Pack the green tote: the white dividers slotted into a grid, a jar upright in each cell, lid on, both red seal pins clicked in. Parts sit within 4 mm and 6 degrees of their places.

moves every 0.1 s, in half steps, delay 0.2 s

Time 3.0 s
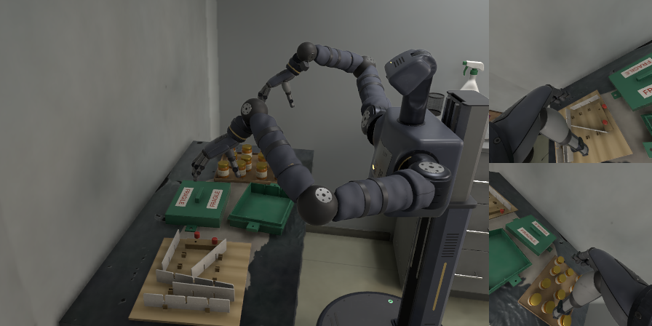C526 R529638649500600500400500498096t515488623i521606624m504606625r487607622l472604602e618612692 L480649531500600500600500502096t515512623i521394624m504394625r487393622l472396602e543637470

hold
R500494500 L500494500
R500480500e500480500 L500480500e500482500
R500464500e500464500 L500462500e500462500
R502452500e500454500 L502452500e500454500
R502452500e500454498 L502452498e500454500
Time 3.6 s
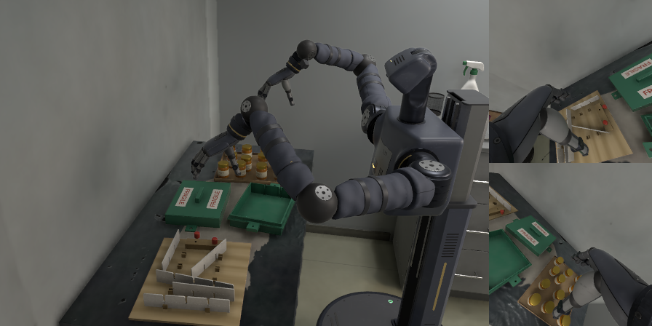C526 R529633649500600500400500498096t515488623i521606624m504606625r487607622l472604602e618608691 L480645531500600500600500502096t515512623i521394624m504394625r487393622l472396602e543633470

R500456500e500456500 L500456500e500458500
R500470500e498468502 L500470500e502466498
hold
R500500500
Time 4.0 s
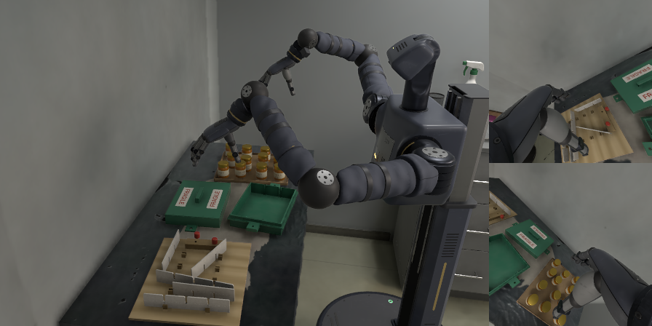C526 R529624649500600500400500498096t515488623i521606624m504606625r487607622l472604602e618599691 L480636531500600500600500502096t515512623i521394624m504394625r487393622l472396602e543624470

hold
hold
hold
B501500498
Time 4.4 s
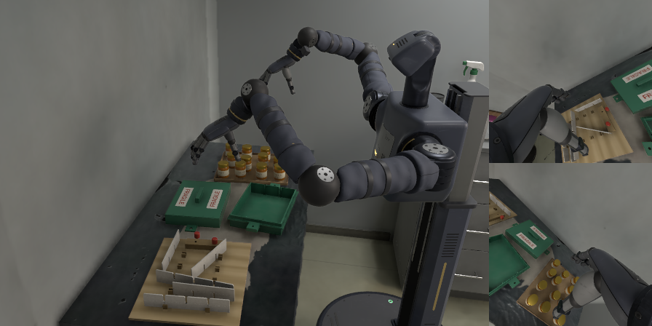C526 R529624649500600500400500498096t515488623i521606624m504606625r487607622l472604602e618599692 L480636531500600500600500502096t515512623i521394624m504394625r487393622l472396602e543624470

B503500486
B506500470
R500500502 L499500504 B508500458
B508500461
B505500476
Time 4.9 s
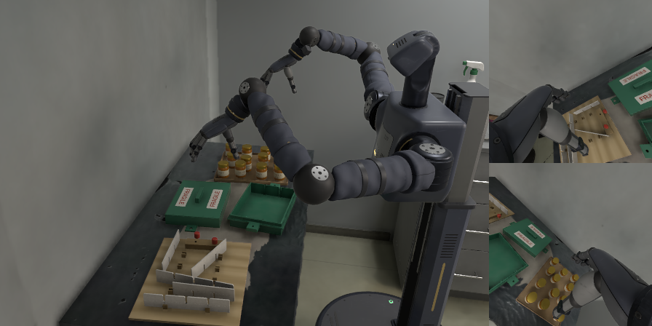C526 R532624655500600500400500504096t515488623i521606624m504606625r487607622l472604602e626599692 L478636539500600500600500496096t515512623i521394624m504394625r487393622l472396602e535624477

L501500496
R500498494
hold
hold
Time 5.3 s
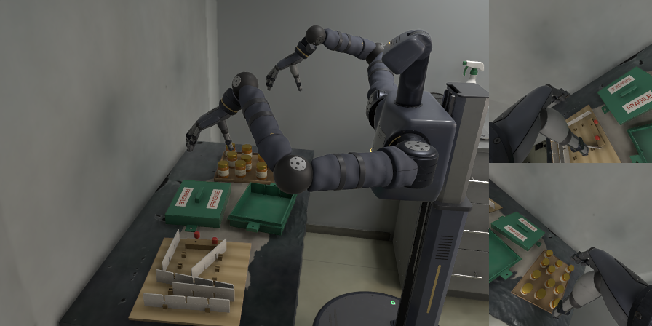C526 R537624661500600500401500510096t515488623i521606624m504606625r487607622l472604602e630599693 L475636550500600500600500490096t515512623i521394624m504394625r487393622l472396602e530624481

L499500503
hold
R501498497
hold
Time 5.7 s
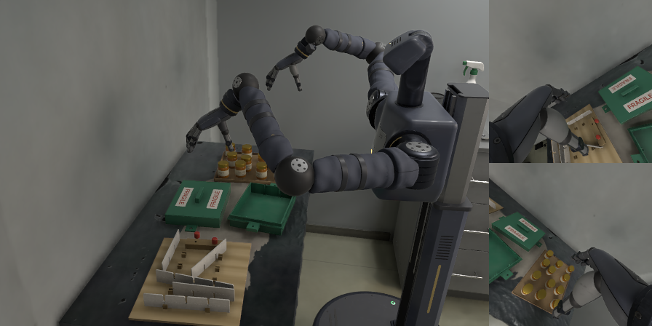C526 R536625661500600500400500510096t515488623i521606624m504606625r487607622l472604602e630599693 L475636549500600500600500490096t515512623i521394624m504394625r487393622l472396602e530624481

hold
hold
hold
Lr500502501
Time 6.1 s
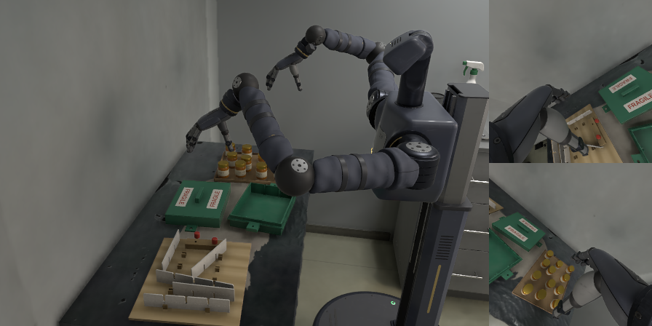C526 R537624661500600500400500510096t515488623i521606624m504606625r487607622l472604602e630599693 L475636549500600500600500490096t515512623i521394624m504394625r487393622l472396602e530624481

Li501500500m501500500r500525500l501510505
Li502500500m502500500r501555484l504540505
Li502500500r502558458l507562483
Lr502536447l506550456
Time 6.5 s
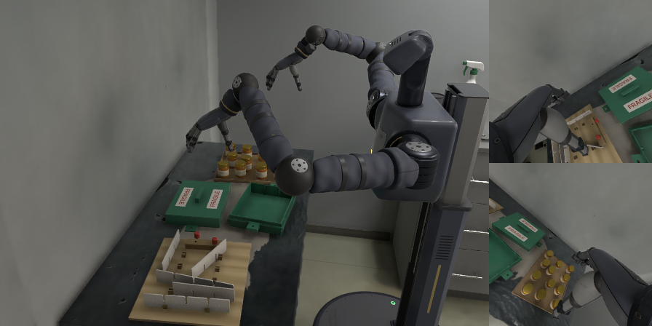C526 R537624661500600500400500510096t515488623i521606624m504606625r487607622l472604602e630599693 L475636549500600500600500490096t515512623i522395624m505394625r488411623l473403606e530624481

Ll503522457
Lr501501486l500501478
Lr500499497l500499494
R499504503 L498504494500498500500t500495501i500508501m500505500r500500498l500499496
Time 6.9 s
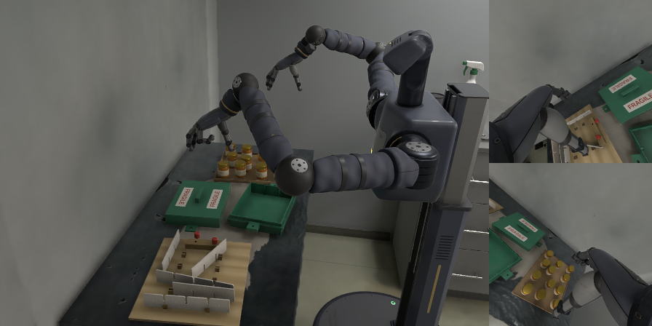C526 R537624661500600500400500510096t515488623i521606624m504606625r487607622l472604602e630599693 L475636549500600500600500490096t515512623i523394624m506394625r490460568l479462565e530624481

R490522516 L495518477500486500500t500488501i500515501m500512500r500500499
R480544529 L491534457498476501500t500487501i501514500m500512500
R473566542 L486546442498468501500t500487500i501511500m500512500
R472576551 L485548438499464503500t500488500i500512500m500512500
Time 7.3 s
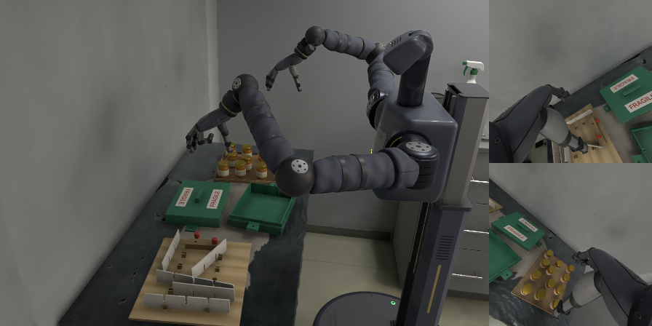C526 R535627663500600500400500510096t515488623i521606624m504606625r487607622l472604602e629603694 L474639546500600500600500497084t515503624i523407626m506402625r490460566l478461560e531626478

R478572549 L486544443499468503500t500487500i500513500m500512500
R484562543e492574513 L489536453498472501500t500488500i500512500m500512500
R487556540e505524503 L489534453498474501500t500489500i500512500m500512500
R489566545 L490540447499470503500t500490500i500512500m500512500
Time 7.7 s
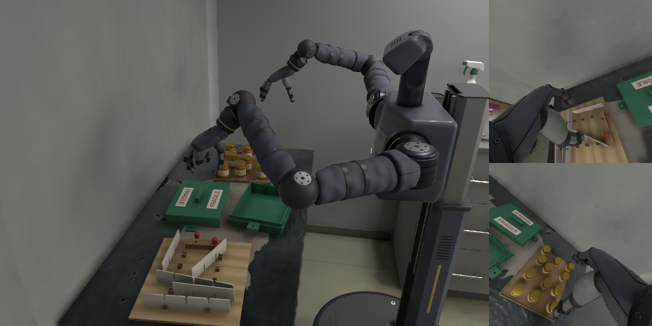C526 R530642673500600500400500510096t515488623i521606624m504606625r487607622l472604602e627619698 L471648533499600499598502520053t515488624i524422625m506418625r490460566l478461560e533631473

R494578554 L486548435499464503500t500491500i500511500m500512500
R498584561 L485552431498462501500t500490500i500506500m500511500
R503586564 L483552434498462501500t500491500i500503500m500505500e511518482
R508586565 L483552434498462501500t500496500m500503500e511516482
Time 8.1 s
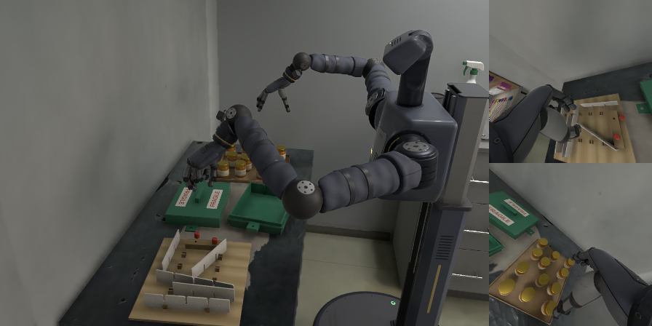C526 R528657683500600500400500509096t515488623i521606624m504606625r487607622l472604602e631614697 L468657521498600498590503543026t515475625i524437626m506433626r490460566l478461560e535636469

R513580561 L485552433499462503500i500501500e508518487
R513566548 L485552431499462503500t500495499i499503499m500504499r500500499l501500499
R511548536 L485552431497462503500t500499500i499500500m500501500r500499500
R507526521 L485552433496462501500i500499500r500500501
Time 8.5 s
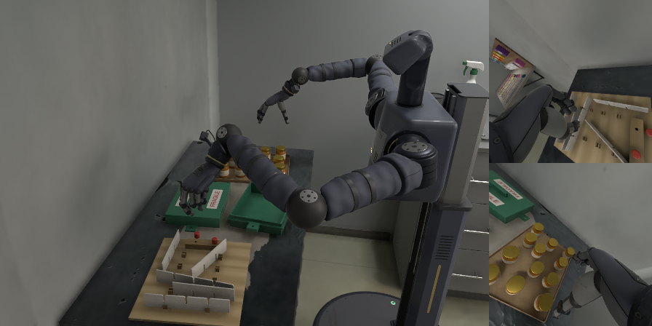C526 R530675697500600500400500510096t515488623i521606624m504606625r487607622l472604602e632612696 L465668507498600496575504566016t515469625i524439625m506438625r490460566l478461560e537640466

R502508508500502500500 L483552434498462501500r500500501
L483550432499462503500
L485552431499462503500
L485552433499462503500
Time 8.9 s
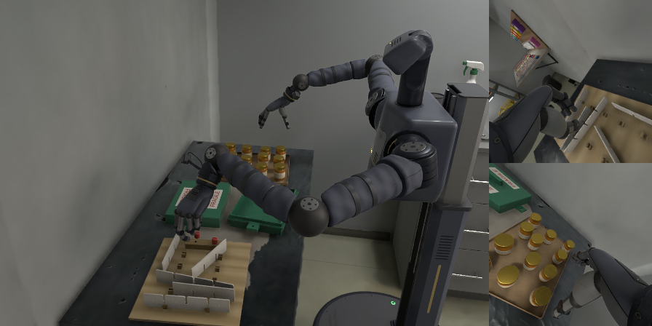C526 R531680700500600500401500510096t515488623i521606624m504606625r487607622l472604602e632612696 L461680493498600494553506585015t515468624i524438625m506439625r490460567l479461559e538644466

L483552434499462503500e494510514
L483550434499462503500
L485548438499464503500
L490548455498474501500
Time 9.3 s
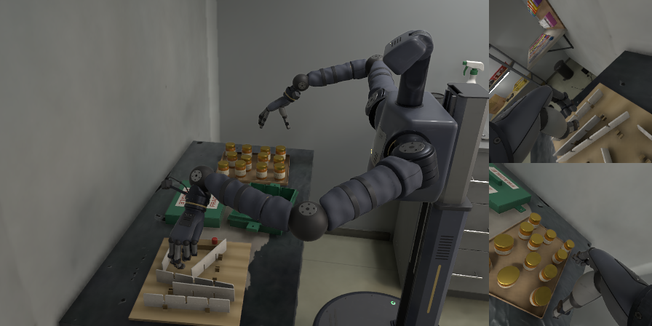C526 R531680700500600500401500511096t515488623i521606624m504606625r487607622l472604602e632612696 L458691478499600493527507596015t515468625i524438625m506439625r490460567l479461559e537647469

L494540473498484501500
L498524488
L499508496498498501500
L500500500
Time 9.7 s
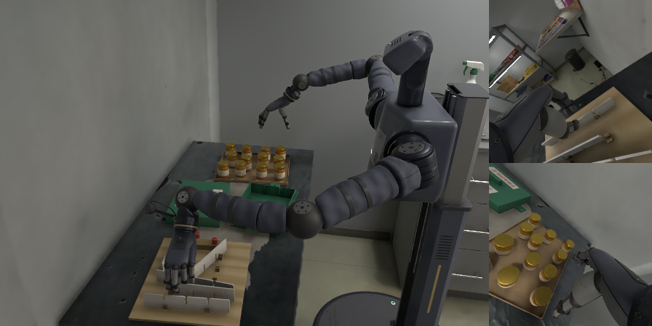C526 R531680700500600500401500511096t515488623i521606624m504606625r487607622l472604602e632612696 L456700469500600492510508599015t515468625i524438625m506439625r490460567l479461559e536650473

hold
hold
hold
L502512499
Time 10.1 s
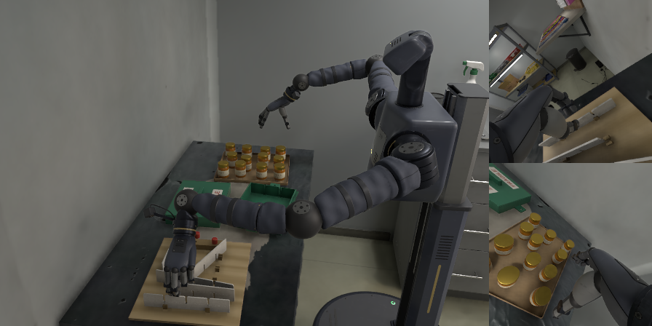C526 R531680700500600500401500510096t515488623i521606624m504606625r487607622l472604602e632612696 L456700469499600491510509599015t515468625i524438625m506439625r490460567l479461559e536650473

L503526501503498501500
L503530501
L502526499t500495500i500504500m500504500
L500520500t500494500i500505500m500505500
L500516500t500494500i500505500m500505500
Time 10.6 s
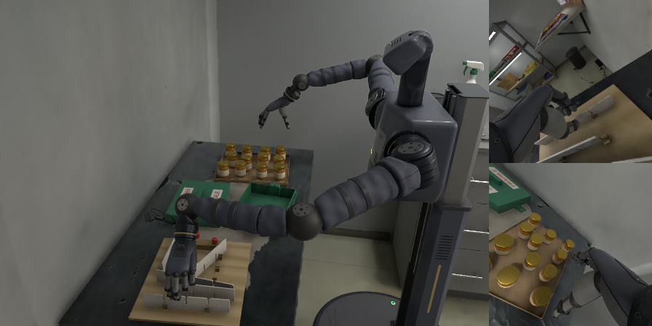C526 R531680700500600500401500510096t515488623i521606624m504606625r487607622l472604602e632612696 L456705470499600492509508599015t515468625i524438625m506439626r490460567l479461559e536652474

L500510500t500495500i500505500m500505500
Lt500495500i500505500m500505500
Lt500495500i500505500m500505500
Lt500496498i500501499m500502498r500500499
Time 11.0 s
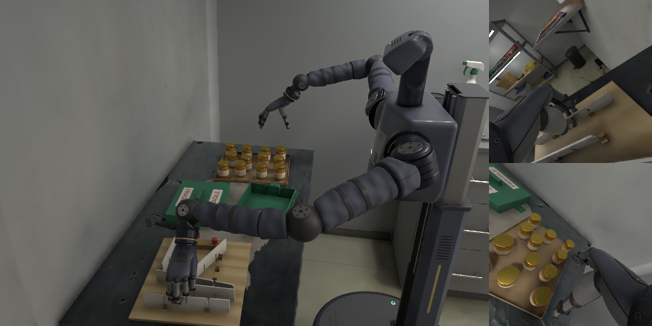C526 R531680700500600500401500510096t515488623i521606624m504606625r487607622l472604602e632612696 L456708469499600492509508599002t515462625i524445626m506445626r490460567l479461559e536653475

Lt501491496i499502498m500503497r500500497l500500499
Lt501487495i498504498m500505497l500500497
Lt501489496r500500497
Li499506498m500506497r500500497l501500497
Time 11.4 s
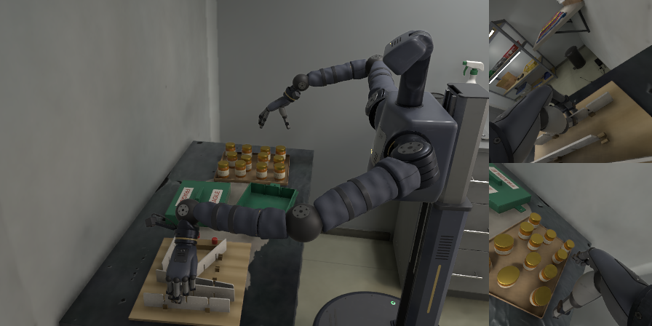C526 R531680700500600500401500510096t515488623i521606624m504606625r487607622l472604602e632613696 L456708470499600492509508599000t515460624i524446625m506446625r490460565l479461558e536653475

L500496500r500500497
L500472500i499505498r500500497l500499498
L500444500t501489496r500500497l500500498
L501424502500502500500e497464482
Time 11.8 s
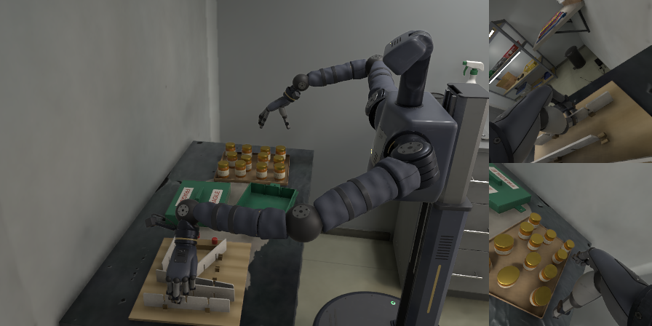C526 R531680700500600500401500510096t515488623i521606624m504606625r487607622l472604602e632613696 L456708470499600492509508599000t515460624i524446625m507446625r490460561l479461555e536652474

L505420509500504500500r500499497l500499498
L513438529499512498500
L525464553499520498500
L532486576499530498500r499499499l500499499
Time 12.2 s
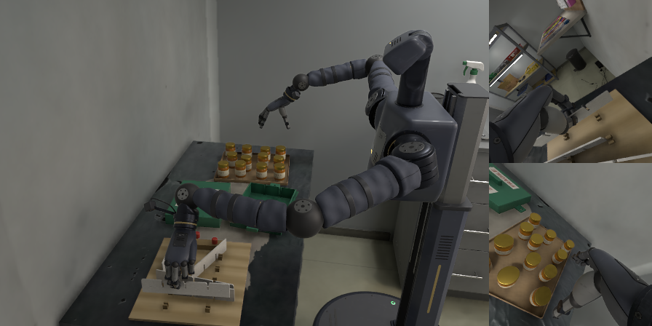C526 R531680700500600500401500510096t515488623i521606624m504606625r487607622l472604602e632612696 L457692471499600492512508599000t515460624i523446625m507446625r490460558l479460552e536646470

L538496589499536498500
L543500596499538498500e509508489
L543500598500538500500r500498499e505506494
L543500596499538498500e501506502
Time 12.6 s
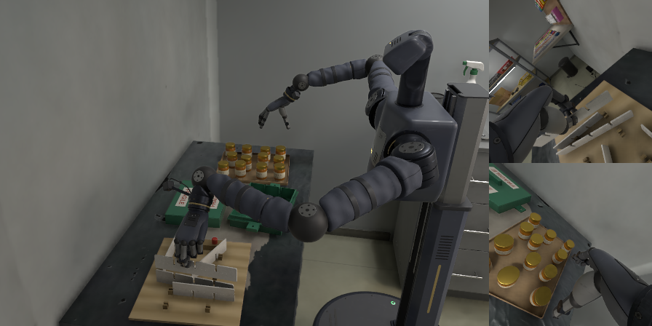C526 R531680700500600500401500510096t515488623i521606624m504606625r487607622l472604602e632612696 L464689488498600492534508594000t515460624i523446625m507446625r490459557l478458551e539648467

L543502596499538498500
L543500596499538498500
L543500596499538498500
L541500596499540498500e491506524
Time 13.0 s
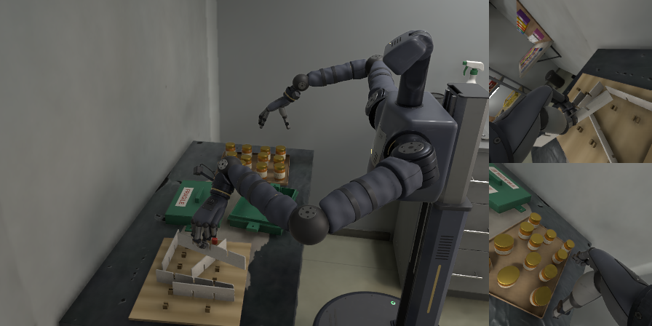C526 R531680700500600500401500510096t515488623i521606624m504606625r487607622l472604602e632612696 L473689508496600492559509580000t515460624i523446625m507446625r490457556l478458551e538650468

L541500596499538498500e489504526
L543500596501538497500e487502531
L543500596501538497500e487502533
L543500596500538500500e487502538
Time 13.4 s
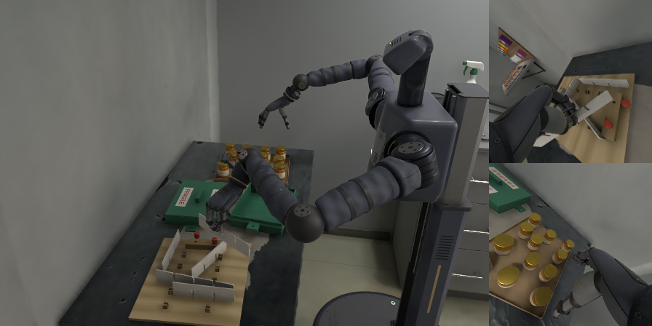C526 R531680700500600500401500510096t515488623i521606624m504606625r487607622l472604602e632612696 L482689529495600492579509561000t515460624i523446625m507446625r490457556l478458551e536651474

L541500596500538500500
L543500596499538498500
L543498596499538498500
L543498596500540500500e488498550
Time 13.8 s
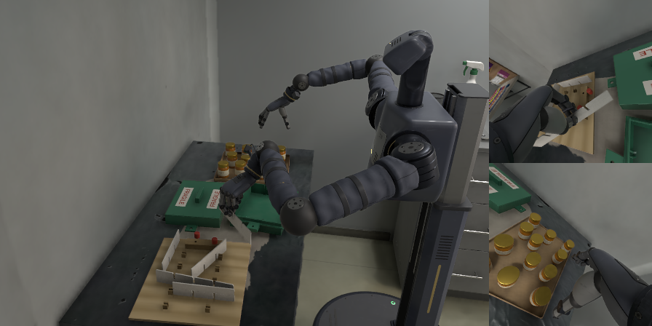C526 R531680700500600500401500510096t515488623i521606624m504606625r487607622l472604602e632612696 L491689549493600494593509536000t515460624i523446625m507446625r490457556l478458551e533652483

L540500594500540500500e490498549
L540500594499538498500e491498553
L543500596499538498500e493498557
L543500596500538500500e495496556
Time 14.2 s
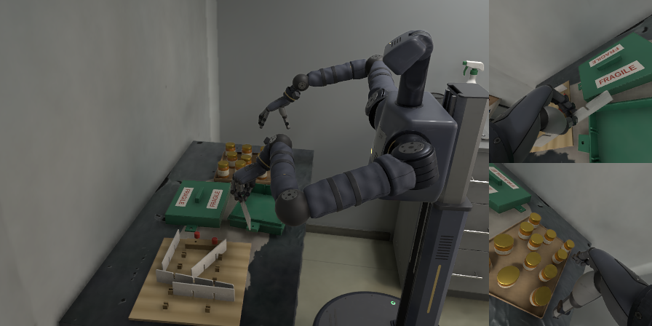C526 R531680700500600500401500510096t515488623i521606624m504606625r487607622l472604602e632612696 L500689570492600495599508508000t515460624i523446625m507446625r490457556l478458551e531652495

L542500594502538499500e497494558
L537504583501534497500
L530512568499528498500
L520528542500518500500
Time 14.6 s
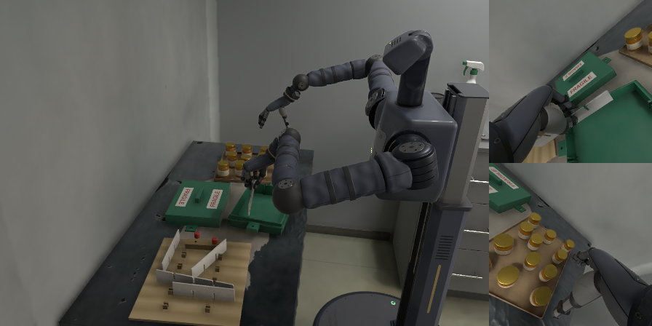C526 R531680700500600500401500511096t515488623i521606624m504606625r487607622l472604602e632612696 L509689590492600497598507480000t515460624i523446625m507446625r490457556l478458551e530651507

L510536518
L503528501
hold
hold
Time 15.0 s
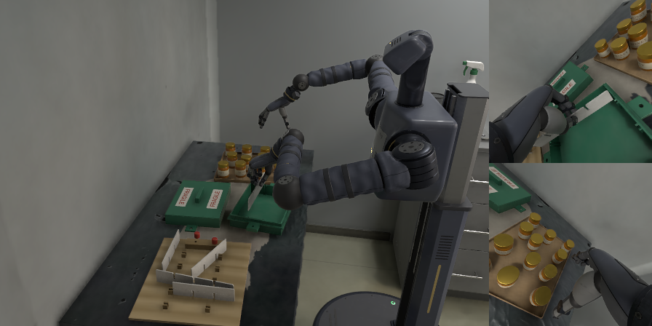C526 R531680700500600500401500510096t515488623i521606624m504606625r487607622l472604602e632612696 L512695598492600497595507470000t515460624i523446625m507446625r490457556l478458551e531654510

hold
hold
L498500501500502500500
L498502501
L498504501499504498500
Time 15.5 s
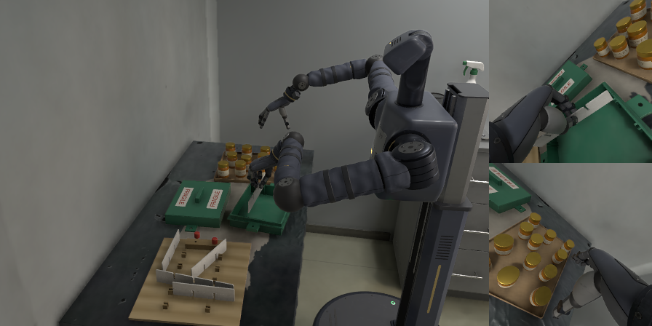C526 R531680700500600500401500510096t515488623i521606624m504606625r487607622l472604602e632612696 L512696598492600498595507469000t515460624i523446625m507446625r490457556l478458551e531654510

hold
L501506502
L501510502
L501512502
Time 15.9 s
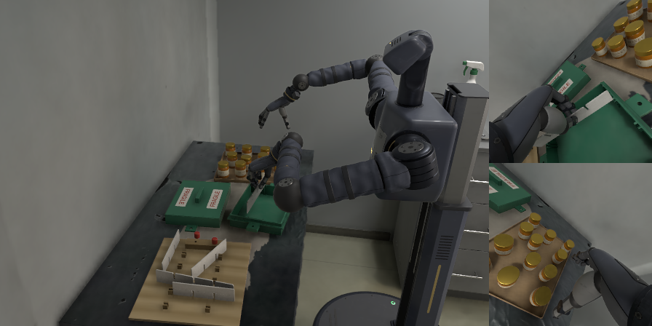C526 R531680700500600500401500510096t515488623i521606624m504606625r487607622l472604602e632612696 L512697598493600497594506468000t515460624i523446625m507446625r490457556l478458551e532655510

L501512502
L501508502
hold
L500502500502502499500
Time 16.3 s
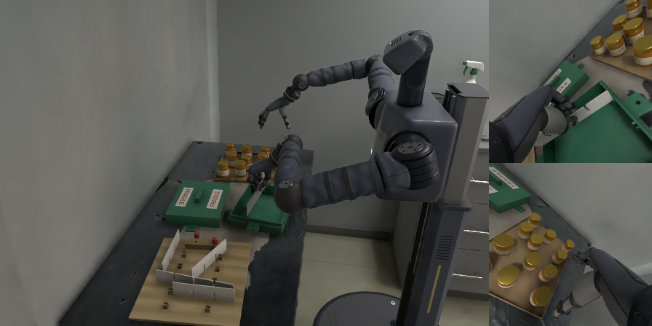C526 R531680700500600500401500510096t515488623i521606624m504606625r487607622l472604602e632612696 L512699598493600497594506468000t515460624i523446625m507446625r490457556l478458551e532656510

L499502498504502499500
L499502496506500498500
L499504496506498498500
L501506497504500499500
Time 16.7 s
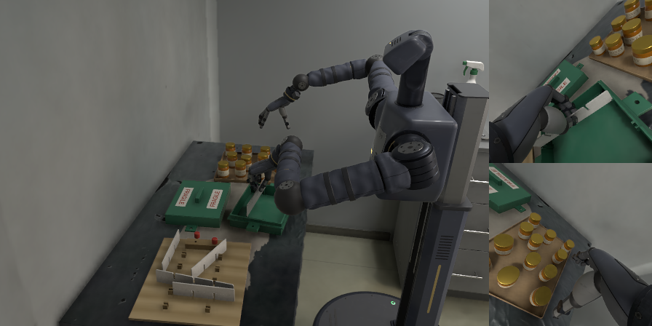C526 R531680700500600500401500510096t515488623i521606624m504606625r487607622l472604602e632612696 L512700598493600500594506467000t515460624i523446625m507446625r490457556l478458551e532657509

L501508497
L499506498502500499500
hold
hold
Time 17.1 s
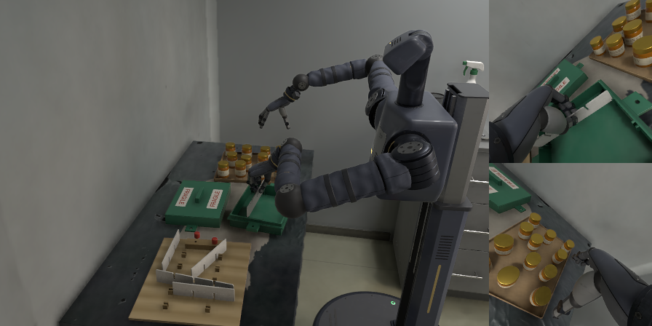C526 R531680700500600500401500510096t515488623i521606624m504606625r487607622l472604602e632612696 L512701598494600502594506468000t515460624i523446625m507446625r490457556l478458551e533658507

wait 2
L502502499t503482493i499508497m499508496r500500501
L502504499501500502500t504474488i498512495m498512493
L502508499m498513493
L502510499t504474488r500500499
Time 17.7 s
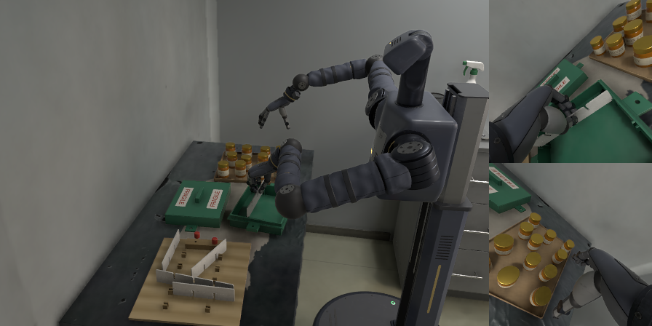C526 R531680700500600500401500510096t515488623i521606624m504606625r487607622l472604602e632612696 L512701598494600502594507468000t516459624i524446625m506447625r490457557l478458551e533658507

L500512500m501512494
L500510500
L500510500
L500510500t503474488i496512495m497514493e499498498
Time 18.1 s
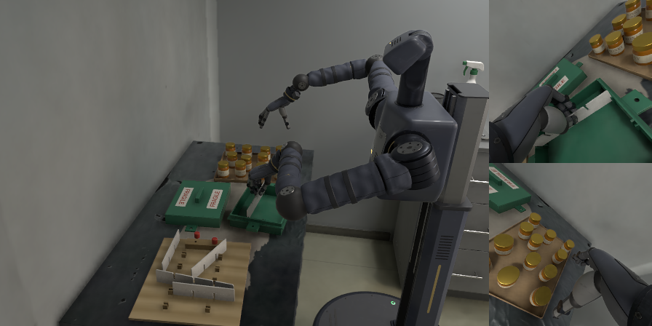C526 R531680700500600500401500510096t515488623i521606624m504606625r487607622l472604602e632612696 L512704598493600502594507468000t517459624i525446625m508447625r490457556l478458551e533660507

L500512500
L500512500
L502512499
L500510500
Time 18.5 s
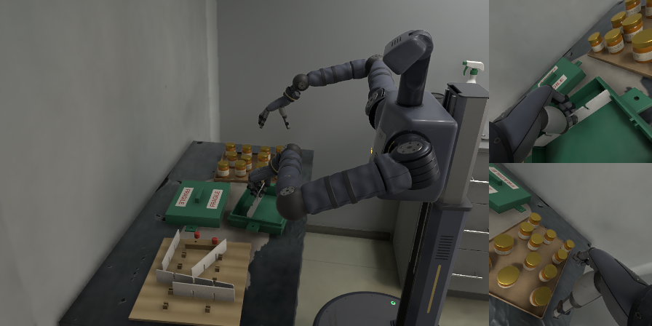C526 R531680700500600500401500511096t515488623i521606624m504606625r487607622l472604602e632612696 L512706598493600502594507468000t516459624i524446625m506447625r490457556l478458551e533660507

L500510500
L500510500
L500510500
L500512500
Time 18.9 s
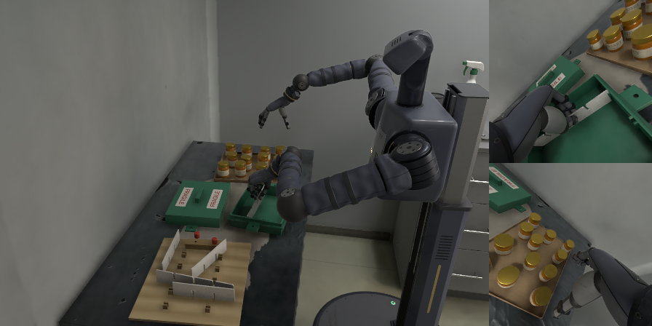C526 R531680700500600500401500510096t515488623i521606624m504606625r487607622l472604602e632612696 L512709598493600502594507468000t516459624i524446625m506447625r490457556l478458551e534661507

hold
L501508497
hold
hold
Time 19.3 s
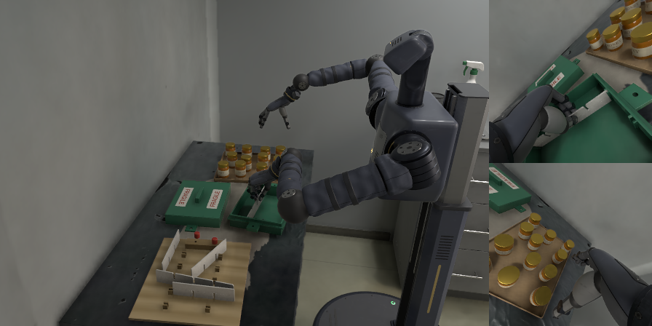C526 R531680700500600500401500510096t515488623i521606624m504606625r487607622l472604602e632612696 L512709598493600503594508468000t516459624i524446625m506447625r490457556l478458551e534662507

L499504498t501486495i499506498m499507497
L499500498t500501500i500501500m500501500
Lt500501500i500499500m500499500
Lt500502500i500497500m500497500
Lt500502500i500496500m500496500
Lt500506500i500493500m500492500r500501502l500501501
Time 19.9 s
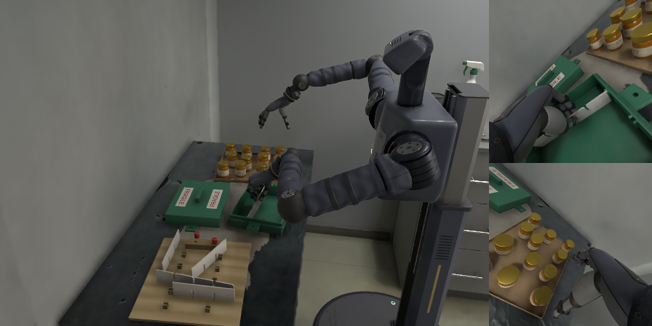C526 R531680700500600500401500510096t515488623i521606624m504606625r487607622l472604602e632612696 L512709598493600502594507468001t516462625i524445626m506446626r490457556l478458551e534662507

Li500495500m500494500r500503503l501503503
L500498500r500502506l501502505
Lt499502500r500501504l500501503
Ll500500502
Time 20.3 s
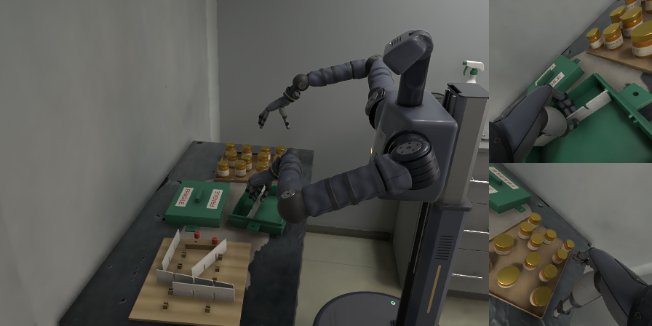C526 R531680700500600500401500510096t515488623i521606624m504606625r487607622l472604602e632612696 L512709598493600502594507468013t516467624i524439625m506438626r490459559l479461553e534662507

Lr500500502l500500502
hold
Lr500500502
L500494500r500500502l501500502
L500470500r500500502
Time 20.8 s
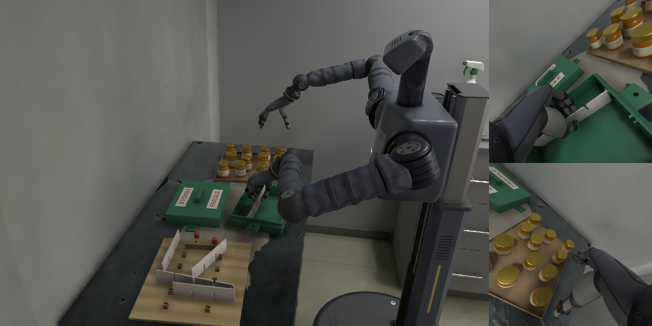C526 R531680700500600500401500510096t515488623i521606624m504606625r487607622l472604602e632612696 L512709598493600502594507468015t515468624i524438626m506438626r490460563l478461557e534662507

L499446496500498500500t500498500i500501500m500501500r500500502l500500502
L490442480500492500500t500499500m500502500l500500501e486470490
L482456462500484500500i500501500e488474476
L468476439500474500500i500501500
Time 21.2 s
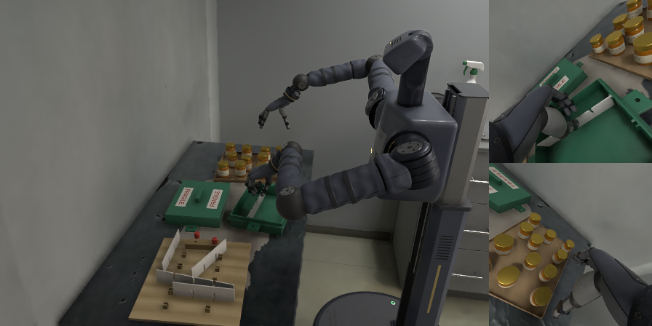C526 R531680700500600500401500510096t515488623i521606624m504606625r487607622l472604602e632612696 L511700596493600502595507470013t515467624i524439626m506439626r490460566l479461559e532658506

L458492421500466500500
L453500412500462500500
L455500411500462500500e504498453
L456500413498462501500e504496459
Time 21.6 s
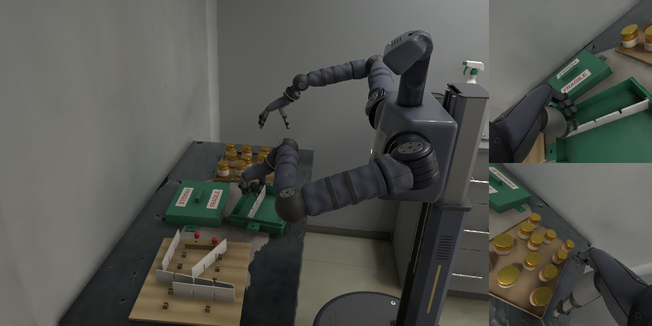C526 R531680700500600500401500510096t515488623i521606624m504606625r487607622l472604602e632612696 L503697581493600501599507492012t515467624i524440626m506440626r490460566l479461560e532657497

L454500414498460501500e505496456
L454502414500460500500e506498460
L454500414500462500500
L456500413498462501500
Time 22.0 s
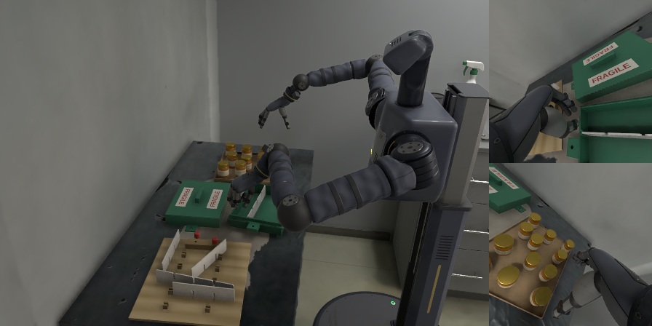C526 R531680700500600500401500511096t515488623i521606624m504606625r487607622l472604602e632612696 L494697562493600499597507521012t515467624i524440626m506440626r490460566l479461560e533656488

L455500411498462501500
L454500414500462500500e507494468
L453500412500462500500e506490471
L453500412498462501500e505490475
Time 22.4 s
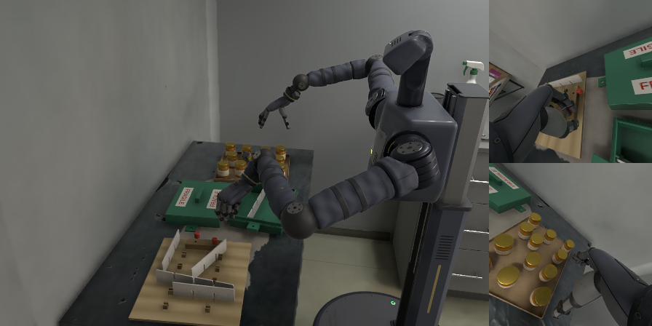C526 R531680700500600500401500510096t515488623i521606624m504606625r487607622l472604602e632612696 L484697544494600497588507547012t515467624i524440626m506440626r490460566l479461560e535656480

L454500414498462501500
L454500414500462500500
L456500413500462500500
L456500413498462501500
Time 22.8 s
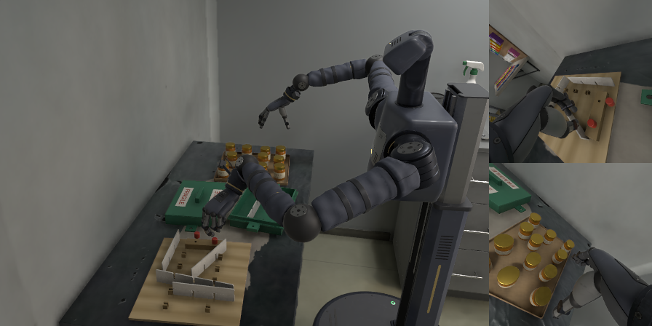C526 R531680700500600500401500511096t515488623i521606624m504606625r487607622l472604602e632612696 L474697525495600495571507570012t515467624i524440626m506440626r490460566l479461560e536654476

L454500414498462501500
L454498414498462501500e494486502
L454498414501462502500e491482505
L457500417501464502500
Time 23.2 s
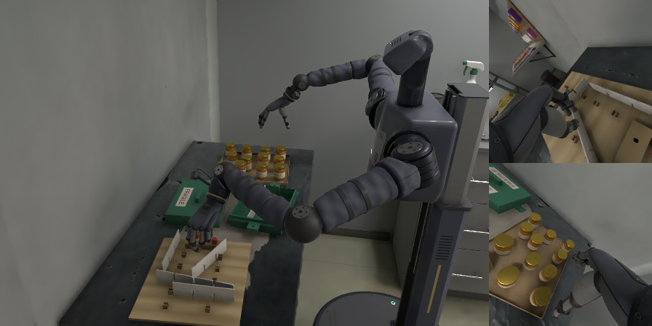C526 R531680700500600500401500510096t515488623i521606624m504606625r487607622l472604602e632612696 L465697506497600493549508587012t515467624i524440626m506440626r490460566l479461560e536653475

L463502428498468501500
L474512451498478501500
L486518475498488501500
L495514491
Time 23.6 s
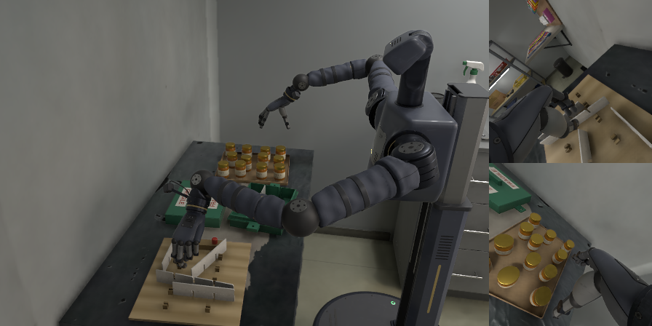C526 R531680700500600500401500511096t515488623i521606624m504606625r487607622l472604602e632612696 L457698492498600492528508596012t515467624i524440626m506440626r490460566l479461560e534651478

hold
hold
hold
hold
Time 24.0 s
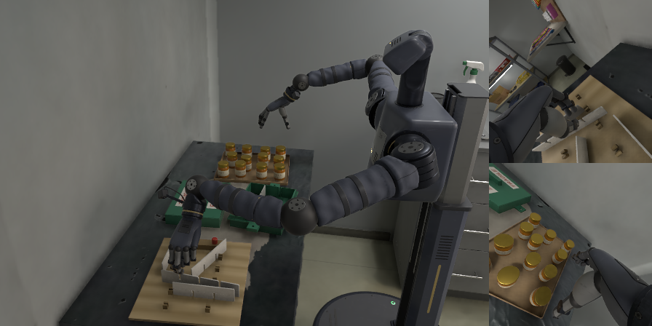C526 R531680700500600500401500510096t515488623i521606624m504606625r487607622l472604602e632612696 L456700490498600492526508596012t515467624i524440626m506440626r490460566l479461560e534651479

L508500500503500501500
L516500497504500501500
L511500496504500499500
L504500499
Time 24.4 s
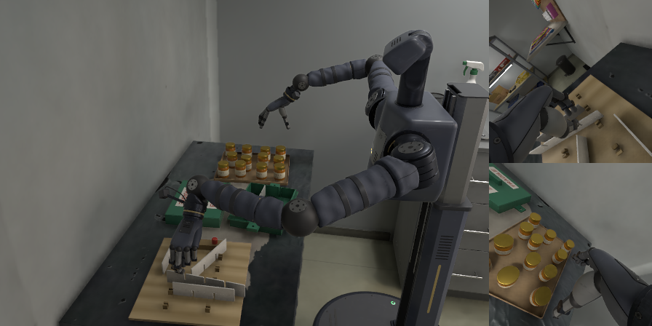C526 R531680700500600500401500510096t515488623i521606624m504606625r487607622l472604602e632612696 L458700490498600493526507596012t515467624i524440626m506440626r490460566l479461560e535652477

hold
hold
hold
hold
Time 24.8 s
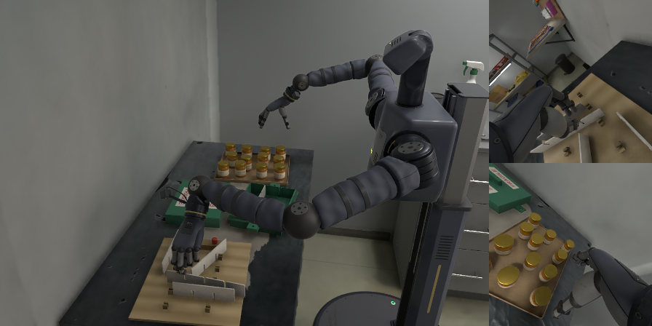C526 R531680700500600500401500510096t515488623i521606624m504606625r487607622l472604602e632612696 L458700490498600494526506596012t515467624i524440626m506440626r490460566l479461560e535652476

L518500498
L537500497498500501500
L544500494
L539500496
L523500499
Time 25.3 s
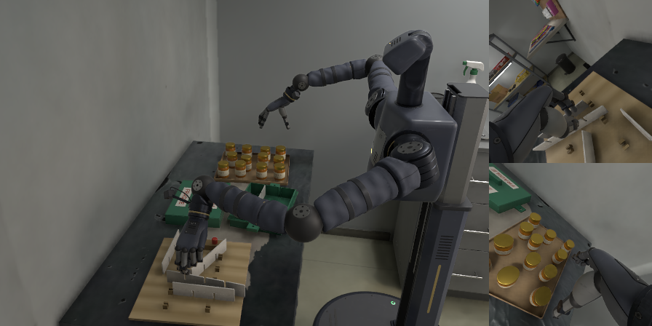C526 R531680700500600500401500510096t515488623i521606624m504606625r487607622l472604602e632612696 L463700490498600493526507596012t515467624i524440626m506440626r490460566l479461560e538654471

L508502500
hold
hold
hold
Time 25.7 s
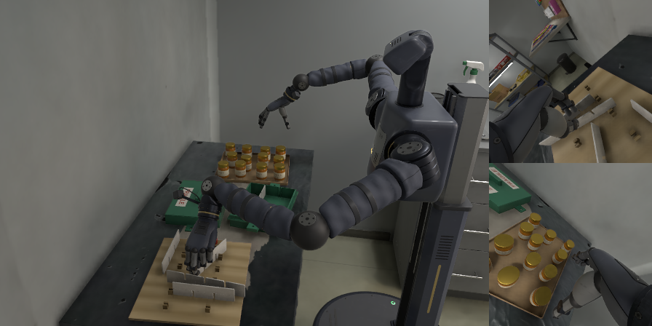C526 R531680700500600500401500510096t515488623i521606624m504606625r487607622l472604602e632612696 L467700489498600493526507596012t515467624i524440626m506440626r490460566l479461560e540654469

L500512500e497500503
L500526500e499502503
L500530500
L500526500t500496500i500505500m500505500
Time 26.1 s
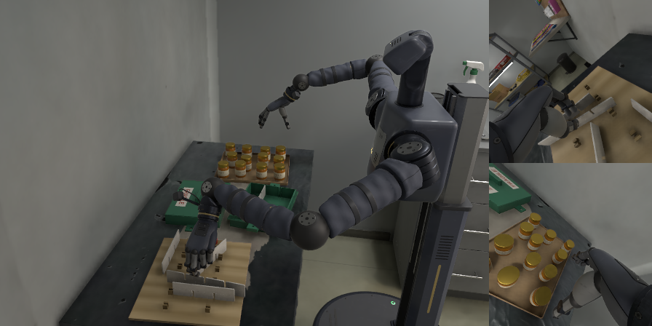C526 R531680700500600500401500510096t515488623i521606624m504606625r487607622l472604602e632612696 L467703489498600493526507596012t515467624i524440626m506440626r490460566l479461560e540655469

L500520500t500495500m500506500
L499516498t500495500i500506500m500506500
L502512499t500495500i500506500m500506500
Lt500495500
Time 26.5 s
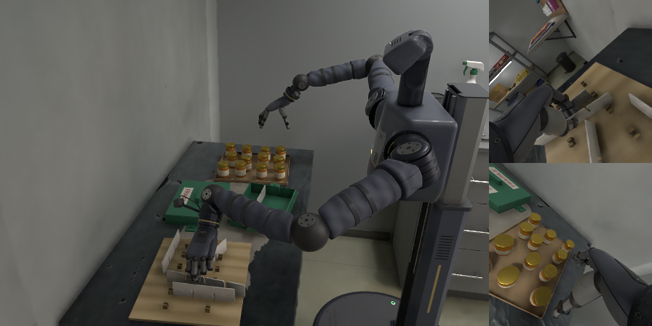C526 R531680700500600500401500510096t515488623i521606624m504606625r487607622l472604602e632612696 L467708489498600493526507596002t515463625i524445626m506445626r490460566l479461560e540656470

L500502500t500497499i499502499m500502499
Lt501492497i498503498m500503497r500500498l500500498
R499500498 Lt501487495i498505497m499505496r500500497l501500497
Lt501488496r500500497
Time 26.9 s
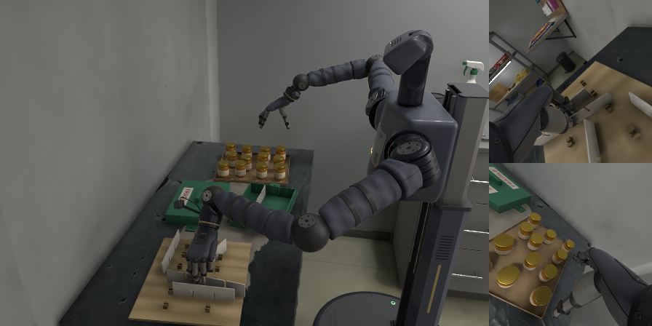C526 R531680700500600500401500511096t515488623i521606624m504606625r487607622l472604602e632612696 L467708489498600493526507596000t515462625i524447626m507447626r490460565l479461559e540657470

Li499506498m499507497r500500497l501499497
Lr500500497
L500494500r500500497l500500498
L500472500r500500497l500500498
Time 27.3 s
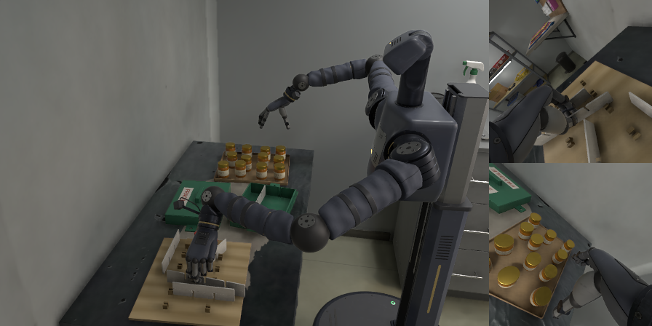C526 R531680700500600500401500511096t515488623i521606624m504606625r487607622l472604602e632612696 L467708489498600493526507596000t515461624i524447626m506447626r490460561l479460555e540657470

L500446500
L503426501t501488496r500499497l500499498
L504420507498502501500
L514438525498510501500
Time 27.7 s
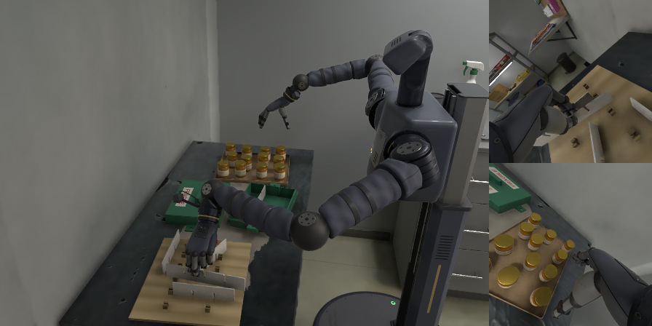C526 R531680700500600500401500510096t515488623i521606624m504606625r487607622l472604602e632612696 L467699489498600493526507596000t515461624i524447626m506447626r491460558l479460553e539653468

L527462546499520498500r499499499l500499499
L538484568499530498500e502496493
L546494580499536498500e501500497
L550500585499538498500r500498499e499506504
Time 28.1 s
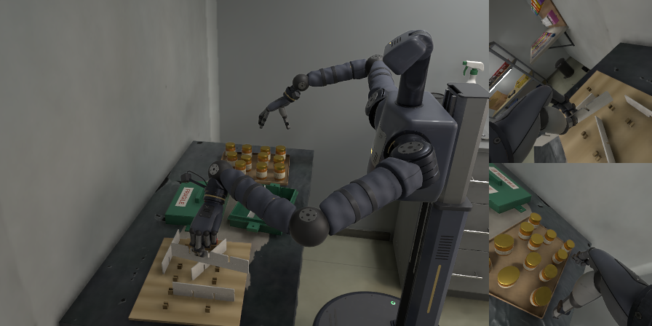C526 R531680700500600500401500510096t515488623i521606624m504606625r487607622l472604602e632612696 L472689498497600493539508592000t515461624i524447626m506447626r490458557l478459551e539651467

L548502586499538498500e497504509
L548500586499538498500e490484509
L548498586500538500500e483464514
L548500586500538500500e480454517
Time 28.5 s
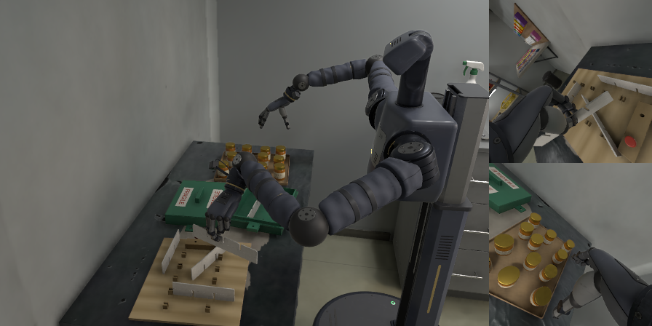C526 R531680700500600500401500510096t515488623i521606624m504606625r487607622l472604602e632612696 L483689517496600493563508577000t515461624i524447626m506447626r490457556l478459551e538650469

L549500583499538498500e478450524
L549500583499538498500e480462529
L547500584499536498500
L548500586499536498500
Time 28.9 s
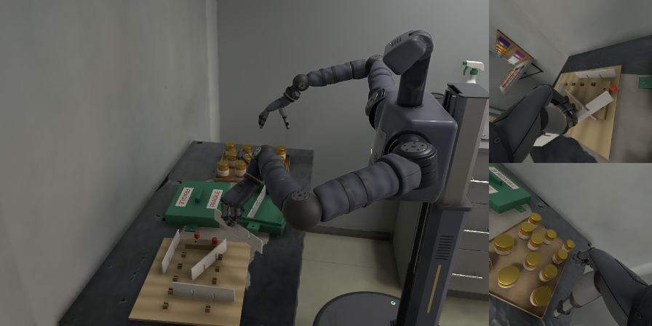C526 R531680700500600500401500511096t515488623i521606624m504606625r487607622l472604602e632612696 L493689535494600493582509557000t515461624i524447626m506447626r490457556l478459551e534641473

L548500586499538498500
L550500585499538498500e487500544
L549500583499538498500e487498546
L547500584500538500500e488498550
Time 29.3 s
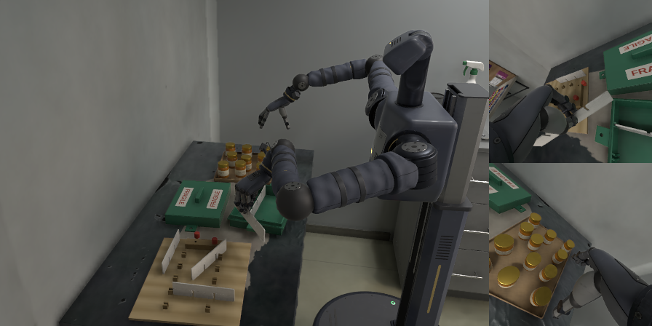C526 R531680700500600500401500510096t515488623i521606624m504606625r487607622l472604602e632612696 L503689553493600494594508532000t515461624i524447626m506447626r490457556l478459551e531641483

L547500584500538500500e490500555
L548498586499538498500e491500553
L548498586499538498500e493496559
L547500584500538500500
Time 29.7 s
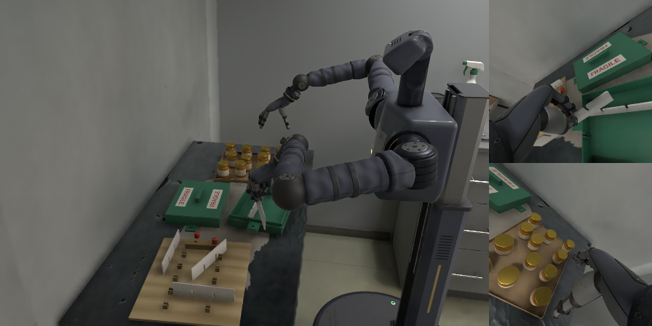C526 R531680700500600500401500510096t515488623i521606624m504606625r487607622l472604602e632612696 L513689571492600495600508504000t515461624i524447626m506447626r490457556l478459551e528641494

L549502581500536500500
L544506574499532498500
L536514562499528498500
L520528536502518499500e503508524
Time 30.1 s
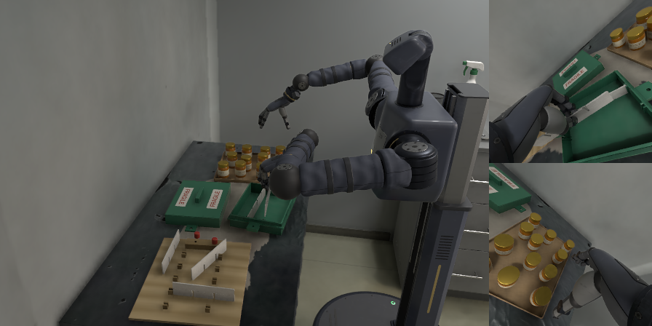C526 R531680700500600500401500510096t515488623i521606624m504606625r487607622l472604602e632612696 L523690588492600496597507478000t515461624i524447626m506447626r490457556l478459551e528641507

L509536514502508499500
L501524502
L500510500
hold
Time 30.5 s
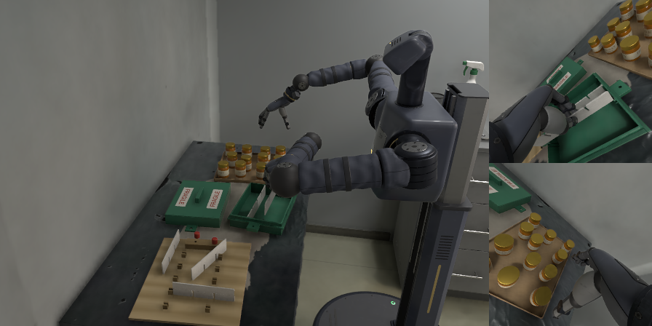C526 R531680700500600500401500510096t515488623i521606624m504606625r487607622l472604602e632612696 L526696593492600497595507470000t515461624i524447626m506447626r490457556l478459551e529643510

hold
hold
L500500500500502500500
L501502502497502499500
L501506502497502499500
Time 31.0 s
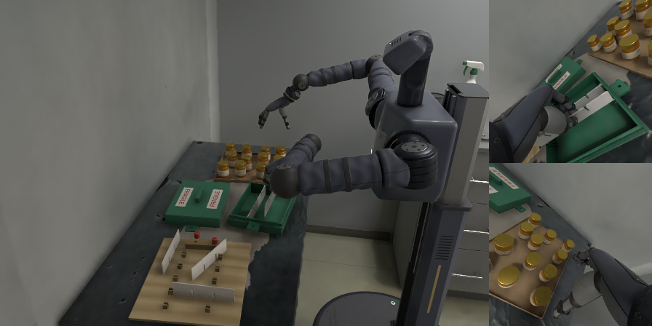C526 R531680700500600500401500510096t515488623i521606624m504606625r487607622l472604602e632612696 L526696594492600498595507470000t515461624i524447626m506447626r490457556l478459551e529644510

L501510502
L500512500
L501512502
hold
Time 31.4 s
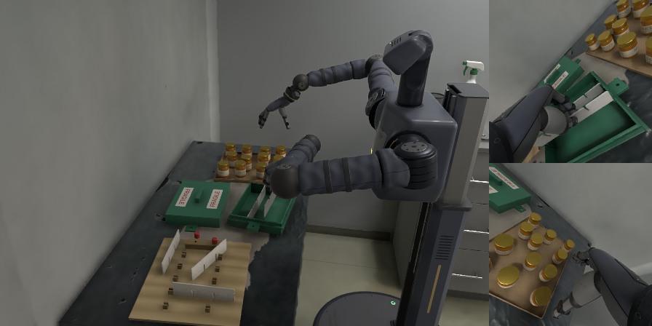C526 R531680700500600500401500510096t515488623i521606624m504606625r487607622l472604602e632612696 L526698594493600496595506469000t515461624i524447626m506447626r490457556l478459551e529645510

hold
L500502500502500499500
L499504498504500499500
L499504496506500498500
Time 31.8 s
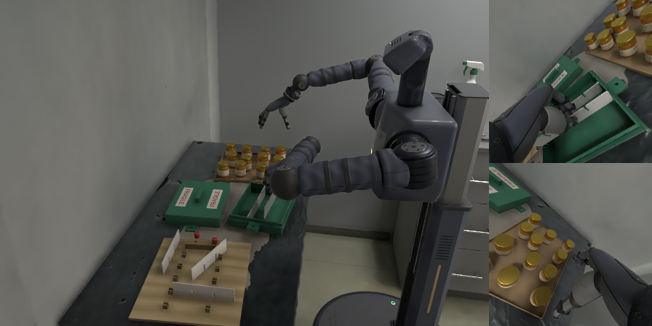C526 R531680700500600500401500510096t515488623i521606624m504606625r487607622l472604602e632612696 L526699594493600497595506469000t515461624i524447626m506447626r490457556l478459551e529645511

L499504496506500498500
L501506497
L501508497502500499500
hold
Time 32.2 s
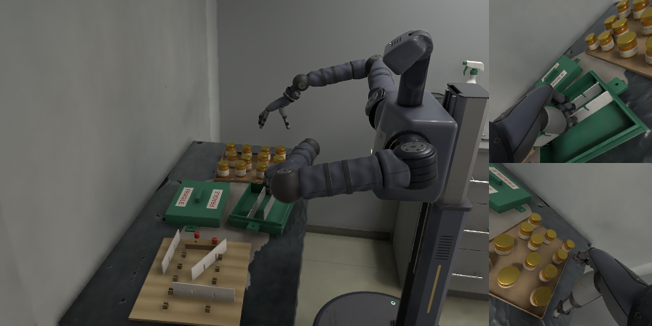C526 R531680700500600500401500510096t515488623i521606624m504606625r487607622l472604602e632612696 L526700594494600500595506469000t515461624i524447626m506447626r490457556l478459551e529647508

hold
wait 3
L500502500t501481492i498509496m500509495r500501501
L500506500t503473487i497513494m499513493
L500508500502500499500t503472487i497513494
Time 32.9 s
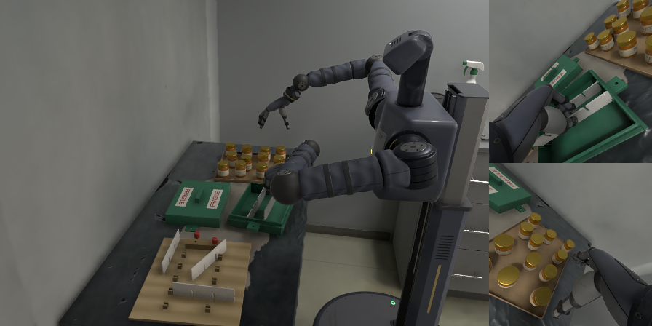C526 R531680700500600500401500510096t515488623i521606624m504606625r487607622l472604602e632612696 L526701594494600501595506469000t515461624i524447626m506447626r490457556l478459551e529647508

L500510500m499514492r500499499
L500510500i496513494
L500512500
L500512500
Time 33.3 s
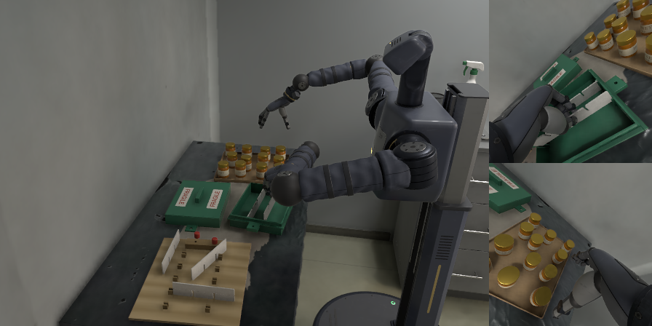C526 R531680700500600500401500510096t515488623i521606624m504606625r487607622l472604602e632612696 L526703594494600502595506469000t515460624i525448625m506448625r490457556l478459551e530649508

L500512500
L500510500
L500510500
L500512500
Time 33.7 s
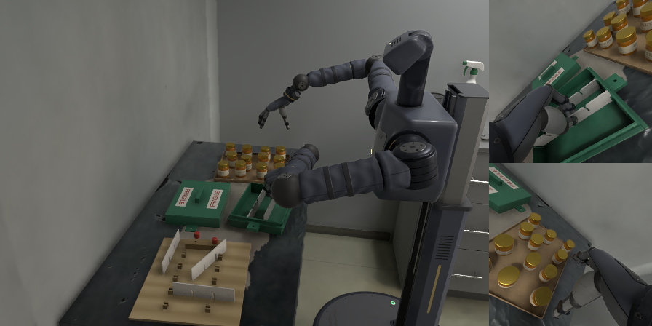C526 R531680700500600500401500510096t515488623i521606624m504606625r487607622l472604602e632612696 L526705594494600502595506469000t515460624i523447625m509448625r490457556l478459551e530650508

L500512500
L500510500
L500510500
L500512500e500500500
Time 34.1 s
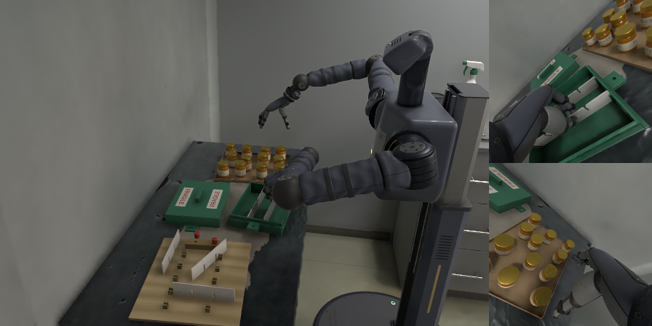C526 R531680700500600500401500510096t515488623i521606624m504606625r487607622l472604602e632612696 L526708594494600502595506469000t515460624i523447625m509448625r490457556l478459551e530651508

L500512500
L500508500
hold
hold
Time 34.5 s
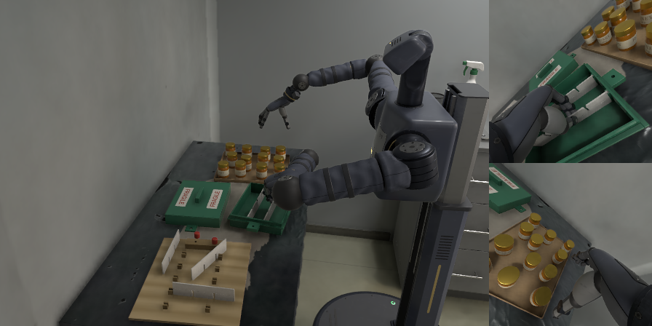C526 R531680700500600500401500510096t515488623i521606624m504606625r487607622l472604602e632612696 L526709594494600502595506469000t515460624i523448625m508448625r490457556l478459551e530651508

L499504498t502479491i498509496m497511494
L499500498t501493498i500503499m499504499
Lt500501500i500499500m500499500
Lt500502500i500498500m500498500
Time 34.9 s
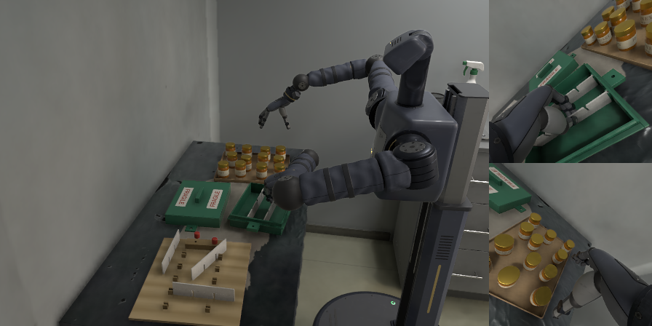C526 R531680700500600500401500510096t515488623i521606624m504606625r487607622l472604602e632612696 L526709594494600502595506469000t515460624i523447625m508448625r490457556l478459551e530651508

Lt500503500i500497500m500497500
Lt500504500i500496500m501496500
Lt500506500i500494500m500492500r500502503l500501502
Lt500504500i500495500m499494500r500501503l500502505
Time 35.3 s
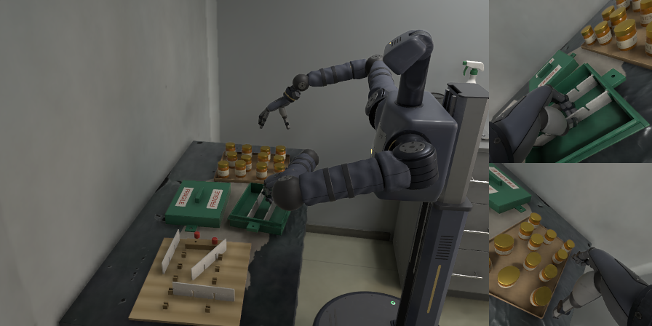C526 R531680700500600500401500510096t515488623i521606624m504606625r487607622l472604602e632612696 L526710594494600502595506469005t515464624i524444625m509444626r490457556l478459551e530652508

Lm498496500r500502506l500501504
Lr500501504
L500498500m499500500l501500502
L500480500r500500502
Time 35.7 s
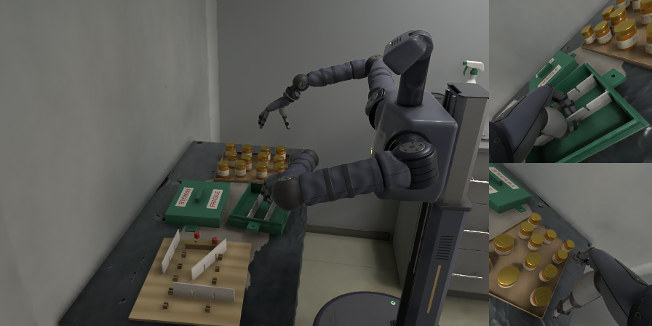C526 R531680700500600500401500510096t515488623i521606624m504606625r487607622l472604602e632612696 L526710594494600502595506469015t515468624i524439625m507438626r490459562l478460556e530652508

L499456498l500500502
L490452482500502500500r500500502l500500502
L476462464501504502500r500500502e492470454
L460478439500506500500e496472428
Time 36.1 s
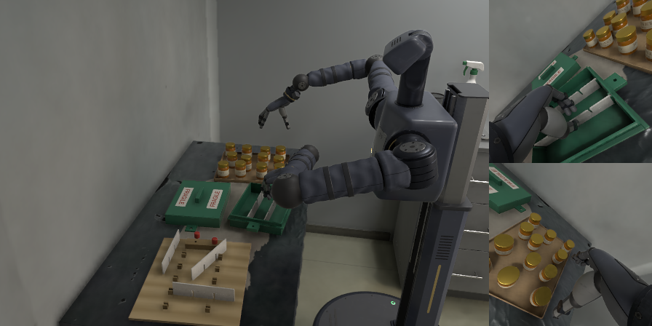C526 R531680700500600500401500510096t515488623i521606624m504606625r487607622l472604602e632612696 L525703593494600502595506469015t515468624i524439625m507438626r490459564l478460558e529648506

L447490418500506500500r500501502l500500501e503476403
L442500407500508500500e513480393
L440502408500508500500e520480391
L440500408500508500500l501501500e528480395
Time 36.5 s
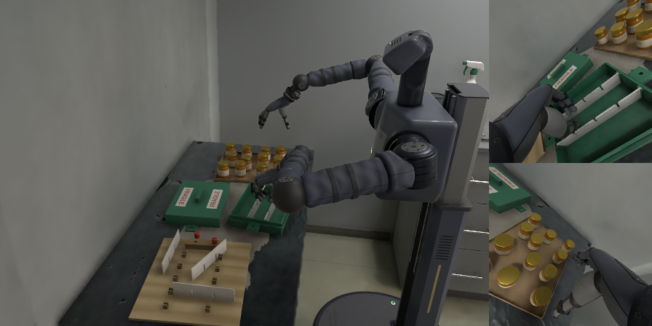C526 R531680700500600500401500510096t515488623i521606624m504606625r487607622l472604602e632613696 L515700577494600502593507464015t515468624i524439625m507438626r490460566l478460559e530643487

L440500408500508500500e533480399
L440500408500508500500e537482411
L439500406500508500500e539478418
L439502406500508500500e542482426
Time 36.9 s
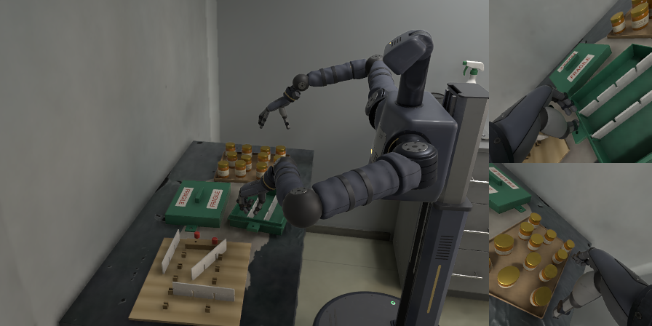C526 R531680700500600500401500510096t515488623i521606624m504606625r487607622l472604602e632612696 L502700557494600502591506459015t515468624i524439625m507438626r490460566l479461559e537639466

L440500408501508502500e541484437
L440500408501508502500e539480444
L440500408500508500500
L440500408500508500500
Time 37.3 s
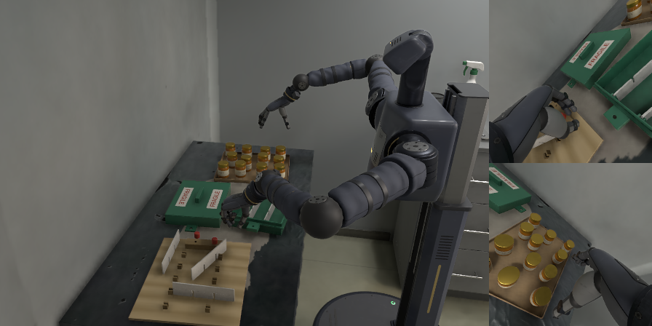C526 R531680700500600500401500511096t515488623i521606624m504606625r487607622l472604602e632612696 L489700538493600503588507453015t515468624i524439625m507438626r490460566l479461559e545635452

L440500408500508500500
L448500420500508500500
L460500439501506502500
L476500464e506494494
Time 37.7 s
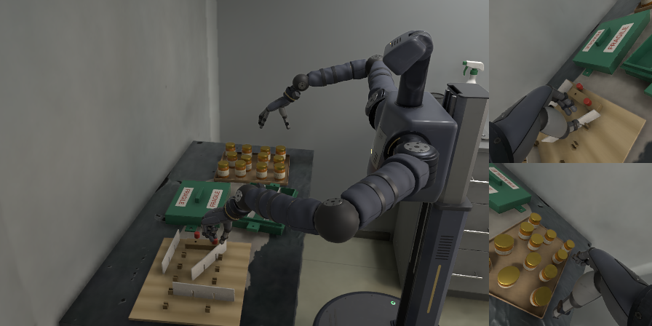C526 R531680700500600500401500510096t515488623i521606624m504606625r487607622l472604602e632613696 L477700519494600504585507448015t515468624i524439625m507438626r490460566l479461559e551632446

Le503492497
L499500498
hold
hold
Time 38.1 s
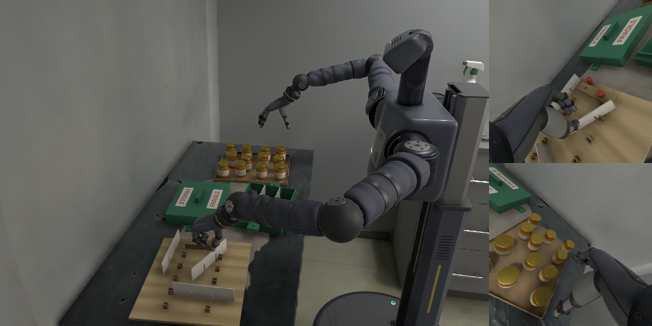C526 R531680700500600500401500511096t515488623i521606624m504606625r487607622l472604602e632612696 L474700514493600504585508447015t515468624i524439625m507438626r490460566l479461559e552631445

L500514500
L503526501
L503530501
L501526502t500496500i500504500m500505500
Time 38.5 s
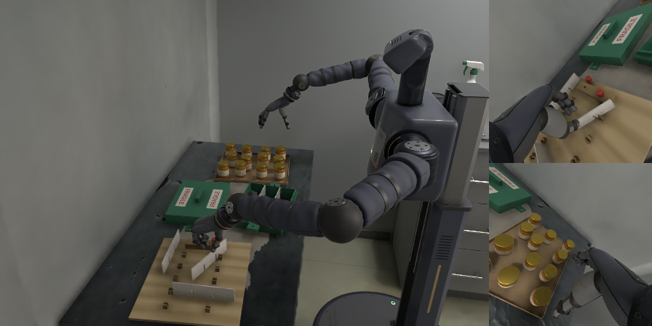C526 R531680700500600500401500510096t515488623i521606624m504606625r487607622l472604602e632612696 L474703514493600504585508447015t515468624i524439625m507438626r490460566l479461559e551632445

L500522500t500495500i500505500m500506500
L500518500t500495500i500505500m500506500
L499510498t500495500i500505500m500506500
Lt499495500i500505500m500506500
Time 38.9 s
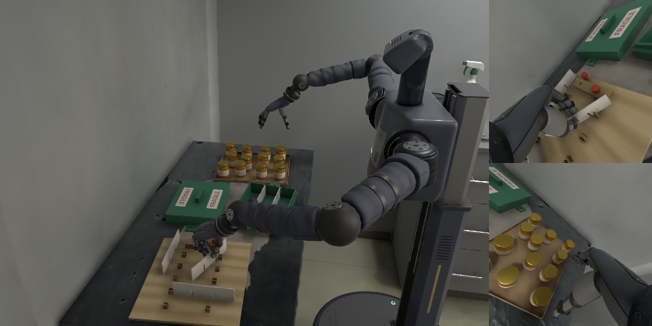C526 R531680700500600500401500510096t515488623i521606624m504606625r487607622l472604602e632612696 L474708514493600504585508447005t516464625i524443625m507444626r490460566l479461559e551634446

Lt499495500i500505500
Lt500496498i500501499m499502498r500499499
Lt501491496i499502498m499504497r500500498l500499498
Lt501487494i498504497m499505496r500500497l500500497
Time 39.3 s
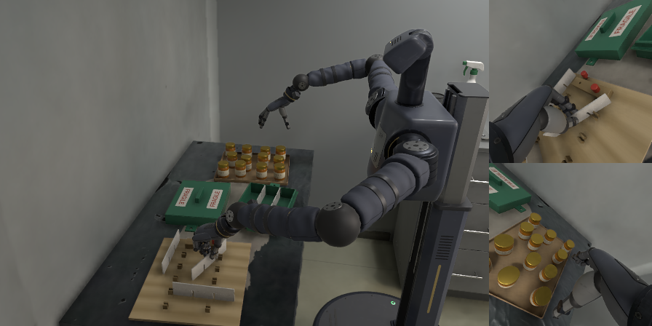C526 R531680700500600500401500511096t515488623i521606624m504606625r487607622l472604602e632612696 L474708514493600504585508447000t515462625i524447626m507447626r490460566l479461559e551635446

Lt501489496r500500497l501500497
Lm499506497r500500497l501500497
L500494500t502488496i499506498m499507497r500500497
L500474500t502482493i499508497m499510495r500500497l500500498
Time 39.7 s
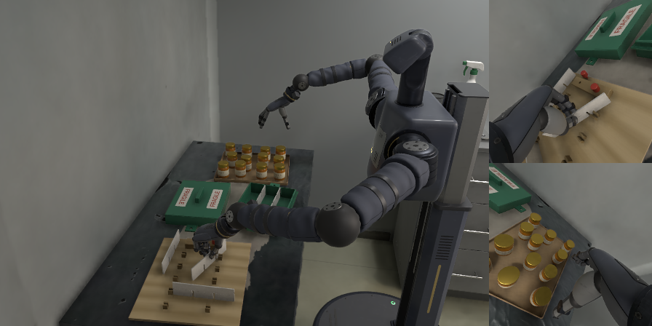C526 R531680700500600500401500510096t515488623i521606624m504606625r487607622l472604602e632612696 L474708514493600504585508447000t515460624i523446625m506447625r491460563l479461556e551635446

L500448500i499509497r500500497l500500498
L501428504500502500500r499500497l500500498
L506424511499506498500t502482493r499499498l500499498e504464492
L516444531501512497500e498474501
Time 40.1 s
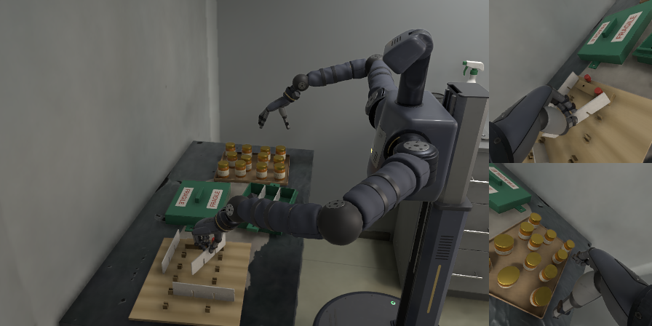C526 R531680700500600500401500510096t515488623i521606624m504606625r487607622l472604602e632612696 L474699514493600504584508447000t515460624i524447625m505447625r491460559l479461553e552631445

L529468552501522497500e492486507
L537488570499530498500r500499499l500499499e482496516
L543496583500534500500e476498522
L547502588502536499500e473502527
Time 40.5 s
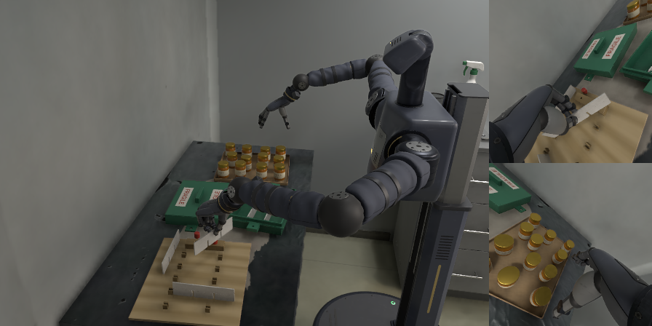C526 R531679700500600500401500510096t515488623i521606624m504606625r487607622l472604602e632612696 L479691524495600505576507435000t515460624i524447625m505447625r490459558l479459552e550627446

L547500588501538497500r500499499l500499499e470502532
L546500586499536498500e468504537
L547500588501536497500e467504542
L547500588501538497500i497509496r500498499e466504546
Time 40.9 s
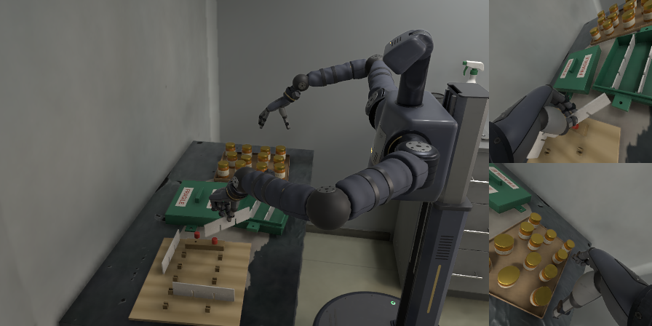C526 R531680700500600500401500511096t515488623i521606624m504606625r487607622l472604602e632612696 L489691543497600506556506417000t515460624i524447625m505447625r490458556l478458551e544628453

L547498588502538499500
L547500588502536499500
L546500586501536497500
L546500586499536498500
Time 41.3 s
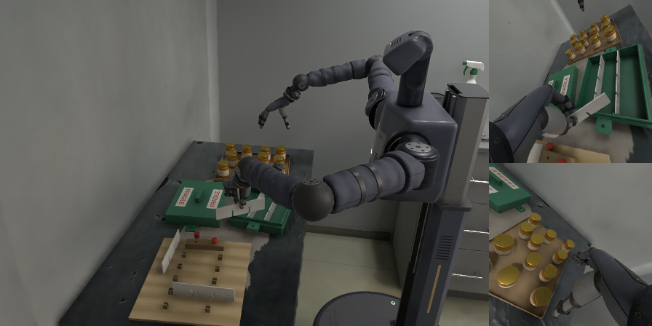C526 R531680700500600500401500510096t515488623i521606624m504606625r487607622l472604602e632613696 L499691562500600507531507405000t515460624i523447625m505448625r490457556l478458550e537629464

L545500589500536500500e470512572
L547500588501536497500e473514575
L547498588501536497500e478514576
L546502586501536497500e480516584
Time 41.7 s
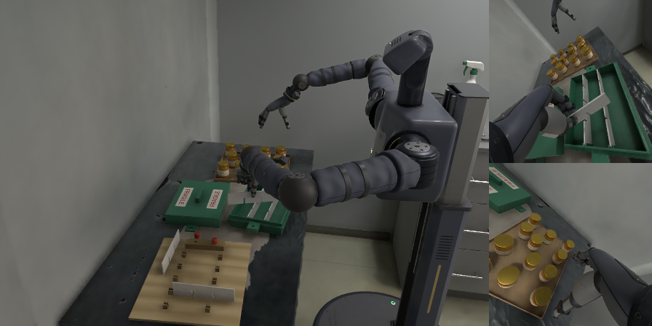C526 R531680700500600500401500511096t515488623i521606624m504606625r487607622l472604602e632612696 L509691581503600506505506400000t515460624i523447625m505448625r490457555l478458550e531632479

L543500585502536499500e484518589
L541502577502532499500
L536506566502528499500
L523520541500518500500
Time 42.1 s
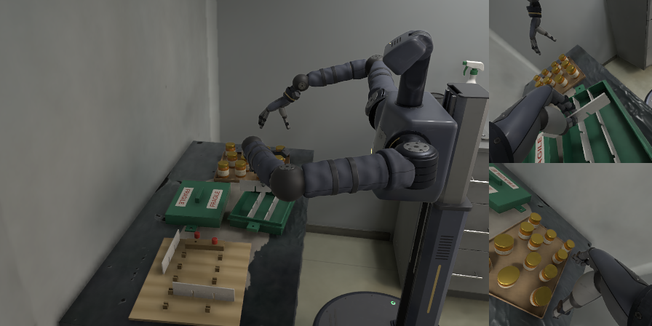C526 R531680700500600500401500511096t515488623i521606624m504606625r487607622l472604602e632613696 L519691599506600506479507402000t515460624i523447625m505448625r490457555l478458550e528636497

L510532518
L501524504
L500508500502500499500
hold
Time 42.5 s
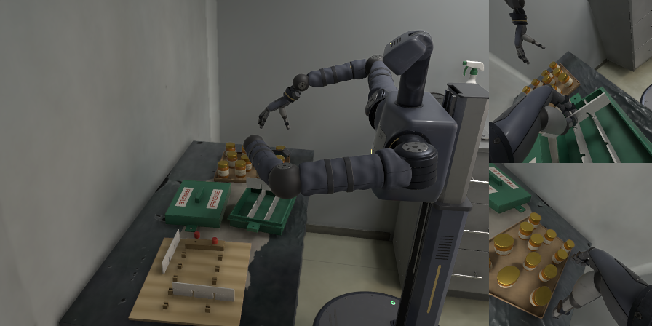C526 R531680700500600500401500510096t515488623i521606624m504606625r487607622l472604602e632613696 L522696604507600505471507404000t515460624i523447625m505448625r490457555l478458550e528641504

hold
hold
L500502500500502500500
L502504499502502499500
L502504499503502497500
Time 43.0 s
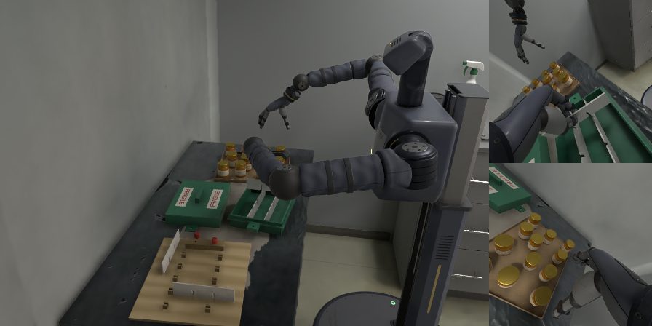C526 R531680700500600500401500510096t515488623i521606624m504606625r487607622l472604602e632613696 L522696604507600506471507405000t515460624i523447625m505448625r490457555l478458550e528641504

L502502499503502497500
L500504500501502497500
L500508500
L500508500
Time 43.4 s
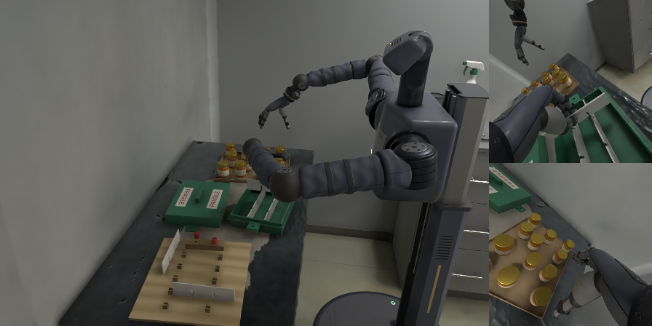C526 R531680700500600500401500510096t515488623i521606624m504606625r487607622l472604602e632613696 L522697605508599507469510405000t515460624i523447625m505448625r490457555l478458550e528643503

L498508501
hold
L500502500501500502500
L499502498501500504500
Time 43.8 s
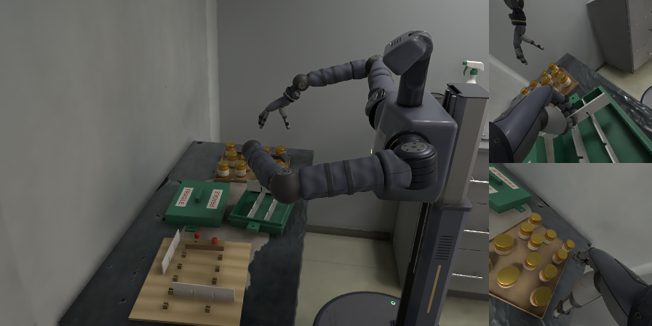C526 R531680700500600500401500510096t515488623i521606624m504606625r487607622l472604602e632613696 L522699605509599507469510405000t515460624i523447625m505448625r490457555l478458550e528644504

L501504497502500506500
L504504499502500506500
L502504499502500506500
L502506499
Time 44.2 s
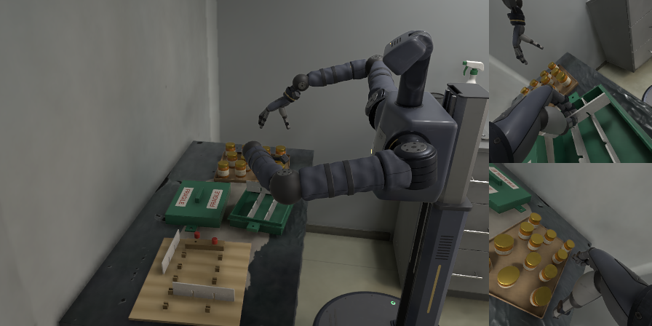C526 R531680700500600500401500510096t515488623i521606624m504606625r487607622l472604602e632613696 L522699605506599508469510405000t515460624i523447625m505448625r490457555l478458550e528644503

L502508499
hold
hold
hold
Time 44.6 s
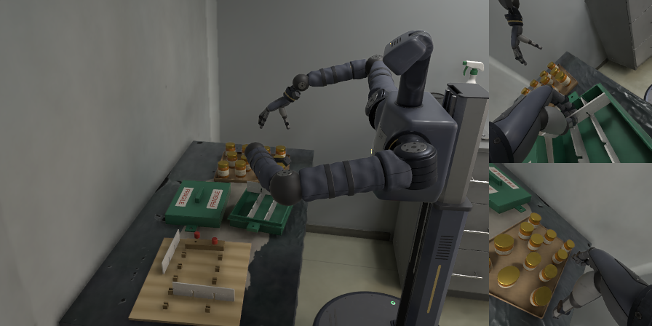C526 R531680700500600500401500510096t515488623i521606624m504606625r487607622l472604602e632613696 L522701605504600509469510406000t515460624i523447625m505448625r490457555l478458550e529645502

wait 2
L500502500
L499506498501500502500
L499512498e500498500
L500514500
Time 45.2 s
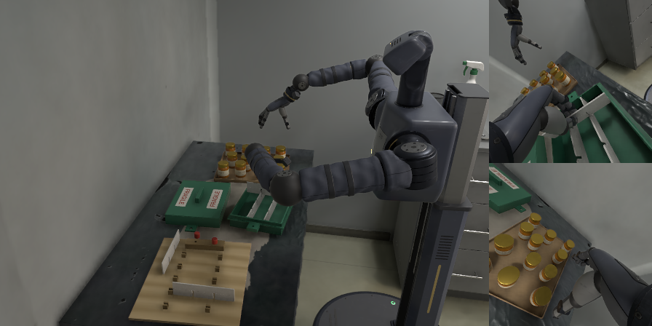C526 R531680700500600500401500510096t515488623i521606624m504606625r487607622l472604602e632613696 L522701604504600509469510406000t515460624i523447625m505448625r490457555l478458550e529645502

L500512500t501481492m500508496
L500512500
L500510500
L500510500
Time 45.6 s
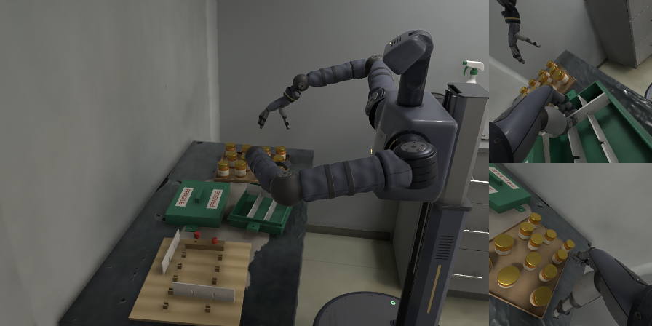C526 R531680700500600500401500511096t515488623i521606624m504606625r487607622l472604602e632612696 L522704604503600509469509406000t515460624i523447625m506447625r490457555l478458550e529645503

L500512500
L500514500
L502514499
L500512500
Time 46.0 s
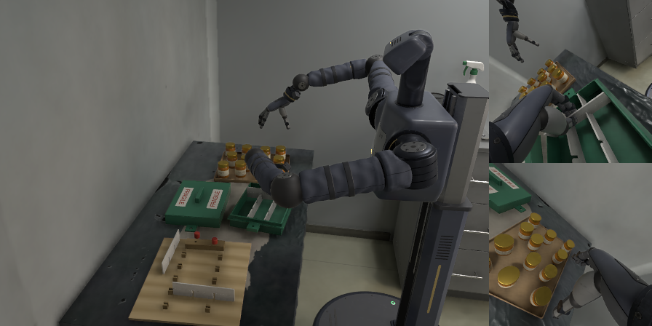C526 R531680700500600500401500510096t515488623i521606624m504606625r487607622l472604602e632612696 L522706604503600509469509406000t514460624i523447625m506447625r490457555l478458550e529647503

L500512500
L500510500
L502512499
L499512498
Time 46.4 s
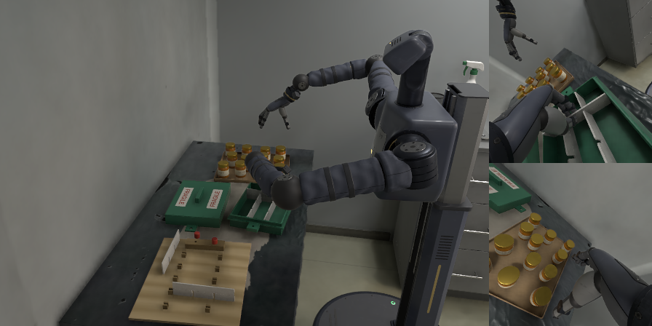C526 R531680700500600500401500510096t515488623i521606624m504606625r487607622l472604602e632612696 L522709605503600509469509406000t515460624i523447625m506447625r490457555l478458550e530649503

L499508498
L499508498
hold
hold
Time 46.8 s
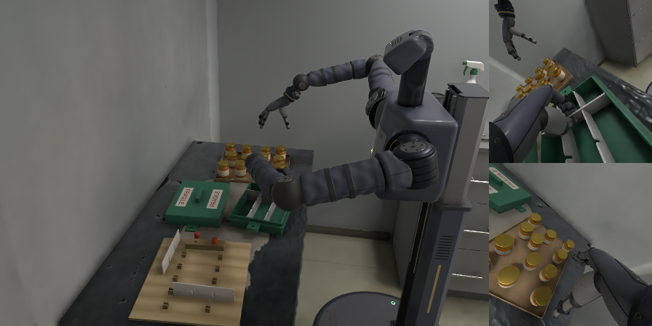C526 R531680700500600500401500511096t515488623i521606624m504606625r487607622l472604602e632612696 L522710605503600509469510406000t515460624i523447625m506447625r490457555l478458550e530649503

L499504498t501491497i499505498m500505498
L499500498t499500500i500501500m500501500
Lt500501500i500499500m500499500
Lt500502500i500497500m500497500
Lt500503500i500496500m500496500
L500500500t500506500i500493500m500493500r500501502l500501501
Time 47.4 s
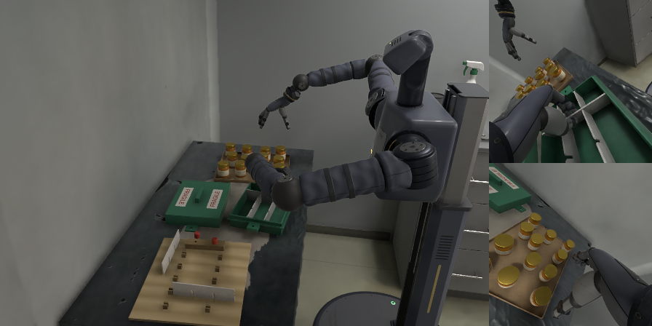C526 R531680700500600500401500510096t515488623i521606624m504606625r487607622l472604602e632612696 L522710604503600509469509406002t514462624i523445625m506445625r490457555l478458550e530649503

Lt500505500r500504504l501502505
Lr500501505l500501504
L500498500t501501500r500501503l501502504
L500480500r500499504l500501504
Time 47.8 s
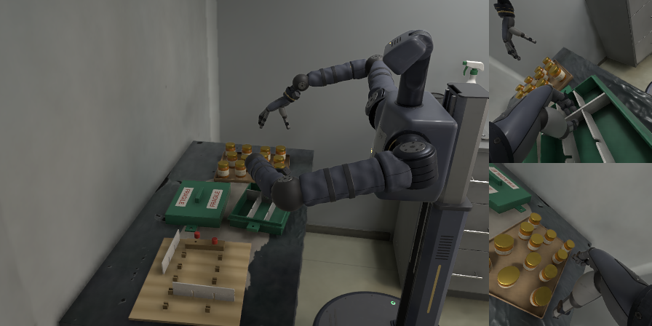C526 R531680700500600500401500510096t515488623i521606624m504606625r487607622l472604602e632612696 L522710604503600509469509406014t514468624i523439625m506439625r490459559l478460554e530649503

L500454500l501501504
L493442490500494500500r499500503l500500503e491458484
L481446479500486500500
L465464463500476500500r500500502
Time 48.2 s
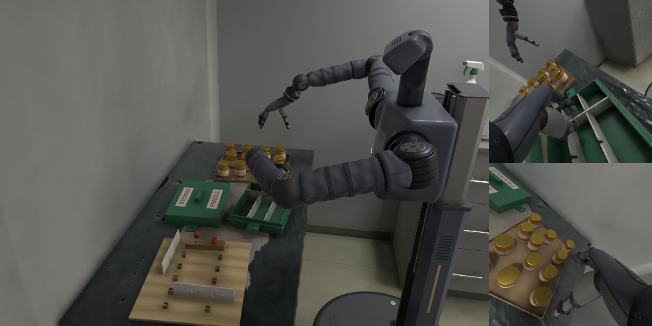C526 R531680700500600500401500510096t515488623i521606624m504606625r487607622l472604602e632612696 L521702604503600509470509405014t515468624i523438625m506438625r490459564l479461559e529644502

L450486449500468500500r500500501
L442498441500464500500r500501501
L443500438500464500500r500501501
L443500438500464500500e508476445
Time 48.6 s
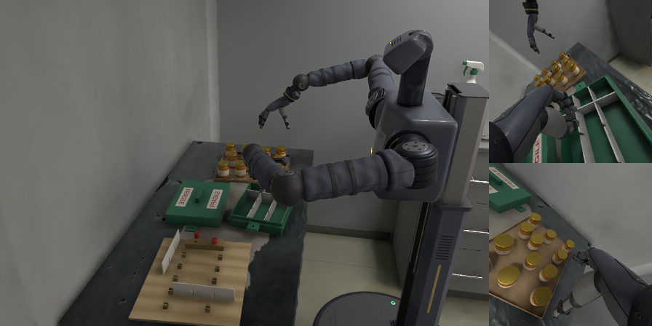C526 R531680700500600500401500510096t515488623i521606624m504606625r487607622l472604602e632612696 L512697594501600509491509401014t515468624i523438625m506438625r490459565l478461559e529639491

L441500439500462500500
L442500441500462500500
L443500440498462501500
L443500438498462501500
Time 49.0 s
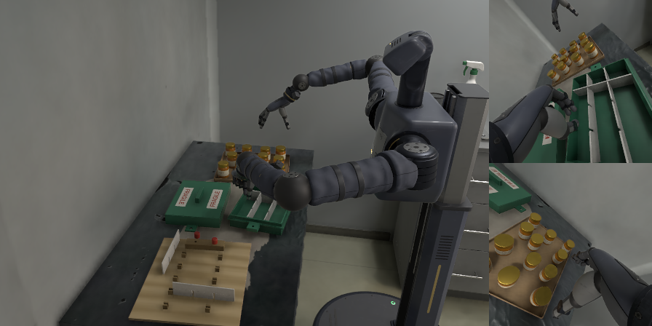C526 R531680700500600500401500510096t515488623i521606624m504606625r487607622l472604602e633613696 L499697581499600509518510402014t515468624i523438625m506438625r490460566l478461559e531635480

L441500439500462500500
L442500441500464500500e510482472
L442500441500464500500
L442498441498462501500
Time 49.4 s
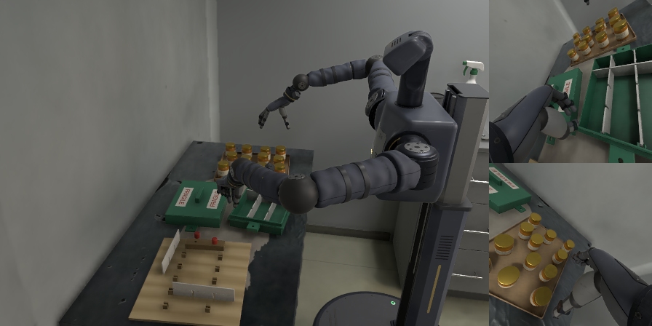C526 R531680700500600500401500510096t515488623i521606624m504606625r487607622l472604602e633613696 L487698568496600508544509411014t515468624i523438625m506438625r490460566l478461559e533632473

L443500440497462499500
L442498441500462500500
L441500439500462500500
L441500439500462500500
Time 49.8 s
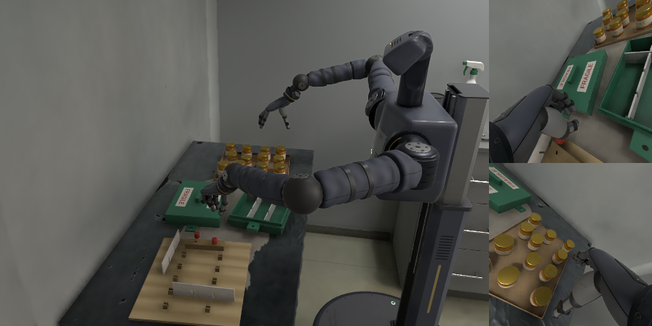C526 R531680700500600500401500511096t515488623i521606624m504606625r487607622l472604602e632613696 L474697556495600507567508427014t515468624i523438625m506438625r490460566l478461559e534630469

L443500440498464501500e503494495
L443500440498464501500
L442500441498462501500
L442500441500462500500
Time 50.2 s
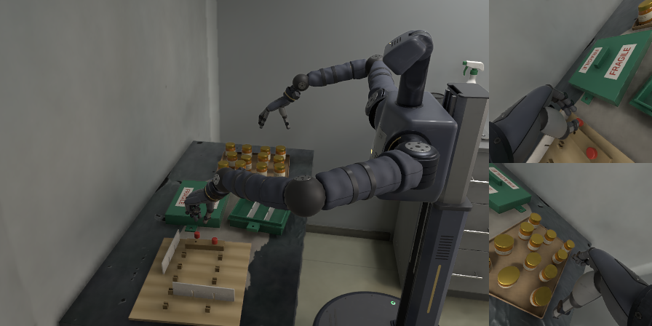C526 R531680700500600500401500510096t515488623i521606624m504606625r487607622l472604602e632612696 L462697543493600505585508447014t515468624i523438625m506438625r490460566l478461559e535630468

L442500441500462500500
L444500442498464501500
L447500445498466501500e493498517
L460508458498474501500
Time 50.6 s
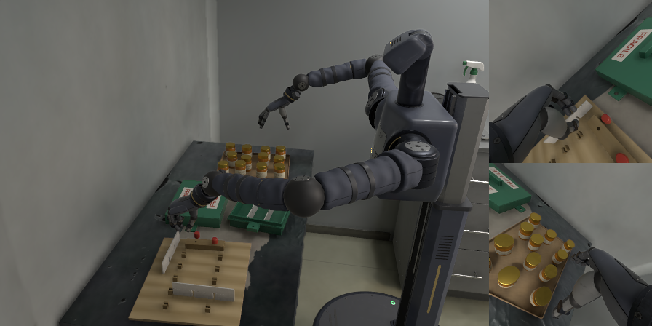C526 R531680700500600500401500510096t515488623i521606624m504606625r487607622l472604602e632612696 L450697530493600503596508473014t515468624i523438625m506438625r490460566l478461559e534631469

L475518474500484500500
L491518490500492500500
L496508495
L500500500
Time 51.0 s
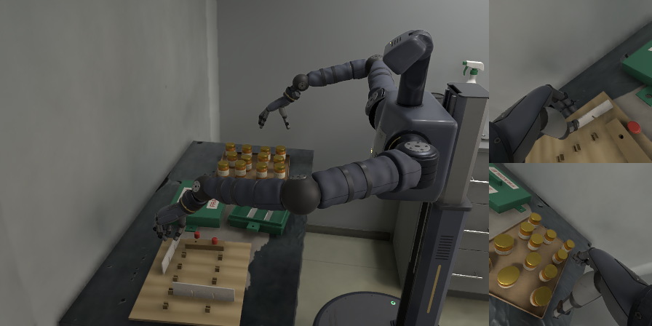C526 R531680700500600500401500510096t515488623i521606624m504606625r487607622l472604602e632612696 L443700524493600501599507486014t515468624i523438625m506438625r490460566l478461559e533632472

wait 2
L500500500
hold
L500500500
hold
L500510500
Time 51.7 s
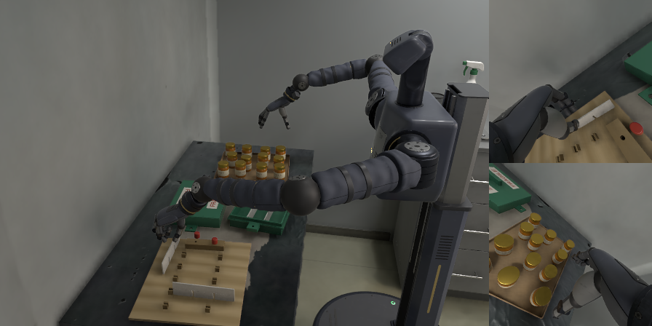C526 R531680700500600500401500510096t515488623i521606624m504606625r487607622l472604602e632612696 L443700523492600501599508486014t515468624i523438625m506438625r490460566l478461559e533632472

L500524500
L500530500
L500526500t500499500i500501500m500502500
L500520500t500496500i500504500m500505500
L503518501m500505500
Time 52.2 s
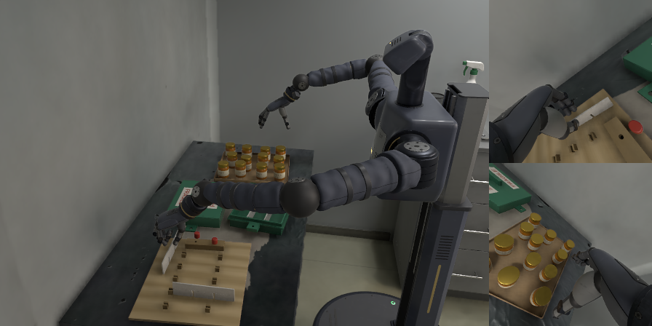C526 R531680700500600500401500510096t515488623i521606624m504606625r487607622l472604602e632612696 L443705523493600501599507486014t515468624i523439625m506439625r490460566l478461559e533635473

L500514500t500496500i500504500m500506499
Lt500497500i500504500m500506499
Lt500497500i500504500m500505500
Lt500496500i500505500
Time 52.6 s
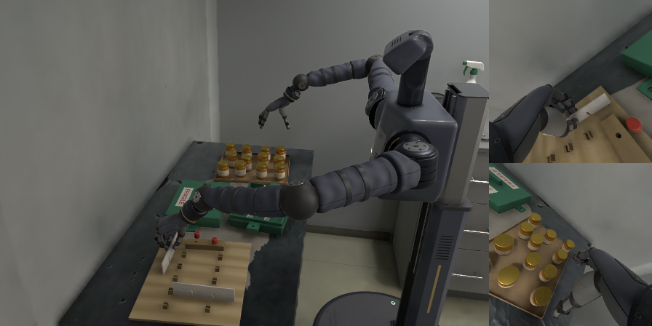C526 R531680700500600500401500510096t515488623i521606624m504606625r487607622l472604602e632612696 L443708524493600501599508486004t515464624i523443625m506445625r490460566l478461559e533637474

Lt499500500m500501500
Lt500496498i500501499m500502498r500500499
Lt501491496i499502498m500504497r500500497l501500498
Lt501488496i499503498m500505497
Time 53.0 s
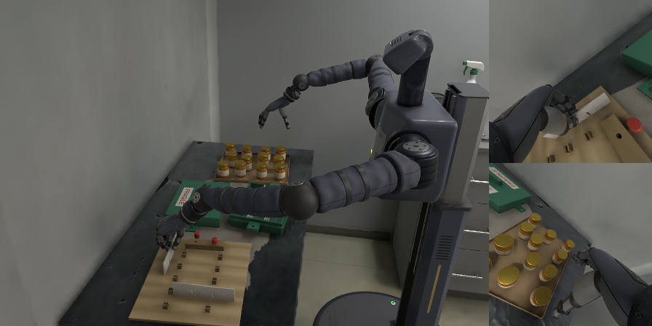C526 R531680700500600500401500510096t515488623i521606624m504606625r487607622l472604602e632612696 L443708524492600501599508486001t515463625i524447626m506448626r490460566l478461559e533637474

L502498499r500500497l501499497
L502478499t501484494i498507497m499508496r500500497
L500452500t502483494i498508497l501499498
L501430504500502500500m499509496r500500497l500500498e501460489
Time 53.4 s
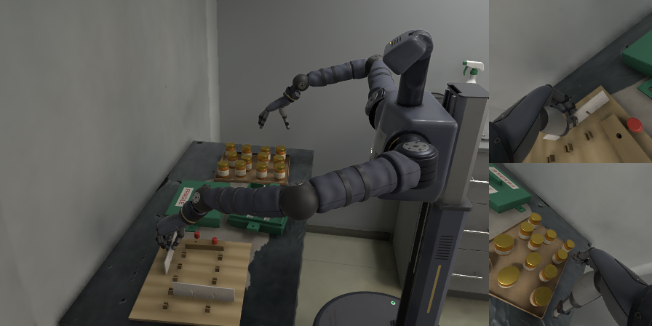C526 R531680700500600500401500510096t515488623i521606624m504606625r487607622l472604602e632612696 L444708524493600501599507486000t515461624i523446625m507448625r490460562l479460556e533636474

L508424506500506500500l500500498e503456484
L522438518500514500500t501483493r500499497l500500498e508464479
L540464534499526498500
L550486545499534498500m498509495r500499498l500499498
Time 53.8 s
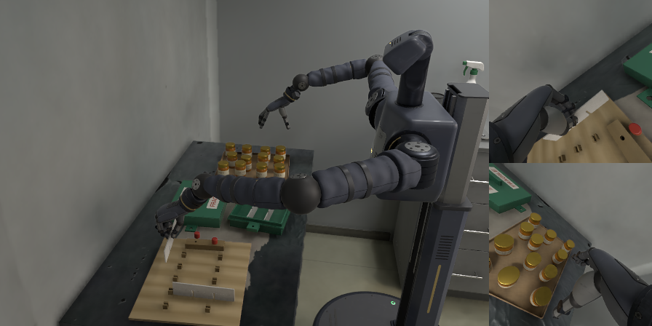C526 R531680700500600500401500510096t515488623i521606624m504606625r487607622l472604602e632612696 L444694524492600501598508484000t516461624i523447625m508448625r490460559l479460554e534628470

L553496548501538497500
L556500552501538497500
L558500551502538499500r500499499l500499499
L559500553502540499500
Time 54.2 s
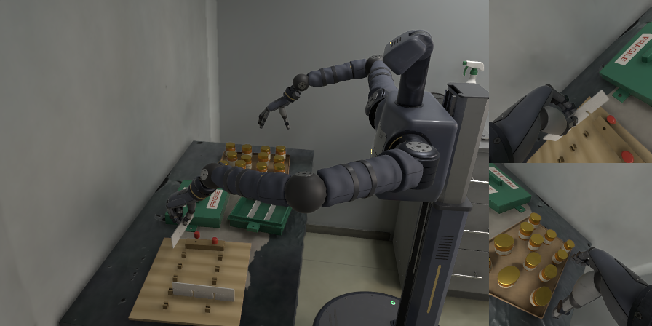C526 R531680700500600500401500510096t515488623i521606624m504606625r487607622l472604602e632612696 L455691534494600503591507460000t516460624i523447625m507448625r490459557l478459552e536627466

L558500551501540497500e499498498
L558500551501538497500e498498501
L556500552501538497500e495502506
L556502552501538497500
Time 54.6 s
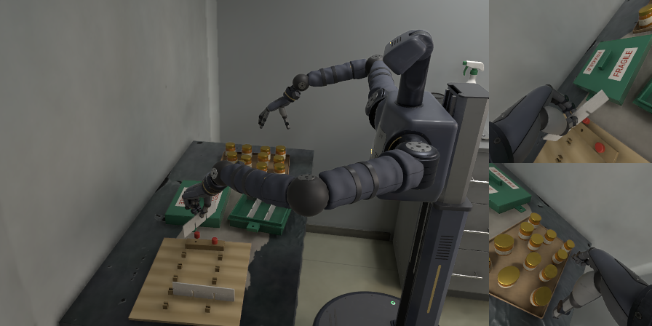C526 R531680700500600500401500510096t515488623i521606624m504606625r487607622l472604602e632612696 L467691545496600505576506436000t516460624i523447625m507448625r490458556l478458551e536627465

L556500552500538500500
L558500551500540500500
L558500551501540497500
L558500551501538497500
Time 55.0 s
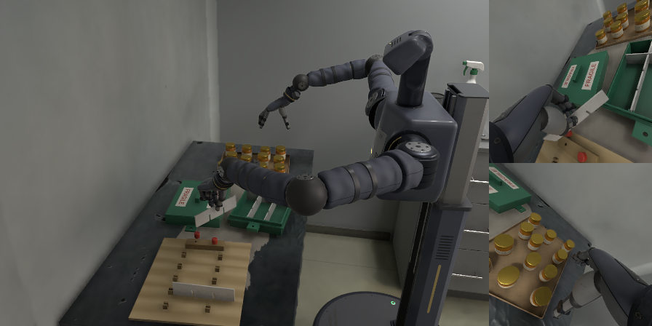C526 R531680700500600500401500510096t515488623i521606624m504606625r487607622l472604602e632612696 L480691556498600506555506417000t516460624i523447625m507448625r490458556l478458551e535629467

L556500552501538497500
L556500552499538498500e489510526
L556500552500538500500e489510531
L558500551502538499500e487510533
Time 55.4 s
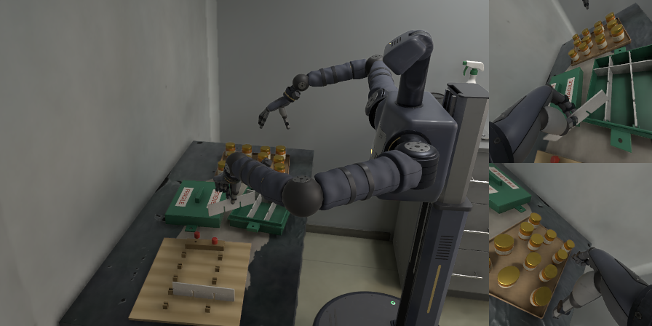C526 R531680700500600500401500510096t515488623i521606624m504606625r487607622l472604602e632612696 L492691567501600507529506405000t516460624i523447625m507448625r490458556l478458551e533632472

L558500551501540497500
L556500552499540498500
L554498552501538497500
L555502550501536497500
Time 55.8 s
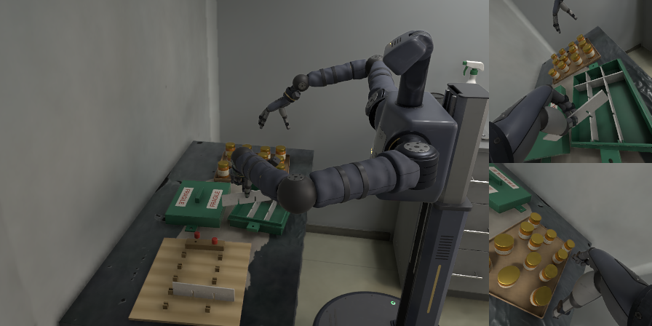C526 R531680700500600500401500511096t515488623i521606624m504606625r487607622l472604602e633613696 L504691578503600506501506400000t516460624i523446625m507448625r490458556l478458551e531635480

L555504548501534497500
L539516536500526500500
L521532519500514500500
L508528506500506500500
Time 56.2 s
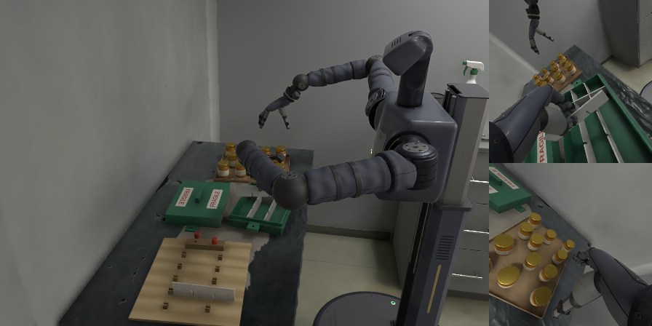C526 R531680700500600500401500511096t515488623i521606624m504606625r487607622l472604602e633613696 L516691589506600506475507403000t516460624i523446625m507448625r490458556l478458551e529639490

L502514499
hold
hold
hold
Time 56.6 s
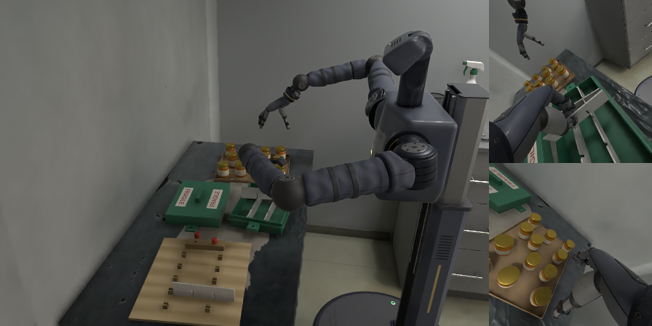C526 R531680700500600500401500510096t515488623i521606624m504606625r487607622l472604602e632613696 L517696590506600505471507405000t516460624i523446625m507448625r490458556l478458551e529642491

L500500500502506499500e499498504
L500500500504512501500m498510494r499499499
L500502500506516500500
L502502499506514498500
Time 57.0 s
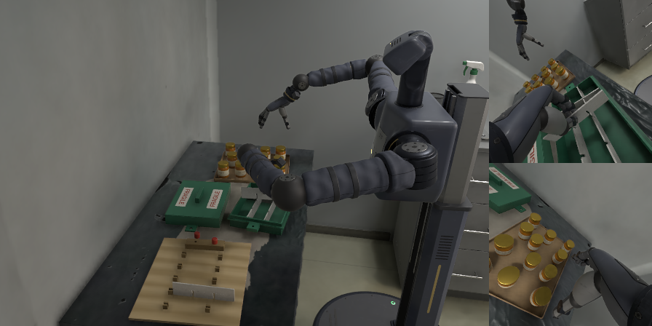C526 R531680700500600500401500510096t515488623i521606624m504606625r487607622l472604602e632612696 L517696590506600506467508406000t516460624i523446625m507448625r490458556l478458551e529642492

L500502500502508499500
L500500500
hold
hold
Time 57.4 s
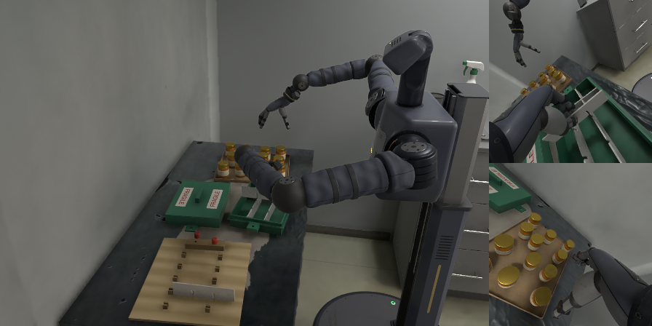C526 R531680700500600500401500510096t515488623i521606624m504606625r487607622l472604602e632612696 L517697590507599508461510409000t515460624i523446625m506449624r490457556l478458551e529644492

hold
L500500500499502498500
L500500500497504499500m499509495
L500502500497504499500
L501502502497504499500
L500504500
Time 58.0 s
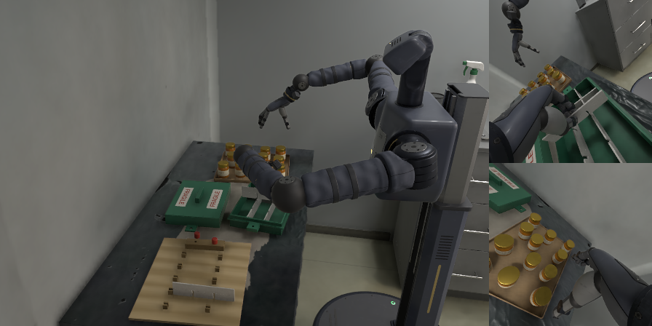C526 R531680700500600500401500510096t515488623i521606624m504606625r487607622l472604602e632612696 L517697590508599507459509409000t515460624i523446625m505449624r490457556l478458551e529644494

L500506500499500498500
L500508500
L500508500t501484494m501508496
L498506501
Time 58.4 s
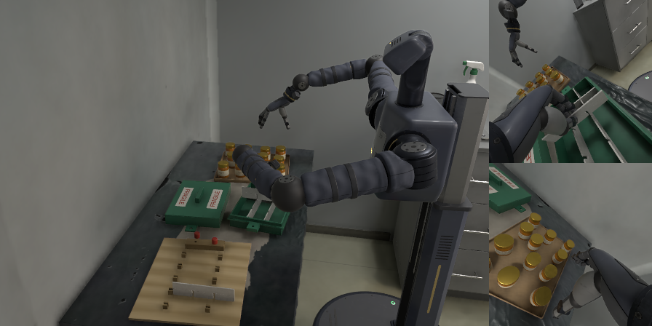C526 R531680700500600500401500510096t515488623i521606624m504606625r487607622l472604602e632612696 L517698590510599506458509410000t515460624i523446625m504449624r490457556l478458551e529645495

L498504501501500502500
L500502500501500504500
L501504497502500506500
L503504497502500506500
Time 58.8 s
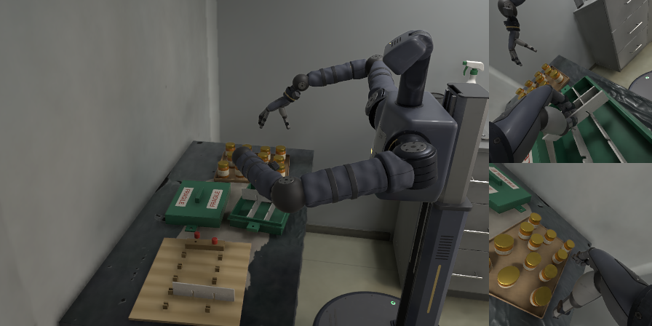C526 R531680700500600500401500510096t515488623i521606624m504606625r487607622l472604602e632612696 L517699591509599506458509410000t515461624i523447625m506448625r490457556l478458551e529645495

L504504499502500506500
L502506499
L502508499
hold
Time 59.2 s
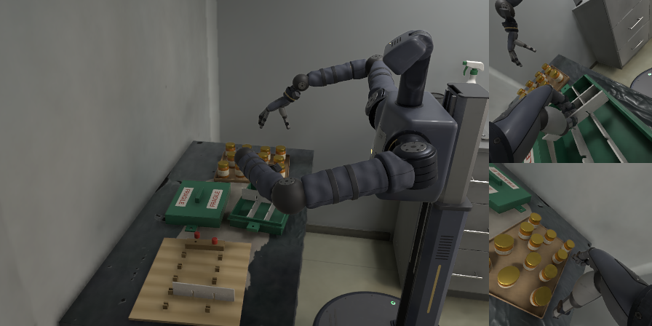C526 R531680700500600500401500510096t515488623i521606624m504606625r487607622l472604602e632612696 L517700590505600507458509410000t515461624i523447625m506448625r490457556l478458551e529645493

hold
hold
hold
hold
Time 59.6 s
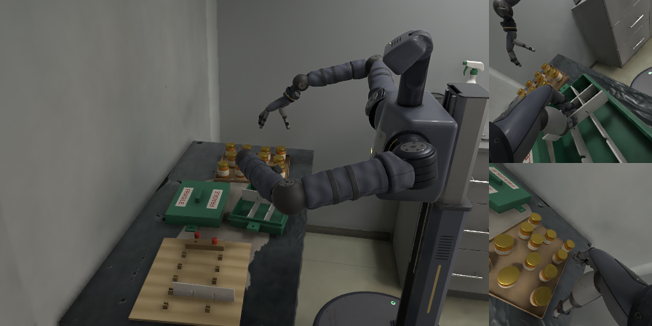C526 R531680700500600500401500510096t515488623i521606624m504606625r487607622l472604602e632612696 L518701590505600507458509410000t515461624i523447625m506448625r490457556l478458551e530646493

L500502500501498502500
L502506499503496501500
L502510499503494501500
L500512500
L500512500
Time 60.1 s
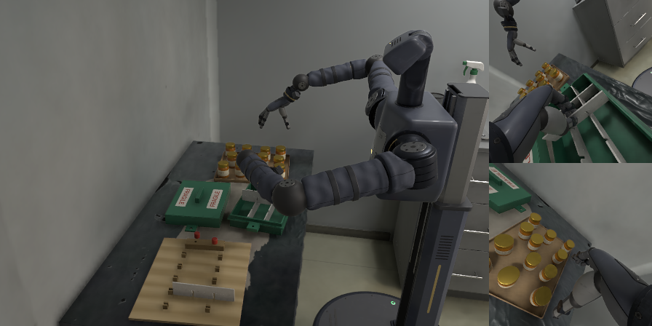C526 R531680700500600500401500510096t515488623i521606624m504606625r487607622l472604602e632612696 L518702590504600508460509409000t515461624i523447625m506448625r490457556l478458551e530646492

L500512500
L500512500
L499512498
L499512498t500483493i499507497m499509495
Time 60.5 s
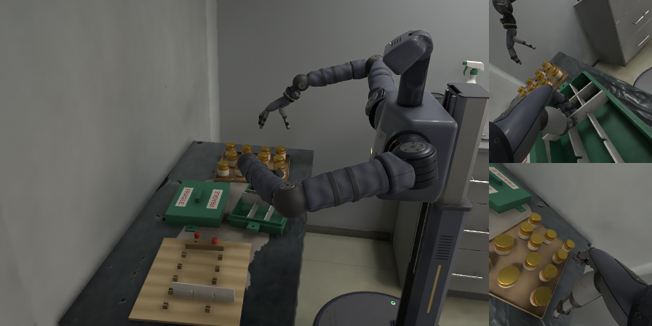C526 R531680700500600500401500510096t515488623i521606624m504606625r487607622l472604602e632612696 L518704591503600509461509409000t515461624i523447625m506448625r490457556l478458551e530648492

L500512500e500498500
L500512500
L500510500
L500512500
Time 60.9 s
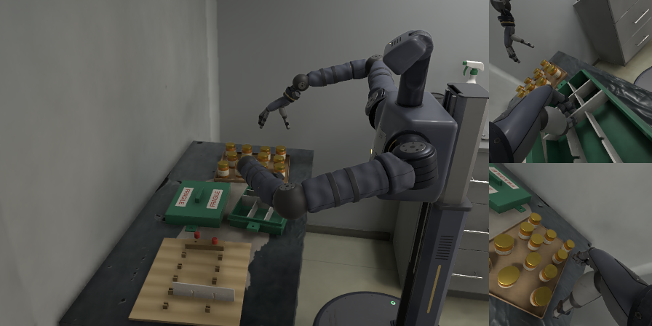C526 R531680700500600500401500510096t515488623i521606624m504606625r487607622l472604602e632612696 L518707590504600508461509409000t515460624i523447625m505448625r490457556l478458551e530648492

L500512500
L500512500
L500510500
L500508500
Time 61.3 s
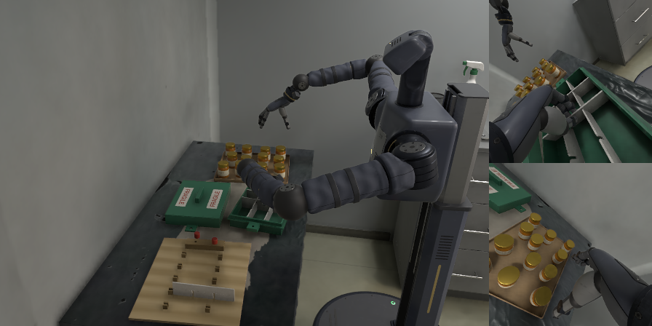C526 R531680700500600500401500510096t515488623i521606624m504606625r487607622l472604602e632612696 L518709590503600509461509409000t515460624i523447625m505448625r490457556l478458551e531650493

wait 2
L500504500t500488495i499505498m500507496
L501500497t500496499i500502500m500502499
Lt500501500i500499500m500499500
L500500500t500502500i500498500m500498500
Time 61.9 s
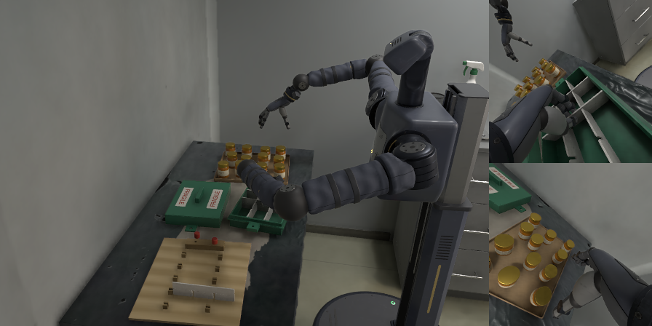C526 R531680700500600500401500510096t515488623i521606624m504606625r487607622l472604602e632612696 L518709591503600509461509409000t515461624i523447625m505448625r490457556l478458551e531650493

Lt500503500i500497500m500497500
Lt500504500i500496500m500496500
Lt500505500i500495500m500493500r500502504l501502503
Lt500503500i500496500m501494500r500501503l501503504
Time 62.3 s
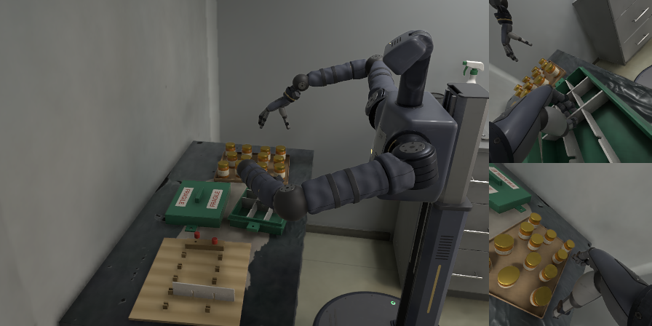C526 R531680700500600500401500510096t515488623i521606624m504606625r487607622l472604602e632612696 L518709590503600508461509409004t515464624i523444625m505445625r490457556l478458551e531650493

Li500497500r500502506l500501504
L501486497l500501502
L499460498500498500500l500500502
L494450489500490500500r500500502
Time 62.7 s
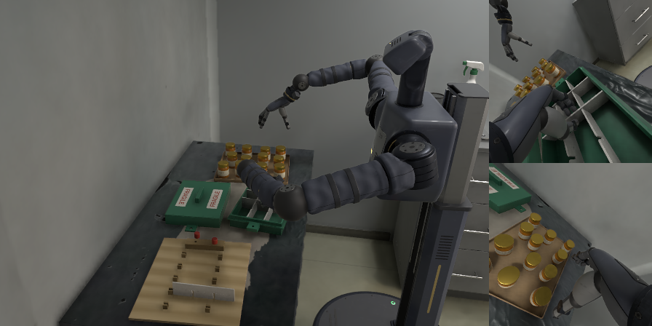C526 R531680700500600500401500510096t515488623i521606624m504606625r487607622l472604602e632612696 L518709590503600508461509409013t515467624i523439625m506439625r490460561l478460555e531650493

L489458472500476500500r500500502l501500502
L485476459500466500500r500500502e505470444
L482490455500462500500r500500502l501500502e509468441
L482498455500462500500r500500502
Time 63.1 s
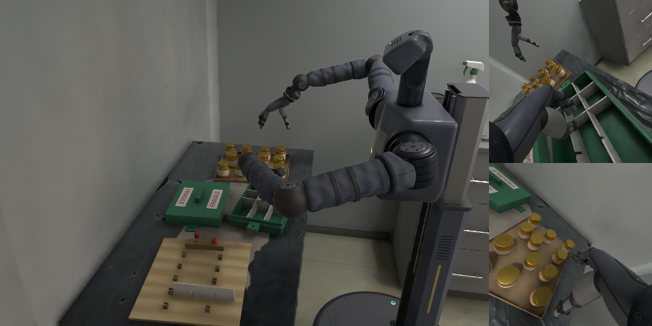C526 R531680700500600500401500510096t515488623i521606624m504606625r487607622l472604602e632612696 L516700587502600509472509405014t515468624i523438625m506439625r490460564l478461557e531643484

L484500457500462500500l500500502
L484500457500462500500
L484500455499462498500
L482500455499462498500
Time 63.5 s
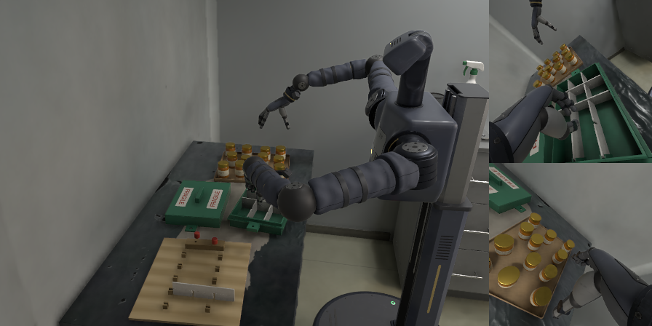C526 R531680700500600500401500510096t515488623i521606624m504606625r487607622l472604602e632613696 L512700577500600509499509400014t515468624i523438625m506439625r490460566l478461559e533638473

L482500455500460500500
L482500457500460500500
L482500457500462500500
L482500455499462498500
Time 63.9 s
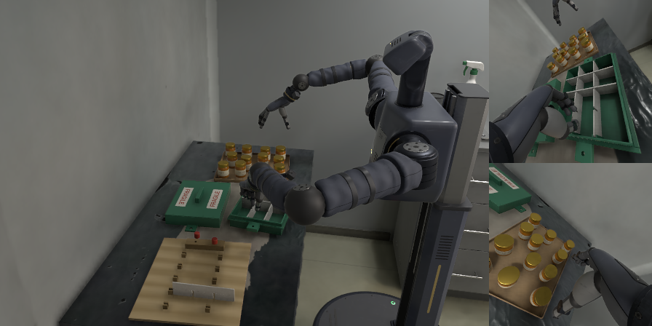C526 R531680700500600500401500510096t515488623i521606624m504606625r487607622l472604602e632613696 L508700568497600509528509404014t515468624i523438625m506439625r490460566l478461560e537635465

L484500455499460498500
L484500457500460500500
L482502457500462500500
L482500455500462500500e518508478
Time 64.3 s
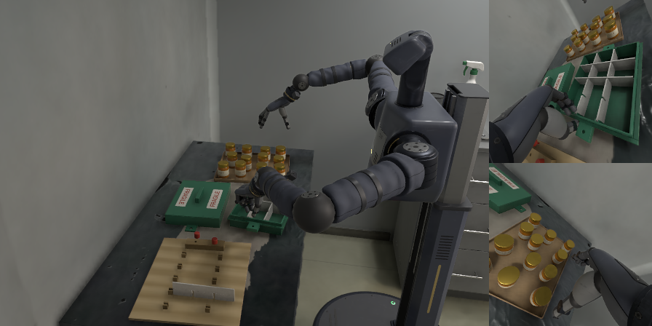C526 R531680700500600500401500510096t515488623i521606624m504606625r487607622l472604602e632613696 L505700558496600508554509416014t515468624i523438625m506439625r490460566l478461560e541637458

L482500457500462500500e516504478
L482500457500460500500
L482500457500460500500
L482500455500462500500
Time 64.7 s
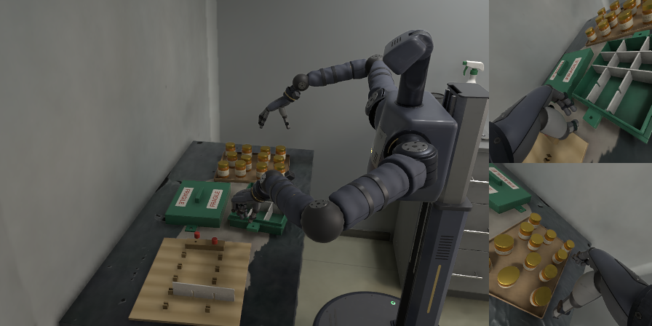C526 R531680700500600500401500511096t515488623i521606624m504606625r487607622l472604602e632613696 L501700549494600507575509434014t515468624i523438625m506439625r490460566l478461560e545639453

L484502457499462498500
L482500457499462498500
L482500457500462500500
L482500457498462501500
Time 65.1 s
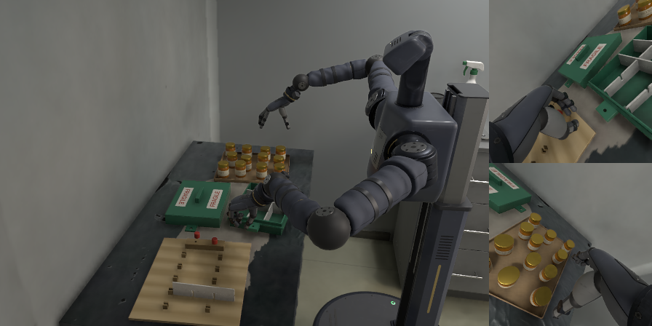C526 R531680700500600500401500510096t515488623i521606624m504606625r487607622l472604602e632612696 L497700540493600505591509458014t515468624i523438625m506439625r490460566l478461560e548641451

L482500455498462501500e501496497
L482500455500460500500
L482500455500460500500
L482502457499462498500
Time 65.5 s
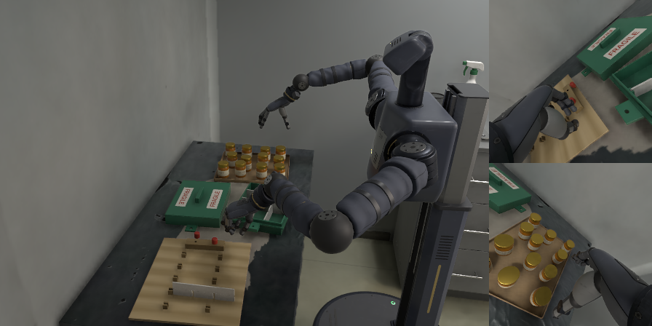C526 R531680700500600500401500510096t515488623i521606624m504606625r487607622l472604602e632612696 L493700530491600502599509485014t515468624i523438625m506439625r490460566l478461560e549641450

L482500457499462498500
L482500457499462498500
L482500457498462501500
L482500457498462501500
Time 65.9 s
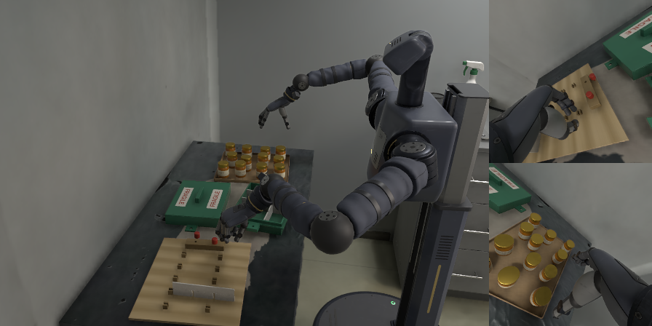C526 R531680700500600500401500511096t515488623i521606624m504606625r487607622l472604602e632612696 L489700521492600500599508514014t515468624i523438625m506439625r490460566l478461560e549642450

L482500457500462500500
L482500457500462500500e494496506
L482500457500462500500
L482500457499462498500
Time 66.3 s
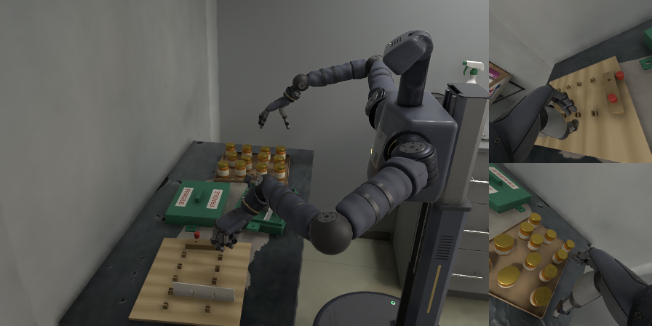C526 R531680700500600500401500510096t515488623i521606624m504606625r487607622l472604602e632612696 L486700512492600498591508541014t515468624i523438625m506439625r490460566l478461560e548643451

L482502457499460498500
L480500456498460501500
L482500455498462501500
L482500457500462500500
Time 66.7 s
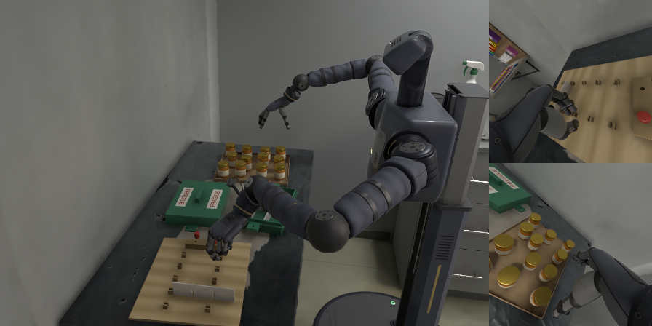C526 R531680700500600500401500510096t515488623i521606624m504606625r487607622l472604602e632612696 L482700502494600496575507565014t515468624i523438625m506439625r490460566l478461560e546644453

L482500457500462500500
L482500455500462500500e488494514
L482500455499462498500e490498514
L480498458500462500500e488500516
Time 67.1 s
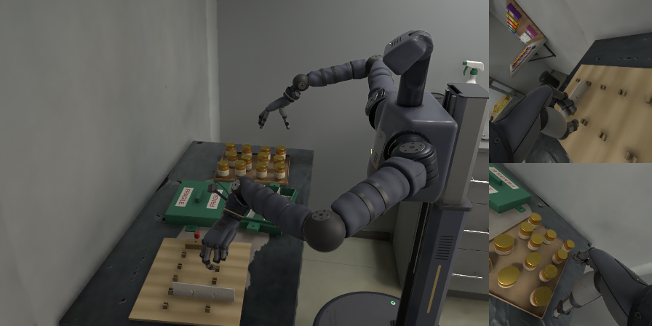C526 R531680700500600500401500510096t515488623i521606624m504606625r487607622l472604602e632612696 L478700493495600494554507584014t515468624i523438625m506439625r490460566l478461560e545644455

L482502457500462500500
L483500459500464500500
L484500463499468498500
L490500474500476500500
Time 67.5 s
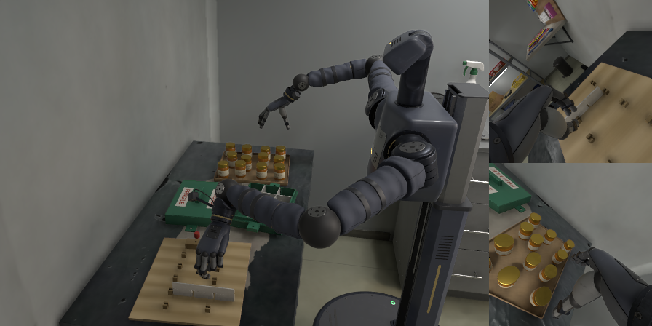C526 R531680700500600500401500511096t515488623i521606624m504606625r487607622l472604602e632612696 L474700484498600494528507596014t515468624i523438625m506439625r490460566l478461560e542644459

L496498489
L499500496498498501500
hold
L500500500
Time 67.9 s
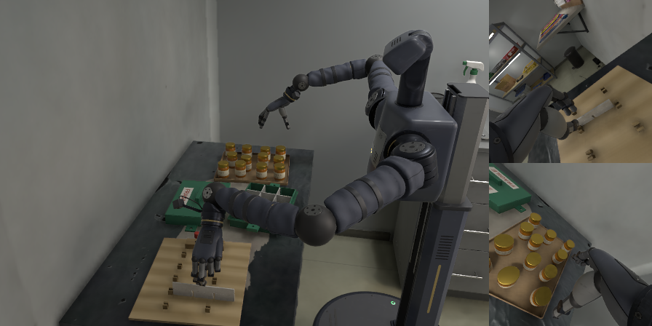C526 R531680700500600500401500510096t515488623i521606624m504606625r487607622l472604602e632612696 L472700479499600494515507599014t515468624i523438625m506439625r490460566l478461560e541645460

hold
hold
L500512500
L501526502
L501530502
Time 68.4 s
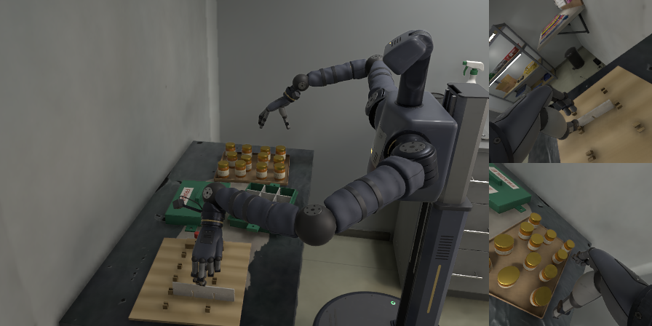C526 R531680700500600500401500510096t515488623i521606624m504606625r487607622l472604602e632612696 L472701479499600493515507599014t515468624i523438625m506439625r490460566l478461560e541645461

L500526500498500501500t500497500i500503500m500503500
L500522500i500504500m500504500
L500518500t500497500i500504500m500504500
L500510500t500497500i500504500m500504500
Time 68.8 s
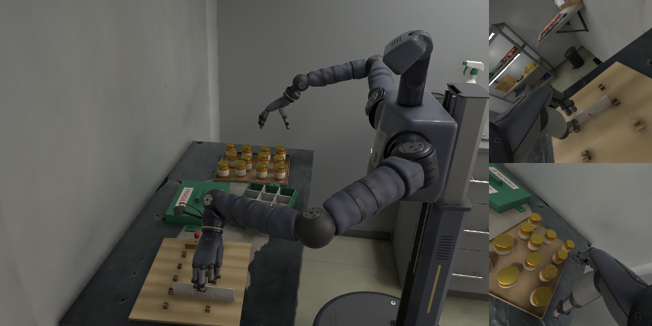C526 R531680700500600500401500510096t515488623i521606624m504606625r487607622l472604602e632612696 L472707479499600492515508599010t515466624i523441625m506441625r490460566l478461560e541648462

Lt500497500i500504500m500504500
Lt500497500i500504500m500504500
Lt500497500i500504500m500504500
Lt500501500i500502500m500499500
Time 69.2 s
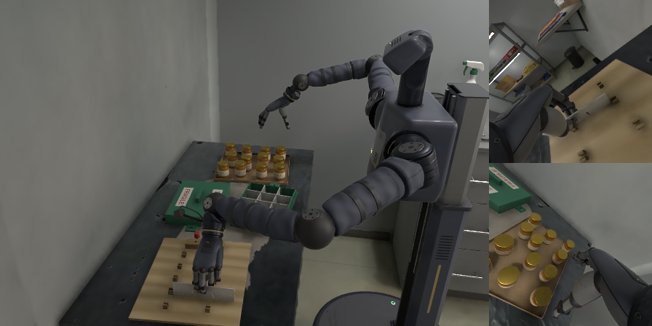C526 R531680700500600500401500510096t515488623i521606624m504606625r487607622l472604602e632612696 L472708479499600492515508599002t515463624i524446625m506446625r490460566l478461560e541649462

Lt501496499i500501499m500501499r500500499l501500499
Lt501491497i499502498m500503498r500500497l501500497
Lt501489496i499503498m500505497
L502494499t501489496i499505498m499506497r500500497l501500497
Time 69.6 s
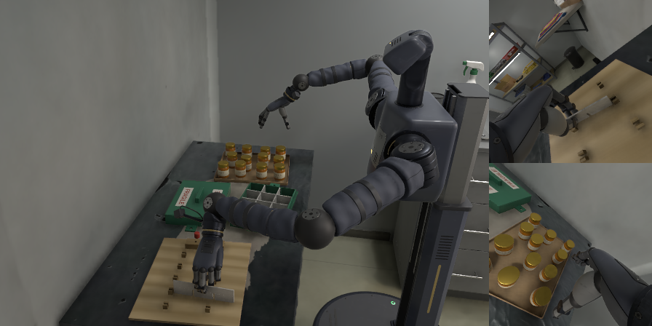C526 R531680700500600500401500510096t515488623i521606624m504606625r487607622l472604602e632612696 L472708479499600492515508599000t515461624i524447625m506446625r490460565l479461559e541649462

L500472500t502485494i498508497m499508496r500500497
L501446502t502484494l501500498
L505436509500508500500i498508497r500500497l500500498e500464485
L510440518500518500500l500500498e503468482
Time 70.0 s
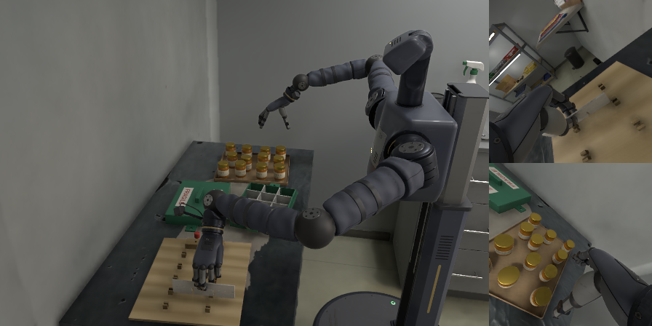C526 R531680700500600500401500510096t515488623i521606624m504606625r487607622l472604602e632612696 L472703480498600492515508599000t515460623i523447625m506447624r490460561l479461555e541646461

L513462527501528497500r500499497l500500498e509480481
L515484535501536497500
L516498537502538499500r500499498l500499498
L516500539502538499500
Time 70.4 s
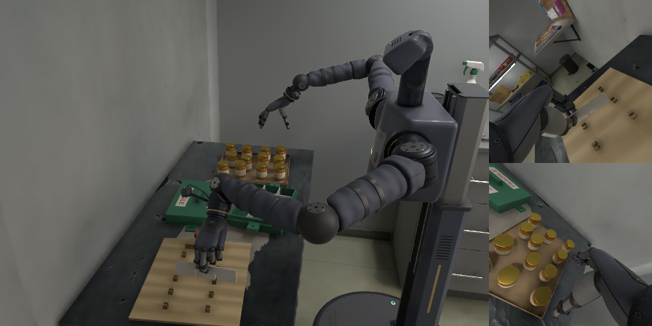C526 R531680700500600500401500510096t515488623i521606624m504606625r487607622l472604602e632612696 L475694485498600493534508594000t515460623i523447625m506447624r490460558l479461553e543642457

L518502538500538500500
L516500539500538500500t501484493r500499499l500499499
L516500539502538499500
L516502539502538499500
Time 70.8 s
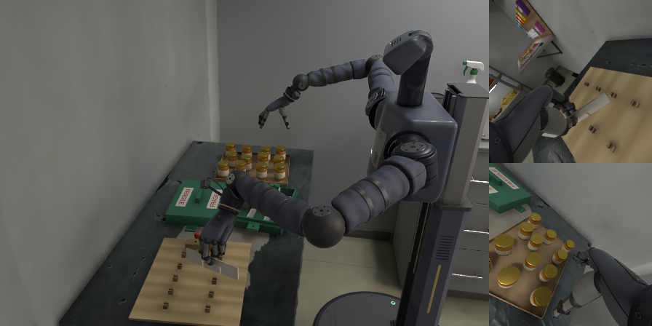C526 R531680700500600500401500510096t515488623i521606624m504606625r487607622l472604602e632612696 L478694493496600494558508581000t515460623i523447625m506447624r490459557l478459551e545642454

L518502538502538499500r499498499l500499500e510494486
L518500536502538499500e510492486
L516500537502538499500e510494486
L516500539502538499500e508498491
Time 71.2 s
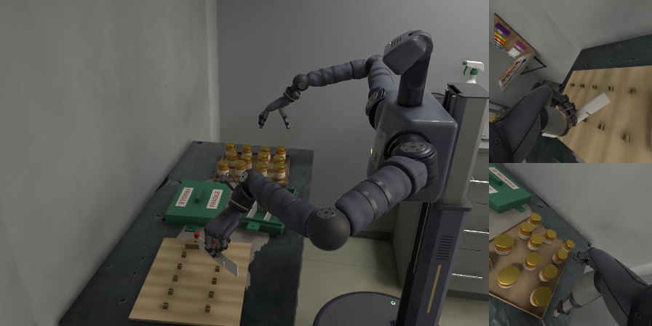C526 R531680700500600500401500510096t515488623i521606624m504606625r487607622l472604602e632612696 L482694502495600496579506562000t515460623i523447625m506447624r490457556l478458551e548641451

L516500539502538499500e509496489
L516500537502538499500
L516500537500538500500
L516500539500538500500
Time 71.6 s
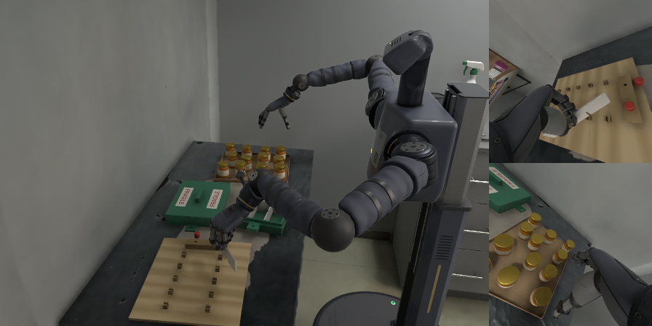C526 R531680700500600500401500510096t515488623i521606624m504606625r487607622l472604602e632612696 L485694510495600498593506537000t515460623i523447625m506447624r490457556l478458551e549640448

L516502539502538499500
L516502537502538499500
L516500537502538499500
L516500539502538499500
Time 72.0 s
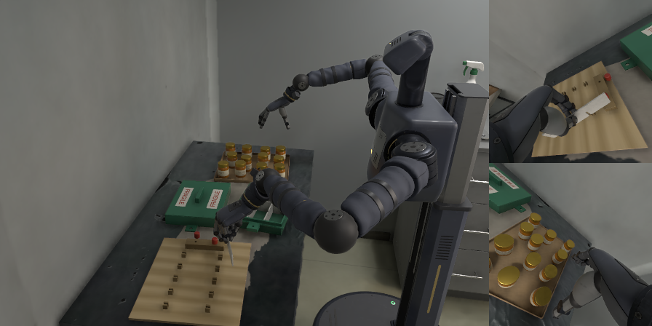C526 R531680700500600500401500510096t515488623i521606624m504606625r487607622l472604602e632612696 L489695518495600500599505510000t515460623i523447625m506447624r490457556l478458551e551640447

L516500539502538499500e501492497
L516500539502538499500
L516500539502538499500
L518502538502538499500
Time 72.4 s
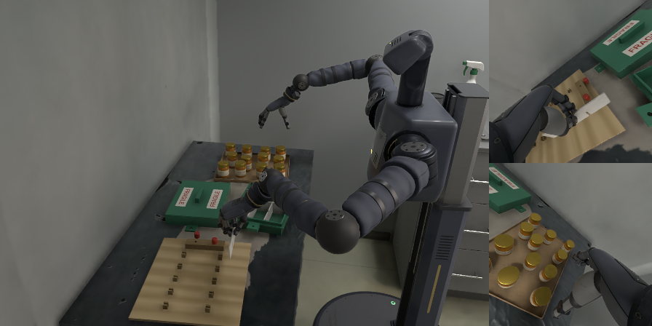C526 R531680700500600500401500511096t515488623i521606624m504606625r487607622l472604602e632612696 L492695527495600502598505482000t515460623i523447625m506447624r490457556l478458551e551639447

L518502536502538499500
L516500537502538499500
L514500539502538499500
L514500539502538499500
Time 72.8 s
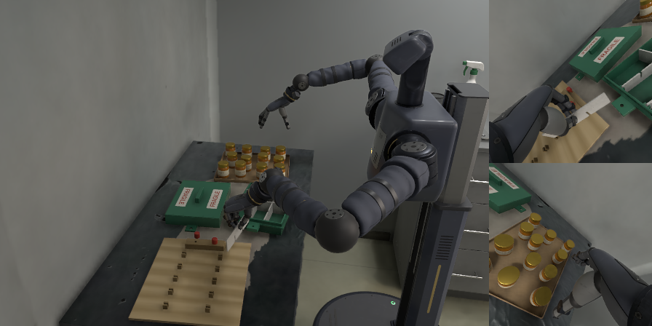C526 R531680700500600500401500511096t515488623i521606624m504606625r487607622l472604602e632612696 L496695535497600504589505455000t515460623i523447625m506447624r490457556l478458551e550639447

L516500537500538500500e487490512
L516500537500536500500e485486513
L516500539502538499500
L516500539502538499500
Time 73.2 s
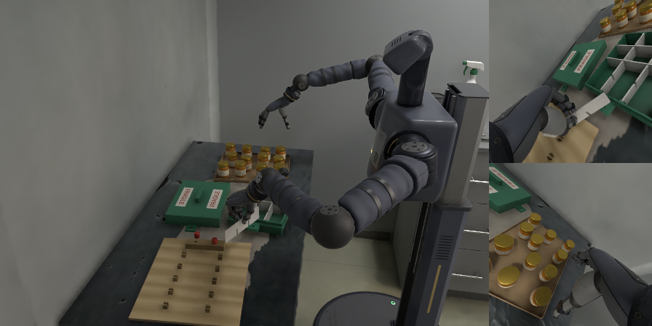C526 R531680700500600500401500510096t515488623i521606624m504606625r487607622l472604602e632612696 L499695543498600505573505432000t515460623i523447625m506447624r490457556l478458551e548637450

L516500537502538499500
L516500539502538499500
L516500539502538499500
L516500539500538500500
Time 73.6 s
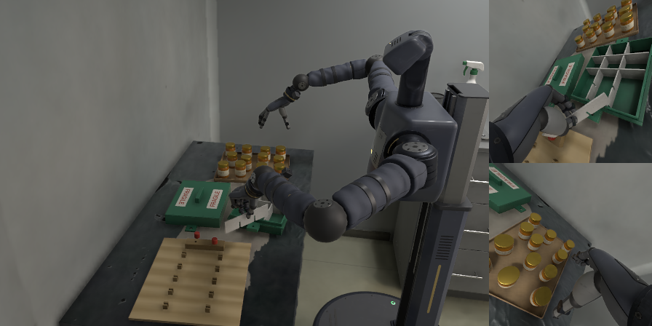C526 R531680700500600500401500510096t515488623i521606624m504606625r487607622l472604602e632612696 L503695551500600507552505415000t515460623i523447625m506447624r490457556l478458551e544637454

L516500539502538499500t500485494
L516500539502538499500
L516502537502538499500
L516502537500538500500
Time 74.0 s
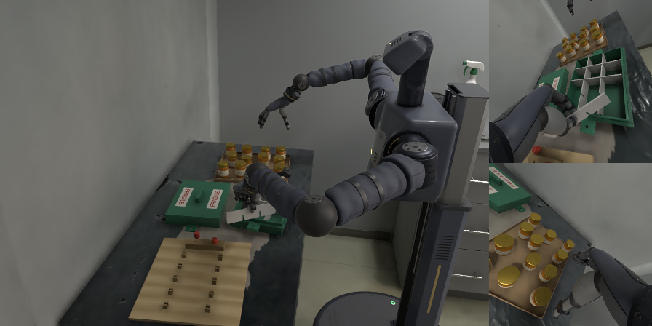C526 R531680700500600500401500511096t515488623i521606624m504606625r487607622l472604602e632612696 L506695560503600507526506404000t515460623i523447625m506447624r490457556l478458551e540638460

L514500539500538500500
L514500539502538499500
L516502539502538499500e481510546
L516502537501538502500
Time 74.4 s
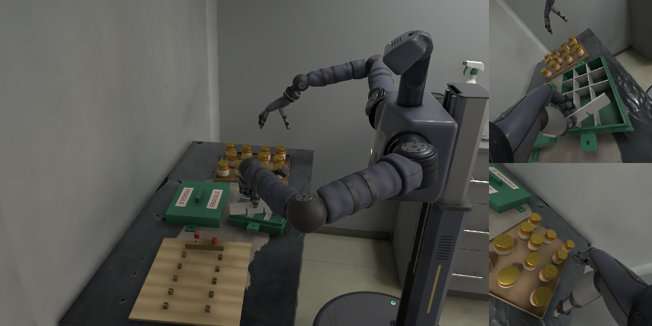C526 R531680700500600500401500511096t515488623i521606624m504606625r487607622l472604602e632612696 L509696568505600506498507400000t515460623i523447625m506447624r490457556l478458551e536642469

L515498535501534502500
L513500529502528499500
L507500517502516499500
L502500506500506500500
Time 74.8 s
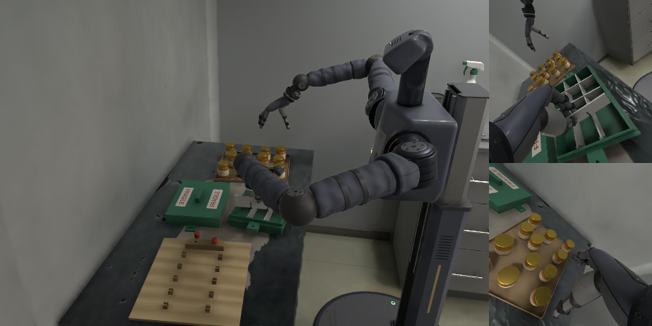C526 R531680700500600500401500511096t515488623i521606624m504606625r487607622l472604602e632612696 L513696575506600506474507404000t515460623i523447625m506447624r490457556l478458551e532644478

hold
hold
hold
L499504498
L501506497499502498500
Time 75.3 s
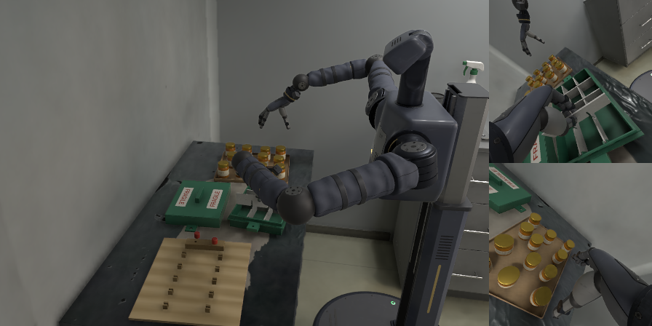C526 R531680700500600500401500510096t515488623i521606624m504606625r487607622l472604602e632612696 L513696576506600506471507405000t515460623i523447625m506447624r490457556l478458551e532644480

L501506497501502497500
L500504500501502497500
L500506500
L500506500
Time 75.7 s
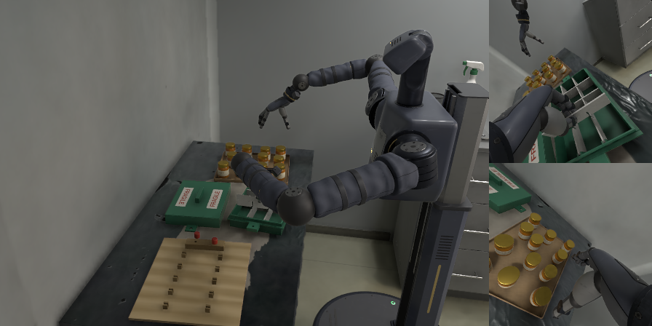C526 R531680700500600500401500510096t515488623i521606624m504606625r487607622l472604602e632612696 L513697576508600506470508405000t515460623i523447625m506447624r490457556l478458551e532645480

L500508500
L498508501499500498500
L498506501500500500500
hold
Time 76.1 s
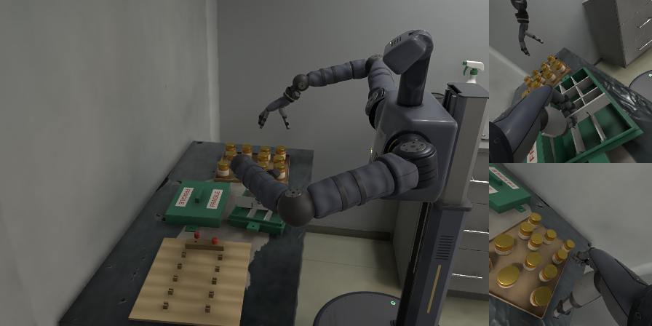C526 R531680700500600500401500510096t515488623i521606624m504606625r487607622l472604602e632612696 L513699576509599506470508405000t515460623i523447625m506447624r490457556l478458551e532646481

L502502499501500504500
L502504499502500506500
L502506499502500506500
L502504499502500506500
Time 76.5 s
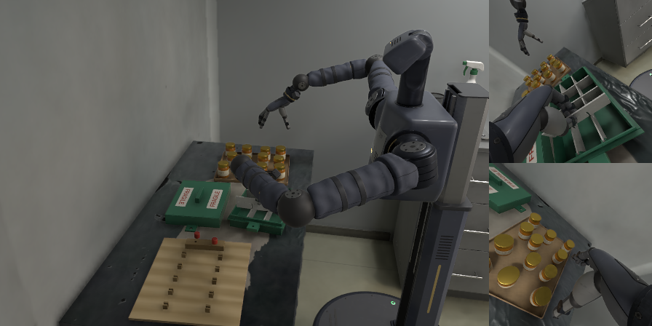C526 R531680700500600500401500510096t515488623i521606624m504606625r487607622l472604602e632612696 L513699576506600506470508405000t515460623i523447625m506447624r490457556l478458551e533646480

L501506497
L501508497
hold
hold
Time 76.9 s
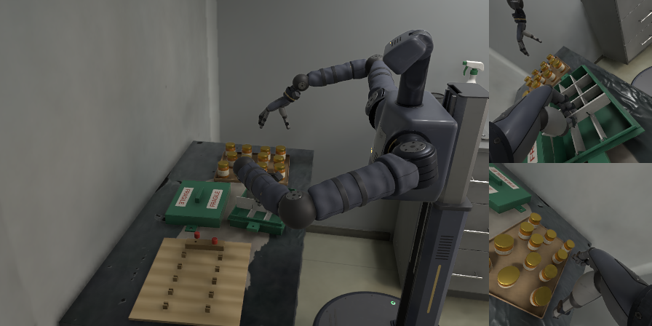C526 R531680700500600500401500510096t515488623i521606624m504606625r487607622l472604602e632612696 L513701576504600507469508405000t515460623i523447625m506447624r490457556l478458551e533647479

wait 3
L502502499
L503506501
L503510501503498501500
L500512500
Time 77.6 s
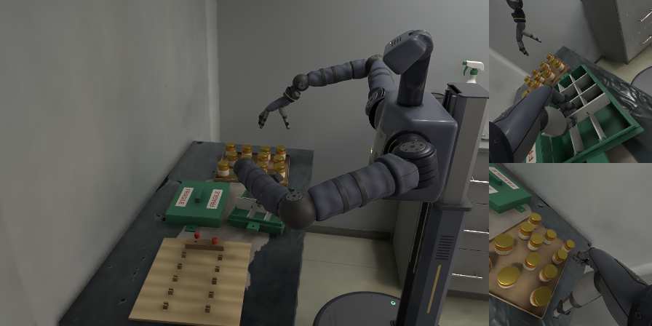C526 R531680700500600500401500510096t515488623i521606624m504606625r487607622l472604602e632612696 L513701576504600507469508405000t514460623i523447625m506447624r490457556l478458551e533647479

L500512500
L500512500
L500512500
L500512500
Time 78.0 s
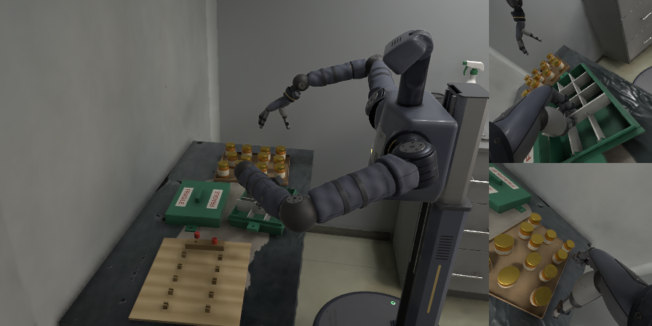C526 R531680700500600500401500510096t515488623i521606624m504606625r487607622l472604602e632612696 L513704576503600508470509405000t514460623i523447625m506447624r490457556l478458551e534649479

L500512500
L502512499
L500512500
L500512500e499500503
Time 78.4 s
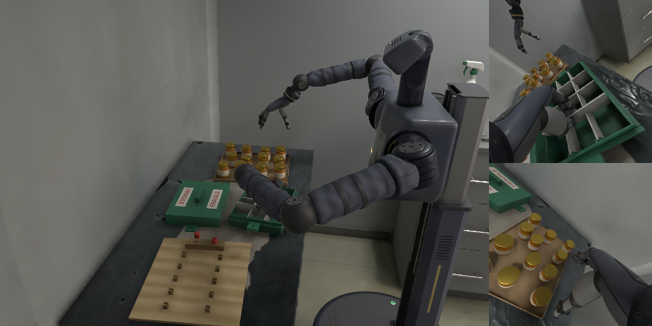C526 R531680700500600500401500510096t515488623i521606624m504606625r487607622l472604602e632612696 L513706576503600508470509405000t514460623i523447625m506447624r490457556l478458551e534650479

L500512500
L499510498
L500510500
L500510500
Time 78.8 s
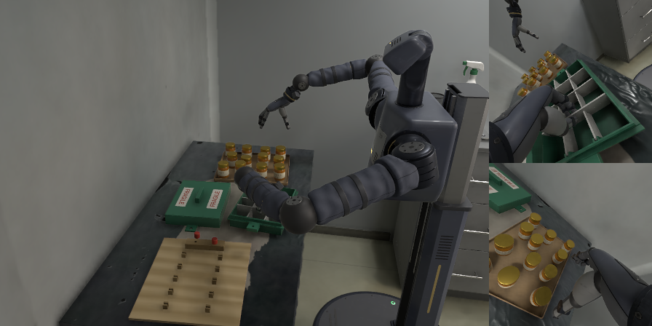C526 R531680700500600500401500510096t515488623i521606624m504606625r487607622l472604602e632612696 L513709576503600508470509405000t514460623i523447625m506447624r490457556l478458551e534651479

L500508500
hold
hold
L500504500t501489496i499506497m500506497
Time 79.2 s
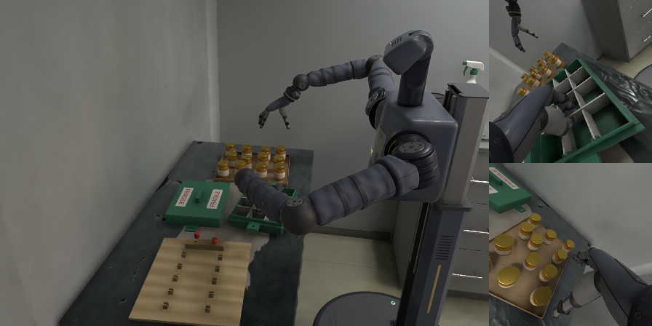C526 R531680700500600500401500510096t515488623i521606624m504606625r487607622l472604602e632612696 L513710576503600509470509405000t514460623i523447625m506447624r490457556l478458551e534651479

L500500500t500496499i500502499m500502499
Lt500501500i500499500m500499500
Lt500502500i500498500m500498500
Lt500503500i500497500m500497500
Lt500504500i500496500m500496500
Li500496500m500496500
L500498500t500503500i500496500m500496500r500501502l500500503
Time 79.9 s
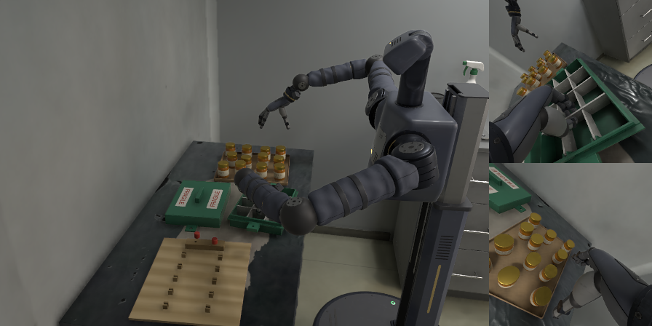C526 R531680700500600500401500510096t515488623i521606624m504606625r487607622l472604602e632612696 L513710576503600508470509405004t514463623i523444625m507444624r490457556l478458551e534651480

L502484499t500502501i500497501m500497501r500502506l501502505
L501464497r500501504l501503506
L499444498t501501501r500501506l501501503
L500432500i500499500m500499500r500501505l500500502e492462494
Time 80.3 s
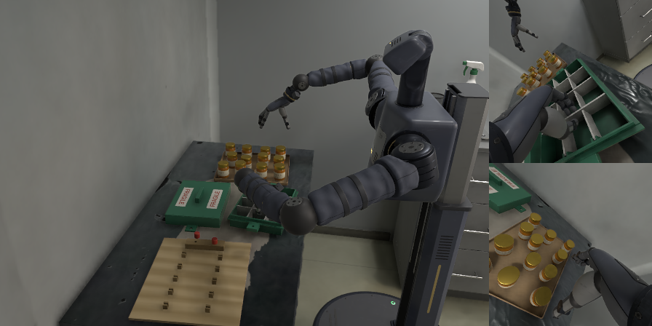C526 R531680700500600500401500510096t515488623i521606624m504606625r487607622l472604602e632612696 L514708576503600508470509405013t514467624i523439625m507439625r490459560l478459555e534650479

L500436500r500502503l500500502e492464496
L500448500r500500502e494472500
L500468500r500500501
Ll501500501
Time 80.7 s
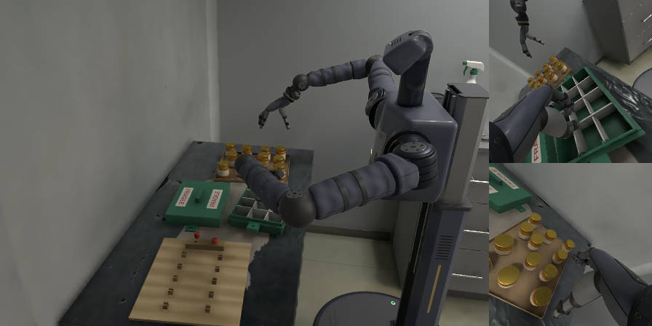C526 R531680700500600500401500510096t515488623i521606624m504606625r487607622l472604602e632612696 L513695576503600508470509405015t515468625i523438625m507438625r490460565l478460558e533643478

hold
Ll501501501
hold
B501500493
B503500477
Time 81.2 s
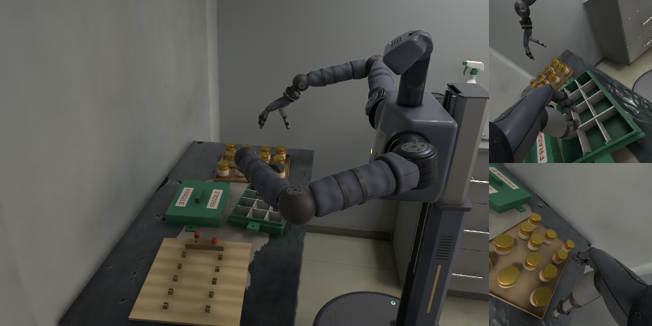C526 R531680700500600500401500510096t515488623i521606624m504606625r487607622l472604602e632612696 L513692576503600508470509405015t515468625i523438625m507438625r490460566l479461560e532642478

R503500501 L501500502 B505500459
B506500451
B506500457
B504500473
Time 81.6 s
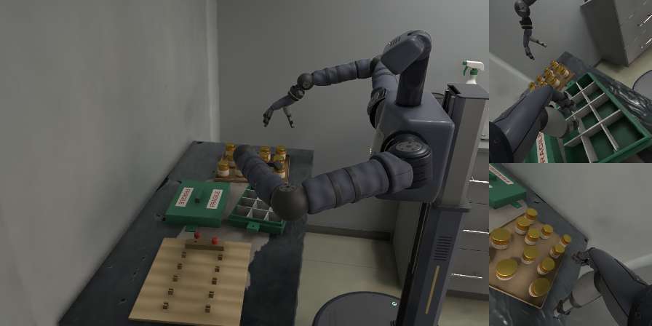C526 R541680708500600500402500518096t515488623i521606624m504606625r487607622l472604602e644612696 L514692586504600508463509408015t515468625i523438625m507438625r490460566l479461560e523642488

hold
R497498495 L499500494500500500500
hold
R500500500
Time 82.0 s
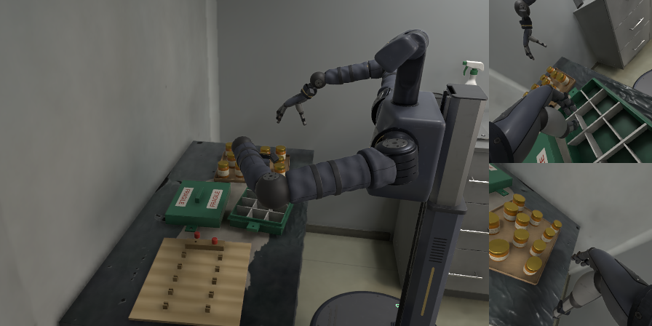C526 R550680714500600500403500525096t515488623i521606624m504606625r487607622l472604602e650612695 L515692594504600508456509410015t515468625i523438625m507438625r490460566l479461560e519642494

hold
hold
hold
hold
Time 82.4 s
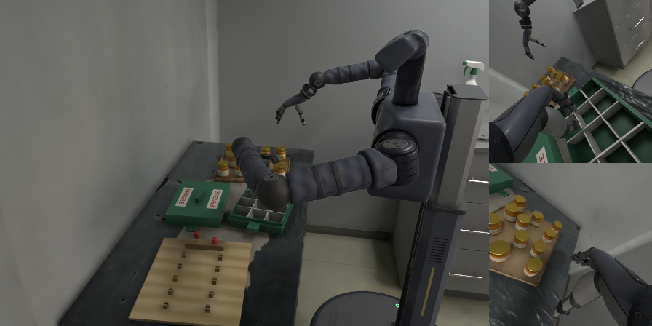C526 R550680714500600500403500525096t515488623i521606624m504606625r487607622l472604602e650612695 L515692594504600508457509410015t515468625i523438625m507438625r490460566l479461560e519642493

Rr500499500
Ri501500500m501500500r500480501l501492504
Ri502500500m502500500r501448487l503463506
Ri502500500r502438457l507439486
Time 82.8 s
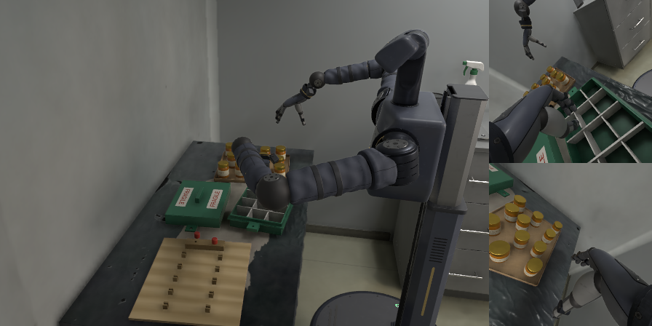C526 R550680714500600500403500525096t515488623i521606624m504606625r487605622l472604602e650612695 L515692593504600508457509410015t515468625i523438625m507438625r490460566l479461560e519642493

Rr502461448l506448460
Rr502488463l504476456
Rr501499488l500497472
Rr500500498l500500492
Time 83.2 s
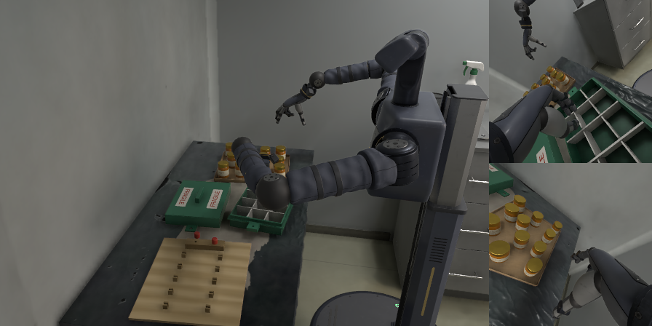C526 R550680714500600500403500525096t515488623i523606624m506606625r490540575l479538578e650612695 L515692593504600508457509410015t515468625i523438625m507438625r490460566l479461560e519642493

R498500496500502500500t500504501i500493501m500496500r500500497l500501496 L500496500
R487506477500510500500t500512501i500485501m500488500 L500480496500498500500
R475514452500518500500i501486500m500488500 L498464487500496500500
R461520428500526500500t500513500i501489500m500488500 L492468464500486500500
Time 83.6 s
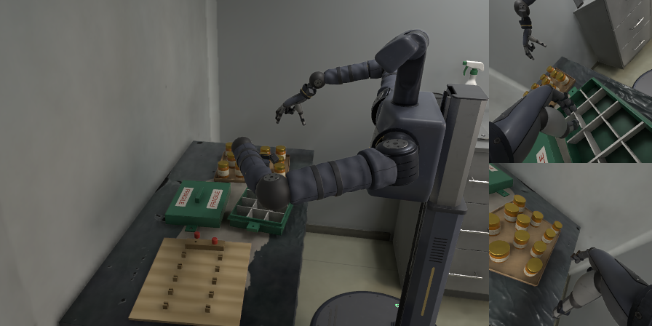C526 R549680713500600500403500526096t515491624i523600625m506604625r490540568l478539561e649613695 L515691593504600508457509410015t515468625i523438625m507438625r490460566l479461560e519641493

R452522414500532500500t500512500m500488500 L486482438499474498500
R448522410500536500500t500506500i500494500m500489500 L483490419497466499500e525478413
R449524412500538500500t500506500i500495500m501495500 L483494413497462499500e533476407
R449524412500538500500i500499500 L482496411497462499500e540482408
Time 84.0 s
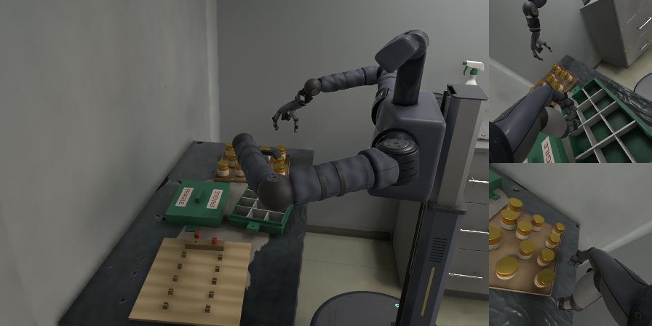C526 R541684698500600499410501545064t515507624i524586625m506587625r490540566l478539559e640629699 L513686584503600508470508405015t515468625i523438625m507438625r490460566l479461560e522638480

R449524412502538499500t500512500i499496500m500496499r500501498l501500499 L482496411497462499500e545488414
R448524410502538499500t500502500i500498500m500498500r500500499l501500500 L482496411497462499500e551484416
R448524410502538499500t500507500i500495500m500495500r500500498l500500499 L482496411499462498500e551484427
R450526409502536499500t500496500i500501500m500501500r500500501l500500501e378574441 L482496411497462499500
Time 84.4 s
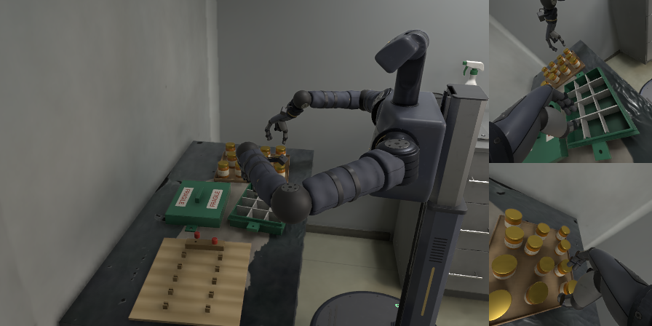C526 R530689679500600499426500568051t515515624i524581625m506581625r490540565l479540559e618657694 L509685565502600507497507400015t515468625i523438625m507438625r490460566l479461560e532634461

R451524412502534499500e386556435 L482494411497462499500
R459518429500530500500e409538440 L482494411497464499500
R471516445499522498500 L483496410497464499500
R486508471 L483494413497462499500
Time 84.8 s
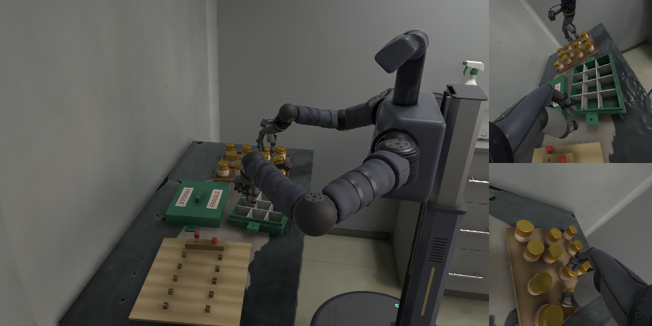C526 R519694660500600500447500584054t515513624i524581625m506581625r490540566l479539560e595670681 L505684546501600506526505403015t515468625i523438625m507438625r490460566l479461560e544631447

R496502491500502500500 L483494413497462499500
L483494413497462499500
R501502502500500500500 L483494413497462499500
L482496411497462499500
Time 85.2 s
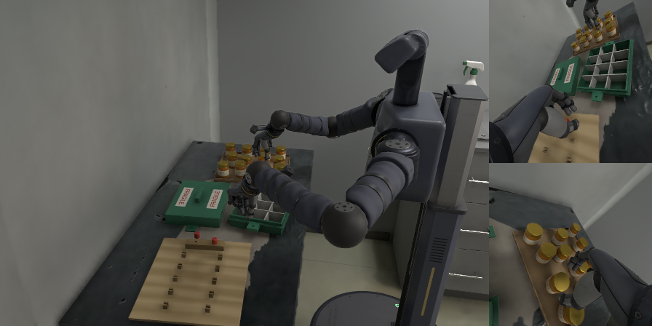C526 R516695655500600500453500588055t515512624i524582625m506582625r490540566l479540560e591672678 L501683527500600505551504414015t515468625i523438625m507438625r490460566l479461560e558630437

R500500500 L482496411497462499500
L482496411497462499500
L482494411497462499500
L480494412497462499500
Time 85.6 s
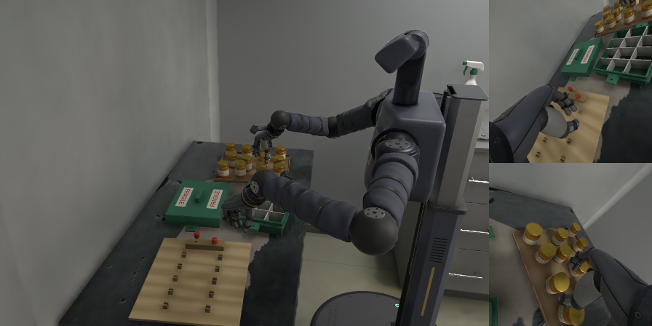C526 R516696655500600500453500588055t515512624i524582625m506582625r490540566l479540560e591672678 L497682508500600503573503432015t515468625i523438625m507438625r490460566l479461560e570629431

L480496412497462499500
L482496411497462499500
L483496413497464499500
L484496426497468499500
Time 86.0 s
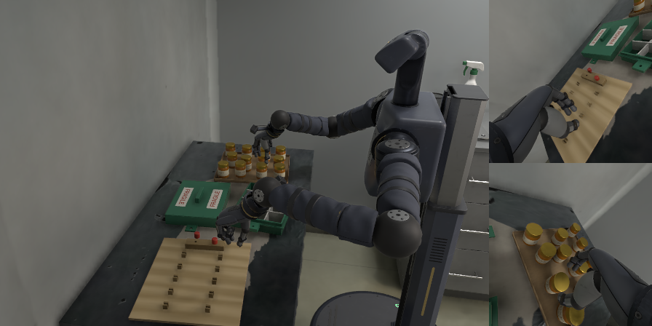C526 R516696655500600500453500588055t515512624i524582625m506582625r490540566l479540560e591672678 L493681489500600502589501455015t515468625i523438625m507438625r490460566l479461560e579628428

L487496442497474499500
L492496466497486499500
L497498488498496501500
hold
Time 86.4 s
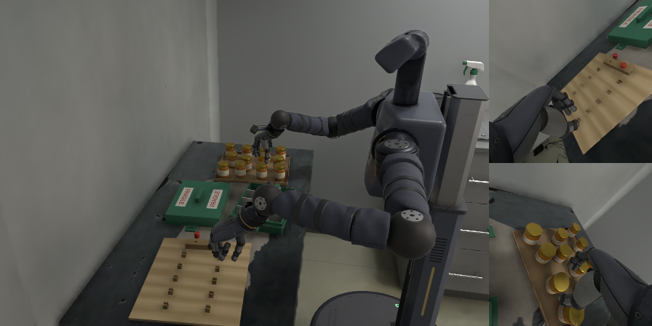C526 R516696655500600500453500588055t515512624i524582625m506582625r490540566l479540560e591672678 L490680475500600501597500475015t515468625i523438625m507438625r490460566l479461560e582627427

hold
hold
hold
R500516500
R497534499t500505500i500496500m500496500
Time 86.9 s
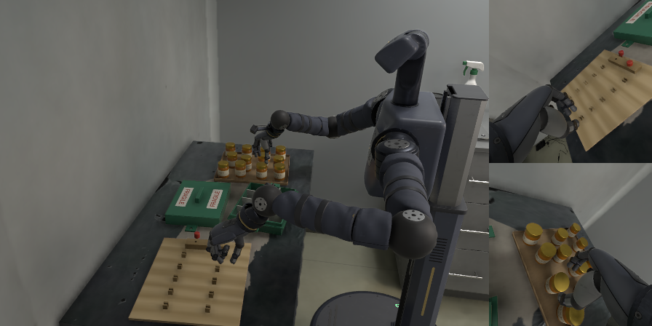C526 R516696655500600500453500588055t515512624i524582625m506582625r490540566l479540560e591672678 L490680474500600500597500476015t515468625i523438625m507438625r490460566l479461560e582627427

R497540499i500495500
R500532500t500505500i500495500m500495500
R503518501t500504500i500495500m500496500
R500506500t500504500i500495500m500496500
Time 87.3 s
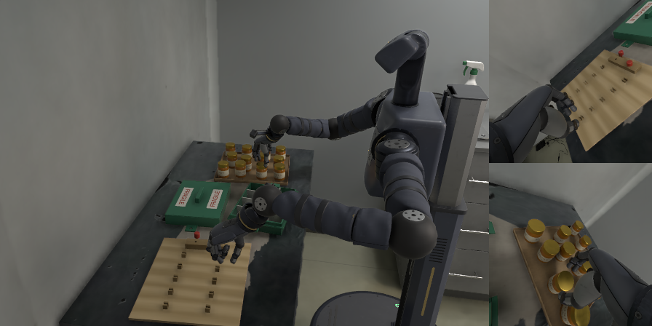C526 R516702655500600500453500588047t515516624i524578625m506578625r490540566l479540560e592674677 L490680474500600500597500476015t515468625i523438625m507438625r490460566l479461560e582627427

Rt500504500i500495500m500496500
Rt499500500i500499500m500496500
Rt500503500i500498500m500499500
Rt501511498i500495499m500497499r500500498l500500498
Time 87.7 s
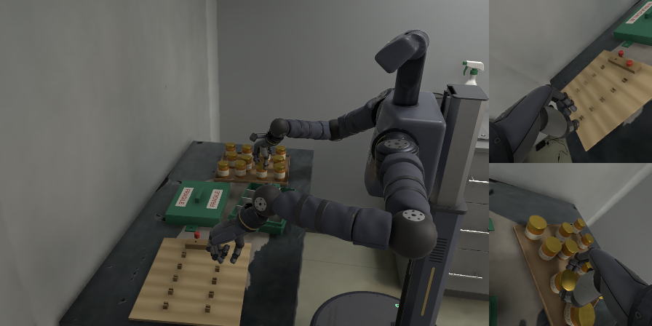C526 R516703655500600500453500588040t515519625i524573626m506574625r490540566l479540560e593675677 L490680474500600500597500476015t515468625i523438625m507438625r490460566l479461560e582627427

Rt502519496i499491498m500493498r500500497
Rt502520495i499490497m500491497l501500497
R500496500t502520495i499489497m500490497r500500497
R500474500r500500497l501500498
R500450500r500500497l500500498
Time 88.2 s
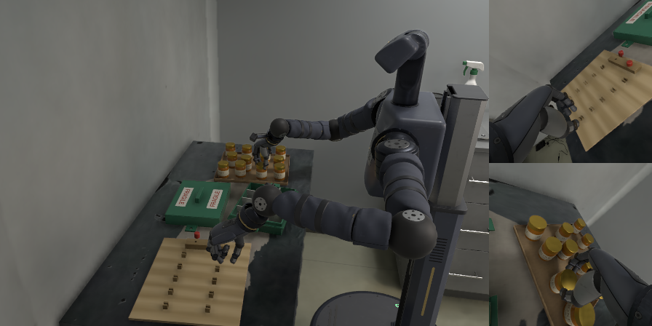C526 R516703655500600500453500588037t515521624i524572625m507573625r490540563l479540557e593675677 L490680474500600500597500476015t515468625i523438625m507438625r490460566l479461560e582627427

R500432496i498489498r500500497l500500498e478468510
R500430487e470434525
R502446463r500501497l500501498e459408531
R506470439e451406519
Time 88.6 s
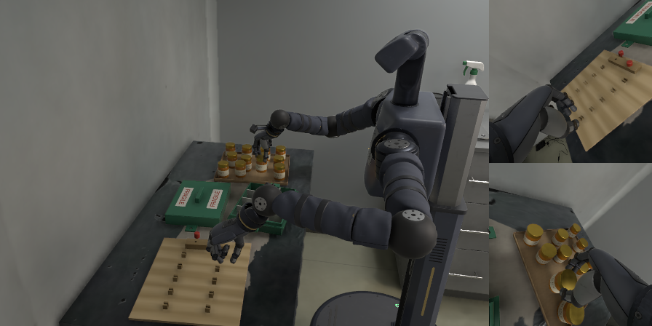C526 R516691653500600500453500588037t515521624i524572625m507573625r491540560l479540554e588667679 L490680474500600500597500476015t515468625i523438625m507438625r490460566l479461560e582627427

R511488417e443412501
R511494404r499501498l500501498e433420481
R511496399e431432467
R511496397e427438451
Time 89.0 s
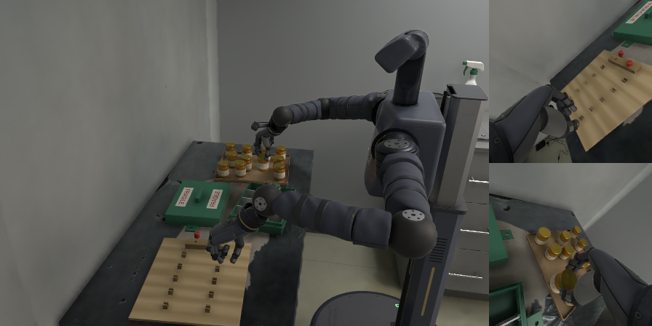C526 R518687637500600500453500588037t516521624i524572625m507573625r490541557l479541552e576648680 L490680474500600500597500476015t515468625i523438625m507438625r490460566l479461560e582627427

R511496397r500502499e429446441
R509496398e431450431
R510496400e437456424
R511496397e441464415
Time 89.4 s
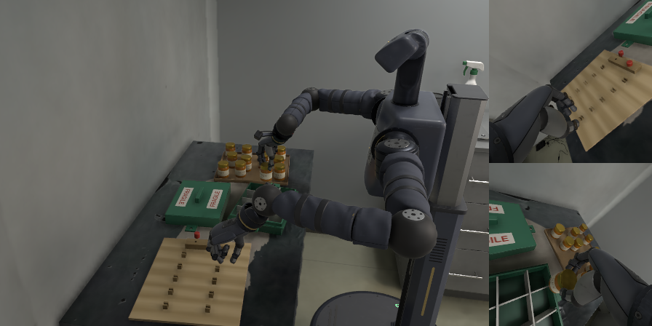C526 R520687616500600500453500588037t516521624i524572625m507573625r490543556l478542551e561637668 L490680474500600500597500476015t515468625i523438625m507438625r490460566l479461560e582627427

R511496397e447454412
R511496397e453442403
R511496399e460452404 Le499502498
R511496399e470478406
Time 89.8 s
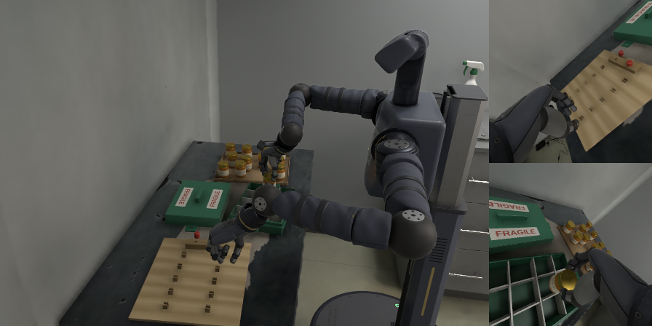C526 R522686594500600500453500588037t516521624i524572625m507573625r490543556l478542551e550627649 L489680474500600500597500476015t515468625i523438625m507438625r490460566l479461560e582627427

R511498399
R509494403
R508496421
R507498441
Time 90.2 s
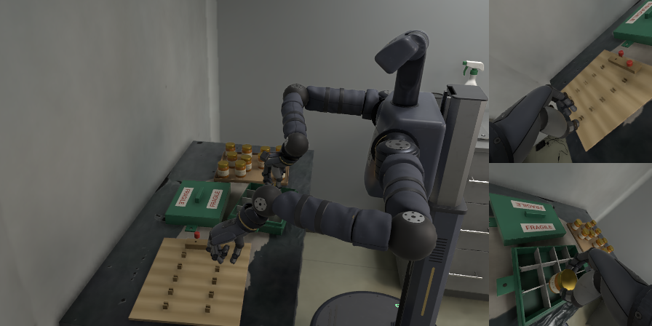C526 R524686573500600500453500588037t516521624i524572625m507573625r490543556l478542551e544625628 L489680474500600500597500476015t515468625i523438625m507438625r490460566l479461560e582628427

R506498471
R503500492
hold
hold
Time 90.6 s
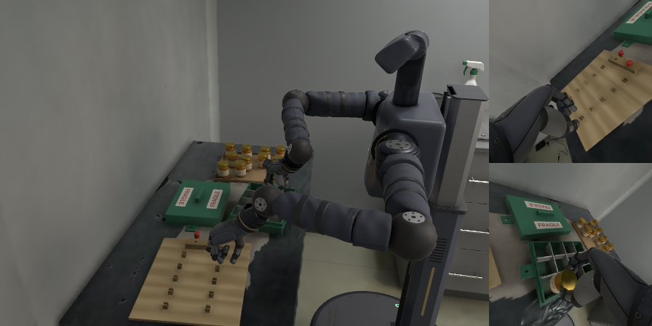C526 R525686565500600500453500588037t516521624i524572625m507573625r490543556l478542551e544626620 L490680474500600500597500476015t515468625i523438625m507438625r490460566l479461560e582628427

hold
R500498500
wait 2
R498516501
R498534501
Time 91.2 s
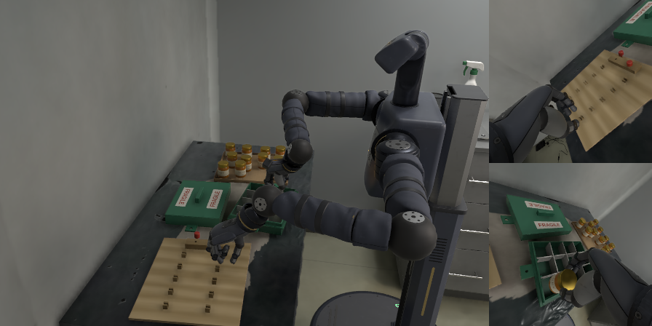C526 R525686565500600500453500588037t516521624i524572625m507573625r490543556l478542551e544626620 L490680474500600500597500476015t515468625i523438625m507438625r490460566l479461560e582628427

R500548500e501538497
R500552500e502552499 Le500496500
R500552500e504558500
R500546500e505554497
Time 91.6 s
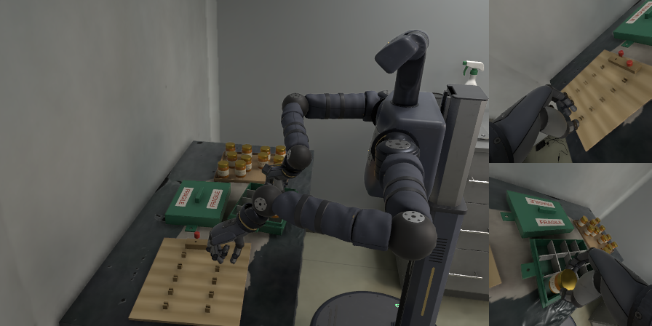C526 R525693565500600500453500588037t516521624i524572625m507573625r490543556l478542551e544633620 L489680474500600500597500476015t515468625i523438625m507438625r490460566l479461560e582627427

R500532500e505538502
R503522501t501515497i499491499m499493498e503520496
Rt500505499i500497499m500497499
Rt500499500i500501500m500501500
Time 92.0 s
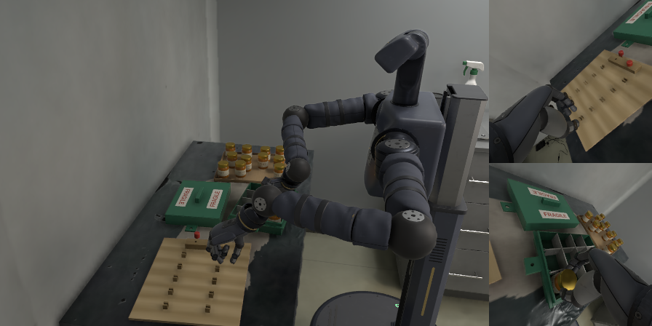C526 R525702565500600500453500588037t516521624i524572625m507573625r490543556l478542551e545642620 L489680474500600500597500476015t515468625i523438625m507438625r490460566l479461560e582627427

Rt500498500i500502500m501502500
Rt500497500i500503500m500503500
Rt500497500i500504500m500504500
Rt500495500i500506500m500505500r500498504l500500503
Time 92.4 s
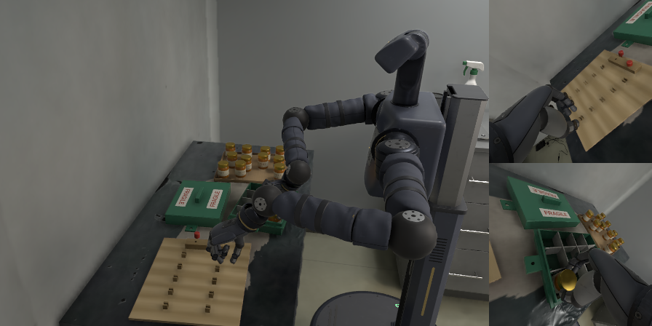C526 R525703565500600500453500588041t515518624i524574625m507575625r490543556l478542551e545642620 L490680474500600500597500476015t515468625i523438625m507438625r490460566l479461560e582627427

Rl500499503
Rr500498507l501498506
R498496501m500501500r500500504l500499503
R499478503r500500502l500500503
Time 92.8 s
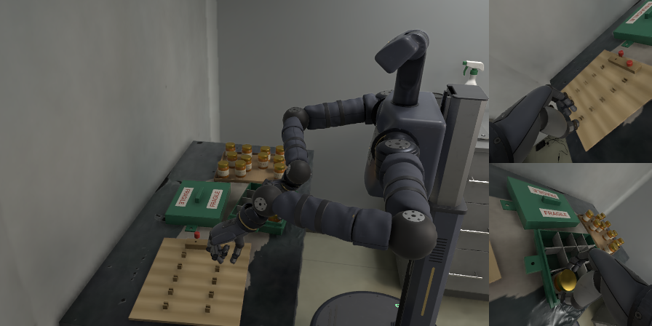C526 R525703565500600500453500588052t515514624i524580625m507580625r490541559l478541554e545642620 L490680474500600500597500476015t515468625i523438625m507438625r490460566l479461560e582627427

R499460507t500499500i500501500m500502500r500500502l500500502e495468504
R494462525e497464526
R485476547t500499500r500500502
R477490571r500500502l501500501e504468564
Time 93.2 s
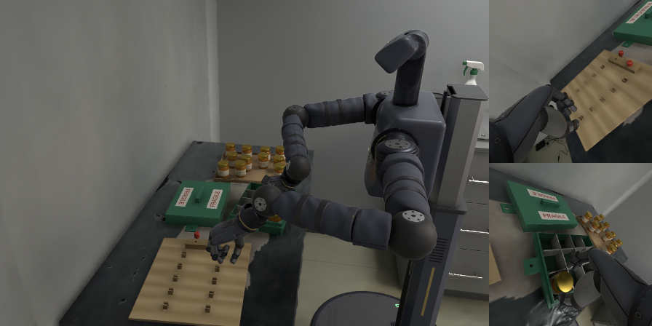C526 R524697566500600500453500588053t515513624i524581625m507581625r490541564l478540558e544637622 L490680474500600500597500476015t515468625i523438625m507438625r490460566l479461560e582627427

R472498589e507440574
R469500597r500499501l500499501e513438574
R469498597e521456581
R470498599e526478581
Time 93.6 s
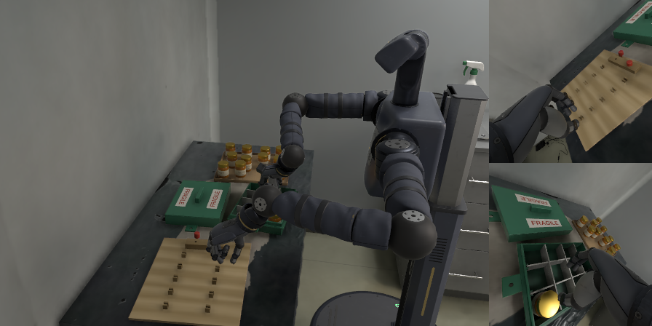C526 R519695582500600500453500588055t515512624i524581625m507582625r490541566l479540559e546627637 L489680474500600500597500476015t515468625i523438625m507438625r490460566l479461560e582628427

R468500600e528488577 Le500502500
R468502600e532486571
R469502597
R469498597
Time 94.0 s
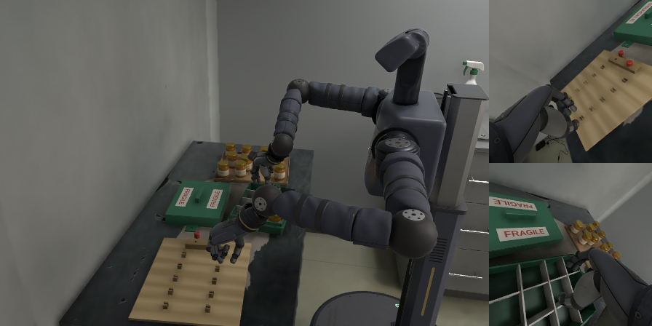C526 R513696603500600500453500588055t515512624i524581625m507582625r490540566l478539560e552623654 L490680474500600500597500476015t515468625i523438625m507438625r490460566l479461560e582628427

R469498597
R469500597
R469500597
R469500597
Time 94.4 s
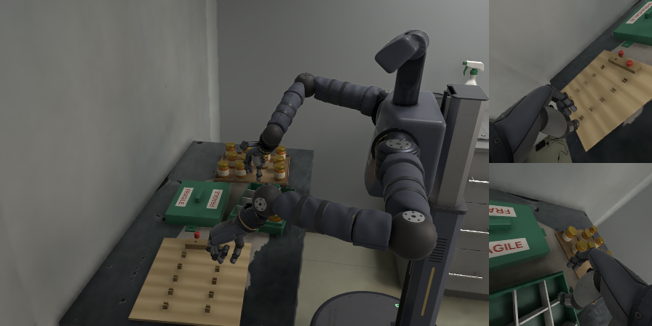C526 R506695623500600500453500588055t515512624i524581625m507582625r490540566l478539560e560622667 L490680474500600500597500476015t515468625i523438625m507438625r490460566l479461560e582628427

R467500598
R469502597
R472500593
R476500578
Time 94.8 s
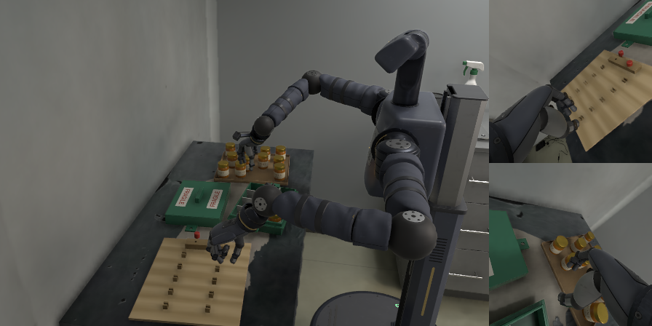C526 R499696644501600500453500588055t515512624i524581625m507582625r490540566l478539560e568623676 L490680474500600500597500476015t515468625i523438625m507438625r490460566l479461560e582628427

R482500555
R492500528
R497498508
hold
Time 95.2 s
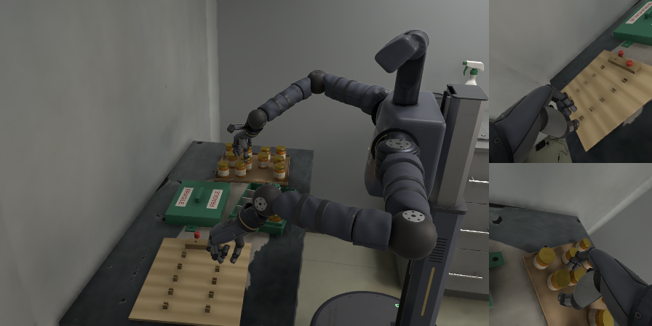C526 R495696659501600500453500588055t515512624i524581625m507582625r490540566l478539560e571624679 L490680474500600500597500476015t515468625i523438625m507438625r490460566l479461560e582628427

hold
hold
R497516499e496498495
R496532500t500504500i500496500m500496500
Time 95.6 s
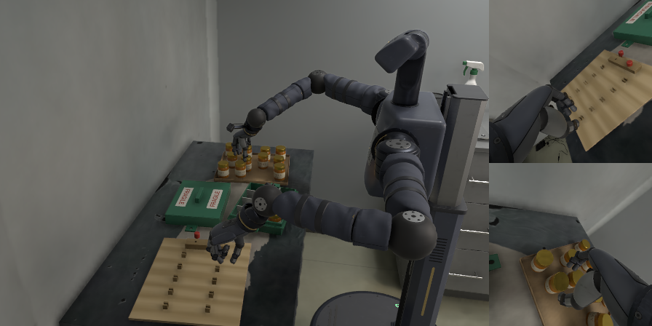C526 R494696659500600500453500588055t515512624i524581625m507582625r490540566l478539560e571624679 L490680474500600500597500476015t515468625i523438625m507438625r490460566l479461560e582628427

R497538499t500505500i500495500m500495500
R500534500t500505500i500495500
R500520500t500504500i500495500m500495500
Rt500504500i500495500m500496500
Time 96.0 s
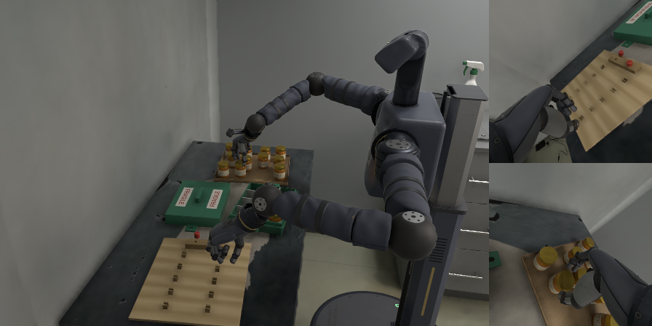C526 R494703659500600500453500588046t515516624i524577625m507578625r490540566l478539560e570626678 L489680474500600500597500476015t515468625i523438625m507438625r490460566l479461560e582628427

Rt500504500i500495500m500496500
Rt499500500i500498500m500496500
Rt500503500i499498500m500499500
Rt501511498i499495499m499497499r500501498l501501498
Rt502519496i499491498m499493498r500500497
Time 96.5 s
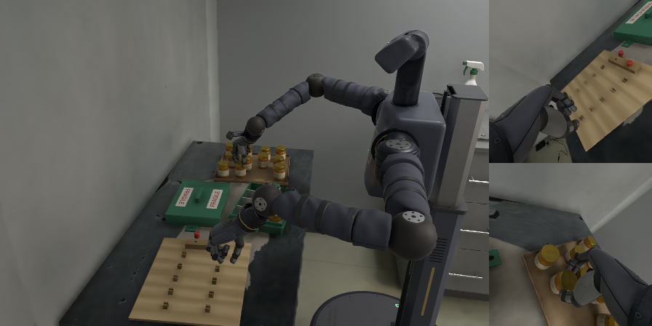C526 R494703659500600500453500588040t515518625i524573626m507573625r490540566l478539560e570627678 L490680474500600500597500476015t515468625i523438625m507438625r490460566l479461560e582628427

Rt502521495i499490497m500491497r500500497l501501497
R501496502i499488497m500490497r500500497
R501474502t501520495r500500497l500500498
R500446500r500500497l500500498
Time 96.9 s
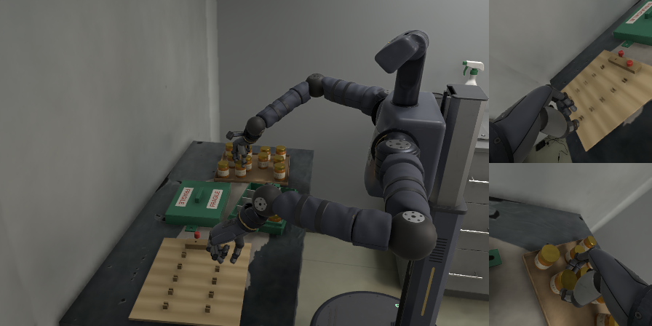C526 R494703659500600500453500588037t515521624i524572625m506573625r490540563l479540557e570627678 L490680474500600500597500476015t515468625i523438625m507438625r490460566l479461560e582628427

R500426500r500500497l500500498
R503418496e509460505
R503428483r500501497l500501498e504460498
R506446466
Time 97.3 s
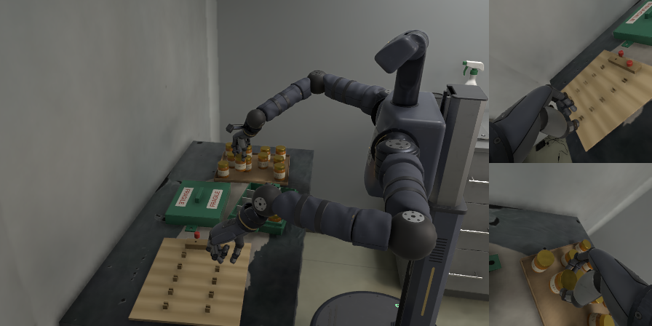C526 R494692659500600500453500588037t515521624i524572625m506573625r490540559l479540554e572621679 L490680474500600500597500476015t515468625i523438625m507438625r490460566l479461560e582628427

R511472439500500500500
R515488415r499501499l500501498
R519498400e460494459
R519500397e458494454
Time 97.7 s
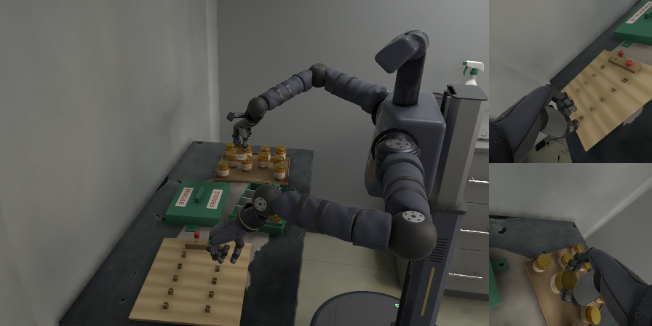C526 R496682650500600500453500588037t515521624i524572625m506573625r490541557l478541552e569617676 L490680474500600500597500476015t515468625i523438625m507438625r490460566l479461560e582628427

R519498397r500502499e459496451
R519500397e459498447
R519498396
R519498396
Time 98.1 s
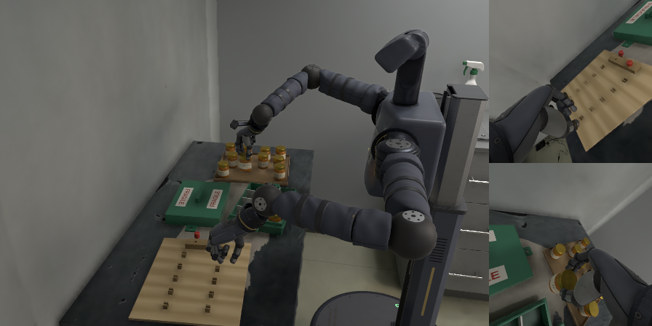C526 R500682628500600500453500588037t515521624i524572625m506573625r490543556l478542551e560616665 L490680474500600500597500476015t515468625i523438625m507438625r490460566l479461560e582628427

R521500397
R519500397
R519500397e465504423
R519498397e469500417
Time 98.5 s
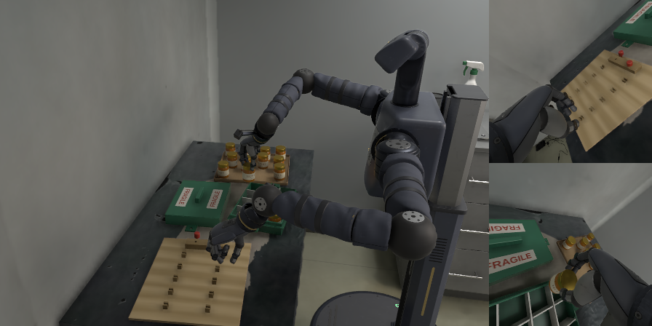C526 R504682606500600500453500588037t515521624i524572625m506573625r490543556l478542551e551618651 L489680474500600500597500476015t515468625i523438625m507438625r490460566l479461560e582628427

R519500397e474496415
R520500399e479498410
R518498407e483520424
R515500420e487542435
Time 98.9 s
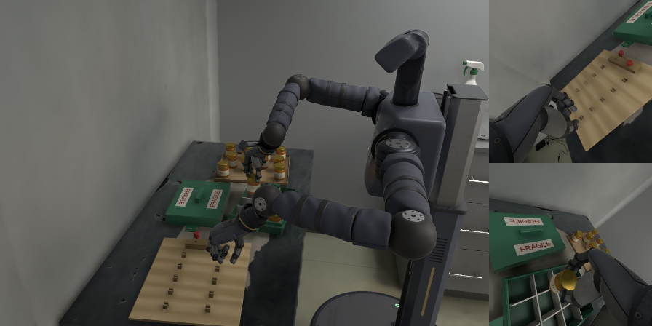C526 R508682584500600500453500588037t515521624i524572625m506573625r490543556l478542551e546617633 L490680474500600500597500476015t515468625i523438625m507438625r490460566l479461560e582628427

R511514448e492542455
R506522475e497524475
R501516493
hold
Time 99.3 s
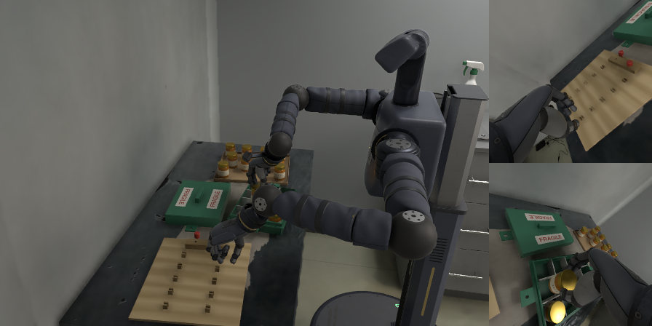C526 R511684569500600500453500588037t515521624i524572625m506573625r490543556l478542551e544625622 L490680474500600500597500476015t515468625i523438625m507438625r490460566l479461560e582628427

hold
hold
hold
R501516502
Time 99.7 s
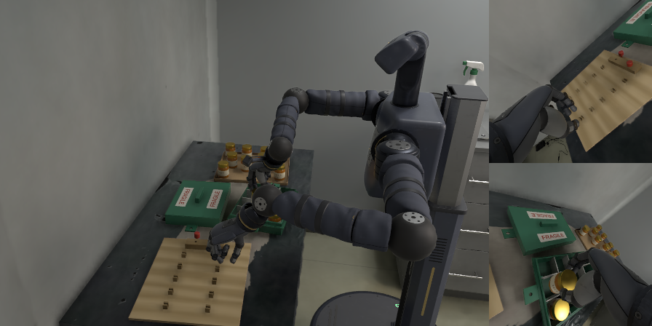C526 R511686569500600500453500588037t515521624i524572625m506573625r490543556l478542551e544625622 L490680474500600500597500476015t515468625i523438625m507438625r490460566l479461560e582628427

R499536503502500499500
R499548503e501542497 Le500498500
R500552500e502556499
R502552499e504560498
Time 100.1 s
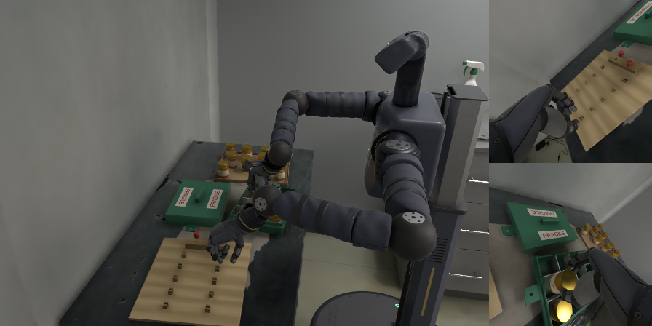C526 R510692569500600501453499588037t515521624i524572625m506573625r490543556l478542551e544629622 L490680474500600500597500476015t515468625i523438625m507438625r490460566l479461560e582628427

R503548501e505556497
R501534502e504538500
R500522500t502515497i499491498m500493498
Rt501505499i499497499m500497499
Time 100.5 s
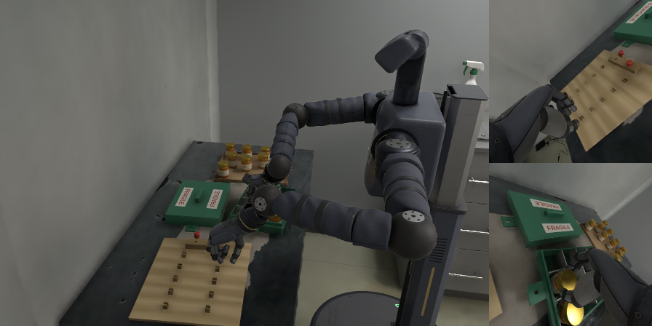C526 R511702569500600501453499588037t515521624i524572625m506573625r490543556l478542551e545640622 L490680474500600500597500476015t515468625i523438625m507438625r490460566l479461560e582628427

R500500500t500499500i500501500m500501500
Rt500498500i500502500m500502500
Rt500498500i500503500m500503500
Rt500497500i500504500m500504500
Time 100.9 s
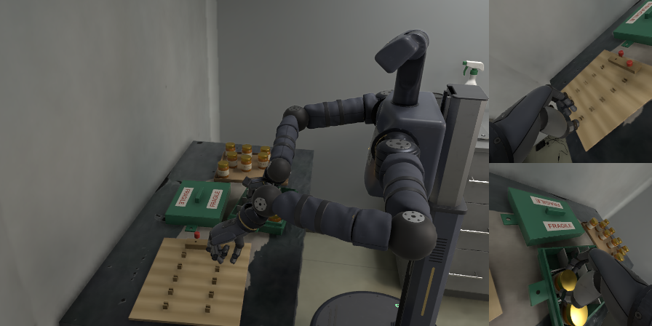C526 R510703569500600501453499588041t515518624i524573625m506574625r490543556l478542551e545641622 L490680474500600500597500476015t515468625i523438625m507438625r490460566l479461560e582628427

Rt500495500i500506500m500505500r500498504l500498504
Ri500505500m500504500r500499503l500499503
Rr500498506l501498505
R501488502r500499504l500500503
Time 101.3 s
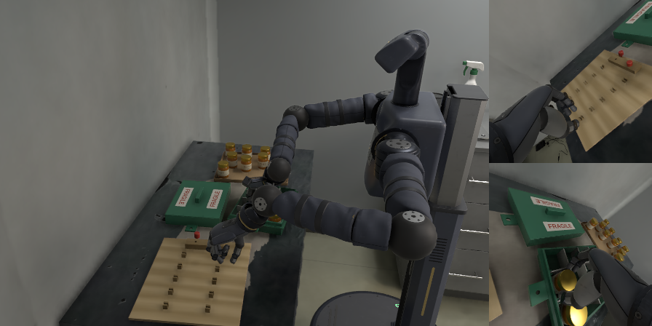C526 R510703569500600501453499588051t515514624i524579625m506580625r490542559l478540554e545641622 L490680474500600500597500476015t515468625i523438625m507438625r490460566l479461560e582628427

R499468503r500500504l500500503
R494458516t500499500i500502500m500502500r500500502l500500502
R486468540r500500502
R476484565t500499500r500500502l501500501e503470552
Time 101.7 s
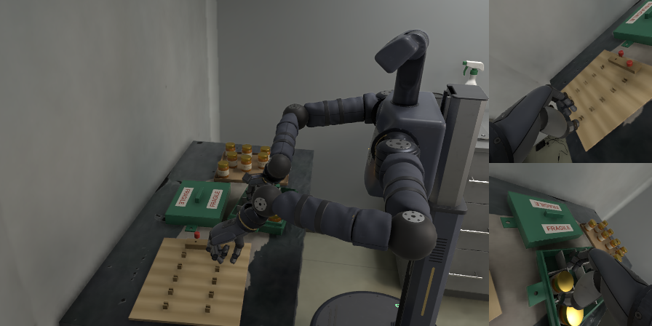C526 R510697570500600501453499588053t515513624i524581625m506581625r490541563l478540557e544639623 L490680474500600500597500476015t515468625i523438625m507438625r490460566l479461560e582628427

R466494587r500500502l501500501e506460564
R461498599r500499501e513462578
R463500602r500499501l500499501 Le500506500
R463500602
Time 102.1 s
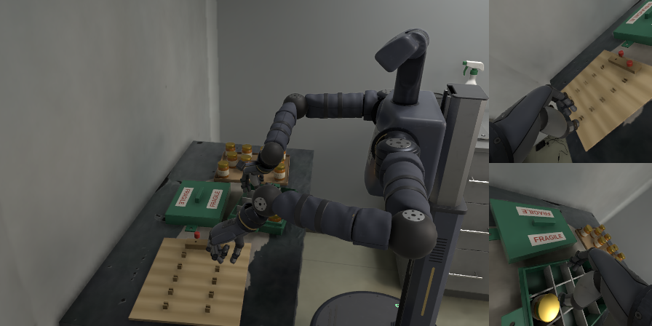C526 R503695587500600501453499588055t515512624i524582625m506582625r490541566l479540559e546632637 L490680474500600500597500476015t515468625i523438625m507438625r490460566l479461560e582628427

R460498601
R461502603
R461500603
R461500603
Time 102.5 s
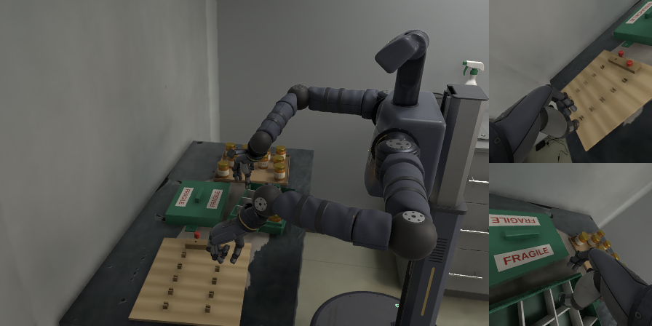C526 R495695609500600501453500588055t515512624i524582625m506582625r490540566l478539559e551630651 L490680474500600500597500476015t515468625i523438625m507438625r490460566l479461560e582628427

R462500600498500501500
R462500600
R460500601
R460500601
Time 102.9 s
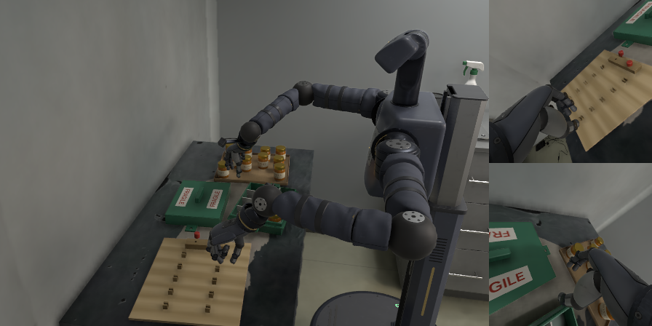C526 R487696630501600500453501588055t515512624i524582625m506582625r490540566l478539559e557630662 L490680474500600500597500476015t515468625i523438625m507438625r490460566l479461560e582628427

R462500600
R466500592
R474498575
R481500549e502496504
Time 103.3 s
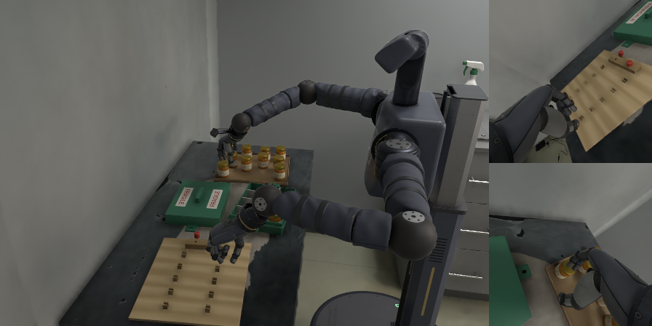C526 R479696651501600500453501588055t515512624i524582625m506582625r490540566l478539559e560631668 L490680474500600500597500476015t515468625i523438625m507438625r490460566l479461560e582628427

R491500522
hold
hold
hold
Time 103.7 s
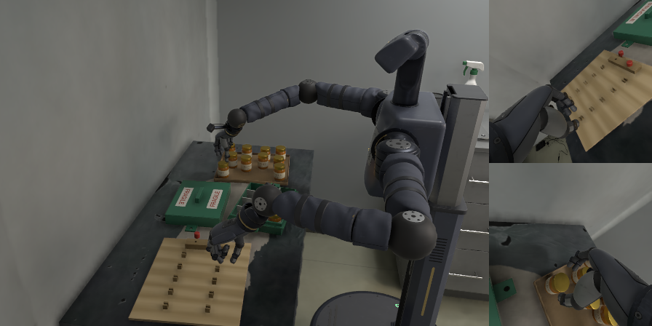C526 R476696658500600500453501588055t515512624i524582625m506582625r490540566l478539559e561630668 L490680474500600500597500476015t515468625i523438625m507438625r490460566l479461560e582628427

hold
R500516500
R499534498t500504500i500496500m500496500
R499540498t500505500i500495500m500495500
R500532500t500505500i500495500
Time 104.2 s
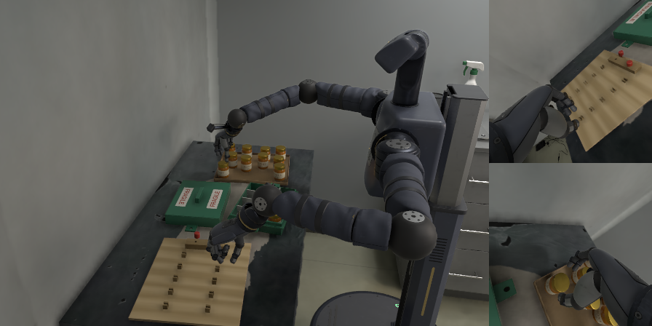C526 R476698658500600500453500588055t515512624i524582625m506582625r490540566l478539559e561632668 L490680474500600500597500476015t515468625i523438625m507438625r490460566l479461560e582628427

R500518500t500504500i500495500m500495500
Rt500504500i500495500m500496500
Rt500504500i500495500m500496500
Rt500504500i500496500m500496500
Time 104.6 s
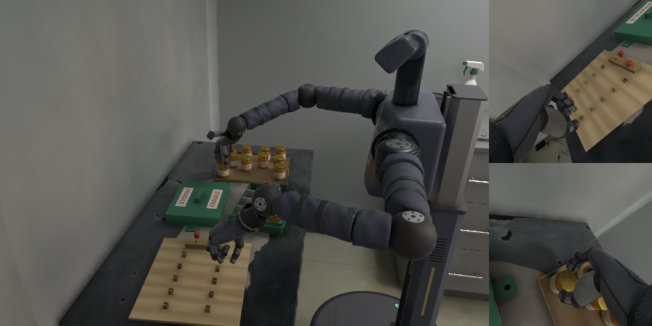C526 R476703658500600500453500588042t515518624i524575625m506575625r490540566l478539559e560635667 L490680474500600500597500476015t515468625i523438625m507438625r490460566l479461560e582628427

Ri499499500m500499500
Rt501511498i499496499m500496499r500500498l501501498
Rt501519496i499492499m500492498r500500497
Rt501520495i499491498m500491497r500500497l501500497
R500496500t501520495i499489498m500489497r500500497l500500498
R500472500r500500497l500500498
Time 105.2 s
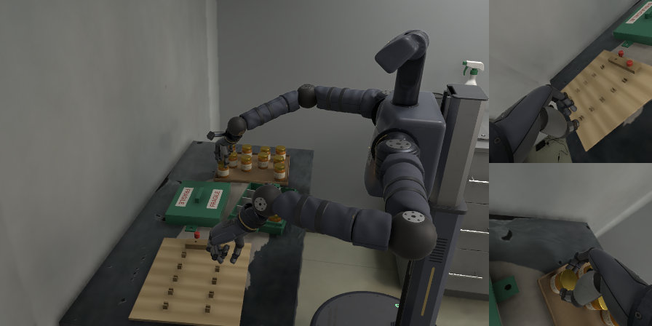C526 R476703658500600500453500588037t515521624i524572625m506574625r490540564l479540557e560635667 L490680474500600500597500476015t515468625i523438625m507438625r490460566l479461560e582628427

R500444500r500500497l500500498
R502422499m499489497r500500497l501501498e504458509
R502414495e505452506
R507426481r500501497l500501498
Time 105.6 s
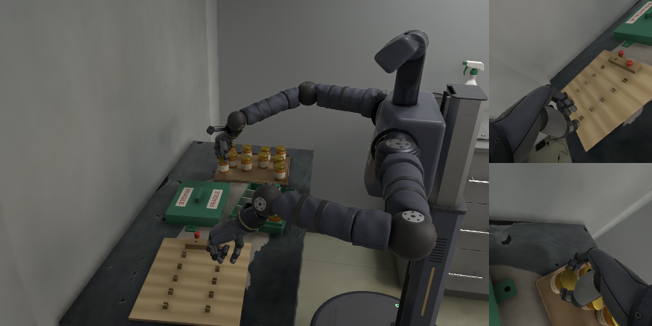C526 R476694658500600500453500588037t515521624i524572625m507573625r490540560l479540554e561630668 L489680474500600500597500476015t515468625i523438625m507438625r490460566l479461560e582628427

R511450459
R517476430
R521492406r499501499l500501498
R526500392e473494462
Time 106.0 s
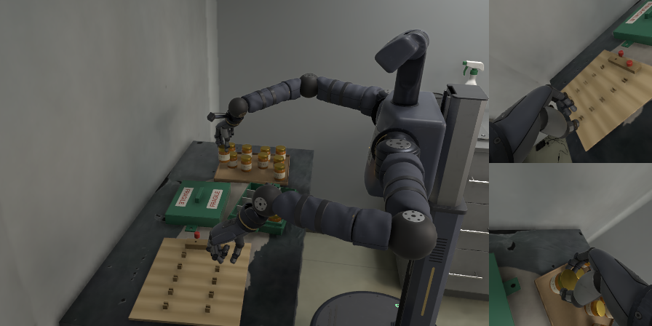C526 R478682649500600500453500588037t515521624i524572625m506573625r490541557l479541552e560624667 L490680474500600500597500476015t515468625i523438625m507438625r490460566l479461560e582628427

R526500392
R526498392r500502499
R527500394
R527500394500500500500
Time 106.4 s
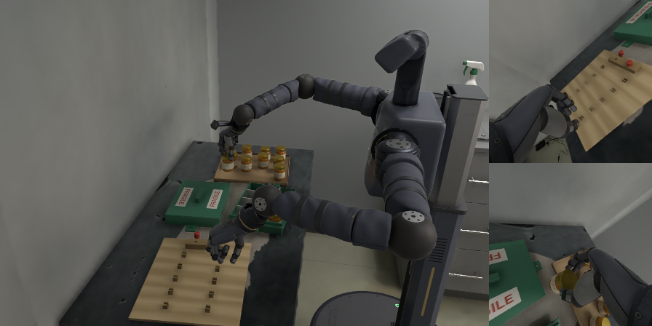C526 R483682627500600500453500588037t515521624i524572625m506573625r490542556l478542551e555624659 L490680474500600500597500476015t515468625i523438625m507438625r490460566l479461560e582628427

R527500394e469502435
R526498392e472498432
R526498392e473500426
R526498392e476506423
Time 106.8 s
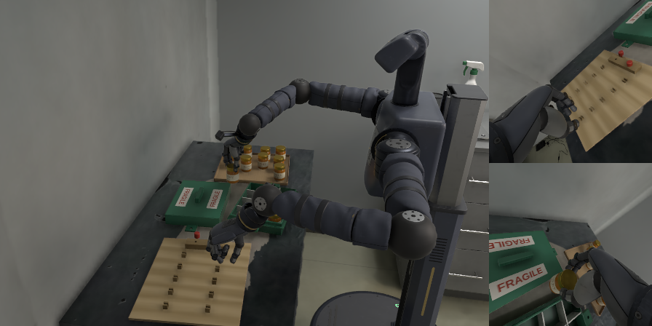C526 R489682604500600500453500588037t515521624i524572625m506573625r490543556l478542551e549624646 L489680474500600500597500476015t515468625i523438625m507438625r490460566l479461560e582627427

R527498394e480496416
R524500402e484494421 Le500502500
R521502414e490498427
R515510444e494506450
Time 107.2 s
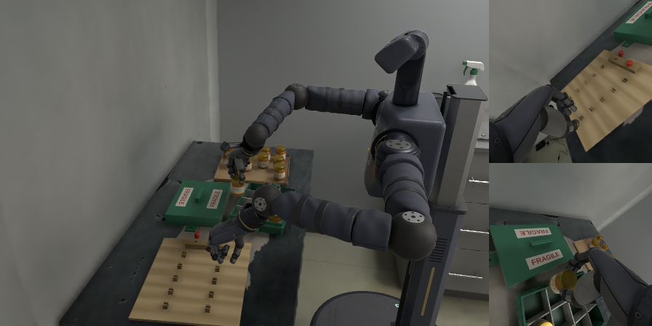C526 R494683581500600500453500588037t515521624i524572625m506573625r490543556l478542551e544624629 L490680474500600500597500476015t515468625i523438625m507438625r490460566l479461560e582629427

R509522473 Le500498500
R501516493
hold
hold
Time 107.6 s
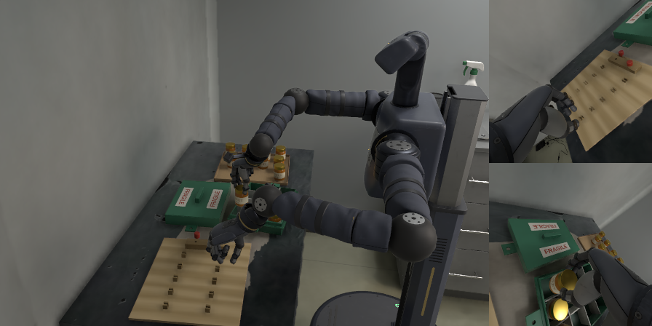C526 R496685573500600500453500588037t515521624i524572625m506573625r490543556l478542551e544625622 L489680474500600500597500476015t515468625i523438625m507438625r490460566l479461560e582628427

R502498499
hold
hold
R502516499
R501534497e499538498 Le499500498
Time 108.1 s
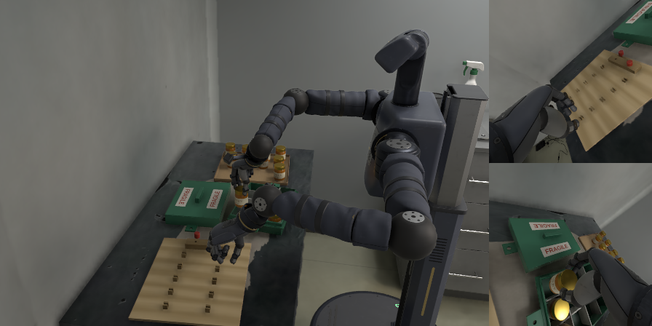C526 R496686573500600500453500588037t515521624i524572625m506573625r490543556l478542551e544625622 L490680474500600500597500476015t515468625i523438625m507438625r490460566l479461560e582628427

R501548497e501556497
R500552500
R501550502e503546496
R501544502e505544502
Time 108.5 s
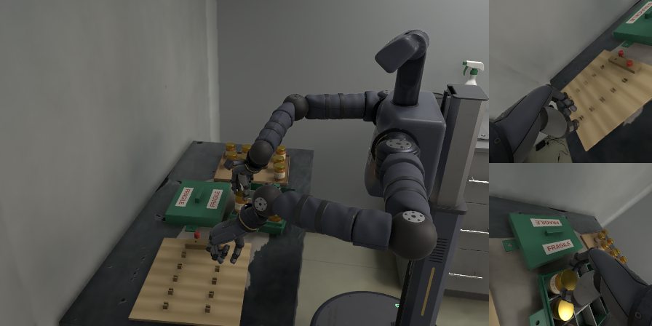C526 R497693573500600500453500588037t515521624i524572625m506573625r490543556l478542551e544634622 L489680474500600500597500476015t515468625i523438625m507438625r490460566l479461560e582627427

R500532500e504532500
R500522500t501515497i499492498m500492497
Rt500505499i500497499m500497499
Rt500499500i500501500m500501500
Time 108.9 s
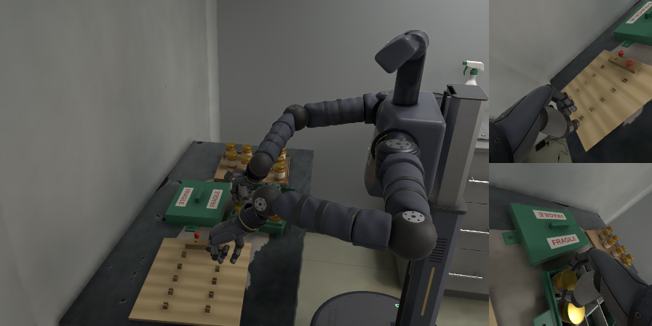C526 R496702573500600500453500588037t515521624i524572625m506573625r490543556l478542551e545641621 L489680474500600500597500476015t515468625i523438625m507438625r490460566l479461560e582628427

R500496500t500498500i500502500m500502500
Rt500498500i500504500m500503500
Rt500497500i500504500m500504500
Rt500495500i500507500m500505500r500498503l500498504
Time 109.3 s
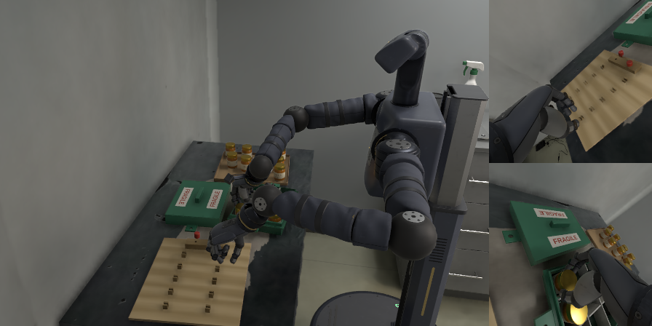C526 R496703573500600500453500588041t515518624i524574625m506575625r490543556l478542551e545641621 L490680474500600500597500476015t515468625i523438625m507438625r490460566l479461560e582628427

Rm500504500r500497504l500499503
Ri499503500r500498507l501498505
R501494502l501499503
R501476502r500499503
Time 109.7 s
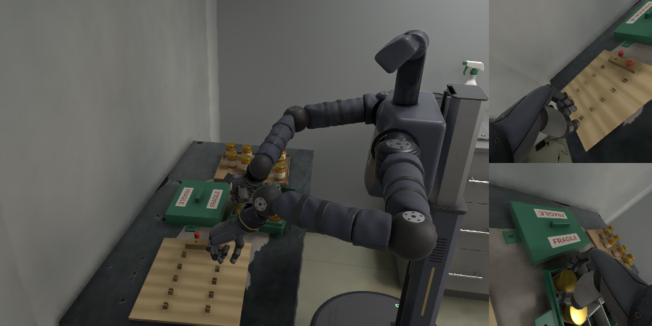C526 R497702573500600500453500588052t515513624i524581625m506580625r490541559l478540554e545641621 L490680474500600500597500476015t515468625i523438625m507438625r490460566l479461560e582628427

R503460507t500499500i500501500m500501500r500500502l500500502
R513466527r500500502
R523478549499498498500t500499500r500500502l500500502e504480560
R535492572499496498500l500500502e509470578
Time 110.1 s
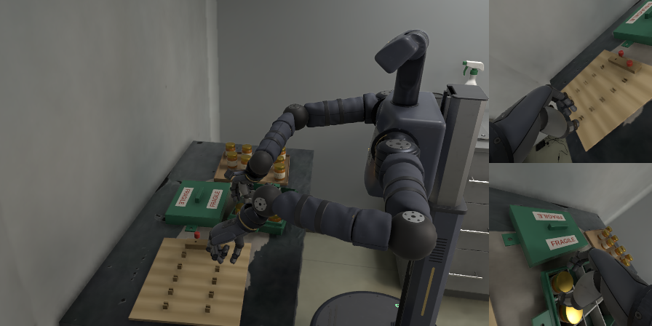C526 R497697574500600500453500588054t515513624i524581625m506581625r490540564l479539557e544638625 L490680474500600500597500476015t515468625i523438625m507438625r490460566l479461560e582628427

R540498587500496500500r500500501e517468596
R543500595500496500500
R545500594500496500500e531476592
R544498592500496500500e536462589 Le500494500
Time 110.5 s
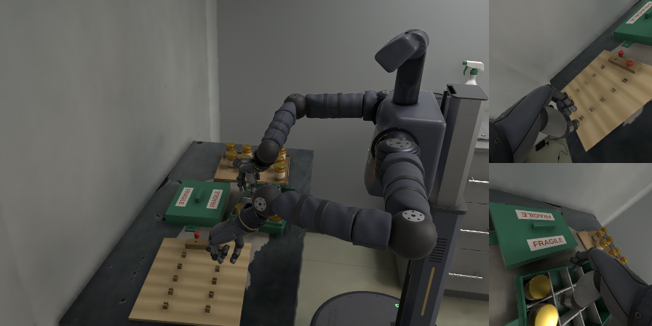C526 R504696590499600500451500587055t515512624i524582625m506582625r490540566l478539559e548633644 L490680474500600500597500476015t515468625i523438625m507438625r490460566l479461560e582629427

R544500592501496497500e542470587
R545504594501496497500e551486587
R542500593500496500500e559490587
R543500595500496500500e568490585
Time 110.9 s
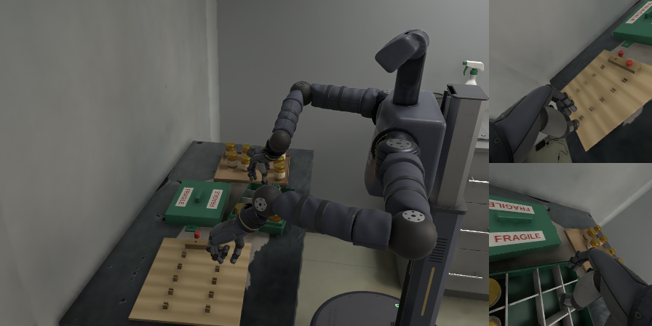C526 R514695609500600500448500585055t515512624i524582625m506582625r490540566l478539559e557628663 L490680474500600500597500476015t515468625i523438625m507438625r490460566l479461560e582628427

R545500594502496499500e572490581 Le500498500
R544498592502496499500e578490574
R544500592500496500500e587492571
R542502593500496500500e594494566
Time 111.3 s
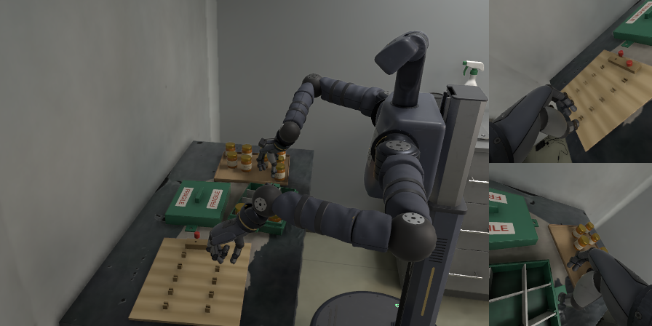C526 R523695629500600500445500584055t515512624i524582625m506582625r490540566l478539559e573625680 L489679474500600500597500476015t515468625i523438625m507438625r490460566l479461560e582628427

R541500589500496500500e599504559
R535500572e586506545
R524502550502498499500e560506529
R512498525
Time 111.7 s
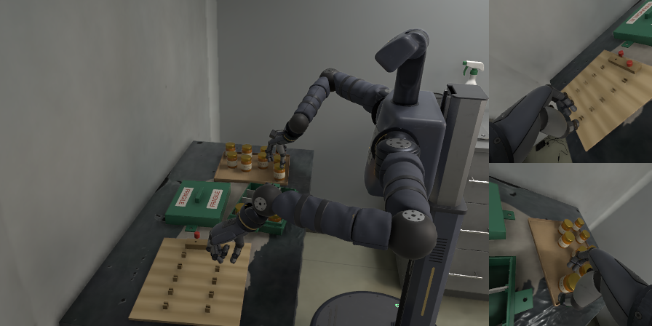C526 R532696649500600500443500582055t515512624i524582625m506582625r490540566l478539559e593626693 L490680474500600500597500476015t515468625i523438625m507438625r490460566l479461560e582628427

R503500507
R500500500500500500500
hold
hold
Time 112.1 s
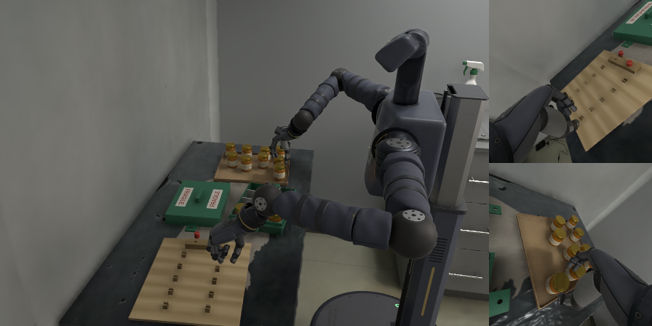C526 R535696653500600500442500581055t515512624i524582625m506582625r490540566l478539559e597626695 L490680474500600500597500476015t515468625i523438625m507438625r490460566l479461560e582627427

R500516500
R498534501t500504500i500496500m500496500
R498540501t500505500i500495500m500495500
R500532500t500505500i500495500m500495500
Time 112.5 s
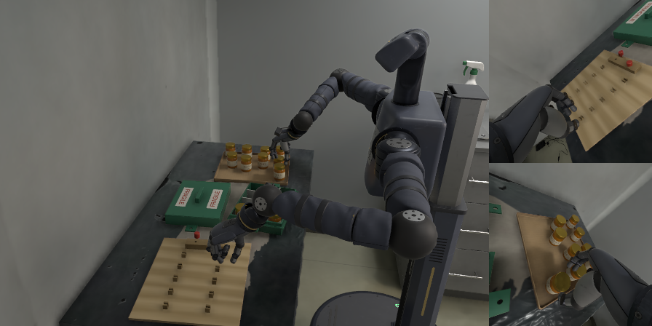C526 R534699653500600500442500581053t515513624i524581625m506581625r490540566l478539559e596627694 L490680474500600500597500476015t515468625i523438625m507438625r490460566l479461560e582627427

R502518499t500504500i500495500m500495500
Rt500504500i500495500m500495500
Rt500504500i500495500m500495500
Rt500499500i500501500m500499500
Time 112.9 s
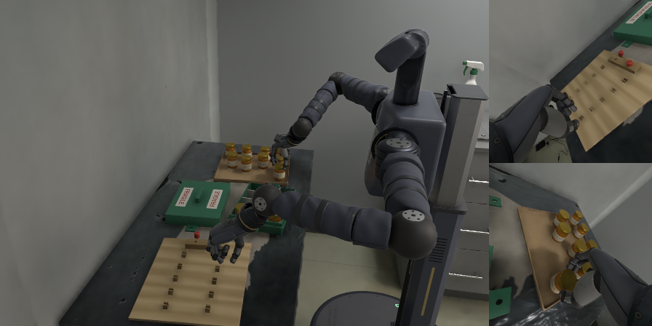C526 R534704653500600500442500582041t515518624i524574625m506574625r490540566l478539559e595630694 L490680474500600500597500476015t515468625i523438625m507438625r490460566l479461560e582627427

Rt501507499i500498500m500497499r500500499l501500499
Rt501515497i499494499m500494498r500500497l501500497
Rt502521496i499490498m500491497
Rt501519496r500500497l501500497
R500494500t501520496i499489498m500489497r500500497
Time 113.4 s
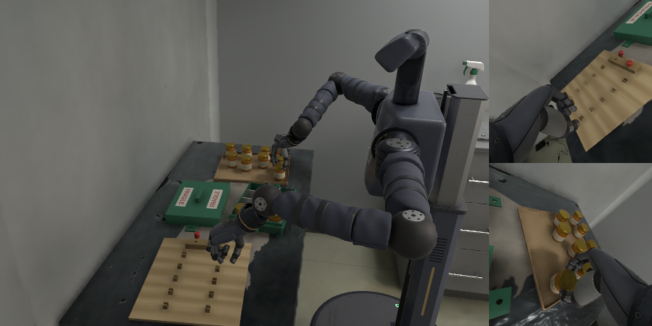C526 R534704653500600500442500581038t515520624i524573625m506573625r490540564l479539557e595630694 L490680474500600500597500476015t515468625i523438625m507438625r490460566l479461560e582627427

R500472500r500500497l500500498
R500444500r500500497l500500498
R500424500t502520495r500500497l500500498e513462505
R500414496
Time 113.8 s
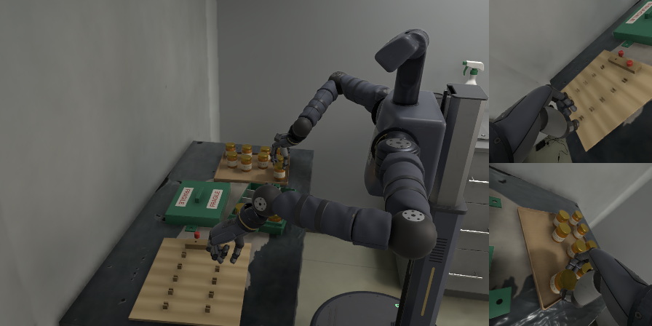C526 R534700653500600500442500581037t515520624i524572625m506572625r490540561l479539555e596628695 L489680474500600500597500476015t515468625i523438625m507438625r490460566l479461560e582627427

R499428479r500501498l500501498
R497450457499502498500
R494476427499504498500
R492492404500506500500r499501499l500501499
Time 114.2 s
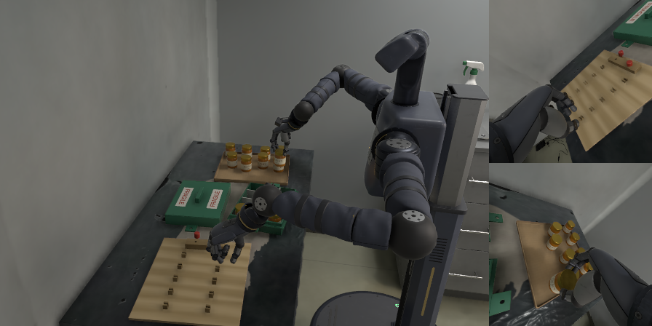C526 R534684650500600500442500582037t515520624i524572625m506572625r490540558l479540552e594621694 L490680474500600500597500476015t515468625i523438625m507438625r490460566l479461560e582627427

R492500391500506500500e392490432
R491500389500506500500e392464414
R491498389500504500500r500502499l500501500e400446402
R494498390500504500500e411438389
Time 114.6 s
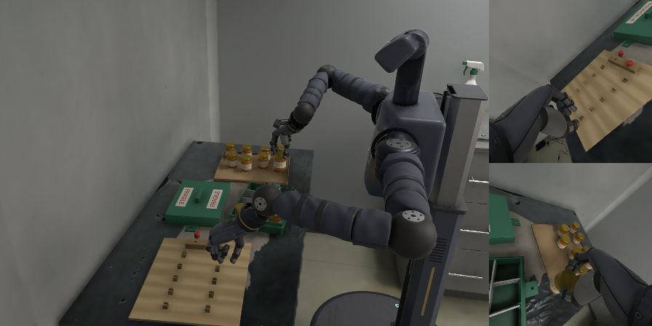C526 R533683630500600500446500584037t515520624i524572625m506572625r490541557l478541551e573617680 L489680474500600500597500476015t515468625i523438625m507438625r490460566l479461560e582628427

R494498390500506500500e422454384
R492498391500506500500e436464384
R492498391499506498500e445480386
R493500393e455498393
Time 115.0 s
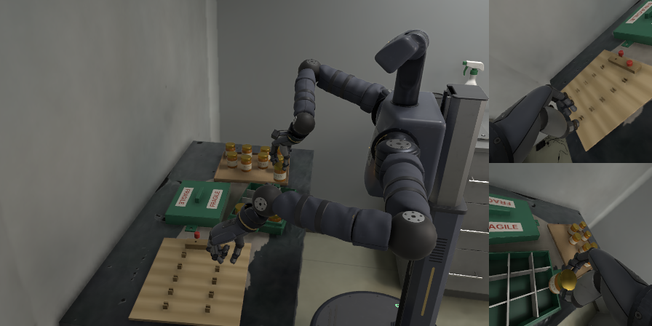C526 R531682607500600500449499586037t515520624i524572625m506572625r490543556l478542551e556607655 L490680474500600500597500476015t515468625i523438625m507438625r490460566l479461560e582628427

R494500399498504501500e464510402
R495502411498504501500e474512413
R496510442
R500522471
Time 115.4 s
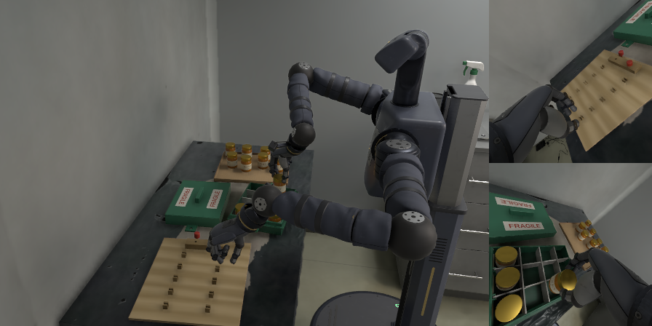C526 R529683585500600500452500588037t515520624i524572625m506572625r490543556l478542551e548608634 L489680474500600500597500476015t515468625i523438625m507438625r490460566l479461560e582628427

R499518494
hold
hold
R502498499
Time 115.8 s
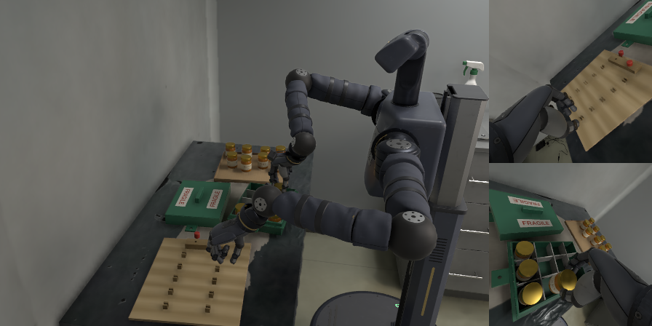C526 R529686579500600500453500588037t515520624i524572625m506572625r490543556l478542551e546610630 L489680474500600500597500476015t515468625i523438625m507438625r490460566l479461560e582628427

R502498499500502500500
hold
hold
R501516502
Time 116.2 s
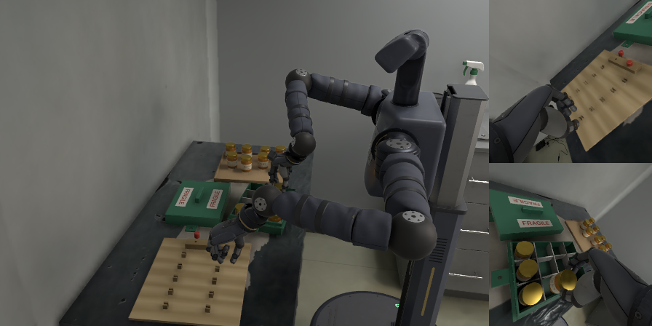C526 R529686579500600500453500588037t515520624i524572625m506572625r490543556l478542551e546610630 L490680474500600500597500476015t515468625i523438625m507438625r490460566l479461560e582628427

R501534502501500502500
R501548502e492544497
R501552502e492558502
R503552501e494558501
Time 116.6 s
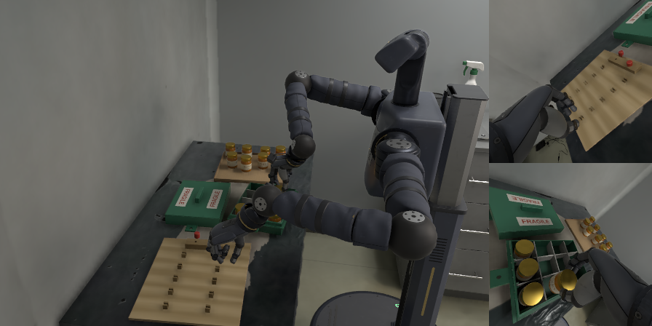C526 R529691579499600500454500589037t515520624i524572625m506572625r490543556l478542551e545615630 L490680474500600500597500476015t515468625i523438625m507438625r490460566l479461560e582628427

R500546500e496550502
R500532500e498544501
R500520500t502515497i499492499m500492498e500532504
Rt501505499i500497499m500497499
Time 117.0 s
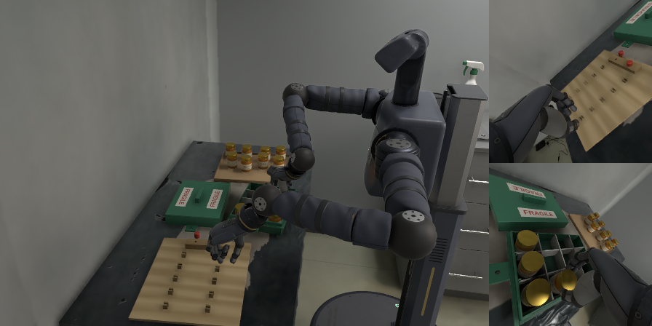C526 R529701579500600500453500589037t515520624i524572625m506572625r490543556l478542551e544626630 L490680474500600500597500476015t515468625i523438625m507438625r490460566l479461560e582628427

Rt500499500i500501500m500501500
Rt500498500i500502500m500502500
Rt500497500i500503500m500503500
Rt500496500i500504500m500504500
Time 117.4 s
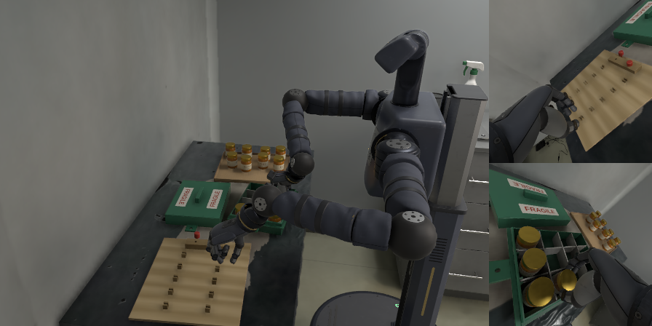C526 R529703579499600500453499589040t515518624i524573625m506574625r490543556l478542551e544628631 L489680474500600500597500476015t515468625i523438625m507438625r490460566l479461560e582628427

Rt500495500i500506500m500506500r500499502l501498503
Rr500498506l500499503
Rr500499504l500499504
R501490502l500499502
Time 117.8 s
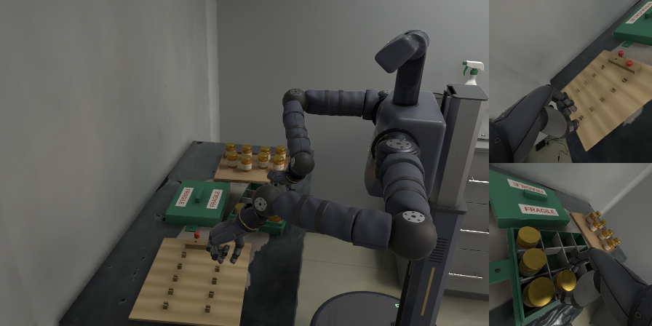C526 R529703579499600500453499589050t515514624i524579626m506579626r490542558l478541553e544628631 L490680474500600500597500476015t515468625i523438625m507438625r490460566l479461560e582628427

R502468504r500500502l500500502
R501458515t500499500i499502500m500501500l500500502
R503468539r500500502
R505484566i500501500r500500502l501500502
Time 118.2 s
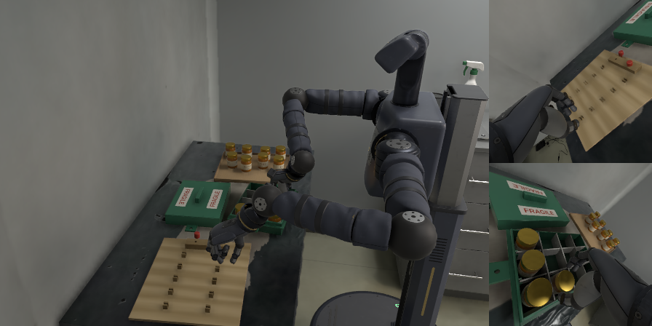C526 R529698579499600500453499588053t515512624i524580626m506581626r490541562l478540556e545625633 L489680474500600500597500476015t515468625i523438625m507438625r490460566l479461560e582628427

R506494590r500500502
R506500604r500500502e536480598
R505500608l500499501e544478596
R506500606r500499501e551482597
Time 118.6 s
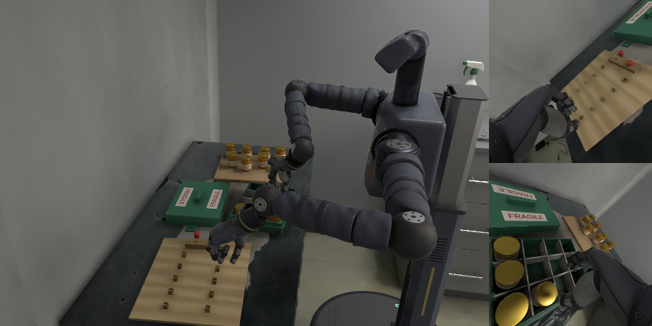C526 R530695595499600500453500588055t515512624i524582626m506582626r490541564l478540558e550621650 L489680474500600500597500476015t515468625i523438625m507438625r490460566l479461560e582628427

R506500606r500499501e559486596
R507500607l501500501e567486588
R507500607e575488586
R505500607e578490580
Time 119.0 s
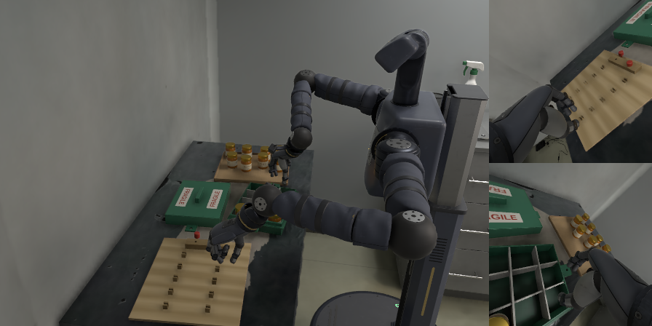C526 R531695617499600500453500588055t515512624i524582626m506582626r490540566l478539559e563618670 L490680474500600500597500476015t515468625i523438625m507438625r490460566l479461560e582628427

R505500607e585492575
R507500607e590496568
R507500607e593500560
R505500607500500500500e594502552
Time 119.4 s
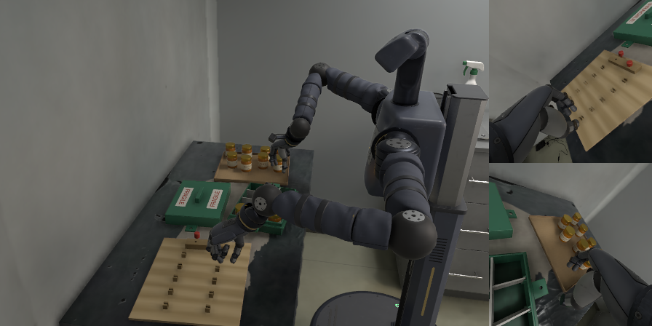C526 R533696640499600500453500588055t515512624i524582626m506582626r490540566l479539560e581617686 L490680474500600500597500476015t515468625i523438625m507438625r490460566l479461560e582628427

R506500606
R506500595e587518538
R505500575e568526525
R503500552e542514513
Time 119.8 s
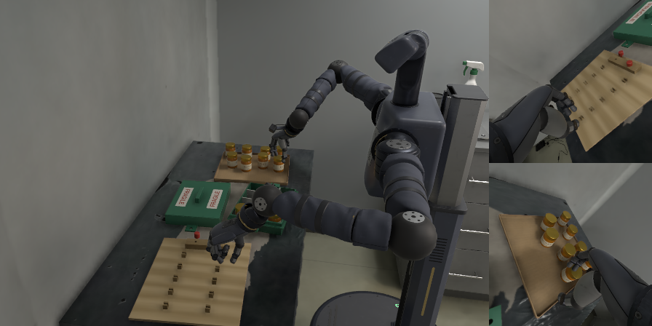C526 R534696663500600499453500588055t515512624i524582626m506582626r490540566l479539560e601619696 L490680474500600500597500476015t515468625i523438625m507438625r490460566l479461560e582628427

R501500524e518504505
hold
hold
hold
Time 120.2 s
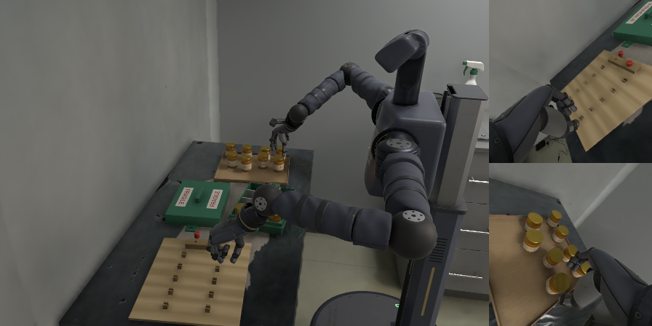C526 R534696672500600500453500588055t515512624i524582626m506582626r490540566l479539560e606621697 L490680474500600500597500476015t515468625i523438625m507438625r490460566l479461560e582628427

hold
R500518500
R500534500t500504500i500496500m500495500
R500538500t500505500i500495500
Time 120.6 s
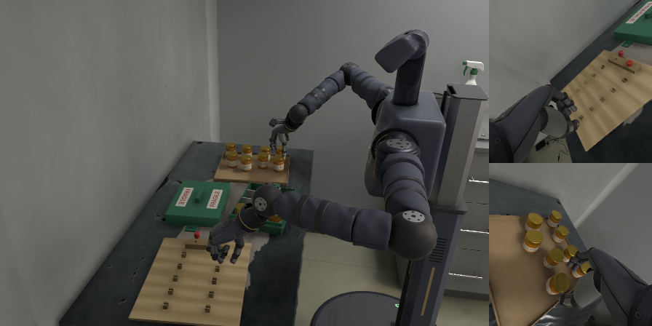C526 R534696672499600500453500588055t515512624i524582626m506582626r490540566l479539560e606621697 L490680474500600500597500476015t515468625i523438625m507438625r490460566l479461560e582628427

R500532500t500505500i500495500m500495500
R500518500t500504500i500494500m500495500
Rt500504500i500495500m500495500
Rt500504500i500494500m500495500
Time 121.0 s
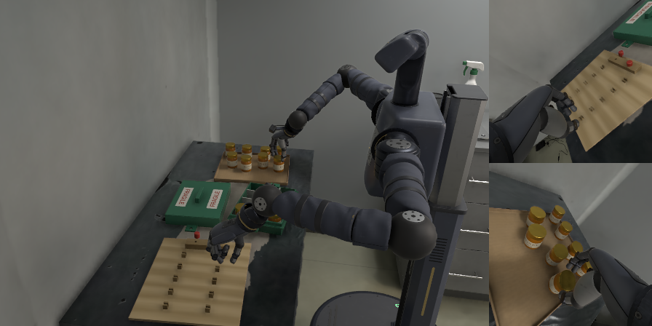C526 R534703672500600500453500588045t515517624i524577626m506576626r490540566l479539560e604623697 L490680474500600500597500476015t515468625i523438625m507438625r490460566l479461560e582628427

Rt500499500i500494500m500499500
Rt500503499i500498499m500498499
Rt501512498i499496499m500495498r500500498l500500498
Rt501517497i499495499m500493498r500500497
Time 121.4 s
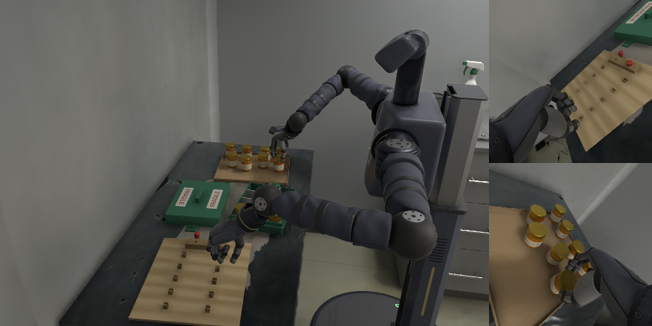C526 R534703672500600500453500588040t515517625i524571626m506573626r490540566l479539560e604623697 L490680474500600500597500476015t515468625i523438625m507438625r490460566l479461560e582628427

Ri499494499r500500497l501500497
R500496500i499492499m500492498r500500497
R500474500i499492498r500500497l501500498
R500448500t501515497r500500497l500500498
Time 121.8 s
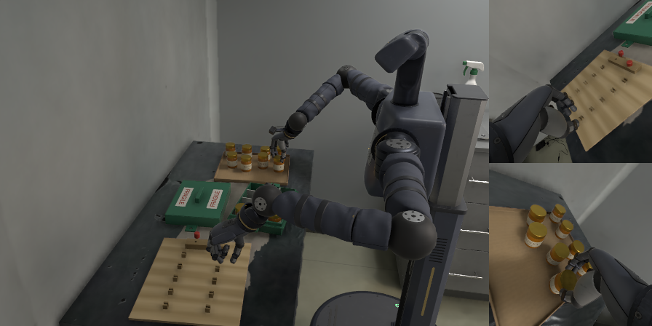C526 R534703672500600500453500588037t515520624i524572626m507572625r490540563l479539557e604623697 L490680474500600500597500476015t515468625i523438625m507438625r490460566l479461560e582628427

R500428500t501516497i499492498r500500497l500500498
R501420497t501517496m499491497r500500497l500500498e519472502
R498428486t501519496i499491498m499490497l500501498e500470496
R493444468t501521496i499490498r500501498l500501498
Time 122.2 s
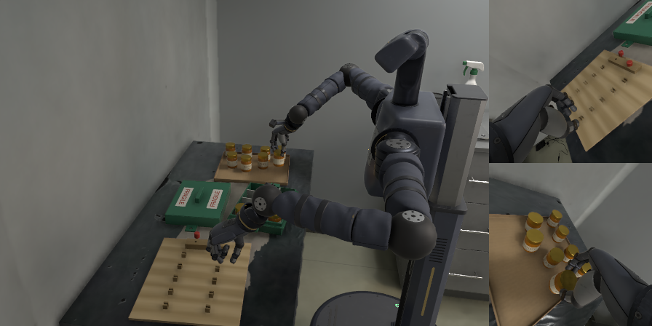C526 R534692672499600500453500588037t515519624i524571625m507572625r490540560l479540554e608619698 L490680474500600500597500476015t515468625i523438625m507438625r490460566l479461560e582628427

R487470440l500501498
R482490416
R477498402r499501499l500501499e406480461
R478500399e404480453
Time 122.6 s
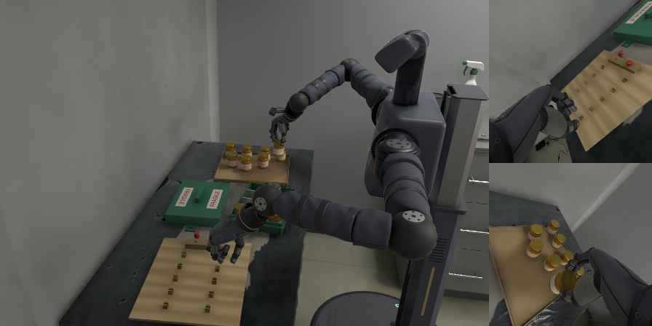C526 R532682663499600500453500588037t515520624i524571625m506572625r490541557l478541552e598615694 L490680474500600500597500476015t515468625i523438625m507438625r490460566l479461560e582628427

R478500399e404486444
R479500397t502520495r500502499e406494439
R477498398e412494432
R478500399e418496426
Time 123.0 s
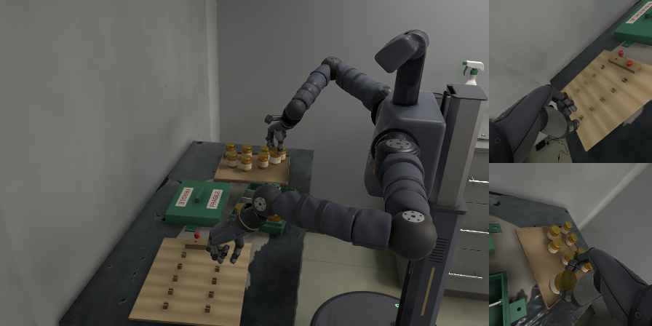C526 R528682641499600500453500588037t515520624i524571625m506572625r490541556l478542551e578612683 L490680474500600500597500476015t515468625i523438625m507438625r490460566l479461560e582628427

R478498399e424500421
R477498398e430504418
R480500399e436500413
R477500398e444480403
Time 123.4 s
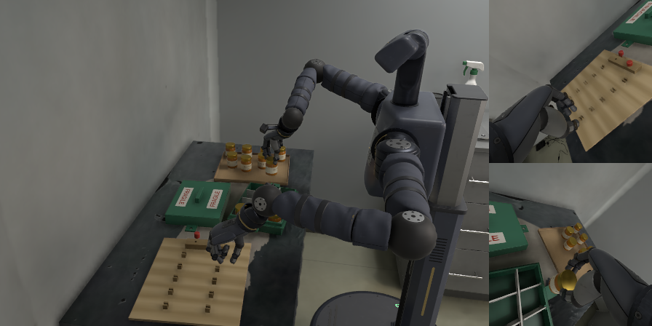C526 R523682619500600500453500589037t515520624i524571625m506572625r490543556l478542551e561612666 L489680474500600500597500476015t515468625i523438625m507438625r490460566l479461560e582628427

R478500399e452482401
R479498401e459498406
R483498408e467506414
R482502422
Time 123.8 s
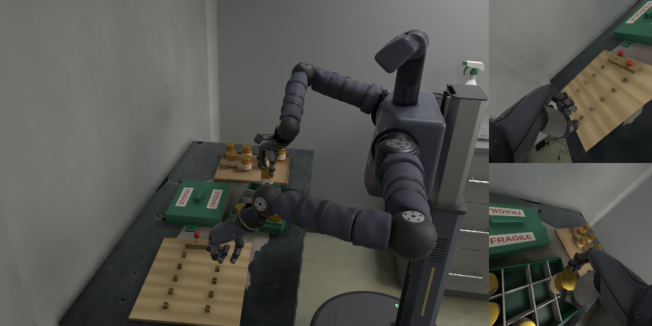C526 R518682598500600500454500589037t515520624i524571625m506572625r490543556l478542551e550610646 L490680474500600500597500476015t515468625i523438625m507438625r490460566l479461560e582628427

R489512450
R495520476
R499516494
hold
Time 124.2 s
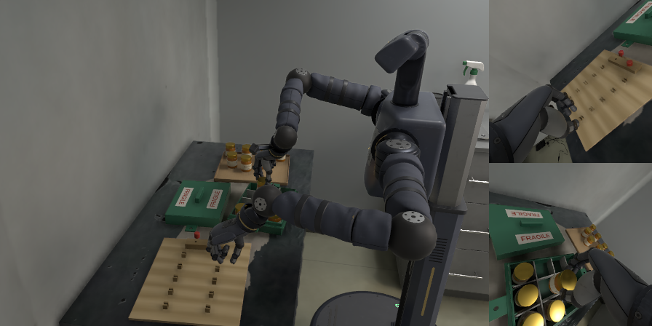C526 R515684583500600500453500589037t515520624i524571625m506572625r490543556l478542551e547612634 L489680474500600500597500476015t515468625i523438625m507438625r490460566l479461560e582628427

R501500502
hold
hold
R499516503
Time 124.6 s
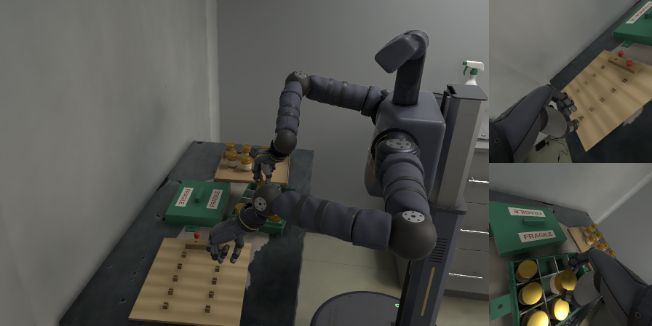C526 R515686583500600500453500588037t515520624i524571625m506572625r490543556l478542551e546613634 L490680474500600500597500476015t515468625i523438625m507438625r490460566l479461560e582628427

R497534504
R499548503
R500552500
R500552500
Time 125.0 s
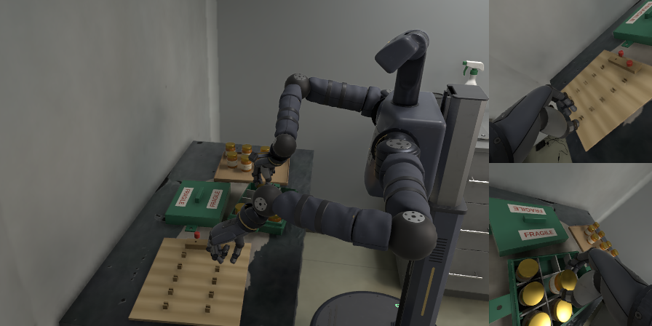C526 R515692583500600500453500588037t515520624i524571625m506572625r490543556l478542551e546617634 L490680474500600500597500476015t515468625i523438625m507438625r490460566l479461560e582628427

R501546502e497520493
R500534500500500500500
R502522499t501515497i498492498m500492498
Rt500505499i499497499m500497499
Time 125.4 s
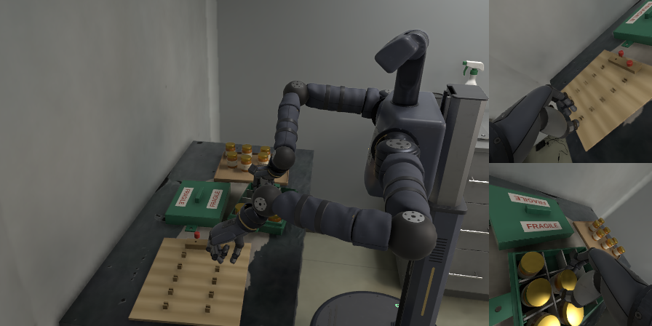C526 R515702584500600500453500588037t515520624i524571625m506572625r490543556l478542551e545622632 L489680474500600500597500476015t515468625i523438625m507438625r490460566l479461560e582628427

Rt500499500i500501500m500501500
R501498502t500498500i501502500m500502500
Rt500497500i501503500m500503500
Rt500497500i500504500m500504500
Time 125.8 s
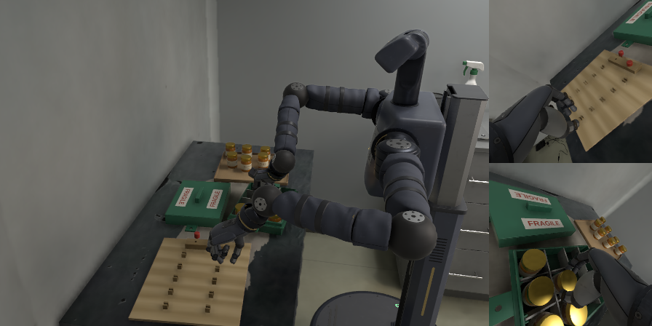C526 R515703583500600500453500588041t515518624i524573625m506573626r490543556l478542551e545623632 L490680474500600500597500476015t515468625i523438625m507438625r490460566l479461560e582628427

Rt500494500i500508500m500507500r500498504l501498502
Rt500496500i499506500r500499504l501498505
Rt500498500r500498507l500499504
R500494500l500499503
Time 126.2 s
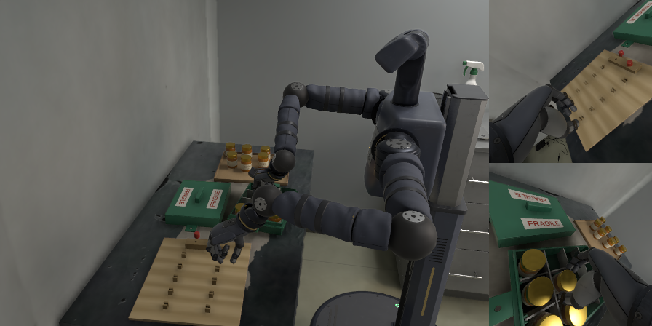C526 R515703583500600500453500588053t515512624i524580625m506580626r490541559l479540553e545623632 L490680474500600500597500476015t515468625i523438625m507438625r490460566l479461560e582628427

R499474503r500501503l500500502
R498458510i500501500m500501500r500500502
R496464529r500500502l500500502
R492478553500502500500
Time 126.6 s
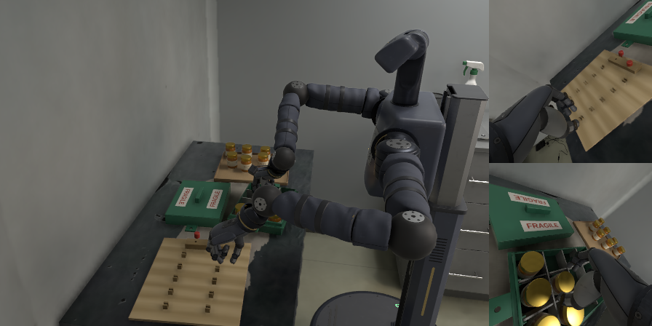C526 R515698584500600500453500588054t515512624i524581625m506581626r490541564l478540557e545620633 L489680474500600500597500476015t515468625i523438625m507438625r490460566l479461560e582628427

R486490578499504498500r500500501l500500502
R482498597500504500500l501500501e526484572
R483502604500504500500l501500501e530484572
R483500604500504500500
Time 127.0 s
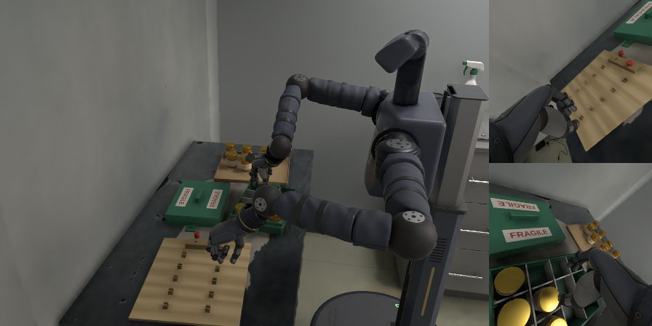C526 R512695599500600500455500589055t515512624i524581625m506582626r490541566l478539559e549617646 L489680474500600500597500476015t515468625i523438625m507438625r490460566l479461560e582628427

R482498602500504500500
R483500604500504500500
R483500604502506499500e540492561
R483500604e538492551
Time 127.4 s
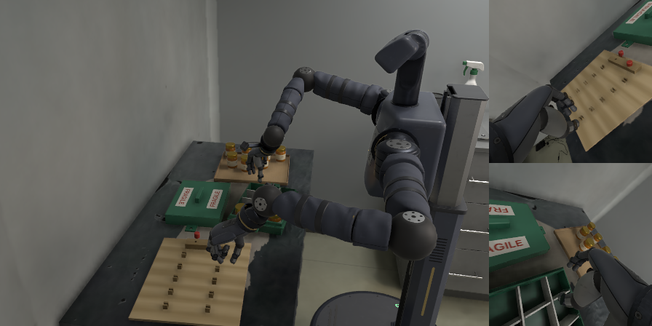C526 R508695621500600499458501591055t515512624i524581625m506582626r490541566l479539559e557615662 L490680474500600500597500476015t515468625i523438625m507438625r490460566l479461560e582628427

R482500602501504502500e539498550
R482500602501504502500e540500547
R481500604500504500500e541500544
R482500602500504500500e539502539
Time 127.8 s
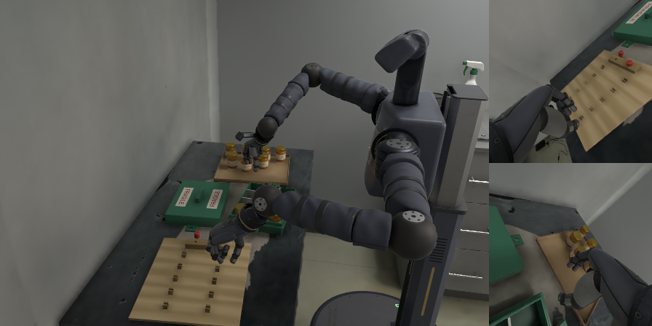C526 R505696643500600500461500592055t515512624i524581625m506582626r490541566l479539559e566614673 L490680474500600500597500476015t515468625i523438625m507438625r490460566l479461560e582628427

R484500601500506500500e533506533
R484500596e532506529
R485500580501504502500e523504520
R490500558
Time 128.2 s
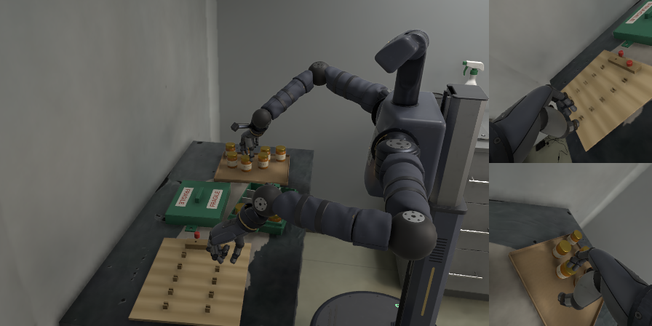C526 R501696665501600500464501593055t515512624i524581625m506582626r490541566l479539559e574615680 L490680474500600500597500476015t515468625i523438625m507438625r490460566l479461560e582628427

R496498529
hold
hold
hold
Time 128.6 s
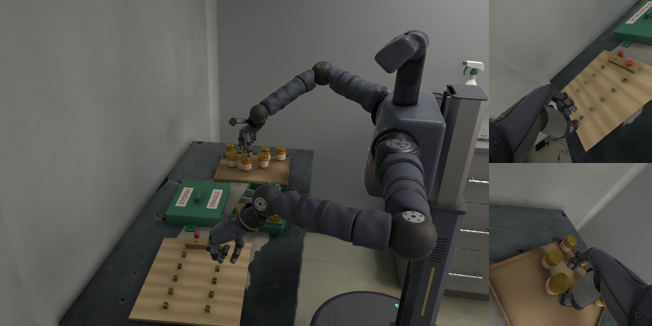C526 R500696672500600500465500594055t515512624i524581625m506582626r490541566l479539559e576616682 L490680474500600500597500476015t515468625i523438625m507438625r490460566l479461560e582628427

hold
R500518500
R500534500t500504500i500496500m500496500
R500540500t500505500i500495500m500495500
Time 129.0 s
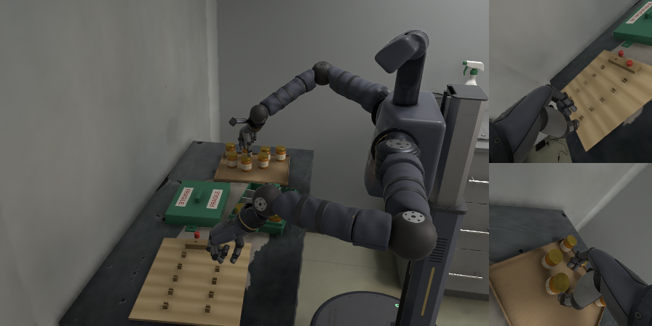C526 R500697672500600500465500594055t515512624i524582625m506582626r490541566l479539559e575616682 L490680474500600500597500476015t515468625i523438625m507438625r490460566l479461560e582628427

R500532500t500505500i500495500m500495500
R500518500t500504500i500495500m500495500
Rt500504500i500495500m500495500
Rt500504500i500495500m500495500
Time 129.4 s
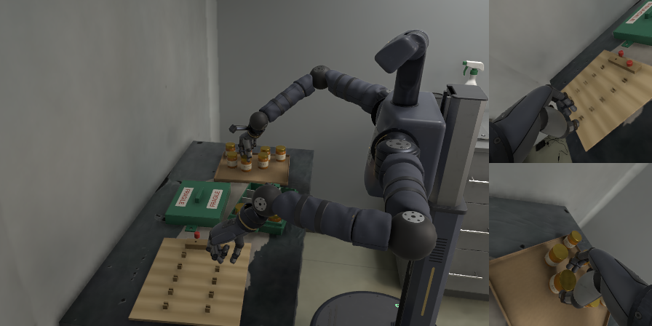C526 R500703672500600500465500594043t515518624i524575625m506576626r490541566l479539559e574620681 L489680474500600500597500476015t515468625i523438625m507438625r490460566l479461560e582628427

Rt500499500i500495500m500494500
Rt500504499i500498499m500498499
Rt501513498i499496499m500496498r500500498l500500498
Rt502522495i499493498m500493497r500500497
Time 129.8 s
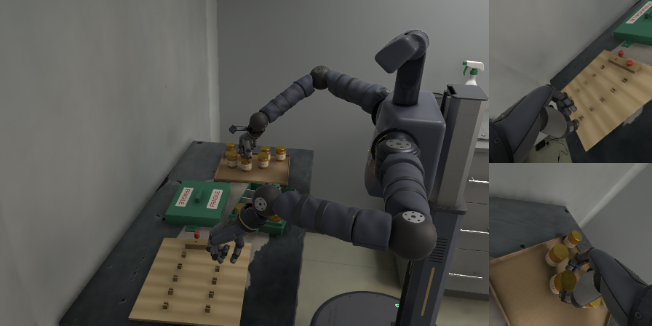C526 R500703672500600500465500594039t515517625i524571625m506572626r490541566l479539559e574620681 L490680474500600500597500476015t515468625i523438625m507438625r490460566l479461560e582628427

Ri499492498m500491497l501500497
R500496500t501520495i499490498m500490497r500500497
R500474500i499489498r500500497l501501498
R500446500r500500497l500500498e511468504
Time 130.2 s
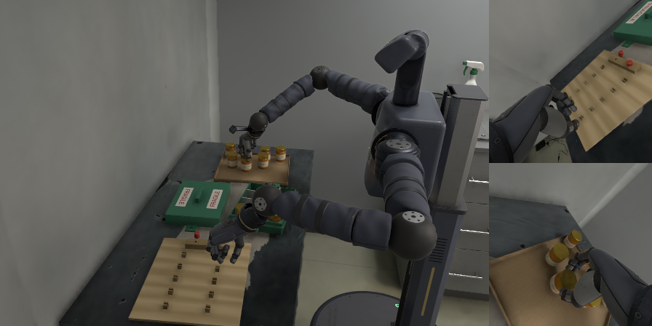C526 R500703672500600500465500594037t516521624i524572625m506572625r490541562l479539556e574620681 L490680474500600500597500476015t515468625i523438625m507438625r490460566l479461560e582628427

R500422500r500500497l500500498
R502414495 L502500499
R502428481r500501497l500501498
R501450460
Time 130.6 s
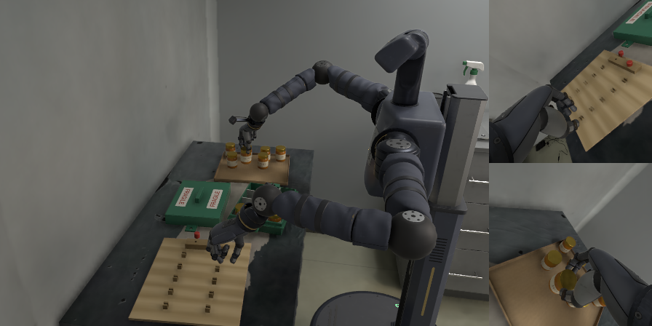C526 R500689672500600500465500594037t515521624i524572625m506572625r490540559l479540554e577613682 L490680474500600500597500476015t515468625i523438625m507438625r490460566l479461560e582628427

R500474431499496498500e477478475
R500490407500494500500r499501499l500501499
R502498393
R503500390500496500500
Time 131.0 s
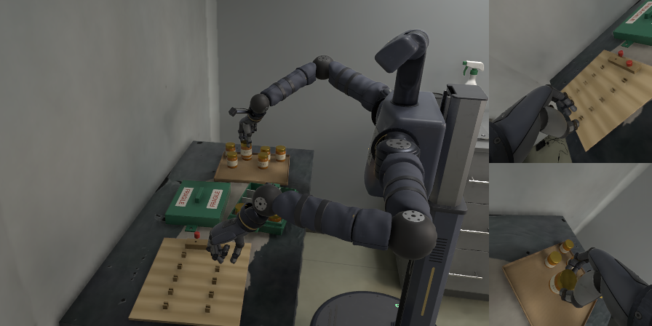C526 R500682659500600500463500593037t515521624i524572625m506572625r490542557l479541552e573609678 L490680474500600500597500476015t515468625i523438625m507438625r490460566l479461560e582628427

R502500393499494498500r500501499l500501499e453492447
R502500393e452492441
R502498393500496500500e453496438
R501498391500494500500e456498437
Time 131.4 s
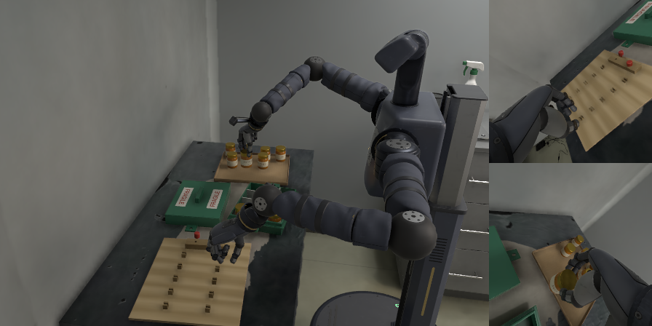C526 R500682636500600500460500592037t515521624i524572625m506572625r490543556l478542551e563608667 L490680474500600500597500476015t515468625i523438625m507438625r490460566l479461560e582628427

R501498391500494500500e456504432
R503500392500496500500e458506427
R503500392498496501500e463504422
R503498394498494501500e466506421
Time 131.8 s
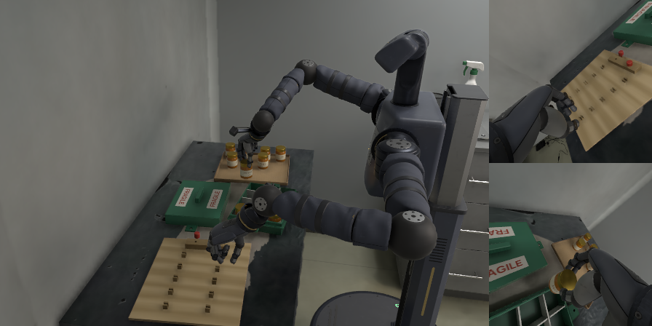C526 R501682612500600501457500590037t515521624i524572625m506572625r490543556l478542551e554608653 L490680474500600500597500476015t515468625i523438625m507438625r490460566l479461560e582628427

R502498402e472506423
R501502415499496498500
R501512442
R500520473
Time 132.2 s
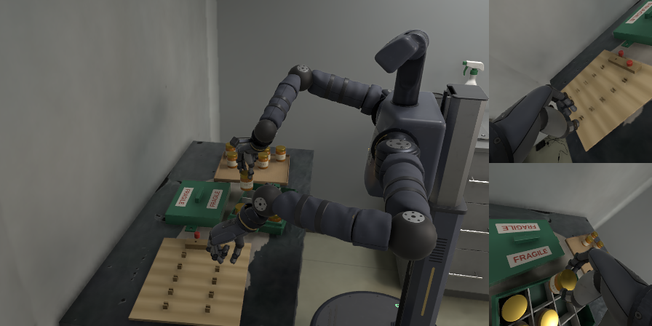C526 R501683591500600500454500589037t515521624i524572625m506572625r490543556l478542551e548610637 L490680474500600500597500476015t515468625i523438625m507438625r490460566l479461560e582628427

R499516494
hold
hold
hold
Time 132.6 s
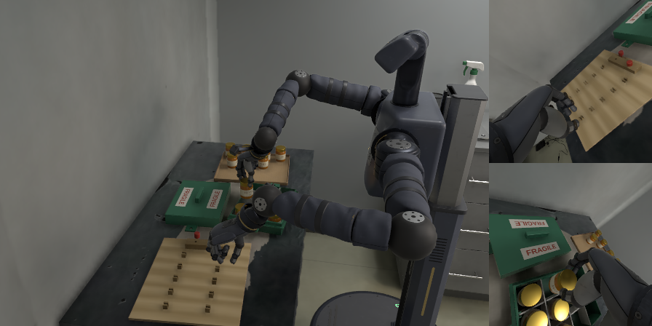C526 R501686588501600500453500588037t515521624i524572625m506572625r490543556l478542551e547612633 L490680474500600500597500476015t515468625i523438625m507438625r490460566l479461560e582628427

hold
R502516499501500502500
R504534498
R504548498501500502500
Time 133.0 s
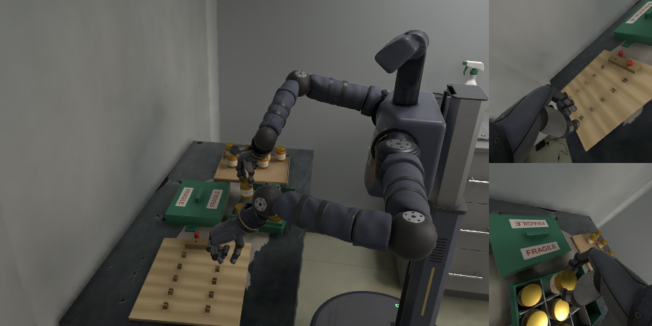C526 R501687588500600500453500588037t515521624i524572625m506572625r490543556l478542551e546613633 L490680474500600500597500476015t515468625i523438625m507438625r490460566l479461560e582628427

R500552500
R501552502e495524489
R501546502e496522491
R500534500
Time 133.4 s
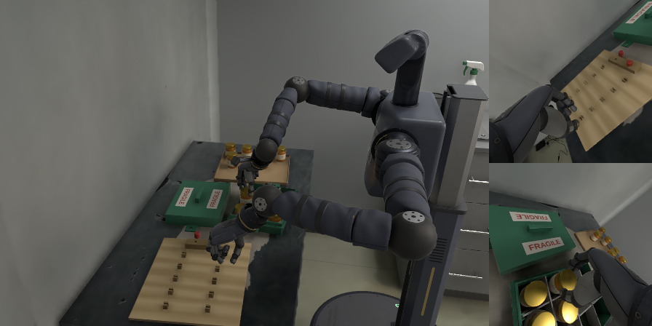C526 R501698587500600500453499588037t515521624i524572625m506572625r490543556l478542551e545619632 L490680474500600500597500476015t515468625i523438625m507438625r490460566l479461560e582628427

R500522500t501515497i499492498m500492498
Rt500505499i500497499m500497499
Rt500499500i500501500m500501500
Rt500498500i500502500m500502500
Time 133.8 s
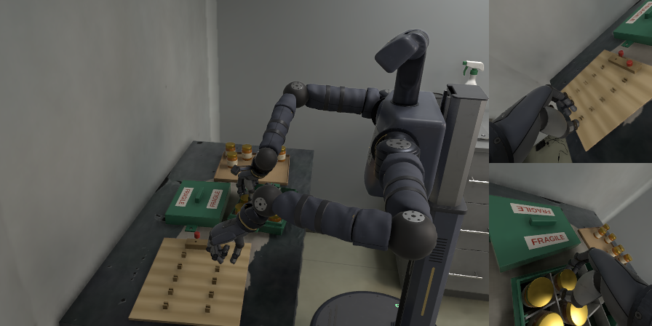C526 R501703588499600500453499589037t515520624i524572625m506572625r490543556l478542551e545622631 L490680474500600500597500476015t515468625i523438625m507438625r490460566l479461560e582628427

Rt500497500i500503500m500503500
Rt500496500i500504500m500504500
Rt500495500i500506500m500506500r500500503l501498503
Rr500499504l501497504
Rr500498507l500499503
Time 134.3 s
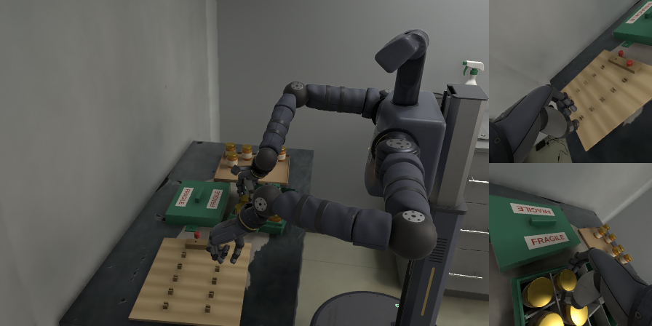C526 R501703587499600500453499588048t515515624i524578625m506578625r490543557l478542552e545622631 L490680474500600500597500476015t515468625i523438625m507438625r490460566l479461560e582628427

R500498500r500499504l500499502
R501480502r500500503l500500502
R503460505t500499500i500502500m500501500r500500502
R505460524r500500502l500500502
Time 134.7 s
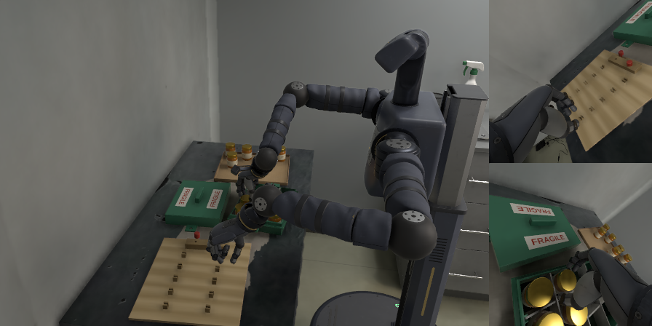C526 R501701588499600500453499588053t515513624i524580625m506581625r490541563l478540556e545621631 L490680474500600500597500476015t515468625i523438625m507438625r490460566l479461560e582628427

R508474549m500501500r500500502
R515488577l500500502e521476567
R517496596r500499501e529476579
R519500604r500499501l501500501e536484589
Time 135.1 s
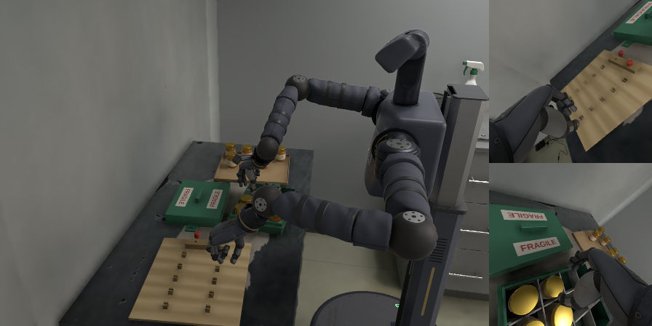C526 R503695597499600500453499588055t515512624i524582625m506582625r490541565l478540558e548616641 L490680474500600500597500476015t515468625i523438625m507438625r490460566l479461560e582628427

R520500606l501500501e542486588
R520500606e547486584
R520500606l500499501e553488583
R520500606e554494576
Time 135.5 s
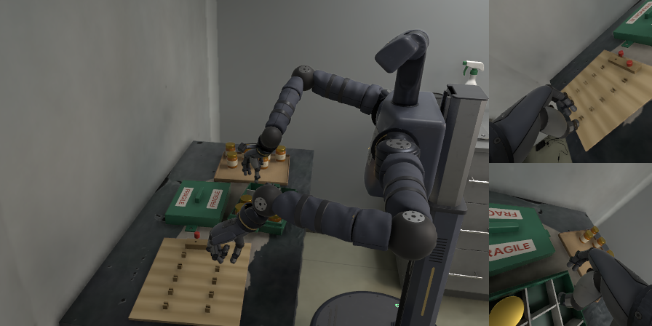C526 R507695619499600500453499588055t515512624i524582625m506582625r490540566l479540559e556613659 L490680474500600500597500476015t515468625i523438625m507438625r490460566l479461560e582628427

R520500606e560494573
R520500606e564496569
R519500604e566502564
R519500604e575520568
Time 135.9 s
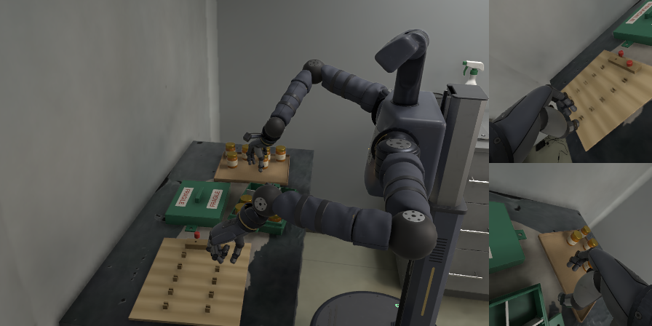C526 R511695642499600500453500588055t515512624i524582625m506582625r490540566l478539560e569611675 L490680474500600500597500476015t515468625i523438625m507438625r490460566l479461560e582628427

R520500606
R520502606
R518500602500498500500e579526549
R516500588
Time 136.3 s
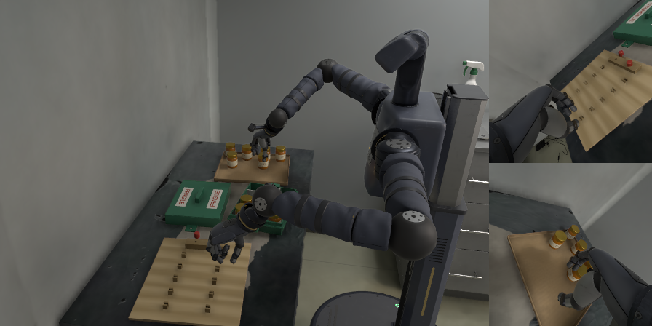C526 R515696664500600500453500588055t515512624i524582625m506582625r490540566l478539560e585615688 L490680474500600500597500476015t515468625i523438625m507438625r490460566l479461560e582628427

R513500569
R507500537
R503500512
hold
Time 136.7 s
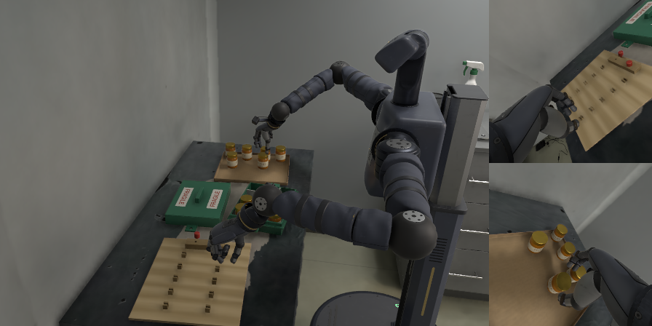C526 R518696679500600500453500588055t515512624i524582625m506582625r490540566l478539560e596618694 L490680474500600500597500476015t515468625i523438625m507438625r490460566l479461560e582628427

hold
R500500500
hold
hold
R500516500
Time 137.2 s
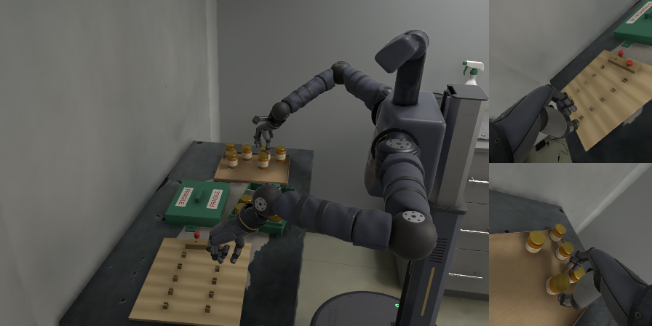C526 R518696679500600500453500588055t515512624i524582625m506582625r490540566l478539560e596618694 L490680474500600500597500476015t515468625i523438625m507438625r490460566l479461560e582628427

R498532501t500505500i499496500m500496500
R498538501i499495500m500495500
R500532500t500505500i500495500m500495500
R502520499t500504500i500495500m500495500
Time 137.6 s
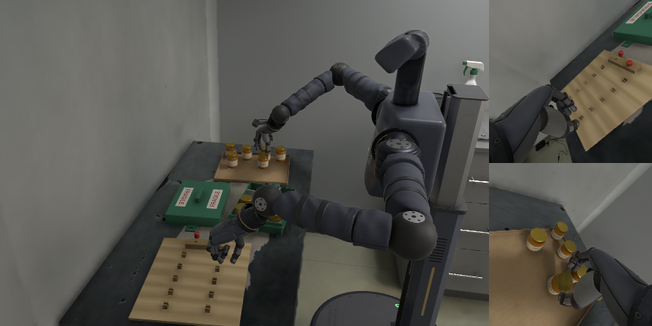C526 R518701679500600500453500588048t515515624i523579625m506578625r490540566l478539560e595621694 L490680474500600500597500476015t515468625i523438625m507438625r490460566l479461560e582628427

Rt500504500i500496500m500495500
Ri500495500m500495500
Rt500499500i500496500m500499500
Rt499500500i500501500m500499499
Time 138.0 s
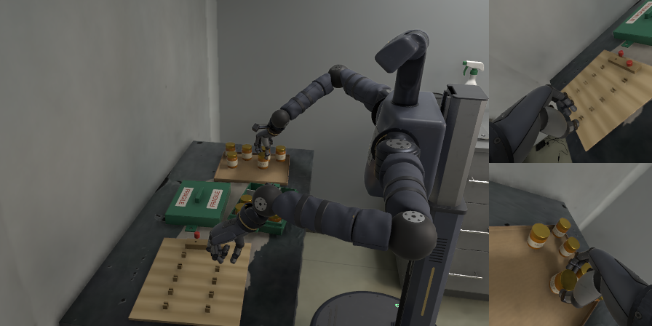C526 R518703679500600500453500588040t515518624i524574625m506574626r490540566l478539560e594622693 L490680474500600500597500476015t515468625i523438625m507438625r490460566l479461560e582628427

Rt500509499i500498500m500496499r500500499l501501499
Rt501517497i499494499m500492498r500500497l501500497
Rt502521495i499491498m500490497l501500497
R501494502i499491498r500500497l501500497
R501472502t501520496i499490498m500488497r500500497l501500497
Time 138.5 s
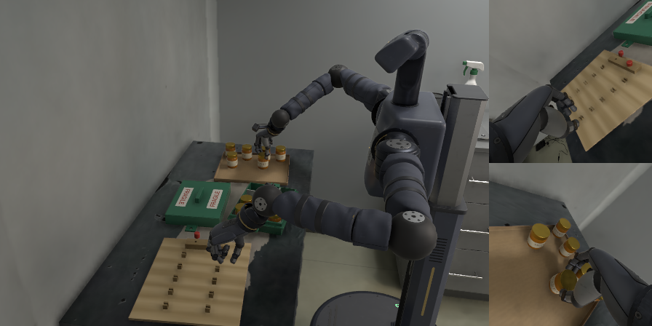C526 R518703679500600500453500588038t515520624i524573625m506573625r490540564l479539558e594622693 L490680474500600500597500476015t515468625i523438625m507438625r490460566l479461560e582628427

R500444500r500500497e509472500
R499422498r500500497l500500498
R500412496
R503428479t502520495r500501497l500501498
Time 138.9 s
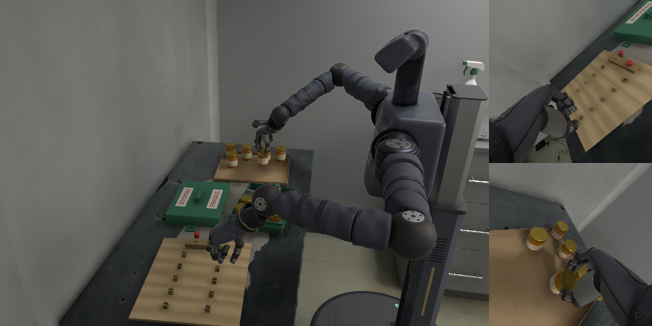C526 R518696679500600500453500588037t515520624i524572625m506572626r490540561l480539555e597617694 L490680474500600500597500476015t515468625i523438625m507438625r490460566l479461560e582628427

R508452456
R514476427
R516490404r499501499l500501499e453484476
R519500391e441482469
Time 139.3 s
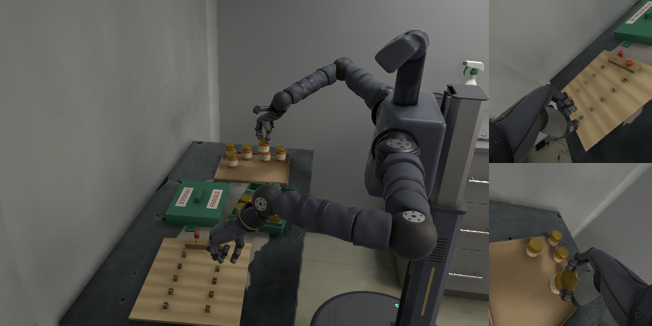C526 R519683673499600500453500588037t515520624i524572625m506572626r491540558l479540552e596613693 L490680474500600500597500476015t515468625i523438625m507438625r490460566l479461560e582628427

R520500390e435486462
R520500390499500498500r500501499l500501499e430492456
R519500391e427492449
R519500391e425492441
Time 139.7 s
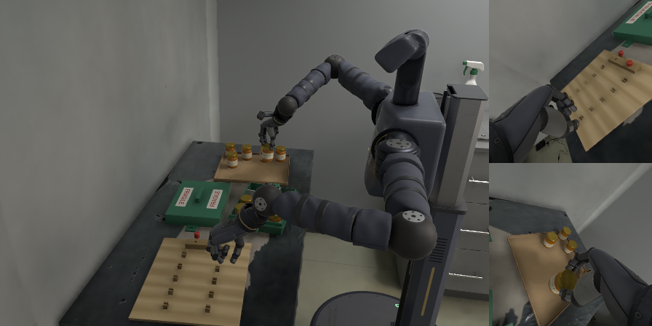C526 R523682650499600501453499588037t516520624i524572625m506572626r490541557l479541552e583610686 L490680474500600500597500476015t515468625i523438625m507438625r490460566l479461560e582628427

R520500390r500502499e427494435
R520498390e428496428
R519498391e430502423
R519498391e434486410
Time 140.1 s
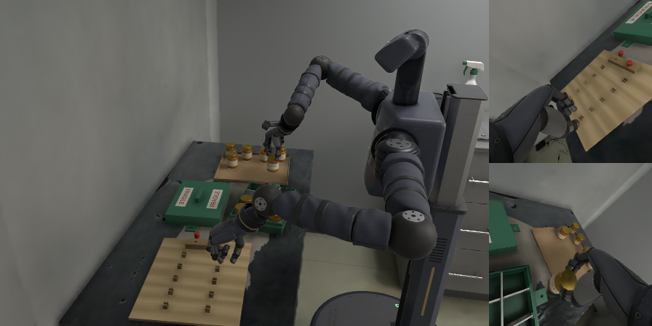C526 R527682627500600500453500588037t516520624i524572625m506572626r490543556l478542551e567609672 L490680474500600500597500476015t515468625i523438625m507438625r490460566l479461560e582628427

R520500393e442476402
R519498400e451482404
R517502412e460500417
R510512442
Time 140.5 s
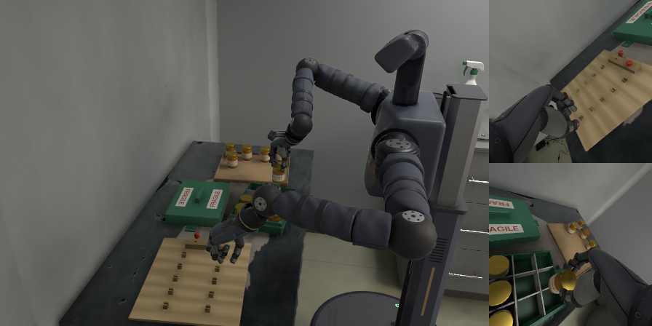C526 R531682604500600500453500588037t516520624i524572625m506572626r490543555l478542551e554606652 L490680474500600500597500476015t515468625i523438625m507438625r490460566l479461560e582628427

R505522473
R503518492
hold
hold
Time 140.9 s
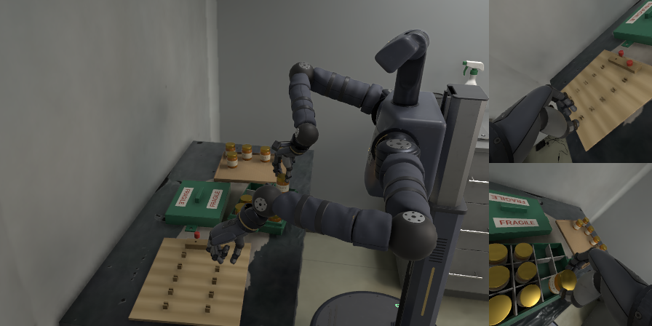C526 R533686593500600500453500588037t516520624i524572625m506572626r490543555l478542551e550609644 L490680474500600500597500476015t515468625i523438625m507438625r490460566l479461560e582628427

hold
hold
hold
R501516502
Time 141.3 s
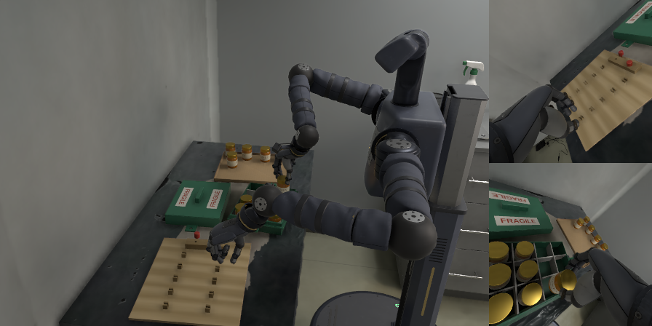C526 R533686593500600500453500588037t516520624i524572625m506572626r490543555l478542551e550609644 L490680474500600500597500476015t515468625i523438625m507438625r490460566l479461560e582628427

R501534502502502499500
R501548502
R500550500
R500550500
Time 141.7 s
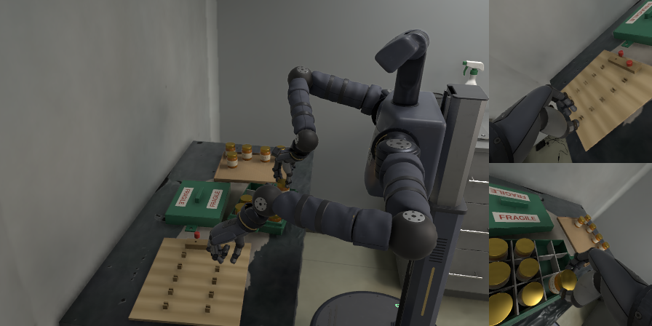C526 R533692593500600501453500588037t516520624i524572625m506572626r490543555l478542551e549613643 L490680474500600500597500476015t515468625i523438625m507438625r490460566l479461560e582628427

R500544500
R501534502e496516491
R500522500t501515497i499493499m499492498
R500508500t500505499i500498499m500497499
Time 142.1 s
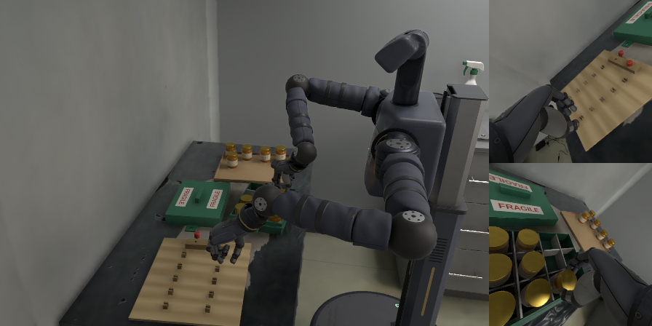C526 R533702593501600501453500589037t516520624i524572625m506572626r490543555l478542551e547619641 L490680474500600500597500476015t515468625i523438625m507438625r490460566l479461560e582628427

Rt500499500i500501500m500501500
R503496501t500498500i500502500m501502500
Rt500497500i500503500m500503500
R500498500t500496500i500504500m500504500
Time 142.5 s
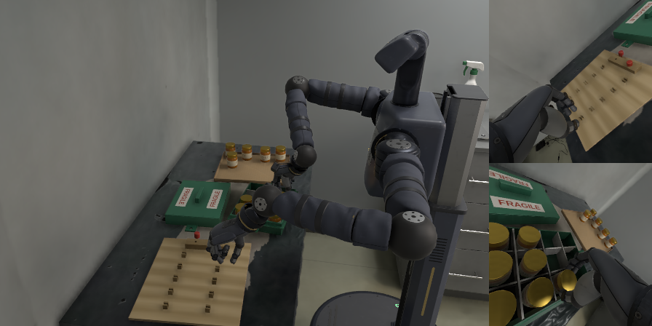C526 R533703593500600501453500588041t516518624i524574625m506574626r490543555l478542551e547619641 L490680474500600500597500476015t515468625i523438625m507438625r490460566l479461560e582628427

Rt500494500i500506500m500507500r500498504l500498504
Rt500496500l500499503
Rm500503499r500498507l501498506
Rr500499504l500500503
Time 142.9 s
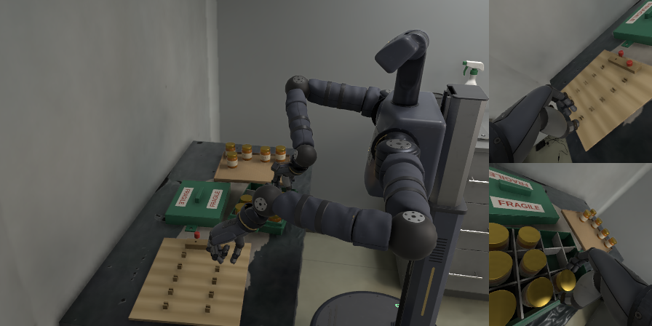C526 R533702593500600501453500589053t515513624i524579625m507581626r490542559l478540553e547619641 L490680474500600500597500476015t515468625i523438625m507438625r490460566l479461560e582628427

R501484502r500500504l500500503
R499464503i500502500m500501500r500500502l500500502
R491460518r500500502
R481472538r500500502
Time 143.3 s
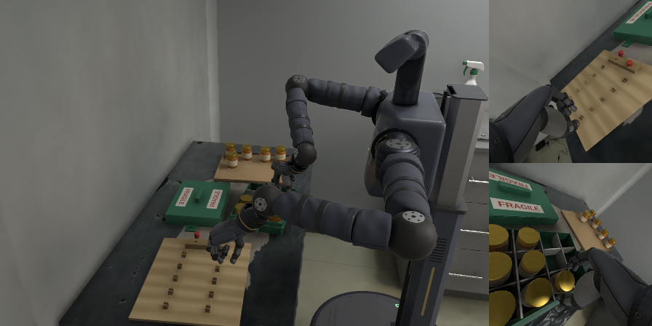C526 R533699593500600501453500588054t515512624i524581625m507581625r490541564l478540558e548617642 L490680474500600500597500476015t515468625i523438625m507438625r490460566l479461560e582628427

R465486561l501500501
R456496579
R452500590r500499501e536484565
R451500592l500499501
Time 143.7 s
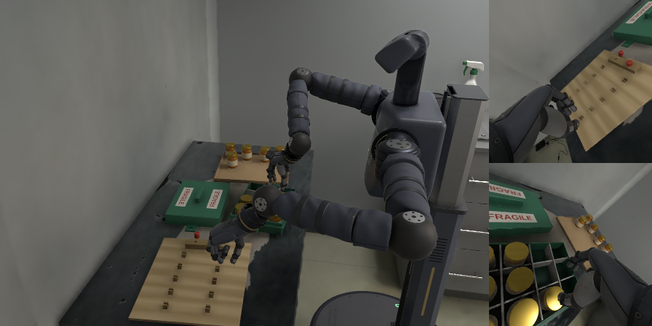C526 R527695605501600501453500588055t515512624i524582625m507582625r490541566l479540559e553613653 L490680474500600500597500476015t515468625i523438625m507438625r490460566l479461560e582628427

R448500591
R450500590
R450500590
R450500590e532496540
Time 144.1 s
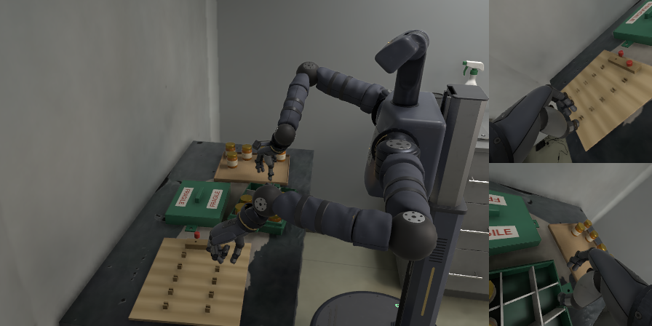C526 R516695624501600501453500588055t515512624i524582625m507582625r490540567l479539560e561612666 L490680474500600500597500476015t515468625i523438625m507438625r490460566l479461560e582628427

R450500590e530498534
R449500589e529500533
R450500590e524506526
R450500590e519508522
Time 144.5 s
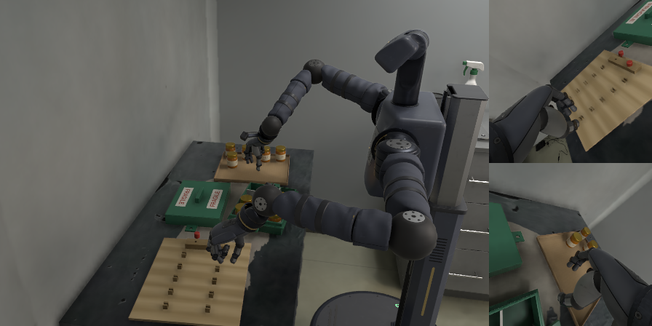C526 R505695644501600500453500588055t515512624i524582625m507582625r490540567l479539560e567612673 L490680474500600500597500476015t515468625i523438625m507438625r490460566l479461560e582628427

R450500590e515510517
R449500589499500503500e511510513
R449500589e506512508
R451500588e499514503
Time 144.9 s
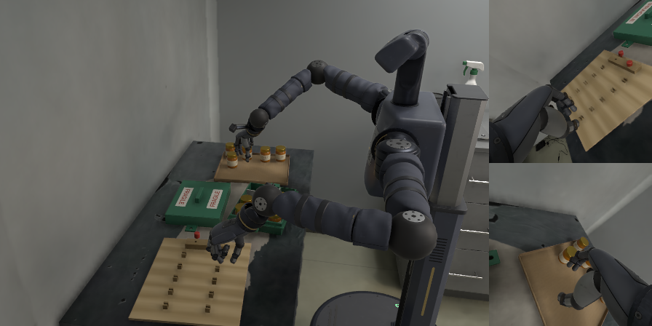C526 R494695663501600500453500588055t515512624i524582625m507582625r490540567l479539560e570614677 L490680474500600500597500476015t515468625i523438625m507438625r490460566l479461560e582628427

R459500575
R468500558
R481500534
R493498512
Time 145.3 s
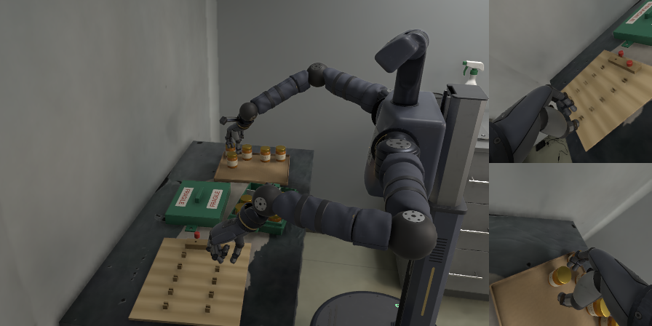C526 R486696679500600500453500588055t515512624i524582625m507582625r490540567l479539560e570617677 L490680474500600500597500476015t515468625i523438625m507438625r490460566l479461560e582628427

hold
hold
hold
R500518500
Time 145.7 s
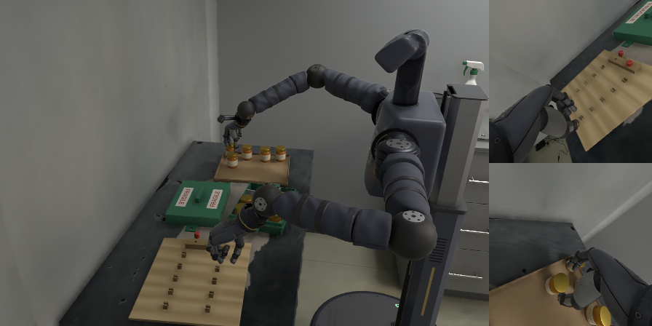C526 R485695681500600500453500588055t515512624i524582625m507582625r490540567l479539560e570617677 L490680474500600500597500476015t515468625i523438625m507438625r490460566l479461560e582628427

R500534500t500504500i500496500m500496500
R500540500t500505500i500495500m500495500
R498532501t500505500i500495500m500495500
R500518500t499504500i500495500m500495500
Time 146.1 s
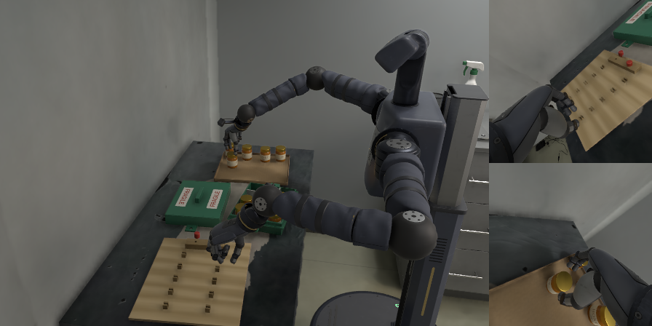C526 R485701681500600500453500588049t515515624i524579625m507579625r490540567l479539560e569621677 L490680474500600500597500476015t515468625i523438625m507438625r490460566l479461560e582628427

Rt499504500i500495500m500495500
Rt500504500i500495500m500495500
Rt500499500i500495500m500498500
Rt500503500i499499500
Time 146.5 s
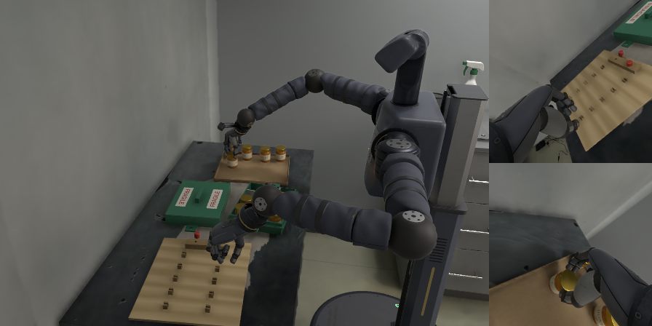C526 R484703681500600500453500588040t515518625i524573625m507574625r490540567l479539560e568622676 L490680474500600500597500476015t515468625i523438625m507438625r490460566l479461560e582628427

Rt501512498i499497499m500496498r500501498l500501498
Rt501520496i499494498m500492497r500500497l501500497
Rt501515497m500494498r500500497l501500497
R500496500i499492499m499492498r500500497l501501497
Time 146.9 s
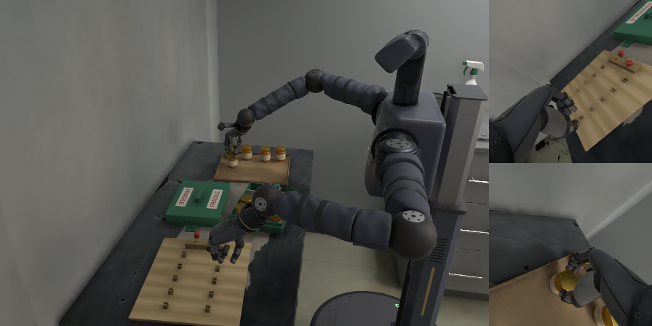C526 R484703681500600500453500588038t515520624i524572625m507573625r490540565l479539558e568622676 L490680474500600500597500476015t515468625i523438625m507438625r490460566l479461560e582628427

R500474500t501514497r500500497l501500497
R500448500r500500497l500500498
R500426500t501515497m500492498r500500497l500500498
R501418497t501517497r500500497l500500498
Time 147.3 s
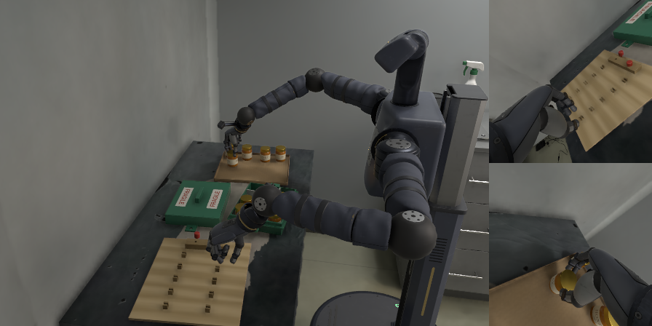C526 R484698681500600500453500589037t515520624i524572625m506573625r491540561l479539555e570620677 L489680474500600500597500476015t515468625i523438625m507438625r490460566l479461560e582628427

R506428486t501519496i499491498m500491498l500501498
R514446469t501520495i499490498m500490497r499501498
R524470444l500501499
R532488423l500501499e499478494
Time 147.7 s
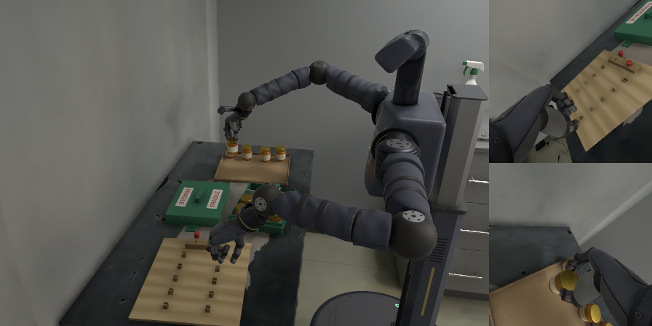C526 R486684678500600500453500588037t515520624i524572625m506573625r490540558l479540552e573613679 L490680474500600500597500476015t515468625i523438625m507438625r490460566l479461560e582628427

R538498408r500501499e495480489
R540498403e490480485
R540500403
R541500405r500501499l500501499
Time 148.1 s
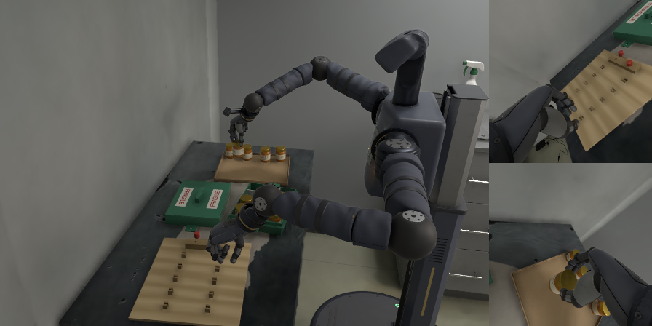C526 R493682660499600500453499588037t515520624i524572625m506573625r490541557l478541551e572609677 L490680474500600500597500476015t515468625i523438625m507438625r490460566l479461560e582628427

R541500405
R540500403e474488468
R540500403e468490460
R541500405e466494457
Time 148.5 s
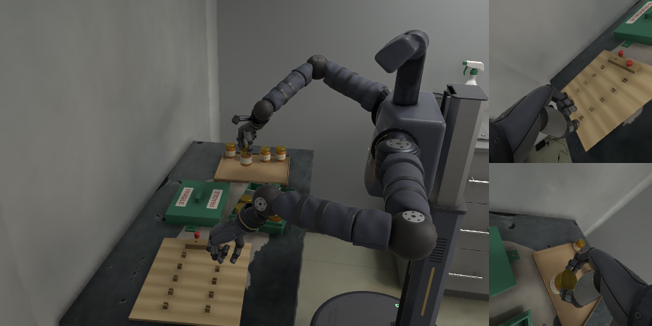C526 R502682639499600500453499588037t515520624i524572625m506573625r490542556l478542551e567607671 L490680474500600500597500476015t515468625i523438625m507438625r490460566l479461560e582628427

R541500405e467494454
R541500405e464498448
R540498403e463498442
R539500406e464500440
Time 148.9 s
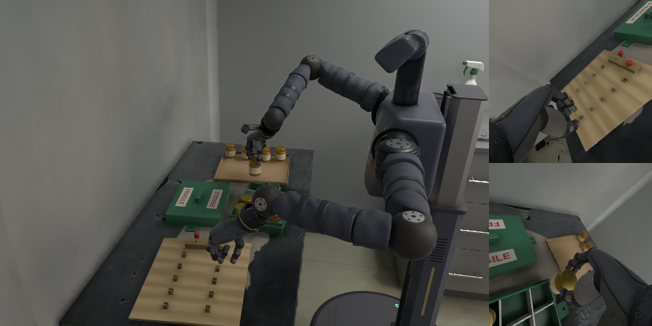C526 R510682619499600500453499589037t515520624i524572625m506573625r490542556l478542551e560606661 L490680474500600500597500476015t515468625i523438625m507438625r490460566l479461560e582628427

R536500414e469500440
R532502427
R521512452t500519496r500501500
R511522477
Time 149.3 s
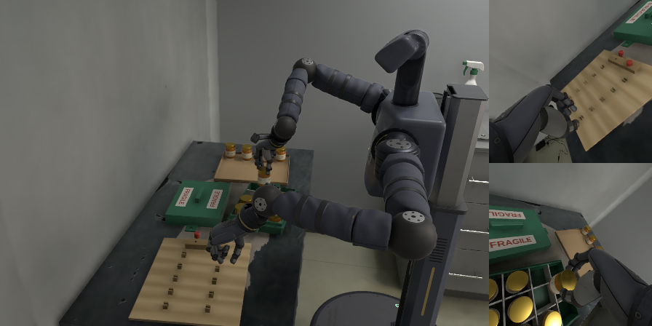C526 R518682600499600500453499588037t515520624i524572625m506573625r490542556l478542551e553606649 L490680474500600500597500476015t515468625i523438625m507438625r490460566l479461560e582628427

R502516495
R500506500
hold
hold
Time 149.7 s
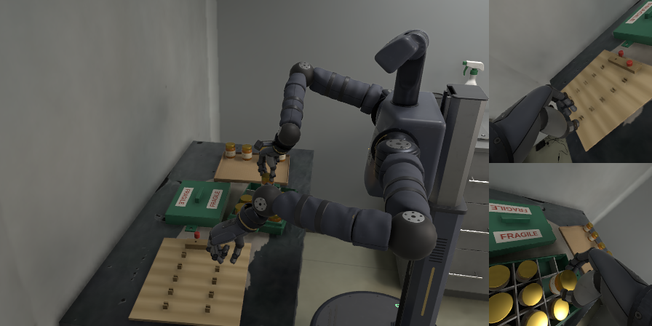C526 R519686597500600500453500589037t514520624i524571625m506573625r490543556l478542551e551608646 L490680474500600500597500476015t515468625i523438625m507438625r490460566l479461560e582628427

hold
R498516501
R498534501
R498548501
R498552501
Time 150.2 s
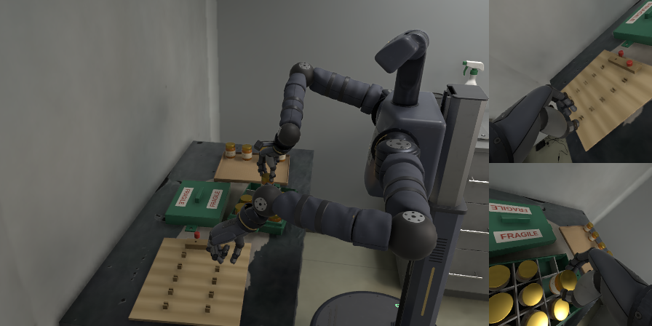C526 R519688597500600500453500588037t514520624i524571625m506573625r490543556l478542550e550610646 L490680474500600500597500476015t515468625i523438625m507438625r490460566l479461560e582628427

R500552500e491528491
R502546499e492522488
R502534499
R500520500t501515497i499493498m500492498
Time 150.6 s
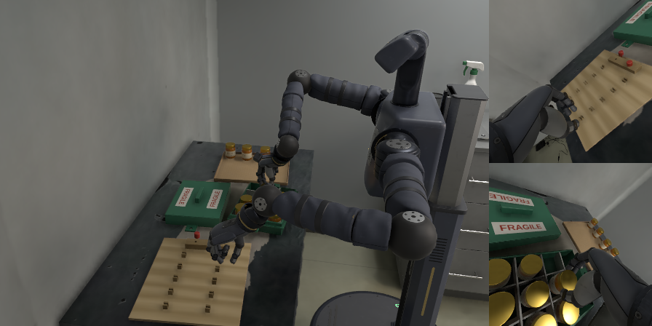C526 R519699597500600500453500588037t514520624i524571625m506573625r490543556l478542550e549616644 L490680474500600500597500476015t515468625i523438625m507438625r490460566l479461560e582628427

Rt500505499i500498499m500497499
Rt500499500i500501500m500501500
Rt500498500i500502500m500502500
Rt500497500i500503500m500503500
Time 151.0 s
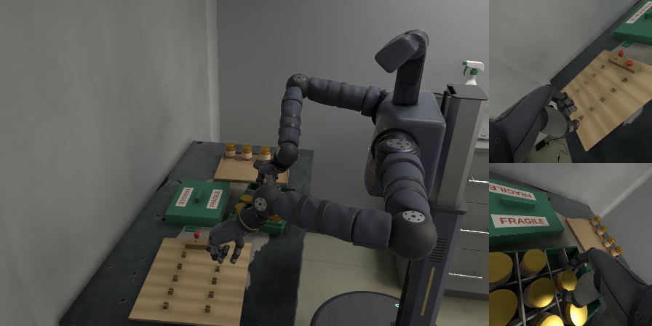C526 R519703597500600500453500588039t514519624i524572625m506573625r490543556l478542550e548618643 L490680474500600500597500476015t515468625i523438625m507438625r490460566l479461560e582628427

Rt500496500i500504500m500504500
Rt501495500i500507500m500506500r500499502l500498503
Rr500498506
Rt501498500r500499504l501498506
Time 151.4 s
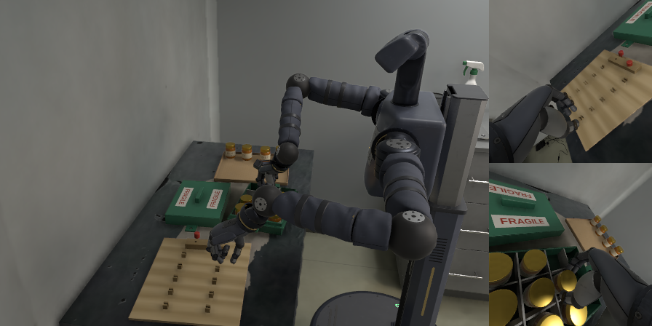C526 R519703597500600500453500588047t514515624i524576625m506577625r490543556l478542551e548618643 L490680474500600500597500476015t515468625i523438625m507438625r490460566l479461560e582628427

Rl501499503
R501484502r500500502
R500462504l500500502
R501458524t500499500i500501500m500501500r500500502
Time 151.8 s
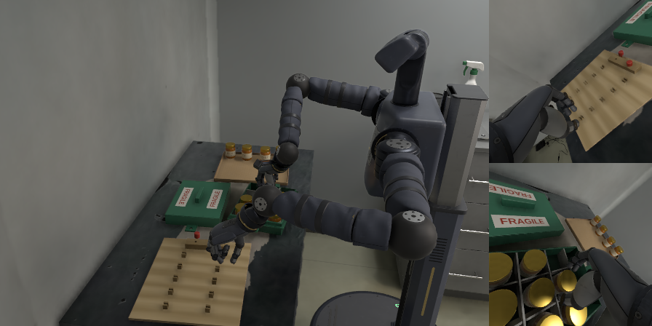C526 R519702597500600500453500588053t515512624i524581625m506581625r490541561l479540556e548617644 L490680474500600500597500476015t515468625i523438625m507438625r490460566l479461560e582628427

R502472550r500500502
R502488579r500500502l500500502e533478564
R502496601r500500502e544480579
R502500610e554484585
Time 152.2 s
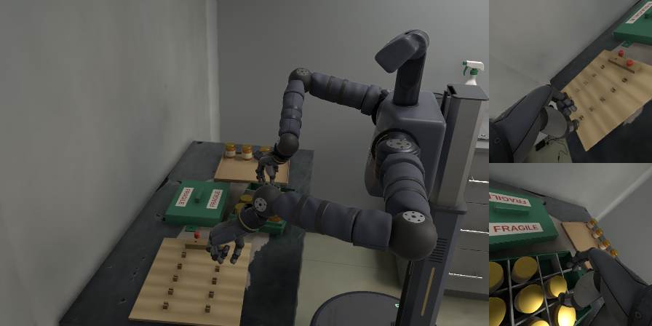C526 R519695604500600500453500588055t515512624i524581625m506582625r490541564l478539558e553612653 L490680474500600500597500476015t515468625i523438625m507438625r490460566l479461560e582628427

R503500612r500499501
R503500612
R503500612r500499501
R503500612
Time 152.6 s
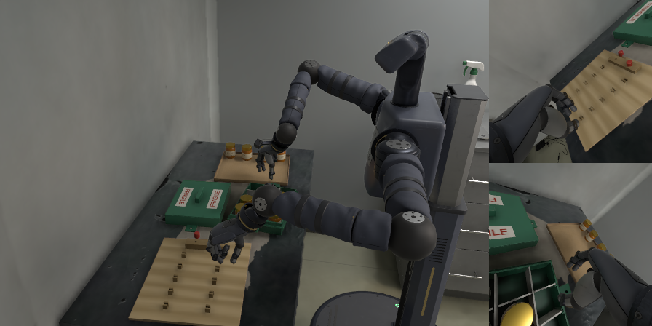C526 R520695628500600500453500588055t515512624i524581625m506582625r490541565l478539559e566610671 L490680474500600500597500476015t515468625i523438625m507438625r490460566l479461560e582628427

R501500613e579518573
R501500613e580524566
R503500612e581534559
R503500612e578526547
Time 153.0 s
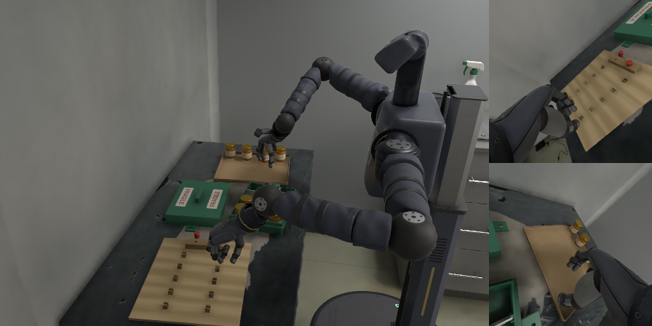C526 R520695652500600500453500588055t515512624i524581625m506582625r490540566l478539559e582613686 L490680474500600500597500476015t515468625i523438625m507438625r490460566l479461560e582628427

R503500612e570512535
R502500610e568522531
R502500610e567526528
R504502600
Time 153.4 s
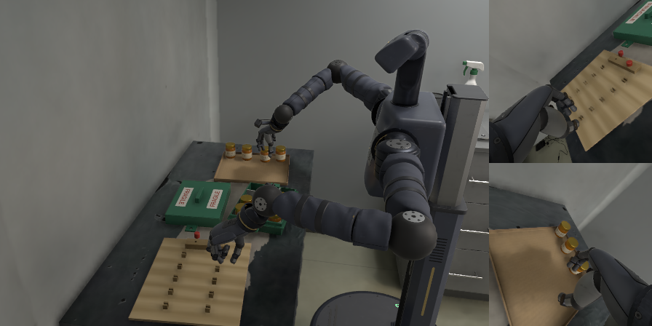C526 R520695675500600500453500588055t515512624i524581625m506582625r490540566l478539559e598618695 L490680474500600500597500476015t515468625i523438625m507438625r490460566l479461560e582628427

R501500577
R500498547
R501498520
hold
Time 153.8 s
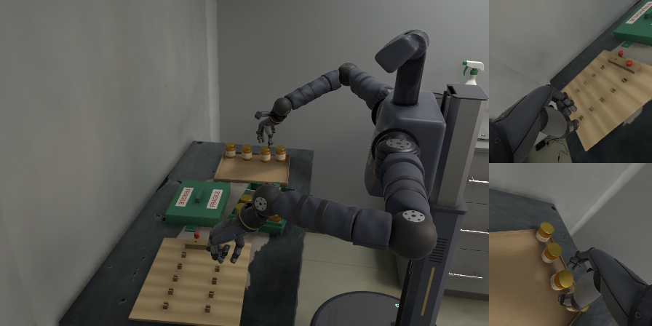C526 R521696694500600500453500588055t515512624i524582625m506582625r490540566l478539559e606621697 L490680474500600500597500476015t515468625i523438625m507438625r490460566l479461560e582628427

R499500498
hold
hold
R500502500
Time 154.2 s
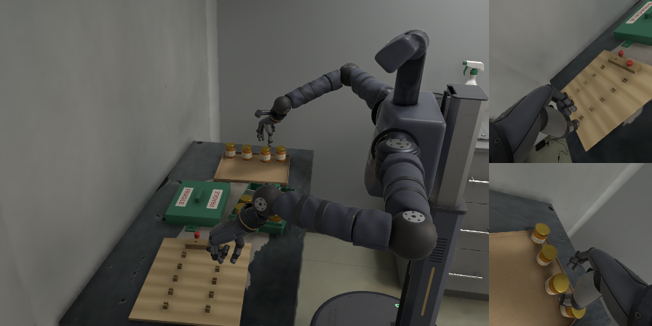C526 R521695696500600500453500588055t515512624i524582625m506582625r490540566l478539559e606621697 L490680474500600500597500476015t515468625i523438625m507438625r490460566l479461560e582628427

R500516500
R500532500t500504500i500496500m500496500
R500538500t500505500i500495500m500495500
R500532500t500505500i500495500m500495500
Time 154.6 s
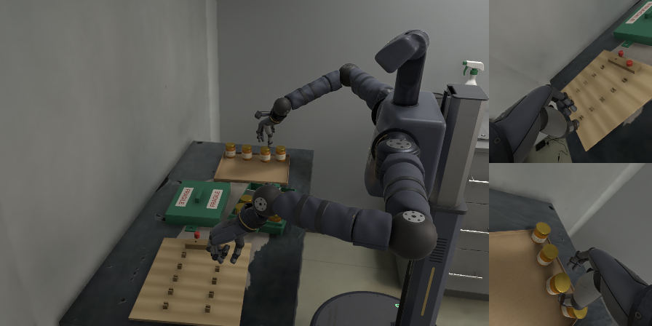C526 R521699695500600500453500588054t515512624i524581625m506581625r490540566l478539559e605622697 L490680474500600500597500476015t515468625i523438625m507438625r490460566l479461560e582628427

R500520500t500504500i500495500m500495500
Rt500504500i500495500m500495500
R500500500500498500500t500504500i500496500m500495500
Rt501500500i500496500m500495500
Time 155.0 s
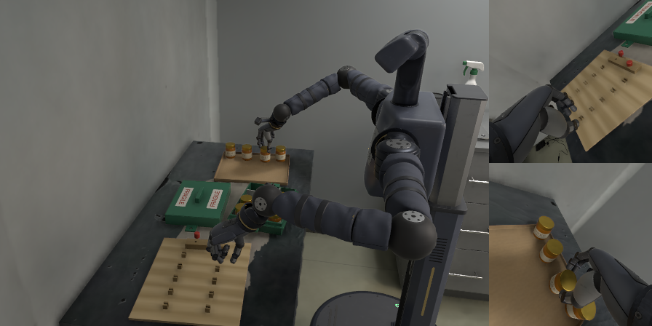C526 R521703696500600500453500588041t515518624i524574625m506574625r490540566l478539559e604624697 L490680474500600500597500476015t515468625i523438625m507438625r490460566l479461560e582628427

Rt500501500i499500500m500499500
Rt500509499i499497500m500497499r500501499l501500499
Rt501518497i499494499m500494498r500500497l501500497
Rt501521495i499491498m500491497
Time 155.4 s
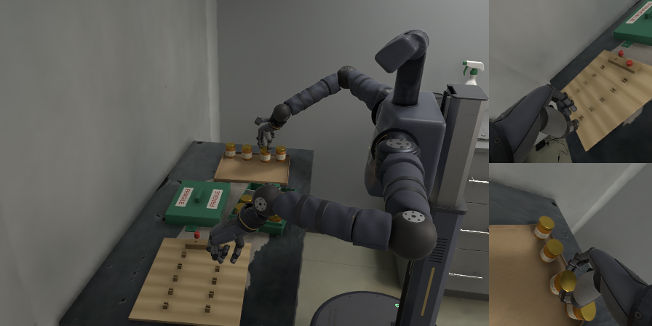C526 R521703696500600500453500588039t515518625i523572625m506573626r490540566l479539559e604624697 L490680474500600500597500476015t515468625i523438625m507438625r490460566l479461560e582628427

R500496500m500490497r500500497l501500497
R500474500t501520495i499489497m500488496r500500497e504484500
R500446500r500500497l500500498
R499422498i499489498r500500497l500500498
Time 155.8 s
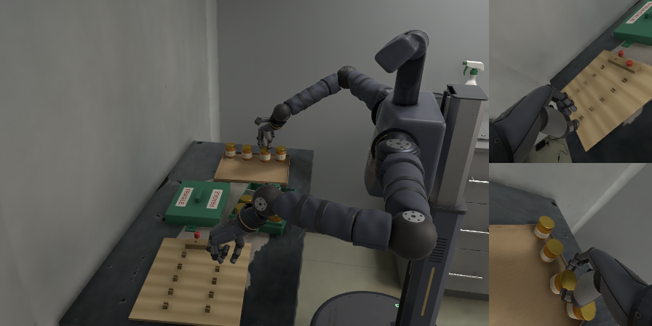C526 R521702696500600500453500588037t515520624i523572625m506572626r491540562l479540555e604623697 L490680474500600500597500476015t515468625i523438625m507438625r490460566l479461560e582628427

R500416496
R498428481t502521495i499490498r500501497l500501498
R493450463
R488472435e468478489
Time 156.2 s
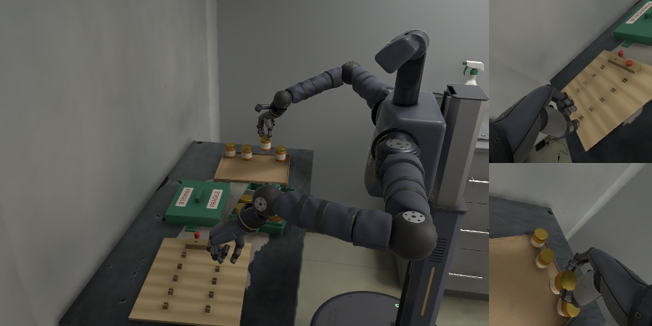C526 R521686694500600500453500588037t515520624i524571625m507572625r491540559l479540553e608619697 L490680474500600500597500476015t515468625i523438625m507438625r490460566l479461560e582628427

R485490409r499501499l500501499
R483498395
R482502393
R482500393r500501499l500501499e425486465
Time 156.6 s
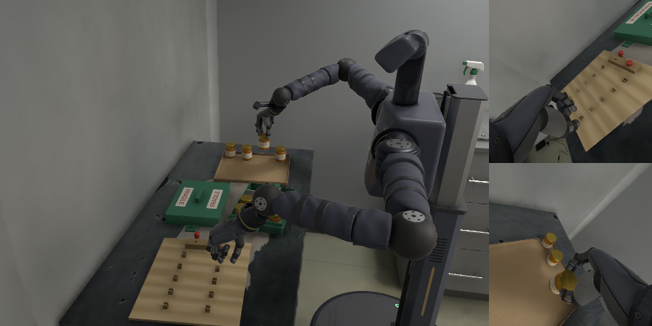C526 R518682677500600500453500588037t515520624i524571625m507572625r490541557l478541552e598615694 L490680474500600500597500476015t515468625i523438625m507438625r490460566l479461560e582628427

R483500395e425484459
R483498395e424486452
R484498392e424492448
R484500392e422496440
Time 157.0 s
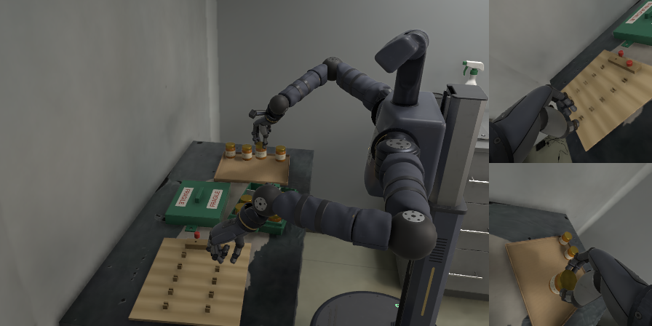C526 R514682654500600500453500588037t515520624i524571625m507572625r490542556l478542551e582612686 L490680474500600500597500476015t515468625i523438625m507438625r490460566l479461560e582628427

R482500393e428496437
R483500395e429500430
R483498395e434500427
R485500394e438502421
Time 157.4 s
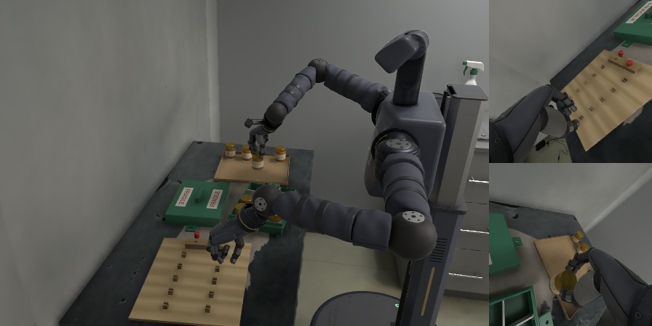C526 R510682631500600500453500588037t515520624i524571625m507572625r490542556l478542551e567612672 L490680474500600500597500476015t515468625i523438625m507438625r490460566l479461560e582628427

R483498395e443506419
R485498403e451506421
R486502416e461506428
R492512446
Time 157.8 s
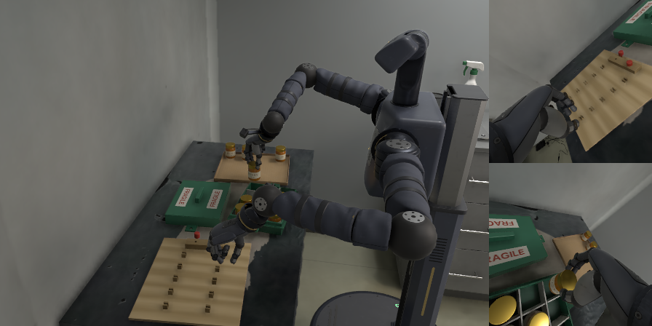C526 R507682609500600500453500588037t515520624i524571625m507572625r490542556l478542551e554612656 L490680474500600500597500476015t515468625i523438625m507438625r490460566l479461560e582628427

R496520473
R498516492
hold
hold
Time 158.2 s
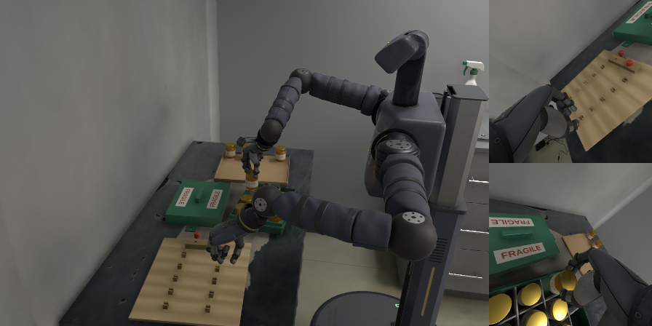C526 R505686601500600500453500588037t515520624i524571625m507572625r490542556l478542551e551615648 L490680474500600500597500476015t515468625i523438625m507438625r490460566l479461560e582628427

hold
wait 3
R501516502
R499534503
R499548503501500502500
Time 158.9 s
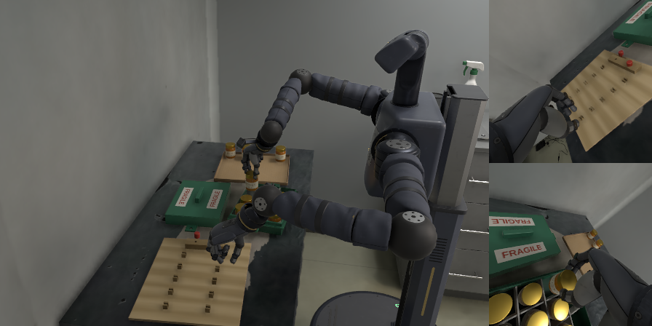C526 R505686602500600500453500588037t515520624i524571625m507572625r490542556l478542551e551615649 L490680474500600500597500476015t515468625i523438625m507438625r490460566l479461560e582628427

R500552500
R500552500
R500546500
R502534499e496512491
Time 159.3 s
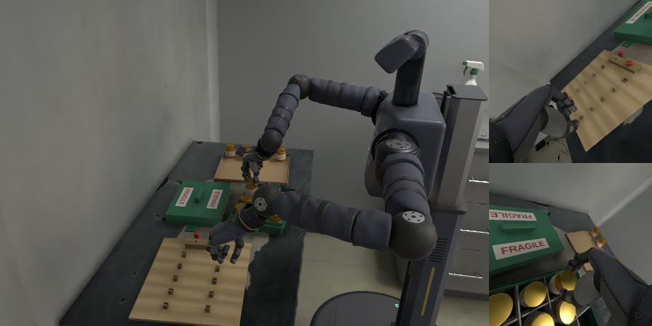C526 R505696602499600500453499588037t515520624i524571625m507572625r490542556l478542551e549622648 L490680474500600500597500476015t515468625i523438625m507438625r490460566l479461560e582628427

R500522500t502516497i499492499m499492498r500501500e497508495
Rt500505499i500497499m500497499e499504498
Rt500499500i500501500m500501500r500499500
R502496499t500498500i500502500m500502500r500499500
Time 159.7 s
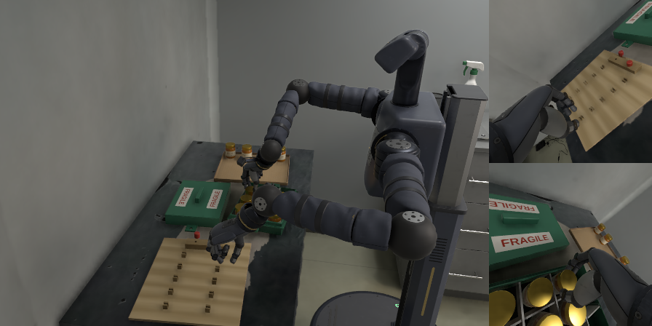C526 R505703602499600500453499588037t515520624i524571626m506572626r490543556l478542551e549625647 L490680474500600500597500476015t515468625i523438625m507438625r490460566l479461560e582628427

Rt500497500i500503500m500503500
Rt500496500i500504500m500504500
Rt500495500i500507500m500507500r500500503l500498503
Rt500497500r500499503l500499503
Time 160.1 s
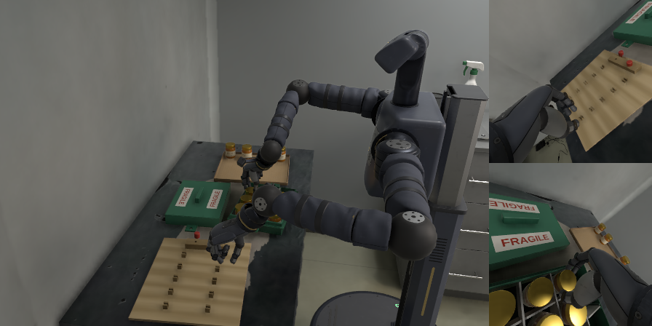C526 R505702602499600500453499588043t515516624i524574625m506575626r490542556l478542551e549624647 L490680474500600500597500476015t515468625i523438625m507438625r490460566l479461560e582628427

Rr500499507l501498505
Rl500499503
R501488502
R502468504r500500502l500500502
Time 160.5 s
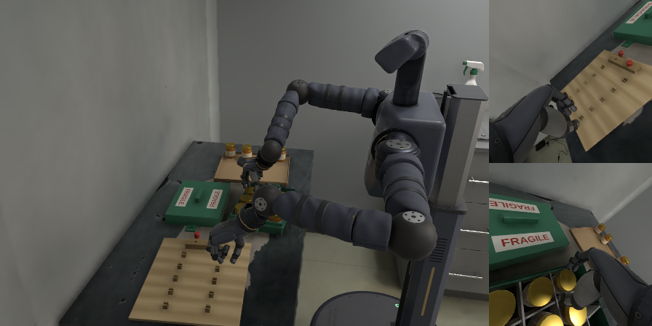C526 R505702602499600500453499588053t515513624i524581626m506581626r490540562l479540555e549624647 L490680474500600500597500476015t515468625i523438625m507438625r490460566l479461560e582628427

R505460515t500499500i500501500r500500502
R511468537
R521484563r500500501l500500502
R529494584e539484572
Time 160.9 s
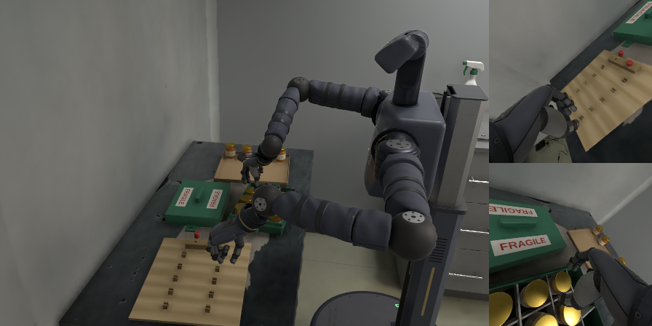C526 R506696604499600500453499588054t515512624i524581626m506581626r490540565l478540558e551621651 L490680474500600500597500476015t515468625i523438625m507438625r490460566l479461560e582628427

R533500595e549486579
R534502599l501499501e555488578
R534502599e565488580
R534498599
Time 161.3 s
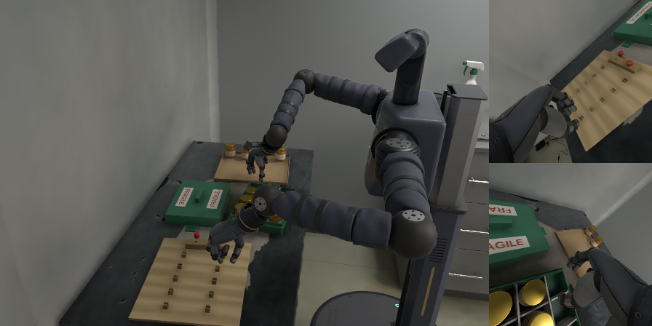C526 R512695622499600500453499588054t515512624i524581625m506581626r490540566l478540559e561618668 L490680474500600500597500476015t515468625i523438625m507438625r490460566l479461560e582627427

R536500598
R534500599
R533500597e582496560
R533500597e586496554
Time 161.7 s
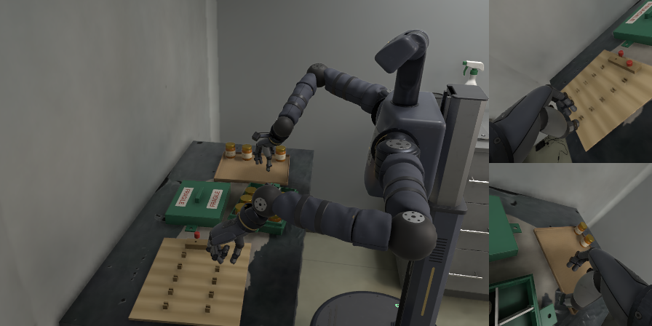C526 R519695643499600500452499588054t515512624i524581626m506581626r490540566l479539560e577617683 L490680474500600500597500476015t515468625i523438625m507438625r490460566l479461560e582628427

R533500597501502497500e584502546
R534500599e590508543
R534500599500500500500e597520540
R534500599e598528533
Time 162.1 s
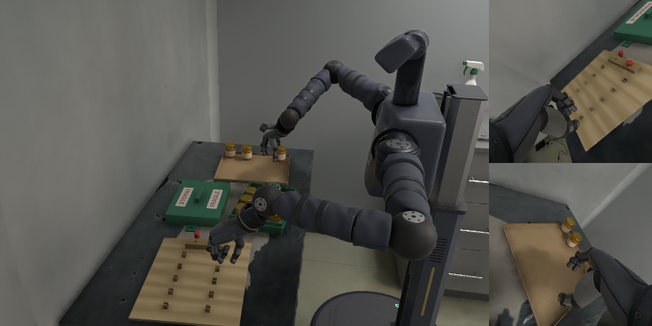C526 R526695664500600500453500588054t515512624i524581626m506581626r490540566l479539560e596617694 L490680474500600500597500476015t515468625i523438625m507438625r490460566l479461560e582628427

R536500598
R535500596
R530500585
R521500567
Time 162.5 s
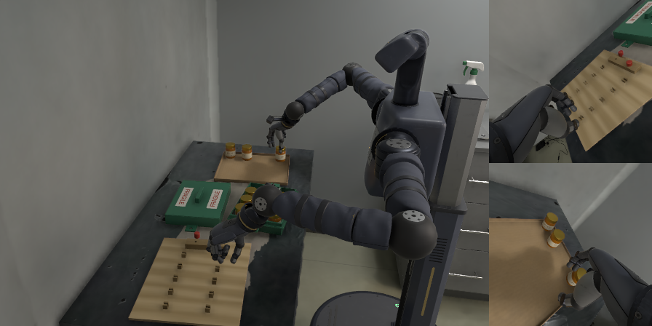C526 R534695685500600500453500588054t515512624i524581626m506581626r490540566l479539560e616623699 L490680474500600500597500476015t515468625i523438625m507438625r490460566l479461560e582628427

R514498542
R507498519
hold
hold
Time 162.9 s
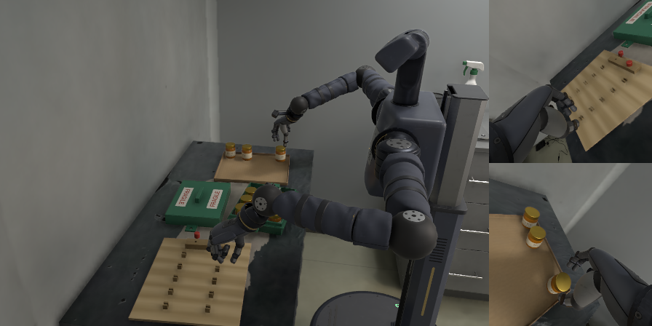C526 R538695697500600500453500588054t515512624i524581626m506581626r490540566l479539560e624625700 L490680474500600500597500476015t515468625i523438625m507438625r490460566l479461560e582628427

hold
hold
R500518500
R498534501t500505500i500496500m500495500
R498540501499500498500i500495500
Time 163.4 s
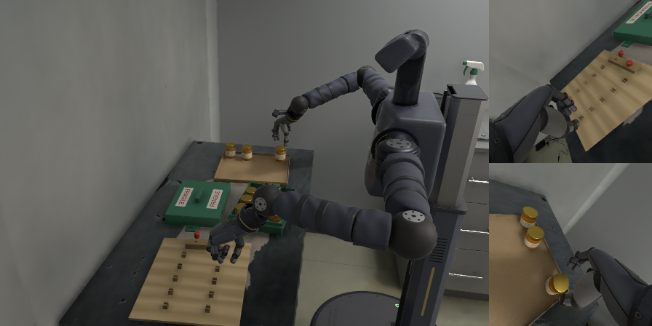C526 R538696697500600500453500588055t515512624i524581626m506581626r490540566l479539560e624625700 L490680474500600500597500476015t515468625i523438625m507438625r490460566l479461560e582628427

R500532500t500505500i500495500m500494500
R502518499t500504500i500495500m500494500
R502506499t500504500i500495500m500494500
Rt500504500i500494500m500494500
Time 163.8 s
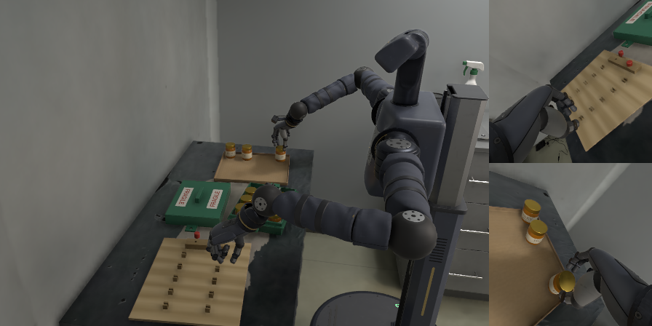C526 R538703697501600500453500588044t515517624i524576626m506575626r490540566l479539560e622626700 L490680474500600500597500476015t515468625i523438625m507438625r490460566l479461560e582628427

Rt500499500i500494500m500500499
Rt500504500i499498500m500497499
Rt501512498i499496499m500494498r500500498l500501498
Rt501520496i499493498m500491497r500500497l501500497
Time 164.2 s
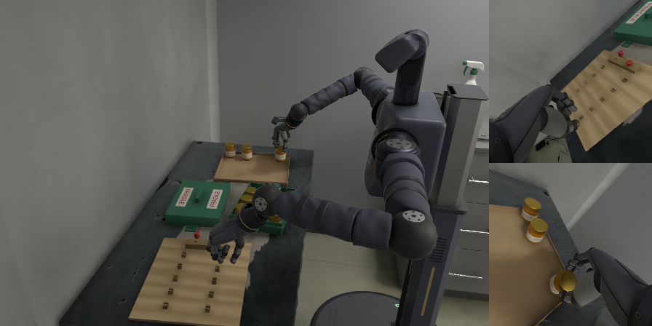C526 R538703697500600500453500588040t515517625i524571626m506573626r490540566l479539560e622626700 L490680474500600500597500476015t515468625i523438625m507438625r490460566l479461560e582628427

Rt501515497i499494498m500493498l501500497
R501496502t501516497i499492498m500491498r500500497l501500497
R499474503r500500497
R498448501l500500498
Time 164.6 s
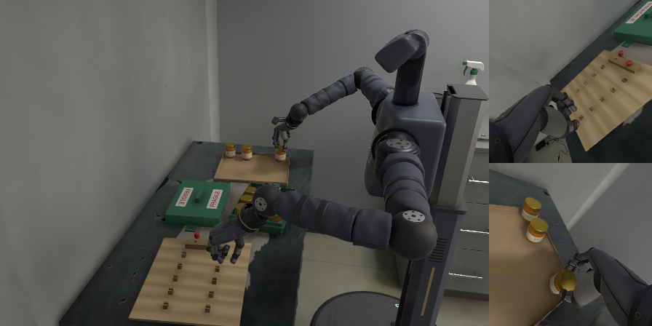C526 R538703697500600500453500588037t515519624i524571625m506572625r491540563l479539557e622626700 L490680474500600500597500476015t515468625i523438625m507438625r490460566l479461560e582628427

R499428498t501517496r499500497l500500498
R500418496t501518496i499491498m499490497l500500498
R499426485t501520496m499489497r500501497l500501498
R500446469t501521495i499490498m499489496l500501498
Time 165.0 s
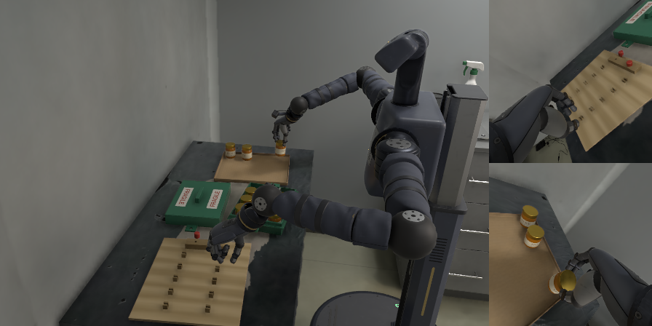C526 R538692697500600500453500588037t515519624i524571625m507572626r490540559l479539554e625624700 L490680474500600500597500476015t515468625i523438625m507438625r490460566l479461560e582628427

R500470440
R499488414r499501499l500501499e462480499
R499498401e441476493
R497500397
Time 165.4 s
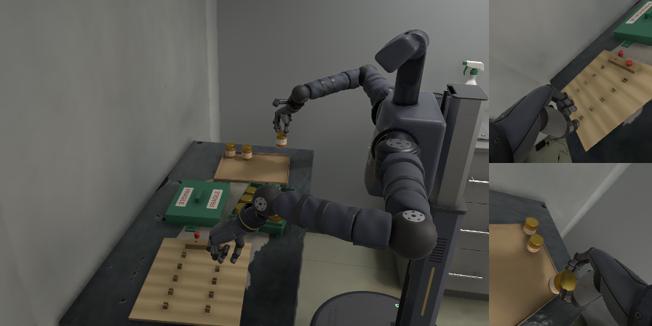C526 R538682688500600500453500588037t515519624i524571625m506571625r490541557l479540552e622622700 L490680474500600500597500476015t515468625i523438625m507438625r490460566l479461560e582627427

R499500396r500502499l500501499
R501500395
R499498396e413480475
R499500396e406478465
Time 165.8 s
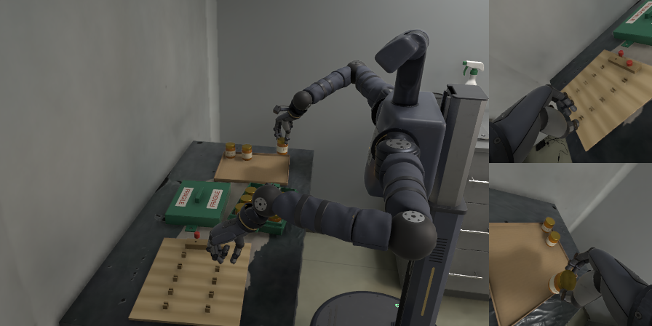C526 R538682666500600500453500588037t515519624i524571625m506571625r490543556l478542551e606618697 L490680474500600500597500476015t515468625i523438625m507438625r490460566l479461560e582628427

R499498396e401484455
R501500395e402486449
R502500397e402492439
R500500398e404492431
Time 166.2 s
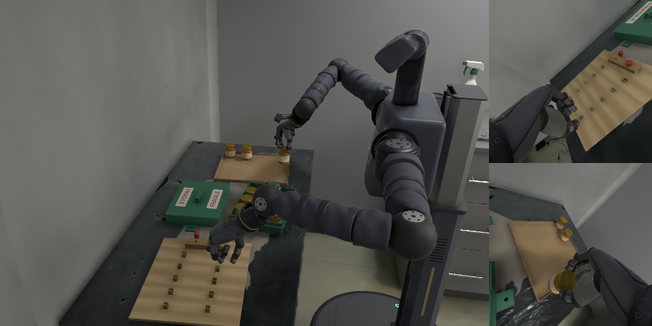C526 R538682644500600500453500588037t515519624i524571625m506571625r490543556l478542551e585614688 L490680474500600500597500476015t515468625i523438625m507438625r490460566l479461560e582628427

R499498396e408472415
R500500398e416460405
R500498407e432460404
R501500420e447478417
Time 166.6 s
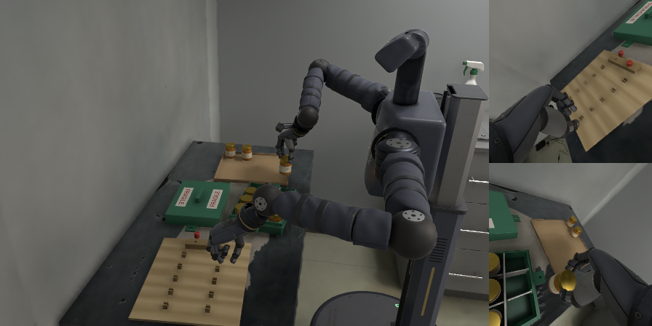C526 R538682622500600500453500588037t515519624i524571625m506571625r490543556l478542551e566609671 L490680474500600500597500476015t515468625i523438625m507438625r490460566l479461560e582628427

R500512449
R499520476
R499516494
hold
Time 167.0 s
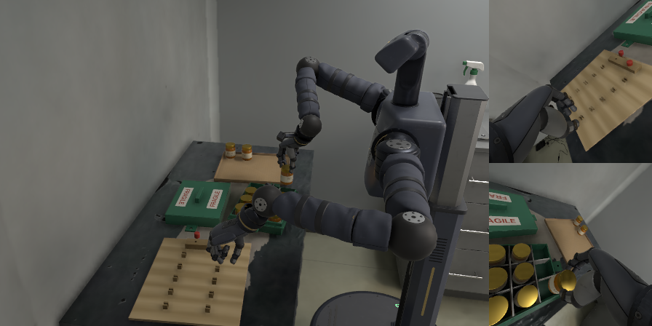C526 R538684607500600500453500588037t515519624i524571625m506571625r490543556l478542551e557608658 L490680474500600500597500476015t515468625i523438625m507438625r490460566l479461560e582628427

hold
hold
hold
Rt500521495i498490498m501489497
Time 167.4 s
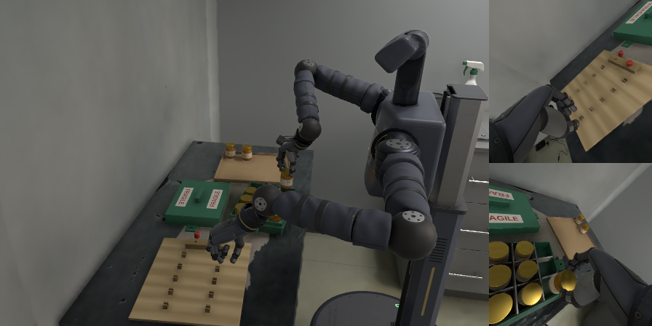C526 R538685607500600500453500588037t515519624i524571625m506571625r490543556l478542551e557608658 L490680474500600500597500476015t515468625i523438625m507438625r490460566l479461560e582628427

hold
hold
R501516502
R502536504502500499500
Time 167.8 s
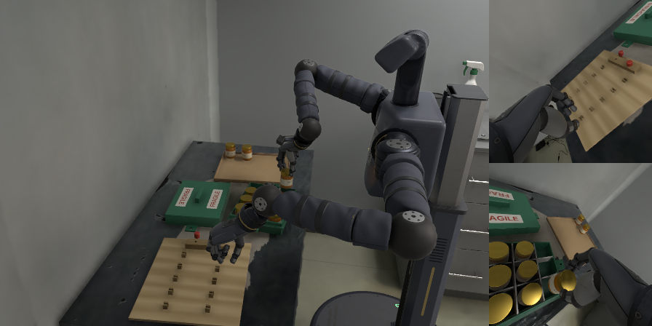C526 R538685607500600500453500588037t514519624i524571625m507572626r490543556l478542551e557608658 L490680474500600500597500476015t515468625i523438625m507438625r490460566l479461560e582628427

R501548502
R500552500
R502552499
R503546501e491528491
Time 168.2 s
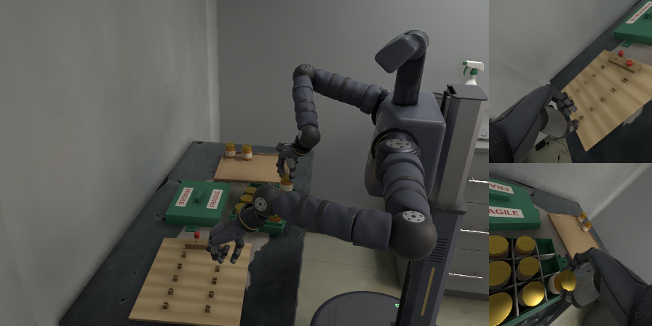C526 R538695607501600501453500588037t514519624i524571625m507572626r490543556l478542551e555614657 L490680474500600500597500476015t515468625i523438625m507438625r490460566l479461560e582628427

R501534502e494516492
R500522500t501516497i499492498m499491497
Rt500505499i500497499m500497499
R500498500t500499500i500501500m500501500
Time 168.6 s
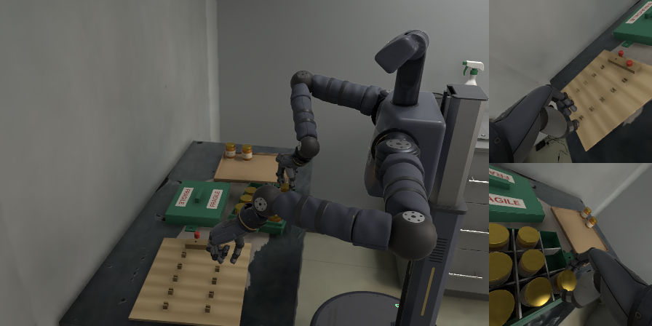C526 R538703608501600501453500588037t514519624i524571625m507572626r490543556l478542551e553619655 L490680474500600500597500476015t515468625i523438625m507438625r490460566l479461560e582628427

Rt500498500i500502500m500502500
Rt500498500i500504500m500503500
Rt500497500i500504500m500504500
Rt500494500i500508500m500508500r500498504l500498504
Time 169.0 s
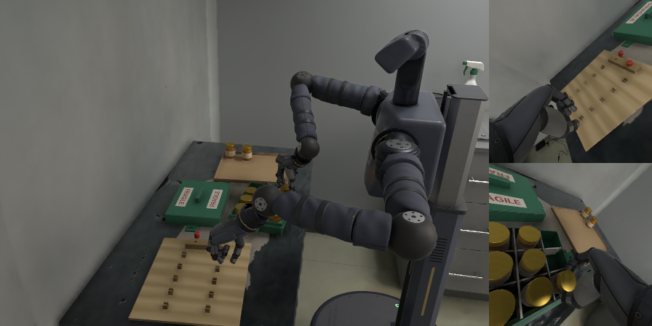C526 R538702607501600501453500588042t514516624i524573625m507574626r490543556l478542551e553619655 L490680474500600500597500476015t515468625i523438625m507438625r490460566l479461560e582628427

Rt501497500r500499503l500499503
Ri500504500m500503499r500498506l501498506
Rr500499504l501500503
R501484502r500500504l500500503
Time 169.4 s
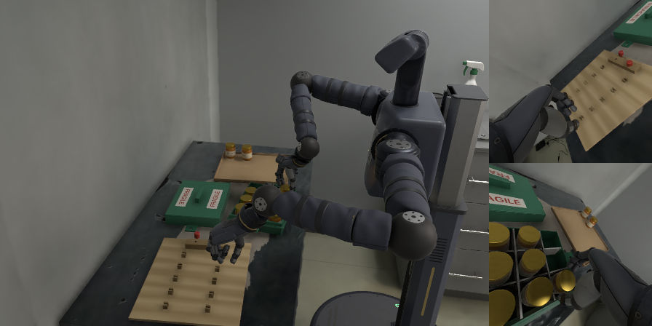C526 R538702607501600501453500588054t515512624i524581625m507581626r490541560l478540554e553619655 L490680474500600500597500476015t515468625i523438625m507438625r490460566l479461560e582628427

R499464503t500499500i500501500m500501500r500500502l500500502
R493460519r500500502
R486474540r500500502
R475488563r500500502l501500501
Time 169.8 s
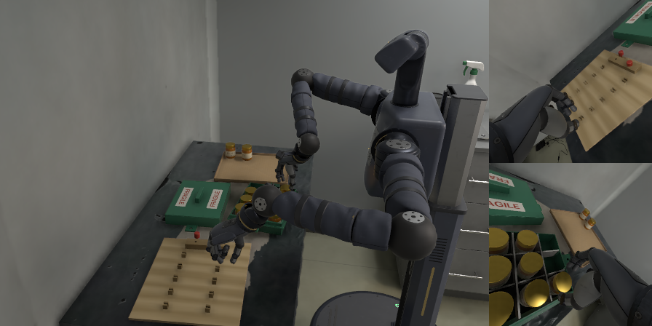C526 R537697609501600501453500588054t515512624i524582625m507581625r490541564l478540558e555615658 L490680474500600500597500476015t515468625i523438625m507438625r490460566l479461560e582628427

R467496583r500499501e548484563
R462500596r500499501l500499501e555484564
R462500596l500499501
R462500596
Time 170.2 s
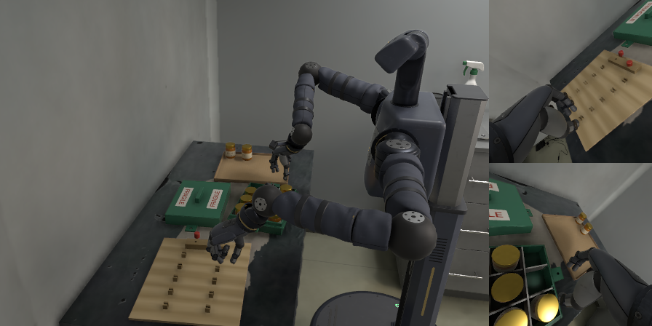C526 R531695625501600500453500588055t515512624i524582625m507582625r490540566l479540559e565612671 L490680474500600500597500476015t515468625i523438625m507438625r490460566l479461560e582628427

R462500596
R462500596e552496544
R461500594e547504537
R461498594e548522539
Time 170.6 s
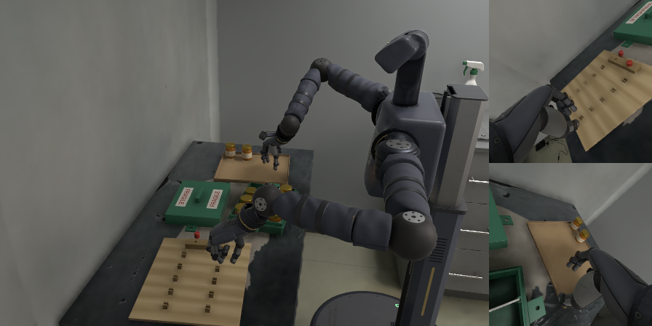C526 R522695646501600500453500588055t515512624i524582625m507582625r490540566l479539560e577612682 L490680474500600500597500476015t515468625i523438625m507438625r490460566l479461560e582628427

R464500595
R462502596
R462500596
R461498594
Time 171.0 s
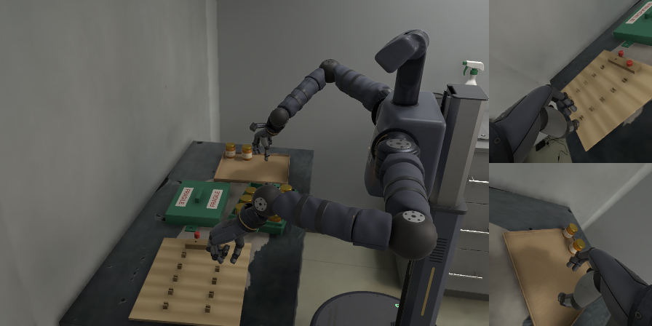C526 R514695666501600500453500588055t515512624i524582625m507582625r490540566l479539560e585615688 L490680474500600500597500476015t515468625i523438625m507438625r490460566l479461560e582628427

R463500593499500503500e515502508
R463500593
R463500593
R468500582
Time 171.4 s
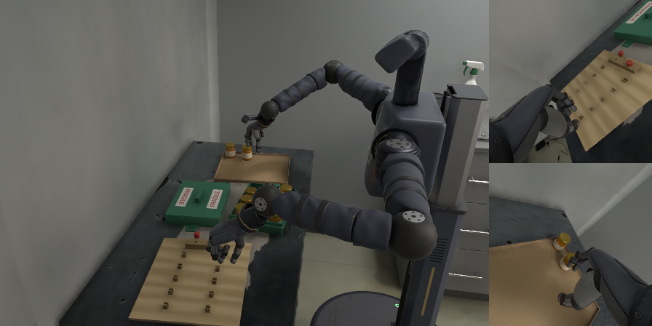C526 R506695686501600500453501588055t515512624i524582625m507582625r490540566l479539560e589617690 L490680474500600500597500476015t515468625i523438625m507438625r490460566l479461560e582628427

R475500563
R486498536
R495500513
hold
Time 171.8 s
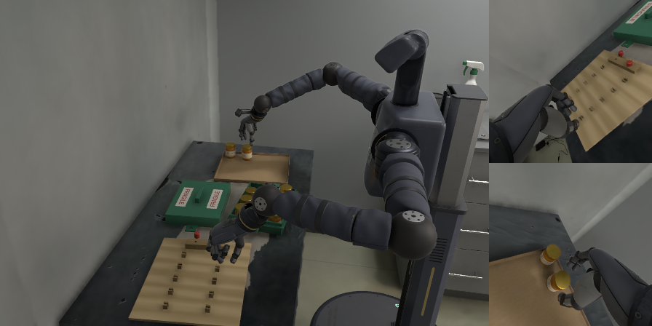C526 R501696700501600500453501588055t515512624i524582625m507582625r490540566l479539560e588619690 L490680474500600500597500476015t515468625i523438625m507438625r490460566l479461560e582628427

hold
hold
R500516500
R500532500t500505500i500496500m500496500
R500538500i500495500m500495500
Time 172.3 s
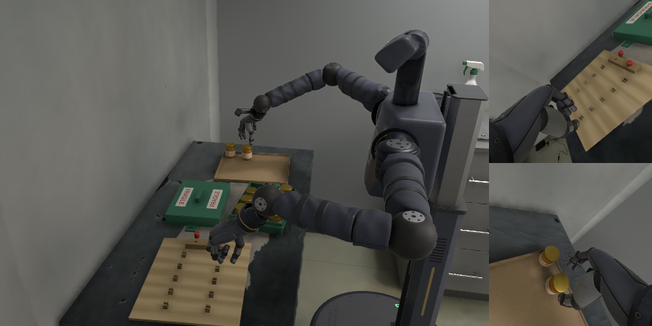C526 R500696700500600500453500588055t515512624i524582625m507582625r490540566l479539560e587619690 L490680474500600500597500476015t515468625i523438625m507438625r490460566l479461560e582628427

R500532500t500505500i500495500m500495500e496524500
R500518500t500504500i500495500m500495500
Rt500504500i500495500m500495500
R500500500t500504500i500495500m500495500
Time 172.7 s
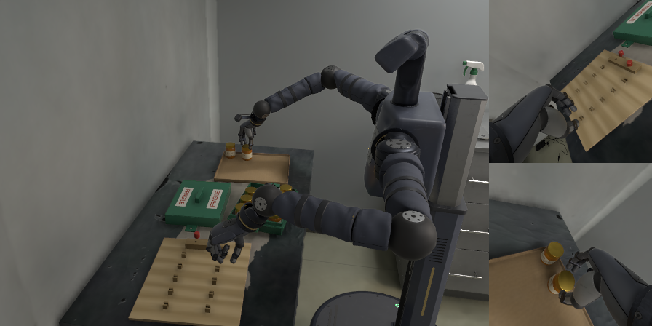C526 R500703700500600500453500588045t515517624i524577625m507576625r490540566l479539560e586624690 L490680474500600500597500476015t515468625i523438625m507438625r490460566l479461560e582628427

Rt500499500i500495500m500495500
Rt500503500i499498500m500499500
Rt501512498i499496499m500496499r500501498l500501498
Rt501521496i499493498m499494497r500500497l501500497
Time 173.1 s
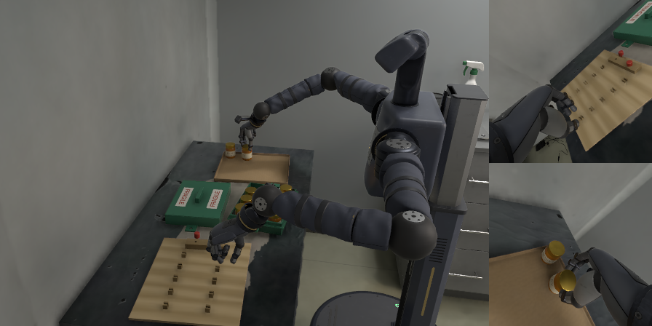C526 R500703700500600500453500588040t515517624i524572626m507572626r490540566l479539560e586624690 L490680474500600500597500476015t515468625i523438625m507438625r490460566l479461560e582628427

Rt501521495i499491498m499492497r500500497l501501497
R500496500t501521495i499489498m500490497r500500497l501501497
R500474500r500500497
R500448500m500489497r500500497l500500498
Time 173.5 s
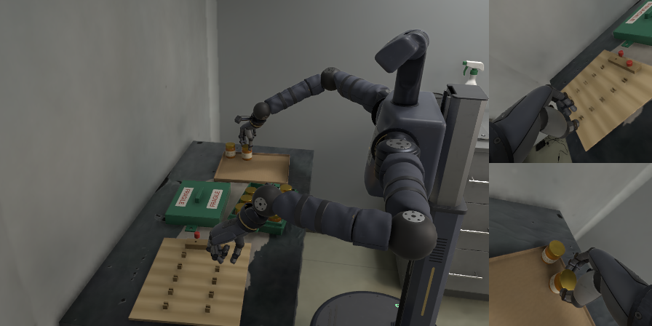C526 R500703700500600500453500588037t515521624i524572625m506572625r490540563l479540556e587624690 L490680474500600500597500476015t515468625i523438625m507438625r490460566l479461560e582628427

R500426500r500500497l500500498
R501418497
R504428485r500501497l500501498
R509446467e509472500
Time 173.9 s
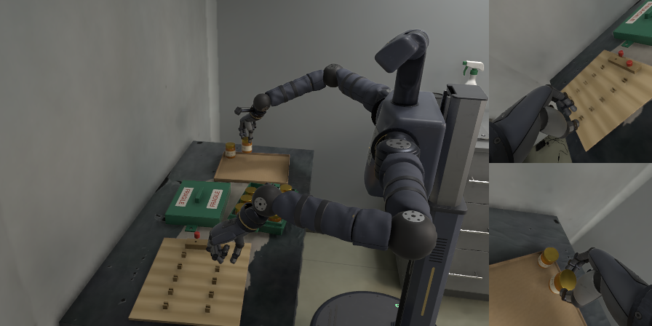C526 R500690700500600500453500588036t515520624i524572626m506572625r490540559l479540553e590619691 L490680474500600500597500476015t515468625i523438625m507438625r490460566l479461560e582628427

R517470439e504476498
R522488416t502520496r499501499l500501499e496484495
R525498404e490492494
R527500398e484492490
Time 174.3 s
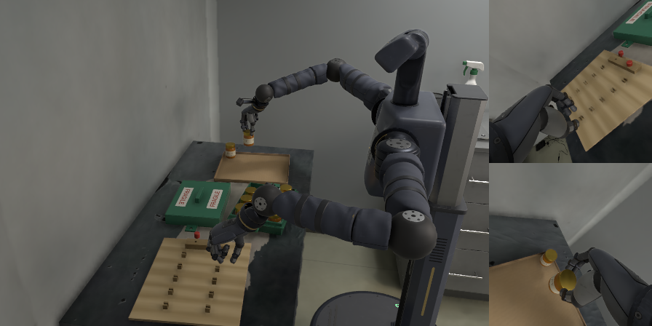C526 R504682688500600500453500588036t515520624i524572626m506572625r490541557l478541552e591614691 L490680474500600500597500476015t515468625i523438625m507438625r490460566l479461560e582627427

R526500397t502521495r500501499e475492485
R527500398e468488480
R527500398
R527500398
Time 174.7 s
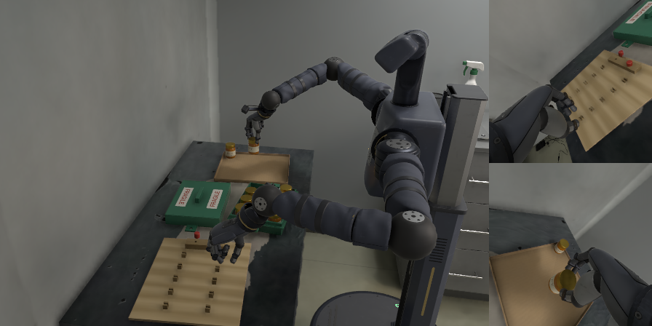C526 R509682667500600500453500588037t515520624i524571626m506572625r490542556l478542551e586612688 L490680474500600500597500476015t515468625i523438625m507438625r490460566l479461560e582628427

R527500398
R527500398e451492462
R527500398e448488456
R527498398
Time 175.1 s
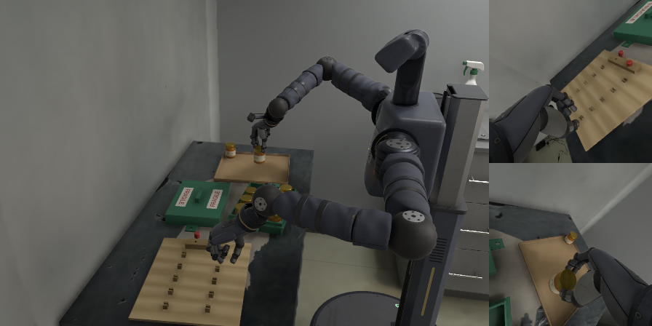C526 R515682645500600500453500588037t515520624i524571626m506572625r490542556l478542551e577611682 L490680474500600500597500476015t515468625i523438625m507438625r490460566l479461560e582628427

R527498398
R526500401
R525500408e448498438
R522502421e456496441
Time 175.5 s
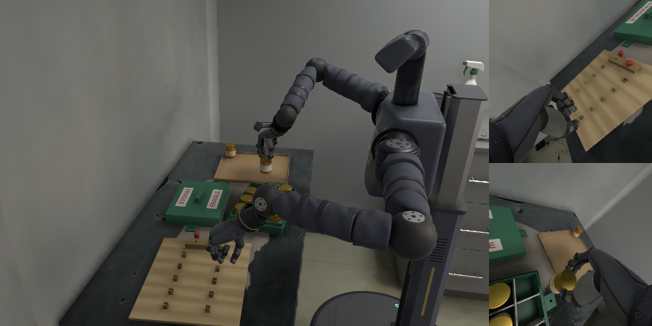C526 R520682624500600500453500588037t515520624i524571626m506572625r490542556l478542551e565611671 L490680474500600500597500476015t515468625i523438625m507438625r490460566l479461560e582628427

R513512449e470508461
R506522475e482516476
R503518492
hold
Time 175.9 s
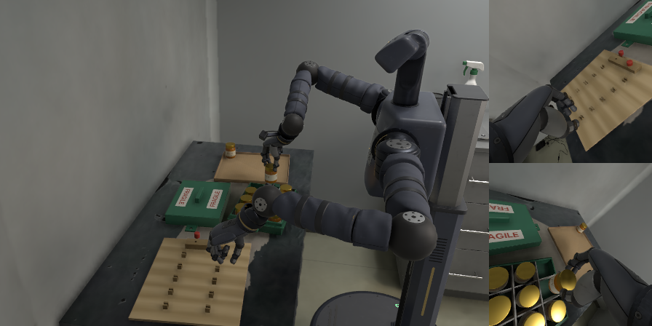C526 R523685611500600500453500588037t515520624i524571626m506572625r490542556l478542551e558612662 L490680474500600500597500476015t515468625i523438625m507438625r490460566l479461560e582628427

hold
hold
hold
hold
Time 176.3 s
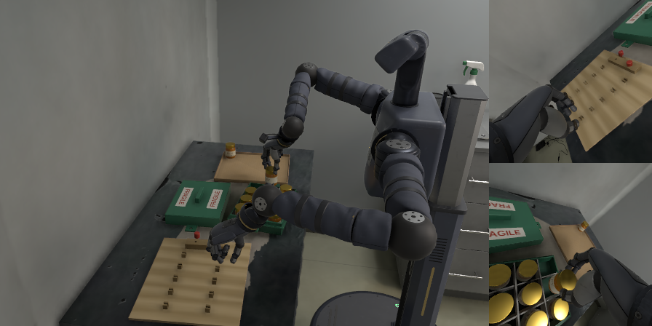C526 R524686611500600500453500588037t515520624i524571626m506572625r490542556l478542551e558612661 L490680474500600500597500476015t515468625i523438625m507438625r490460566l479461560e582628427

R500516504
R500534504
R502548504
R500552500
R502552499
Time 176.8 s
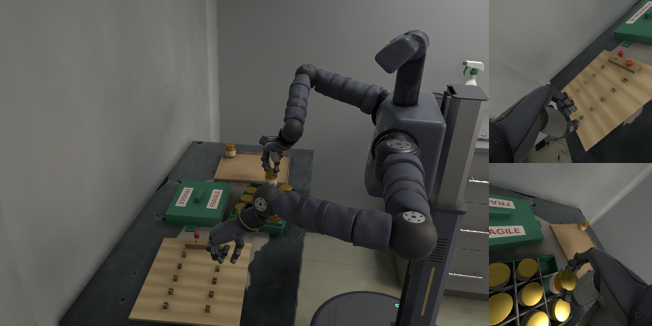C526 R524690612500600500453500588037t515520624i524571626m506572625r490542556l478542551e557616661 L490680474500600500597500476015t515468625i523438625m507438625r490460566l479461560e582628427

R500544500
R501532502e495514494
R500522500t502516497i499492498m500493498
Rt501505499i499497499m500497499
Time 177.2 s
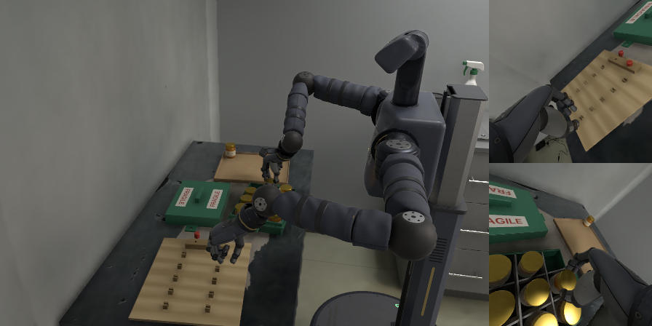C526 R524701612500600500453500588037t515520624i524571626m506572625r490542556l478542551e556622660 L490680474500600500597500476015t515468625i523438625m507438625r490460566l479461560e582628427

R500500500t500499500i500501500m500501500
Rt500498500i500502500m500502500
Rt500497500i500503500m500503500
Rt500496500i500504500m500504500
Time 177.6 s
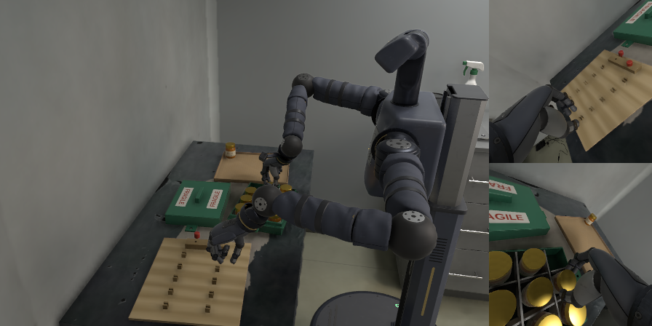C526 R524703612500600500453500588040t515518624i524573625m506573625r490542556l478542551e555622660 L490680474500600500597500476015t515468625i523438625m507438625r490460566l479461560e582628427

Rt500495500i500507500m500507500r500500503l501498503
Rr500499504l500499503
Rr500500505l500498505
Rr500500504l500499503
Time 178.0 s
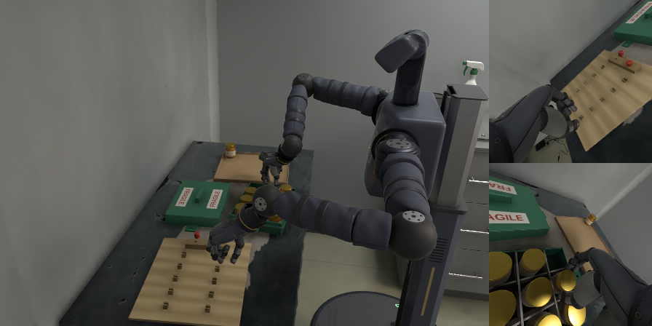C526 R524702612500600500453500588051t515513624i524579625m506579625r490542558l479541553e555622660 L490680474500600500597500476015t515468625i523438625m507438625r490460566l479461560e582628427

R501486502r500500503l500500503
R500464504r500500502l501500502
R493460517i499501500m500501500r500500502
R483472539l501500501
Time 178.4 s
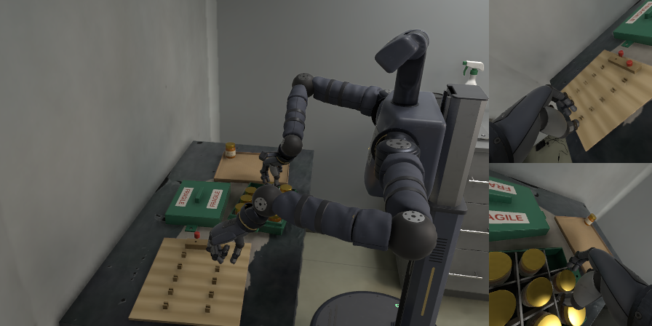C526 R524700612500600500453500588054t515512624i524581625m506581625r490542563l478540557e556620661 L490680474500600500597500476015t515468625i523438625m507438625r490460566l479461560e582628427

R473488564i500501500r500499501l500500501
R463496584r500499501e539488548
R458500593l500499501e540490547
R456498597r500499501e541496544
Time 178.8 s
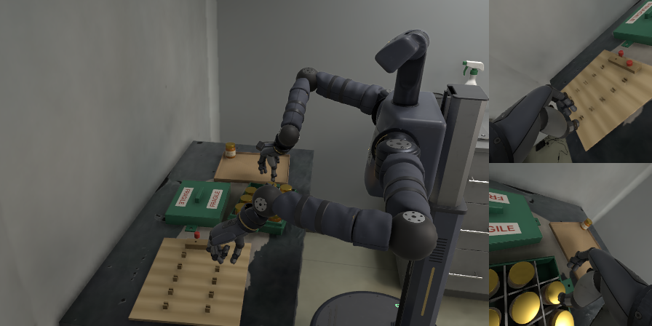C526 R519695622500600500453500588055t515512624i524582625m507582625r490541565l479540559e562617669 L490680474500600500597500476015t515468625i523438625m507438625r490460566l479461560e582628427

R457500596e539500539
R457500596501502502500e537500535
R457498596e532502529
R457500596e527506525
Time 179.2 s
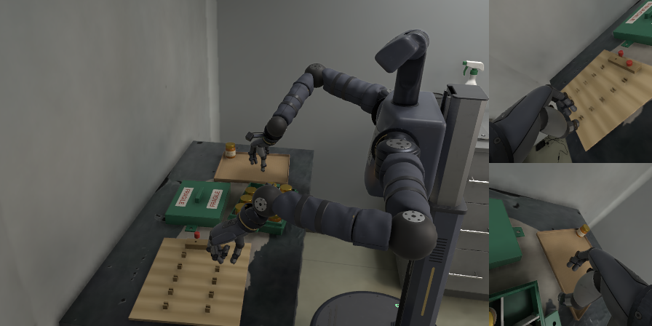C526 R510695642501600500453500588055t515512624i524582625m507582625r490540566l478539560e571616678 L490680474500600500597500476015t515468625i523438625m507438625r490460566l479461560e582628427

R457500596e523504520
R458500598e519504515
R457500596
R457500596
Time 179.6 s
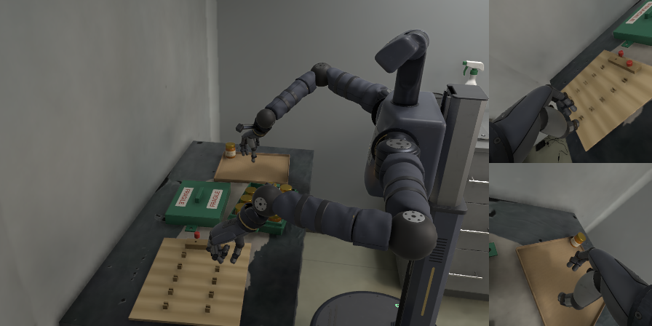C526 R501695663500600500453500588055t515512624i524582625m507582625r490540566l478539560e576617682 L490680474500600500597500476015t515468625i523438625m507438625r490460566l479461560e582628427

R457500594
R457500596
R457500596e488514493
R457500594e482514486
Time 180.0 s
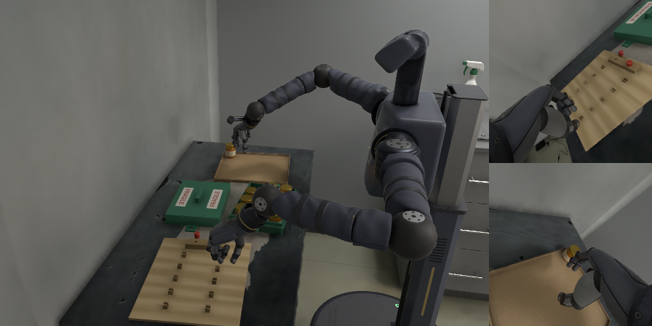C526 R492695683500600500453500588055t515512624i524582625m507582625r490540566l478539560e577620683 L490680474500600500597500476015t515468625i523438625m507438625r490460566l479461560e582628427

R461498581e479516484
R470500563e479516484
R482500537
R494500514
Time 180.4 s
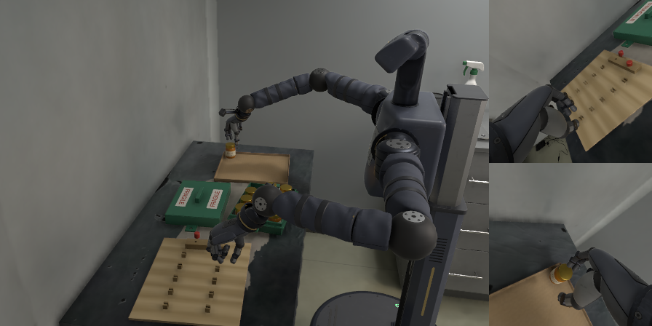C526 R483695702500600500454500589055t515512624i524582625m507582625r490540566l478539560e572624680 L490680474500600500597500476015t515468625i523438625m507438625r490460566l479461560e582628427

hold
hold
hold
hold
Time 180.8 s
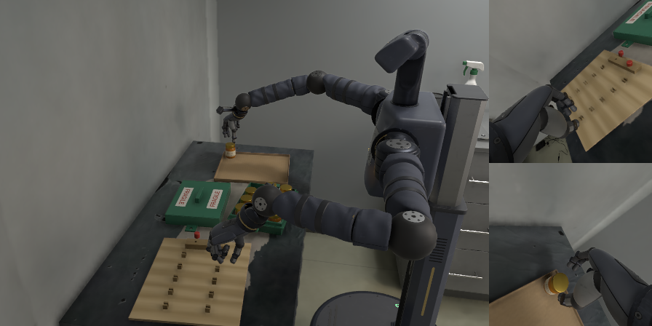C526 R482695705500600500453500589055t515512624i524582625m507582625r490540566l478539560e572624679 L490680474500600500597500476015t515468625i523438625m507438625r490460566l479461560e582628427

R499516498
R499532498t500504500i500496500m500496500
R499540498t500505500i500495500m500495500
R498534501t500505500i500495500m500495500
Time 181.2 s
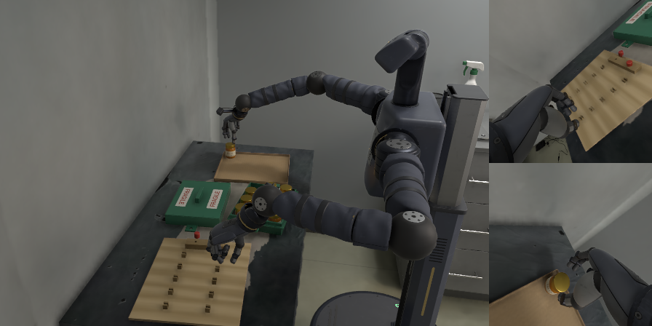C526 R482699705500600500454500589053t515513624i524581625m507581625r490540566l478539560e571626679 L490680474500600500597500476015t515468625i523438625m507438625r490460566l479461560e582628427

R500518500t500504500i500495500m500495500
Rt500504500i500495500m500495500
Rt500504500i500495500m500495500
R500500500t500499500i500495500m500498500
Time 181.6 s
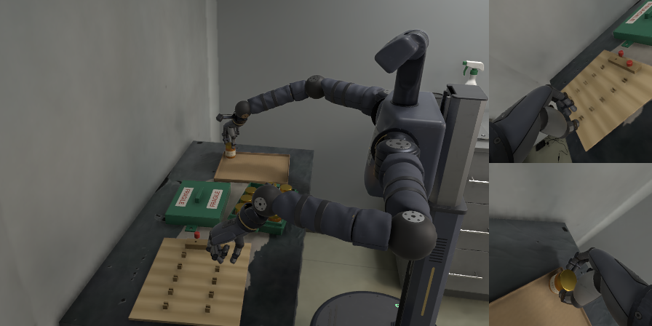C526 R482703705500600500453500589041t515518625i524574625m506574625r490540566l478539560e570629678 L490680474500600500597500476015t515468625i523438625m507438625r490460566l479461560e582628427

Rt500503499i500498499m500498499
Rt501512498i499496499m500495498r500500498l501501498
Rt501521496i499493499m500492498r500500497
Rt501521495i499491498m499491497r500500497l501500497
R500494500t501521495i499489498m499490497r500500497l501500497
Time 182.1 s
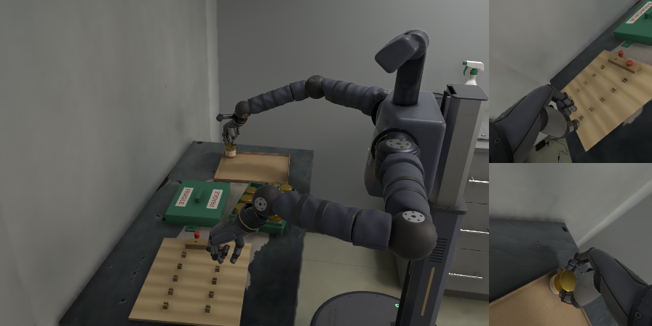C526 R481703705500600500454500589038t515519624i524572625m507572625r490540565l479539558e570629678 L490680474500600500597500476015t515468625i523438625m507438625r490460566l479461560e582628427

R500474500m500489497r500500497
R500448500m500489497r500500497l500500498
R500424500r500500497l500500498
R503416496e512454507
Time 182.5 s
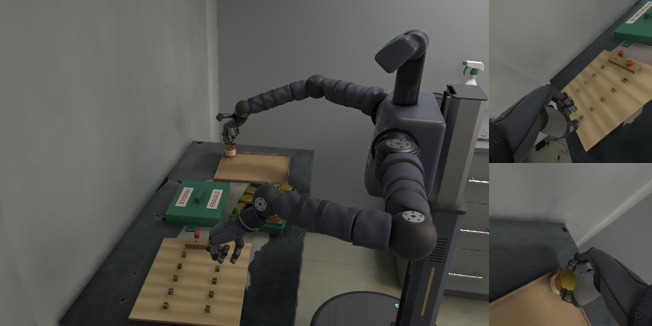C526 R481700705500600500454500589037t515521624i524572625m506572625r490540561l479540555e571626679 L489680474500600500597500476015t515468625i523438625m507438625r490460566l479461560e582628427

R506428484r500501498l500501498
R510448466
R519472438
R527488414r500501499l500501499
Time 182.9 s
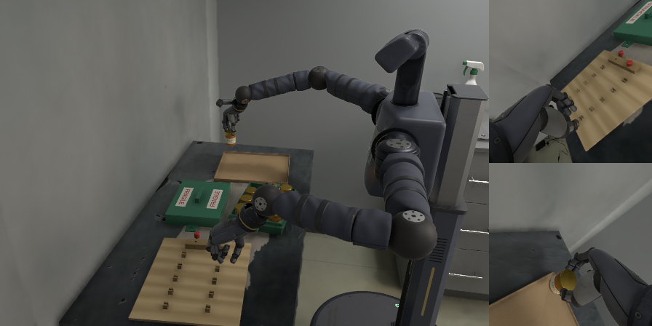C526 R482685703500600500454500589036t515521624i524572625m506572625r490540558l479540553e574618681 L490680474500600500597500476015t515468625i523438625m507438625r490460566l479461560e582628427

R533498402
R532498400e504480498
R531500399r499501499l500501499e497480493
R532500396e487484486
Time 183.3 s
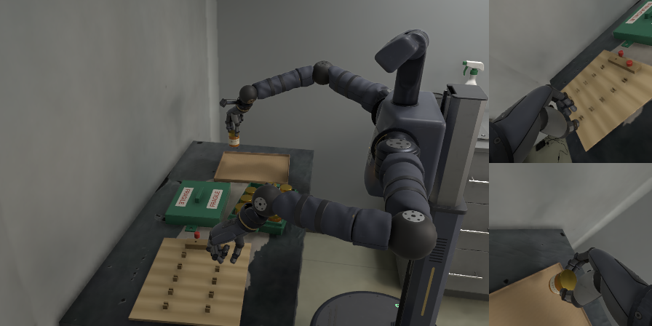C526 R488682685499600500454499589036t515521624i524572626m506572625r490541557l478541552e577614682 L490680474500600500597500476015t515468625i523438625m507438625r490460566l479461560e582628427

R532500396e483488484
R533500398e479488479
R531500399e475490476
R531500399e471492472
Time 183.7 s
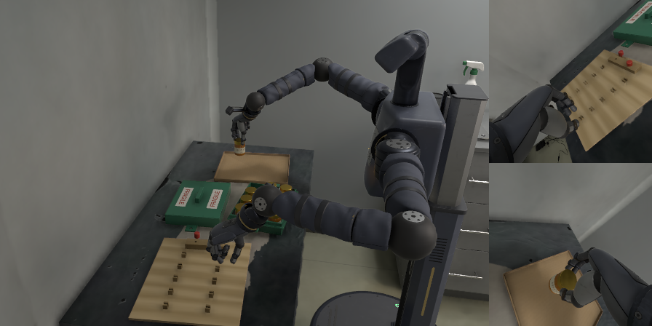C526 R495682663499600501454499589036t515521624i524572626m506572625r490542556l478542551e574611679 L490680474500600500597500476015t515468625i523438625m507438625r490460566l479461560e582628427

R533500398e469492468
R533500398e467490463
R531498399
R532498400
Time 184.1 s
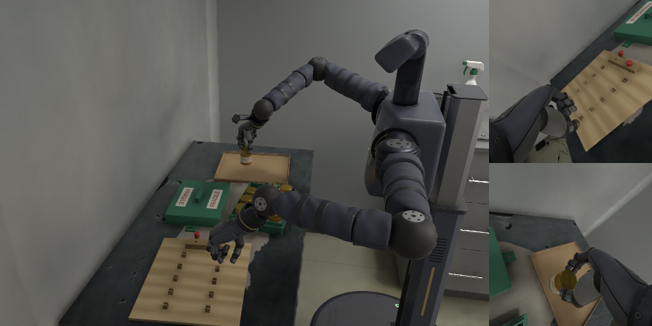C526 R502682641499600500454499589036t515521624i524572626m506572625r490542556l478542551e567609672 L490680474500600500597500476015t515468625i523438625m507438625r490460566l479461560e582628427

R529502408
R526504421499498498500
R517512447
R508520474e486506480
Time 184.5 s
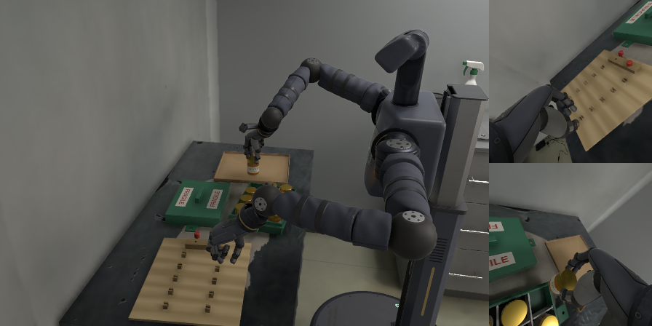C526 R508682621499600501454499589036t515521624i524572626m506572625r490542556l478542551e559609663 L490680474500600500597500476015t515468625i523438625m507438625r490460566l479461560e582628427

R504518494
hold
hold
R500498500
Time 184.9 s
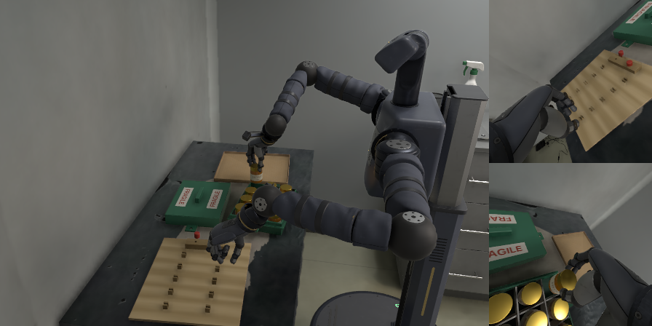C526 R510686616500600500453500588036t515521624i524572626m506572625r490542556l478542551e558610660 L490680474500600500597500476015t515468625i523438625m507438625r490460566l479461560e582628427

hold
hold
hold
R498516501
R498534501
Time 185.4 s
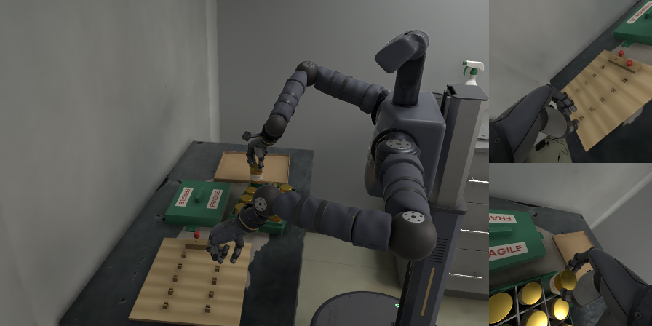C526 R510686616500600500453500588036t515521624i524572626m506572625r490542556l478542551e558610660 L490680474500600500597500476015t515468625i523438625m507438625r490460566l479461560e582628427

R500548500
R500552500501500502500t503520495i498489497r500501500
R500552500e489528492
R500546500e491522491
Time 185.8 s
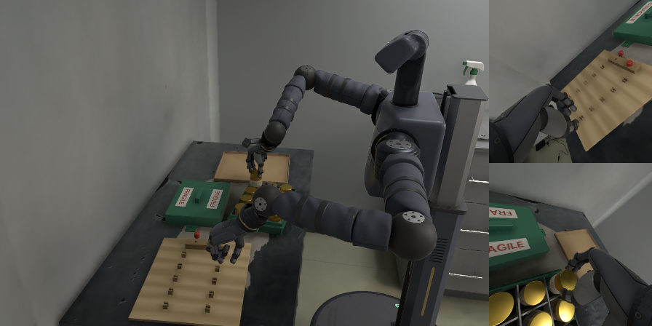C526 R509695616500600500453500588036t515520624i524572625m506572625r490542556l478542551e556616659 L490680474500600500597500476015t515468625i523438625m507438625r490460566l479461560e582628427

R500534500
R502522499t500516497i499492498m500493498
Rt500505499i500497499m500498499
R500500500t500499500i500501500m500501500
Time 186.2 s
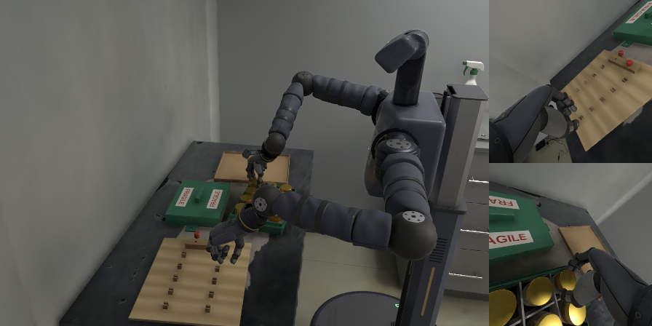C526 R509703616499600501453499588037t516520624i524572625m506572625r490543556l478542551e554620658 L490680474500600500597500476015t515468625i523438625m507438625r490460566l479461560e582628427

Rt500498500i500502500m500502500
Rt500497500i500503500m500503500
Rt500496500i500504500m500504500
Rt500495500i500506500m500506500r500498503l501498502
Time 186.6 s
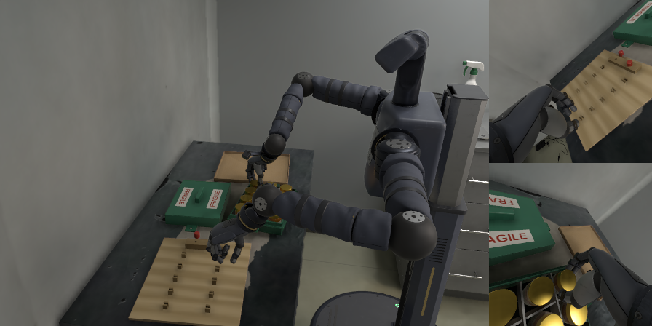C526 R509703616499600501453499588042t516517624i524574625m506574625r490543556l478542551e554620658 L490680474500600500597500476015t515468625i523438625m507438625r490460566l479461560e582628427

Rt499497500i500505500m500505500r500497504l500499503
Rr500498506l501498505
Rl500499503
R500486500l501498503
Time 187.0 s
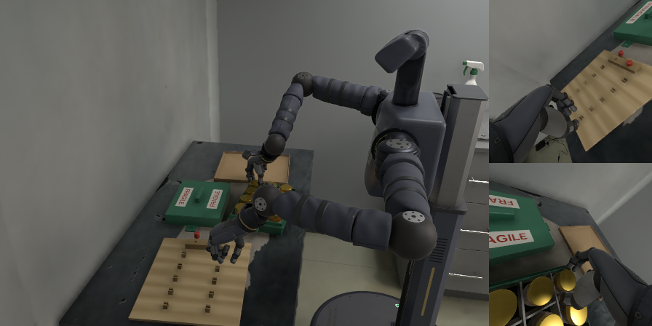C526 R509703616499600500453499588052t516513624i524580625m506580625r490540560l478540554e554620658 L490680474500600500597500476015t515468625i523438625m507438625r490460566l479461560e582628427

R497464499t500502500i500499500m500499500r500500504l500499504
R482458495500492500500t500510500i500491500m500491500
R463470489500480500500t500503500i500498500m500498500
R445486482500470500500t500510499i499496500m500496499r500500499l501501499e494490487
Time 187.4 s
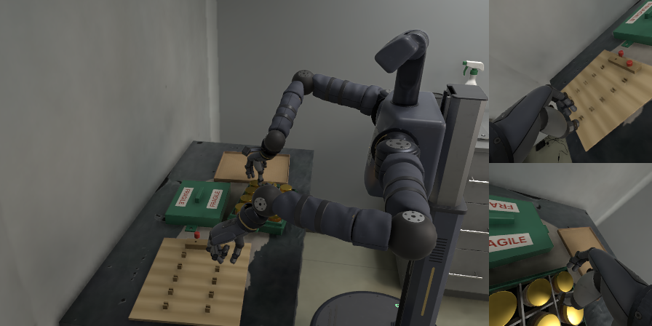C526 R508697615499600500451499587047t515516624i524578625m506578625r490540565l478539559e555617658 L490680474500600500597500476015t515468625i523438625m507438625r490460566l479461560e582628427

R434496478500464500500t500504500i500495500m500495500r500500501l501500500e492492484
R431498477500462500500i500495500m500495500r500500501
R432500479500462500500t500501500i500496500m500496500r500500501l500500501
R432498479500464500500t500506499i500498500m500498499r500500499
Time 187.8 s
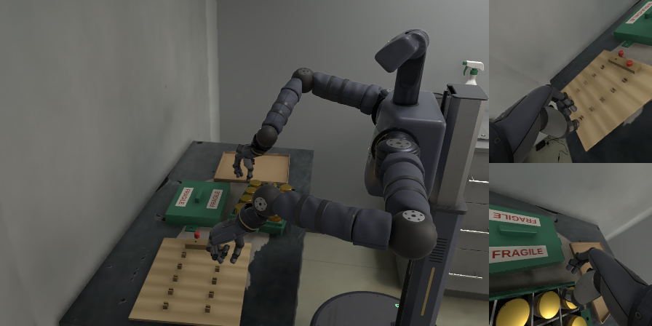C526 R495695611500600501431500573034t515523624i524571625m506572625r490540566l479539559e553616655 L490680474500600500597500476015t515468625i523438625m507438625r490460566l479461560e582628427

R431500477498464501500t501513497i499495499m500495498r500500497l500500498
R431500477498462501500t500502500i500499500m500499500r500500499l500500499e491506482
R431502477498462501500t500504500i500497500m500497500r500501499l500500499
R431500477501462502500t499493502i501502501m500502502r500500502l500500501
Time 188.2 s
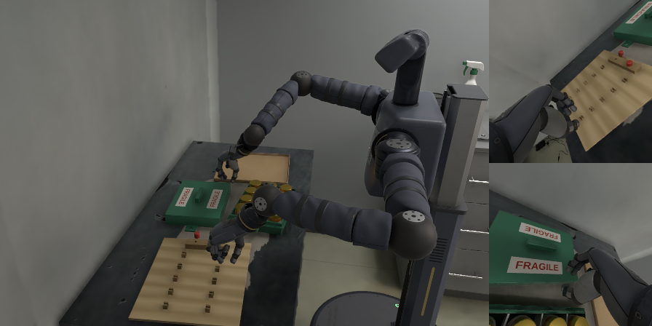C526 R480695607501600500414500552021t516531623i523567625m506568624r490540564l479539558e551618651 L490680474500600500597500476015t515468625i523438625m507438625r490460566l479461560e582628427

R431500477501462502500m500502501
R431500477498464501500i500502500r500500501
R432500479498464501500
R447508483498472501500
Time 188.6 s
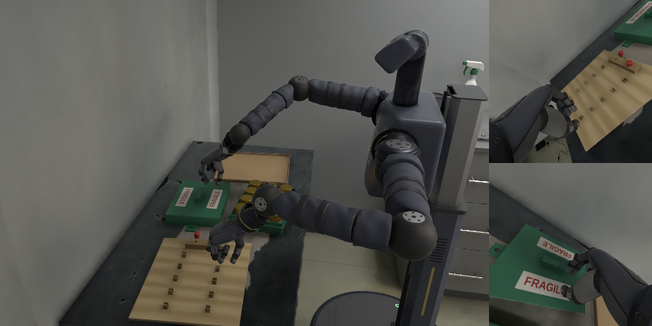C526 R466695602500600500404500527029t515525625i524569626m506570625r490540566l478539559e549622645 L490680474500600500597500476015t515468625i523438625m507438625r490460566l479461560e582628427

R468518489498482501500
R486520494
R495510498501498502500
R500502500
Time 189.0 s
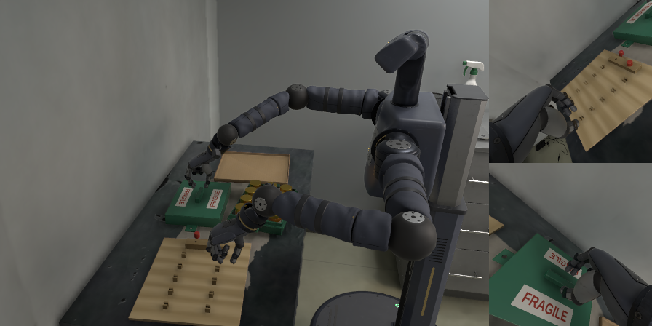C526 R458698599501600500401501512030t515525625i524569625m506570625r490540566l478539559e547628641 L490680474500600500597500476015t515468625i523438625m507438625r490460566l479461560e582628427

hold
hold
R500502500
R500516500e497500495
R502530499t500506500i500496500m500496500
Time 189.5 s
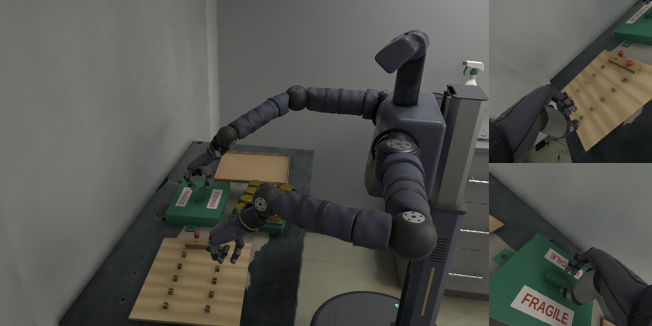C526 R458698599500600500401500512030t515525625i524569625m506570625r490540566l478539559e547628640 L490680474500600500597500476015t515468625i523438625m507438625r490460566l479461560e582628427

R502534499m500495500
R501530502t500506500i500495500m500495500
R501518502t500505500i500495500m500495500
Rt500505500i500495500m500495500
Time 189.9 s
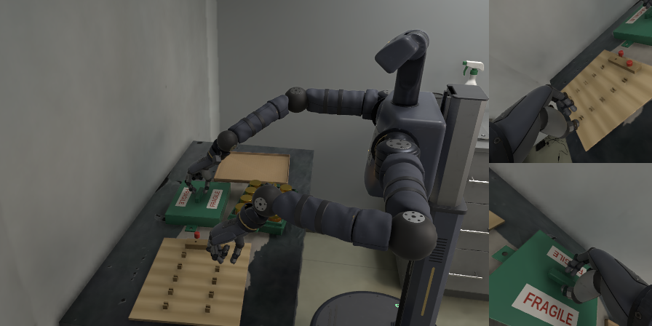C526 R458704599500600500401500512021t515530625i524566625m506566625r490540566l478539559e546631639 L490680474500600500597500476015t515468625i523438625m507438625r490460566l479461560e582628427

Rt500505500i500495500m500495500
R500500500t500502500i500499500m500499500
Rt501506498i499497499m500497498r500500499
Rt501512496i499495498m500495497r500500497l501501498
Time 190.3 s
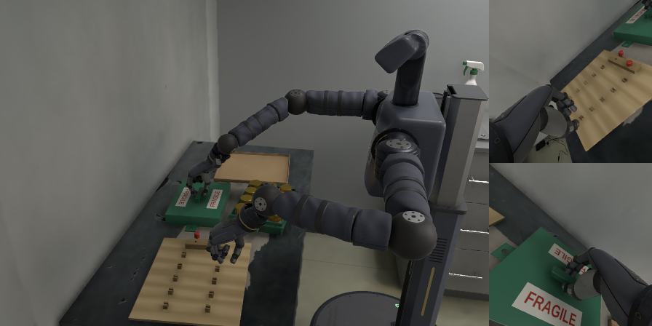C526 R458705599500600500401500512014t515533625i524561626m506562626r490540566l478539559e546631639 L490680474500600500597500476015t515468625i523438625m507438625r490460566l479461560e582628427

Rt501514495i499494498m500494497
Rr500500497l501501497
R500496500t501514496i499493498m500493498r500500497
R500474500r500500497l500500498
R500448500r500500497l500500498
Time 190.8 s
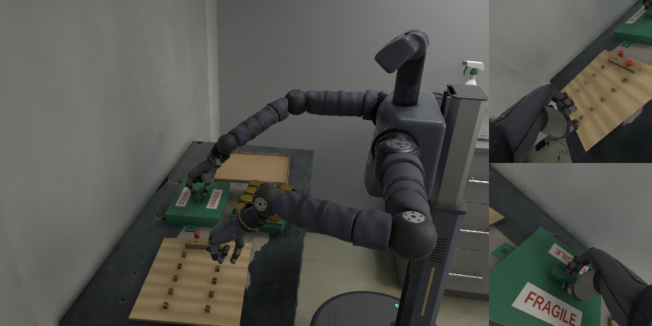C526 R458705599500600500401500512012t515534624i523561625m507561625r490540562l479540556e546631639 L490680474500600500597500476015t515468625i523438625m507438625r490460566l479461560e582628427

R500426500
R503416501m499493497r500501497l500501498
R509420500e506448513
R521434497
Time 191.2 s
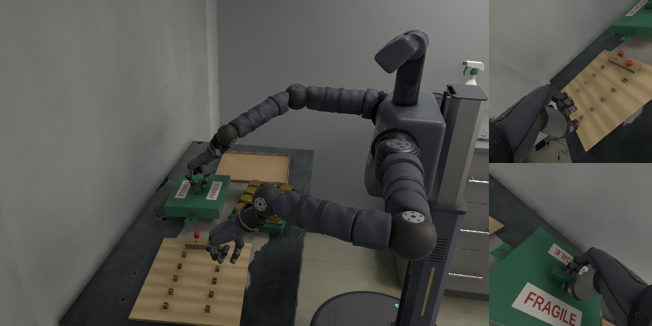C526 R458692599500600500401500512012t515534625i524561625m507561626r490540559l479540554e547624641 L490680474500600500597500476015t515468625i523438625m507438625r490460566l479461560e582628427

R548460493499504498500r500501498l500501498
R573480490499506498500
R588494489500508500500
R591498487500508500500r499502499e522468536
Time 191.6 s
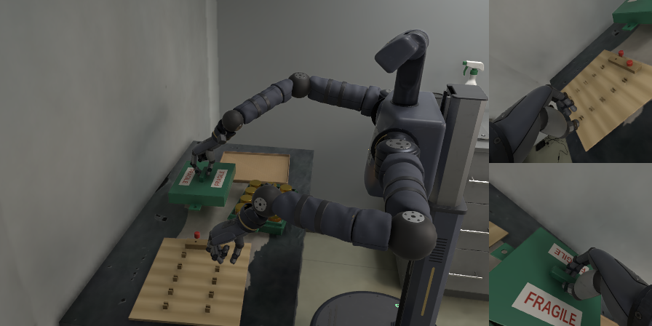C526 R467683598500600500401500514012t515534625i524561625m506561626r490542556l478542551e550615648 L489680474500600500597500476015t515468625i523438625m507438625r490460566l479461560e582628427

R595500485500508500500e521470530
R595498485499508498500e518476524
R595500485499508498500e517478521
R593498486499508498500
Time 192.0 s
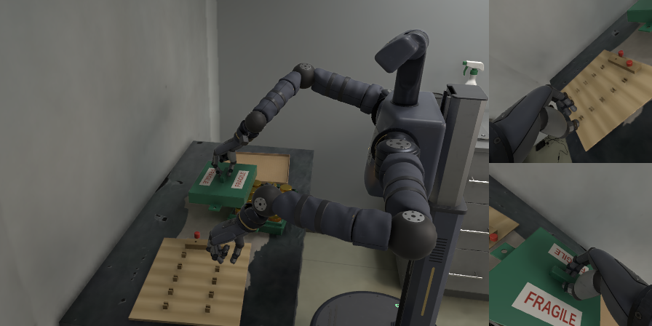C526 R487683595500600500402500520012t515534625i524561625m506561626r490543556l478542551e555610655 L490680474500600500597500476015t515468625i523438625m507438625r490460566l479461560e582628427

R596500487499510498500
R593500486502508499500
R584502486502508499500e504488503
R570506489499506498500e501492497
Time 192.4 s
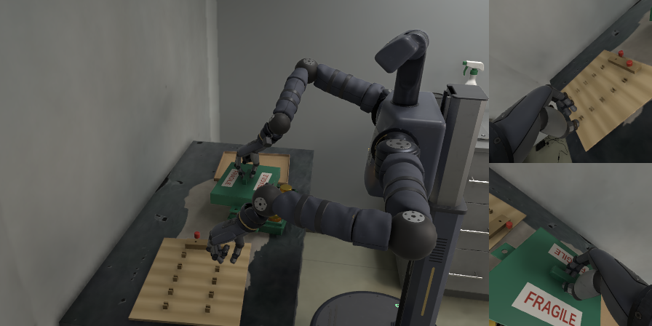C526 R507682592500600500403500526012t515534625i524561625m506561626r490543556l478542551e557607658 L490680474500600500597500476015t515468625i523438625m507438625r490460566l479461560e582628427

R546518494499504498500e496506497
R523528498e493514495
R508522498
hold
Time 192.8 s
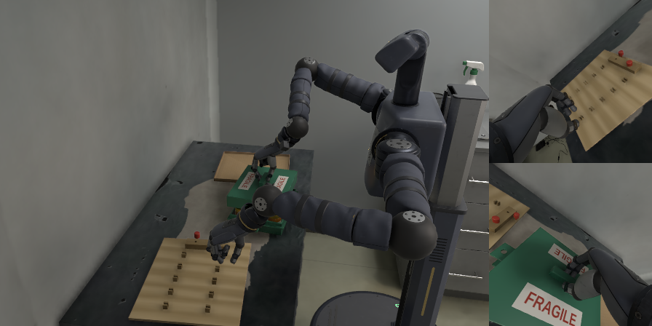C526 R517686591500600500404500529012t515534625i524561625m506561626r490543556l478542551e556607657 L490680474500600500597500476015t515468625i523438625m507438625r490460566l479461560e582628427

hold
hold
hold
hold
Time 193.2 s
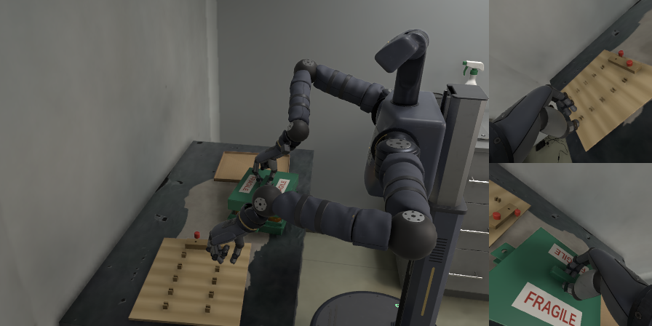C526 R517687590500600500404500529012t515534625i524561625m506561626r490543556l478542551e556608657 L490680474500600500597500476015t515468625i523438625m507438625r490460566l479461560e582628427

R500506500
R501514502503502501500
R501518502
R500516500501500502500
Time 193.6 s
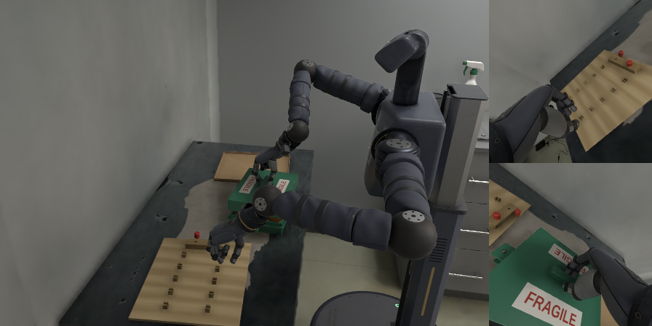C526 R517689590500600500405500530012t515534625i524561625m506561626r490543556l478542551e556609656 L490680474500600500597500476015t515468625i523438625m507438625r490460566l479461560e582628427

R503510501
R503504501
hold
R500498500
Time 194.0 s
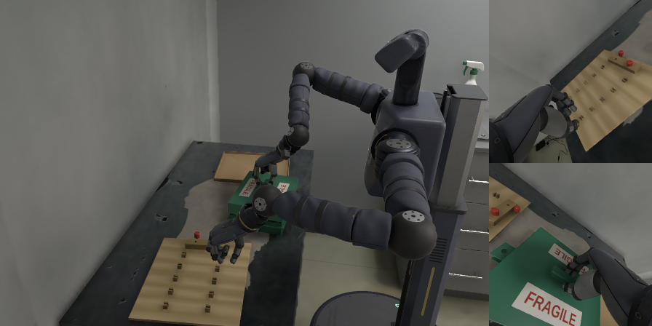C526 R518691591499600501405499530012t515534625i524561625m506561626r490543556l478542551e555610656 L490680474500600500597500476015t515468625i523438625m507438625r490460566l479461560e582628427

hold
hold
R500500500
R500504500
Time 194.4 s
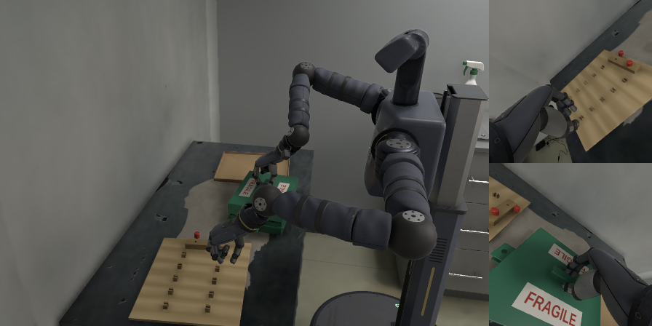C526 R518691591499600501405499530012t515534625i524561625m506561626r490543556l478542551e555610656 L490680474500600500597500476015t515468625i523438625m507438625r490460566l479461560e582628427

R500508500
R500508500
R501508502
R501510502
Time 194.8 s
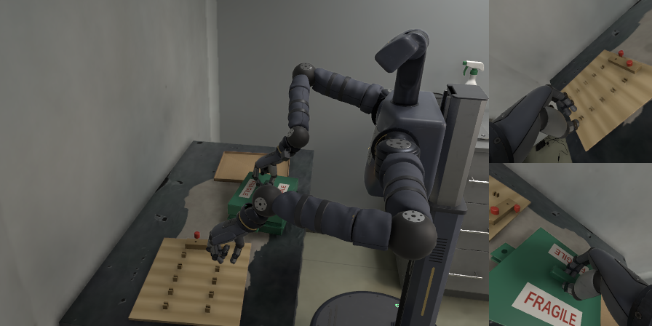C526 R517693591499600501405499530012t515534625i524561625m506561626r490543556l478542551e555611656 L490680474500600500597500476015t515468625i523438625m507438625r490460566l479461560e582628427

R502510499
R502510499
R500508500
R500508500
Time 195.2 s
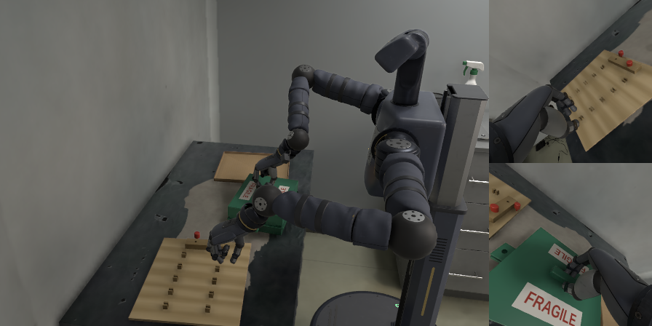C526 R518695591499600501405499530012t515534625i524561625m506561626r490543556l478542551e554613655 L490680474500600500597500476015t515468625i523438625m507438625r490460566l479461560e582628427

R500508500
R500510500
R501510502
hold
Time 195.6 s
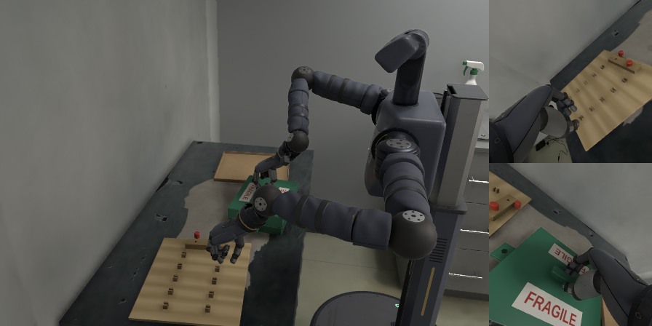C526 R517696590499600501405499530012t515534625i524561625m506561625r490543556l478542551e554614655 L490680474500600500597500476015t515468625i523438625m507438625r490460566l479461560e582627427

hold
R503502501e499494494
R503498501t502510497i500495499m500495498
R500498500t500504499i500498499m500498499
R500494500t500499500i500501500m500501500
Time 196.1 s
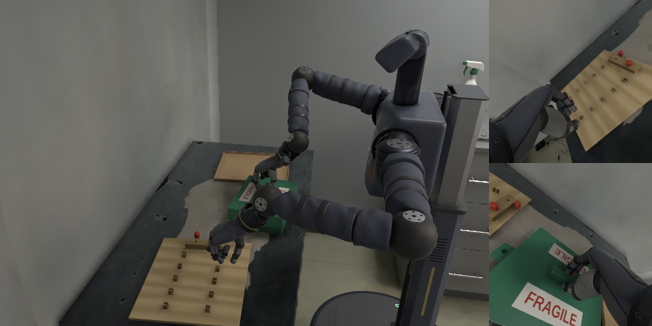C526 R517696591499600501405499530012t515534625i524561625m506561625r490543556l478542551e554613655 L490680474500600500597500476015t515468625i523438625m507438625r490460566l479461560e582628427

R500482500t500498500i499502500m500502500
R501468502t500497500i499503500m500503500
R501464502t500496500i500504500m500504500
R500470500t500493500i500505500m500505500r500498504l501498503
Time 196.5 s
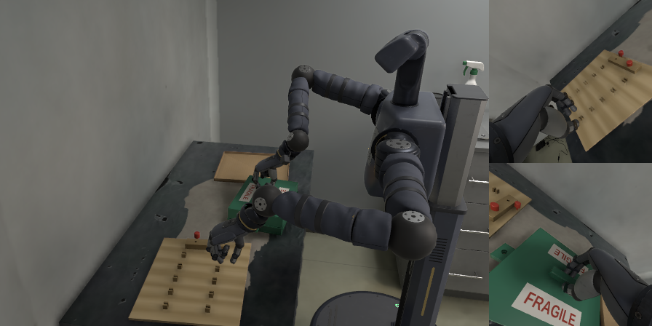C526 R517694591499600501405499530016t515531625i523563626m507563625r490543556l478542551e555611656 L490680474500600500597500476015t515468625i523438625m507438625r490460566l479461560e582628427

R500482500l500499503
Rt500497500r500498507l501498505
Rr500500504l500499503
Rr500500502
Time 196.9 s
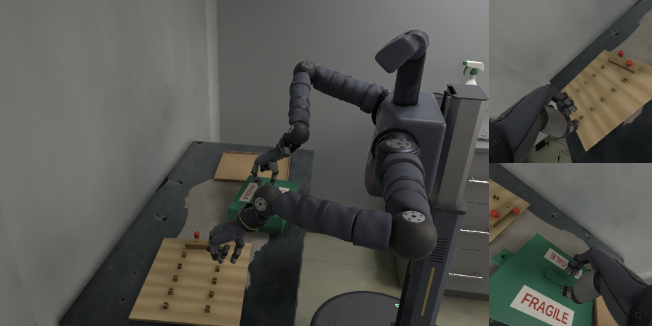C526 R517689591499600501405499530028t515525625i523568626m507568625r490541559l478541554e556609656 L490680474500600500597500476015t515468625i523438625m507438625r490460566l479461560e582628427

Rr500500502l500500502
hold
Rr500500502
Rr500500502l501500501
Rl501500501 Lt500501500
Rr500499501 Lt500505501i500494502m499503498
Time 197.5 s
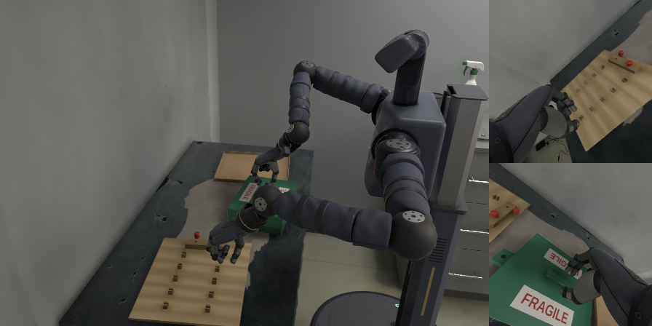C526 R517689591499600501405499530028t515525625i523568626m507568626r490541565l478540558e556609656 L490680474500600500597500476015t515468625i523438625m507438625r490460566l479461560e582628427

Rl500500501 Lt499518502i498479503m499514485
Lt500532501i497468501m499520467
Lt501534498i494467496m500511460
Lt501527496i495478495m501502469
Li495489497m501499484
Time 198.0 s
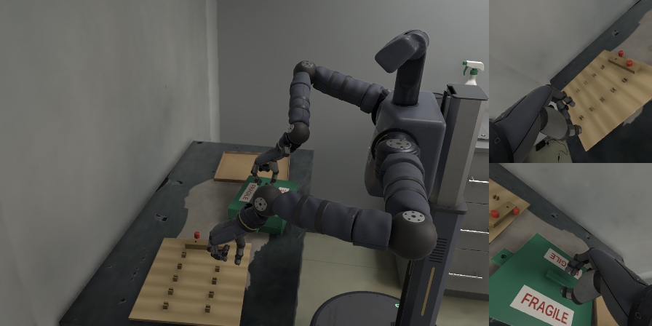C526 R517689591499600501405499530028t515525625i523568626m507568626r490540566l478539559e556609656 L490680474500600500597500476044t515492627i521411628m505457599r490460566l479461560e582628427

Lm500500493
hold
hold
R503488507 L495508522t500496501i500509502
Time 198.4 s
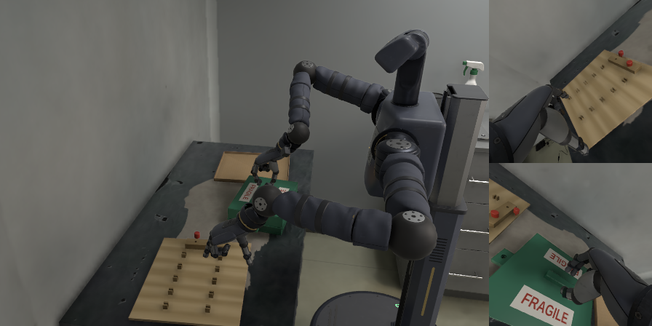C526 R517689591499600501405499530028t515525625i523568626m507568626r490540566l478539560e556609656 L490680474500600500597500476072t515512623i515394624m506456575r490460566l479461560e582628427

R505478520 L490516549t500488502i500517502
R512482548e532480543 L485526574500502500500t500487501i500515501
R519492577500498500500e551486569 L480530587t500488500i500511500
R525494599e570492586 L480532596500502500500t500490500i500510500
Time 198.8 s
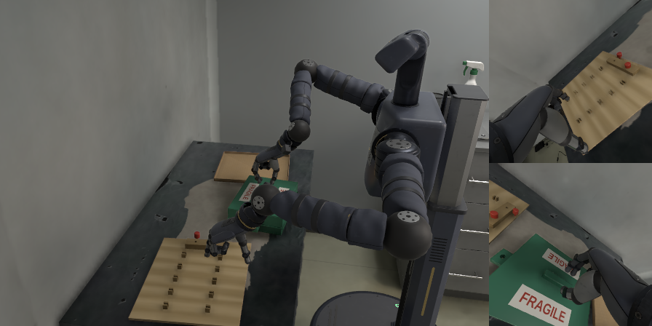C526 R518686593499600501405499530028t515525625i523568626m507568626r490540566l478539560e559607661 L488682481500600500597500475057t516504625i515408626m506456574r490460566l479461560e576628429

R528494609e585496590 L480532596t500488500i500511500
R528494609e597500591 L482534595500502500500t500488500i500511500
R528494609500498500500e604512583 L481532594500504500500t500490500i500512500
R528494609e616512580 L481532594t500491500i500506500
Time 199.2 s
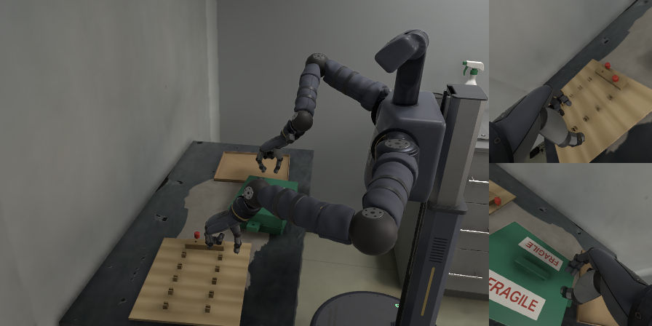C526 R524685614499600501404499529028t515525625i523568626m507568626r490540566l478539560e576606680 L484689501500600500597500474036t516490625i515421626m506456574r490460566l479461560e559631436

R530494608500498500500e622530570 L479532594t500491500i500506500
R530494608e630544562 L481534594501502502500t500501499i500503499
R528494609499498498500e629554547 L481532589t500496499i500510498m500500499r500500499l500500499
R528494609e627556534 L484526572500502500500t499497500i499502500m501500500r501500500l500499500
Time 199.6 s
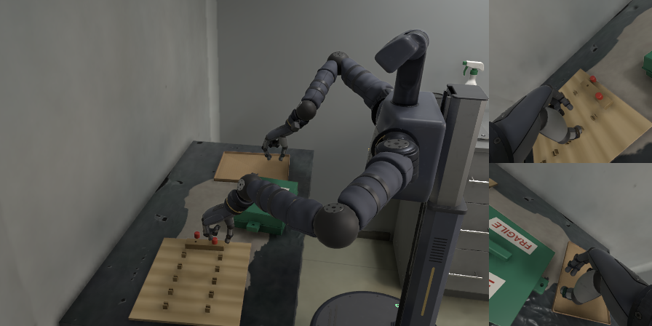C526 R529683637499600501404499527028t515525625i523568626m507568626r490540566l478539560e602612695 L479696521501600500596499472020t515478625i515431626m506456574r490460566l479461560e543635448

R528494609 L488518553m500500501r500500501
R528494609 L495510527t500499500m500500501r500500501
R528494609500498500500 L500504509t500498500i500499500
R528494609 L500498500t500498500l500501500
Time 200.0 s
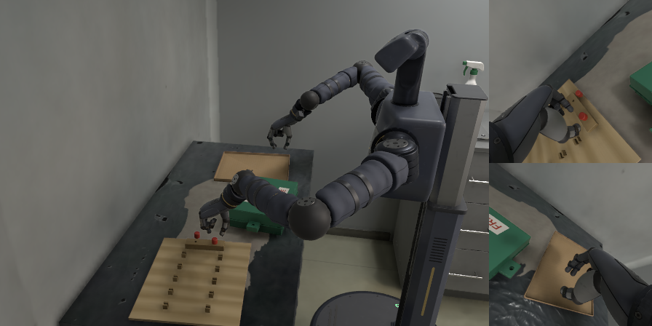C526 R535682660500600500404500527028t515525625i523568626m507568626r490540566l478539560e628622700 L476701535501600500596499471016t515476624i515434626m506456574r490460566l479460560e536638457

R528494609
R528494609502498499500
R528494609
R527494607e536526487
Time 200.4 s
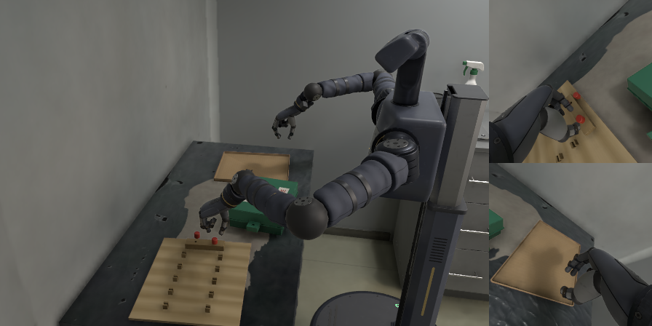C526 R541681684500600499403500526028t515525625i523568626m507568626r490540566l478539560e645630698 L476701535501600500596500471014t515474624i515433625m506456574r490460566l478461560e536638457

R527494602500498500500
R522494587
R516496566
R510498535
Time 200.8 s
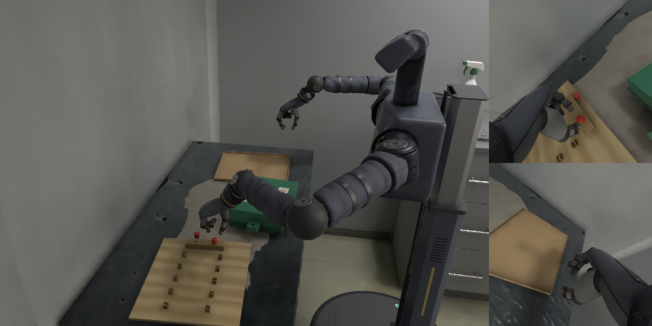C526 R547680706500600499403500525028t515525625i523568626m507568626r490540566l478539560e651634696 L476701535500600500596500471014t515474624i515433625m506456574r490460566l478461560e536638456

R503498512
hold
hold
hold
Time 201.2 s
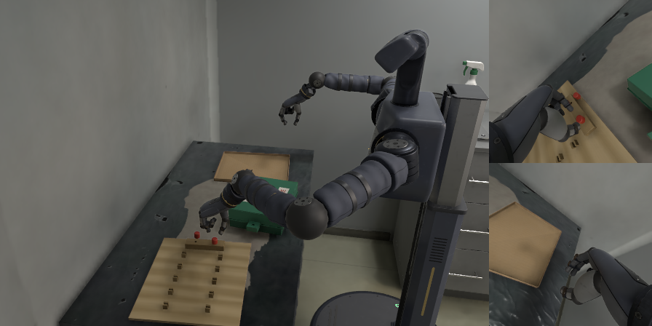C526 R549679712500600499403500525028t515525625i523568626m507568626r490540566l478539560e651634696 L476701535500600500596500471014t515474624i515433625m506456574r490460566l478461560e536638456

L500512500
L500524500498502501500
L502528499
L502524499t500496500i500504500
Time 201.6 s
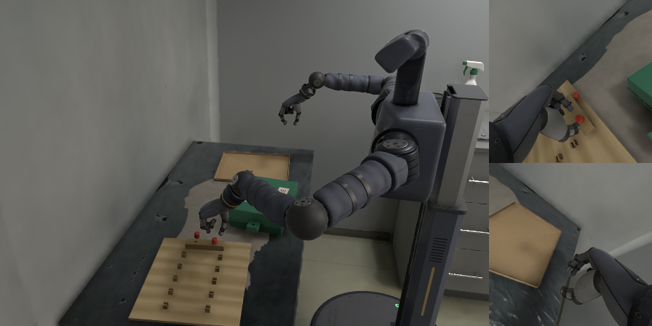C526 R549679712500600500403500525028t515525625i523568626m507568626r490540566l478539560e651634696 L476704535500600500596500471014t515474624i515433625m506456574r490460566l478461560e535639457

L500520500t500495500i500505500
L500516500i500505500
L500512500t500496500i501506500
Lt500496500i501506500
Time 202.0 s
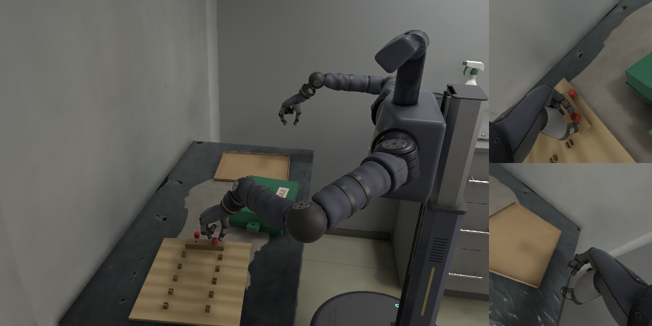C526 R549679712500600500403500525028t515525625i523568626m507568626r490540566l478539560e651634696 L476708535500600499595500470008t515469624i515437626m506456574r490460566l478461560e535641457

Lt500501500i500502500
Lt501489497i502512496m500500498r500500498l501499499
Lt502478492i504523490m500500497r500500497l501500497
Lt504470487i506530485m500500497r500500497l501500497
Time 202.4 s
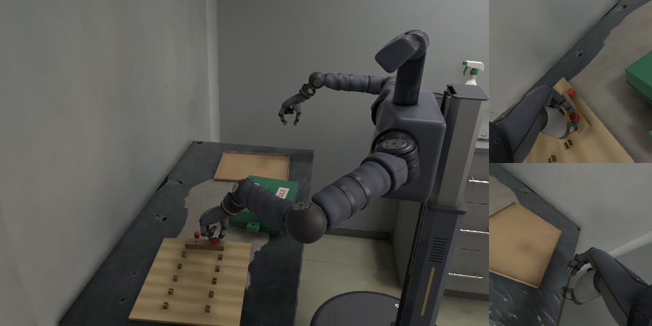C526 R549679712500600500403500525028t515525625i523568626m507568626r490540566l478539560e651634696 L476709535500600500596500470005t515468624i516440626m506456574r490460566l479461560e535641458

L502500499m500500497r500500497l501500497
Lt504470487i506530485m500500497r500500497
L502494499m500500497r500500497l500500498
L500472500m500500497r500500497l500500498
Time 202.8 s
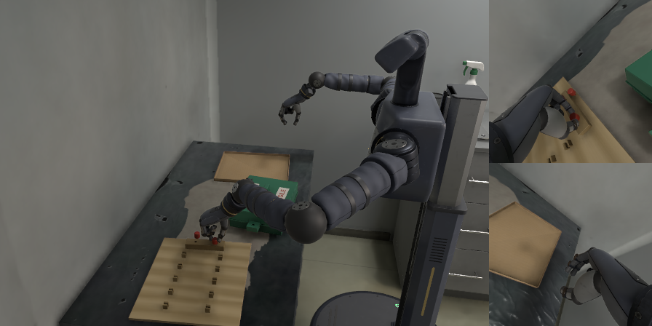C526 R549679712500600500403500525028t515525625i523568626m507568626r490540566l478539560e651634696 L476709535500600500595500470004t515467624i516441625m506456570r490460562l479461556e535641457

L500444500e501474493
L500422500m500500497r500499497l500499498e502464490
L501412502e501464493
L503416507m500500497l500499498e497466499
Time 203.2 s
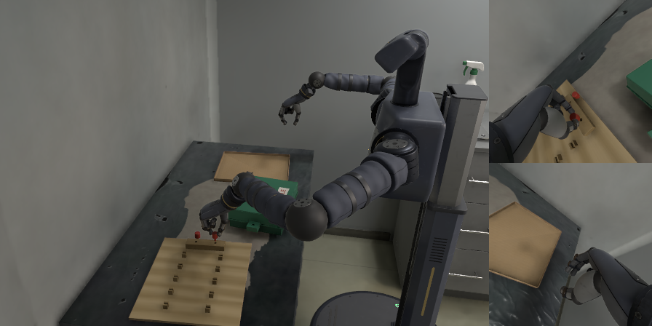C526 R549679712500600500403500525028t515525625i523568626m507568626r490540566l478539560e651634696 L476699535500600500596500470004t515467624i516441625m506456567r490460559l479460553e536637456

L510428517
L524454542m500499498r499499499l500499499
L539478568
L549494588500500500500
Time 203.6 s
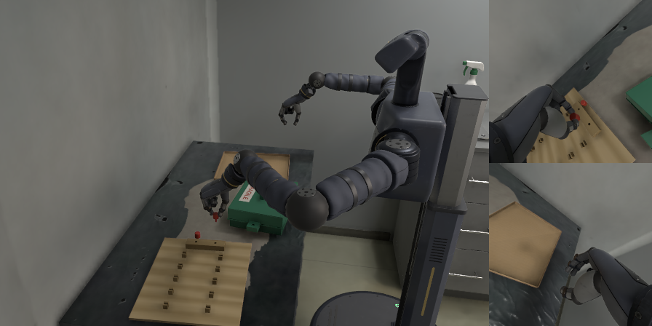C526 R549679712500600500403500525028t515525625i523568626m507568626r490540566l478539560e651634696 L479684539500600500596500470004t515467624i516441625m507455564r490459557l478459552e534631457

L553500597m500500499r500498499e457498567
L556500597
L556500597
L556500597
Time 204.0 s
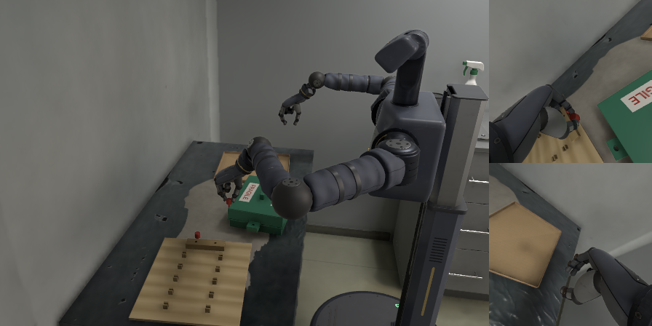C526 R549679712500600500403500525028t515525625i523568626m507568626r490540566l478539560e651634696 L490683559500600500596500470004t515467624i516441625m507455563r490457556l478459551e526631471

L556500597e467500593
L555500596
L557500595
L558500597
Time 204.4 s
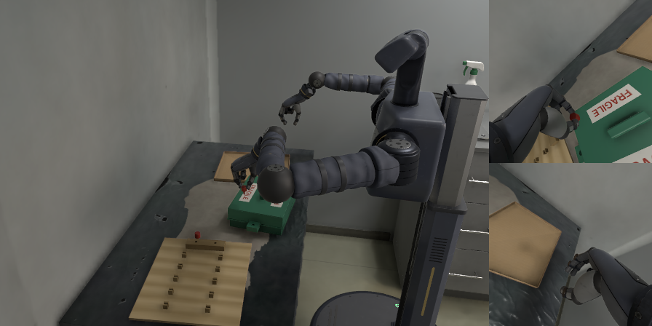C526 R549679712500600500403500525028t515525625i523568626m507568626r490540566l478539560e651634696 L502683580500600500596500470004t515467624i516441625m507455562r490457556l478459551e518632491

L556500597e493502605
L555500596e502500610
L557500595e509502607
L558500597e517502609
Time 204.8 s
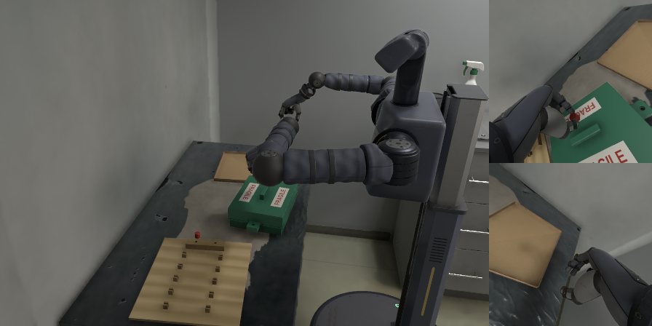C526 R549679712500600500403500525028t515525625i523568626m507568626r490540566l478539560e651634696 L514683600500600499596500471004t515467624i516441625m507455562r490457556l478459551e517633514

L554500594e524500606
L546506582
L538516566
L525530539
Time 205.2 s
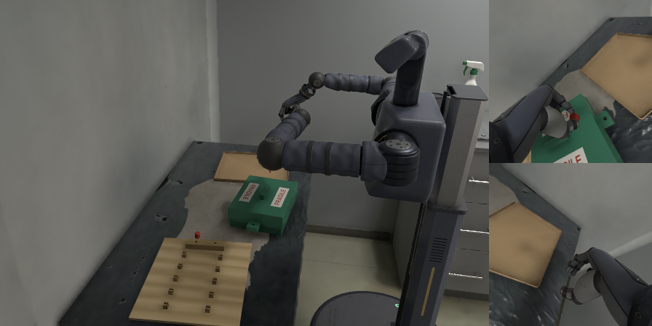C526 R549679713500600500403500525028t515525625i523568626m507568626r490540566l478539560e651634696 L525684620500600499596500471004t515467624i516441625m507455562r490457556l478459551e522634536

L510540517
L502546504e506536504
L500546500e505550493
L499544498e506546495
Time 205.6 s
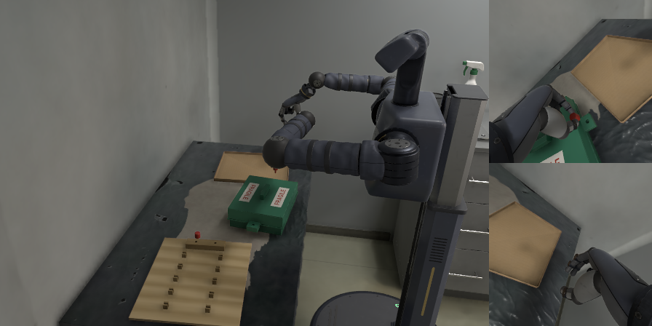C526 R549679712500600500403500525028t515525625i523568626m507568626r490540566l478539560e651634696 L528692625500600499596500471004t515467624i516441625m507455562r490457556l478459551e525639542

L499540498e506540495
L499524498e505526496
hold
hold
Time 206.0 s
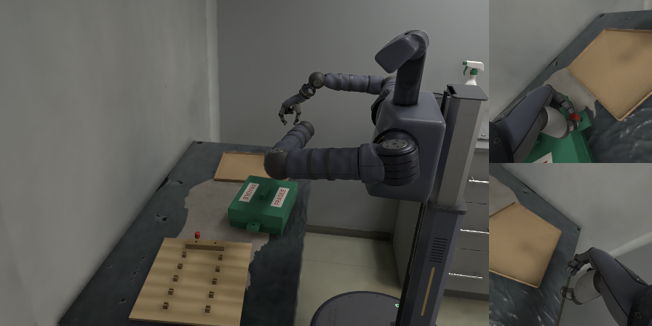C526 R549679712500600500403500525028t515525625i523568626m507568626r490540566l478539560e651634696 L528700625500600500596500470004t515467624i516441625m507455562r490457556l478459551e526648541

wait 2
L500502500
L497506499501500502500
L497510499
L499510498501500502500e504516498
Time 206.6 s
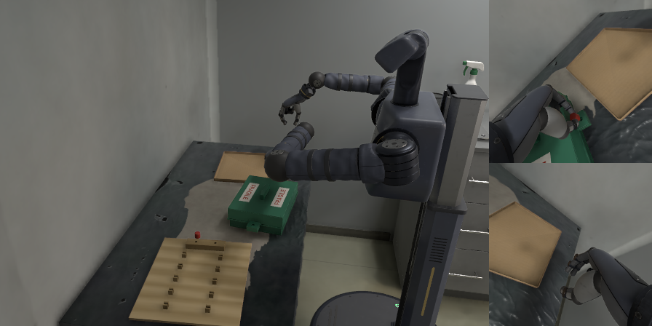C526 R549679712500600500403500525028t515525625i523568626m507568626r490540566l478539560e651634696 L528700625500600500596500470004t515467624i516441625m507455562r490457556l478459551e526648541

L500510500e506522499
L500510500e506522499
L500510500e506520499
L500510500
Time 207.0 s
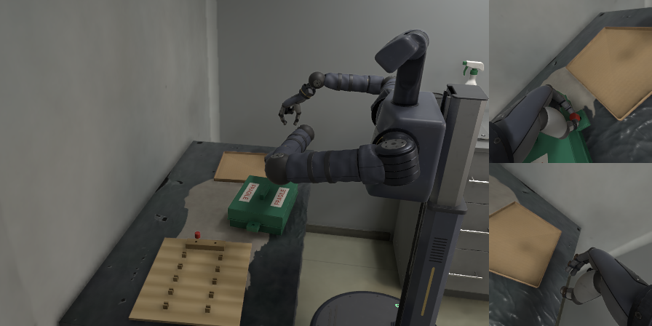C526 R549679712500600500403500525028t515525625i523568626m507568626r490540566l478539560e651634696 L528702625499600500596501470004t515467624i516441625m507455562r490457556l478459551e527652540

L499514498
L499516498
L499516498
hold
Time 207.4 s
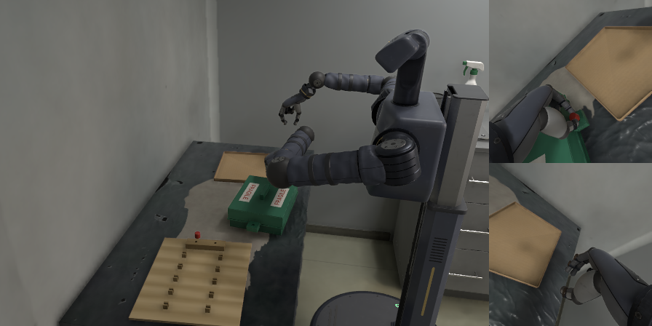C526 R549679712500600500403500525028t515525625i523568626m507568626r490540566l478539560e651634696 L528703625499600501595502470004t515467624i516441625m507455562r490457556l478459551e527653540

hold
L499510498
L498512496
L496516495
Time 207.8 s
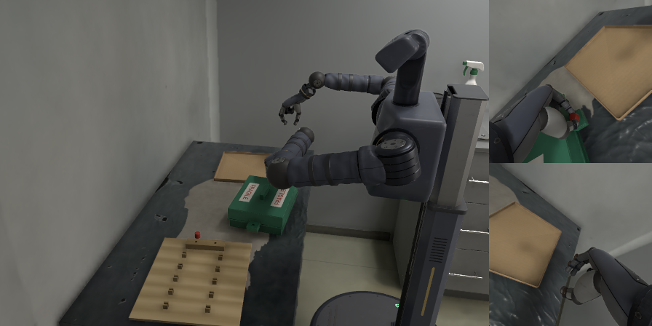C526 R549679712500600500403500525028t515525625i523568626m507568626r490540566l478539560e651634696 L528704625499600501595502470004t515467624i516441625m507455562r490457556l478459551e528654540

L495518494
L495520494
L496520495
L496520495
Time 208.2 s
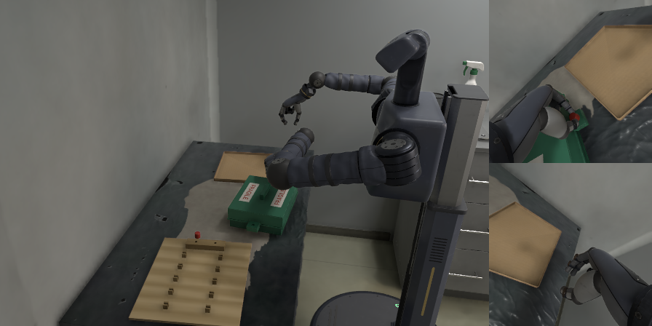C526 R549679712500600500403500525028t515525625i523568626m507568626r490540566l478539560e651634696 L528704625498600501595502470004t515467624i516441625m507455562r490457556l478459551e527654540

hold
hold
hold
L496524495
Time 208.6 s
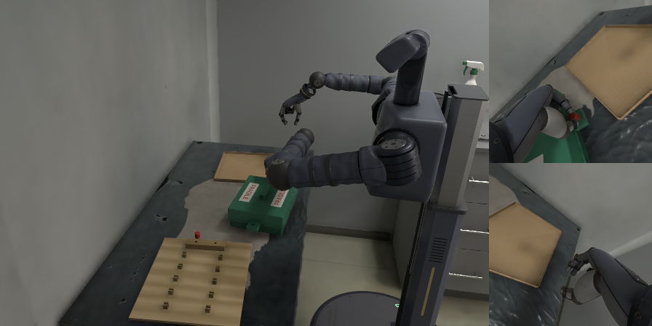C526 R549679712500600500403500525028t515525625i523568626m507568626r490540566l478539560e651634696 L528704625499600501595502470004t515467624i516441625m507455562r490457556l478459551e527654539

L496526495
L494530496
L494532496e507522497
Le507522497
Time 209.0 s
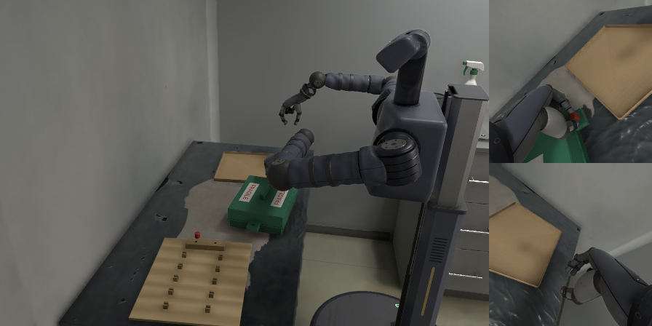C526 R549679712500600500403500525028t515525625i523568626m507568626r490540566l478539560e651634696 L527705625498600502595502470004t515467624i516441625m507455562r490457556l478459551e527655539

hold
hold
hold
L496518495
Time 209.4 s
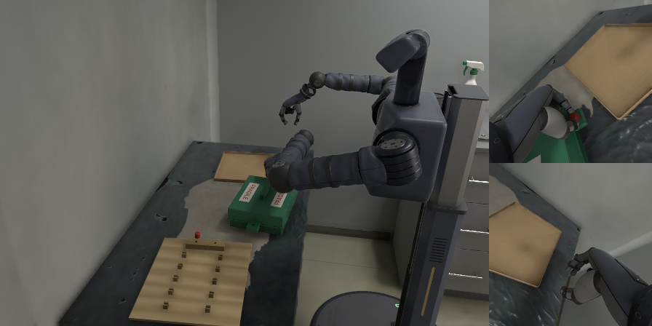C526 R549679712500600500403500525028t515525625i523568626m507568626r490540566l478539560e651634696 L528706625499600501595502470004t516467624i516441625m507455562r490457556l478459551e528656539

L498512496
L500506500
L501500502t502477491i504523490
L502498499t500492498i501508498
Lt500501500i499499500
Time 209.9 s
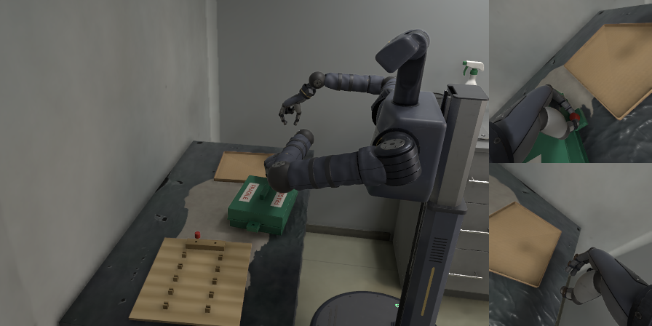C526 R549679712500600500403500525028t515525625i523568626m507568626r490540566l478539560e651634696 L528705625499600501596501470004t516467624i516441625m507455562r490457556l478459551e528656540

L500498500t500502500i499499500
Lt501503500i500498499
Lt500504500i500497500
Lt500505500i500494499m500501505r500502504l500501502
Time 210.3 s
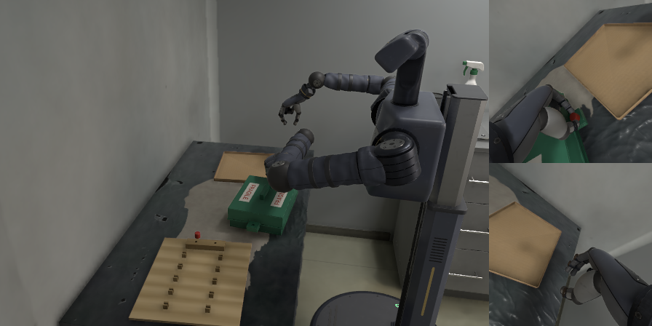C526 R549679712500600500403500525028t515525625i523568626m507568626r490540566l478539560e651634696 L528705625499600500596501470008t516470624i515438626m507455562r490457556l478459551e528656540

Lt499503500m500501504r500501503l501502505
L500496500m500501507r500502507l500501504
L500474500i499499500m500500504
L499450498m500499504r500500504l500500502
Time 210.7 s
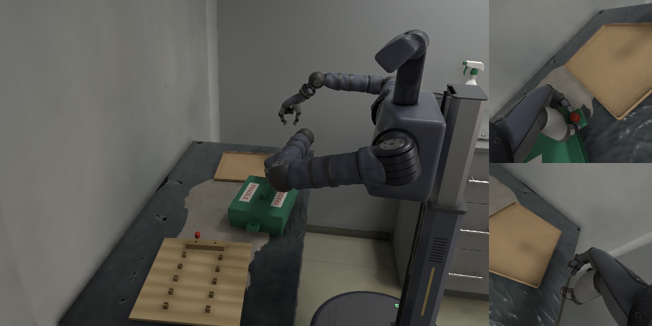C526 R549679712500600500403500525028t515525625i523568626m507568626r490540566l478539560e651634696 L528705625499600500596501470015t515474624i516433625m507456567r490459559l479460555e528656540

L498432496m500500502r500500502
L493428490m500500502r500500502e481450493
L477446471m499500502l500500502e473440475
L459472451m499500502e470460448
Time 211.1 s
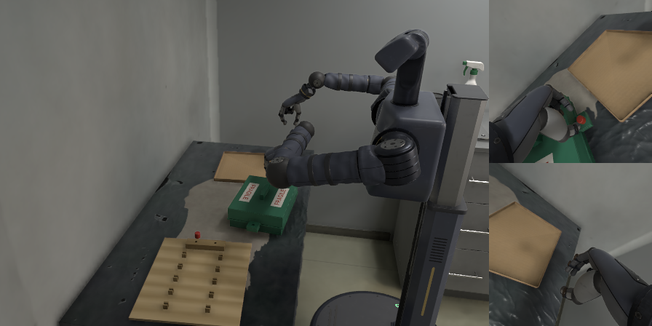C526 R549679712500600500403500525028t515525625i523568626m507568626r490540566l478539560e651634696 L528694625499600500596501470015t515474624i515432625m507456571r490460565l478460557e526649540

L445490431t500499500m500500502e473486424
L435498420l501500501e475494412
L433500417
L433500417
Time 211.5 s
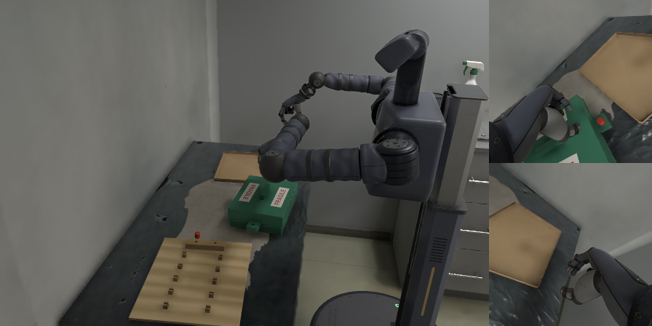C526 R549679712500600500403500525028t515525625i523568626m507568626r490540566l478539560e651634696 L518688613499600500596501471015t515474624i515432625m506456573r490460566l478460559e520644525

L433500417e495508407
L432500418
L432500418
L433502417
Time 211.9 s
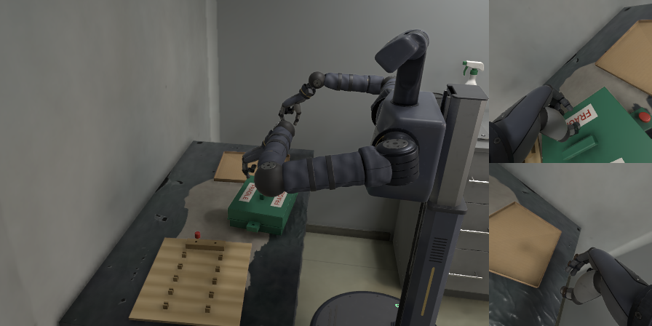C526 R549679712500600500403500525028t515525625i523568626m507568626r490540566l478539560e651633696 L504688596499600500596501470014t515473624i515432625m507456574r490460566l479460559e518644505

L433500417499500498500
L432500418e514488422
L432500418e516486428
L433500417e519490433
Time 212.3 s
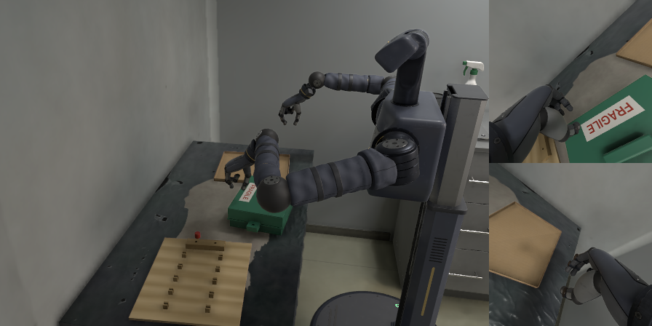C526 R549679712500600500403500525028t515525625i523568626m507568626r490540566l478539560e651634696 L489688578500600500595500470014t515473624i515432625m507456574r490460566l479460559e521643488

L433500417e522494439
L433500417e521490446
L432500419
L436502422
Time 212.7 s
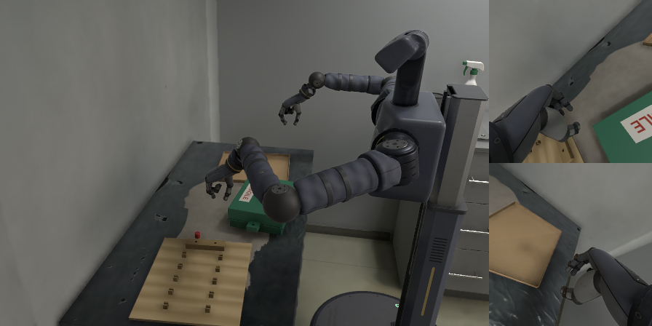C526 R549679712500600500403500525028t515525625i523568626m507568626r490540566l478539560e651634696 L475688561500600500595500470014t515473624i515432625m507456574r490460566l479460559e525641475

L450514437
L466528457
L482542477
L494548492
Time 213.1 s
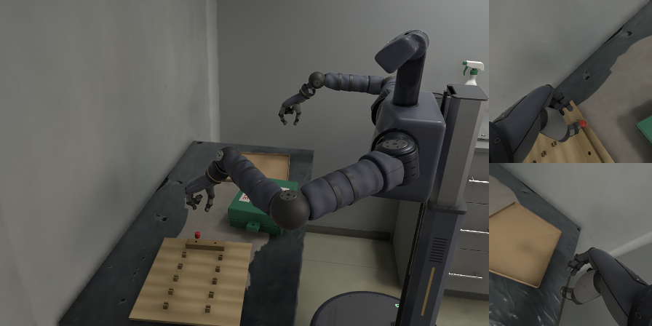C526 R549679712500600500403500525028t515525625i523568626m507568626r490540566l478539560e651634696 L463690546500600500595500470014t515473624i515432625m507456574r490460566l479460559e528642468

L499550498
L500544500
L500526500
hold
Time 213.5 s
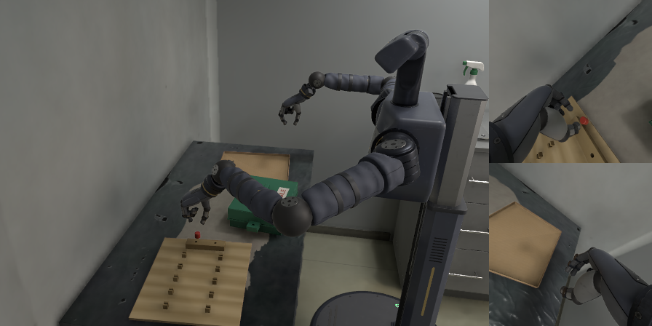C526 R549679712500600500403500525028t515525625i523568626m507568626r490540566l478539560e651634696 L461700544500600500595500470014t515473624i515432625m507456574r490460566l479460559e529646469

L501500502
hold
hold
hold
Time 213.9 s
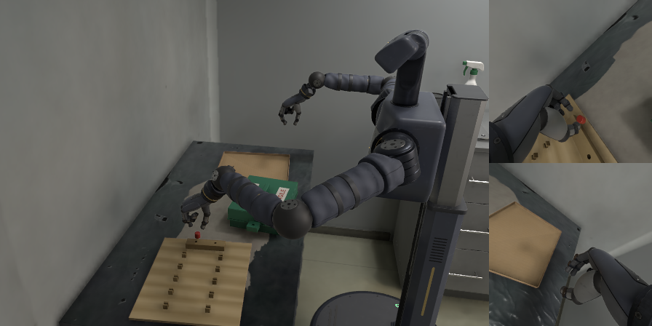C526 R549679712500600500403500525028t515525625i523568626m507568626r490540566l478539560e651634696 L461702544500600500596500470014t515473624i515432625m507456574r490460566l479460559e529647469

L500512500
L503524501
L503528501e501504502
L500522500
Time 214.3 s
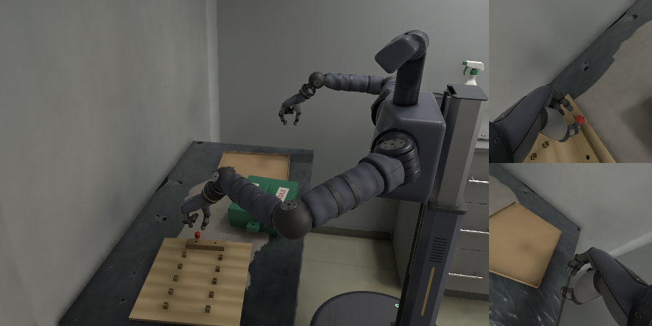C526 R549679712500600500403500525028t515525625i523568626m507568626r490540566l478539560e651634696 L462705544500600500596500470014t515473624i515432625m507456574r490460566l479460559e529648469

L500518500
L502518499
hold
L499504498
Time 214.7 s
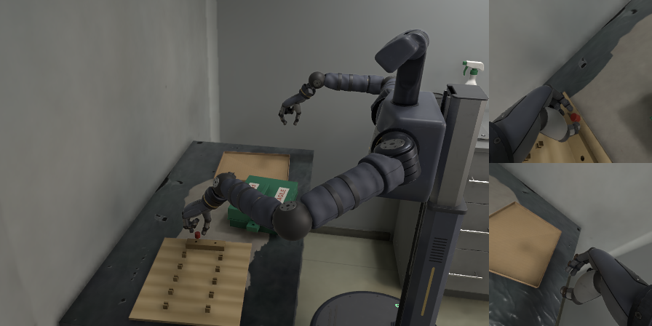C526 R549679712500600500403500525028t515525625i523568626m507568626r490540566l478539560e651634696 L462709544500600500596500470014t515473624i515432625m507456574r490460566l479460559e529649470

hold
Lt499496500i500503500
hold
Lt500496500i500504500
Lt500496500i500504500
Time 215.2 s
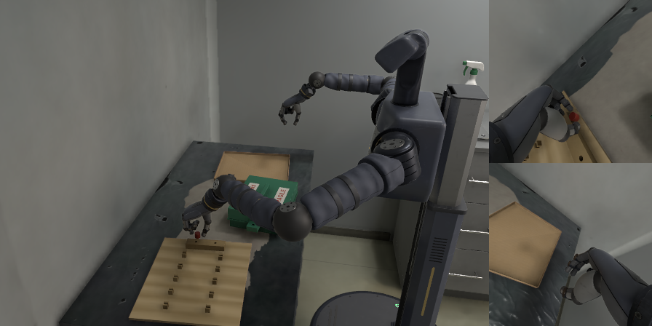C526 R549679712500600500403500525028t515525625i523568626m507568626r490540566l478539560e651634696 L462710544500600500596500470012t515471624i515433625m507456574r490460566l479460559e529649470

Li500504500
Lt500497500i500504500
Lt501496499i501504499
Lt502484495i503515495m500500498r500500498l500500498
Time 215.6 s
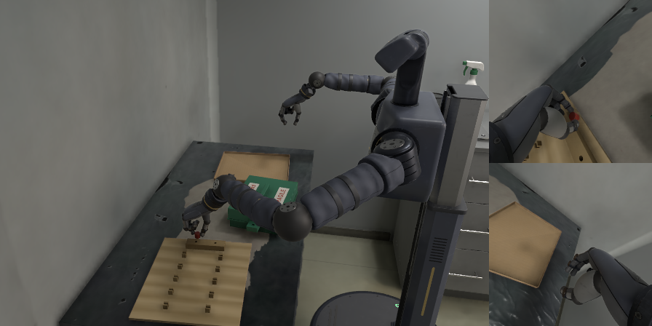C526 R549679712500600500403500525028t515525625i523568626m507568626r490540566l478539560e651634696 L462710544500600500596500470006t515468624i515437625m507456574r490460566l479460559e529649470

Lt503474489i505525489m500500497r500500497
Lt504471487i505527487m500500497r500500497l501500497
Lt503471487i505528487m500500497r500500497
Lm500500497r500500497l501500498
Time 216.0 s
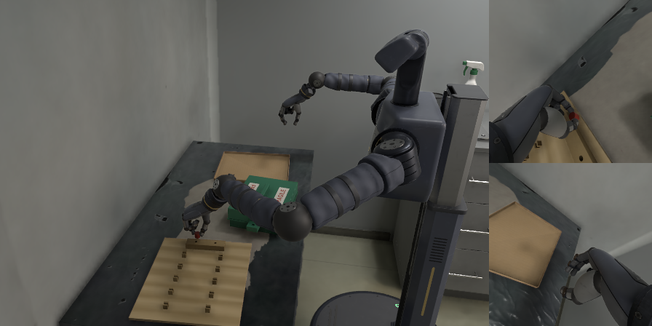C526 R549679712500600500403500525028t515525625i523568626m507568626r490540566l478539560e651634696 L462710544500600500596500470003t515465624i515439625m507456571r490460563l479460557e529649470

Lt503472488i505528487m500500497r500500497l500500498
Lm500500497r500500497l500500498
hold
Lt506472488m500500497r500499497l500499498
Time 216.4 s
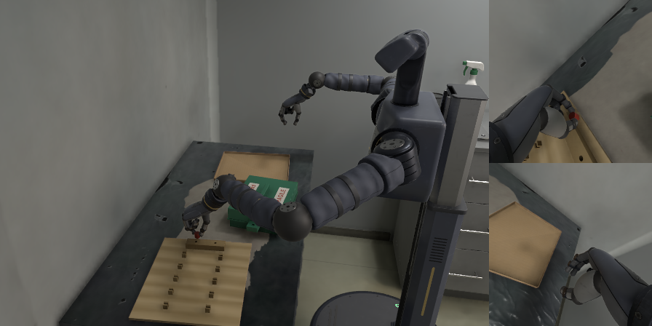C526 R549679712500600500403500525028t515525625i523568626m507568626r490540566l478539560e651634696 L462710544500600500596500470002t514465624i517439625m507456567r490460560l479460554e529649470

hold
L500486500m500500497l500499498
L500462500
L500438500m500499499r499499499l500499499
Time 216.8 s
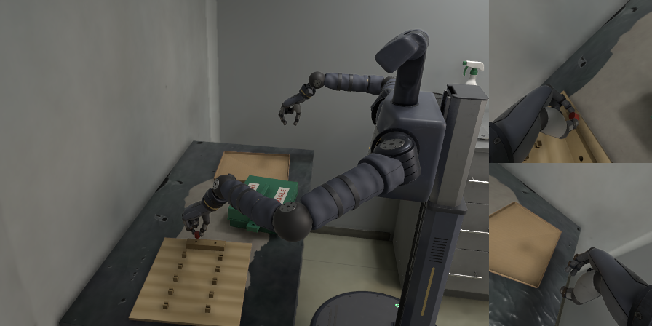C526 R549679712500600500403500525028t515525625i523568626m507568626r490540566l478539560e651634696 L462709544500600500596500470003t514465624i517439625m507456564r490459557l479459552e529649469

L502422499
L503416501
L503418501r500498499
L518434505e497468495
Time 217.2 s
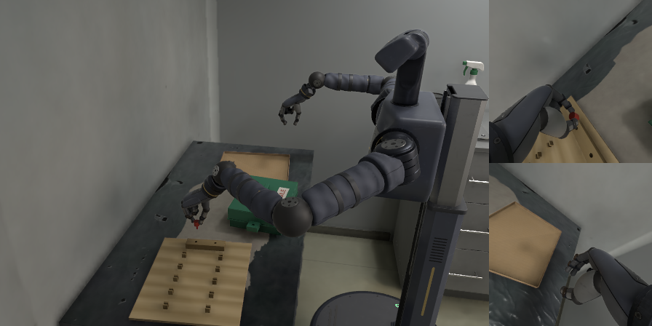C526 R549679712500600500403500525028t515525625i523568626m507568626r490540566l478539560e651634696 L462694544499600500596501470003t514465624i517439625m507455563r490458556l478458551e529643468

L540456510e502478490
L567478514e506488486
L586492521
L598498524
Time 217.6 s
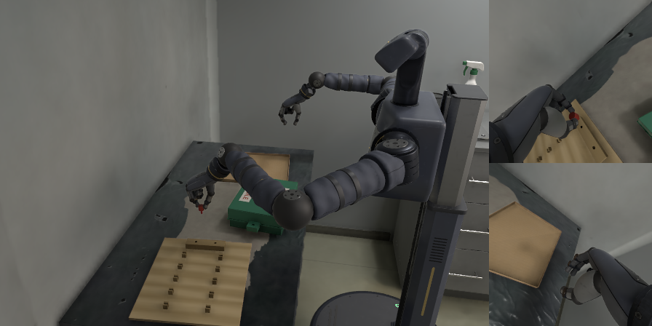C526 R549680712500600500403500525028t515525625i523568626m507568626r490540566l478539560e651634696 L470684546500600500596500470003t514465624i517439625m507455563r490457556l478458551e529638466

L602500527t506472487
L601500525
L599500526e496502506
L588506522e494504514
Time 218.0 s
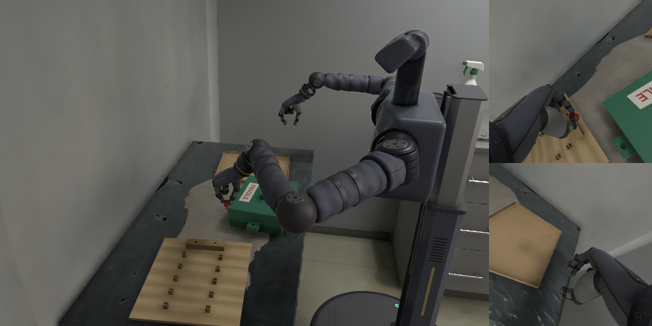C526 R549679712500600500403500525028t515525625i523568626m507568626r490540566l478539560e651634696 L491683551499600500596501471003t515465624i517439625m507455563r490457556l478458551e530639464

L568516516e494510512
L543530511e497518512
L518538505e501518506
L507544501
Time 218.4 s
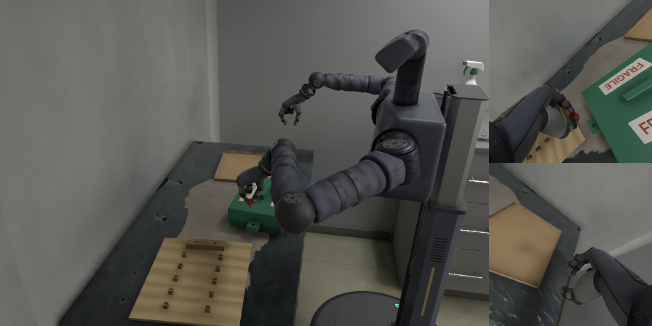C526 R549679712500600500403500525028t515525625i523568626m507568626r490540566l478539560e651634696 L506686555499600500596501471003t515465624i517439625m507455563r490457556l478458551e529642466

L503544501
L500542500
L500540500
L500530500t506473488
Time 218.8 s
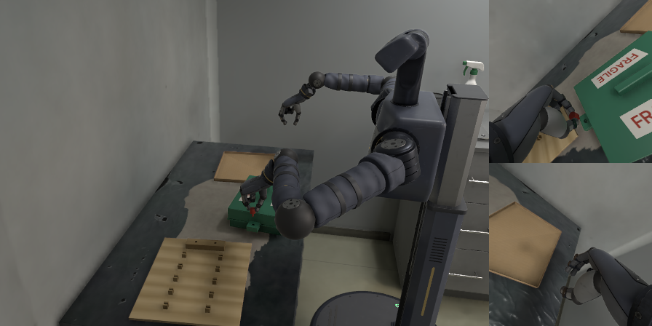C526 R549679712500600500403500525028t515525625i523568626m507568626r490540566l478539560e651634696 L507695555500600500596500470003t515465624i517439625m507455563r490457556l478458551e530646466

L500514500
hold
hold
hold
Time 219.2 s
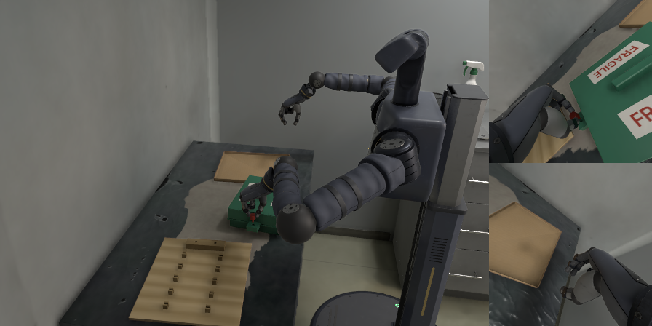C526 R549679712500600500403500525028t515525625i523568626m507568626r490540566l478539560e651634696 L507699555500600500596500470003t518465624i517439625m507455563r490457556l478458551e531648466

hold
L500502500
L501506497
L501510497499500503500t501472487
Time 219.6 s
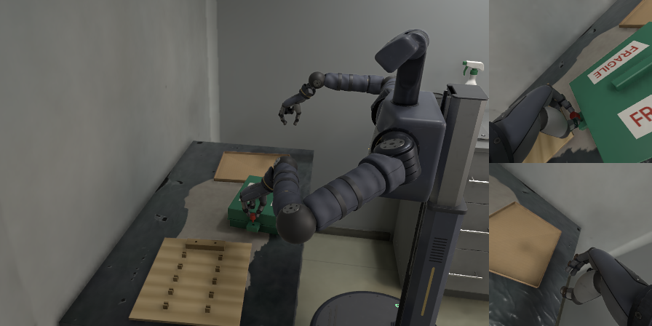C526 R549679712500600500403500525028t515525625i523568626m507568626r490540566l478539560e651634696 L506700555500600500596500470003t519465624i516439625m507455563r490457556l478458551e531648466

L502510499
L500510500
L500510500
L500512500
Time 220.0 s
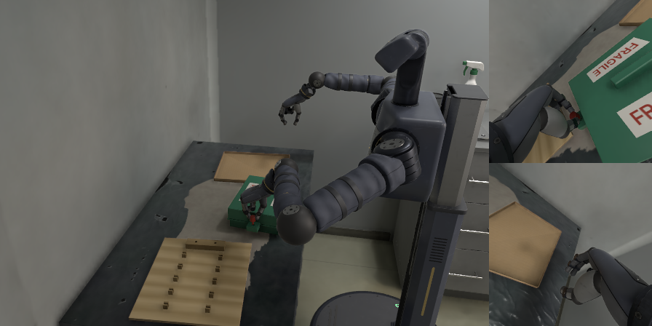C526 R549679712500600500403500525028t515525625i523568626m507568626r490540566l478539560e651634696 L507702555499600500596501470003t518465624i516439625m507455563r490457556l478458551e531649466

L500512500
L500512500
L502516499
L501516497
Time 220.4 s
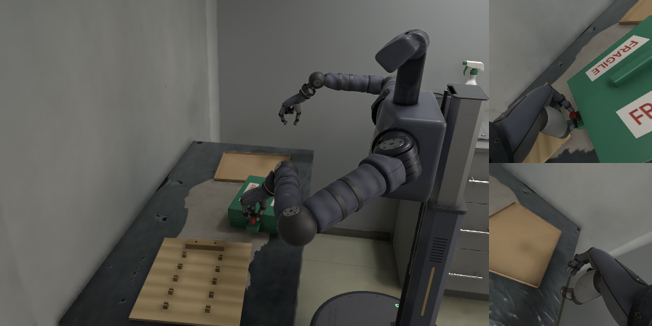C526 R549679712500600500403500525028t515525625i523568626m507568626r490540566l478539560e651633696 L507703555498600500595502470003t518465624i516439625m507455563r490457556l478458551e532650466

L497500499500500500500
hold
L498496501
Lt501473488
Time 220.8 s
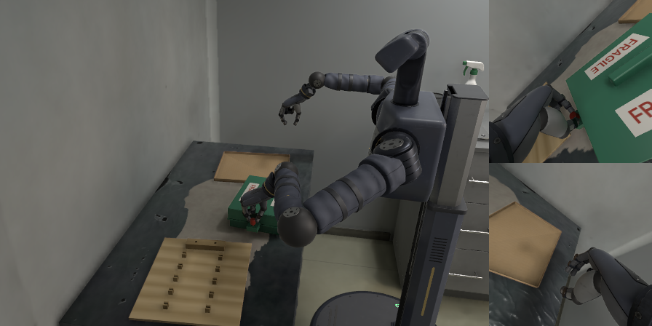C526 R549679712500600500403500525028t515525625i523568626m507568626r490540566l478539560e651634696 L507704555498600500595501470003t518465624i516439625m507455563r490457556l478458551e532651466

hold
hold
hold
L500500500500498500500
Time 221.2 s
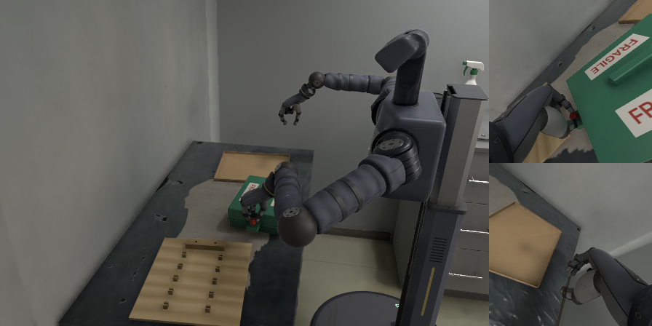C526 R549679712500600500403500525028t515525625i523568626m507568626r490540566l478539560e651634696 L507704555498600500595502470003t517465624i516439625m507455563r490457556l478458551e532651466

L500504500
L500506500500500500500
L500510500
hold
hold
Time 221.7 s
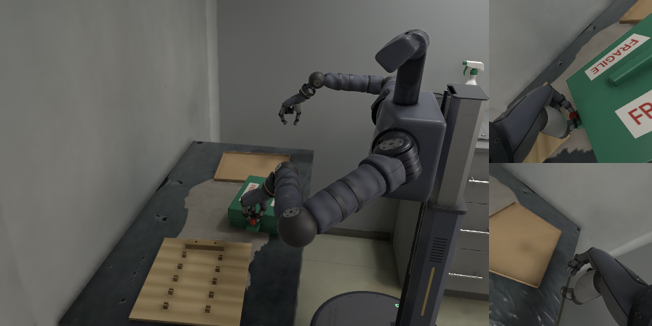C526 R549679712500600500403500525028t515525625i523568626m507568626r490540566l478539560e651633696 L507704555498600500596502471003t517465624i516439625m507455563r490457556l478458551e532651467

L499510498
L499512498
L501516497
L501518497
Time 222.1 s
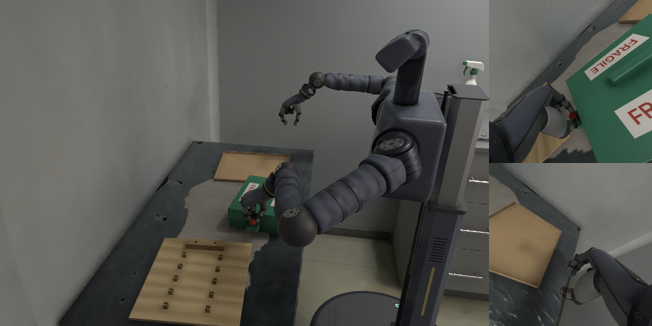C526 R549679712500600500403500525028t515525625i523568626m507568626r490540566l478539560e651633696 L507704555498600500596502471003t517465624i516439625m507455563r490457556l478458551e532651467

L500522496
L500522496
hold
hold
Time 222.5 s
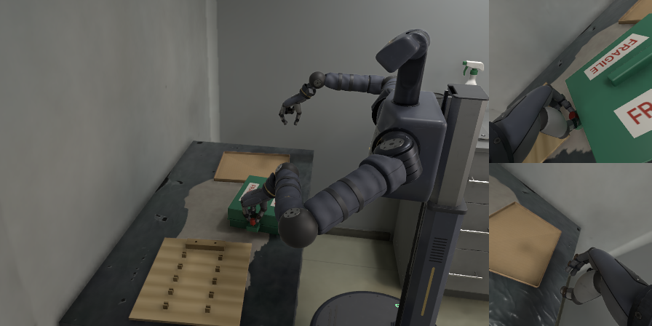C526 R549679712500600500403500525028t515525625i523568626m507568626r490540566l478539560e651633696 L507705555497600500596503471003t516465623i516439625m507455563r490457556l478458551e532651466

L500522496
L500524496
L499528494
L499532494
L501532493
L501532493
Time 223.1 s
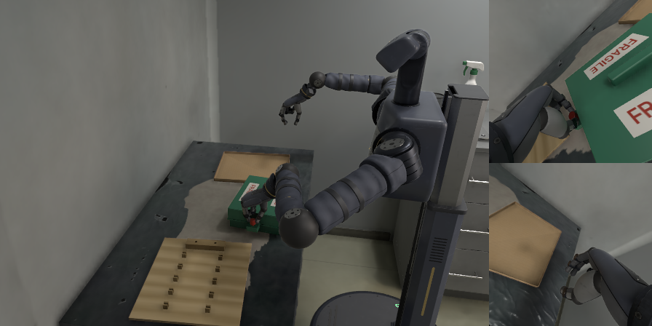C526 R549679712500600500403500525028t515525625i523568626m507568626r490540566l478539560e651633696 L507705555497600501596503471003t516465623i516439625m507455563r490457556l478458551e532652466

hold
hold
hold
L500536491
L500540491
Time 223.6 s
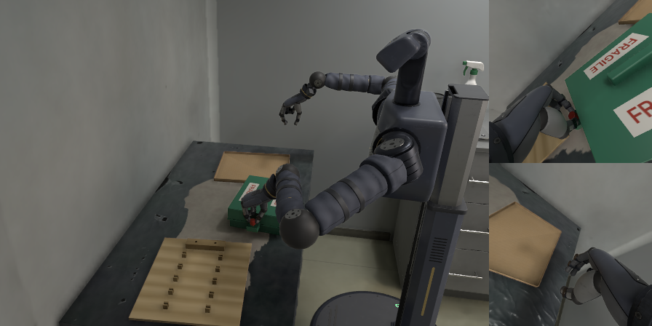C526 R549679712500600500403500525028t515525625i523568626m507568626r490540566l478539560e651633696 L507705555497600501595503470003t516464623i516439625m507455563r490457556l478458551e532652466

L500540491
L499538489
hold
hold
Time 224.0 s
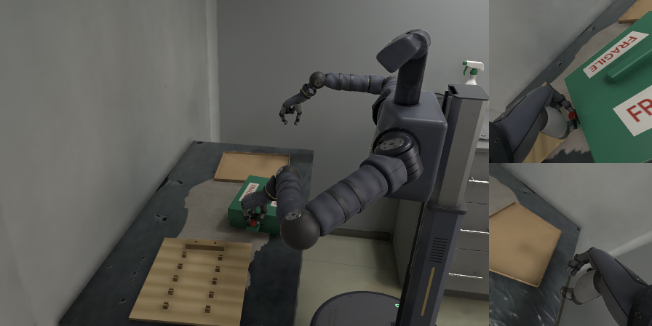C526 R549679712500600500403500525028t515525625i523568626m507568626r490540566l478539560e651633696 L507706555496600501595504470003t516465623i517439624m507455563r490457556l478458551e533653466

L498528492
L499516494
L498508496
L497500499t502478492i503521492
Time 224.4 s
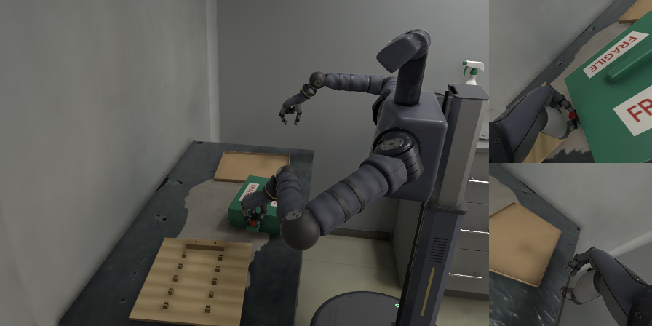C526 R549679712500600500403500525028t515525625i523568626m507568626r490540566l478539560e651634696 L507706555497600501595503470003t516465623i517439625m507455563r490457556l478458551e533652466

L497496499t501492498i501507498
Lt500500499i500499500
L499498498t499501500i499498500
Lt499502500i499497500
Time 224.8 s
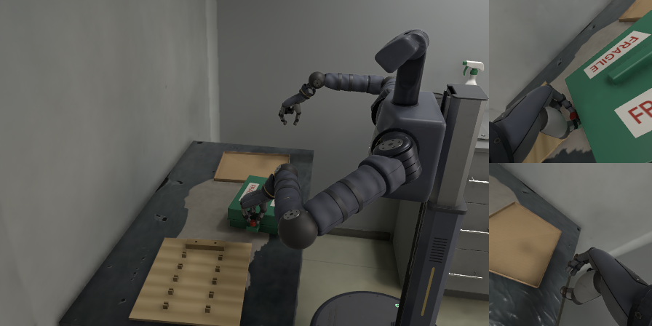C526 R549679712500600500403500525028t515525625i523568626m507568626r490540566l478539560e651634696 L506705555498600500596502471006t517467624i517438625m507455563r490457556l478458551e532652466

Li500497500
Lt500501499i500498500
L500496500i500501500
L500476500i500501500
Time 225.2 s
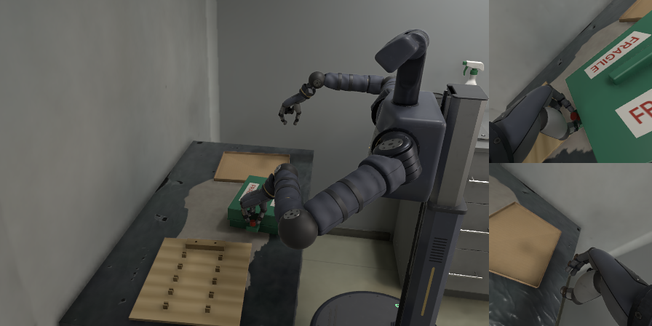C526 R549679712500600500403500525028t515525625i523568626m507568626r490540566l478539560e651634696 L506705555498600500596502471010t516470624i517435625m507455563r490457556l478458551e532652466

L498452496t499506500i499496500m500501504r500501502l500501501e494472496
L487446482t499515501i499486500m500502507r500502506l501502505e500464482
L473450462t499519501i499481500m500502508r500502504l500501504e513460463
L458456440m499500506r500503504l501502504
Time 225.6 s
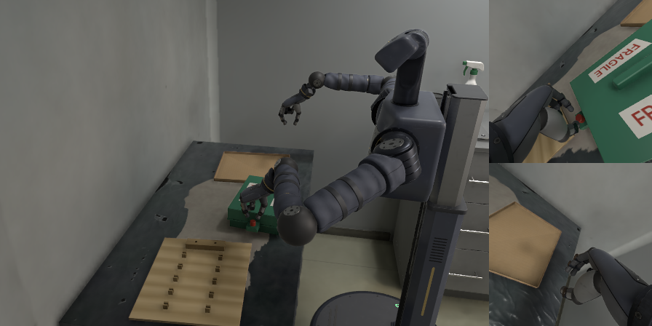C526 R549679712500600500403500525028t515525625i523568626m507568626r490540566l478539560e651633696 L505697554498600500596502471018t516476624i516430625m507456567r490458558l478459553e532647465

L447458426501500497500m499499504r500502504l501502503
L441460419t500503500l501501503
L443460423
L454466436499500498500r500500502
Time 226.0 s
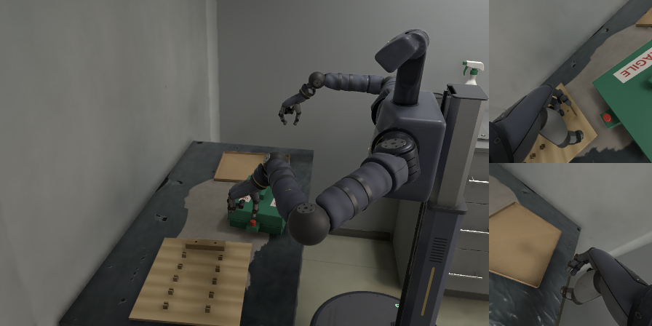C526 R549679712500600500403500525028t515525625i523568626m507568626r490540566l478539560e651633696 L495688539499600500596501471039t515490624i515416625m506456573r490461564l479462558e539639453

L466474452r500499502l500500501
L481486474
hold
hold
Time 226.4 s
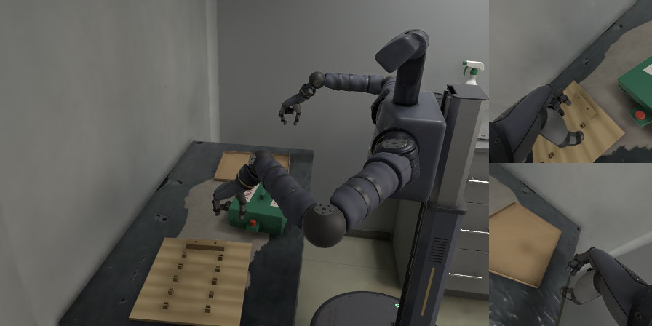C526 R549679712500600500403500525028t515525625i523568626m507568626r490540566l478539560e651633696 L487682529500600500596500471040t515491624i515416625m506456574r490460566l479461559e544636447

hold
hold
hold
hold
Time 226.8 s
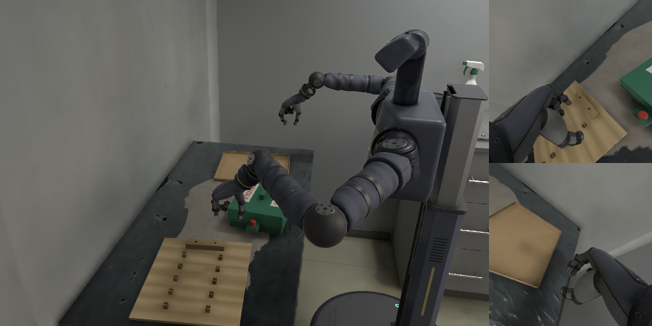C526 R549679712500600500403500525028t515525625i523568626m507568626r490540566l478539560e651633696 L487682529500600500596500471040t515491624i515416625m506456574r490460566l479461559e544636447

hold
hold
hold
hold
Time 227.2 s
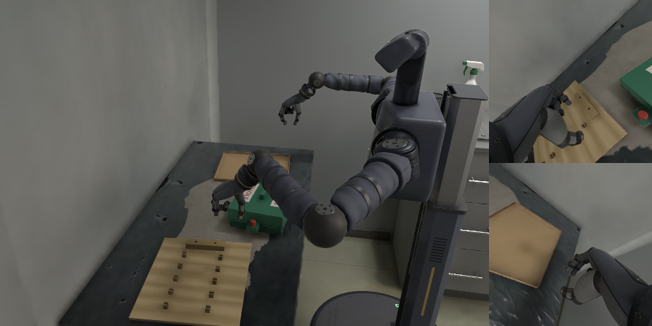C526 R549679712500600500403500525028t515525625i523568626m507568626r490540566l478539560e651633696 L487682529500600500596500471040t515491624i515416625m506456574r490460566l479461559e544636447

done
